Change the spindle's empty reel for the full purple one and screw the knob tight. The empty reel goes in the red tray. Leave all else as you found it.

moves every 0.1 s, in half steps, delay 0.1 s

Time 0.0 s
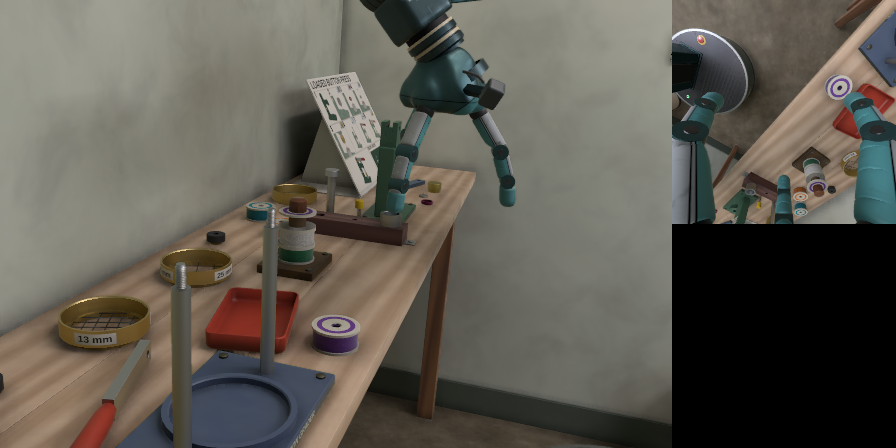C517 R531546436500600500401500513148t500416653i573542653m427542653e571470464

hold
R500500500500508500500t500505500i496498500m504498500
R500500502500520500500i495497500m505497500
R500500516500538500500t500510500i491495500m509495500
R502500534500556500500t500505501i495497501m505497501
R504498549500572500500t500513503i483490504m517490504
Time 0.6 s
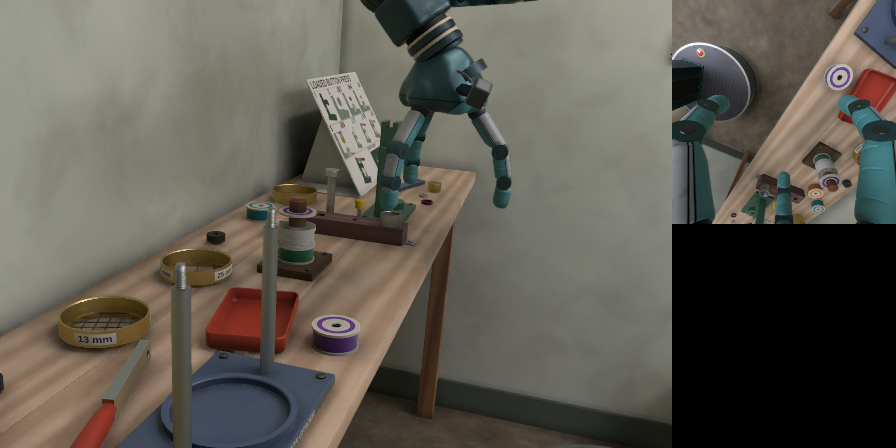C517 R531546439500600500408500538133t500425653i565537653m435537653e575475469

R503498557500580500500t500500499i498499499m502499499
R502498559500584500500t500504498i496498498m504498498
R502498559500586500500t500505498i497498497m503499497
R504500559500586500500t500509500i493496499m507496499
R504500559500586500500t500510500i490494500m510494500
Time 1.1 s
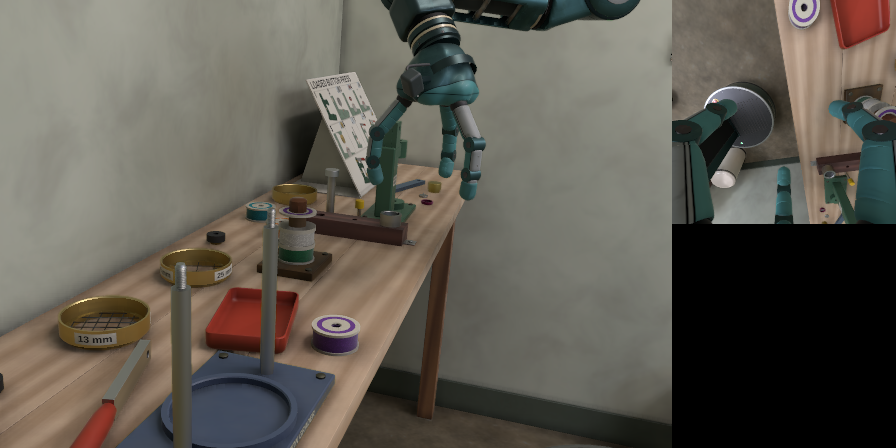C517 R532546453500600500452500588114t500433652i556532652m444532652e586484480

R504498559500586500500t500509500i489494500m511494500
R502498559500586500500t500507500i490494500m510494500
R503500557502582500500t500506500i490494500m510494500
R503500553502576500500t500506500i490494500m510494500
R502500543502560502500t500507500i496497500m504497500
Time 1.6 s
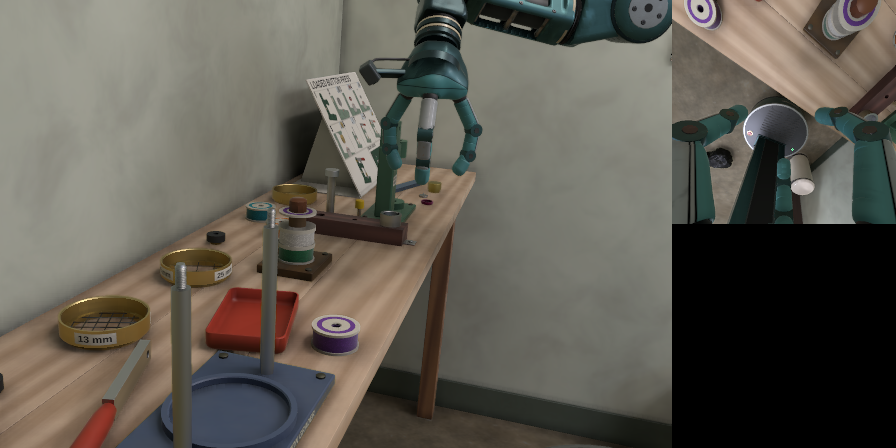C517 R533545470501600500533500594081t500446653i540523653m460523653e604491488

R500500528500540502500t500509500i496497500m504497500
R500500514500522500500t500508500
Rt500510498i485491496m515491496
Rt500502500i499499500m501499500
Rt500504500i497498500m503498500
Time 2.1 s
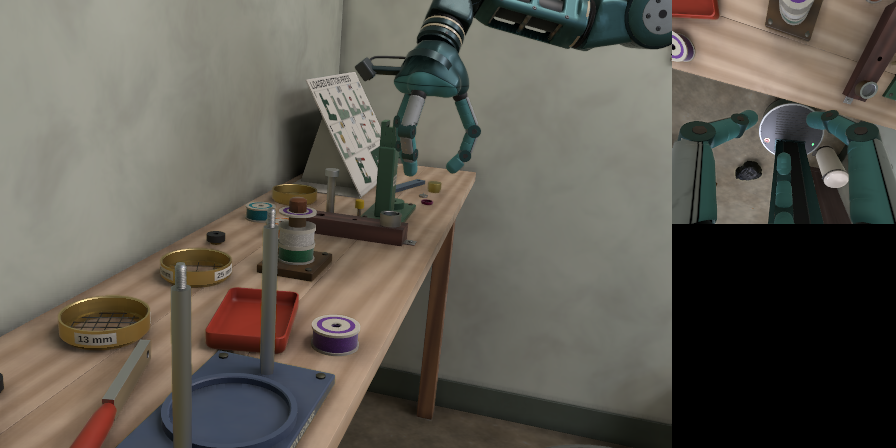C517 R533545474500600500552500586058t500458652i530517651m470518651e608492489

Rt500501501i506504502m494504502
hold
hold
B501500500
B509500500
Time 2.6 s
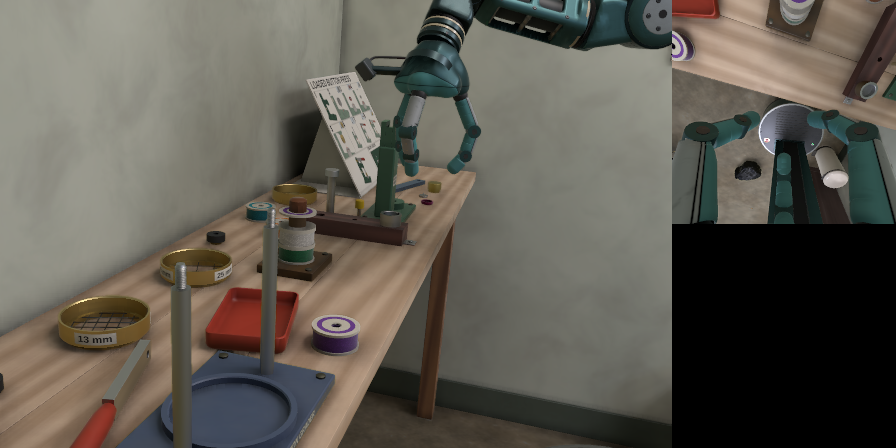C517 R533545473500600500551500586064t500459653i535520653m465520653e607492489

B523500500
B539500500
B551500499
B558500499
B559500499
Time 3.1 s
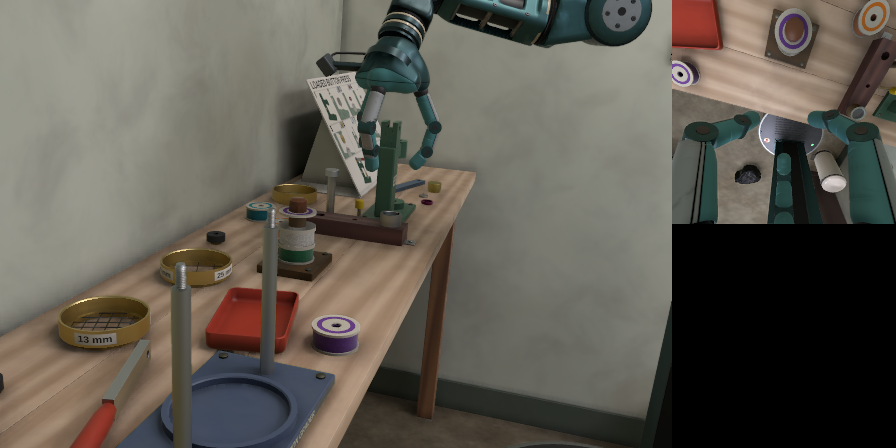C517 R516545476500600500551500586065t500459653i535520653m465520653e593492490

B555500499
B546500499
B534500500
B519500500
hold
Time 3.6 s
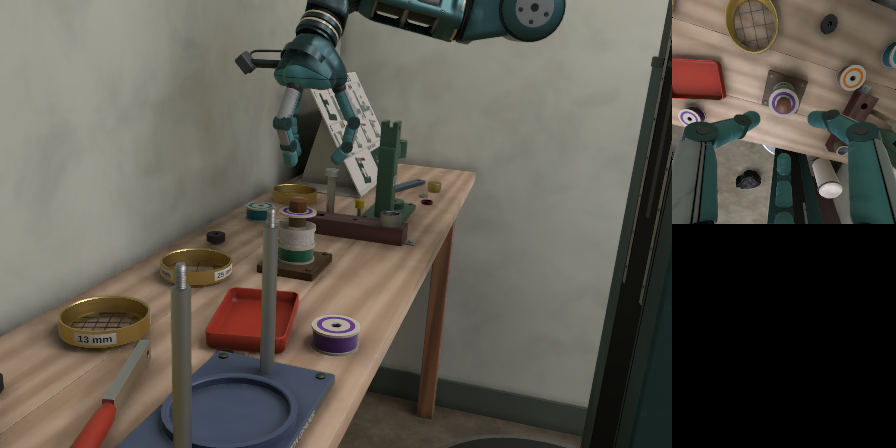C517 R491546479501600500551500586065t500459653i535520653m465520653e567492494

R506496499
hold
hold
hold
hold
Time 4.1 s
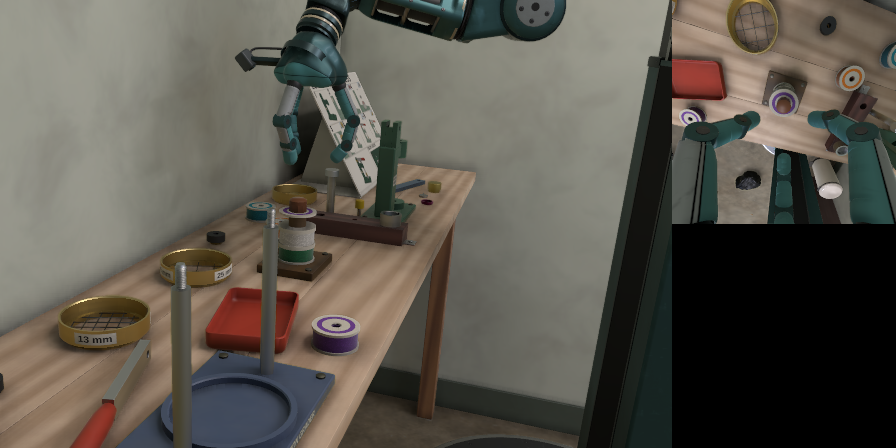C517 R491545479500600500551500586065t500459653i535520653m465520653e566492494

R496508499500506500500t500501500i498499500m502499500
R500514500500516500500t500508498i490494497m510494497
R498526500500530500500t500502500i498499500m502499500
R494538499500542500500t500504500i496498500m504498500
R492546499500552500500t500503501i498499501m502499501
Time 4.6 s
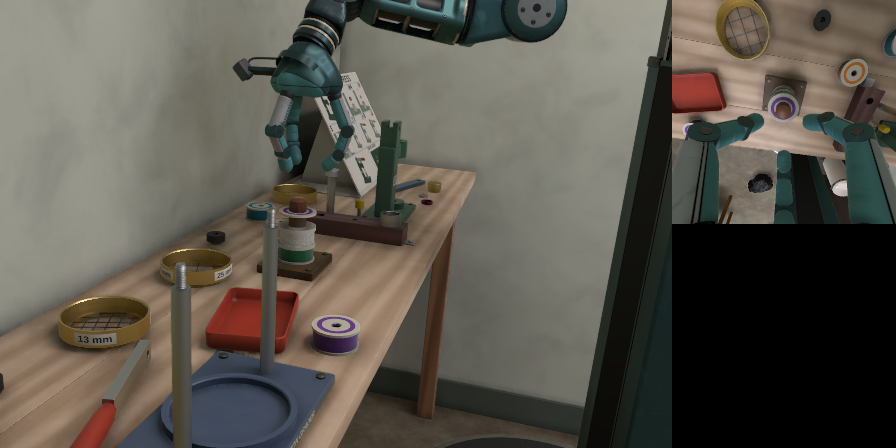C517 R490549479500600500564500577054t500464652i530517652m470517652e567492494

R494548499500558500500i496498500m504498500
R496542499502558500500t500505500i496498500m504498500
R498536498502554502500t500507498i491495497m509495497
R500526498500540502500t500515494i482489492m518489492
R500516500500524502500t500502500i498499500m502499500
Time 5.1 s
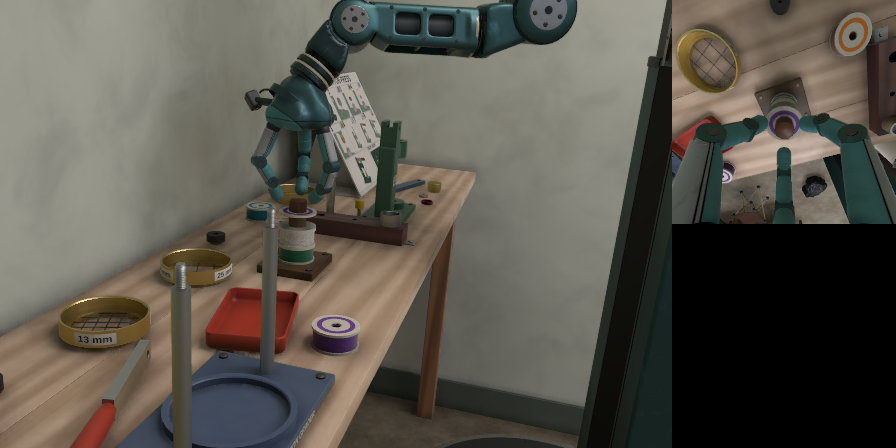C517 R489560479500600500593500537038t500472651i523513651m477513651e570493493

R500506500500512500500t500496502i506504503m494504503
R500502500500504500500i511506505
hold
hold
hold
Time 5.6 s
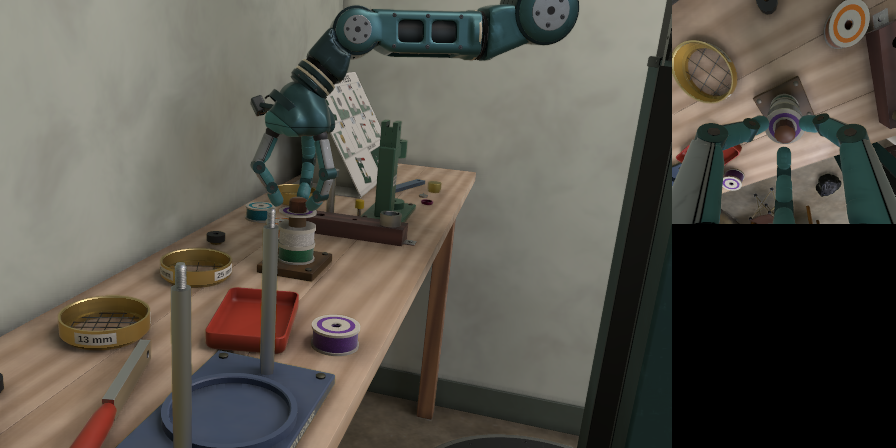C517 R489562479500600500595500530043t500471652i526515653m474515652e570493492

hold
R502504500t500502500i497498500m502499500
R504506501t500504500i495497500m504498500
R504506501t500504500
Rt500504500i495497500m504498500
Rt500504500i495497500m504498500
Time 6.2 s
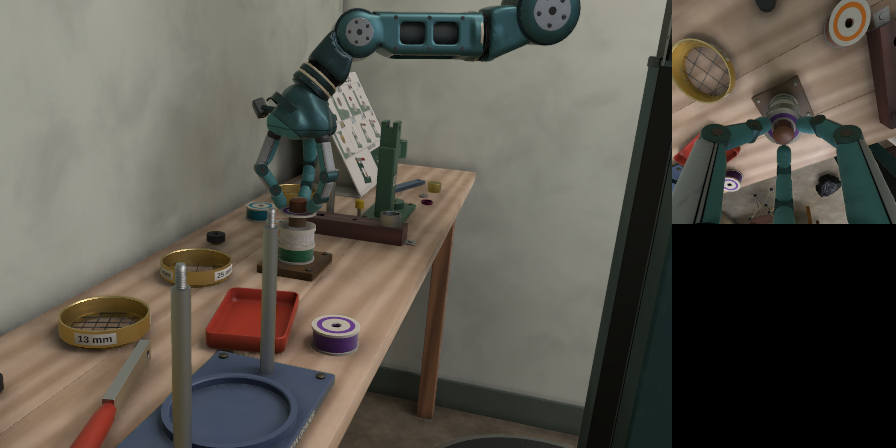C517 R489563479500600500595500530035t500474652i522513653m477513652e571493492

Rt500504500i495497500m504498500
Rt500504500i495497500m504498500
Rt500504500i495497500m504498500
Rt500499500i499500499m504498500
Rt500499500m504497500
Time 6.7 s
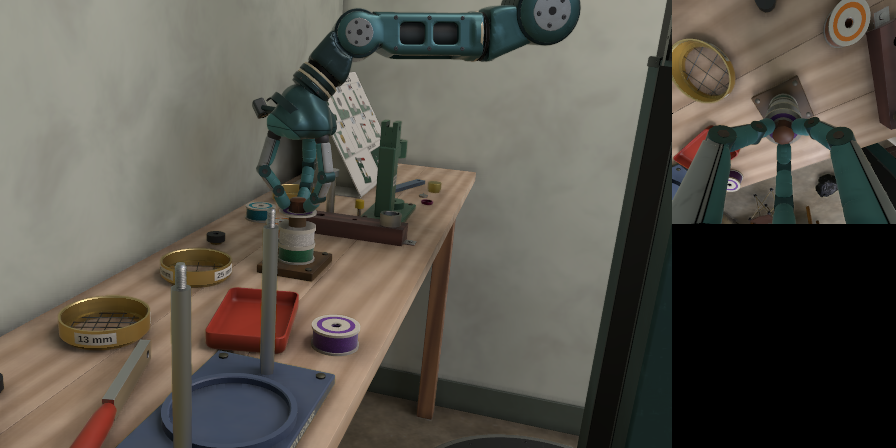C517 R489563479500600500595500530025t500478653i517510653m483510653e571493492

Rt500507497i490494495m507496496
Rt500519492i476486486m520488487
Rt500524488i469482480m527484481
R500498500500498500500i471483480m526485482
R500498500500486500500
R500498500500470500500
R500498500500444500500
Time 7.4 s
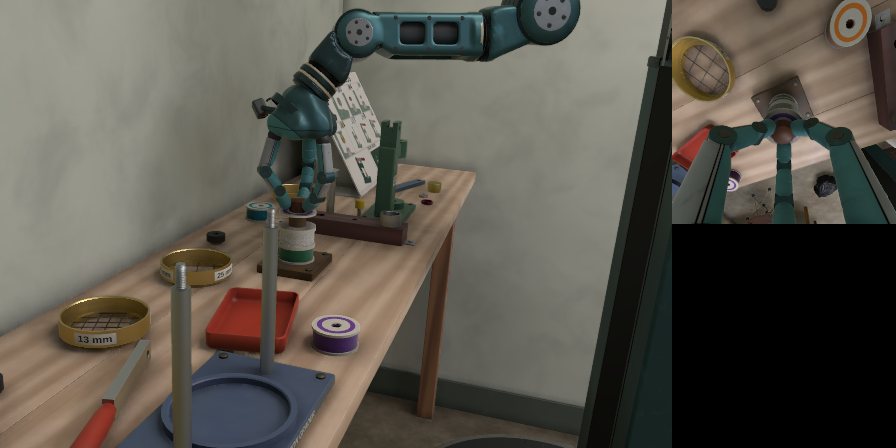C517 R490563479500600500594500534020t500480652i515509652m485509652e571493493

R500500500500422500500
R500500500500406500500
R500500500500392498500t500525486i468482477m528484479
R500500498500382498500t500528484i465480473m531482476
R500500498500378500500t500531481i462479468m534480472
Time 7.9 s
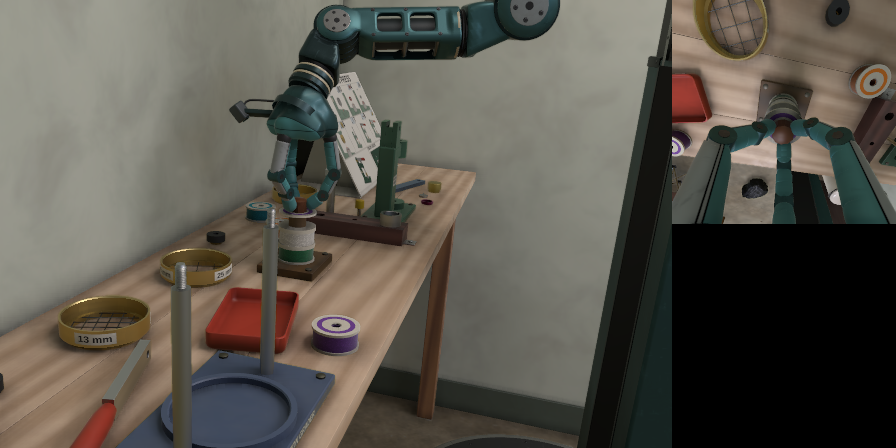C517 R489563479500600501539499592020t500480652i515509652m485508652e559490495

R500498498498378500500
R502498498498380498500t500530482
R502500498500380498500
R502500498502378498500
R502498498502378498500
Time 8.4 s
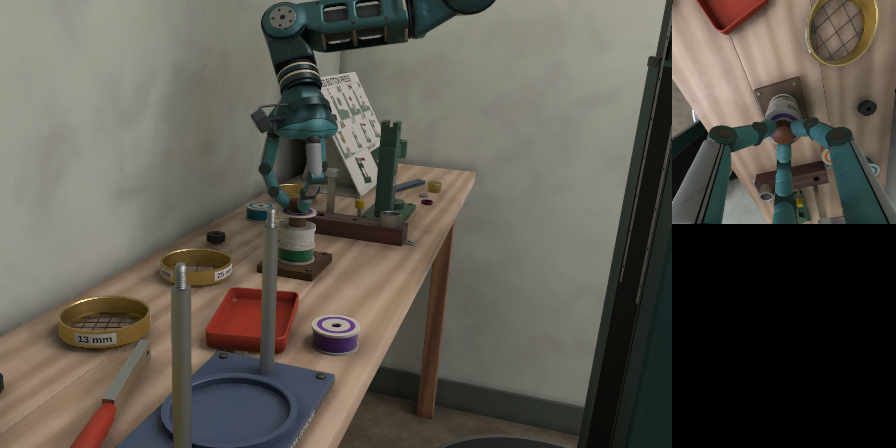C517 R489563479499600500445500584020t500481652i515509652m485509651e542483494

R504498499502380498500
R504500499502380498500
R504500499502378498500
R504498499502376500500
R504500499502378500500
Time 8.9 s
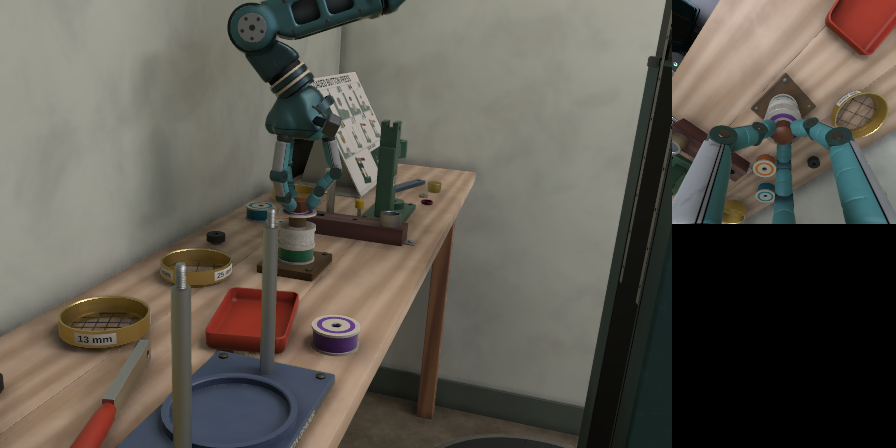C517 R489563479500600499400500491019t500481652i515509652m485509652e529474486

R504500501502378500500
R504500501502378500500
R504500501502378502500
R504500501502378502500
R504500501502378502500
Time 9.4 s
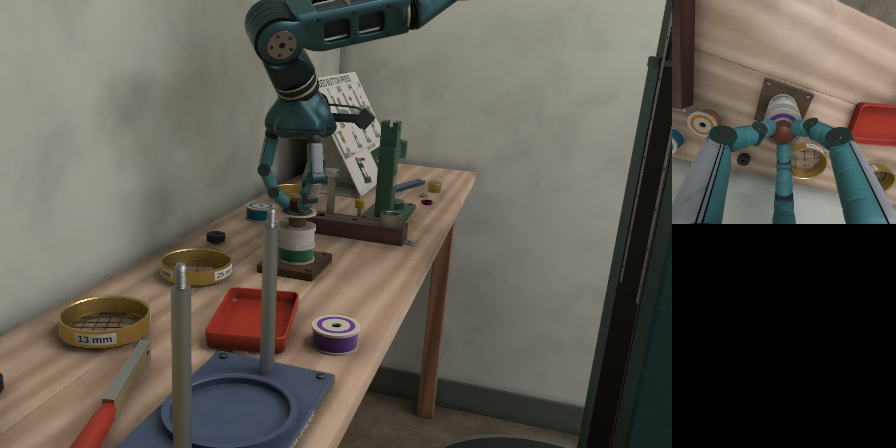C517 R489563479501600499472499404019t500481652i515509652m485509652e545484481

R504500503502378502500i462480468
R504500503502376502500i462480469
R504500503502376502500i462480468
R502500502500382502500i462480469m534481473
R502500502500390502500i462480469
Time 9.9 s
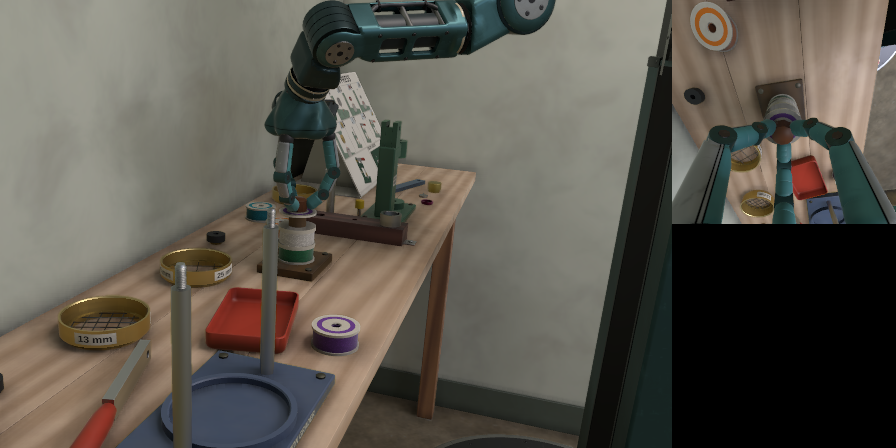C517 R489563479502600500565499424019t500480652i515509652m485509651e561490486

R502500502499398504500t500524487i470484478m527485481
R502500502499414504500t500508496i488494494m510494495
R500500502499434504500t500499500i500500501m500500501
R500500500500462502500t500499500i501500500m499501500
Rt500499500i501501500m499501500
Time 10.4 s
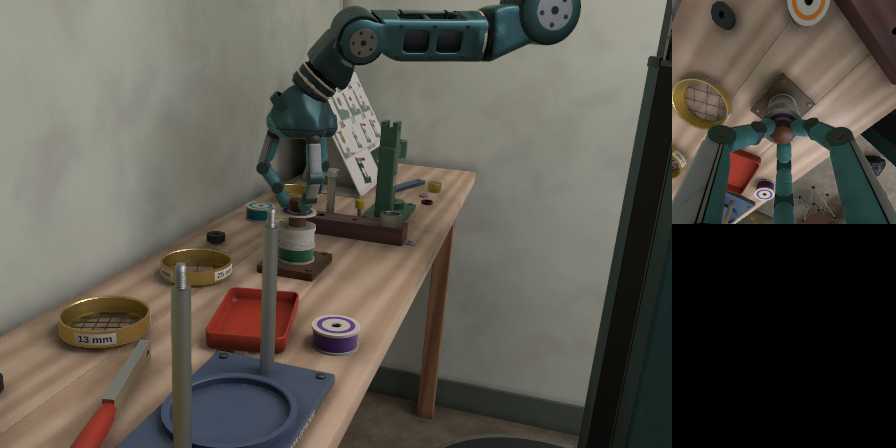C517 R490563479501600501600499497022t500479652i516509653m484509652e570493491

Rt500499499i501501499m498501499
Rt500495499i506503499m494503499
Rt500492500i508505499m492505500
Rt500494501i507504500m494503501
Rt500499501
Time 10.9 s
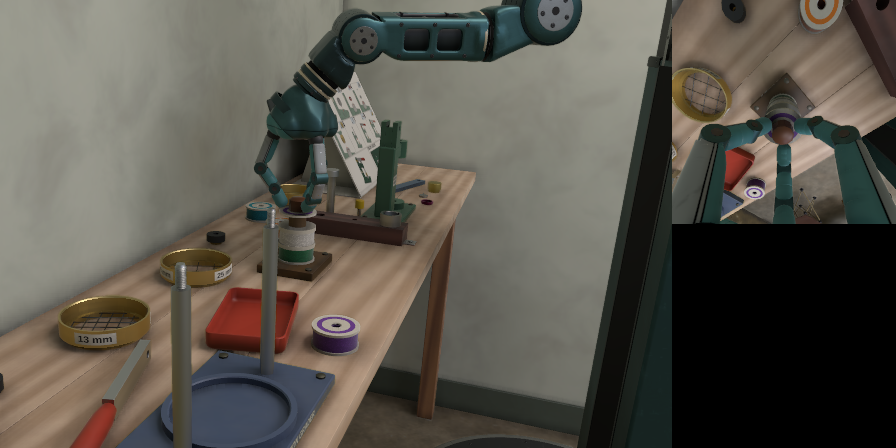C517 R490563479500600501600500503034t500473652i521512652m479512651e571493492

Ri501500500
R500500500500504500500
R500500500500514500500
R500500500500528500500
R500500500500554500500
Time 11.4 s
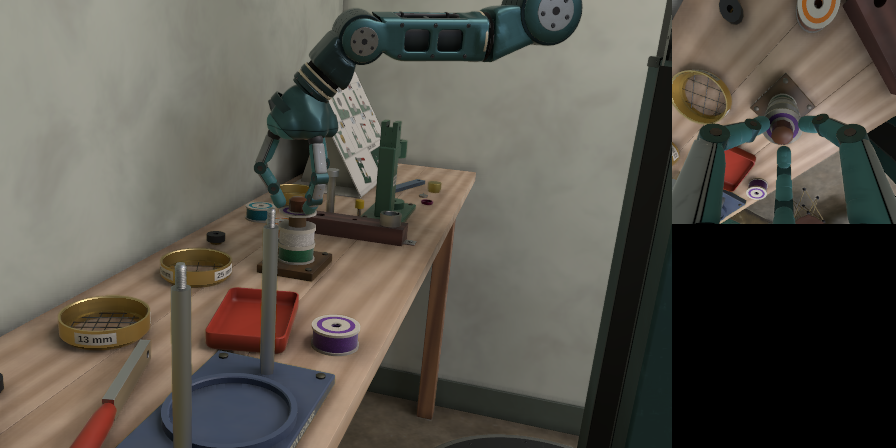C517 R490563479500600501600500496040t500472653i525514652m476514653e571493491

R500500500500578500500
R498498500500596500500
R496498497500612500500
R496500497500620502500
R498500498502624502500
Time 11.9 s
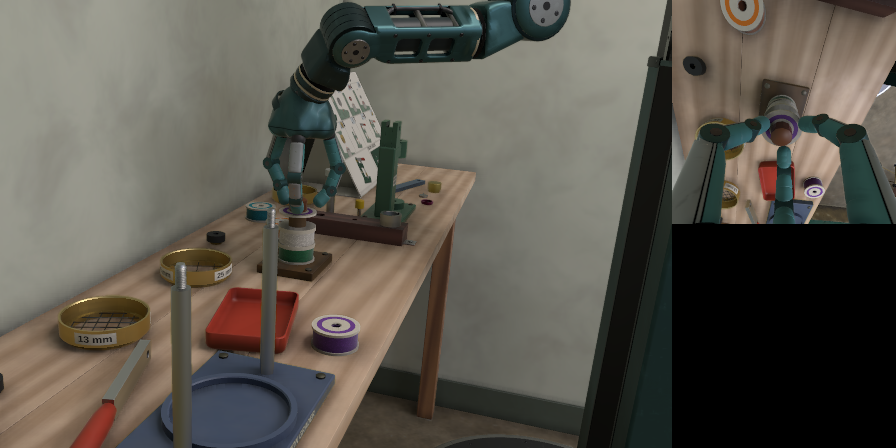C517 R490563479501600500574499433040t500472653i525514652m476514653e564491487

R498500500502624500500
R498498500500624498500
R500500500498624498500
R500500500500624500500
R500500502500624500500
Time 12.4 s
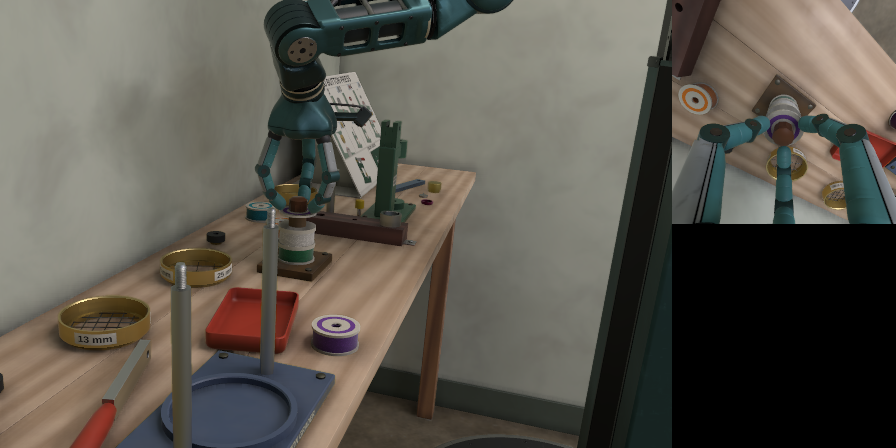C517 R490563479500600500461500408040t500472653i525514652m476514653e540481481

R500498502500624500500
R500498500498622500500
R500498500498622500500
R500500502500624500500
R500500502500624500500
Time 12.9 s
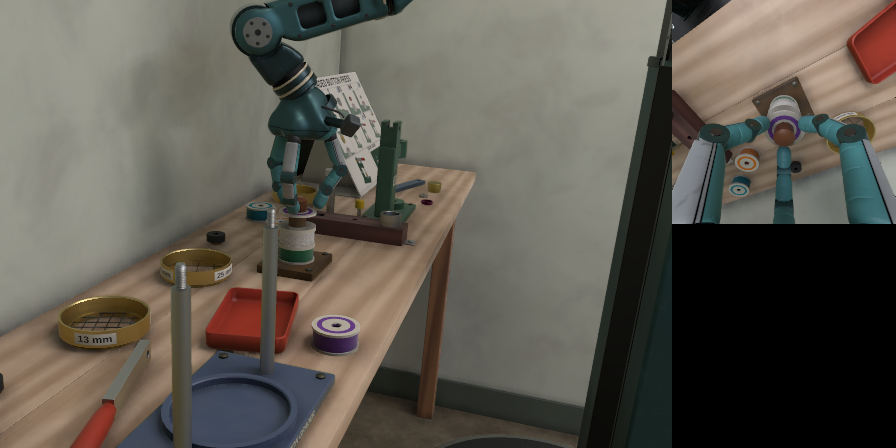C517 R490563479500600500400500495040t500472653i525514652m476514653e530475487

R500500502498624500500
R500500500498622500500
R502500500500622500500
R502500500500624500500
R502500500500624502500t500501499m502499499
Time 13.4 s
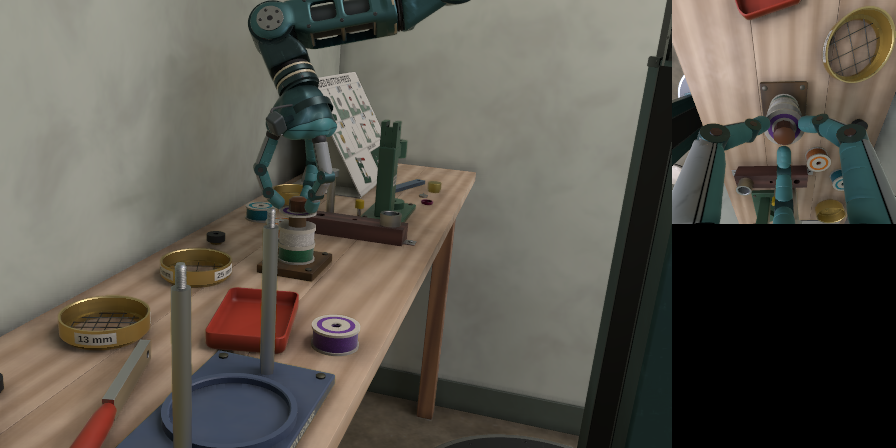C517 R489563479500600501442499582040t500472653i525514652m476514653e541482494

R502500500500624502500t500505499i495497499m506496498
R502502500500622502500t500501500i499499500m501499500
R502502500500622502500t500502499i497498499m503498499
R502500500500616502500t500506498i493496497m507496497
R500500498500604502500t500504501i497498501m503498501
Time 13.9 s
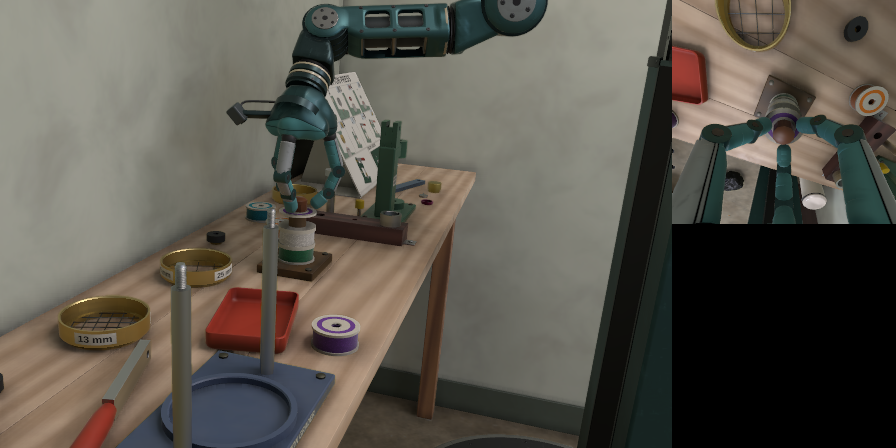C517 R490563479501600500548499588034t500474652i522513652m479512652e562491494

R498500498500578502500
R500500500502548500500t500496501i500500502m500500502
R500500500502514500500i497498501m503498501
R500500500500482500500i496498500m504498500
R502502500500448500500i495497500m505497500
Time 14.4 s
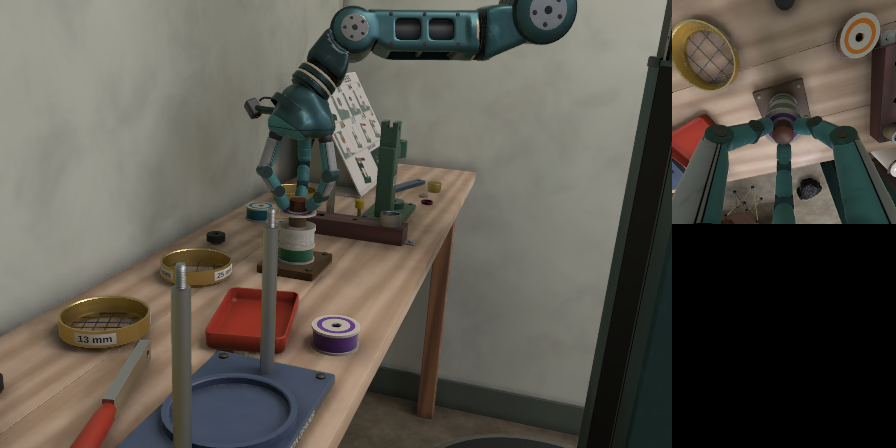C517 R489563479500600500589500546027t500475652i518511653m483510653e570493493

R500502500500418498500t500504499i495497497m505497497
R498502500500398498500t500510497i489494494m510494494
R498500500498384500500t500514495i484490490m515491490
R498500500498378500500
R498500498498376500500
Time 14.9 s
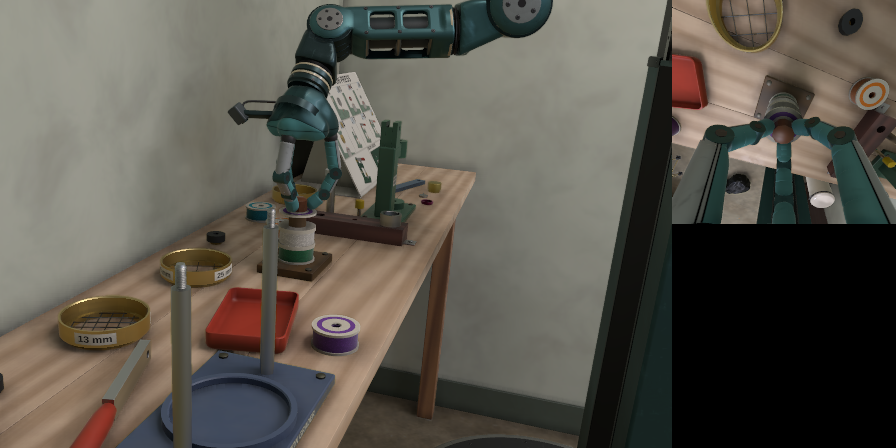C517 R490563480500600501524499597021t500479651i517510652m486508651e556489495

R498498498500376498500t500509496i484491491
R499498496500376498500
R499498496500376498500
R501498496500374498500
R503498496500374498500
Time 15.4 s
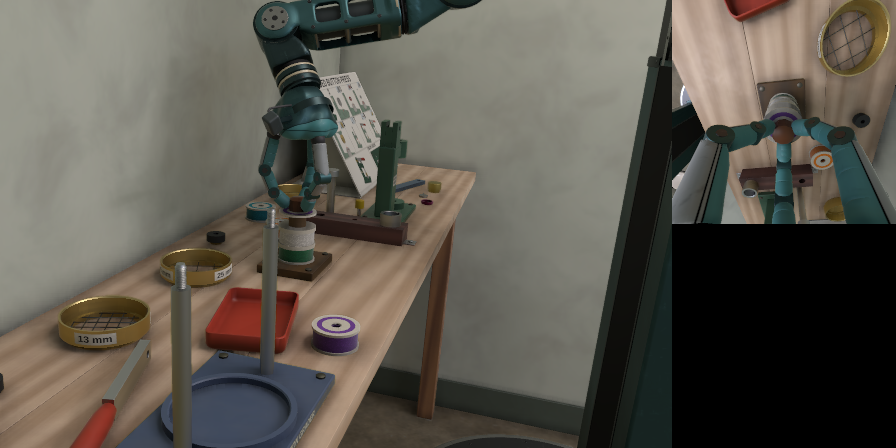C517 R489563480499600500431499572021t500479651i517510652m486508651e539481493

R503498494500374498500
R505500495502376498500
R506498497502376498500
R506500497502374498500
R506500497502374500500
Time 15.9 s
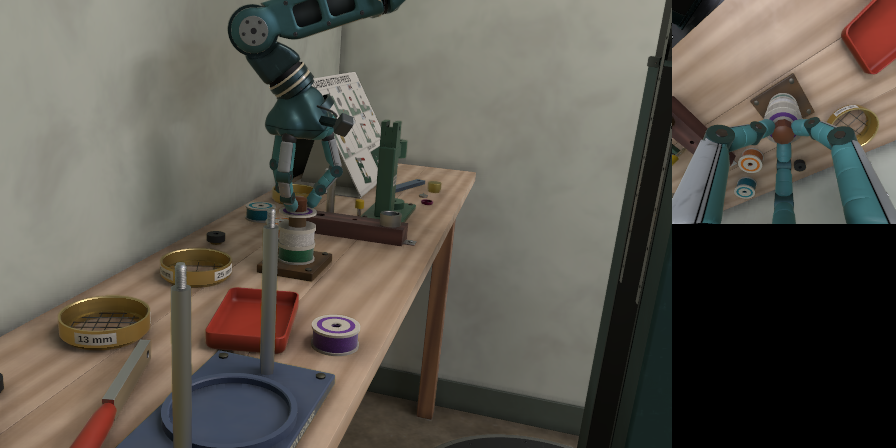C517 R489563479500600499405499469021t500479651i516509652m486508652e530474484

R508500499502374500500
R508500499502374500500i484492492m515493492
R508500501502374500500i484492492m516493492
R506500501502374500500i484493492m516492492
R506500503502374502500i484493492m516493492
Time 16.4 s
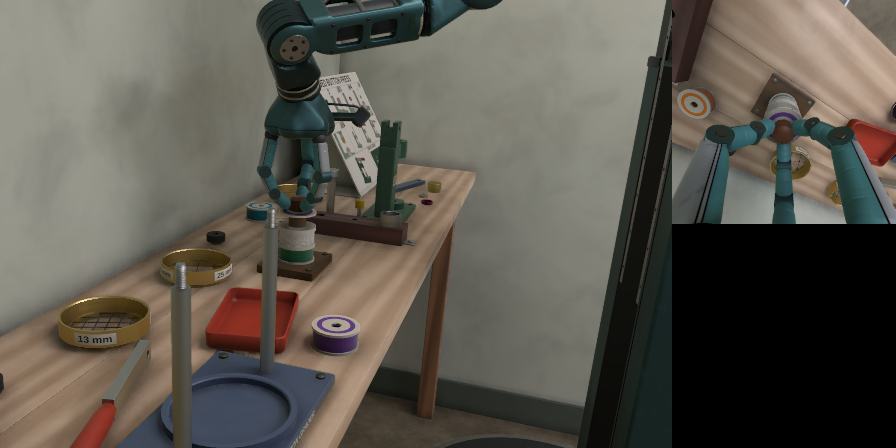C517 R489563479501600499487499401021t500479651i516509652m486508652e546484481

R506500503502376502500i484493492m515493492
R505500505502378502500i484493492m515493492
R503500504500382502500i484493492m515493492
R503500504500388502500t500508497i487494494m512494494
R501500504499398504500t500503499i495498498m505498498
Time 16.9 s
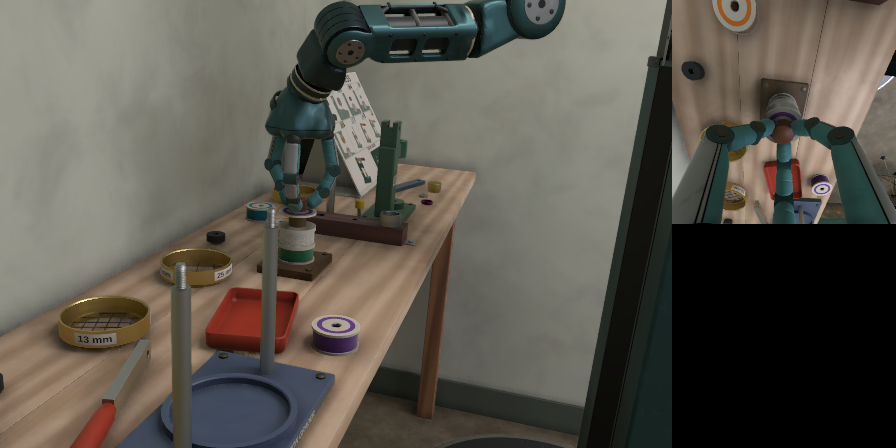C517 R489563478502600500588498452021t500479651i516509652m486508652e567492489

R501500504499410504500t500499500i501500500m499500500
R499500504499442504500t500499500
Rt500498500i501501500m499501500
Rt500498500i502501500m498501500
Rt500497500i503502500m498501500
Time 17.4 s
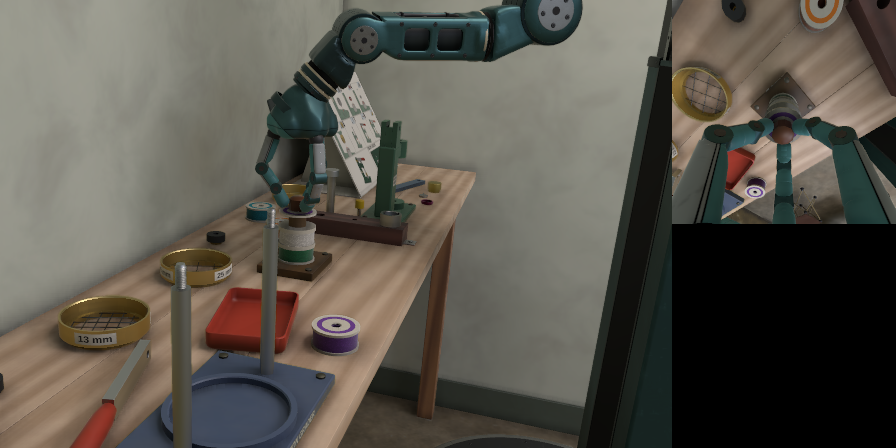C517 R490563479500600500600500503025t500477652i518510652m484509652e571493492

R498500502500500500500t500499500i502501500
Rt500501500
R500500500500510500500t500499500i504502500m494503500
R502500498500524500500m493504500
R502500498500552500500t500497501
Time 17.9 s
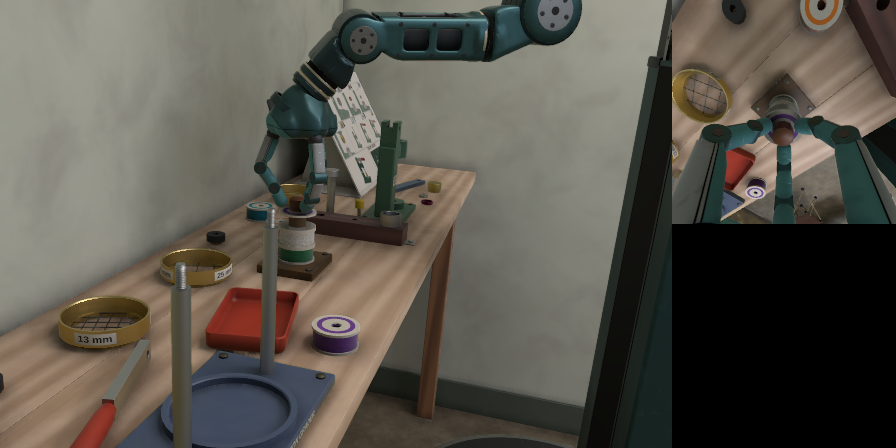C517 R490563479500600500600500498032t500475652i521512652m480512652e571493491

R500500500500576500500i502501500m497502500
R498500500500596500500
R496500497500610500500
R496500497502620500500
R498498498502624500500
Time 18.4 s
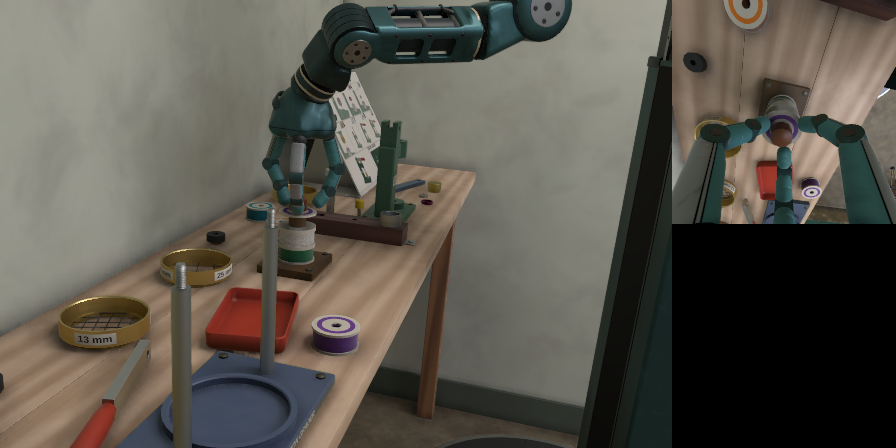C517 R490563479501600500576499435039t500472653i524514652m475514652e564491488

R498498500500626500500
R498500500500624500500
R500500500500624500500
R500498500500624498500
R500498500500624498500
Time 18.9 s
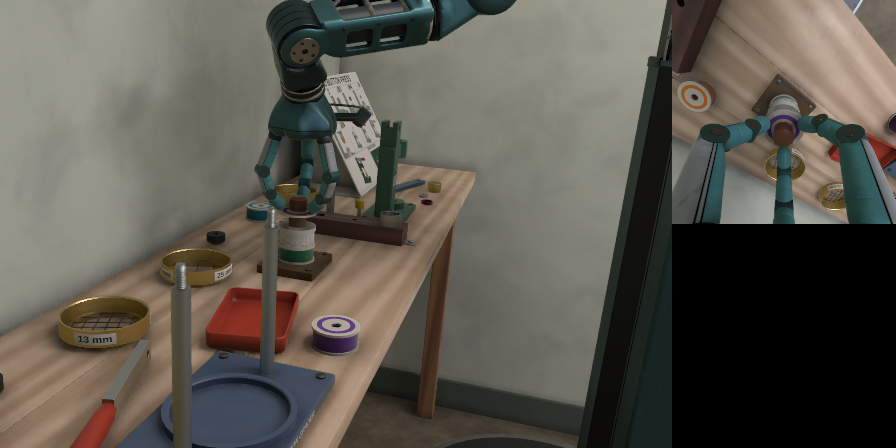C517 R490563479499600500474500403039t500472653i524514652m475514652e545483481

R498498500500624500500
R500500502500624500500
R500500502498624500500
R500500502498622500500
R500500502500622500500
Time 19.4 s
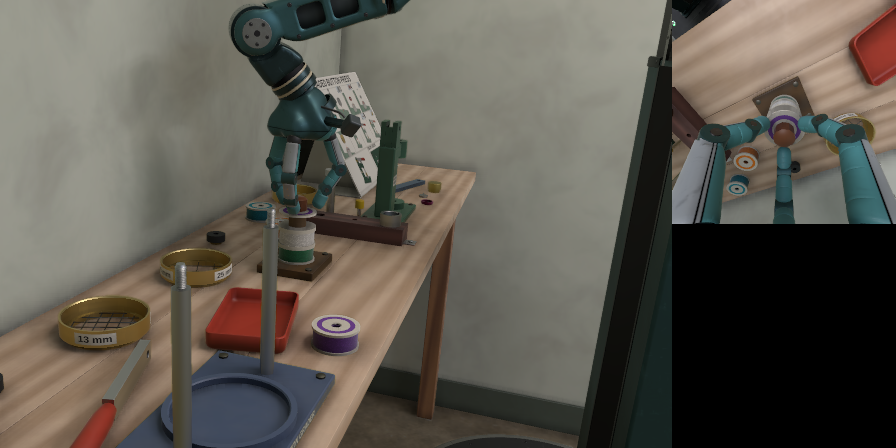C517 R489563479500600500402500481040t500472653i524514652m475514652e530474485

R502500502500624500500
R502500500500624500500
R502500500500624502500
R500500500500624502500
R502500500498624502500t500501500i499499500m501500500
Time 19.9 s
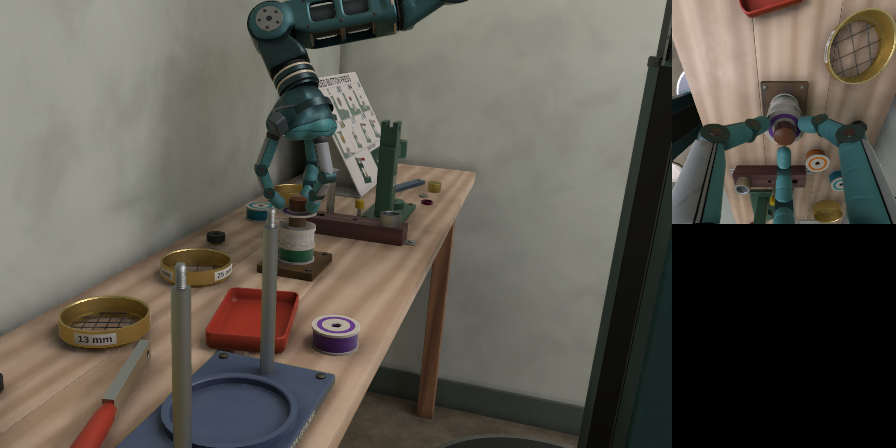C517 R489563479500600501440499580040t500472653i524514652m475514652e541482494

R502500500498622502500t500506498i494496498m506496498
R502500500500622500500t500501500i499499500m501500500
R502500500500624500500t500505498i494496498m506496498
R502500498500618502500t500500501i501500501m499500501
R502500498502604502500t500503501i498499501m502499501
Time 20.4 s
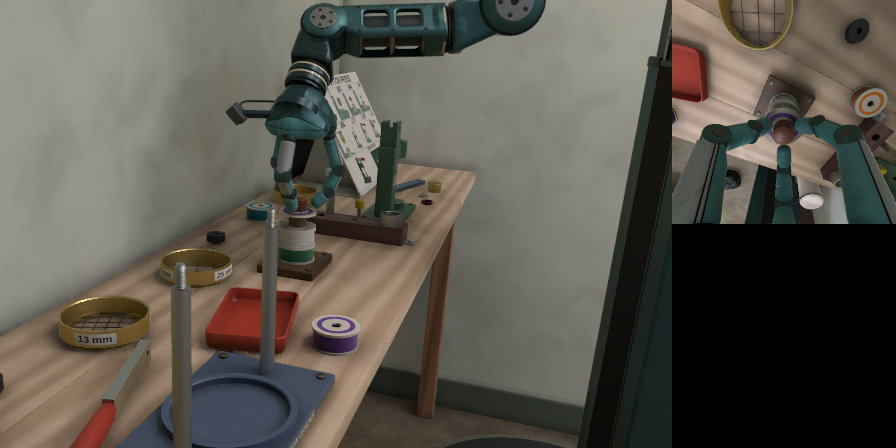C517 R489563479501600500547499589032t500475652i521512652m478512651e562491494

R500500498502580502500t500502501i498499501m502499501
R498500500500552502500t500504500i497498500
R498502500500518500500t500501500i496498500m504498500
R500502500500484500500i496498500m504498500
R502500500500452500500t500499500i501500500m504498500
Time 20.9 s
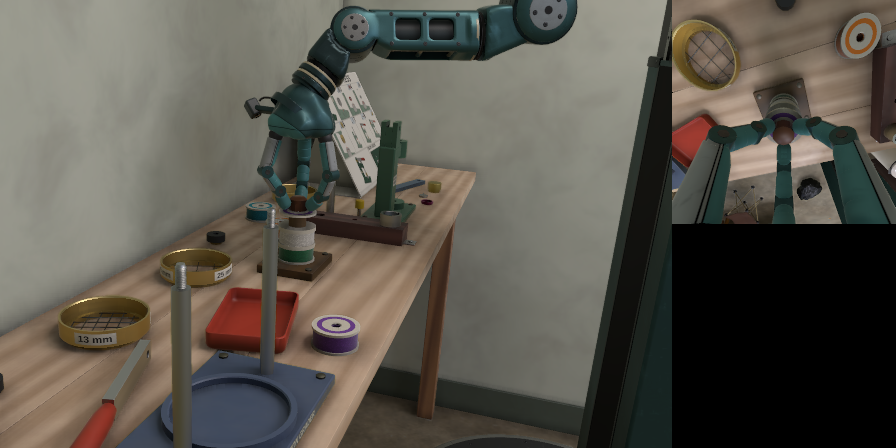C517 R489563479500600500589500546026t500479653i518510652m482511652e570493493

R502500500500420498500m502499500
R500502500500398498500t500506498i493496497m505497498
R498500500500386500500t500512495i486492493m510494494
R498500500498380500500t500515494i482490491m515491491
R498498500498376500500
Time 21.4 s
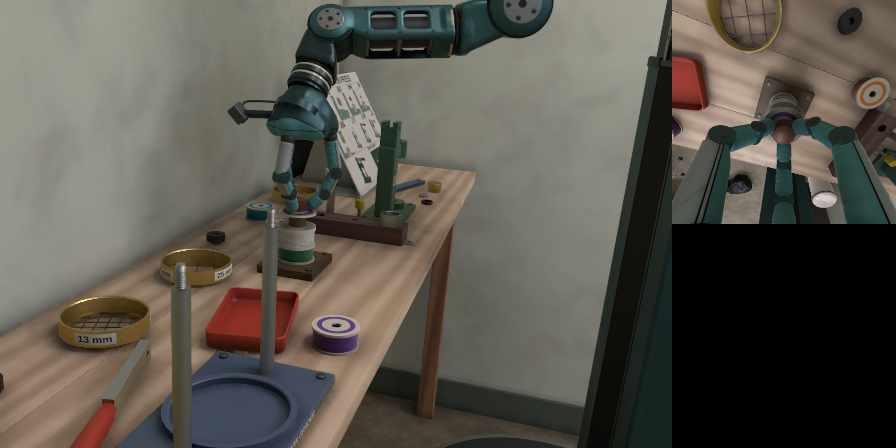C517 R490563479500600501536499593022t500479652i517510652m485509652e560491494

R498498500498376500500i483490491
R498498498500376498500
R501498496500376498500t500512494
R501498496500376498500
R501498496500376498500
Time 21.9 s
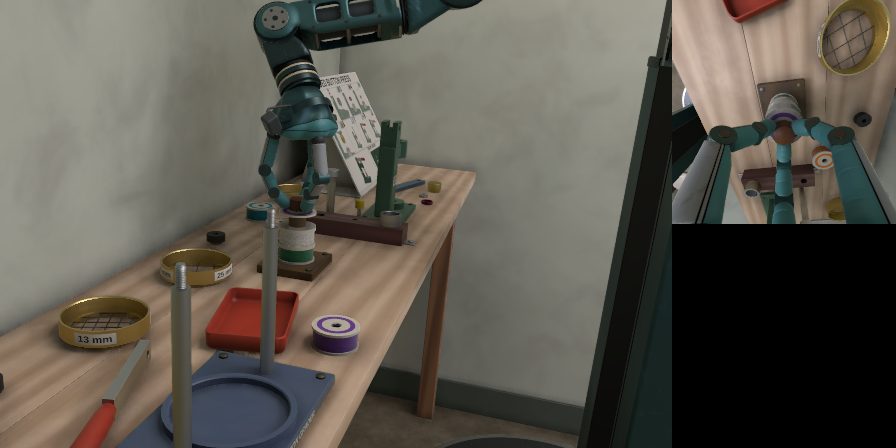C517 R489563480500600500432500574021t500480652i517510652m486508651e539481493

R503496496502374500500
R504496497502374500500
R504498497502374498500
R504498497502374498500
R506498499502374500500
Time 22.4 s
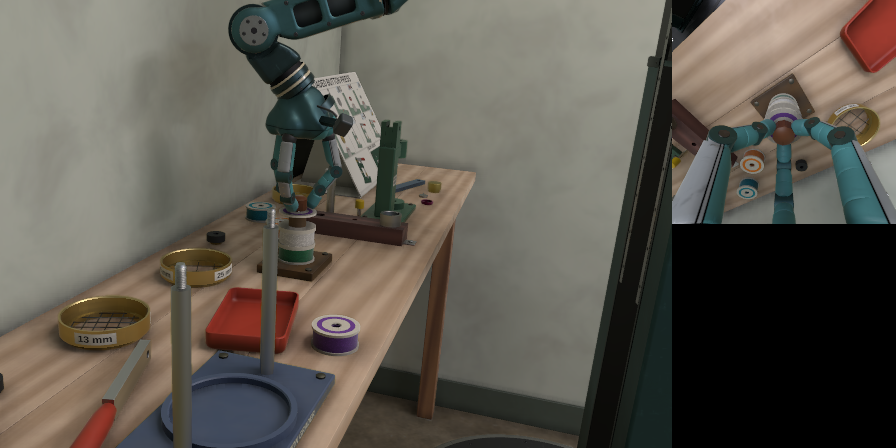C517 R489563479500600499408500460021t500480652i516509652m485509652e531475483

R506498499502374500500
R506498499502374500500
R506498501502374502500
R506498501502374502500
R506498501502376502500
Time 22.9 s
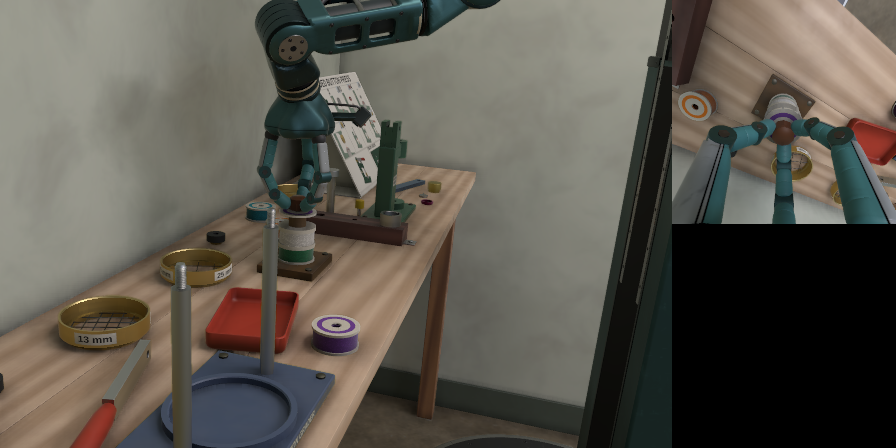C517 R489563479501600499496499400021t500480652i516509652m485509652e550486482

R506498503502376502500i484492492
R504498503502376502500i484492492
R504498503500380502500i484492492
R504498503499388504500t500511495i486493493m512493493
R501496504499398504500t500505498i494497497m505497497
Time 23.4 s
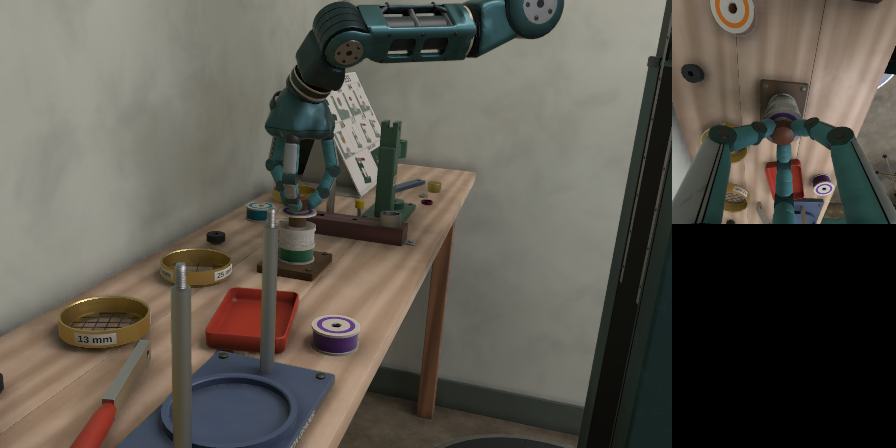C517 R489563479502600500581498442020t500480652i516509652m485508651e564491488

R501496504499408504500t500499500i501500500m499500500
R500496502499438504500
R498498502499472504500t500499500i501501500m499501500
R498498502t500498500i502501500m498501500
Rt500496500i504502500m496502500
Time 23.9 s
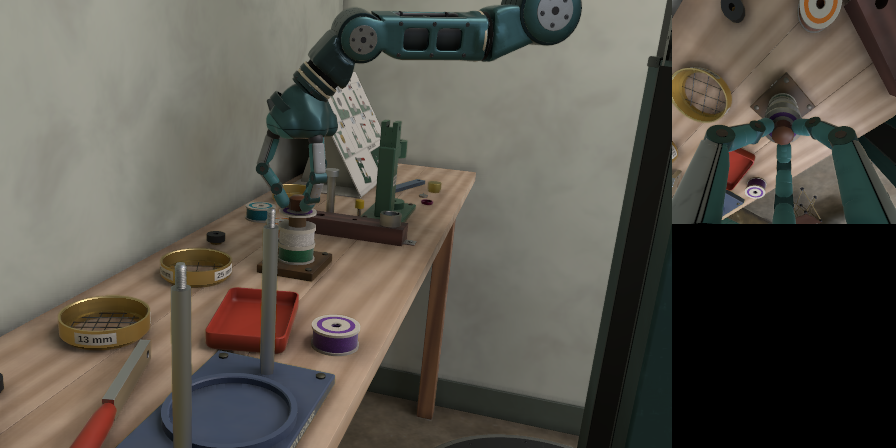C517 R490563479500600500600500503025t500477652i518510652m483510652e571493492

Ri505503500m494503500
R500500500t500498500
R500500500500506500500t500498500i504502500m495503500
R500500500500516500500
R500500500500534500500
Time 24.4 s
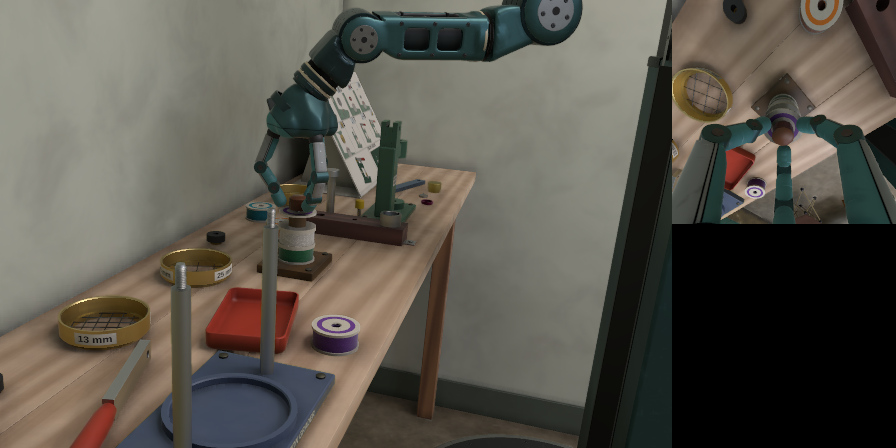C517 R489562479500600500600500502036t500473653i523513652m477513652e571493492

R502500498500562500500
R500500498500584500500
R498500500500602500500
R498500500500614500500
R498500498500622500500
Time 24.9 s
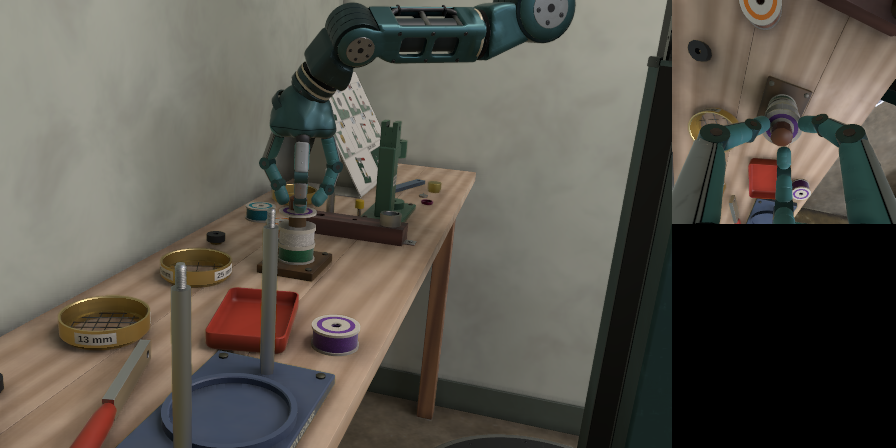C517 R490563479501600500584499445040t500472653i524514652m475514652e566492489

R496498497502624500500
R498498498502624500500
R498500500500624500500
R500500500498624500500
R500498500498624498500
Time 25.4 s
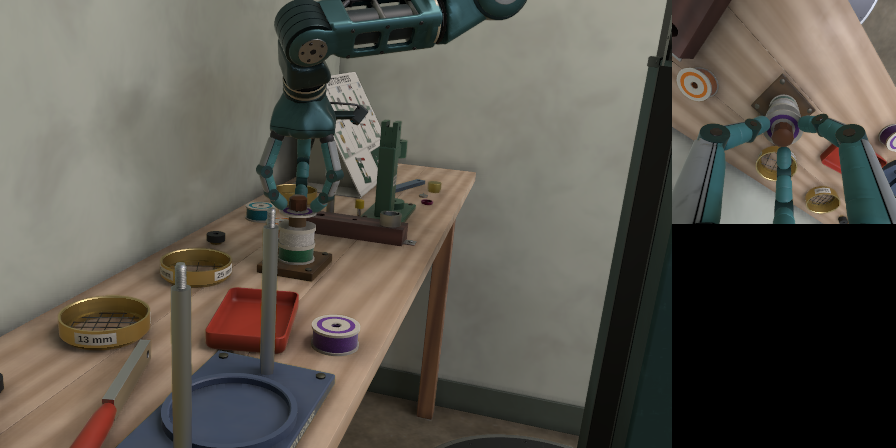C517 R490563479499600500488500401040t500472653i524514652m475514652e547485482

R500498502500624498500
R498498502500624498500
R500500500500624500500
R500500500500624500500
R500500502500624500500
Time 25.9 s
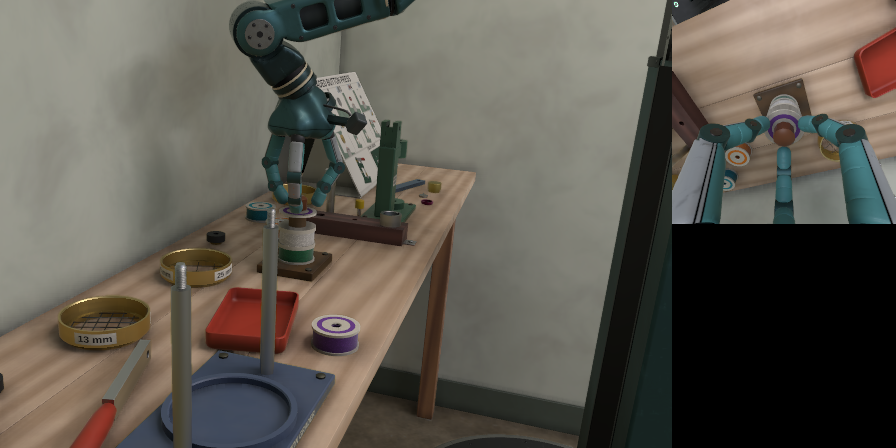C517 R489562479500600501405500468040t500472653i524514652m475514652e531474484

R500498502498624502500
R502500502498624502500
R502500502500622500500
R500500500500622500500
R502500500500624500500t500502500i499499500
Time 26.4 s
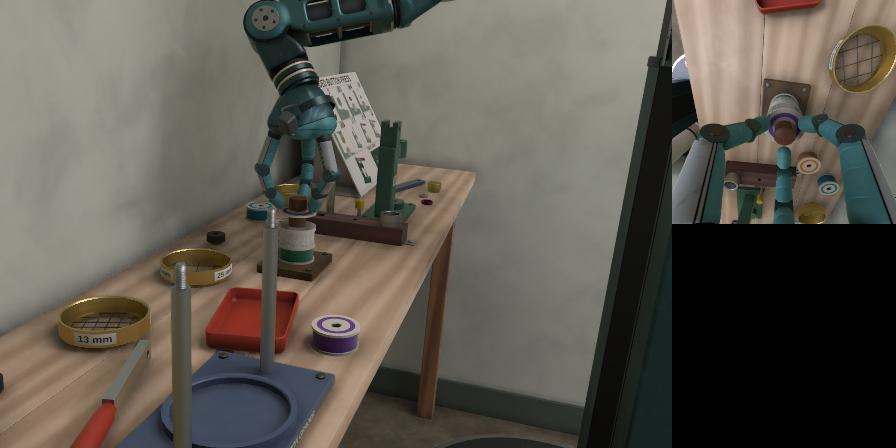C517 R489562479500600501438499579040t500472653i524514652m475514652e542483494

R502500500500624502500t500502499i497499499m502499500
R502500500500624502500t500506498i492496497m507496498
R502502500500624502500t500501500i499500500m502499500
R502502500500622502500t500503499i497498499m503498499
R500500500500612502500t500498501i502501501m498501501
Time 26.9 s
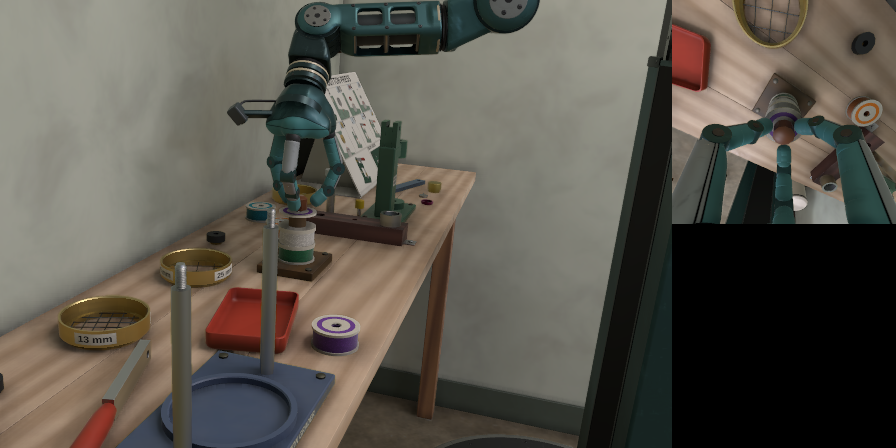C517 R489562479501600501534499594030t500476651i520511651m479512651e560490494

R500500498500598502500t500503501i498499501m502499501
R500500498500568502500
R500500498500538500500t500504501i497498501m503498501
R500500500502504500500t500503500i496498500m504498500
R500502500502472500500t500500499i496498500m504498500
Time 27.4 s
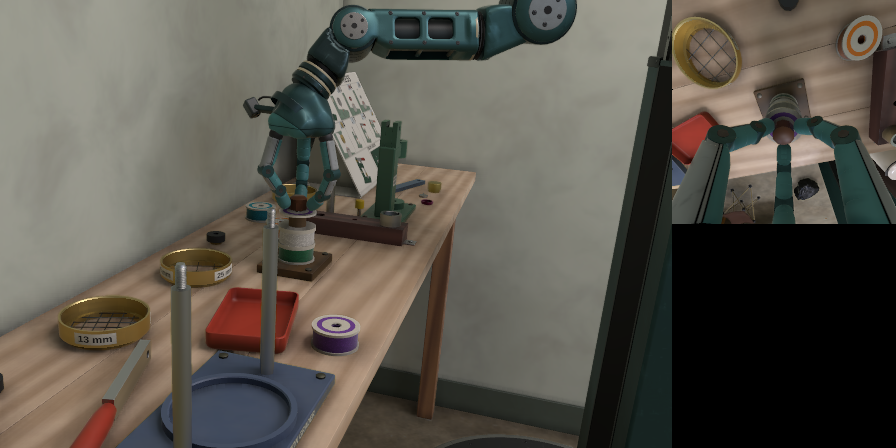C517 R489562479500600500589500545027t500479653i519511653m481511653e570493493

R502502502500438500500t500499499i499500500m505497500
R502500500500410498500
R500500500500392498500t500506499i495497498m504498498
R498500500498382500500t500511496i488493494m508495495
R498500500498378500500t500515494i482489490m514492491
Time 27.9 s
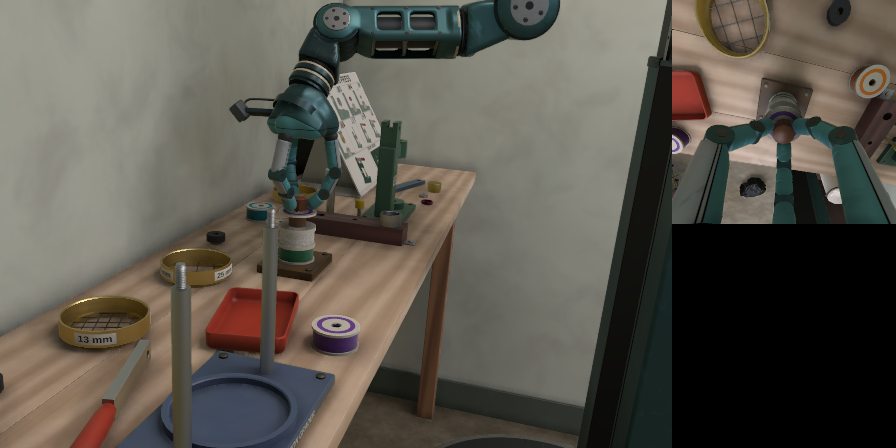C517 R490562479501600501548499588024t500478652i518510653m485509653e563491494

R498500500500376500500i482489490
R498498498500376498500
R498498498500376498500
R500498498500376498500
R501498496500376498500
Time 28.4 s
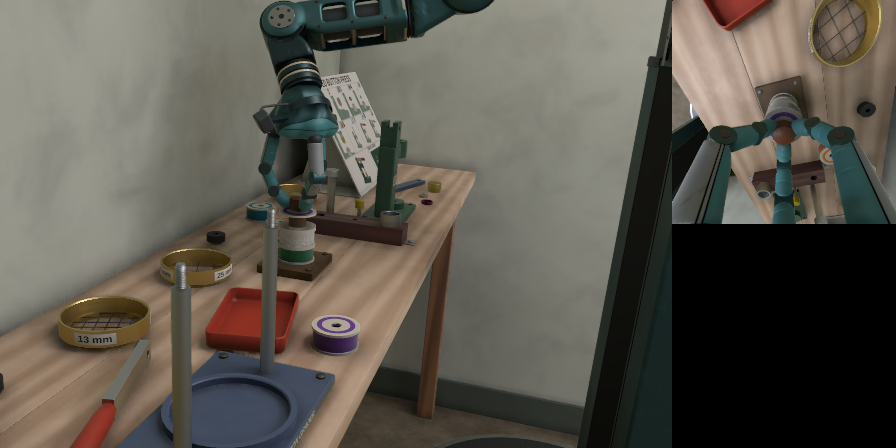C517 R489563480499600500434499575021t500480652i517510652m486508652e538481493

R503498496500376498500i484490491
R503498496500374498500i484489490
R504498497502374500500i484489491
R504498497502376500500
R504498497502376500500
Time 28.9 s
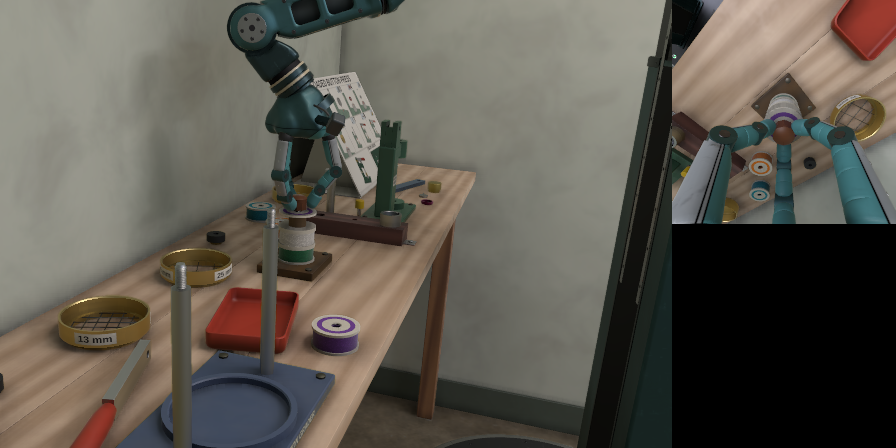C517 R489563479500600499401500484021t500480652i516510652m485509652e530474486

R504498499502374500500
R506498499502374500500
R506498499502374500500i484489491
R506498501502374502500i484489491
R506496501502374502500i485489491
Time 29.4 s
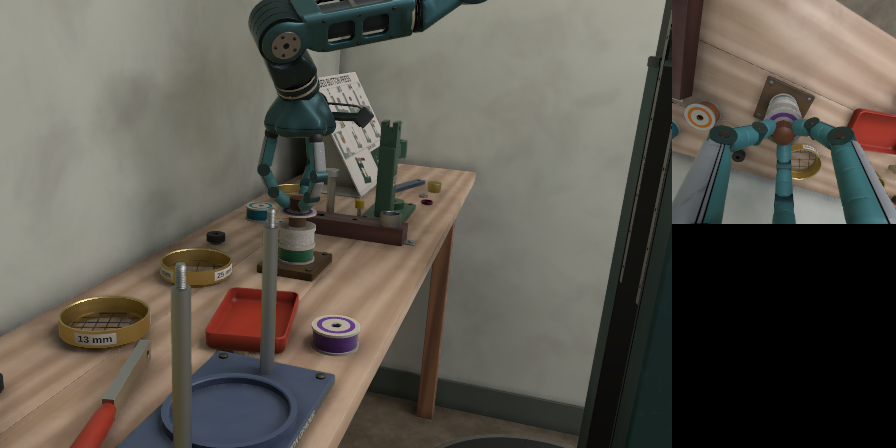C517 R489562479501600499482499402021t500480652i516509652m485509652e547485482

R506494501502374502500i485489491
R506492503502374502500i485489491
R504492503500378502500i485489491
R504492503500384502500i485489491
R504490503499392504500i485489491
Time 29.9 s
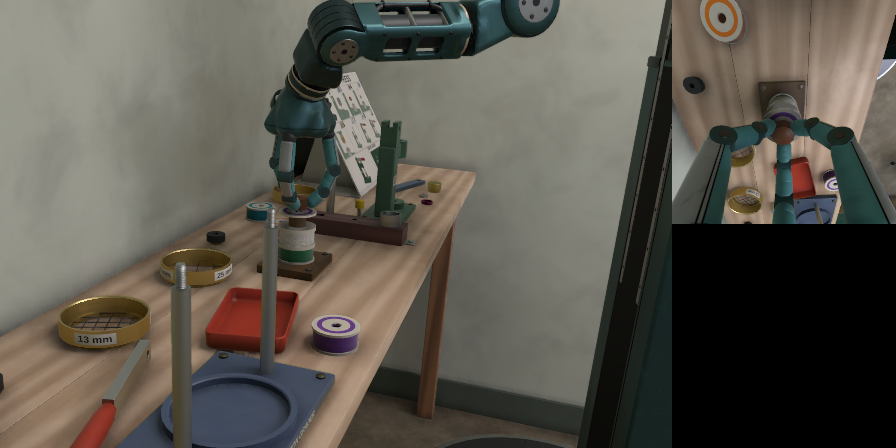C517 R489562479502600500573498432021t500480652i516509652m485509652e563491487

R502490502499400504500i485489491
R500490502499418504500i485489491
R500490502499452506500i485489491
Ri485489491
Ri485489491
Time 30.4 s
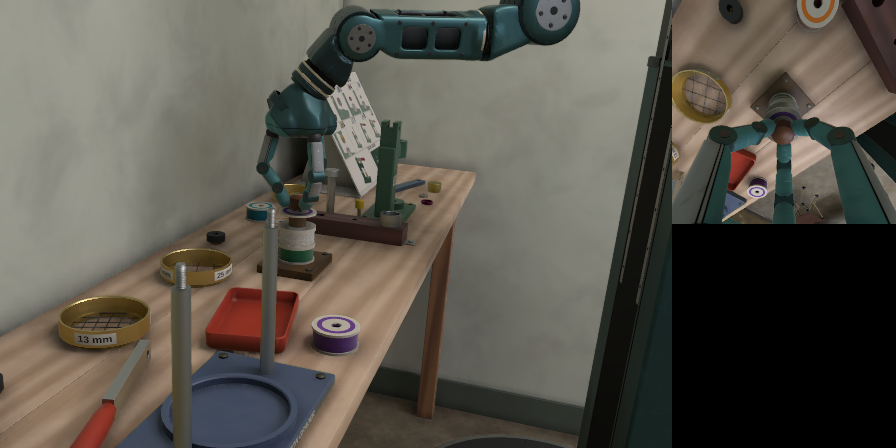C517 R490562479501600501600499502021t500480652i516509652m485509652e571493491

Ri485489491
Rt500509496i490492494m509495495
R500490502500502502500t500502499i498498499m502499499
R500490502500506502500t500499500i501500500m499500500
R500492502500516502500t500499500i501501500m499501500
R500494502500532502500t500499500i502501500m499501500
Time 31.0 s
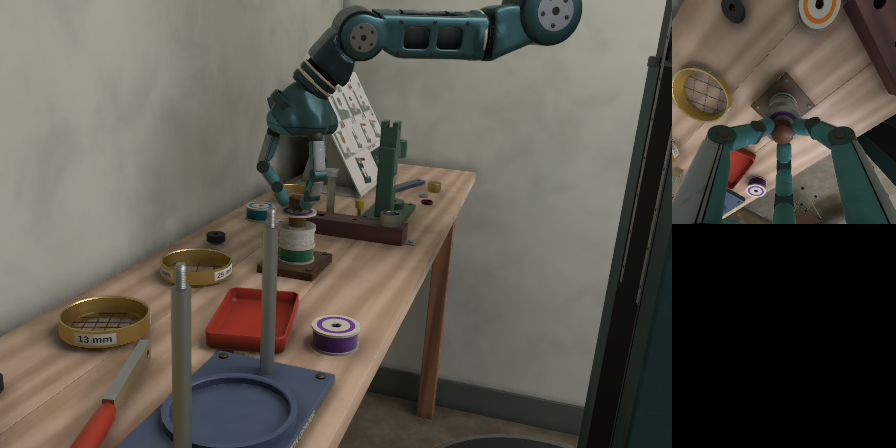C517 R490562479501600500600499500024t500477653i517510653m484509652e571493492

R500496500500560500500t500498500i502501500m498501500
R498498500500582500500t500494500i506504500m493504500
R498500500502602500500t500494499
R498502498502614500500t500497499
R496500497500622502500
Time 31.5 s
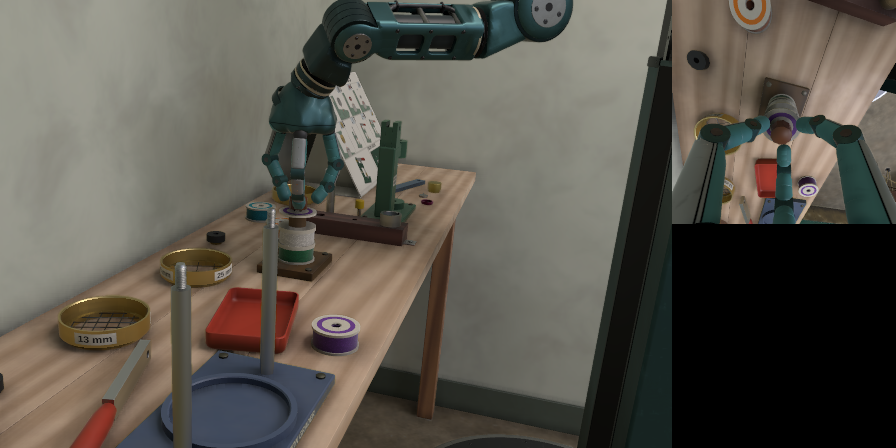C517 R490561479501600500571499429039t500471652i523513653m477513652e563491487

R496500499500624502500t500501500
R498500500500624500500
R500500500500624498500
R500500500500624498500
R500500500500624498500
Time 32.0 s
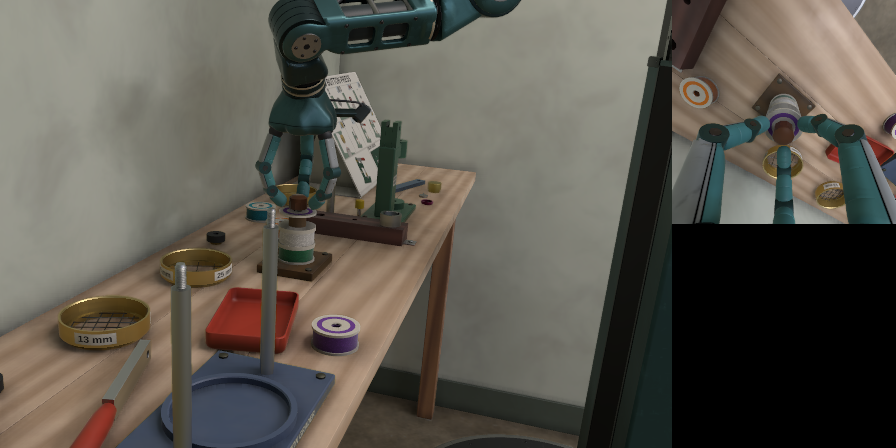C517 R489561479499600500478500402039t500472652i524514653m476514652e548485482

R500500500500624498500
R500498502500624500500
R500498502500622500500
R500500502500622500500
R500500502500624500500
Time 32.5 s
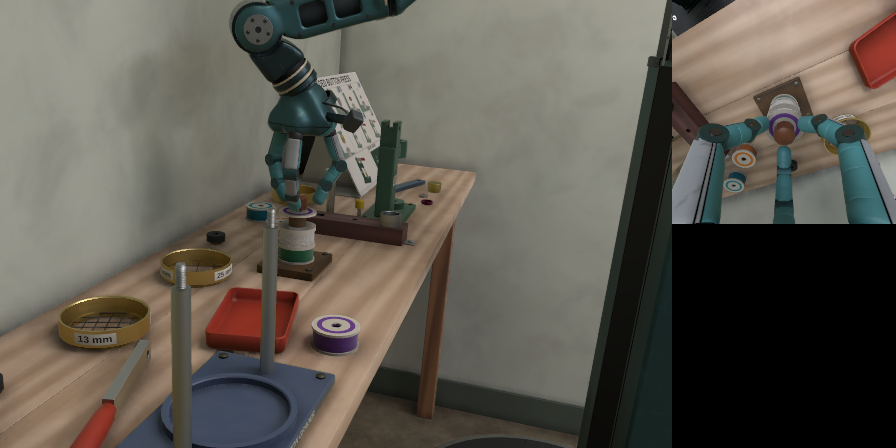C517 R489561479500600501401500488039t500472652i524514653m476514652e531475486

R500500502500624500500
R500502500498624500500
R500502500498622502500
R502500500500624502500
R502500500500624500500t500501500i499499500m501499500
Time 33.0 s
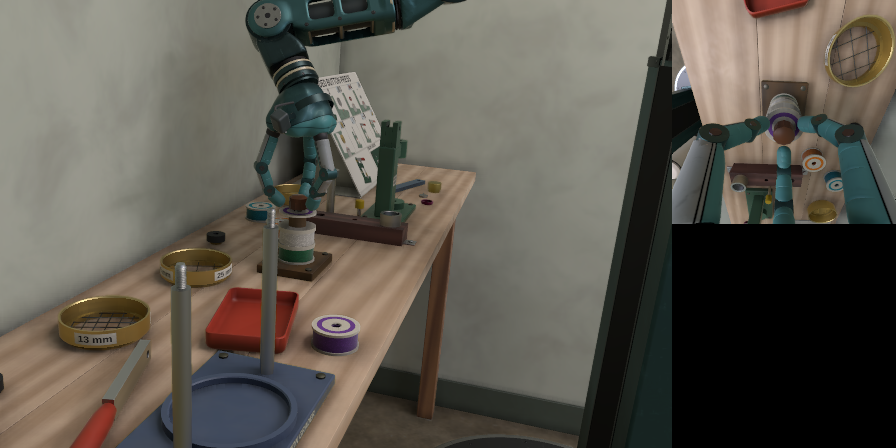C517 R489562479500600501437500578039t500472652i524514653m476514652e538481493

R502502500500624500500t500502499i497498499m503498499
R502502500500622502500t500501500i499500500m501500500
R502502500500622502500t500502500i497498499m503498499
R502500500500622502500t500499500i500500501m500500501
R502500498500614502500t500504500i496498500m504498500
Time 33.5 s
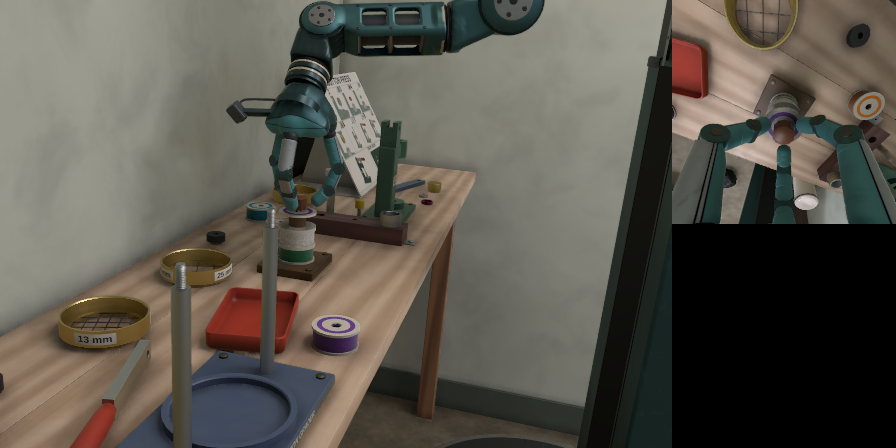C517 R489562479501600500543499590034t500474652i522512652m478513652e559490495

R502500498500600502500t500504500
R500500498500572502500i495497500m504497500
R500502500500542500500t500504500i496498500m504498500
R500502500502506500500t500504500i496498500m504498500
R500502500502474500500t500504500i500500499m504498500
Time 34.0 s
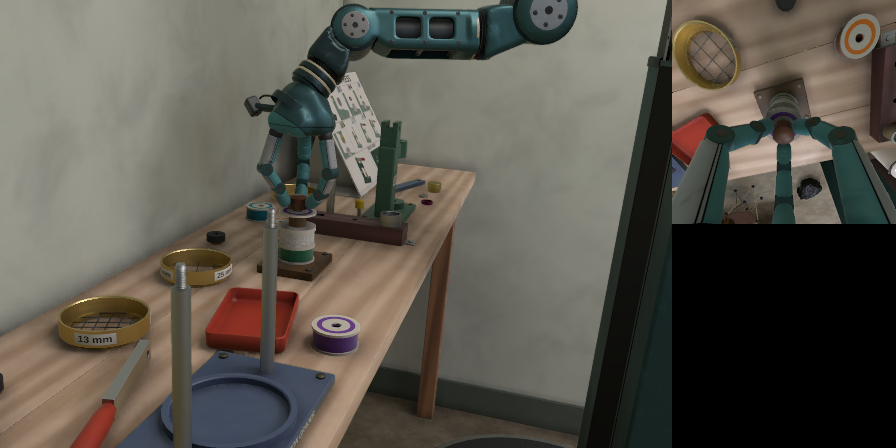C517 R489562479500600500589500545025t500478652i517510653m483510653e570493493

R502502500500442498500t500502499i496497498m504498498
R502502500500414498500t500507497i489494495m509495495
R500502500500394498500t500512494i483490491m515492491
R500500500498382500500t500513494i483490491
R500500500498378500500
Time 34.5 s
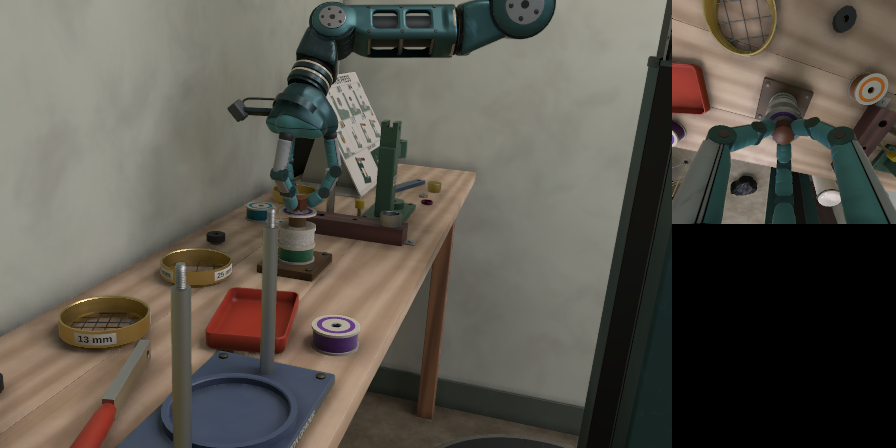C517 R490562479500600501540499591021t500480652i516509652m485509651e563491494

R500500498500376500500
R500498498500376498500
R500498498500376498500
R500500498500376498500
R502498498500376498500
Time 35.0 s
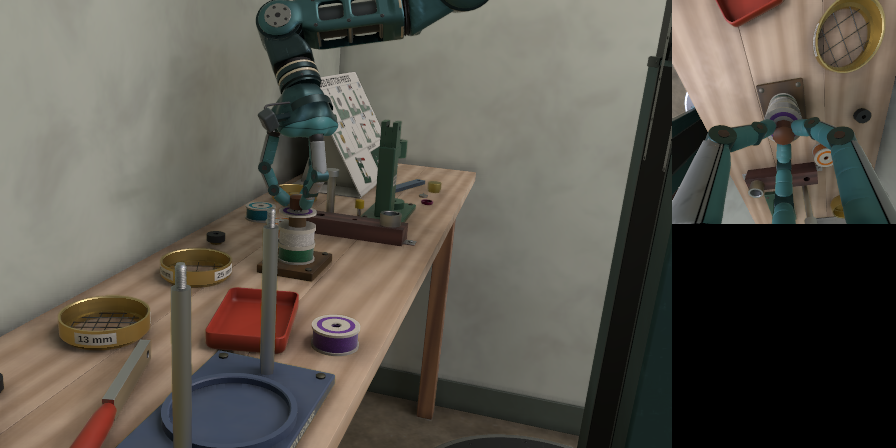C517 R489562479499600500436499576021t500480652i516509652m485509651e542483494

R502498498500376498500
R504500499502376498500
R504498499502374498500
R504498499502374500500
R504500499502374500500
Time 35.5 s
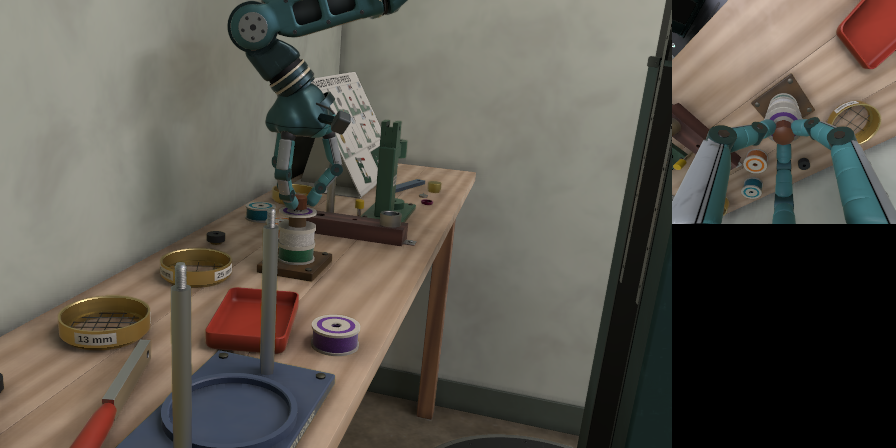C517 R489562479500600499407500464021t500480652i516509652m484509652e531475484

R504500499502376500500
R504500501502376500500
R504500501502376500500
R504498501502374502500
R504498501500374502500
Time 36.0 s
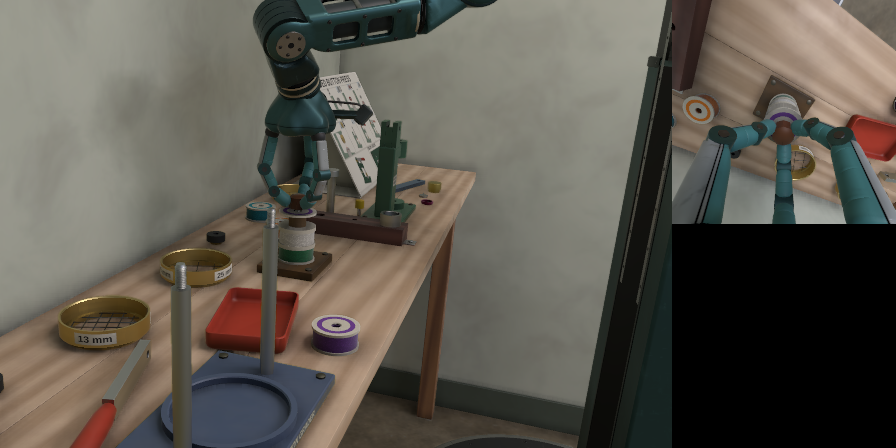C517 R489562479501600500480500402021t500480652i516509652m484509652e543482481

R504496503500374502500
R504494503500374502500
R504494503499378504500
R502492502499384504500
R502492502499390504500
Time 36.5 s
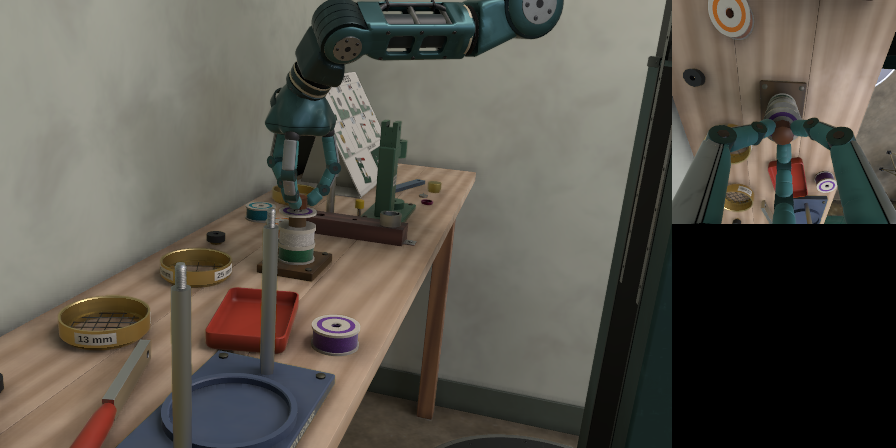C517 R489562479502600500579498438021t500480652i515509652m484509652e563491487

R502492502499400504500
R500492502499416504500
R500492500499450504500i486490492
hold
Ri485490492m514492493
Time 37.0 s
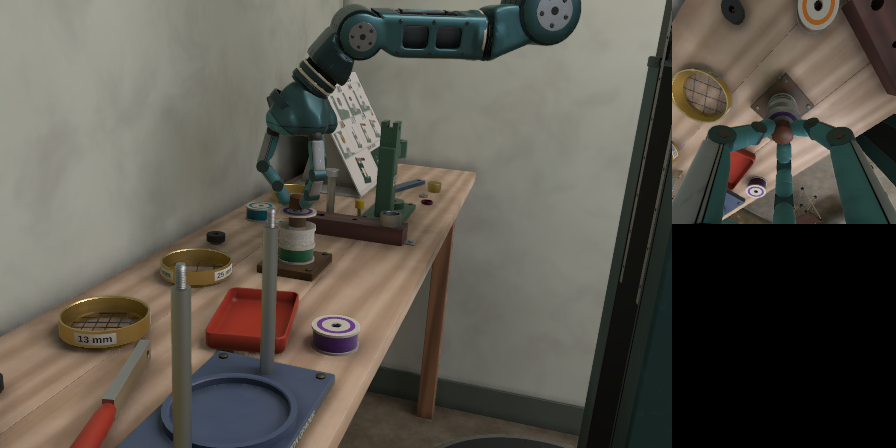C517 R490562479501600501600499502021t500479652i516509652m485509652e571493491

Ri485490491
Rt500509496i489493494m510494495
Rt500503499i497498499m503498499
R500492502498504502500t500499500i501500500m499500500
R500492502500514502500t500499500i501501500m499501500
R500494500500530502500t500499499i501501499m499501499
R500496500500558502500t500498499i502501499m498501499
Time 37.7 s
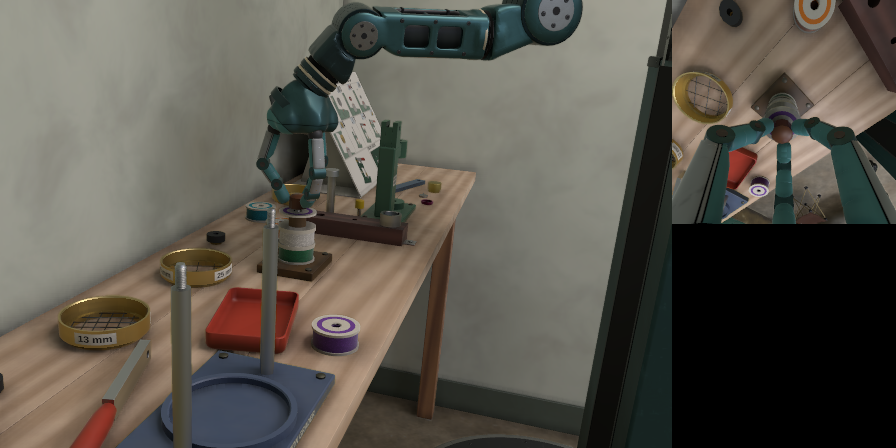C517 R490561479501600501600499496025t500477653i517510653m483510653e571493492

R498500500500580500500t500494500i507504500m494503500
R498500500500598500500t500494500
R496500497500614500500t500497500m495503500
R498500498500622500500
R498500498502624500500t500501500
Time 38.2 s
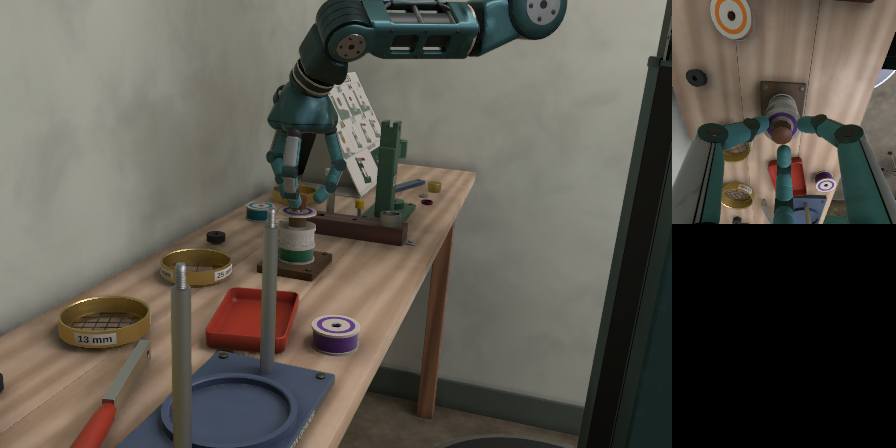C517 R490561479500600500564499423039t500471652i523514652m477513652e564491488

R498500500502624500500
R498500500500624500500
R500500500500624500500
R500500500500624498500
R500500500500622498500
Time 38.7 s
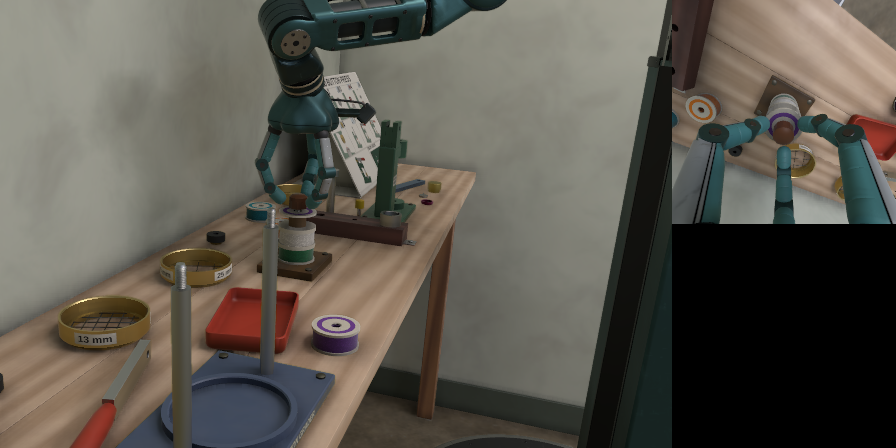C517 R490561479500600500449500414039t500472652i524514653m476514652e540481481

R498500500498622500500
R500500502500624500500
R500500502500624500500
R500500502500624500500
R500500502498624500500
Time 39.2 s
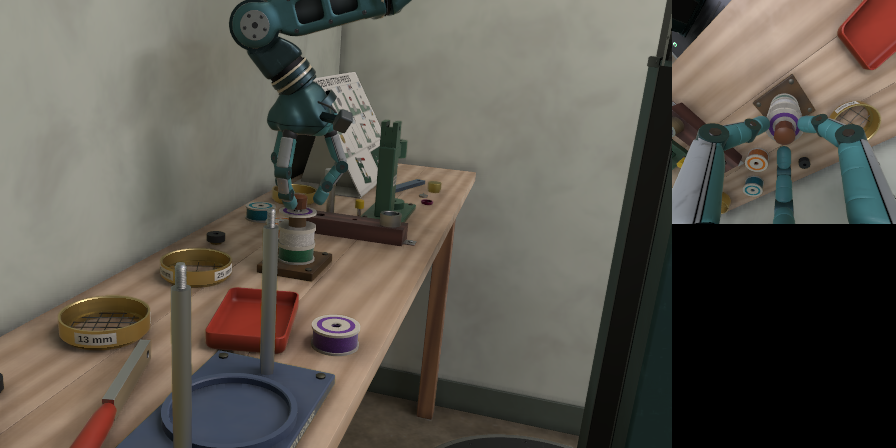C517 R489561479500600501400500497039t500472652i524514653m476514652e531475486

R500500502498622500500
R502500500500622500500
R502502500500624502500
R502502500500624502500i499500500
R502500500500624500500t500501500i498499499m501499500
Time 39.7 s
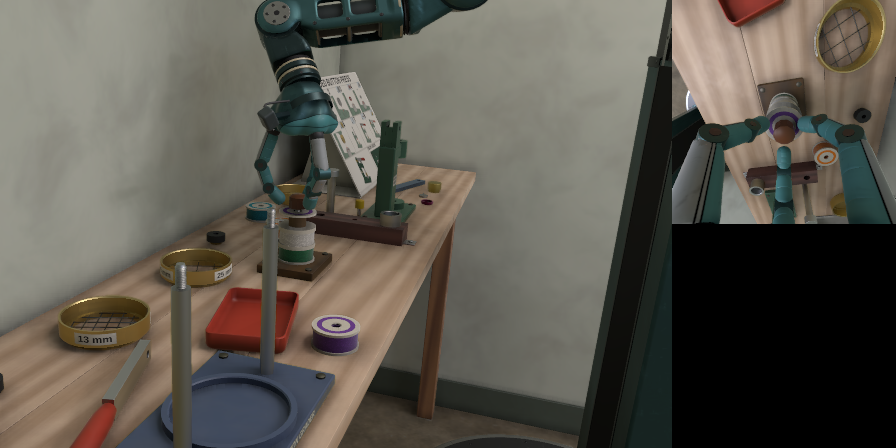C517 R489561479500600501454499589039t500472652i524514653m476514652e542483494

R502500500500624500500t500505498i492495497m507496498
R502502500500622502500t500501500i498499499m501499500
R502502498500622502500t500505499i493496498m507496498
R500500498500614502500t500500501i501501501m500500501
R500500500502602502500t500503501i499499502m502499501
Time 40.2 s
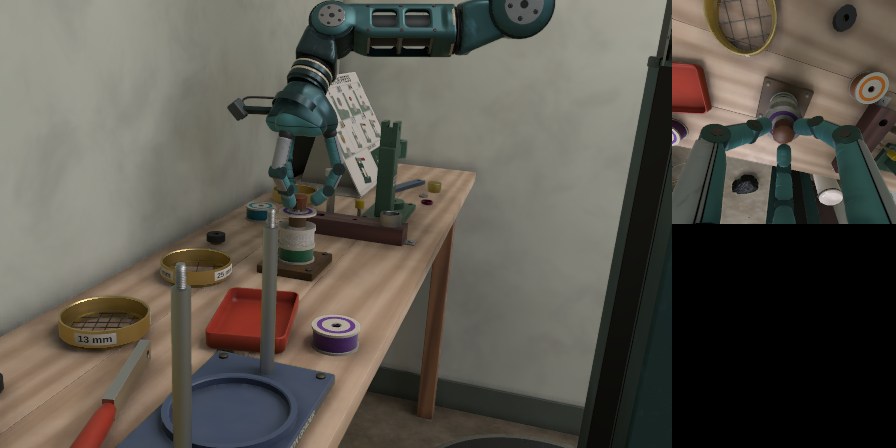C517 R490561479501600500559499580028t500476651i518511651m481511651e563491494

R500502500502576502500t500502501i504502502m501499502
R500502498500544502500t500504501m503498501
R500500500500510500500t500505500m504498500
R502500500502478500500t500505500m505497500
R502502500502444498500t500500499m502499500
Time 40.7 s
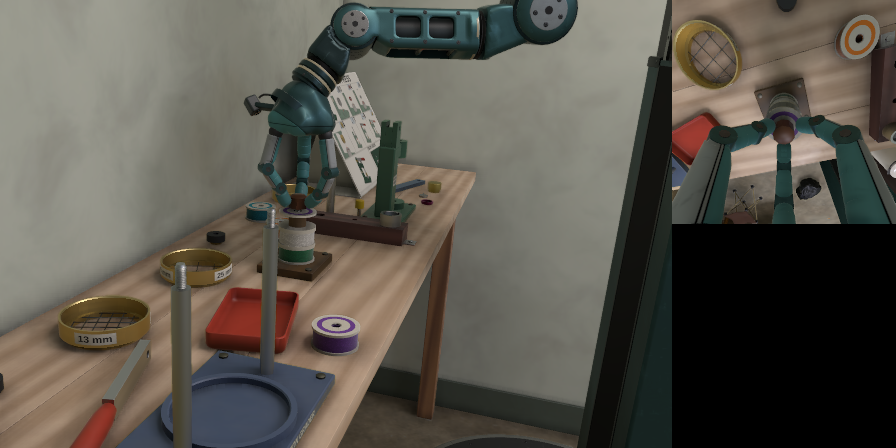C517 R489561479500600500588500548027t500479653i522513653m483510653e570493493

R502502502500416498500t500505498i493496498m506497497
R500500502500396498500t500510495i487493494m511494493
R500500502498384500500t500515493i483490491m515491490
R498500502498378500500i486492493m514492492
R498498500498376500500
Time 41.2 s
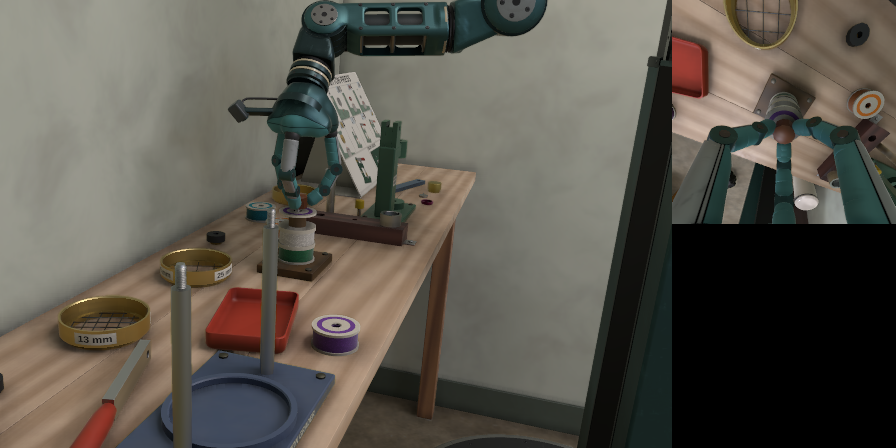C517 R490562479500600501511499599021t500480652i518510651m486508651e556489495

R498498500500376498500m513492493
R498498500500376498500m513492493
R498498498500376498500
R498498498500374498500
R500498498500374498500
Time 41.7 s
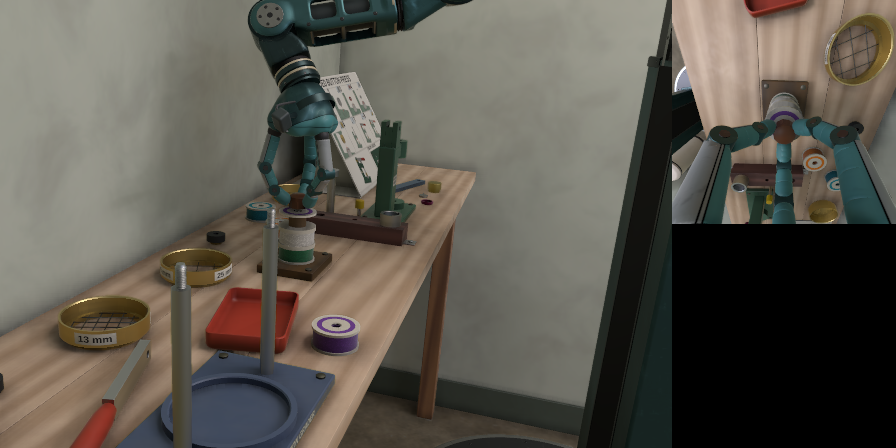C517 R489562480500600500422500562021t500481652i518510651m486508651e539481493

R501498496500376500500
R503500496502376500500
R503500496502374500500
R503500496502374500500i488491493m513491492
R504500497502376500500i488491493m513491492
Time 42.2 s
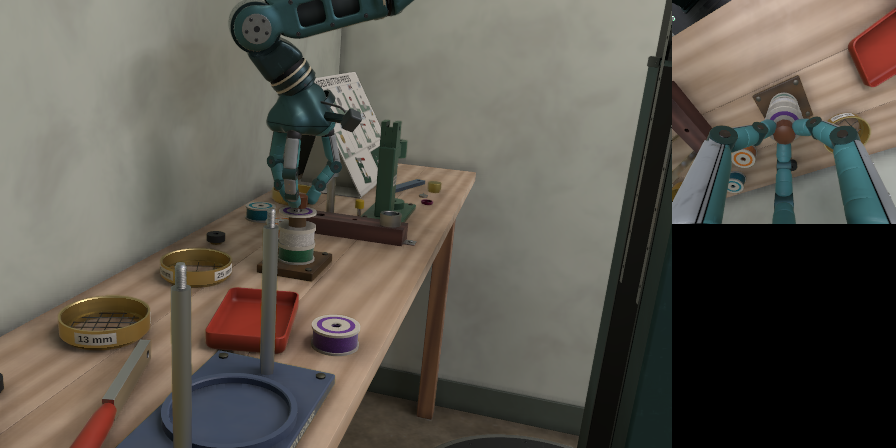C517 R489561479500600499415499447021t500481652i518510651m486508652e533476483

R504500497502376500500i488491493m513491492
R504500499502374500500i488491493m513490492
R506500499502374500500i488491493m513490492
R506498499502374500500t500513494i488491493m513490492
R506498501502374502500i488491493m513490492
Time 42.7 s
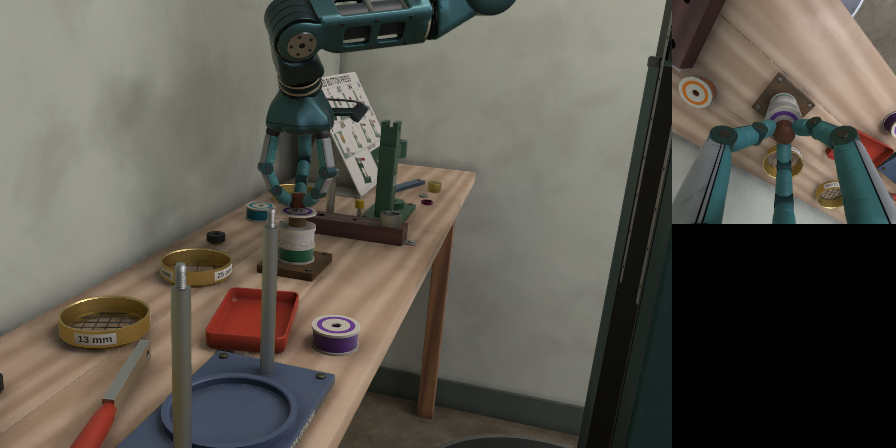C517 R489561479501600499500499400021t500481652i518510651m486508651e547484482

R500494500499374504500i488491493m512491493
R500494500500378502500i488491493m512490493
R498496502500384502500i488491493m512490493
R498498502500390502500i488491493m512490493
R498498502500400502500i488491493m512490493
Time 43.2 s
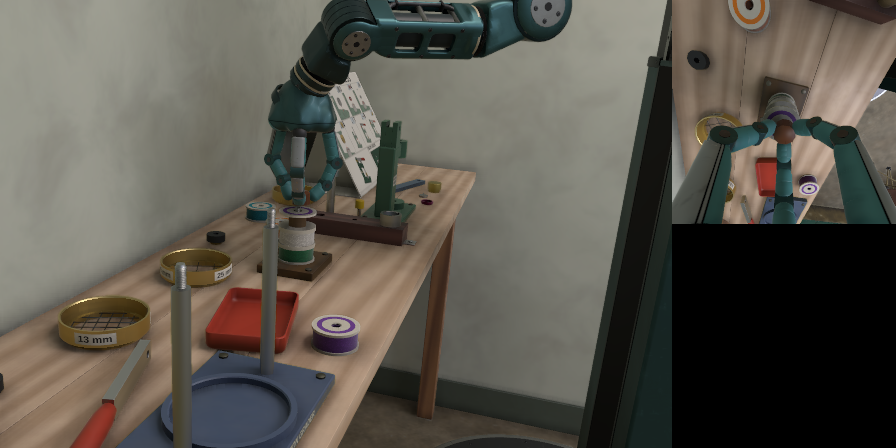C517 R490560479501600500593499462021t500481652i518510651m486508651e568492490

R498496502500414502500i488490493m512490493
R498498502500446502500i488490493m512490493
Ri488490493m512490493
Rt500512495i491491495m509491495
Rt500510496i493493496m506493496
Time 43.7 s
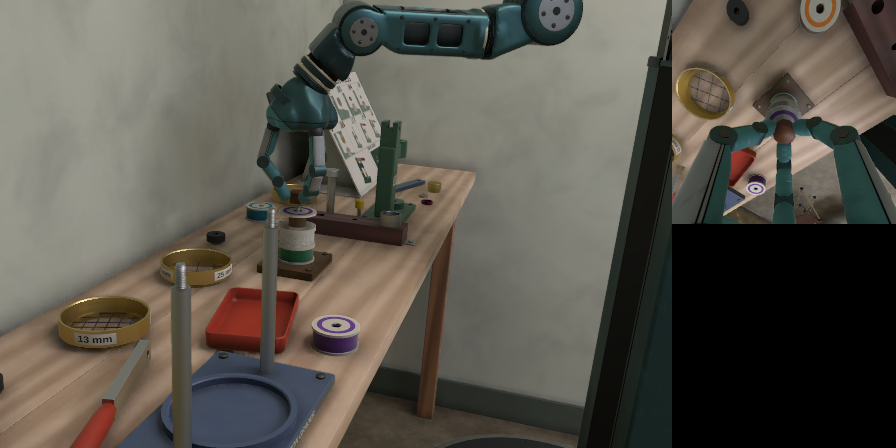C517 R489560479500600500600500503021t500481652i518510651m486508651e571493492

Ri493493496m507493496
Ri493493496m507492496
R502500500i493493496m507492496
R504500501i493493496m507492496
Ri493493496m507492496
Ri493492496m507492496
Ri493492496m507492496
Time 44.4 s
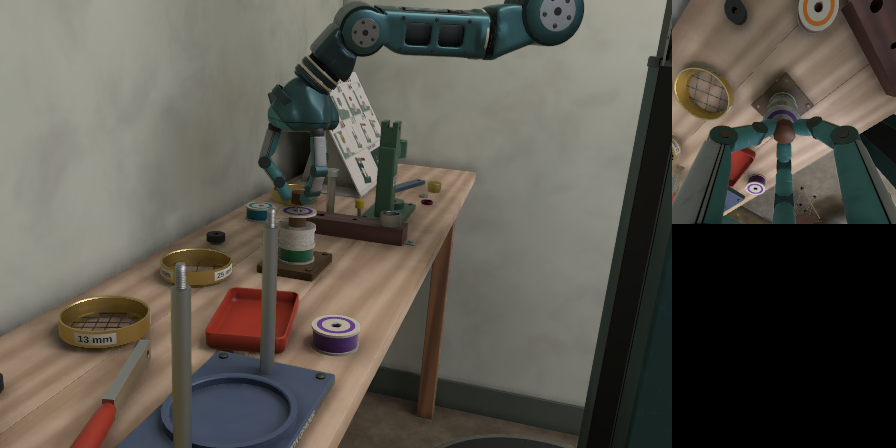C517 R490560479500600500600500502021t500480652i518510651m486508652e572493492

Ri493492496m507492496
R500494500500502500500t500511495i493492496m506492496
R502482500500506500500i493492496m506492496
R510478497500516500500i493492496m506492496
R521482493500528500500i493492496m506492496
R532490488500536500500i493492496m506492496
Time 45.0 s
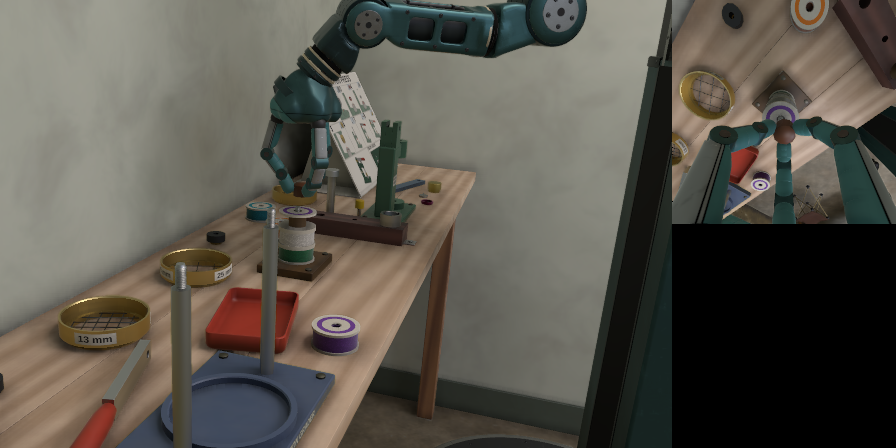C517 R492556479500600500600500491021t500481652i518510651m485508652e574493492

R534498488500538500500i493492496m506492496
R534502488500538500500i494492496m506492496
R536504489500540500500i494492496m506492496
R536504489500540500500i494492496m506492496
R534504488500538498500i493492496m506492496
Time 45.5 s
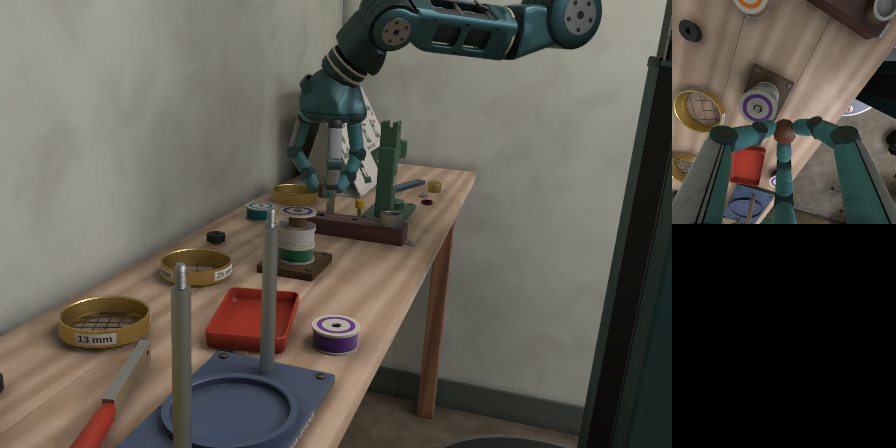C517 R501557475499600500590501457022t500481652i518510651m485508652e579494492

R534506486500538498500i494492496m506492496
R534508486500538500500i494492496m506492496
R536512489500540500500i494492496m506492496
R536518489500540498500i494492496m506492496
R534530488500538498500i494492496m506492496
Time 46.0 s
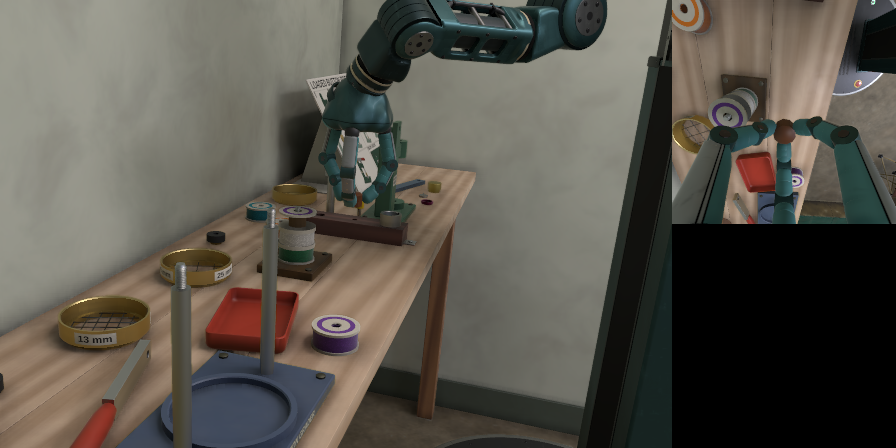C517 R510559473500600500572500431022t500481652i518510651m485508652e580494492

R530548488500534500500t500511495i494492497m506492496
R523570491500526500500i494492497m506492496
R513588496500514500500i494492497m506492496
R504584499t500512494i492491495m507491495
R500566500t500514494i490489494m509489494
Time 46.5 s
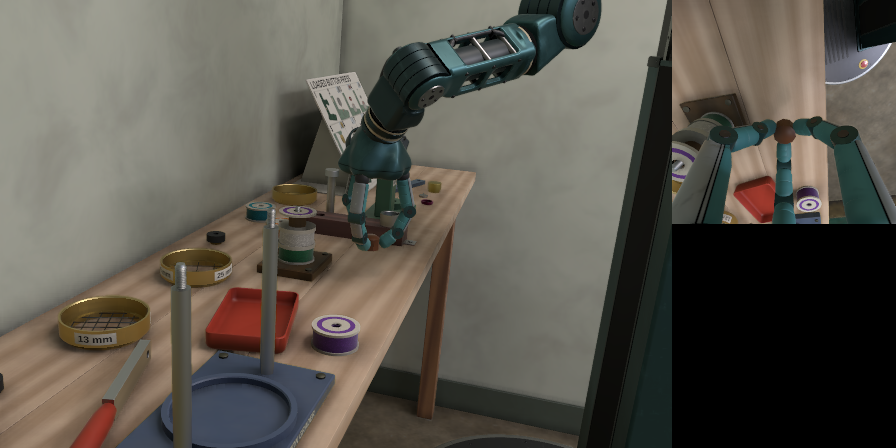C517 R515576471500600501555501416022t500481652i518511651m485508652e577494489

R500544500498500500500t500515493i489488493m511488493
R500530500i489489493m510488493
R500516500t500507497i494494497m505494497
Rt500499500i500500501m500500501
R500502500i501501500m499501500
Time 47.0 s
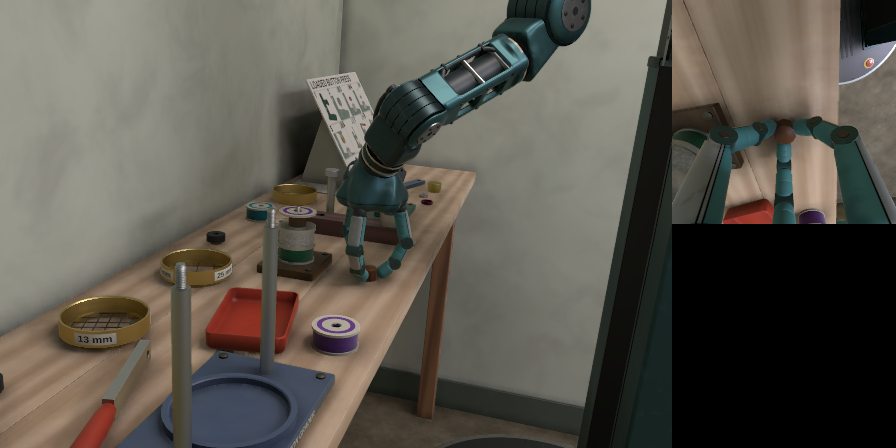C517 R515585470500600500555500416022t500480652i519511652m485509652e572493486

Rt500499500i501501500m499501500
Rt500498499i502501499m498501499
Rt500498500i502501500m497501500
Rt500491500i508504500m491505500
Ri507504501m491505501
Ri504502501
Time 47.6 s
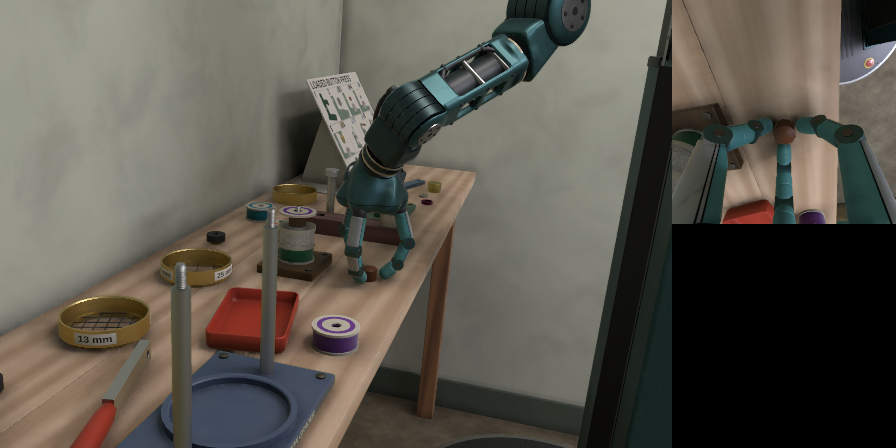C517 R515585470500600500555500416035t500473652i524514652m479512652e572493486

hold
Rm498501500
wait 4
R498500500
hold
hold
hold
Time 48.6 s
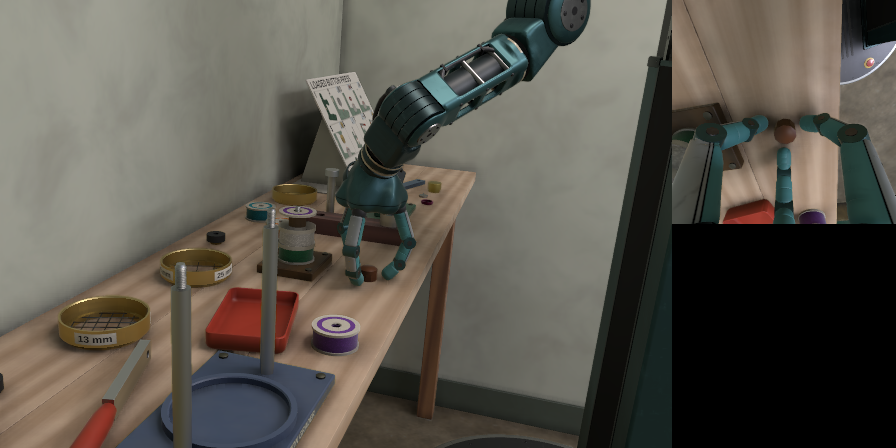C517 R515585470500600500555500416044t500469652i526515652m474515652e572493486

R500486500
R500468500t500497500i503502500m497502500
R500440500t500491500i508505500m492504500
R498416500t500487500i512507500m489507500
R489402505
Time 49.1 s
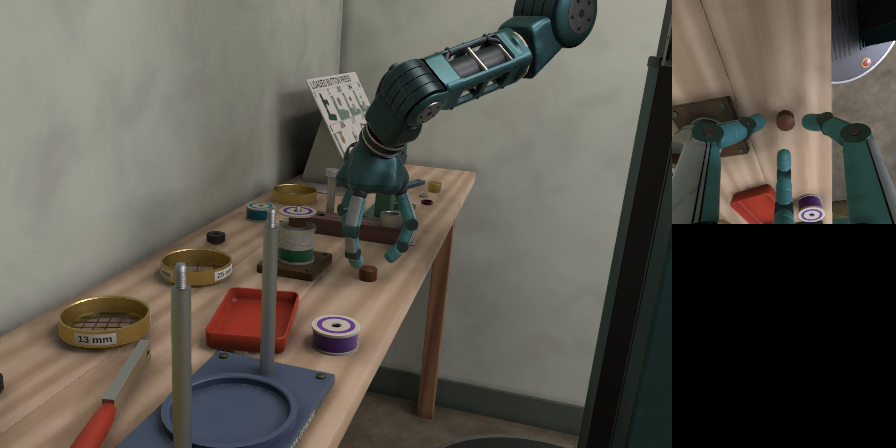C517 R515574470500600500555500416059t500461652i533519653m468519653e577494489

R475400509
R443424519i502501500
R414456527
R399486533
R403508532
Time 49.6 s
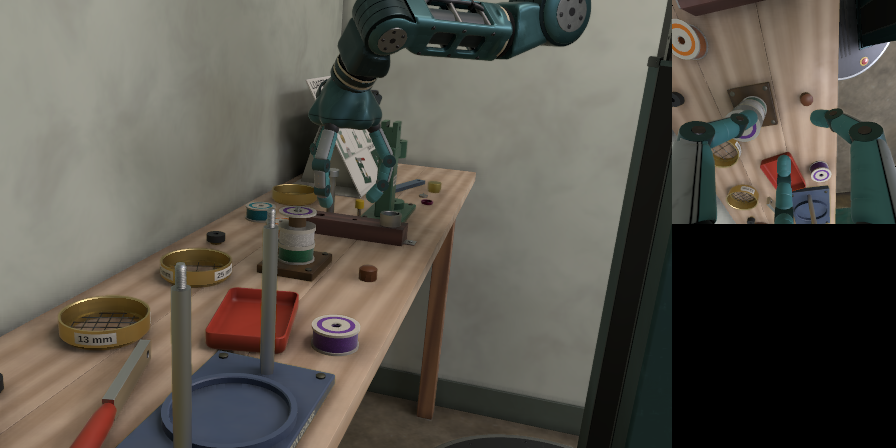C517 R499557476501600500555499416071t500456652i538522652m462522652e568492487

R432534523
R466552512
R491552505
R498538500
R502520500
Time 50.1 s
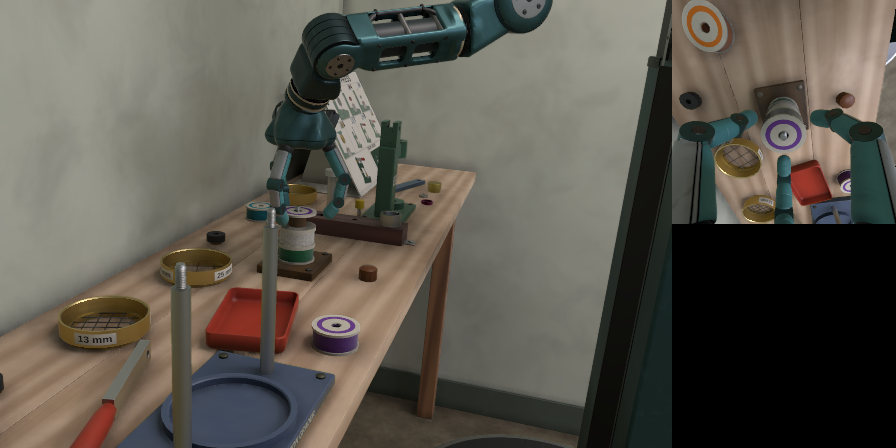C517 R489567479501600500555499416071t500456652i538522652m462522652e558490485

hold
hold
Rt500502500i498499500m502499500
R500500500t500508500i493496500m507496500
Rt500511500i490494500m510494500
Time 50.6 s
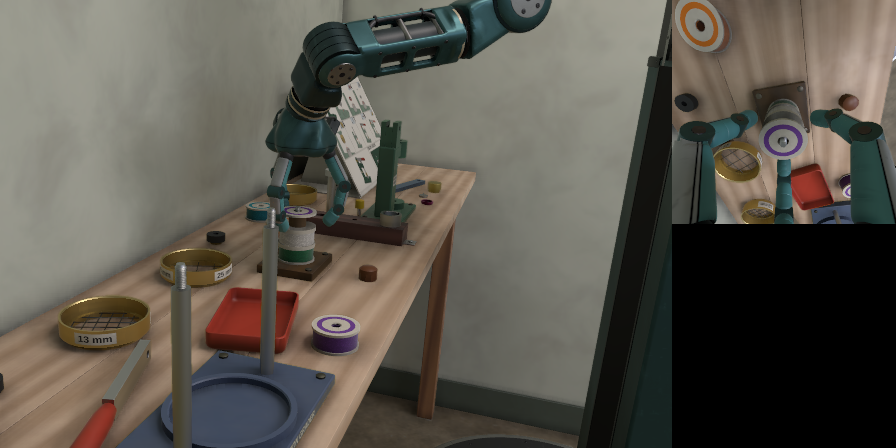C517 R489569479500600500555500416069t500457652i537521653m463521653e558489485

Rt500511500i490494500m510494500
Rt500502500i496498499m504498499
Rt500506498i492495497m508495497
Rt500500501i499500500m501500500
Rt500504499i495497499m505497499
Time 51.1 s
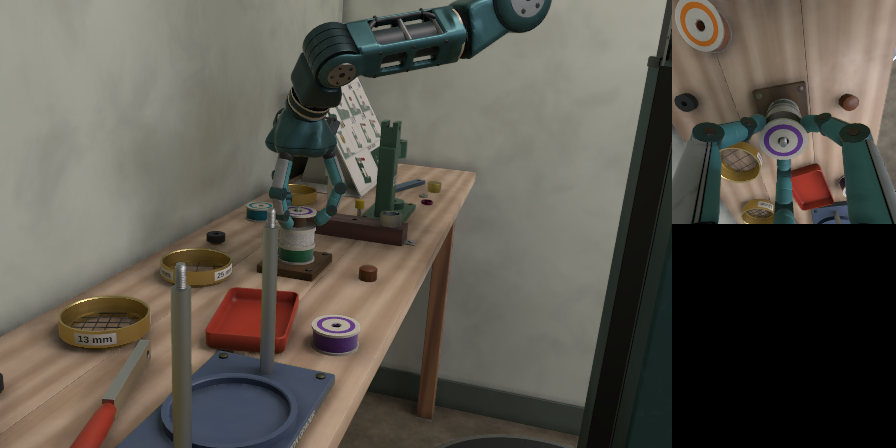C517 R489569479500600500555500416042t500469651i525514651m475514651e558489485

Rt500507499i492495498m508495498
Rt500511496i487492495m513493495
Ri489494496
Rt500507498i492496497m509495497
Rt500504499i496498499m505497499
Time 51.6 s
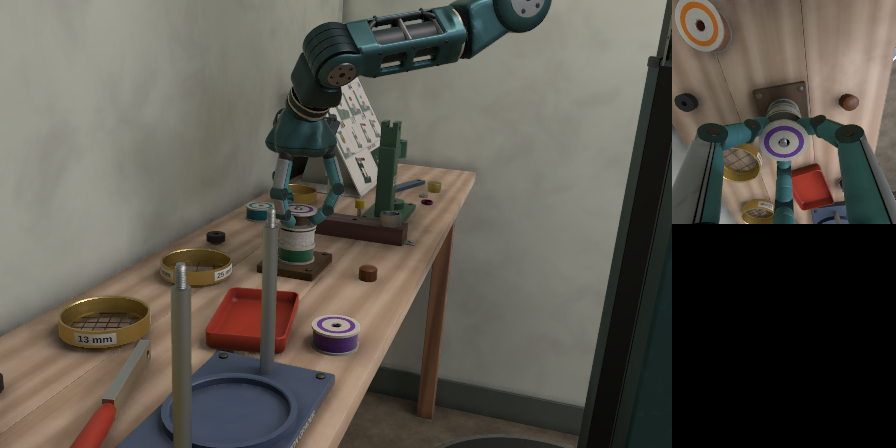C517 R489569479500600500555500416034t500473651i521512650m478512650e558489485

Rt500503500i497498500m504498500
Rt500502500i499499500m502499500
R500498500t500501500i501500501m500499500
R500488500t500501500
R500474500t500501500i501501501m499500501
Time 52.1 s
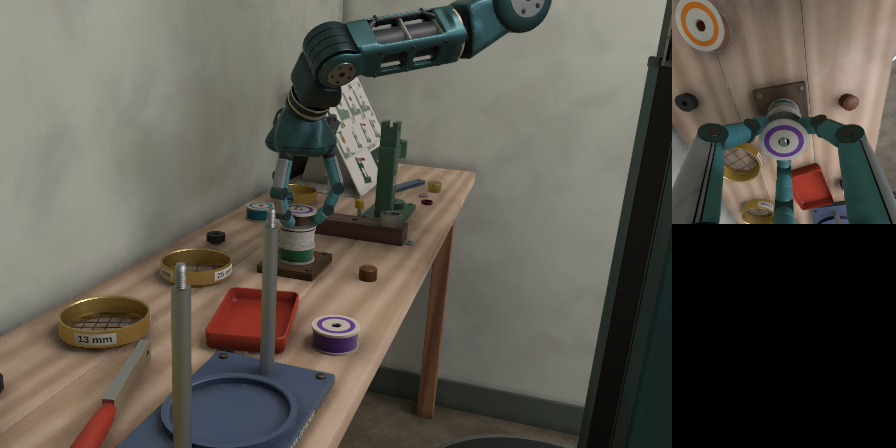C517 R489569479500600500555500416037t500471652i523513651m477513651e558489485

R500458500t499500500
R501446494500498500500m499500501
R498450471500488500500i501500500
R493462445500474500500
R489480418500462500500
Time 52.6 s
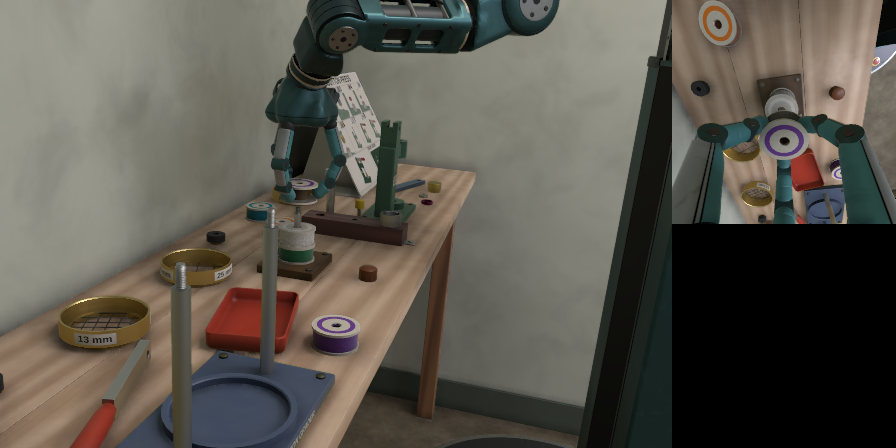C517 R489557475500600500559500420040t500471652i524514652m476514652e560490485

R487494401500452500500
R488502394500450500500
R486502393500450500500t500499500
R488502394500450500500i501501500
R487500395498450500500m499500500
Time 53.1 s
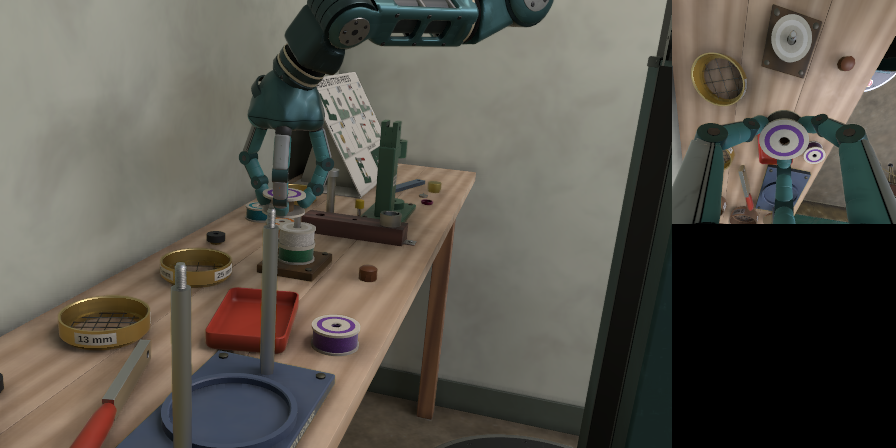C517 R485556449500600501588501452040t500470652i524514652m476514652e556487477

R488500406498454500500t500501500
R489500418498460500500
R494502441498472500500
R496500465498482500500
R498500486
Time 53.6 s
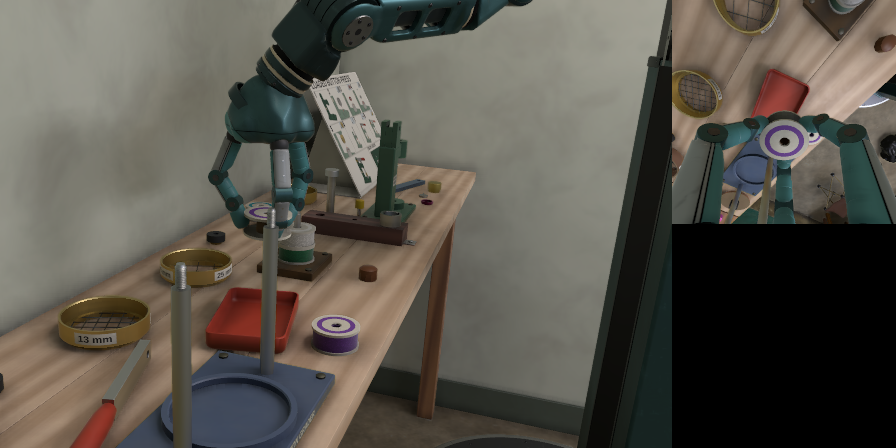C517 R483556428500600500599500486041t500470652i525514652m475514652e549481466

hold
R500500500
hold
hold
R500508500e500510500
R500526500e500526500
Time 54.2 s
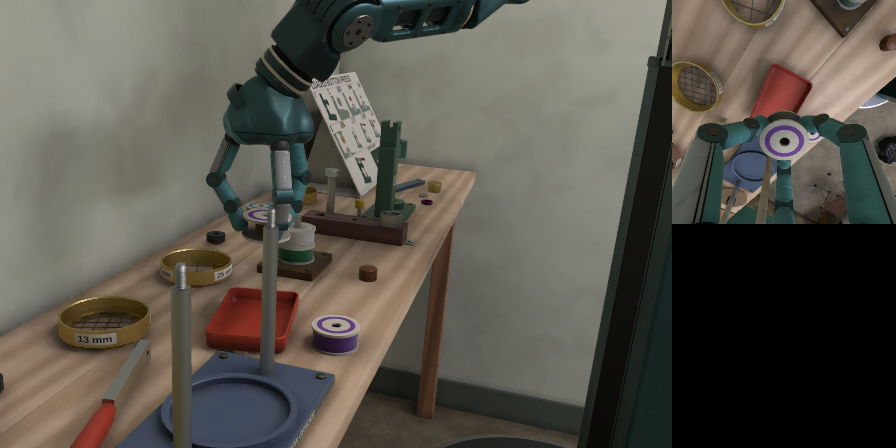C517 R483556427500600500599500487041t500470652i525514652m475514652e549481465

R500542502e500540500
R500552500e498542498
R498550500e498542498
R500546500e500542498
R500542500e500542500
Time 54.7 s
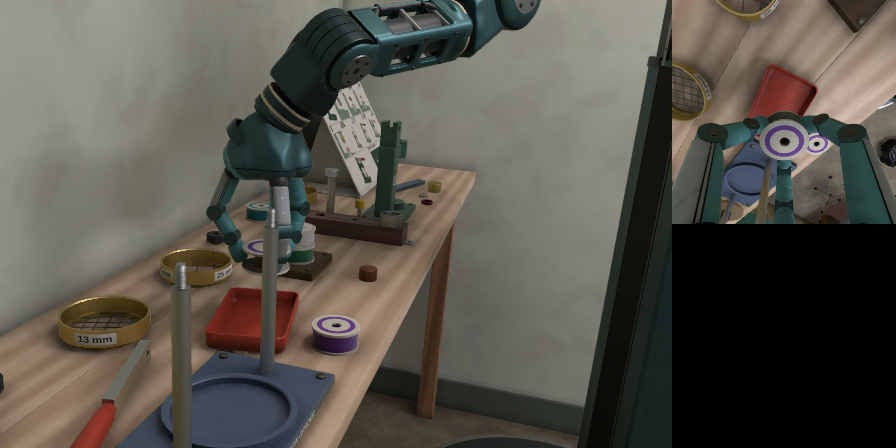C517 R483568427500600500599500487041t500470652i525514652m475514652e549492465

R500534500e504544503
R500516500e504534503
hold
hold
hold
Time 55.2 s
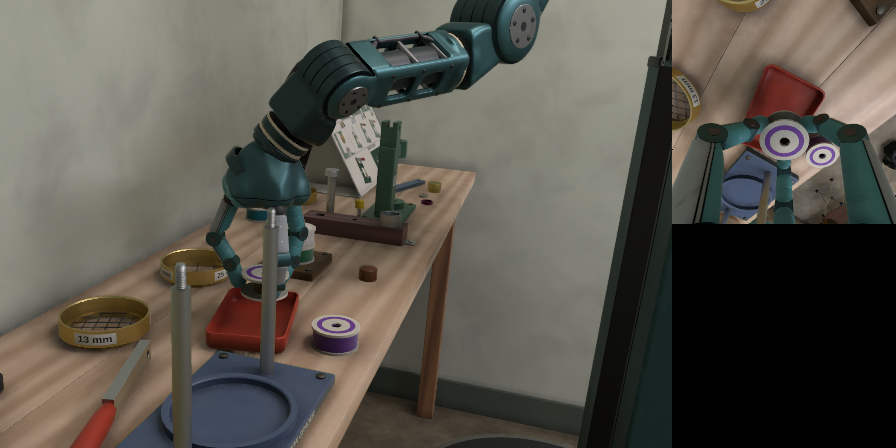C517 R483574427500600500599500487041t500470652i525514652m475514652e549499465

hold
R498512502
R496524503
R496538503
R498544502500500502500
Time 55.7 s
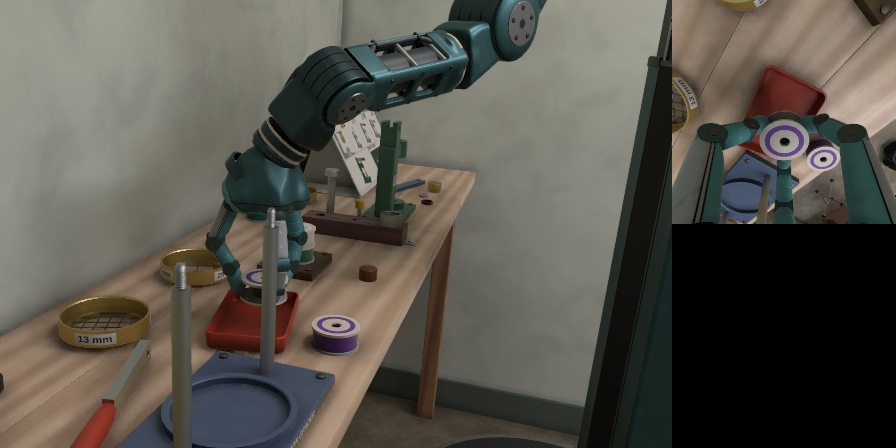C517 R482576427500600500599500487041t500470652i525514652m475514652e548498465

R500536500
R502524500
Rt500497500i502501500m498501500
Rt500493500i507504500m493504500
R500500500t500490500i509505500m490506500
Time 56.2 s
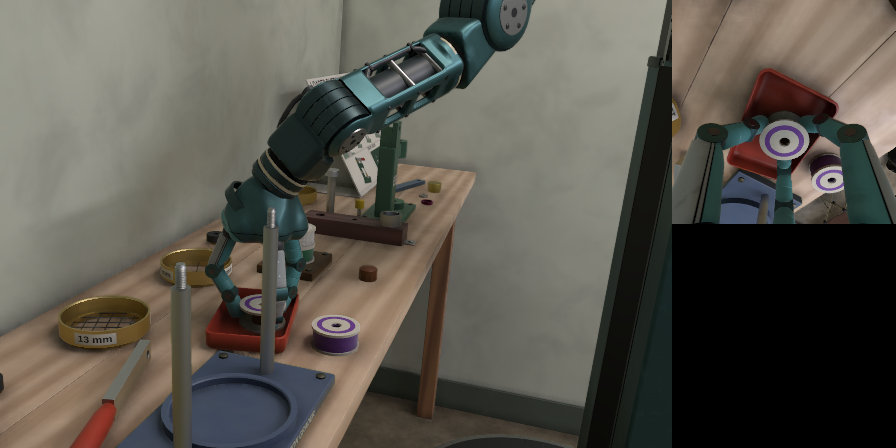C517 R482584428500600500599500487042t500470652i525515652m475514652e545495462

Ri508505500m491505500
hold
Rm498501500
hold
hold
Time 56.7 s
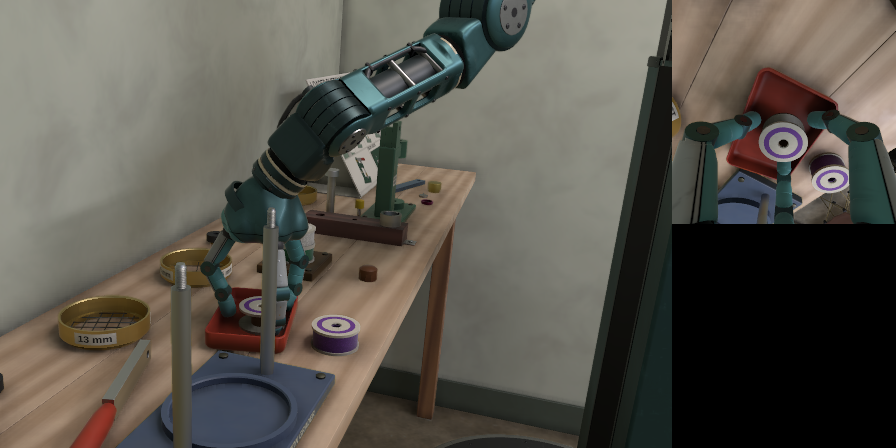C517 R482584428499600500599501487064t500460652i535520652m465520652e545495462

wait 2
R500498498
R500496498
R500494498
R502494500
R502496500
hold
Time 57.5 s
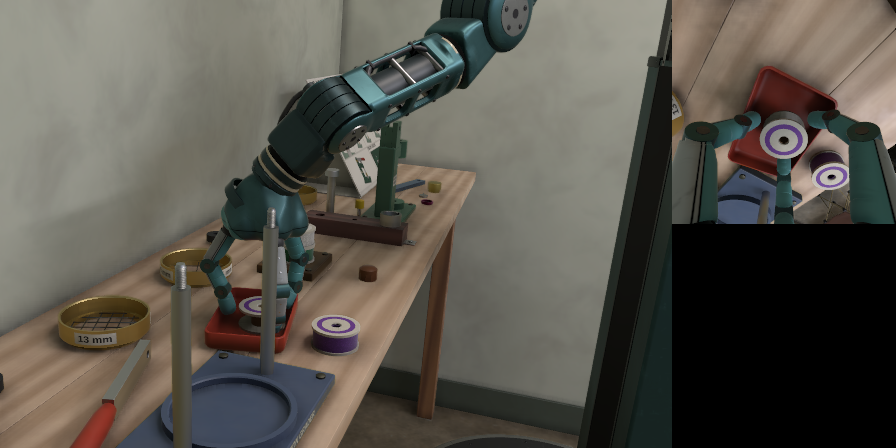C517 R482583427499600500599501487064t500460652i535520652m465520652e546496463

hold
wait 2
R500488500
R500474500500500498500t500497500i503501500m498501500
R504454499500498498500t500495500i504502500m496502500
R513440496500492500500
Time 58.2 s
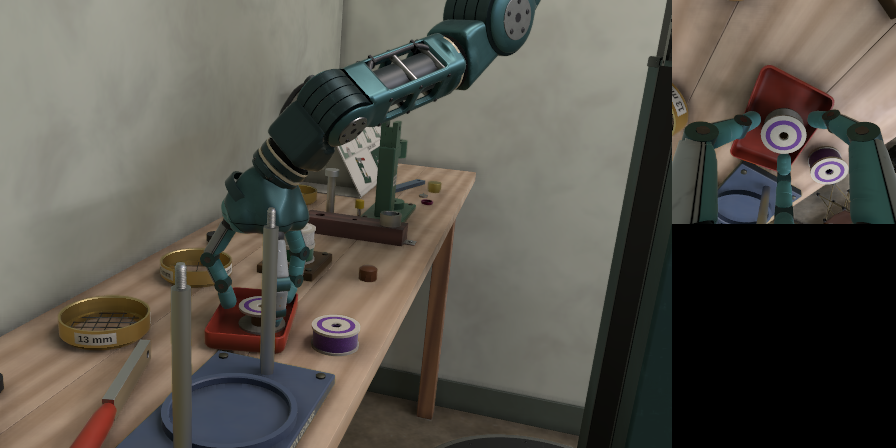C517 R482580427500600500599500487065t500459652i535520652m465520652e547497464

R536446487500476500500
R557466477502460500500
R570484471502452500500
R571498469500450498500
R564512472498456498500
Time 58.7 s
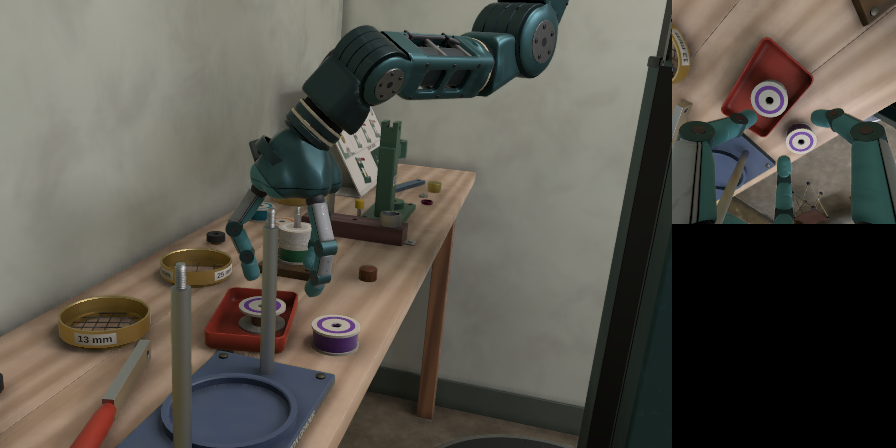C517 R495569422499600501599500516072t500455652i538522652m462522652e561505471

R553524477498464498500
R534528486500478500500
R515526496500490500500
R504516501
R500506500
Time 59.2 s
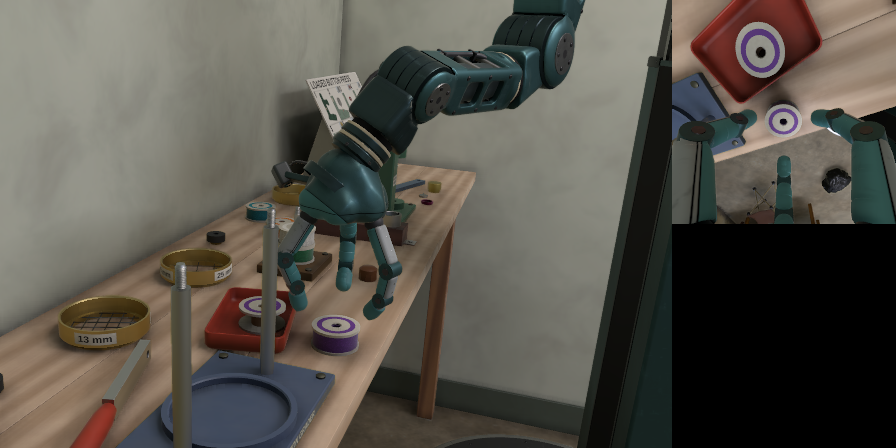C517 R504574418500600501592500538072t500455652i538522652m462522652e565507473

hold
hold
hold
R498508500
R498518500t500503500i498499500m502499500
R498530500i497498500m504498500
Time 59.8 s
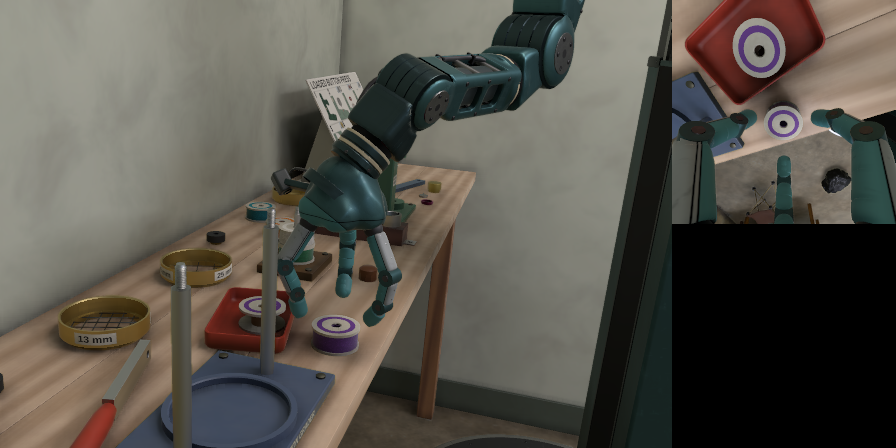C517 R504576418500600500592500538072t500455652i538522652m462522652e564506473

R498538500t500507499i492495499m509495499
R500536500t500501500i499500500m501499500
R500524500
R500512500i502501501
hold
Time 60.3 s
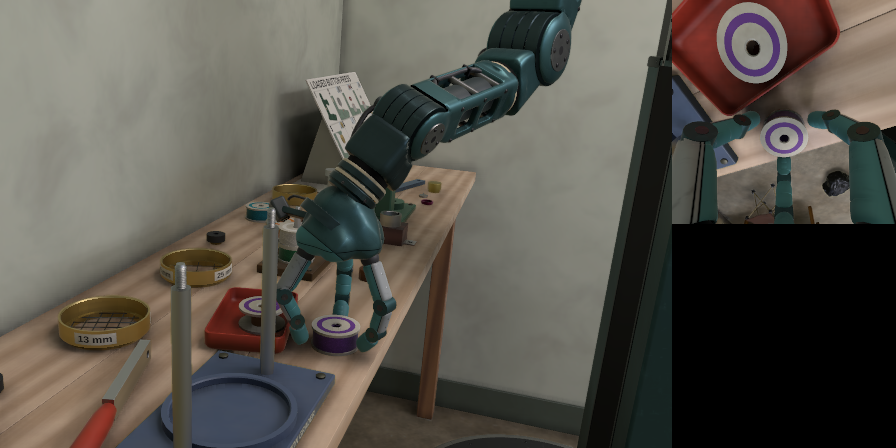C517 R504584418500600500592500538065t500459652i535520652m465520652e563505471

hold
Rt500503500i498499500m502499500
Rt500505500i496497500m504498500
hold
Rt500505500i495497500m504498500
Rt500505500i495497500m504498500
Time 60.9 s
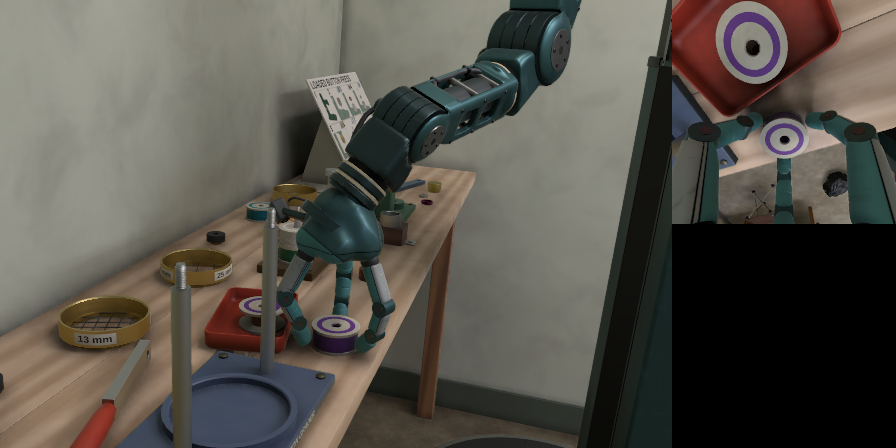C517 R504584418500600500592500538058t500463652i532518653m468519652e563505471

Rt500505500m504498500
Rt500505500i495497500m504498500
Rt500505500i495497500m504498500
Rt500499500i499500500m504498500
Rt500503499i495497498m505497499
Rt500508497i490494496m510494496
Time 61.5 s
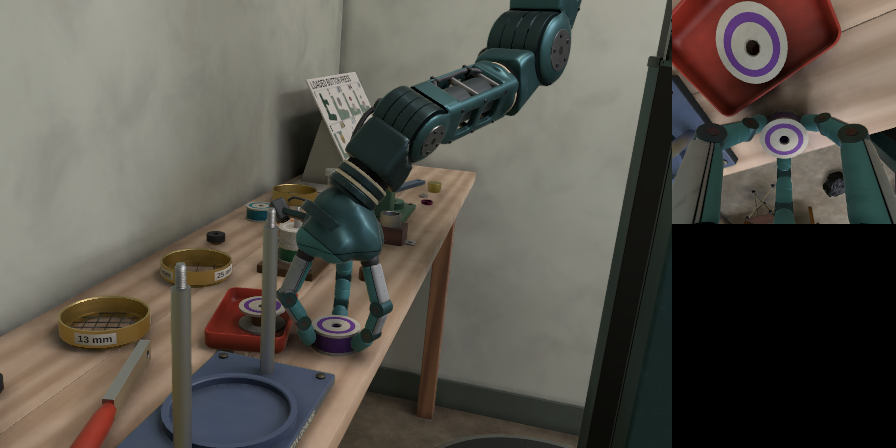C517 R504584418500600500592500538047t500468653i527516653m472516653e563505471

Rt500512496i485491494m514492494
hold
hold
R500494500
R500482500e500484502
R500466500e500466500
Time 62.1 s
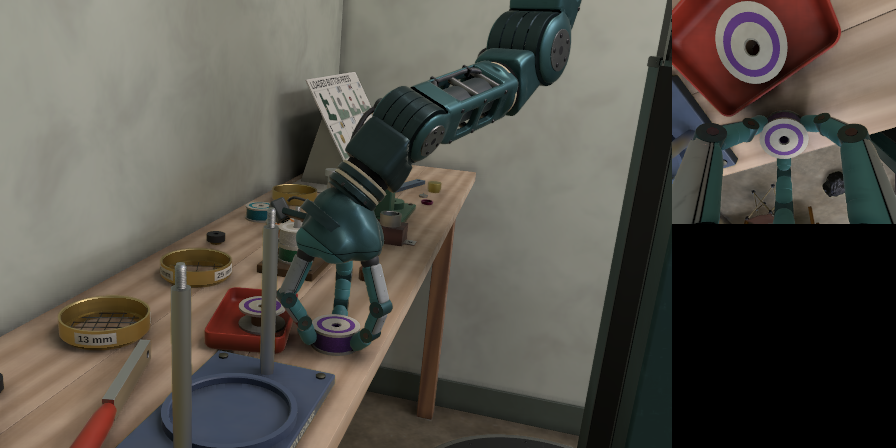C517 R504584418500600500592500538045t500470652i526515652m473516652e563505471

R500452500e502456502
R500448500e502458502
R500452500e502460502
R500460500e500460500
R500464500e500458500
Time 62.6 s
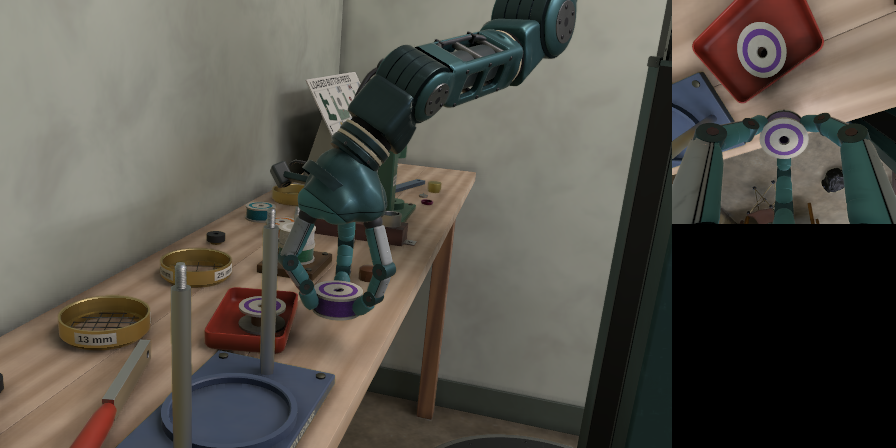C517 R504572418500600500592500538045t500470652i526515652m473516652e563496471

R500470500e496456497
Re496472497
hold
hold
hold
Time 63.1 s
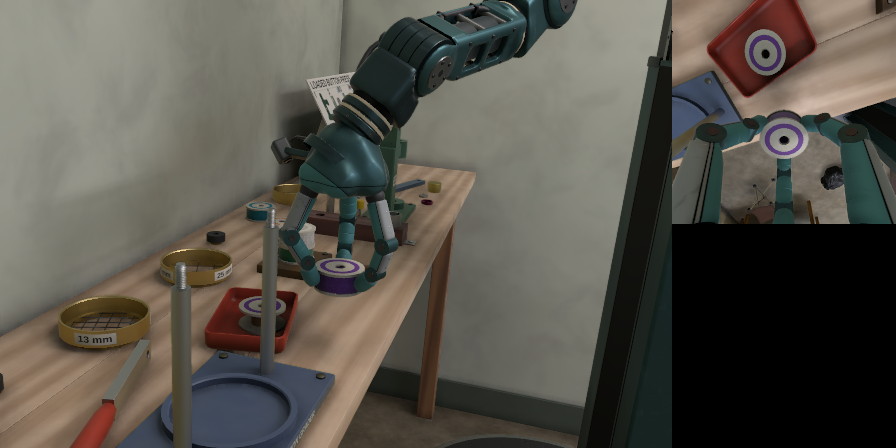C517 R504567418500600500592500538045t500470652i526515652m473516652e563488470

hold
R500486502498500500500
R499472506
R495452524500504500500
R490442545500510500500
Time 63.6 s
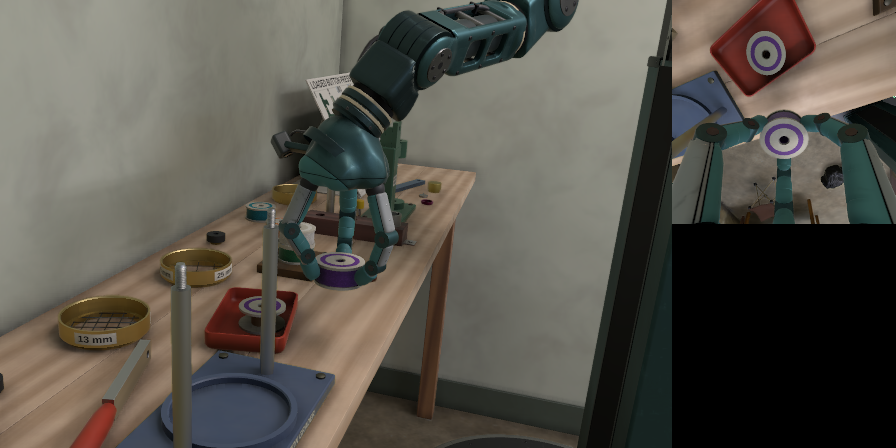C517 R504563419500600499593500538045t500470652i526515652m473516652e564489473

R482454574500516500500
R477476596500520500500
R474492606500520498500
R474500606500522498500
R472502605502522500500i487491494m512492495
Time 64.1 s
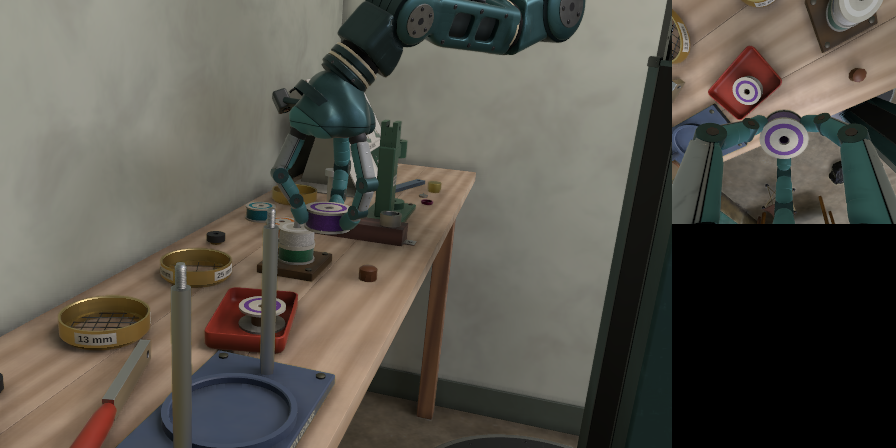C517 R499555438500600499597500525045t500470652i526515652m473516652e569492483

R474504606502522500500i487491494m512492495
R474504608502522500500i487491494m512492495
R474502606502522500500i487491495m512492495
R475502598502520502500i487491495m512492495
R479504586502518500500i487491495m512492495
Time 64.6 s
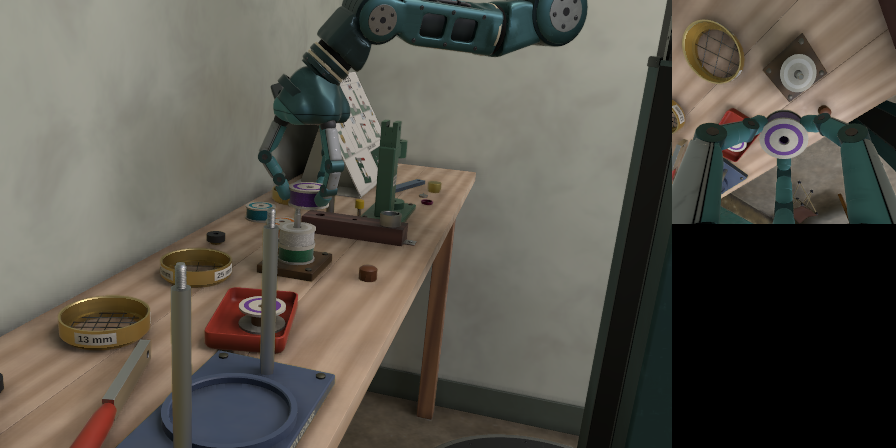C517 R493555466501600499600499505044t500470652i526515652m473516652e572493490

R486512559502512500500i487491495m512492495
R492516529502506500500i487491495m512492495
R497512508i487491495m512492495
Ri487491495m512492495
Ri487491495m512492495
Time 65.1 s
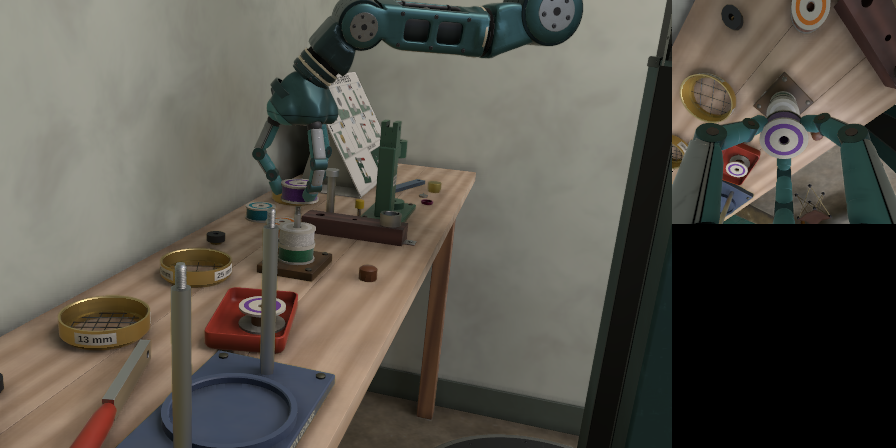C517 R489558479500600500600500495045t500470652i526515652m473516652e571493492

Ri487491495m512492495
Ri487491495m512492495
Ri487491495m512492495
Ri487491495m512492495
Ri487491495m512492495
R500502500i487490495m512492495
R500506502i487490495m512491495
R500512502i487490495m512491495
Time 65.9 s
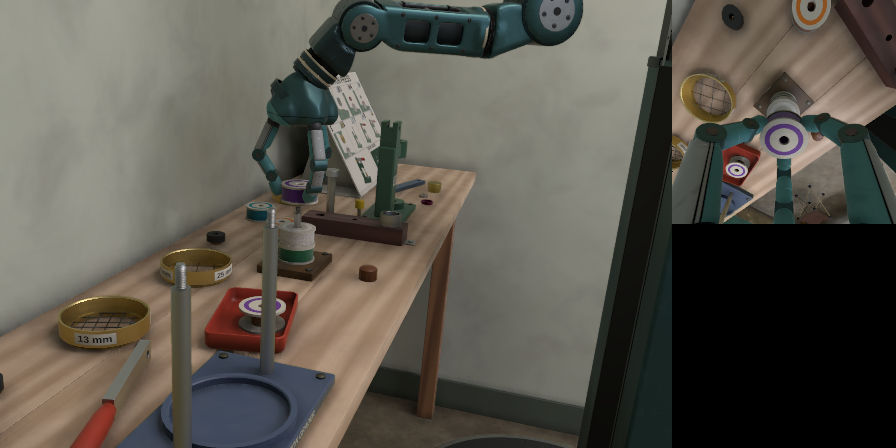C517 R489559479500600500600500495045t500470652i526515652m473516652e571493491

R500518500i488490495m512491495
R500520500i488490495m512491495
R500518500i488490495m512491495
R500518500i488490495m512491495
R500520500i488490495m512491495
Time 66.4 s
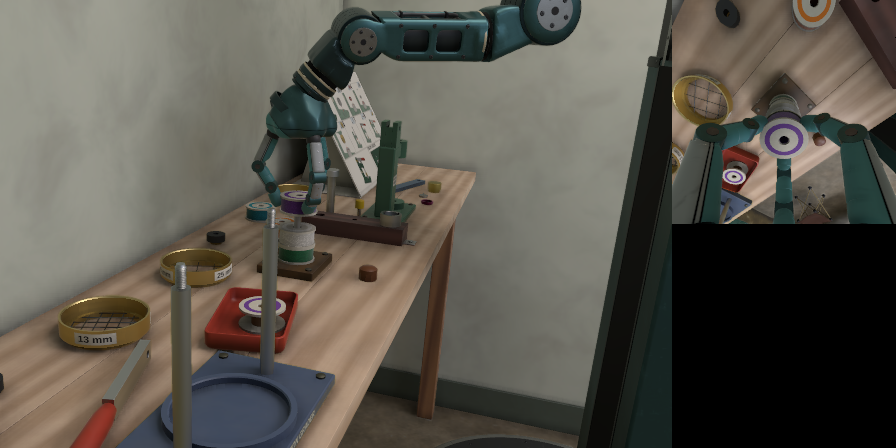C517 R489563479500600500600500495045t500470652i526515652m473516652e570493491

R500522500i488490495m512491495
R500522500i488490495m512491495
R500520500i488490495m512491495
Ri488490495m512491495
Ri488490495m512491495
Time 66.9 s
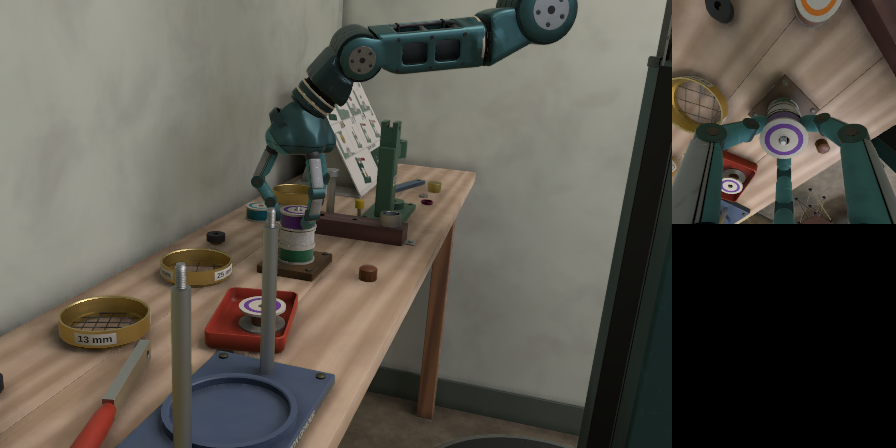C517 R489569479500600500600500495045t500470652i526515652m473516652e569493491

Ri488490495m512491495
Ri488490495m512491495
Ri488490495m512491495
Ri488490495m512491495
Ri488490495m512491495
Ri488490495m512491495
Rt500508497i491492496m509493496
Rt500503499i497497499m503498499
Rt500499500i501500500m499500500
Rt500499500i501501500
Rt500498500i501501500m499501500
Rt500498500i502501500m498501500
Rt500494500i505503500m495503500
Rt500491500i508505500m492504500
hold
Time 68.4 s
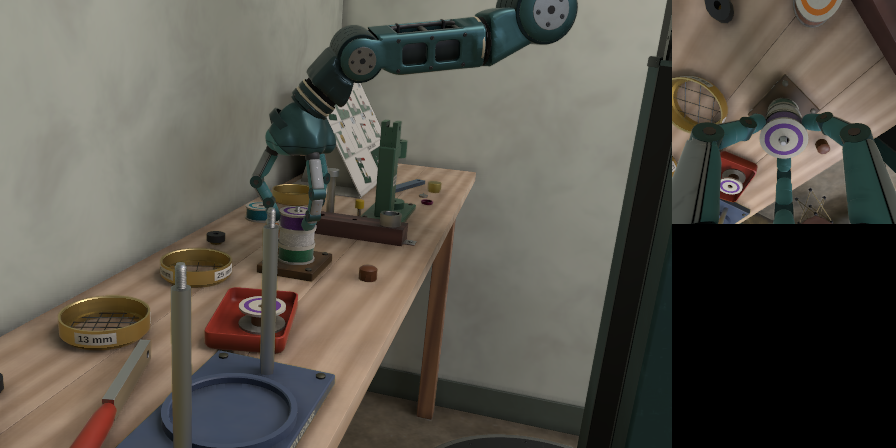C517 R489568479500600500600500495053t500465652i530517653m470517652e569493491

hold
hold
hold
hold
R500490500
R502476500500502502500
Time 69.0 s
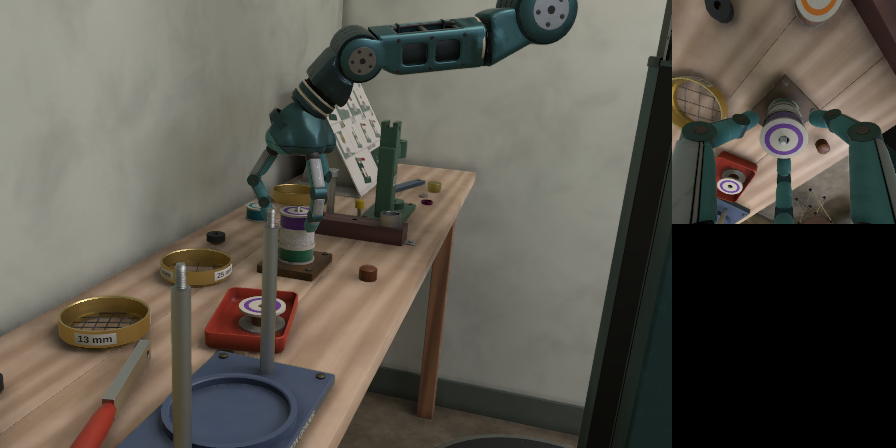C517 R489568479500600500600500495068t500458652i536521653m463521652e569493491

R506454499500506502500
R513442496500512500500
R528456489500528498500
R542480485498544498500t500502500i497498500m502499500
R548494484500550500500i496498499m503498500
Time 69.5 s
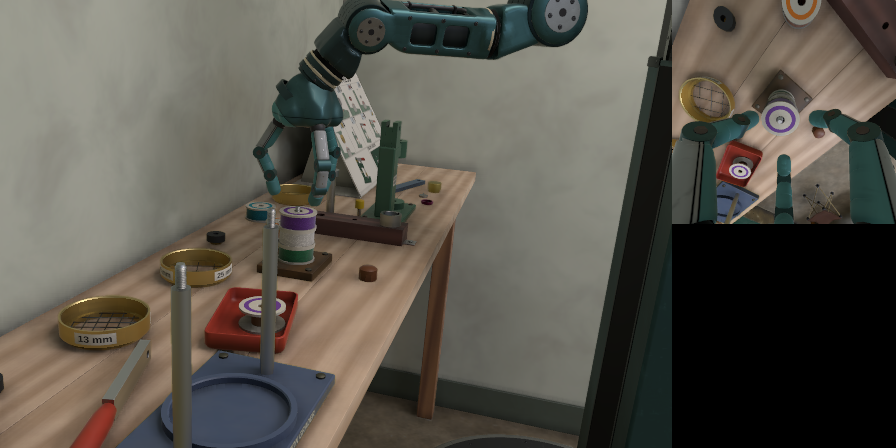C517 R492558478500600500599500485068t500458652i537521653m463521652e573493491

R549498482500552500500t500506499i492495498m508496498
R549502482500554500500t500504500i497498500m503498500
R546504484500554500500t500504500i497498500m504498500
R546508484500552498500t500503501i498499501m503499501
R547516482498550498500t500501500i497499500m502499500
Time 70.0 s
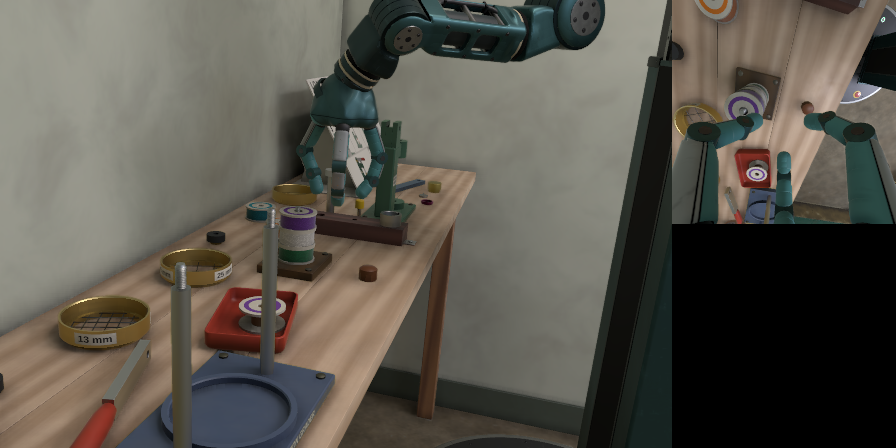C517 R506558474499600500578501437055t500464652i530518652m469518652e579494492

R543536483498546500500t500505499i492496498m507496498
R536556487500538500500t500501500i499499500m501499500
R521570493500524498500t500505499i495497499m506497499
R506572497t500499501i503502501m498501501
R500556498
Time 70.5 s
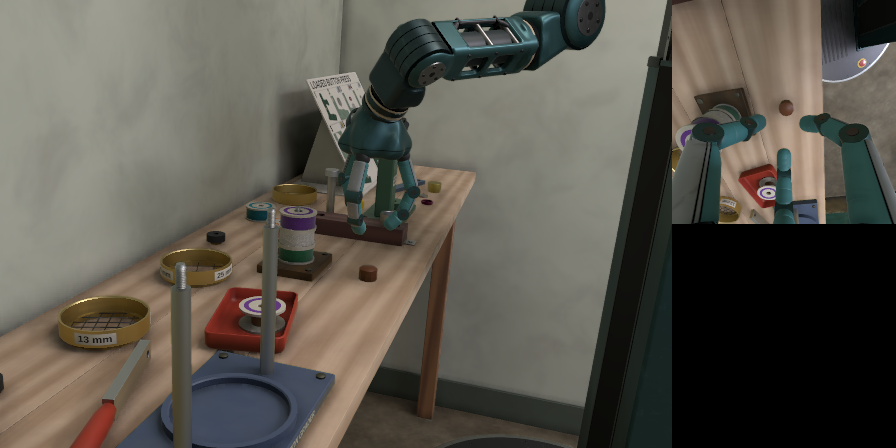C517 R515571470500600500554500416044t500468652i525515651m474515651e577494490

R500536498
R500516500
hold
hold
R500500500
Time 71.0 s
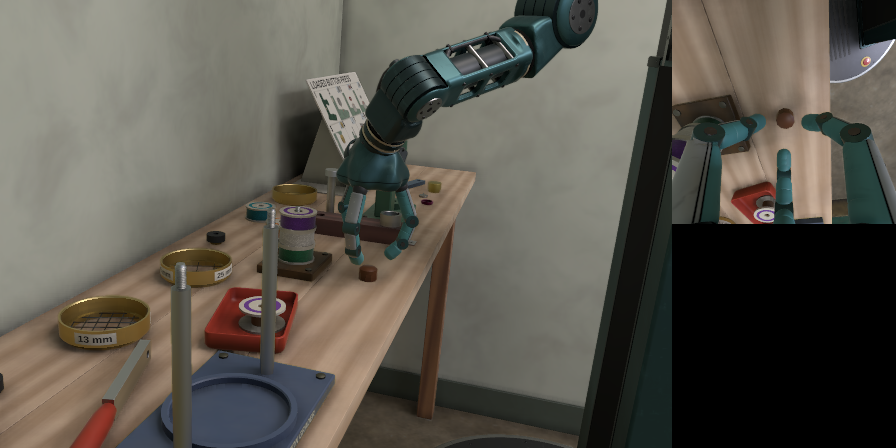C517 R515577470500600500554500416049t500467653i528516652m472516652e576493489

hold
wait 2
R502506500
R502514502t500503500i498499501m502499501
R502526502i498499500m502499500
R502534502t500506498i493496498m507496498
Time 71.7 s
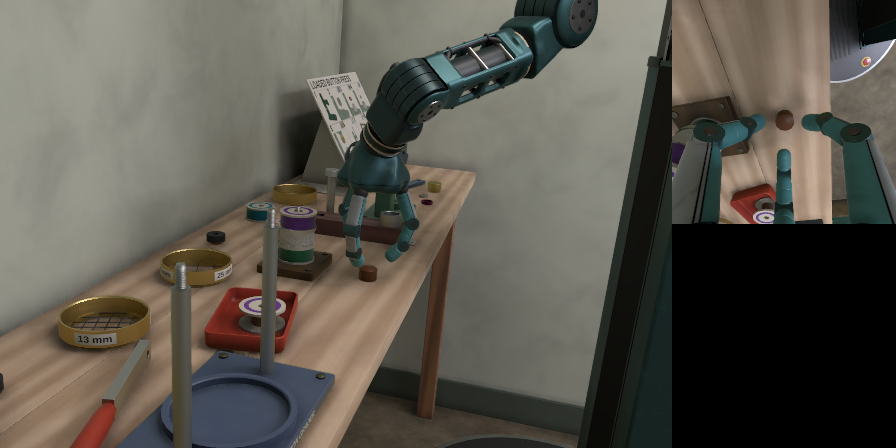C517 R515579470500600500554500416049t500467653i528516652m472516652e575493488

R502530502t500501500i498499500m501499500
R502520500t500505498i494497498m506497498
R500510500t500499501i501501501m499501501
hold
Rt500498501
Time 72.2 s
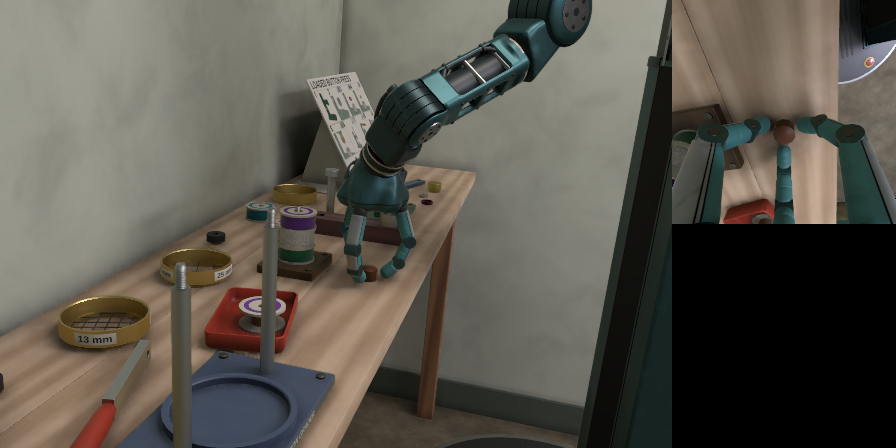C517 R516585471500600500554500416037t500473651i523513651m477513651e573493487

Rt500502500i499499500m501499500
Rt500505500i496498500m504498500
hold
Rt500505500i496498500m504498500
Rt500505500i496498500m504498500
Rt500505500i496498500m504498500
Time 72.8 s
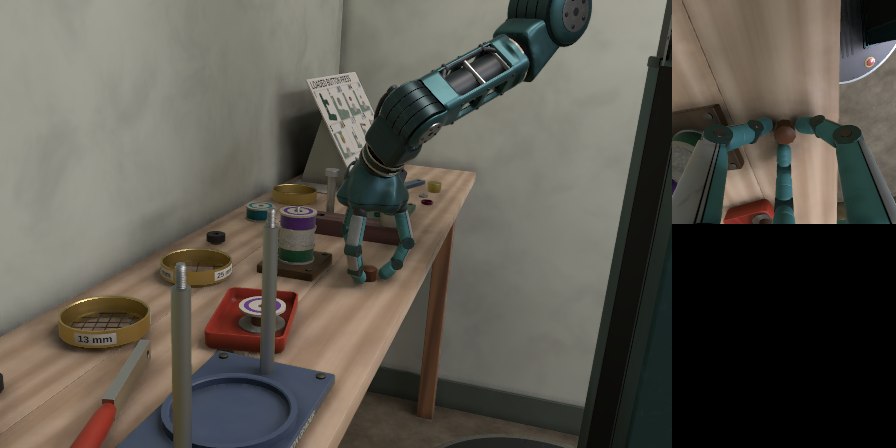C517 R515585471500600500554500416032t500476652i521512652m479512652e573493487

Rt500505500i496498500m504498500
Rt500501500i499500500m504498500
Rt500499500m504498500
Rt500504498i495497498m503498498
Rt500509497i490494496m507496496
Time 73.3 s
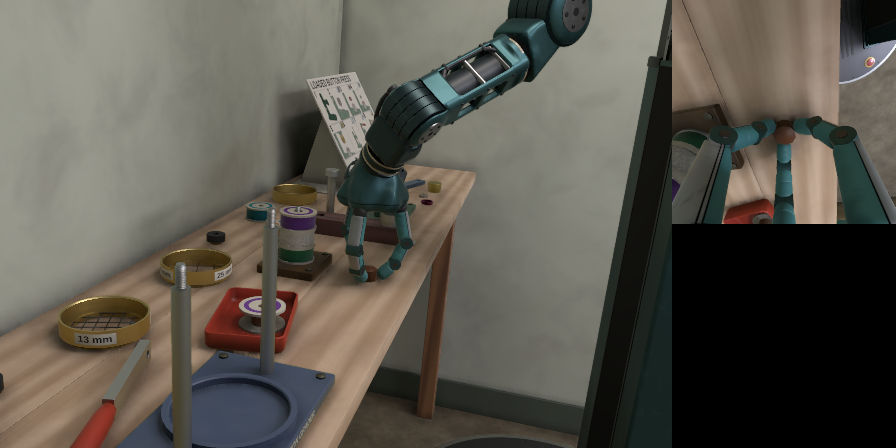C517 R515585471500600500554500416025t500479653i519511653m484509653e573493487

Rt500510496i489493495m508495495
hold
Rt500508497
hold
hold
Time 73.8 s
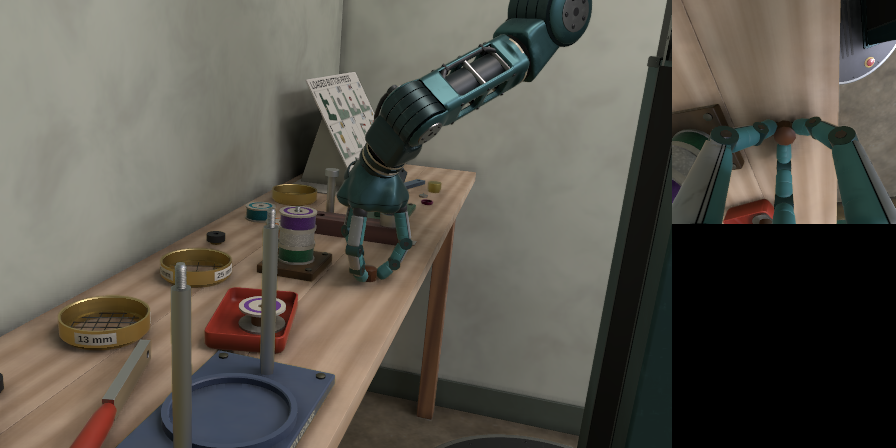C517 R516585471500600500554500416022t500481652i518510652m484509652e573493487

R500488500
R500474500
R500450500
R500430500
R498412502500496500500
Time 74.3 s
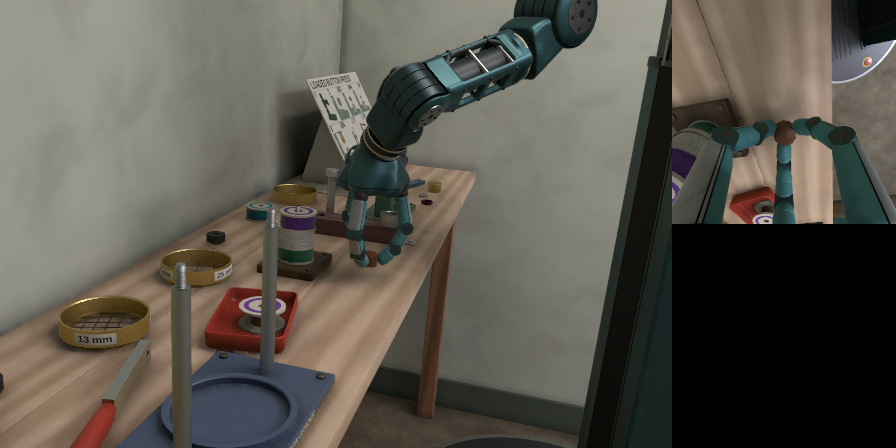C517 R515577471500600500554500416022t500481653i518510652m484509652e575493488

R492406503500490500500t500509496i488492494m510494495
R477420507500474500500t500511495i487491493m511494494
R464442513502460498500i486491493m512493494
R454466514502450500500i486491493
R452484514500448500500i486491493
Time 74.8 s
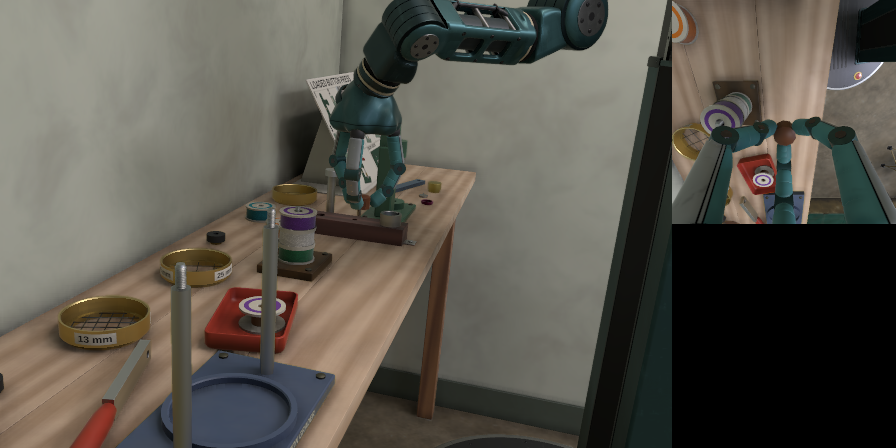C517 R510558473500600500571500430021t500481652i517510652m484509652e580494492

R452496516500448500500t500510496i488492494m510494495
R454500516500448500500t500511495i487491493m512493494
R456502514500448500500i487491493
R456502514500448502500i487491493
R454502516500448502500i487491493
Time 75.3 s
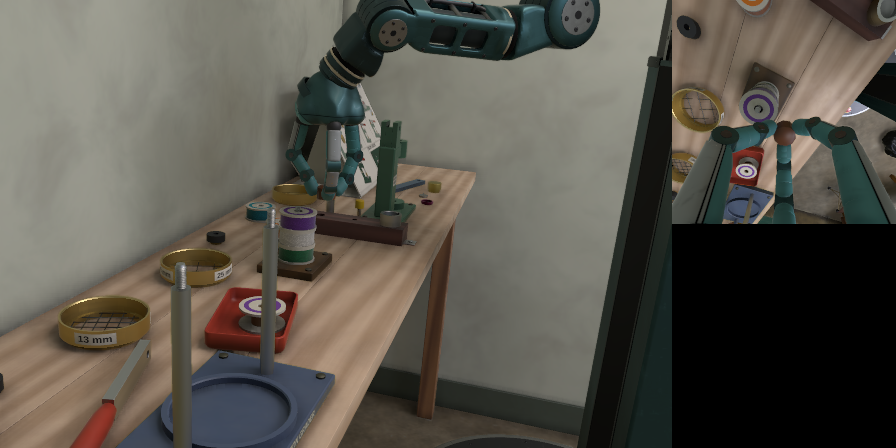C517 R498557476501600500595499470021t500481652i517510652m484509652e577494492

R456504514500452502500i487491493
R468508512500464502500i487491493m511493494
R483512508502478502500i487491493
R496510503502490500500t500509496i489492494m509495496
Rt500508497i491493495m507496497
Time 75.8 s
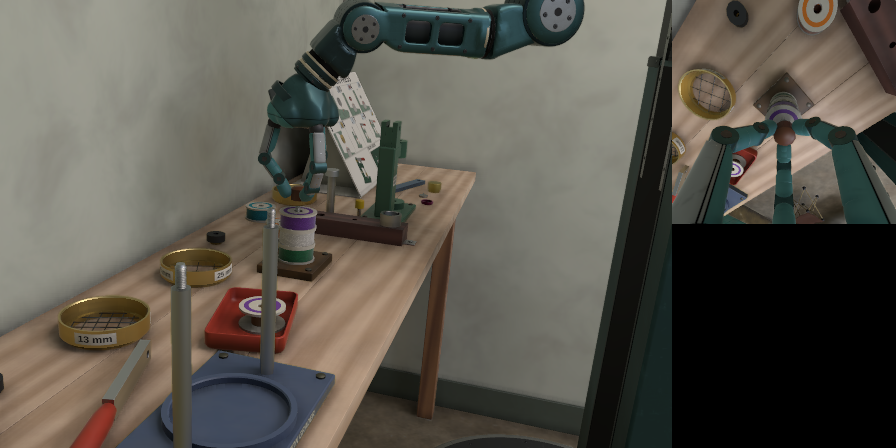C517 R489559479500600500600500502021t500481652i517510652m484509652e572493492

R500500500i491493495
Ri491493495
Ri491493495
Ri491493495
Ri491493495
Ri491493495
Rt500508496i490493495m508495496
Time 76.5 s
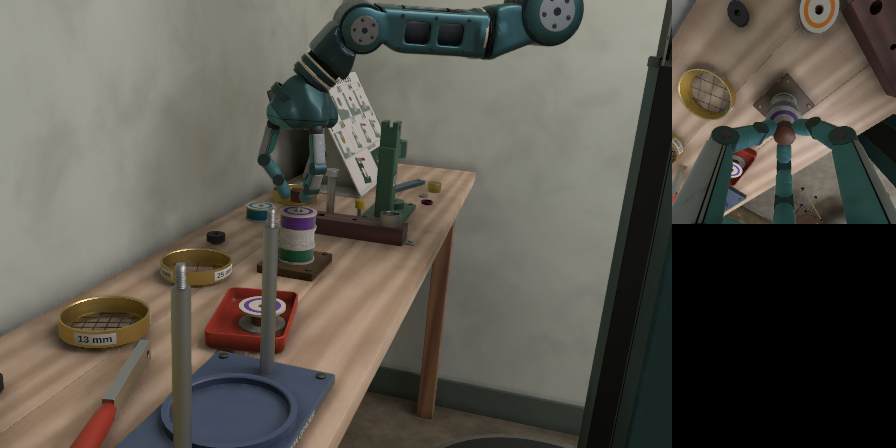C517 R489559479500600500600500502022t500481653i517510652m484509652e571493492

R502506498t500509496i490492495
R503514496498498500500i490492495
R502516498i490492495m509495496
R500514500500502500500i490492495
R498508500500518500500i490492495
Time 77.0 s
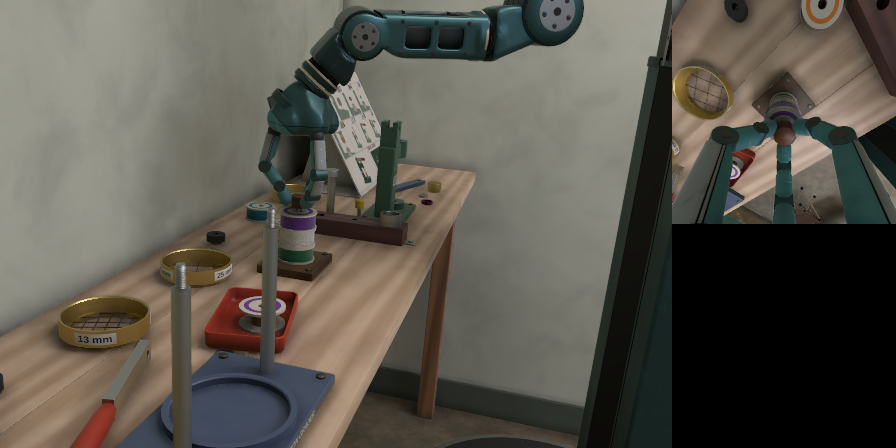C517 R490562479500600500600500502021t500482652i517510652m484509652e571493492

R500506500500538498500t500509496i489491494m510494495
R500506500500564498500t500511495i487491493m512493494
R500506500500584498500t500512494i486490492m513492493
R500506500500598498500i486490492
R502506500500612498500i486490493
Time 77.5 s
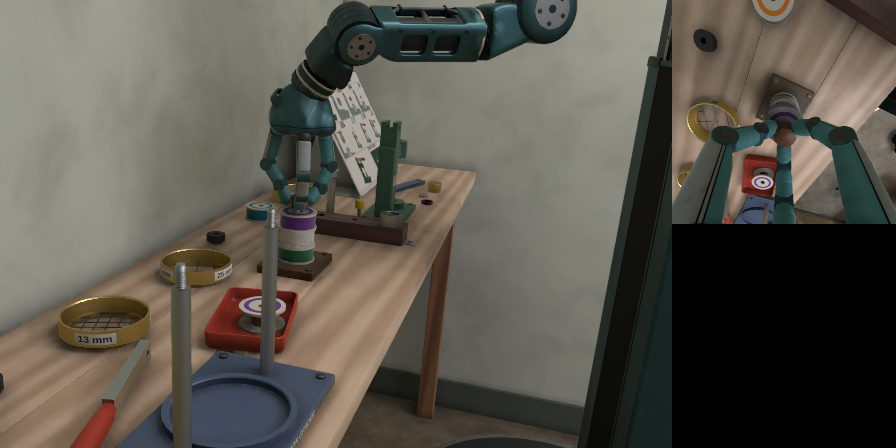C517 R489562479500600499589500454021t500482652i517510652m484509652e568492490

R502506500502622498500i487490493
R500506500502626498500i487490493
R500504502502626498500t500511495i487490493
R502504502500626498500i487490493
R502504502500626498500i487490493
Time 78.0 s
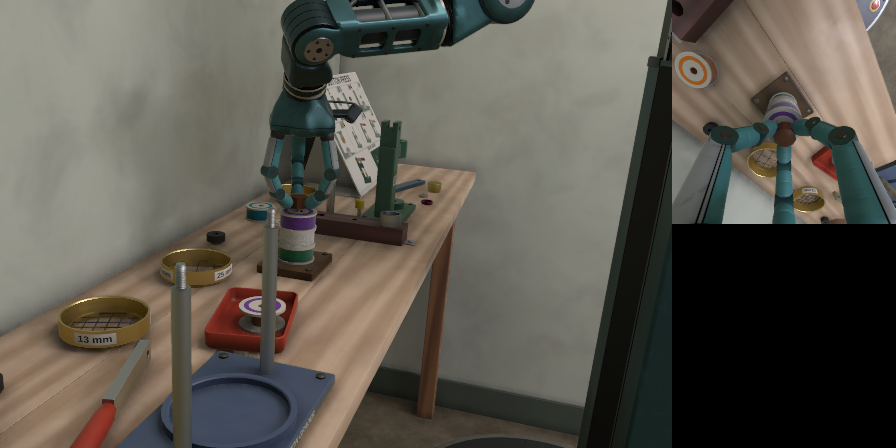C517 R489562479499600499501499400021t500482652i517510652m484509652e552487483

R502504502501626496500i487490493
R502504502501626496500i487490493
R504504503501626496500i487490493
R504504503498626498500i487490493
R504504503498626498500i487490493
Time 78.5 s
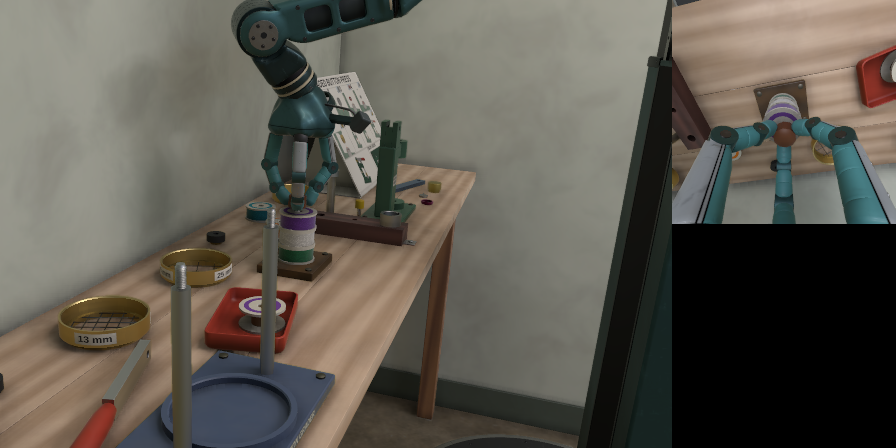C517 R489562479499600500406499467021t500482652i517510652m484509652e531475484

R504504503498624498500i487490493
R504504501498624498500i487490493
R502504500498626500500t500512495i487490493
R502502500500626500500i487490493m513492493
R502502500500618500500i487490493
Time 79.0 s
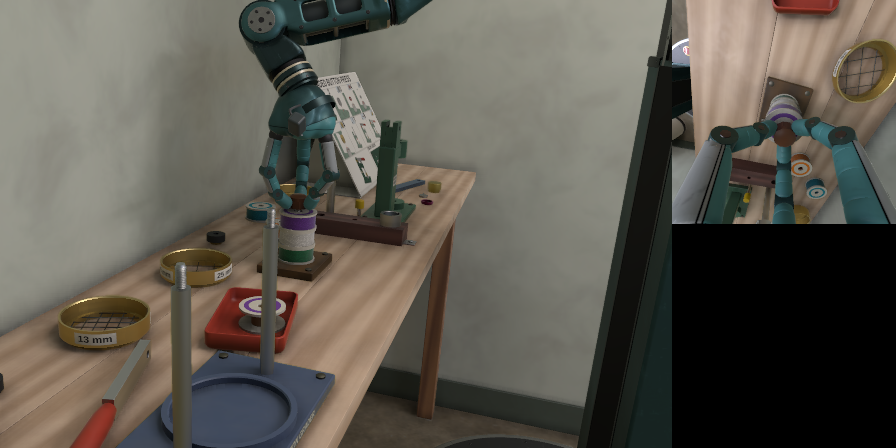C517 R489562479500600500421500562021t500482652i517510652m484509652e535479492

R502502500498604500500i487490493
R502498500498576500500i487490492
R502492500498540500500i486490492
R502490500i486490492
Ri486489492
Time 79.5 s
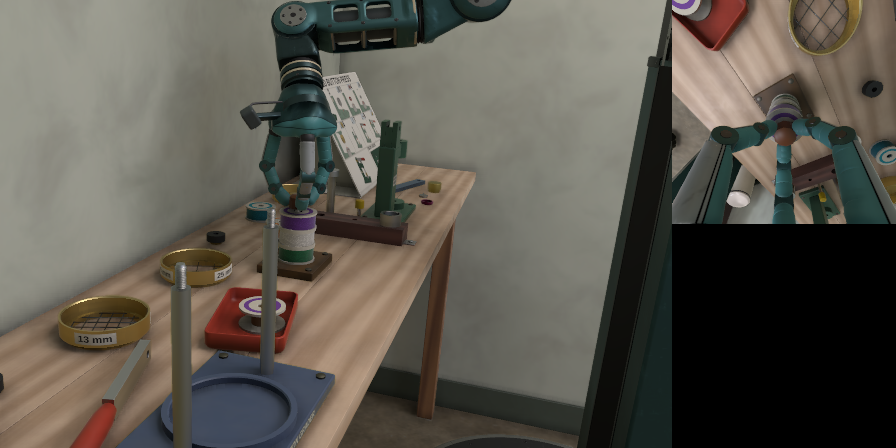C517 R489562479501600499477501597021t500482652i517510652m484509652e549487495

Ri486489492
Ri486489492
R502492500i485489492
Ri485489492
Ri485489491
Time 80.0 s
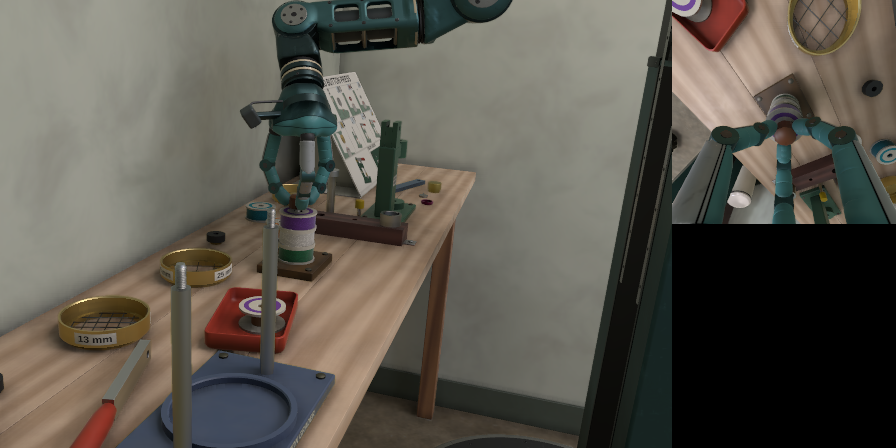C517 R490562479500600499477501597021t500482652i518510653m484509652e549487495

Rt500506497i492494495m507496496
R502492500502498500500t500501500i499499500m501500500
R502492500500492500500t500499500i501500500m499500500
R502494500500482500500t500499500i501501500m499501500
R502498500500460500500t500498499i501501499m498501499
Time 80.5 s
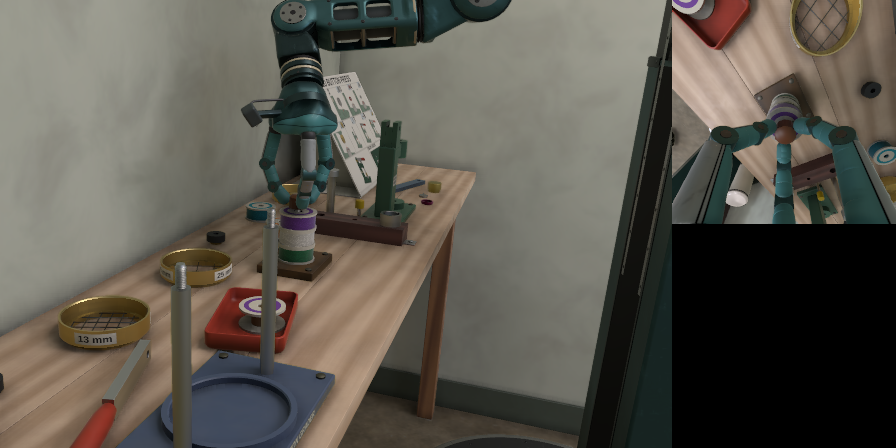C517 R490561479500600499471501596025t500480653i520511653m483510652e548486495

R500502500500424500500t500497499i502501499
R498502500500394500500t500493500i505503499m494503500
R498500498500380500500m494503501
R500500498500378500500t500495501i503502500
R502500498500378500500
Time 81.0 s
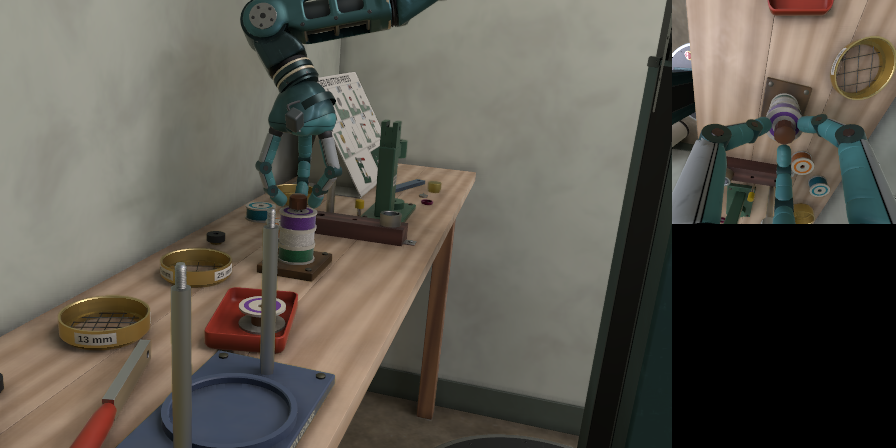C517 R489561479500600500407500536038t500473652i525514652m477513652e534478490

R500500498500376500500t500499500
R500500500500376500500
R500500500500376500500
R500500498502378500500
R502500498502378500500
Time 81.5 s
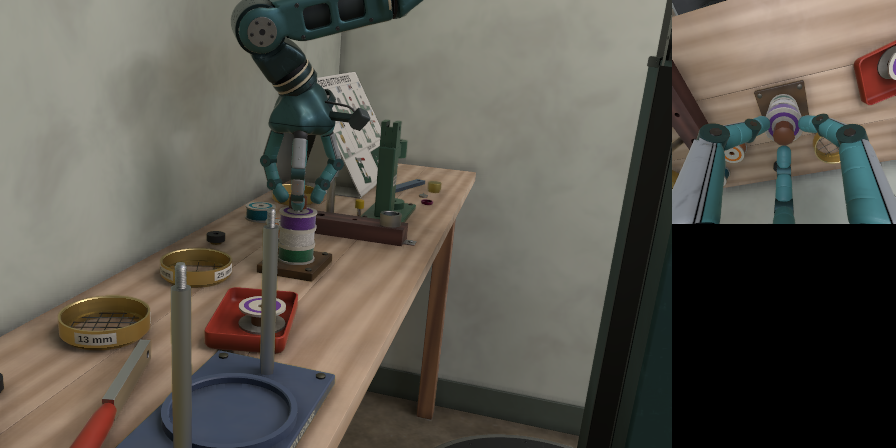C517 R489561479500600499420499440039t500472652i525514652m476514653e533476483

R502502500500376500500
R502502500500376500500
R502500500500378502500
R502500500500378502500t500501500i498499500m502499500
R502502502500376502500t500505498i493496497m507496497
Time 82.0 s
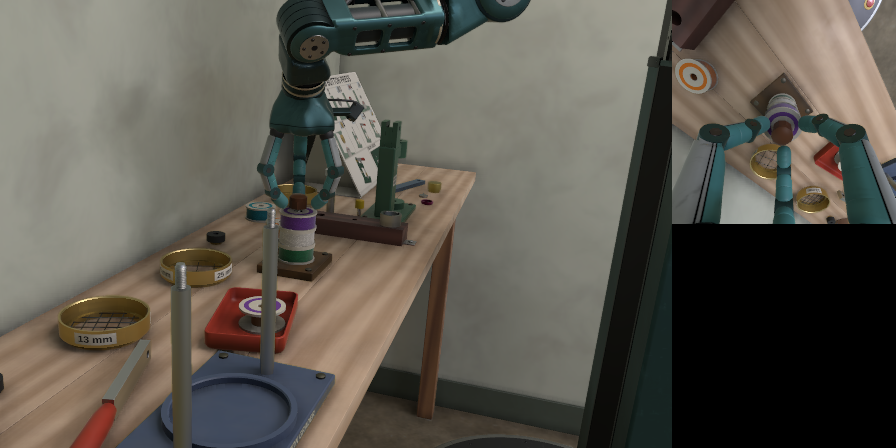C517 R489562479501600499529499404039t500472652i524514652m476514653e555488484

R500502502500378502500t500501499i498499499m502499499
R502500500500384502500t500500501i500500501m499501500
R502500500500390502500t500501502i500500502m500500502
R500502500500400502500t500503501i498499501m502499501
R498500502500416502500t500505500i496498500
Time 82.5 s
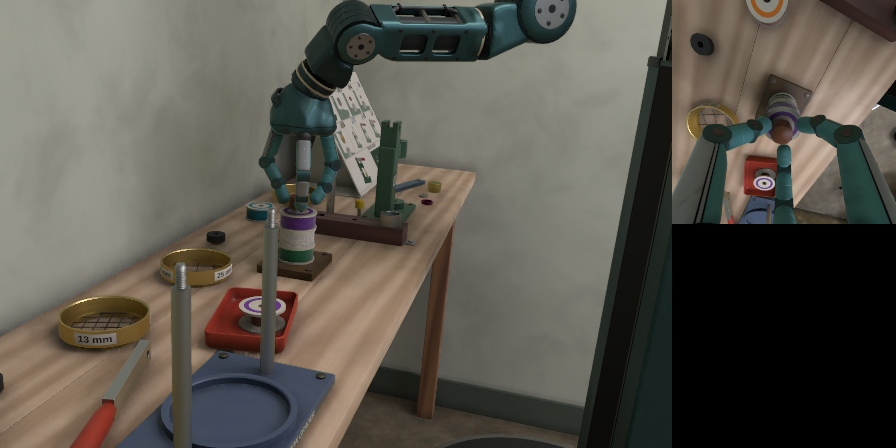C517 R490562479501600500597499475032t500476653i521512653m479512653e570493490

R498500502500444502500t500506500i495497500m505497500
R500500502500474500500t500506500
R500500500500504500500t500501500i495497500m504498500
R502500500500530500500t500502499i498499499m501499499
R502502500500560498500t500507497i492495496m507496496
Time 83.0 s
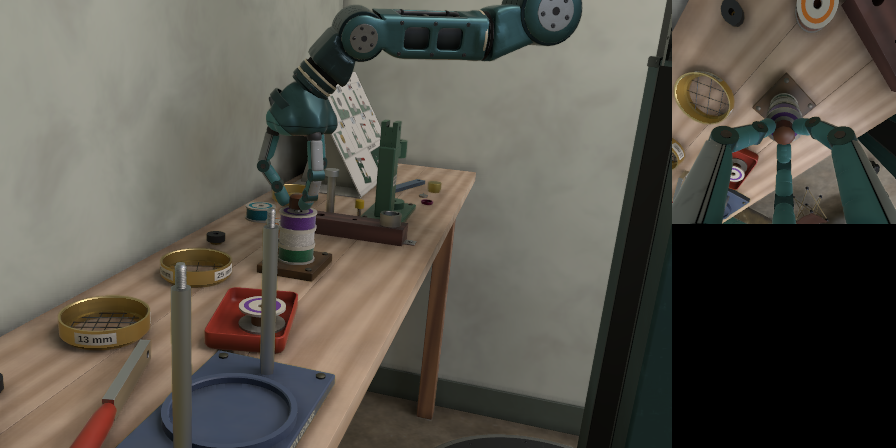C517 R489562479500600500600500491024t500479653i517510653m483510653e571493491

R502502500500582498500t500513495i487492493m513492493
R502502500500598500500t500516493i484490491m516490491
R502500500500610500500
R502500500500618498500
R502500500500620498500
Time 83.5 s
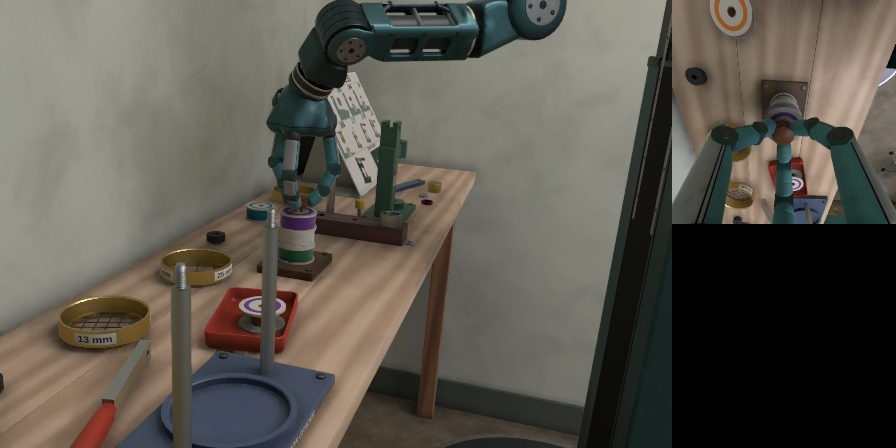C517 R489562479500600499556499417021t500480653i516509652m484509652e560490486

R502500500500622498500
R502500500500620498500
R502500500500620498500
R502500500500620498500
R502500500500620498500
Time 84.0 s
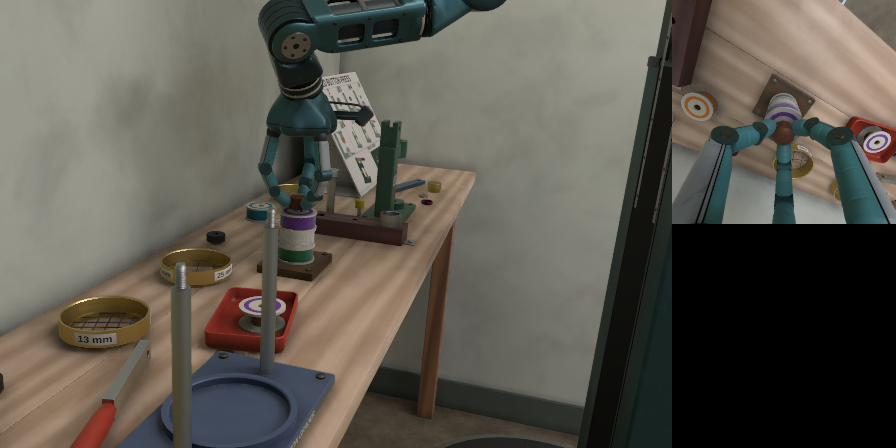C517 R489562479499600499462499408021t500480653i516509652m484509652e544483481

R502500500500620498500
R504500499500620498500
R504500499498618498500
R502500498498618500500
R502500498500620500500
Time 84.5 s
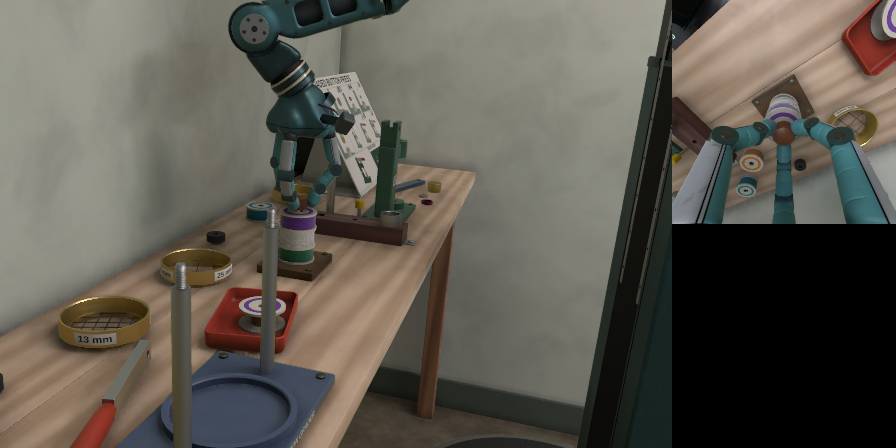C517 R489562479500600500400500501021t500481653i516509652m484509652e530475487

R502500498500620500500m515490491
R502500498498620500500m515490491
R502500498498620502500m515490491
R502500498500620502500m515490491
R502500498500620502500i484490491m515490491
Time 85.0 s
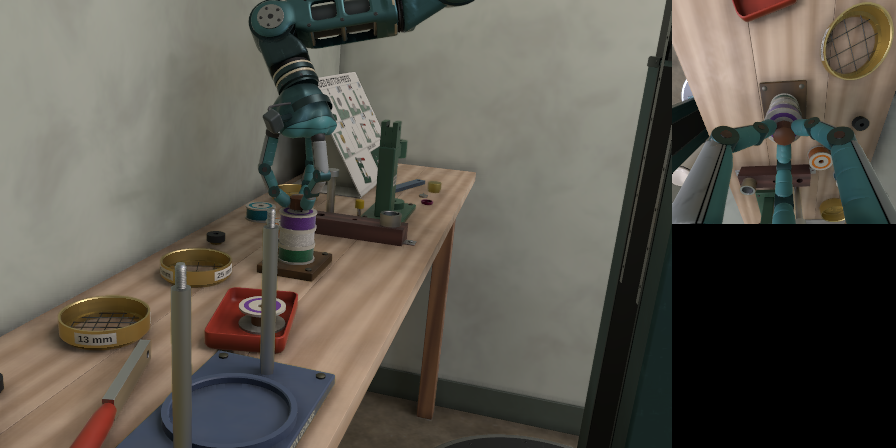C517 R489562479501600500454500589021t500481653i517510652m484509652e544484494

R502500498500620502500t500513494i485491492m514490493
R502500498500606502500t500506497i492495496m507495497
R502500498500582502500t500499500i499500500m499500500
R500500498500552502500i501500500
R500500498t500499500i501500500m498501500
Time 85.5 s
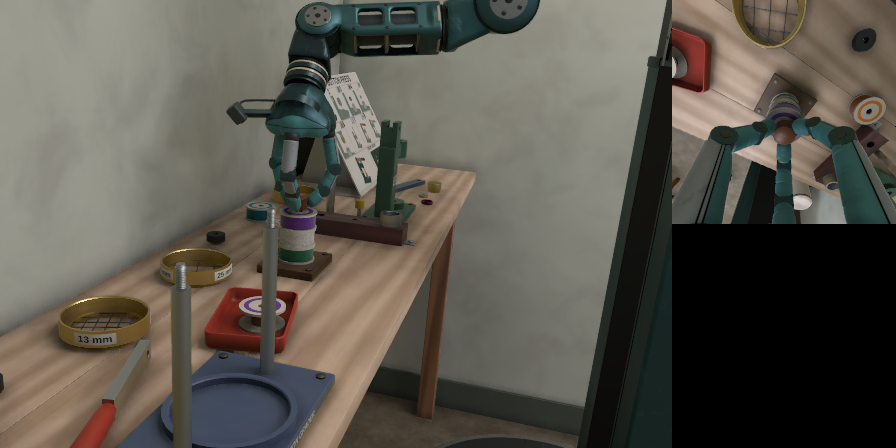C517 R490562479502600499534500594024t500480653i519511653m483510652e559490495

R500500500501506504500t500498500i501500500m498501500
R500500500t500497500i501501499m497502500
Rt500495500i504502499m495503500
Ri504502499
hold
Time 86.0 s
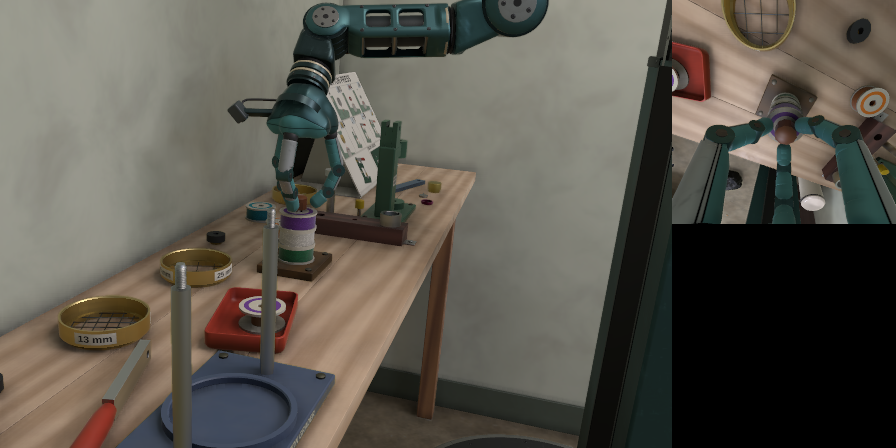C517 R490562479500600499536501593034t500475653i522513652m479512652e561491495

Ri500500501
R498500502500494500500t500498499i501501500m498501500
R498500500500484500500
R500500500500458500500t500498500
R502500500500426500500
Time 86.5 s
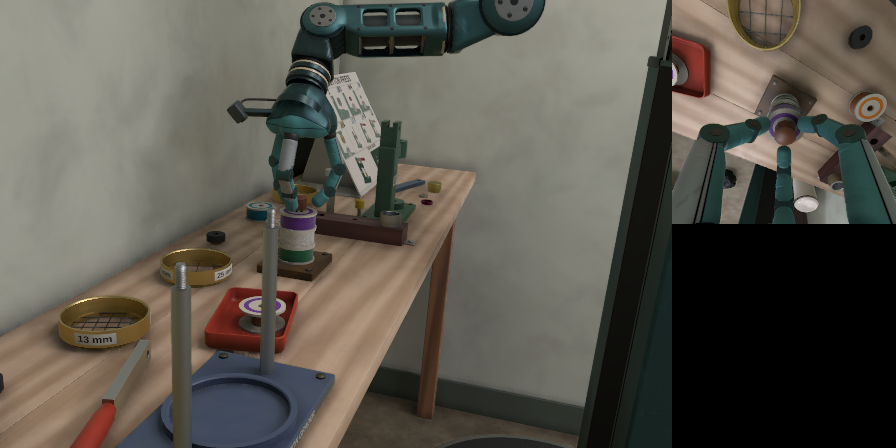C517 R490562479500600500528500596038t500473652i524514652m477514652e559490495

R498500502500400500500
R498500502500386500500
R498498500500382500500
R498498498500380500500
R500498498500380500500
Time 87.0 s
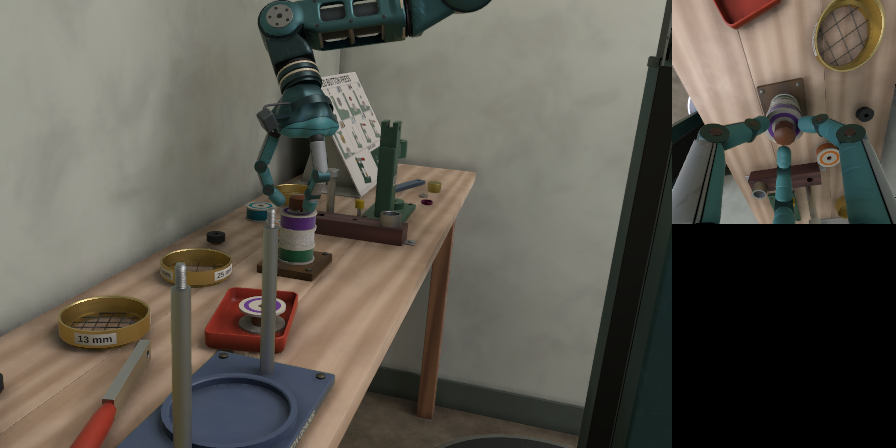C517 R489562479499600500438500579039t500472653i524514652m476514652e543484494

R500498498500380500500
R500500498500380500500
R500500498500380500500
R500500498502380500500
R500498500502380500500
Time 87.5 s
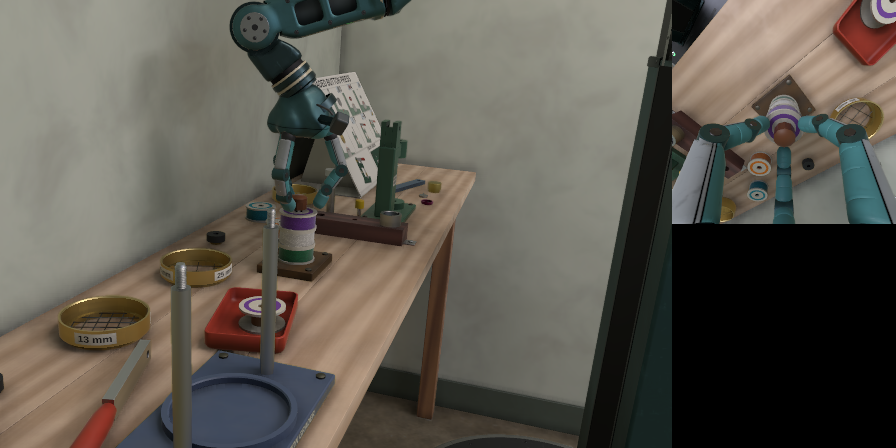C517 R489562479500600499404499471039t500472653i524514652m476514652e531475485

R500498500502380500500
R502500500500380500500
R502500500500380500500
R502500500500380500500
R500500500502380502500
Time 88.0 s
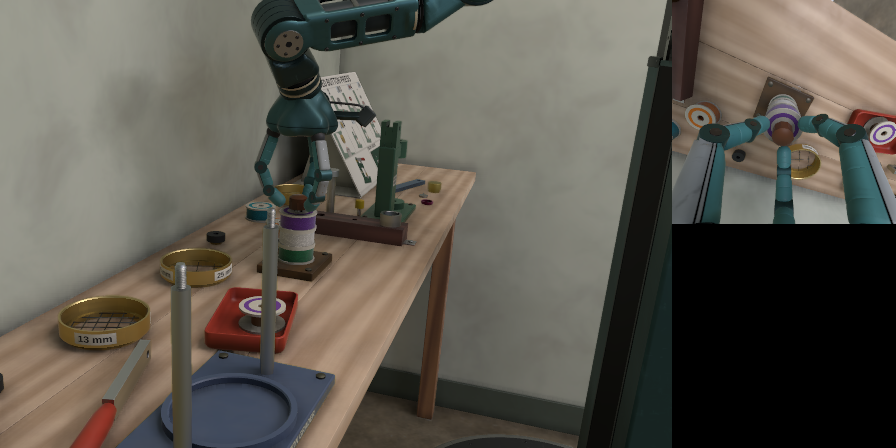C517 R489562479500600499471499404039t500472653i524514652m476514652e542482481

R502502500502380502500t500501500
R502502500500380500500t500502500i499499500m501499500
R502500500500380500500t500506498i493496498m507496498
R502500502500384502500t500502500i498499500m502499500
R502500500498390502500t500506498i493496498m507496498
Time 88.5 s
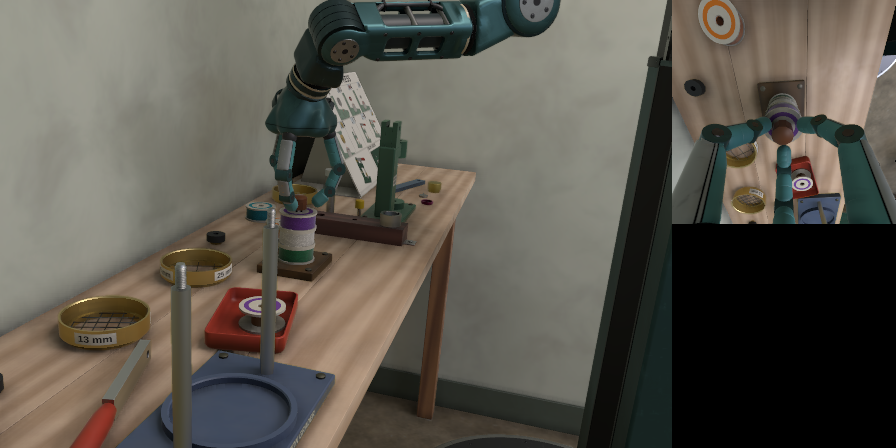C517 R489562479501600500571499430032t500475652i521512651m479512651e561491486

R500500500498400502500t500502501i499500501m501500501
R498500502500416502500t500503501i498499501m502499501
R500500502500436502500t500498501i499499502m501499502
R500500500500460500500i497498501m503498501
R500502500500486500500i496498500m504498500
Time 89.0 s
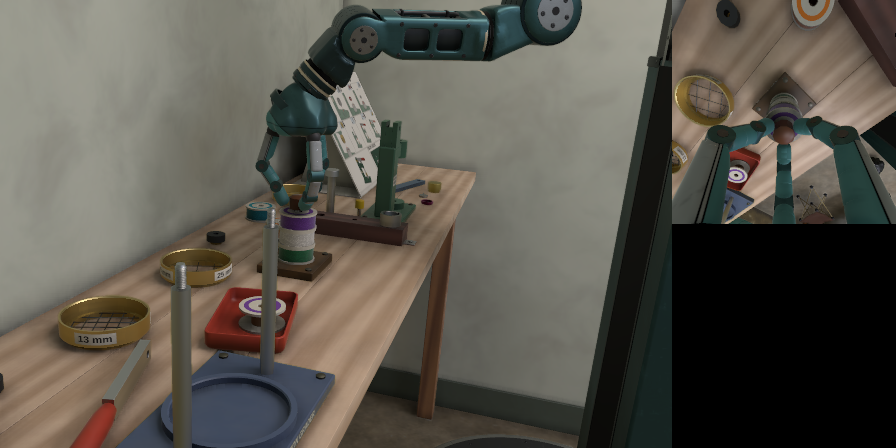C517 R489562479500600500600500498027t500477653i519511653m482510653e571493491

R500500500500510500500i499499500m505497500
R500500500500534500500t500502499i497499499m502499499
R500500500500562500500t500507498i491495496m508495496
R500502500500584500500t500512495i485492492m514492491
R500502500500600498500t500513495i483490490m517490490
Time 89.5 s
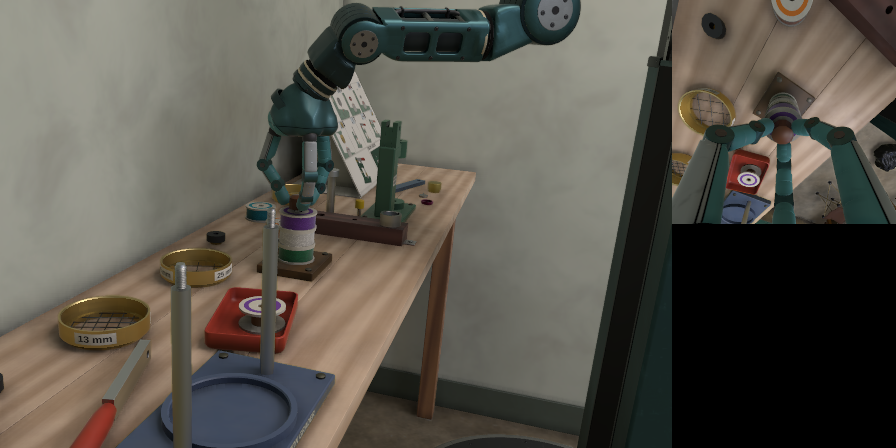C517 R490562479500600499595500470022t500478652i516509652m485509653e570493491

R500500500500612498500i484491491
R500500500502618500500
R500500502502620500500t500511495
R500500502500620498500
R502500502500620498500
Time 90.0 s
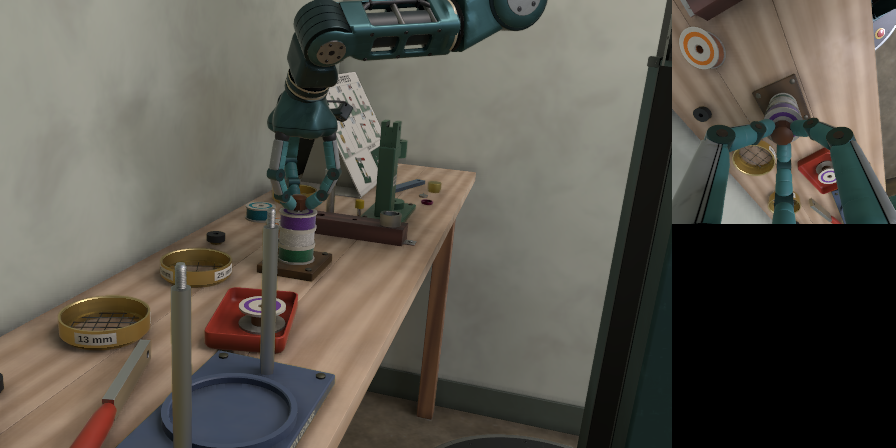C517 R489562479499600499524500403021t500479652i515509652m485509652e556489484

R502498502500620498500
R502498502500620498500
R504500503498620498500
R504500501498620498500
R506498501498620498500
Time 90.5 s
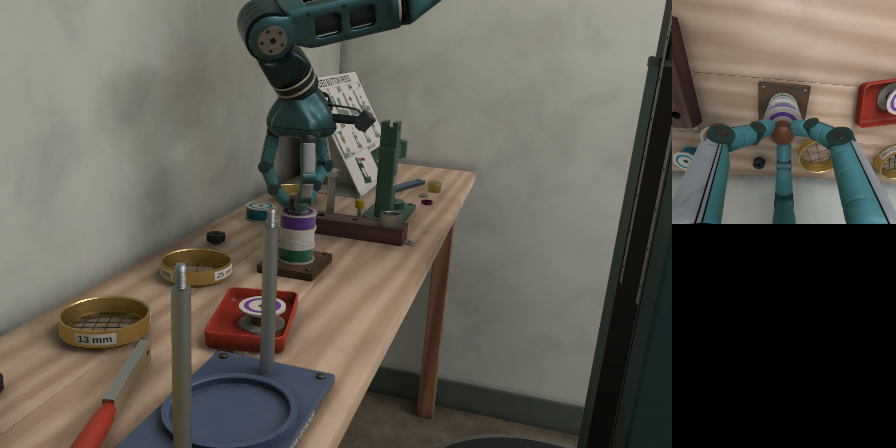C517 R489562479499600500419499442021t500479651i515509652m485509652e533476482

R506498501498620498500
R506500501498620498500
R506500499498622500500
R506500499500622500500
R506500499498620500500
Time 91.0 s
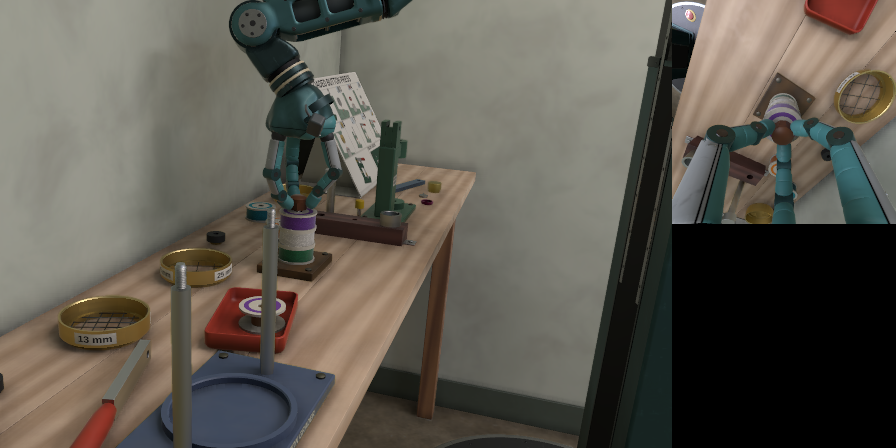C517 R489562479500600501411500545021t500479651i516509652m485509652e533477491

R504500497498620502500
R504500497498620502500
R504500497498620502500i484492491
R504500497498622502500t500510496i485493493m515492492
R503498494500604502500t500504498i493497497m507496497
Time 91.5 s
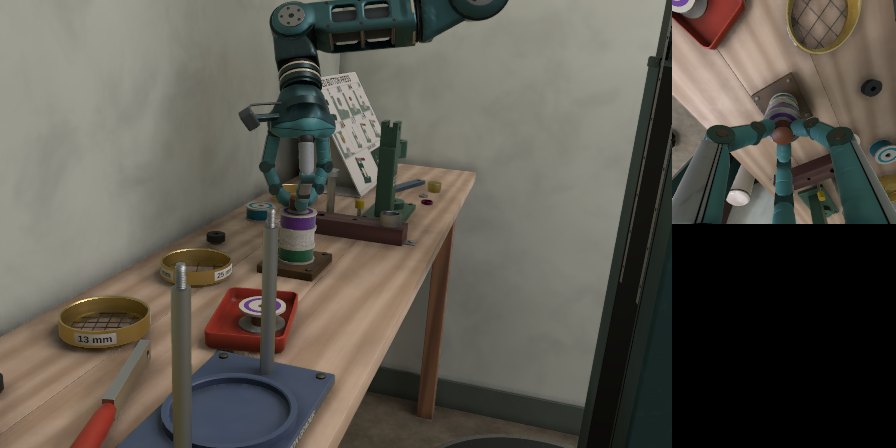C517 R489562480501600500498500600021t500479651i516509652m485508652e552488495

R503498494500580502500t500499500i500500501m499500500
R501500496499548504500i501500500
R501500496t500498500i501500499m498501500
R501500496500504502500t500498500i501501499m498501500
R498500498t500496500i502501499m497502500
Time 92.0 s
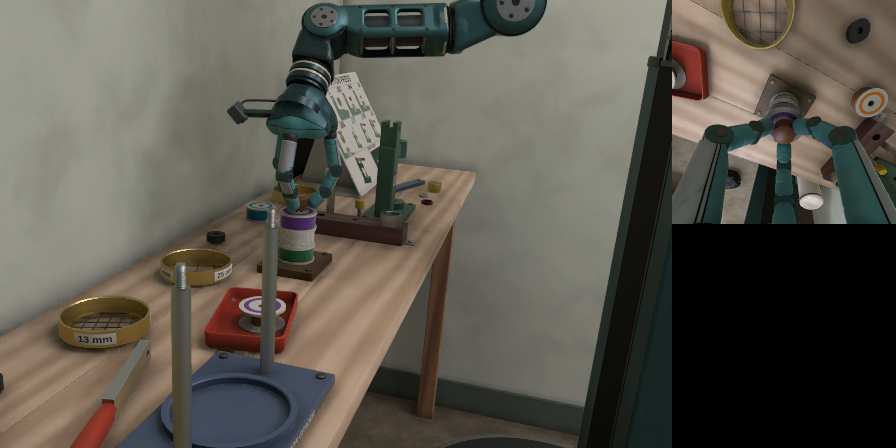C517 R490562479501600500536500593026t500477652i519511653m483510653e560491495

Rt500498500
R498500500500500502500t500501500
hold
R500498500500498502500t500499500i504502500m495503500
R500498500500488500500t500497501
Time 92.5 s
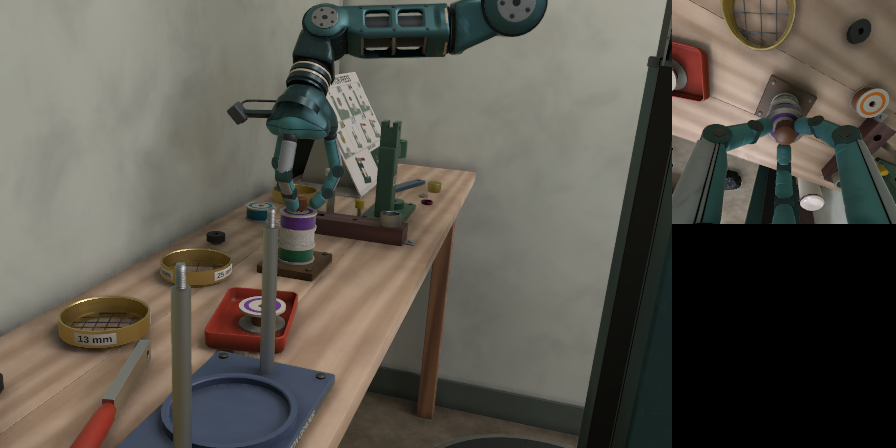C517 R490562479500600500536500593030t500476652i520512652m481511653e560491494

R500500500500470500500
R498500502500440500500t500498501
R498500502500410500500
R498500500500390500500t500499500
R498500500500384500500t500499500
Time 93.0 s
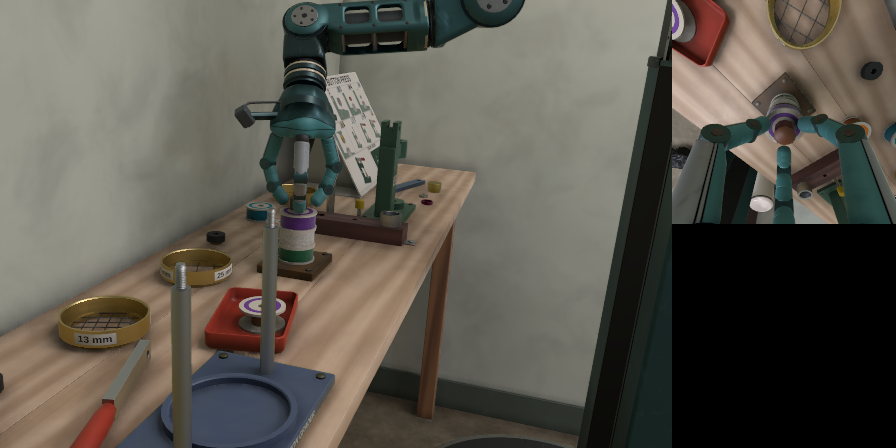C517 R490562479500600500485500599038t500473653i524514652m476514653e553488495

R498498500500380500500
R500498498500380500500
R500498498500380498500
R500500498500380498500
R498498498500380500500
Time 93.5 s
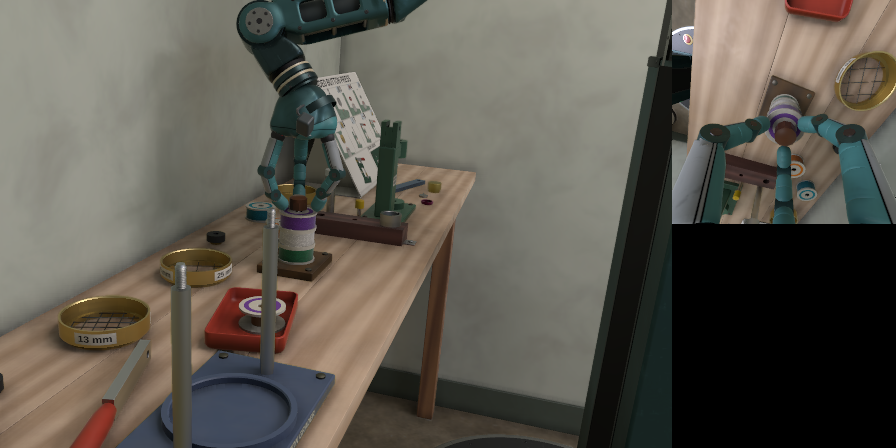C517 R489562479500600500406500533039t500472653i524514652m476514653e534478491

R500500498500380500500
R500500498500380500500
R500500500500380500500
R500500500500380500500
R502500500502380500500
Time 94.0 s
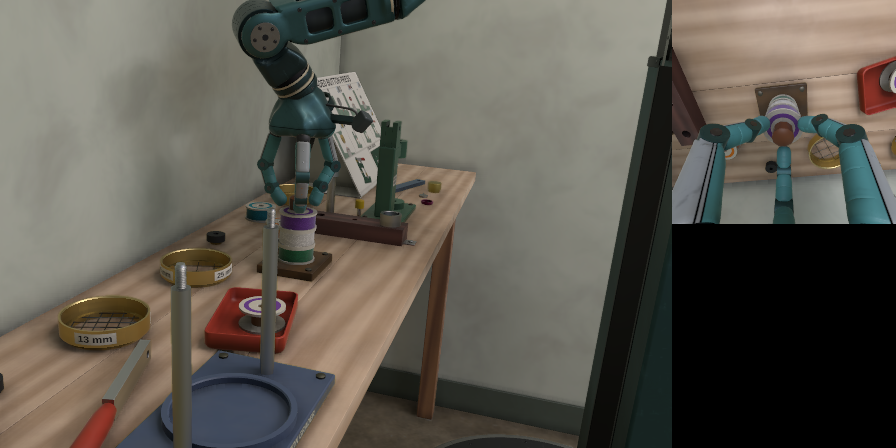C517 R489562479500600499435499424039t500472653i524514652m476514653e536478481

R502500500502380502500
R502500500500380502500
R502500500500380500500
R502500500500380500500t500501500m501499500
R502500500500380502500t500505499i495497499m506497498
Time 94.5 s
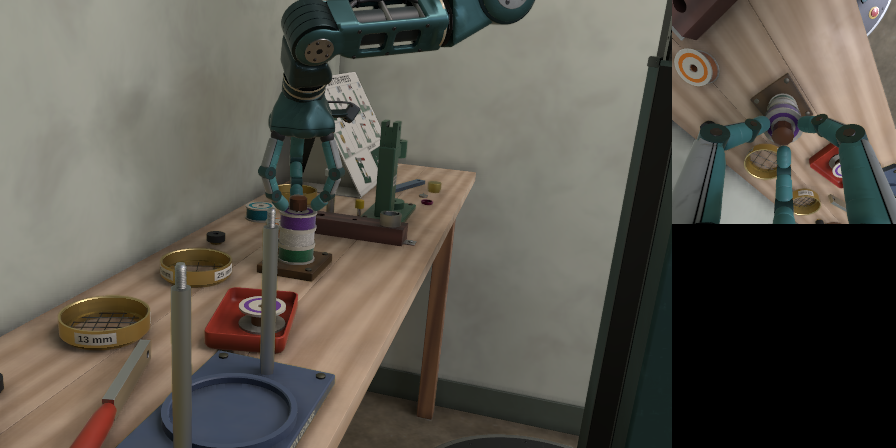C517 R489562479501600499527499404039t500472653i524514652m476514653e552487483

R502500500500382502500t500501500i500500501m501499500
R502500500500388502500i499500500
R502500502500394502500t500501501i499500501m500500501
R500500502500410502500t500505500i496498500m504498500
R498500502500426502500
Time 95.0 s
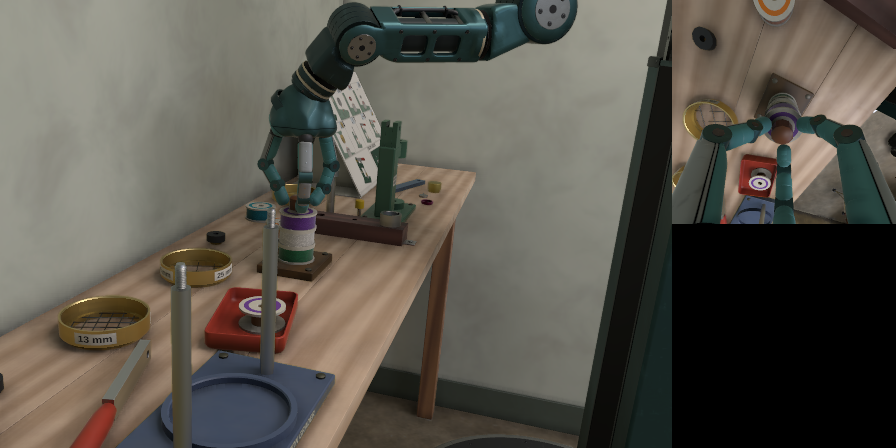C517 R490562479500600500598500479032t500476653i521512653m479512653e570493491

R498500502500452500500t500506500i495497500m505497500
R500502502500474500500t500505500i496497500m504498500
R502502500500500500500t500500499i496497500m504498500
R502502500500524500500t500503499i497498499m503498499
R502502498500552498500t500508496i491495495m509495495
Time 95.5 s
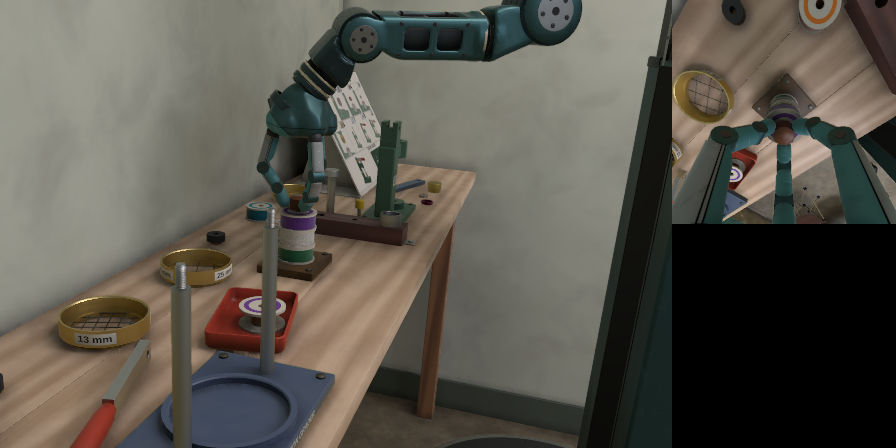C517 R489562479500600500600500498024t500479653i517510653m483510653e571493492

R502502498500576498500t500514494i486492492m514492492
R502502500500594500500t500515493i484491491m516491491
R502500500500608500500m515491492
R502500500500616500500
R502500500502620498500i486491492
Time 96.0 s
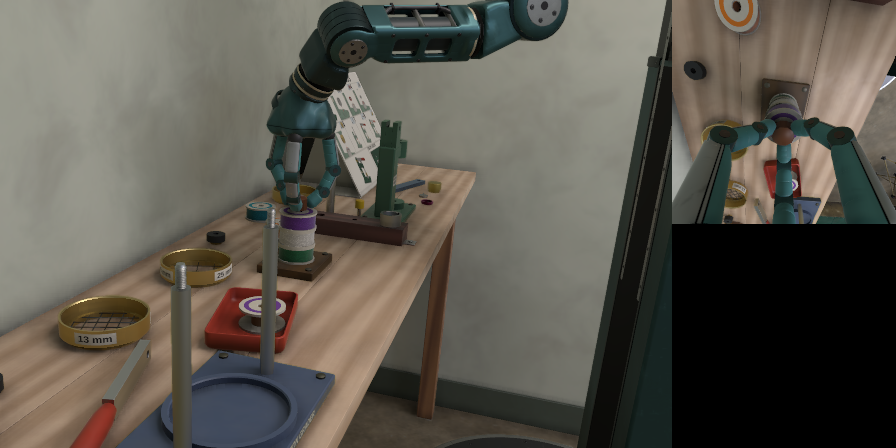C517 R489563479500600499561499421021t500480652i516509652m484509652e561491486

R502500500500622498500
R502500500500620498500
R502498500500620498500
R502498500500620498500
R502500500500620498500
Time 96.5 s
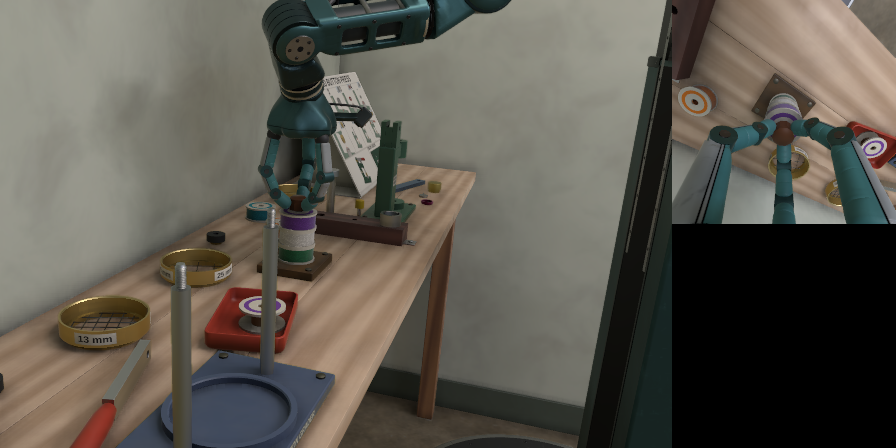C517 R489563479499600499468499405021t500480652i516509652m484509652e546484482

R502498500500620498500i486491492m515490491
R502498500500620498500i486491492m515490491
R504500501498620498500i486491492m515490491
R504500501498620500500i486491492m515490491
R504498499498620500500i486491492m515490491
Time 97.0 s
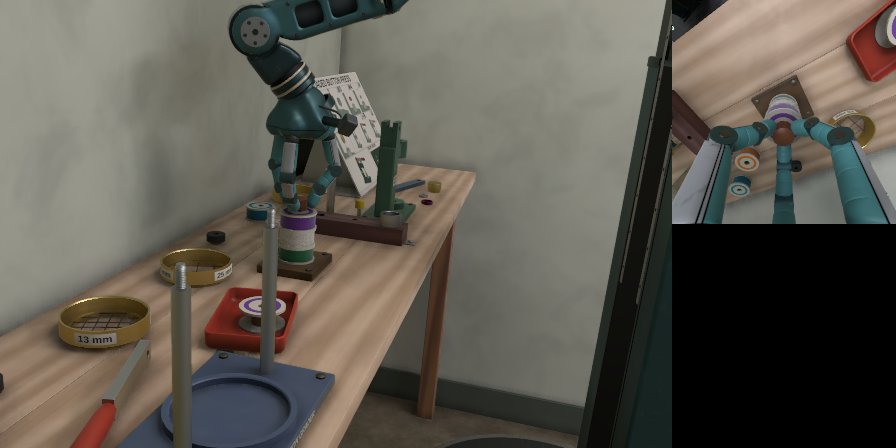C517 R489563479500600500401500485021t500481652i516509652m484509652e530474485

R504500499500618500500i486491492m515490491
R502500498498618500500i486490492m515489491
R502500498498620500500i486490492m515489491
R502500498500620502500i486490492m515489491
R502500498500620502500i486490492m514489491
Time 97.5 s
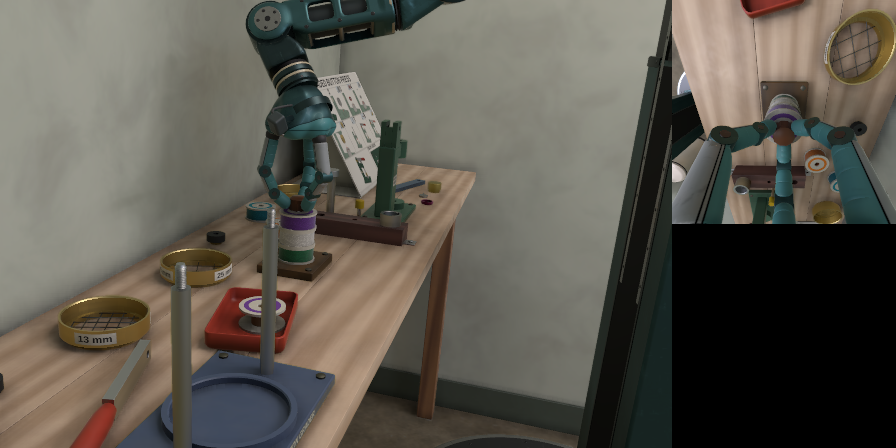C517 R489563479501600500448500586021t500481652i516509652m484509652e542483494

R502500498500622502500i486490492m514489491
R502500498500612502500t500508497i491494496m509493496
R502498498500590502500t500501500i498499500m501499500
R502498498500560502500t500499500i501500500m499500500
R500500498499530504500t500499500m499501500
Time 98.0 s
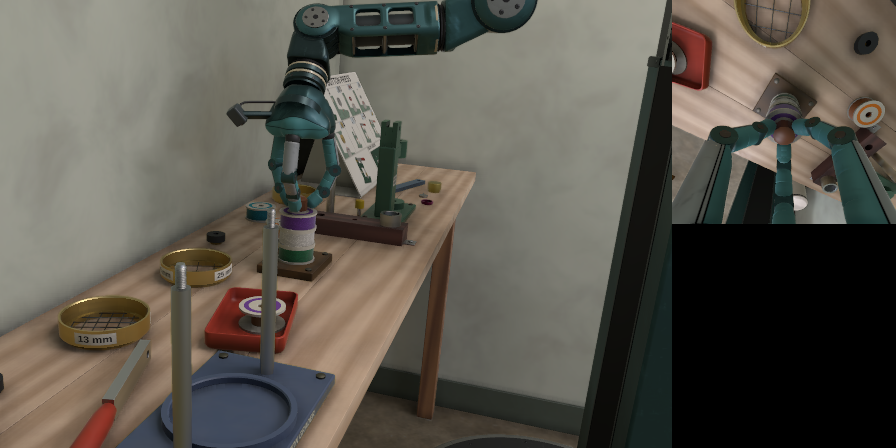C517 R490563479502600499532500595024t500480653i518511653m484509652e559490495

Rt500498499i501500499m498501499
R500500500502502502500t500497500i501500499m497501500
Rt500495500i503502499m495503500
Ri503502499
Ri503502500
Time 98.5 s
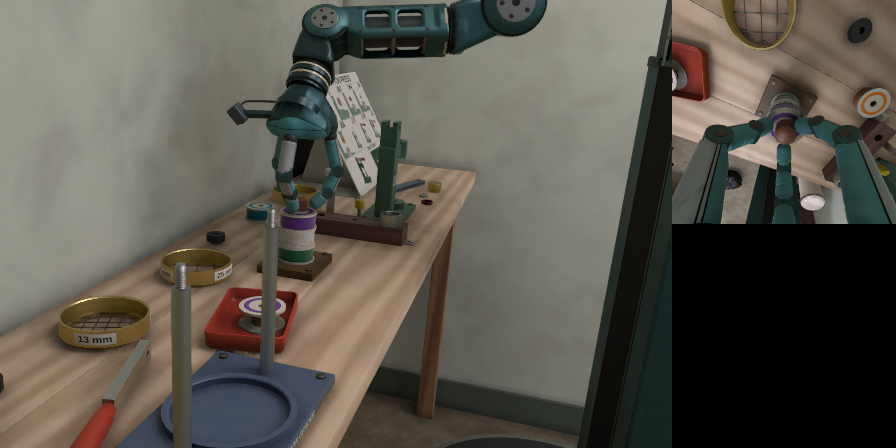C517 R490563479501600499536500593031t500476652i521512652m480512652e560491495

R498500502500496502500t500497500i503502500m497502500
R498500500500488500500i502501501
R500500500500468500500
R500500500502434500500
R498500502502406500500
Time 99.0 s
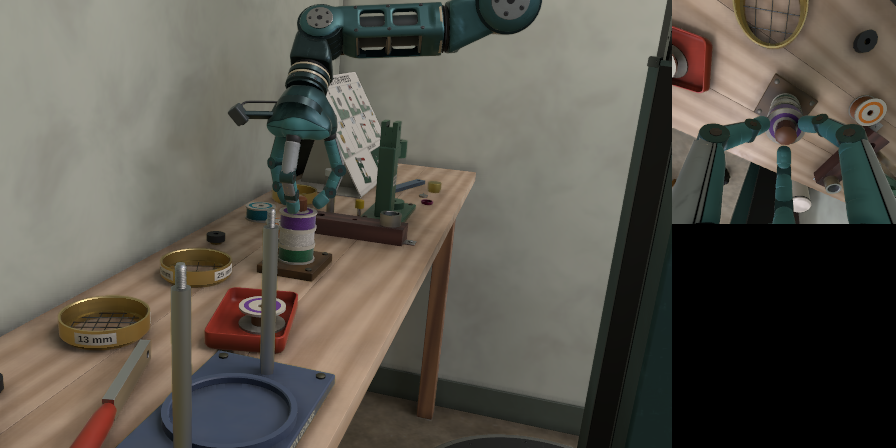C517 R490563479500600500512500599039t500472652i525514653m476514652e556489495

R498498502500390500500
R498498500498384500500
R498500498500380500500
R500500498500380500500
R500498500500380498500
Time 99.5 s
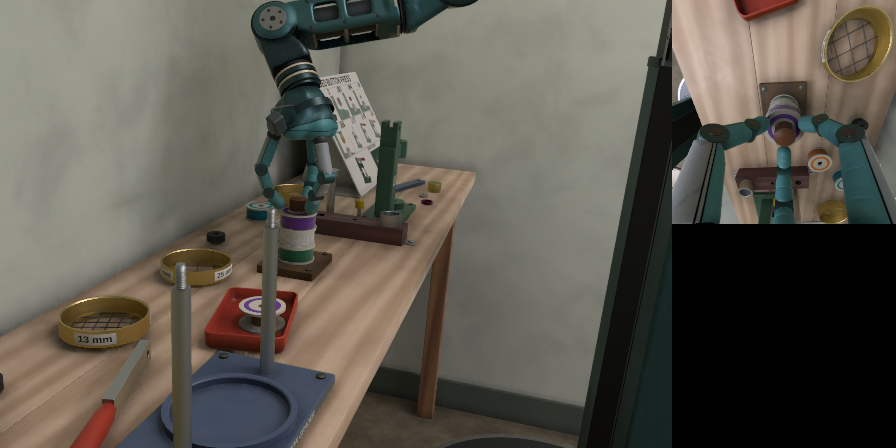C517 R489563479499600500420499560039t500472652i524514653m476514652e537480492

R500498500500380498500
R498498498500380500500
R500500498500380500500
R500500498500380500500
R502500498500380500500
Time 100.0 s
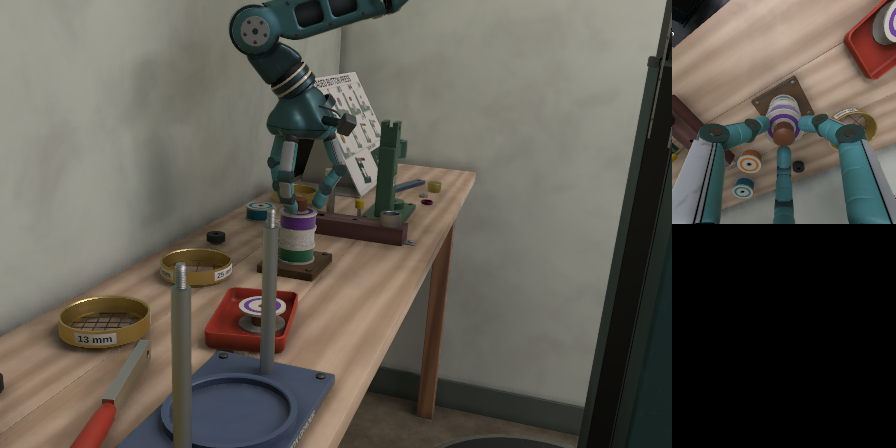C517 R489563479500600499406500467039t500472652i524514653m476514652e530474485

R502500500500380500500
R502500500502380502500
R500500500502380502500
R502500500500380500500
R502500500500380500500
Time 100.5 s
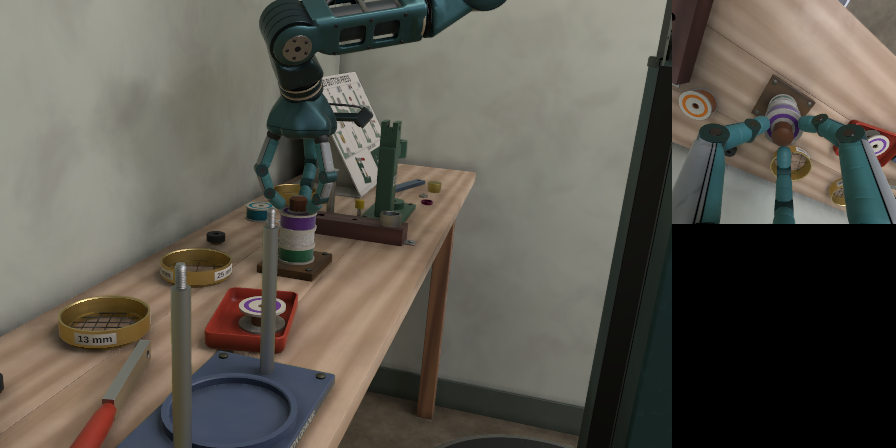C517 R489563479500600499497499400039t500472652i524514653m476514652e548485482

R502500500500380502500t500501500i498499499m501500500
R502500500500380502500t500505498i493496497m506497498
R502500500500382502500t500501500i498499500m501500500
R502500500500388502500t500505499i494496498m506497498
R500500502500396502500t500501501i500500501m501500501
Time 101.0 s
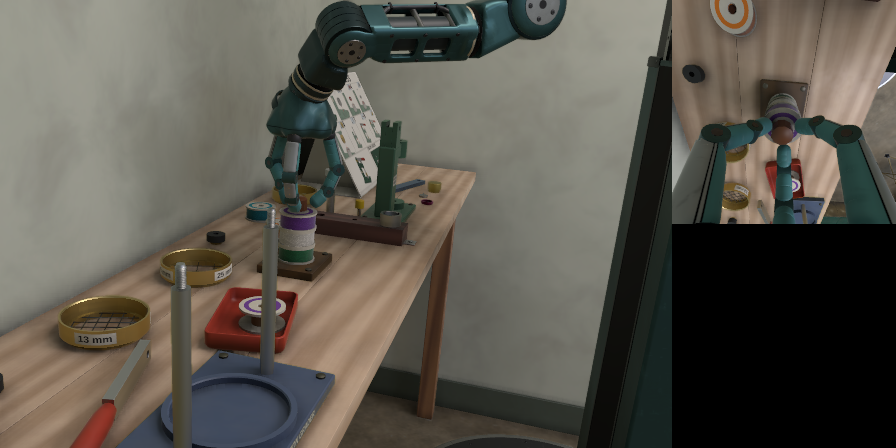C517 R490563479501600500581499441033t500474652i521512651m479512651e564491487

R500500502500412502500t500503501i498499501m502499501
R498500502500430502500t500498501i499499502m501499502
R498500500500454500500i497498501m503498501
R500502502500476500500i496498500m504498500
R500502500500502500500i499499500m505497500
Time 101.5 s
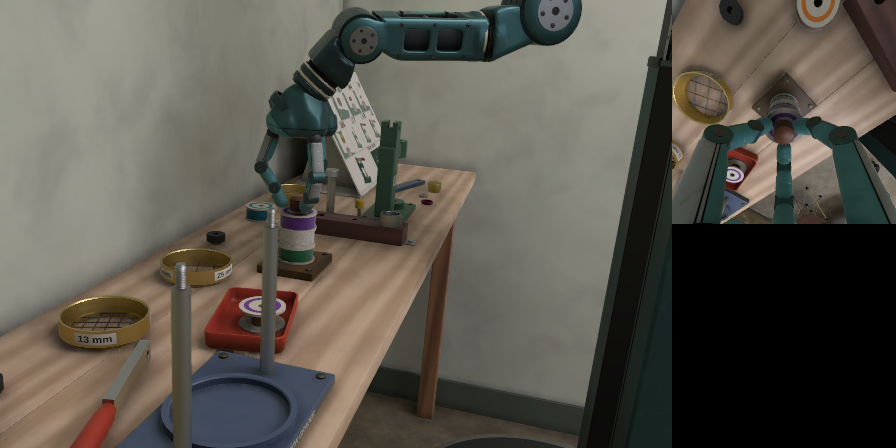C517 R489562479500600500600500500028t500475653i518511653m482510653e571493491

R502500500500526500500m505497500
R500500500500556498500t500503499i496498498m503498498
R500502500500578498500t500507497i491495495m508495495
R498502500500594500500t500512496i485492493m513492492
R498500500500608500500t500512495i484491492m516491491
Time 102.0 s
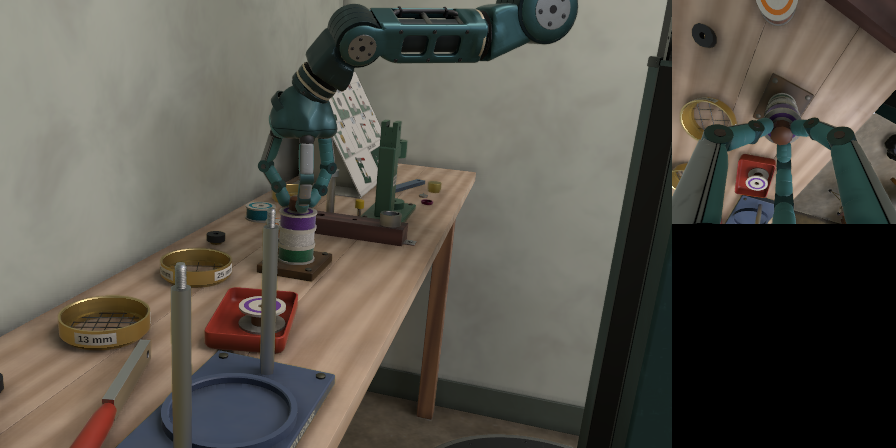C517 R490563479501600499587499451022t500477652i515509651m485509652e567492489

R498498500500618500500
R498498502502620500500m516491491
R498498502502620498500
R500498502500620498500
R499498504500622498500
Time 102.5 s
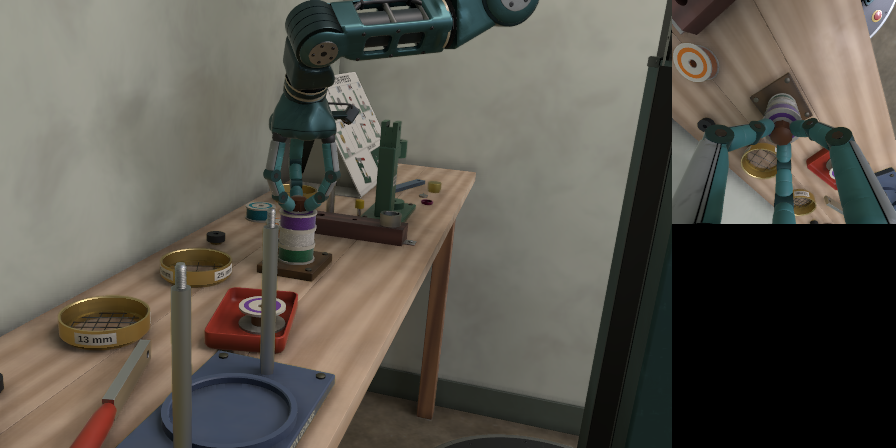C517 R489563478499600499499499400021t500478652i514508652m485509652e549486482

R501498504500622498500
R503498504500620498500
R504498503498620498500
R506498503498622498500
R506498503498622498500
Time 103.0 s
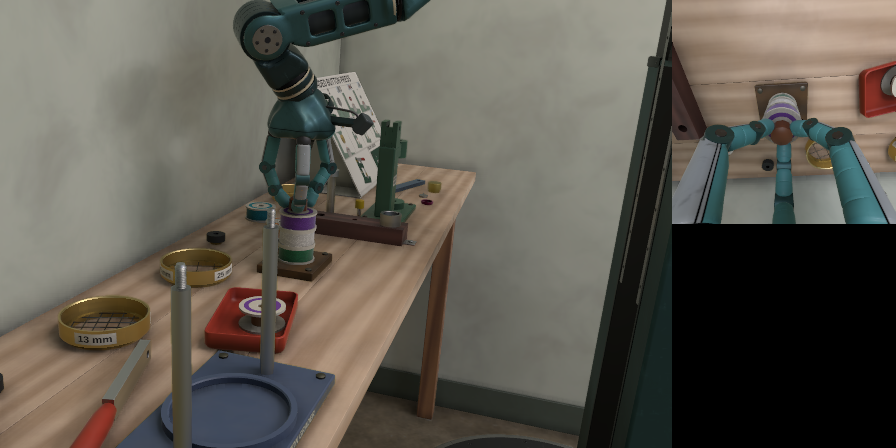C517 R489563479499600500416499445021t500478651i515508652m485509652e534477482

R508498501496622497500
R508498501496620497500
R508498499496620499500
R506498499496622499500i484492491
R506498497496622499500
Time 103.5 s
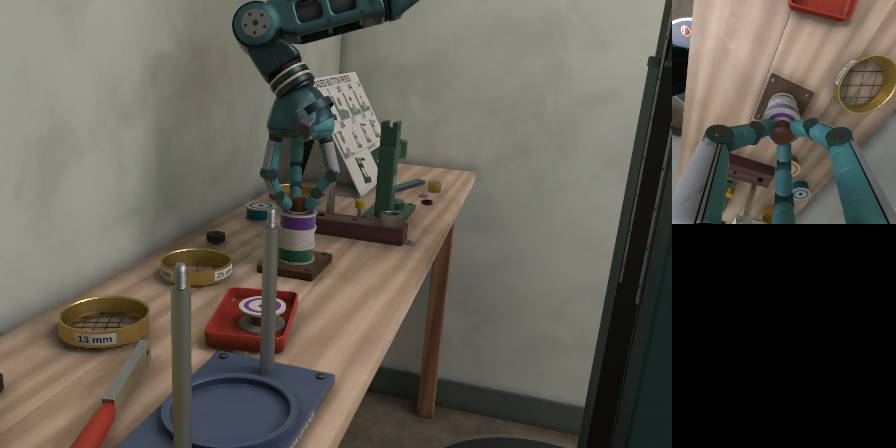C517 R489563479499600501412499548021t500478651i515509652m485509652e533477490

R506498497498622500500
R507498495498622502500
R505498495498620502500i484492491
R503496494496610501500t500506498i491495496m508495496
R503496494496588501500t500501500i499499500m501500500
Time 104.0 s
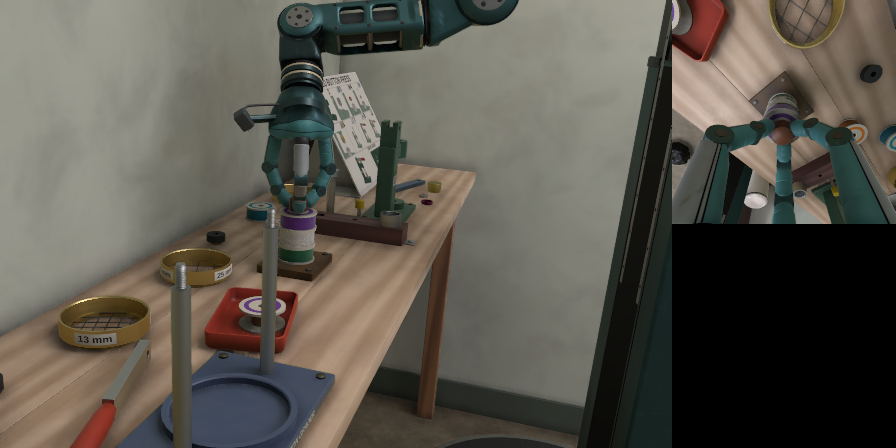C517 R489563480501600502501498600021t500478651i515509652m485508652e551487495

R501498494497558504500t500499500i501500500m499500500
R501498494497528504500t500499500i501500500m499501500
Rt500498499i501500499m498501499
Rt500497500i501500499m498501500
Ri501501499m497502500
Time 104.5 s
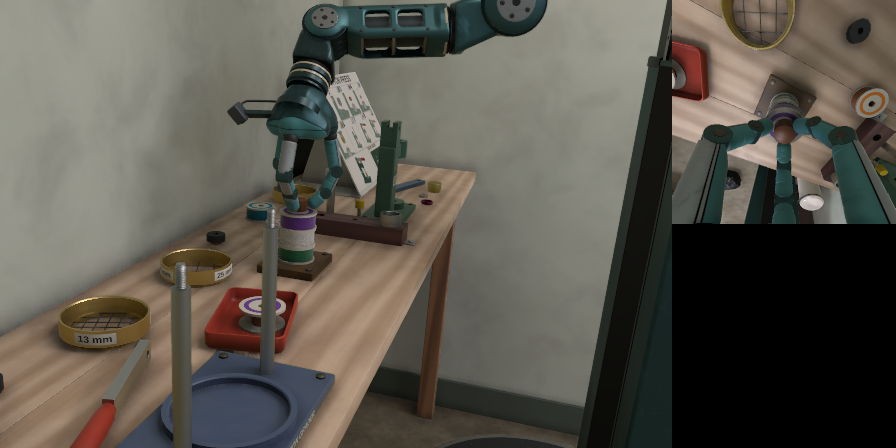C517 R490563479500600500536500593027t500476651i519511653m483510652e560491495

Rt500500501i501500499m498501500
Rt500501500
R500500500500492500500t500499500i504503499m495503500
R500500500500478500500t500498500i504502500
R498500500500448500500t500497500
R498500500500418500500
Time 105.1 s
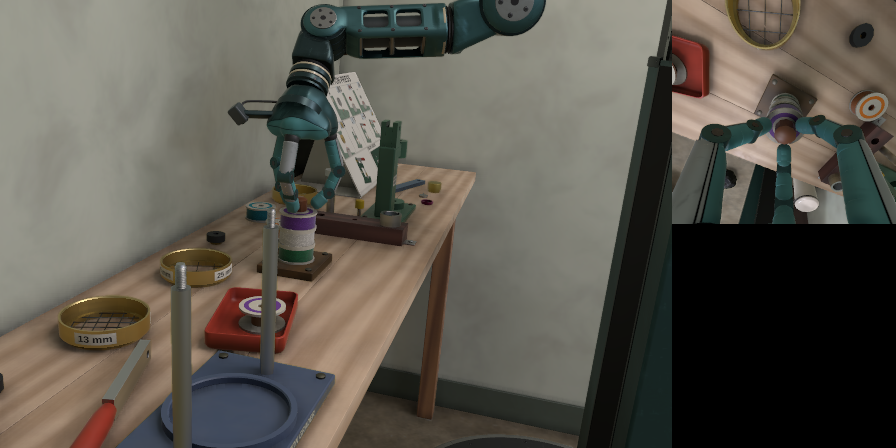C517 R490563479500600500525500597036t500474652i523513652m477513652e557490495

R498500502500396500500m499501500
R498500502500384500500
R498498500500380500500
R500498498500380500500
R500498498500380500500
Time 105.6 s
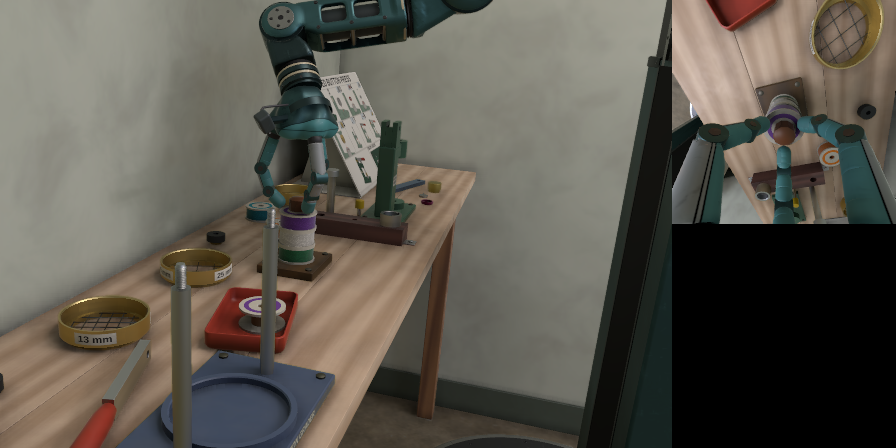C517 R489563479499600500442500581039t500472652i524514652m476514652e541483494

R500498498500380500500
R500498498500380498500
R500500498500380498500
R498500498500380500500
R500500498500380502500
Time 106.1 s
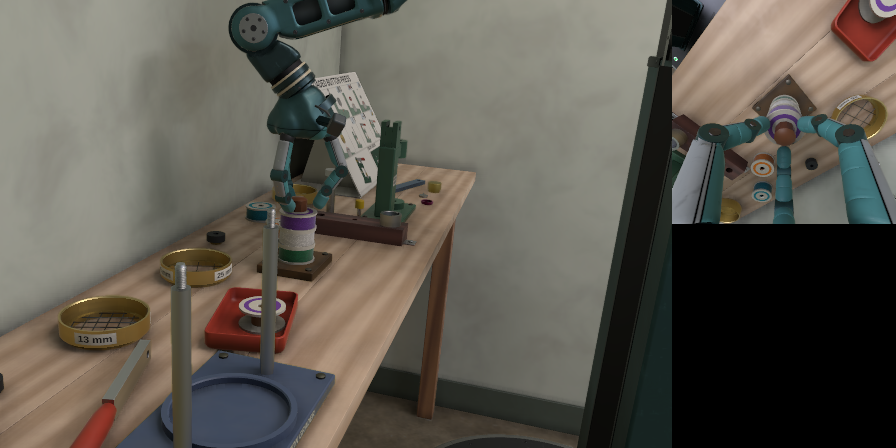C517 R489563479500600499403500475039t500472652i524514652m476514652e530474484

R502500500502380502500
R502500500502380500500
R502500500502380500500
R502500500500380500500
R502500500500380500500
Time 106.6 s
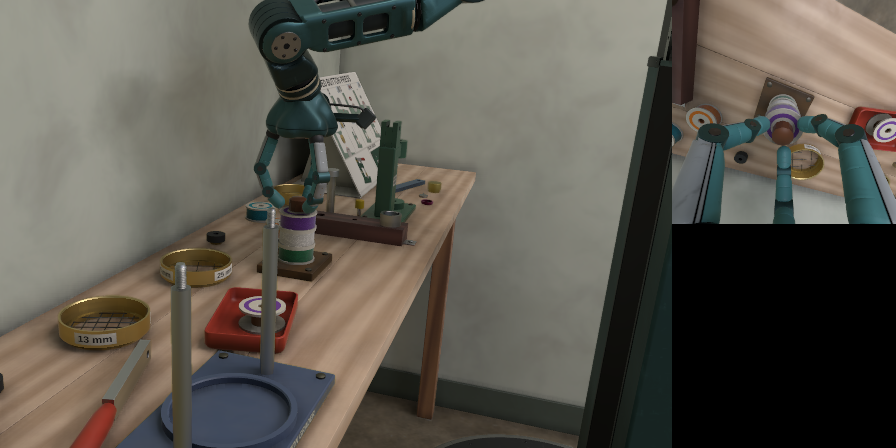C517 R489563479500600499467499406039t500472652i524514652m476514652e542482481

R502500500500380502500t500501500i499500500m501499500
R502500500500380502500i498499499m503499499
R502500500500380502500t500505498i492496497m508496497
R502500500500386500500t500499500i499500500m501500500
R502502500500392500500t500504499i495497498m505497498
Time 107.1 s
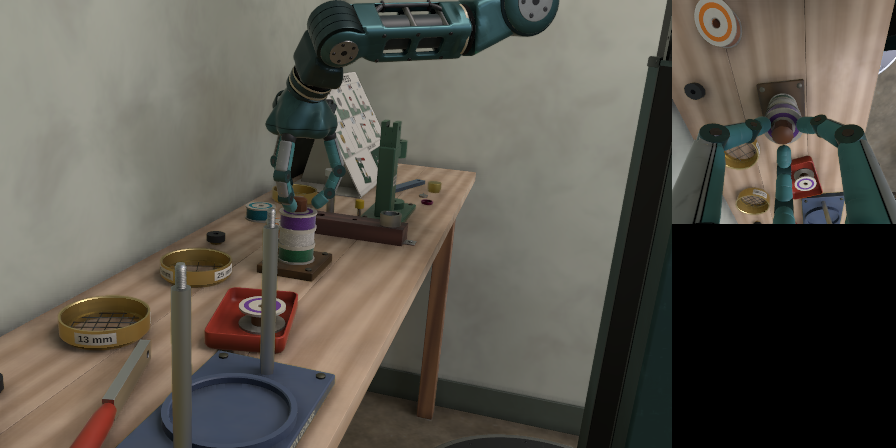C517 R490562479501600500576499435031t500475651i520511651m480511651e565492488

R500500502500404502500t500499502i501501502m499501502
R498500502500422502500t500502501i499499501m501499501
R498500502500444502500t500502501i499500502m501500502
R500500502500468502500t500504501i497498501m503498501
R502500502498494500500t500504500i496498500m504498500
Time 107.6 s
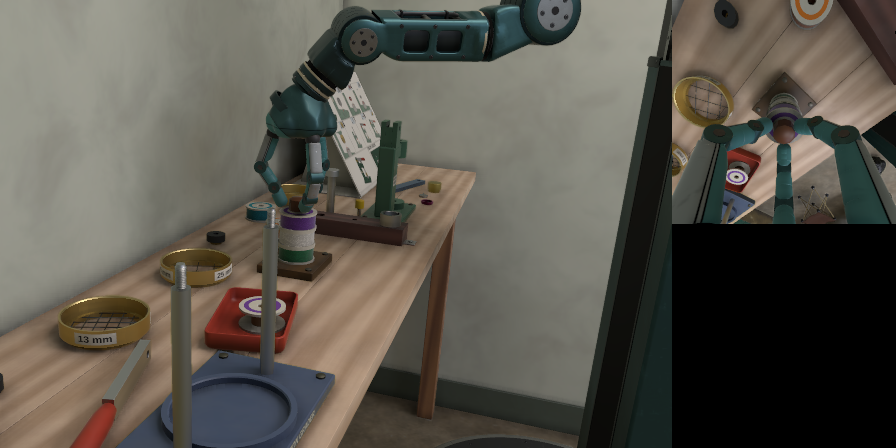C517 R489562479500600500600500500028t500477652i519511652m481511652e571493492

R500500500500516500500t500505500i495497500m505497500
R500502500500544498500t500501500i499500500m505497500
R502502498500570498500t500504499i495497498m504497498
R502502500500588500500t500509496i489493494m510494494
R500502500500604500500t500514493i483490490m515491490
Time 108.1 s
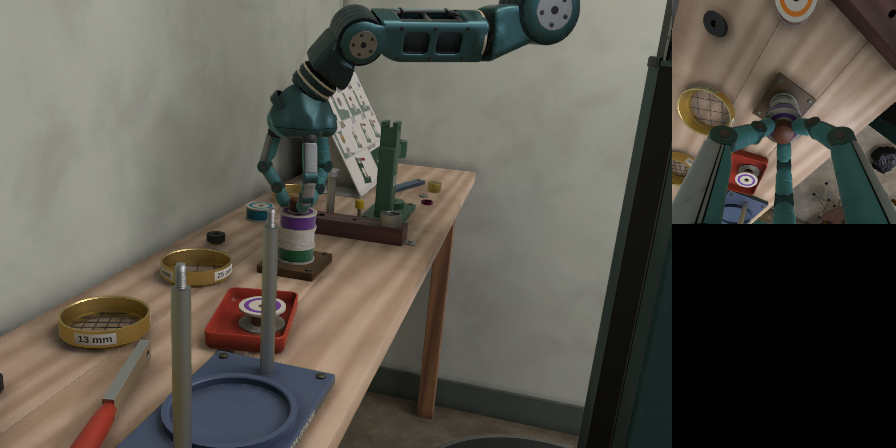C517 R490562479501600500596499473023t500478653i517510653m484509653e569493490

R500502500500614498500t500515493m516491491
R500500500500620498500
R500500500500620500500
R502500500502620500500t500513494
R502500500500620498500
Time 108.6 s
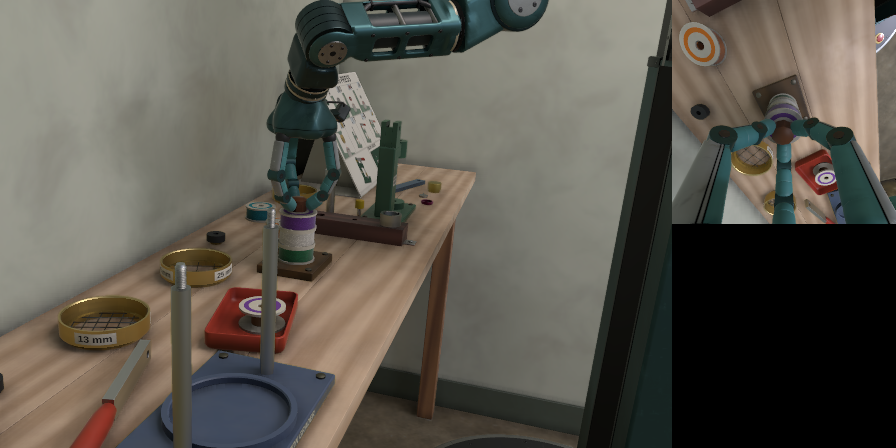C517 R489563479500600499528499404021t500480652i516509652m485509652e555488484

R502500500500620498500
R502500500500620498500
R502498500500620498500
R504498501498620498500
R504498501498618498500
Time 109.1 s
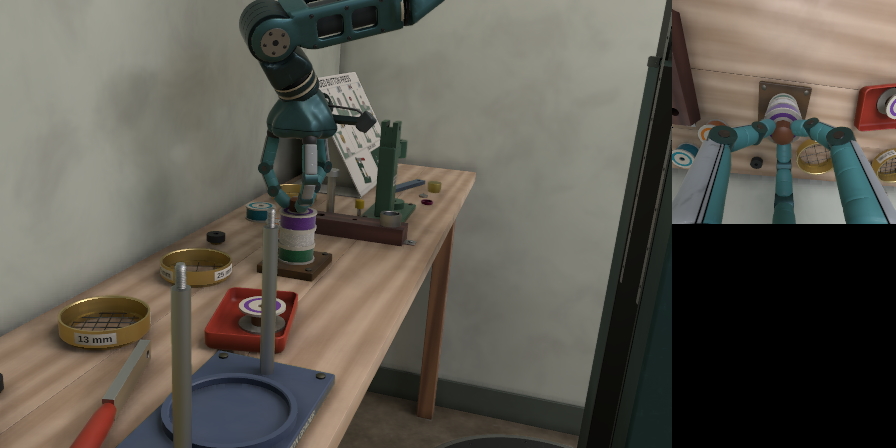C517 R489563479499600500428499431021t500480652i515509652m484509652e535478481

R504500501498618498500
R504500501500620500500
R504498501500620500500
R504500499498620500500
R504500499498620500500
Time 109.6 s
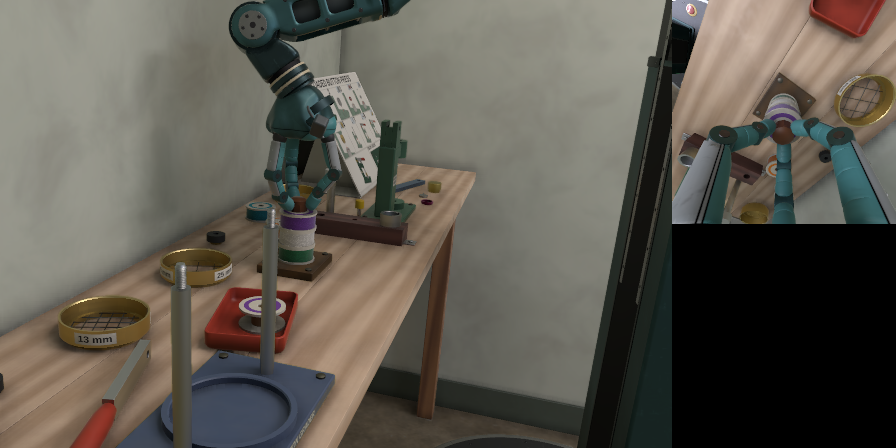C517 R489563479500600501409500541021t500480652i516509652m484509652e534478491

R504498499498620502500
R504500499500620502500
R504500497500620502500
R503498496500616502500t500510496i488493494m512492493
R503498496500596502500t500503499i496497498m504497498
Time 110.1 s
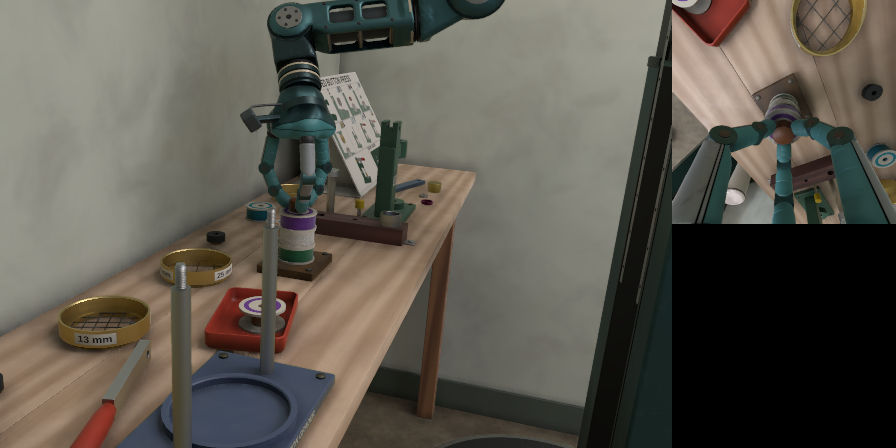C517 R489563479501600500493500600021t500480652i516509652m485509652e553488495

R503498496500572502500t500499500i501500500m499500500
R501498496500540502500t500499500m499501500
Rt500498500i501500500m498501500
Rt500497500i500500499m498501500
Rt500495500i503502499m494503500
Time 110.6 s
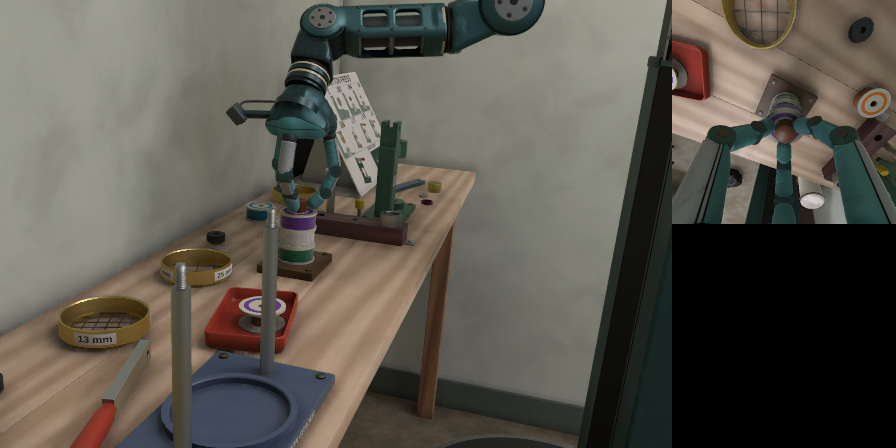C517 R490563479502600499536500593026t500478652i520511653m483510652e559490495

Rt500497500i503502499
Rt500498500i503502500
R500500502502498502500t500498500m497502500
R500500502502490502500t500498500i502501500
R500500500500478500500m498501500
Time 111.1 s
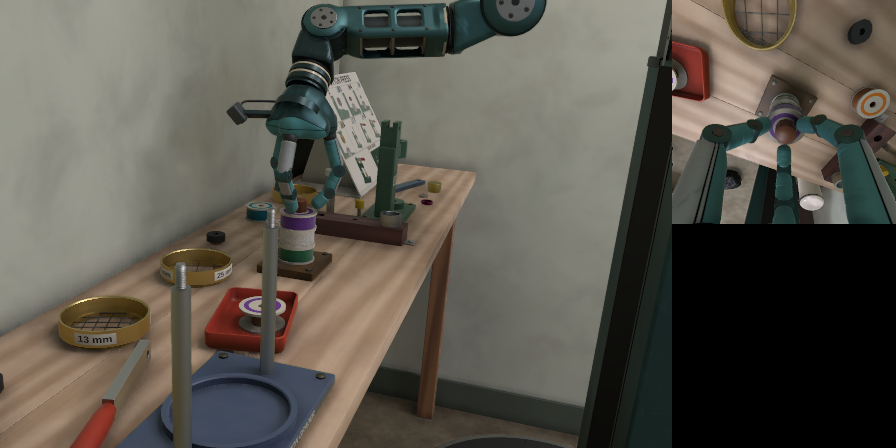C517 R490563479500600500534500594037t500473653i523513652m477513652e560491495

R498500500500446500500t500499500
R498500502500414500500
R498500502500392500500
R498500500500384500500
R498498498500382500500
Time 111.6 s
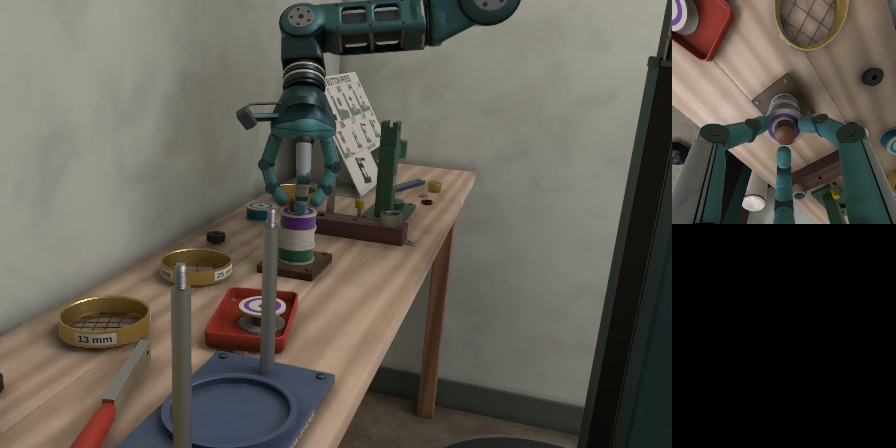C517 R490563479500600500468500595040t500472653i524514652m476514653e545485494

R500498498500380500500
R500498500500380498500
R500498500500380498500
R500498498500380500500
R500500498500380500500
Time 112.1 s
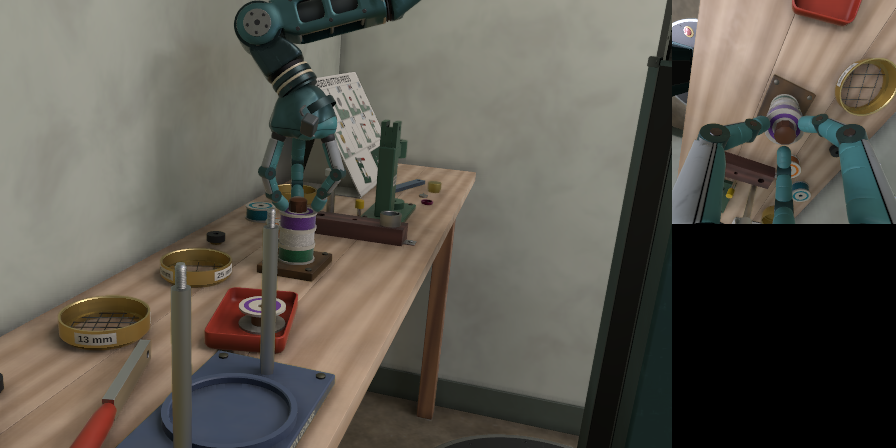C517 R489563479500600500404500527040t500472653i524514652m476514653e532476489

R500500498500380500500
R500500498500380500500
R502500498500380500500
R500500500502380500500
R500500500502380502500
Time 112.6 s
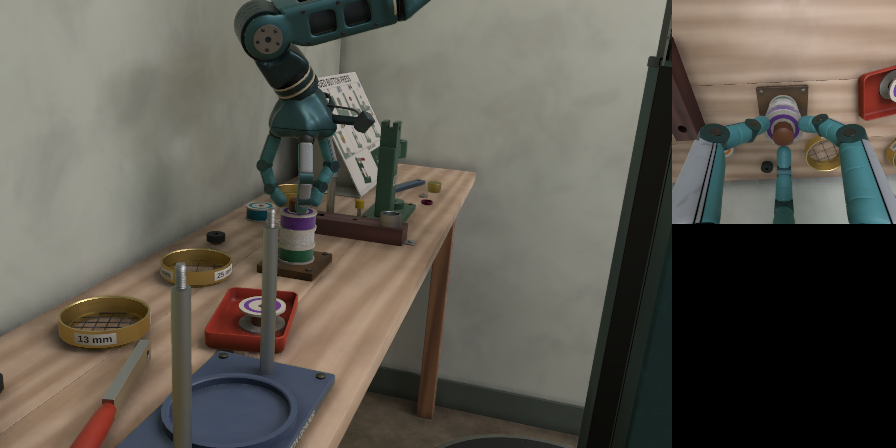C517 R489563479500600499432499427040t500472653i524514652m476514653e536478482

R502500500500380502500
R504500501500380500500
R502500502500380500500t500502500i498499500m502499500
R502500500500380502500t500504499i496498499m505497499
R502500500500380502500t500501500i499499500m501499500
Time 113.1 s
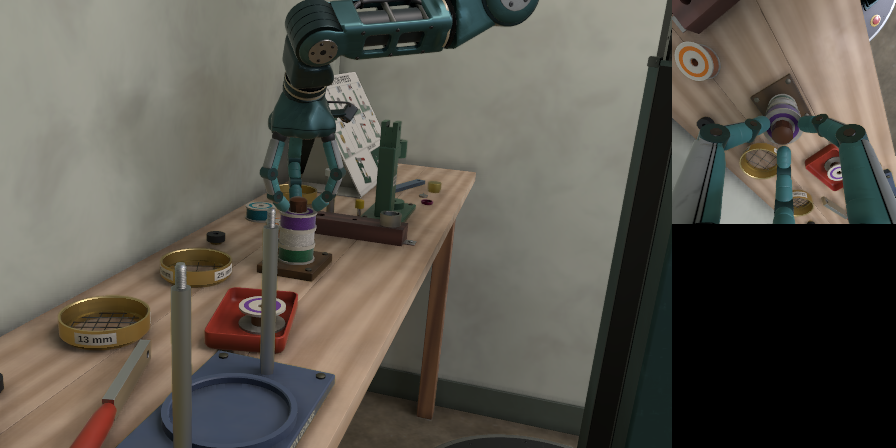C517 R489563479501600499543499410038t500473653i524514652m476514652e559490485

R502502500500386502500
R500502500500392502500t500500501m500500501
R500500502500406502500t500505500i497498500m504498500
R498498502500422502500
R500500502500446500500t500506500m505497500
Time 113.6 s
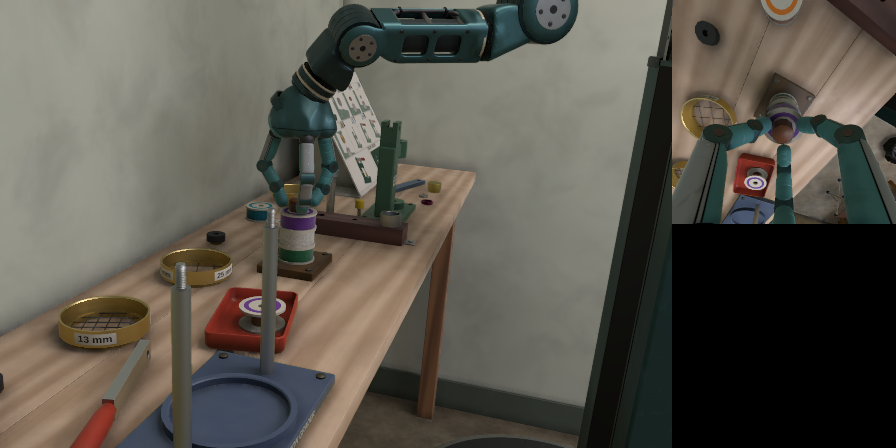C517 R490563479500600500597500476034t500475653i522513652m478512653e569493490

R500500502500470500500t500505500i497498500m504497500
R500502500500496500500t500500499i497498501m504497500
R502502500500518500500t500499500i497498501m502499500
R504502501500546500500t500504499i498499499m504498498
R502502500500574500500t500518492i483490489m519489488
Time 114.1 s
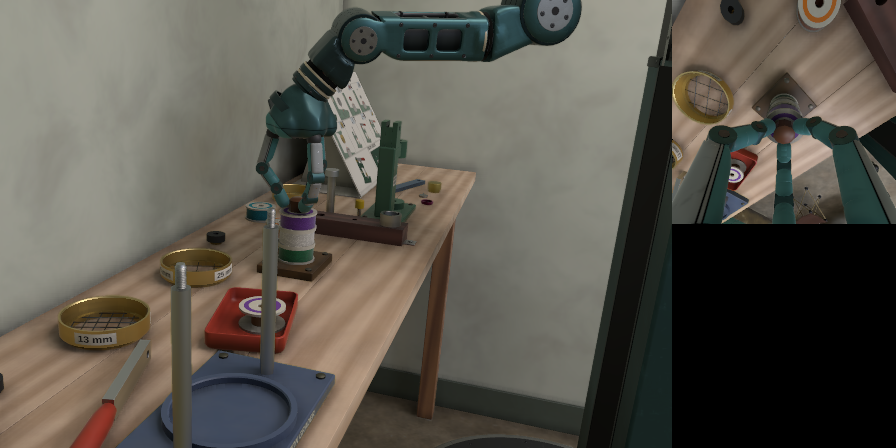C517 R489562479500600500600500496024t500479653i518510653m483510653e571493491

R500502500500592498500t500530484i470482477m532481476
R500500500500604498500t500535478i465479470m537478468
R502500500500614498500i466480471
R502500500500620500500i466480472m536479469
R502498500500620498500t500533479
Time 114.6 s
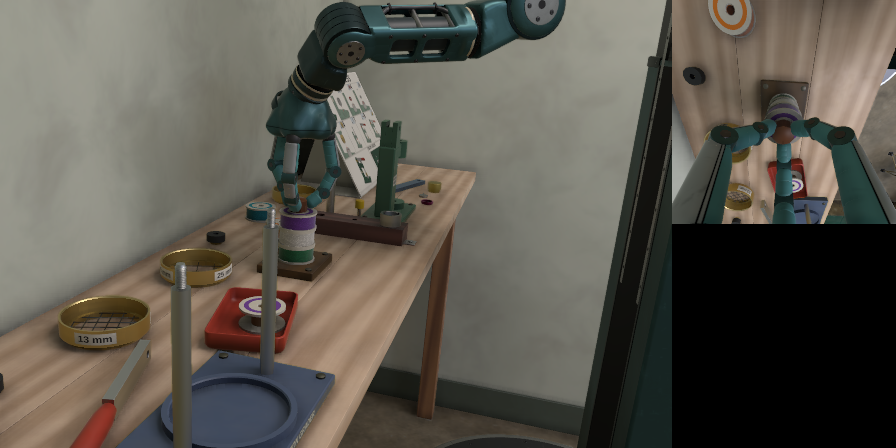C517 R489563479500600499565499424019t500481652i515509651m485508651e562491487

R502498500500620498500m536478469
R502498500500620498500
R504498501500620498500
R504498501500620498500i467480472m536478469
R504498501498620498500i467480472m536478469
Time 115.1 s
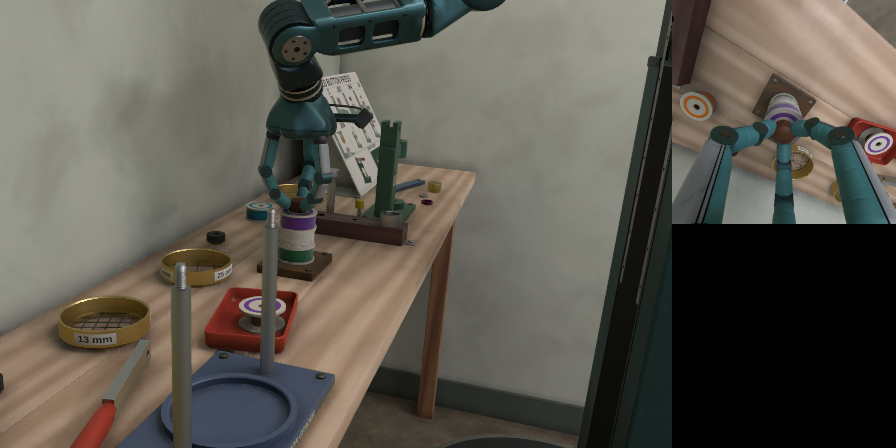C517 R489563479499600500453500412019t500481652i515509651m485508651e538480481

R504498501498620498500i467480472m535478469
R504498499498620498500t500533479i467479472m535478469
R504498499498620500500i467479472m535478469
R504498499498620500500i467479472m535478469
R504498499498622500500i467479472m535477469
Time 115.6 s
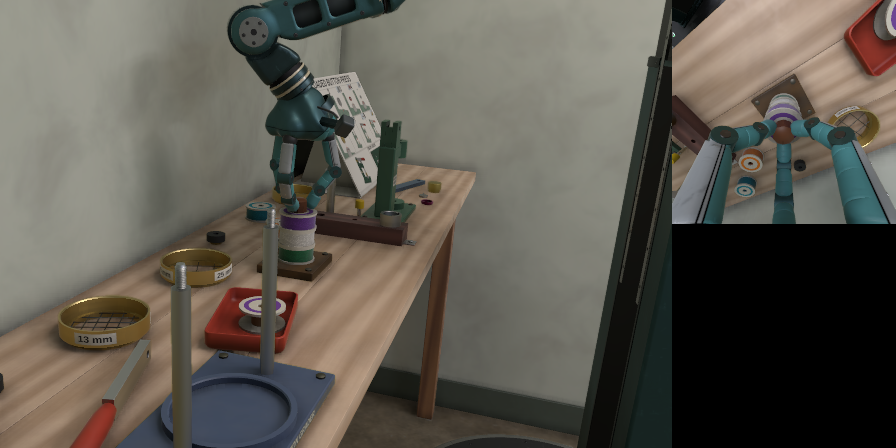C517 R489563479500600501401500490019t500481652i516509651m485508651e529474486

R504498499498622502500i467479472m535477469
R504498499498620502500i467479472m535477470
R503498496498620502500i467479472m535477470
R503498496498622502500i466479472m535477470
R503498496499622504500i467479472m535477470
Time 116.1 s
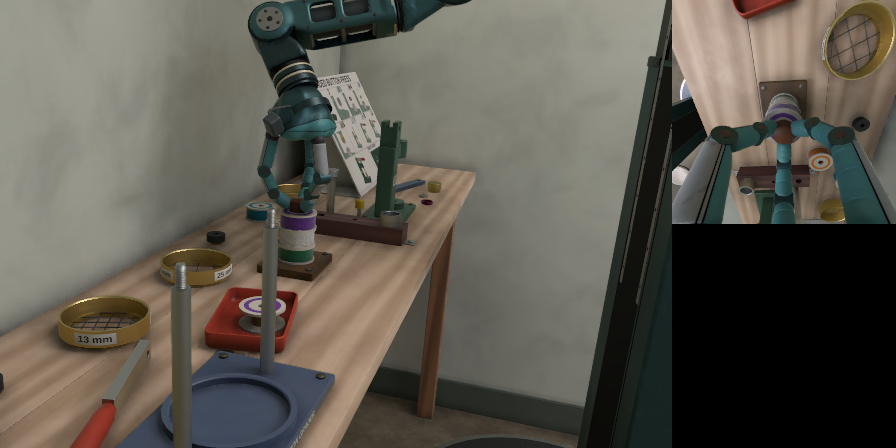C517 R489563479501600501454500589019t500481652i516509651m485508651e545485495

R503498496499616504500i467479472m535477470
R501496496498596502500i466478472m535477470
R500496498498570502500i466478471m534477470
R500496498499538504500i466478471m534477470
Ri466478471m534477470
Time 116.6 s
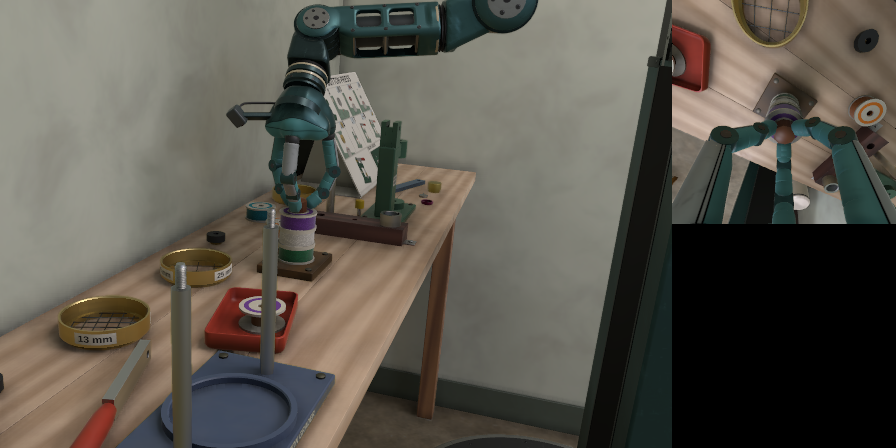C517 R490563479502600499532500595019t500482652i516509651m486508651e559490495

Ri466478471m534477470
R500496498500504502500i466478471m534477470
Ri466478471m534477470
Ri466478471m534477470
R500496498500506502500i466478471m534477470
R500496498500518502500i466477471m534477470
R500496498500532502500i466477471m534477470
R500496498500538502500i466477471m534477470
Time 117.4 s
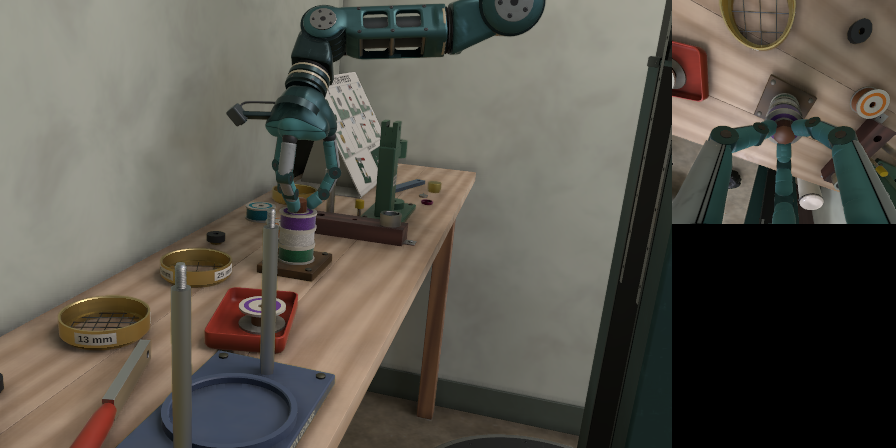C517 R490563479501600499540500592019t500482652i516509651m486508651e561491494

R500496498502534502500i466477471m534477470
R500496498502522502500i466477471m534477470
R500496498500512502500i466477470m533477470
Ri466477470m533477471
Ri466477470m533477471
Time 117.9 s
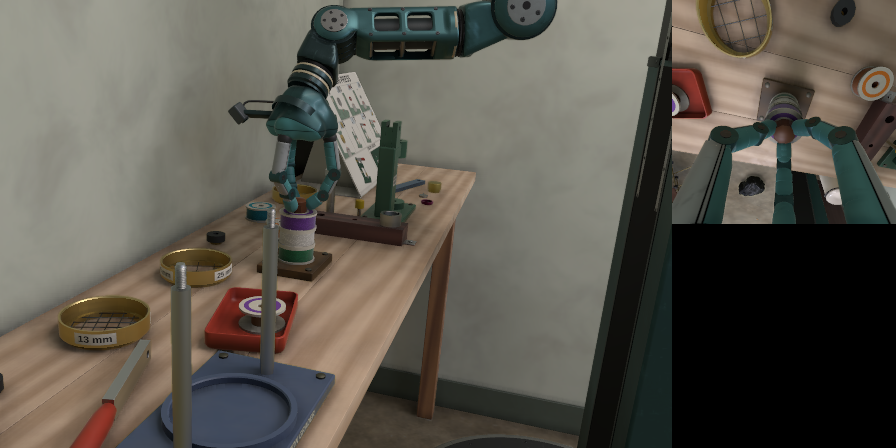C517 R490563479501600500555500583019t500481652i517510651m486508651e564492494

Ri466477470m533477471
Ri466477470m533477471
Rt500524487i474482482m525483482
Rt500507497i492494496m508494496
R498496500500502502500t500499500i500500501m499500500
R498498500t500499500i501500500
R498498500502498502500t500499499i501500499m499501499
R498498500502490502500t500498499i501500499m499501499
R498498500500478502500t500494500i504503500m493504500
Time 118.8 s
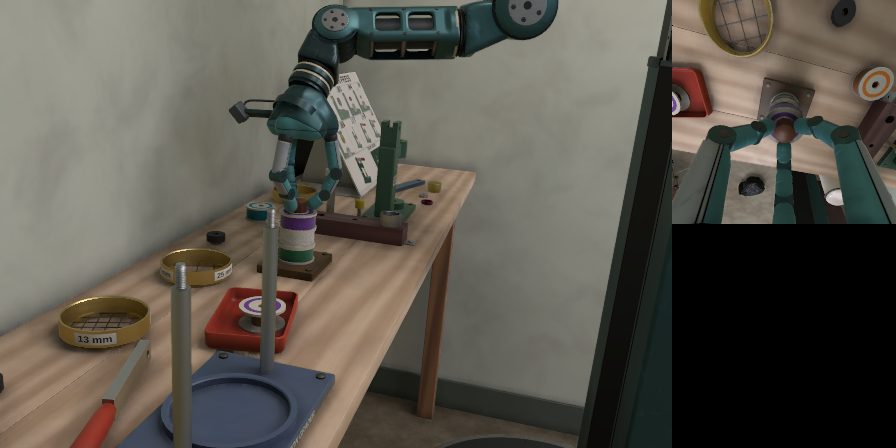C517 R490563479500600500553500585025t500479652i520512652m484509651e563492494

R498500502500450500500t500493500i506503500m492505501
R498500502500422500500
R498500500500402500500t500498500i502501500
R498500500500396500500i501500500m499500500
R498498500500394500500t500505499i493496498m507496498
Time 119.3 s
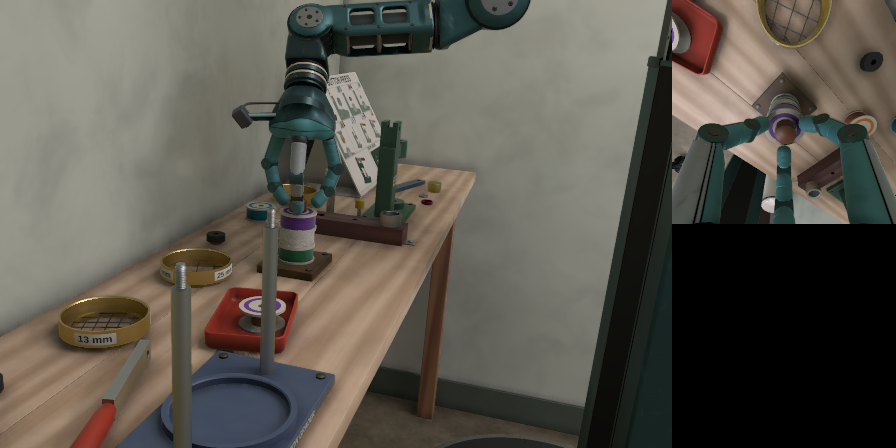C517 R490563479500600500495500600040t500472652i525515652m477514652e554489495

R500498500500392500500t500502500i499499500m501500500
R500498500500392500500t500505499i494497498m506496498
R500500500500396498500t500511496i487492494m514492494
R498500498500414498500t500503501i498499501m502499501
R500498498498436498500t500501502i505503503m496502502
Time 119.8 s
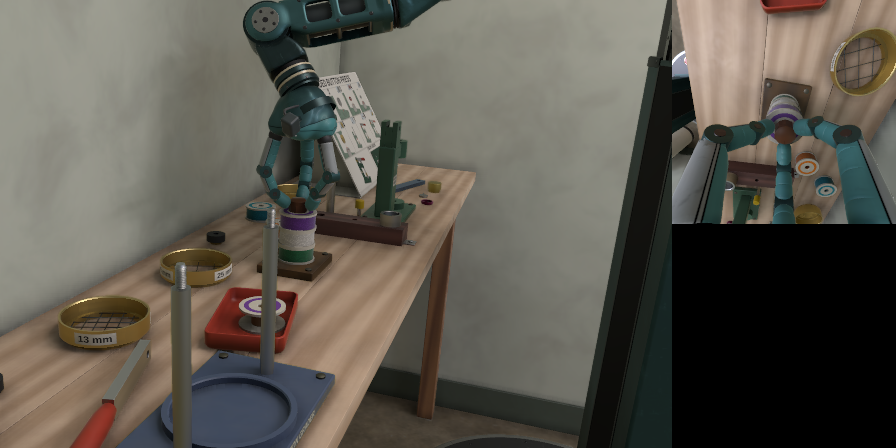C517 R489563479500600500416500554023t500480650i518511650m484509650e537480492

R501498496498460500500t500503499i494496498m507496497
Rt500517491i477487487m523487486
R500500500502512500500t500529482i463479472m537479471
R498500500500542500500i465480472m537479470
R498498500500580500500t500520489i471483480m531482478
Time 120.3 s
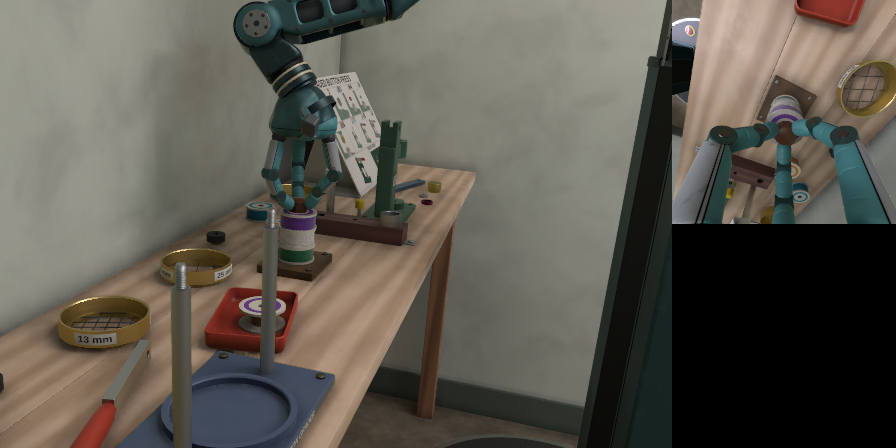C517 R490563479501600500408500539020t500484650i517510650m484509651e532477490

R498498500500610502500
R500500500500624500500t500523486i469482477m533481474
R500500502500628500500t500525484i466480473m537479469
R500500502500628500500
R500500502500628500500i465480472m536480470
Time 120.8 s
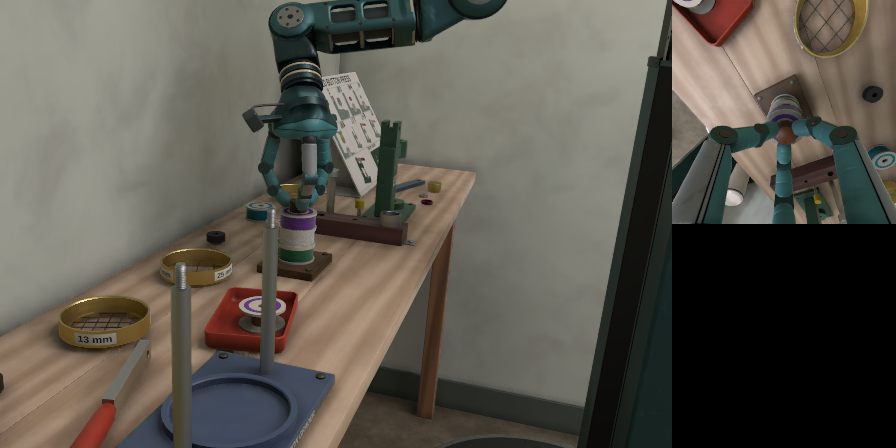C517 R489563479500600500492500600019t500484650i517510651m485509651e552488495

R500500502500630500500
R502500502500626500500
R502500502500614500500
R502500502500594502500
R504500503500558502500
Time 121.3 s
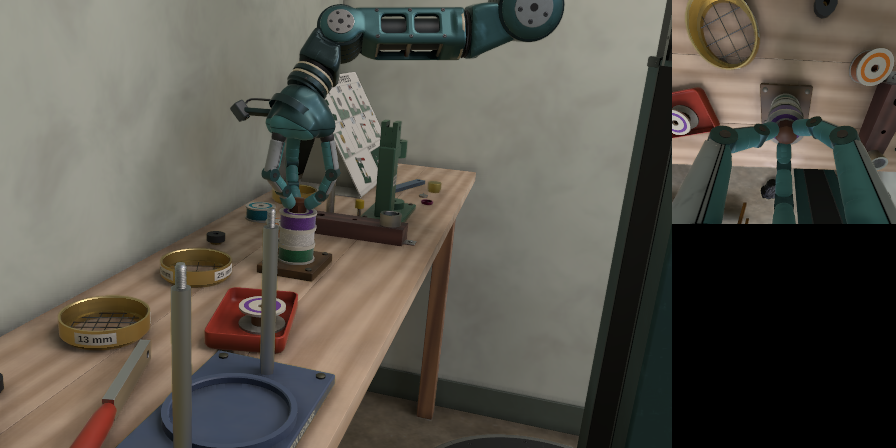C517 R489563479501600499575500566019t500484650i518510651m485509651e566492494

hold
hold
Rt500522487i465480472m534481472
Rt500511495i481489490m519490489
Rt500499500i500500501m501500500
Rt500499500i501500500m499500500
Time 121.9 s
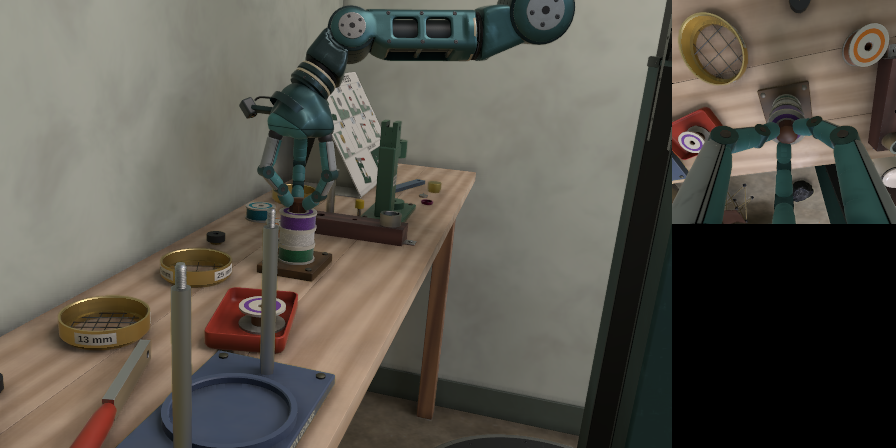C517 R489562478499600499585502553021t500484649i519511652m484509652e569493493

Rt500499499i501501499
Rt500499499i501501499m499500499
Rt500498499i502501499m498501499
Rt500490501i507504500m491505500
Rt500487503i506504501m491505501
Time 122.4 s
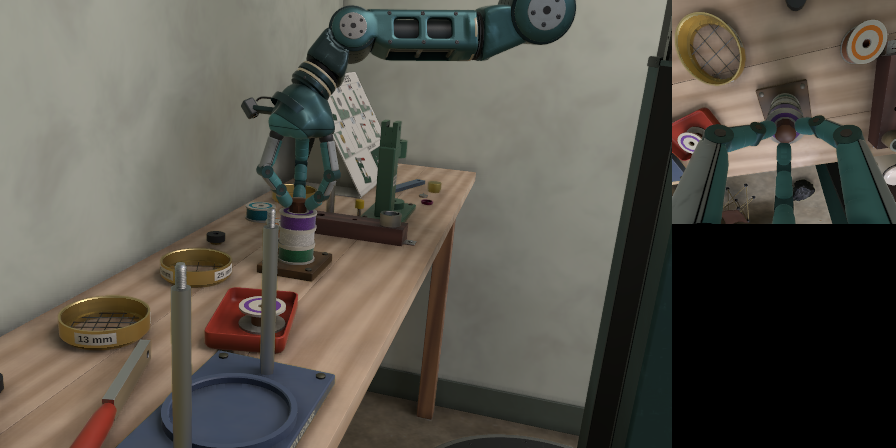C517 R489562479499600499586501552027t500480649i521512651m482510651e569493493

Rt500488503
Rt500495502
R500494500t500500501
R500484500t500500501i502501500m498501500
R502464500t500494500i507504500m493504500
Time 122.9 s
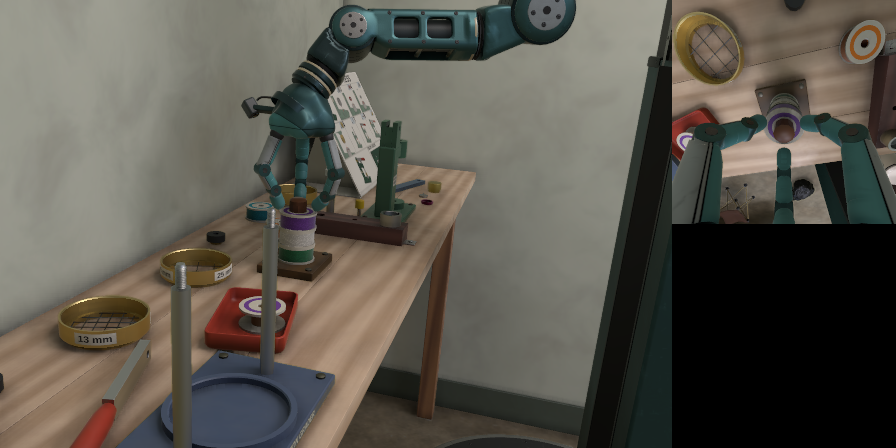C517 R489561479500600499586501552046t500468653i527516652m474515652e570493493

R506444501t500488499i511506500m488507500
R522434505t500484499i514508500m485509500
R545436508t500484500i514508500m486508500
R563448510
R569462511
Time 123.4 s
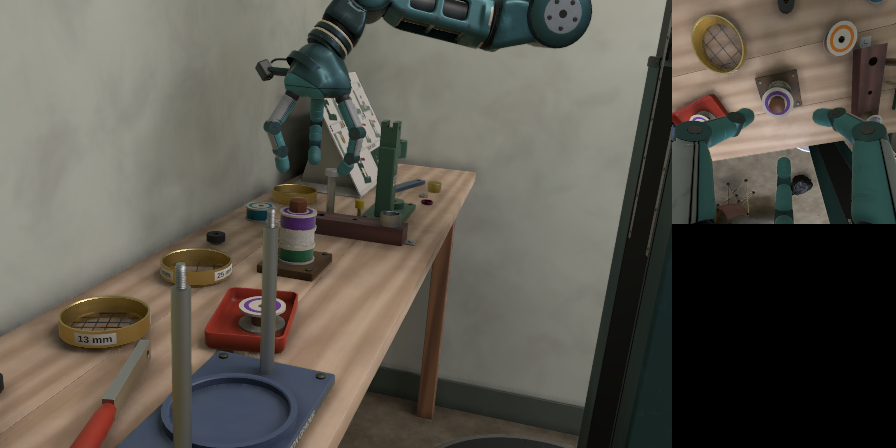C517 R496547480499600499586501552082t500450652i542524652m457525652e576494494

R557476510
R537488507
R518494502500500498500
hold
R500500500
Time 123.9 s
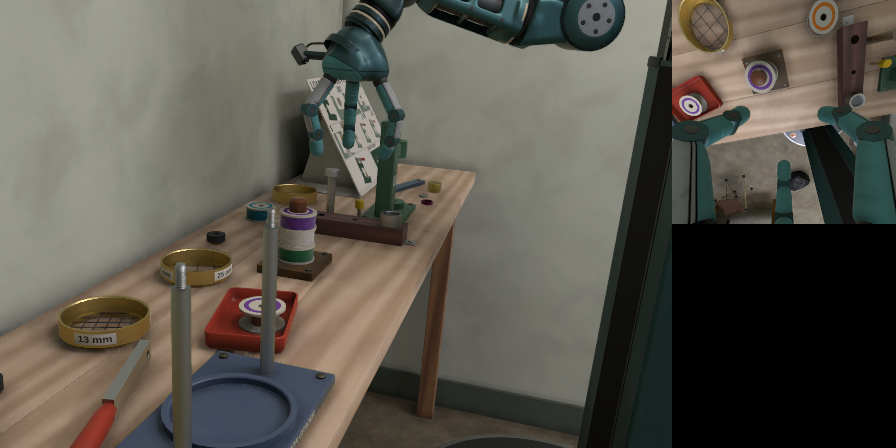C517 R507542482500600499586501552089t500447652i546526652m455526652e587494494

hold
hold
hold
hold
hold
hold
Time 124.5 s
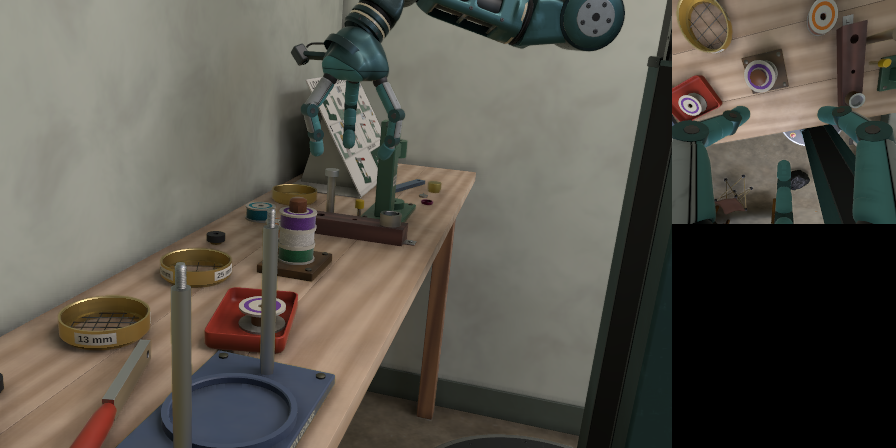C517 R507542482500600499586500552089t500447652i546526652m455526652e587494494

hold
hold
hold
hold
hold
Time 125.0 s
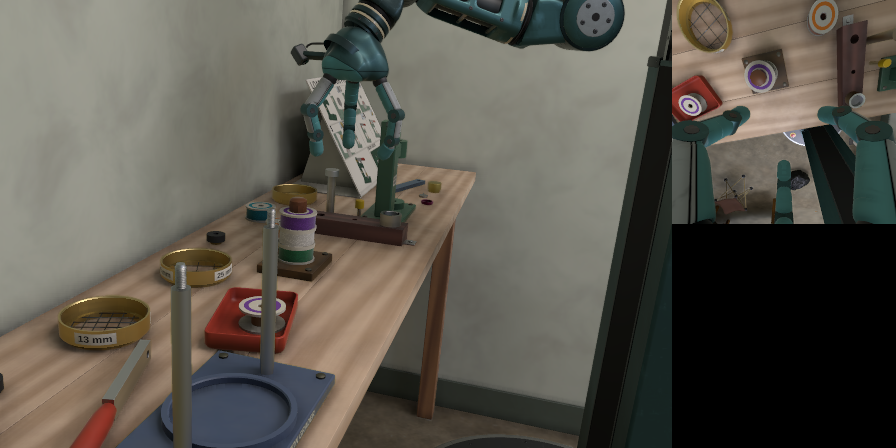C517 R507542482500600499586500552089t500447652i546526652m455526652e587494494

done
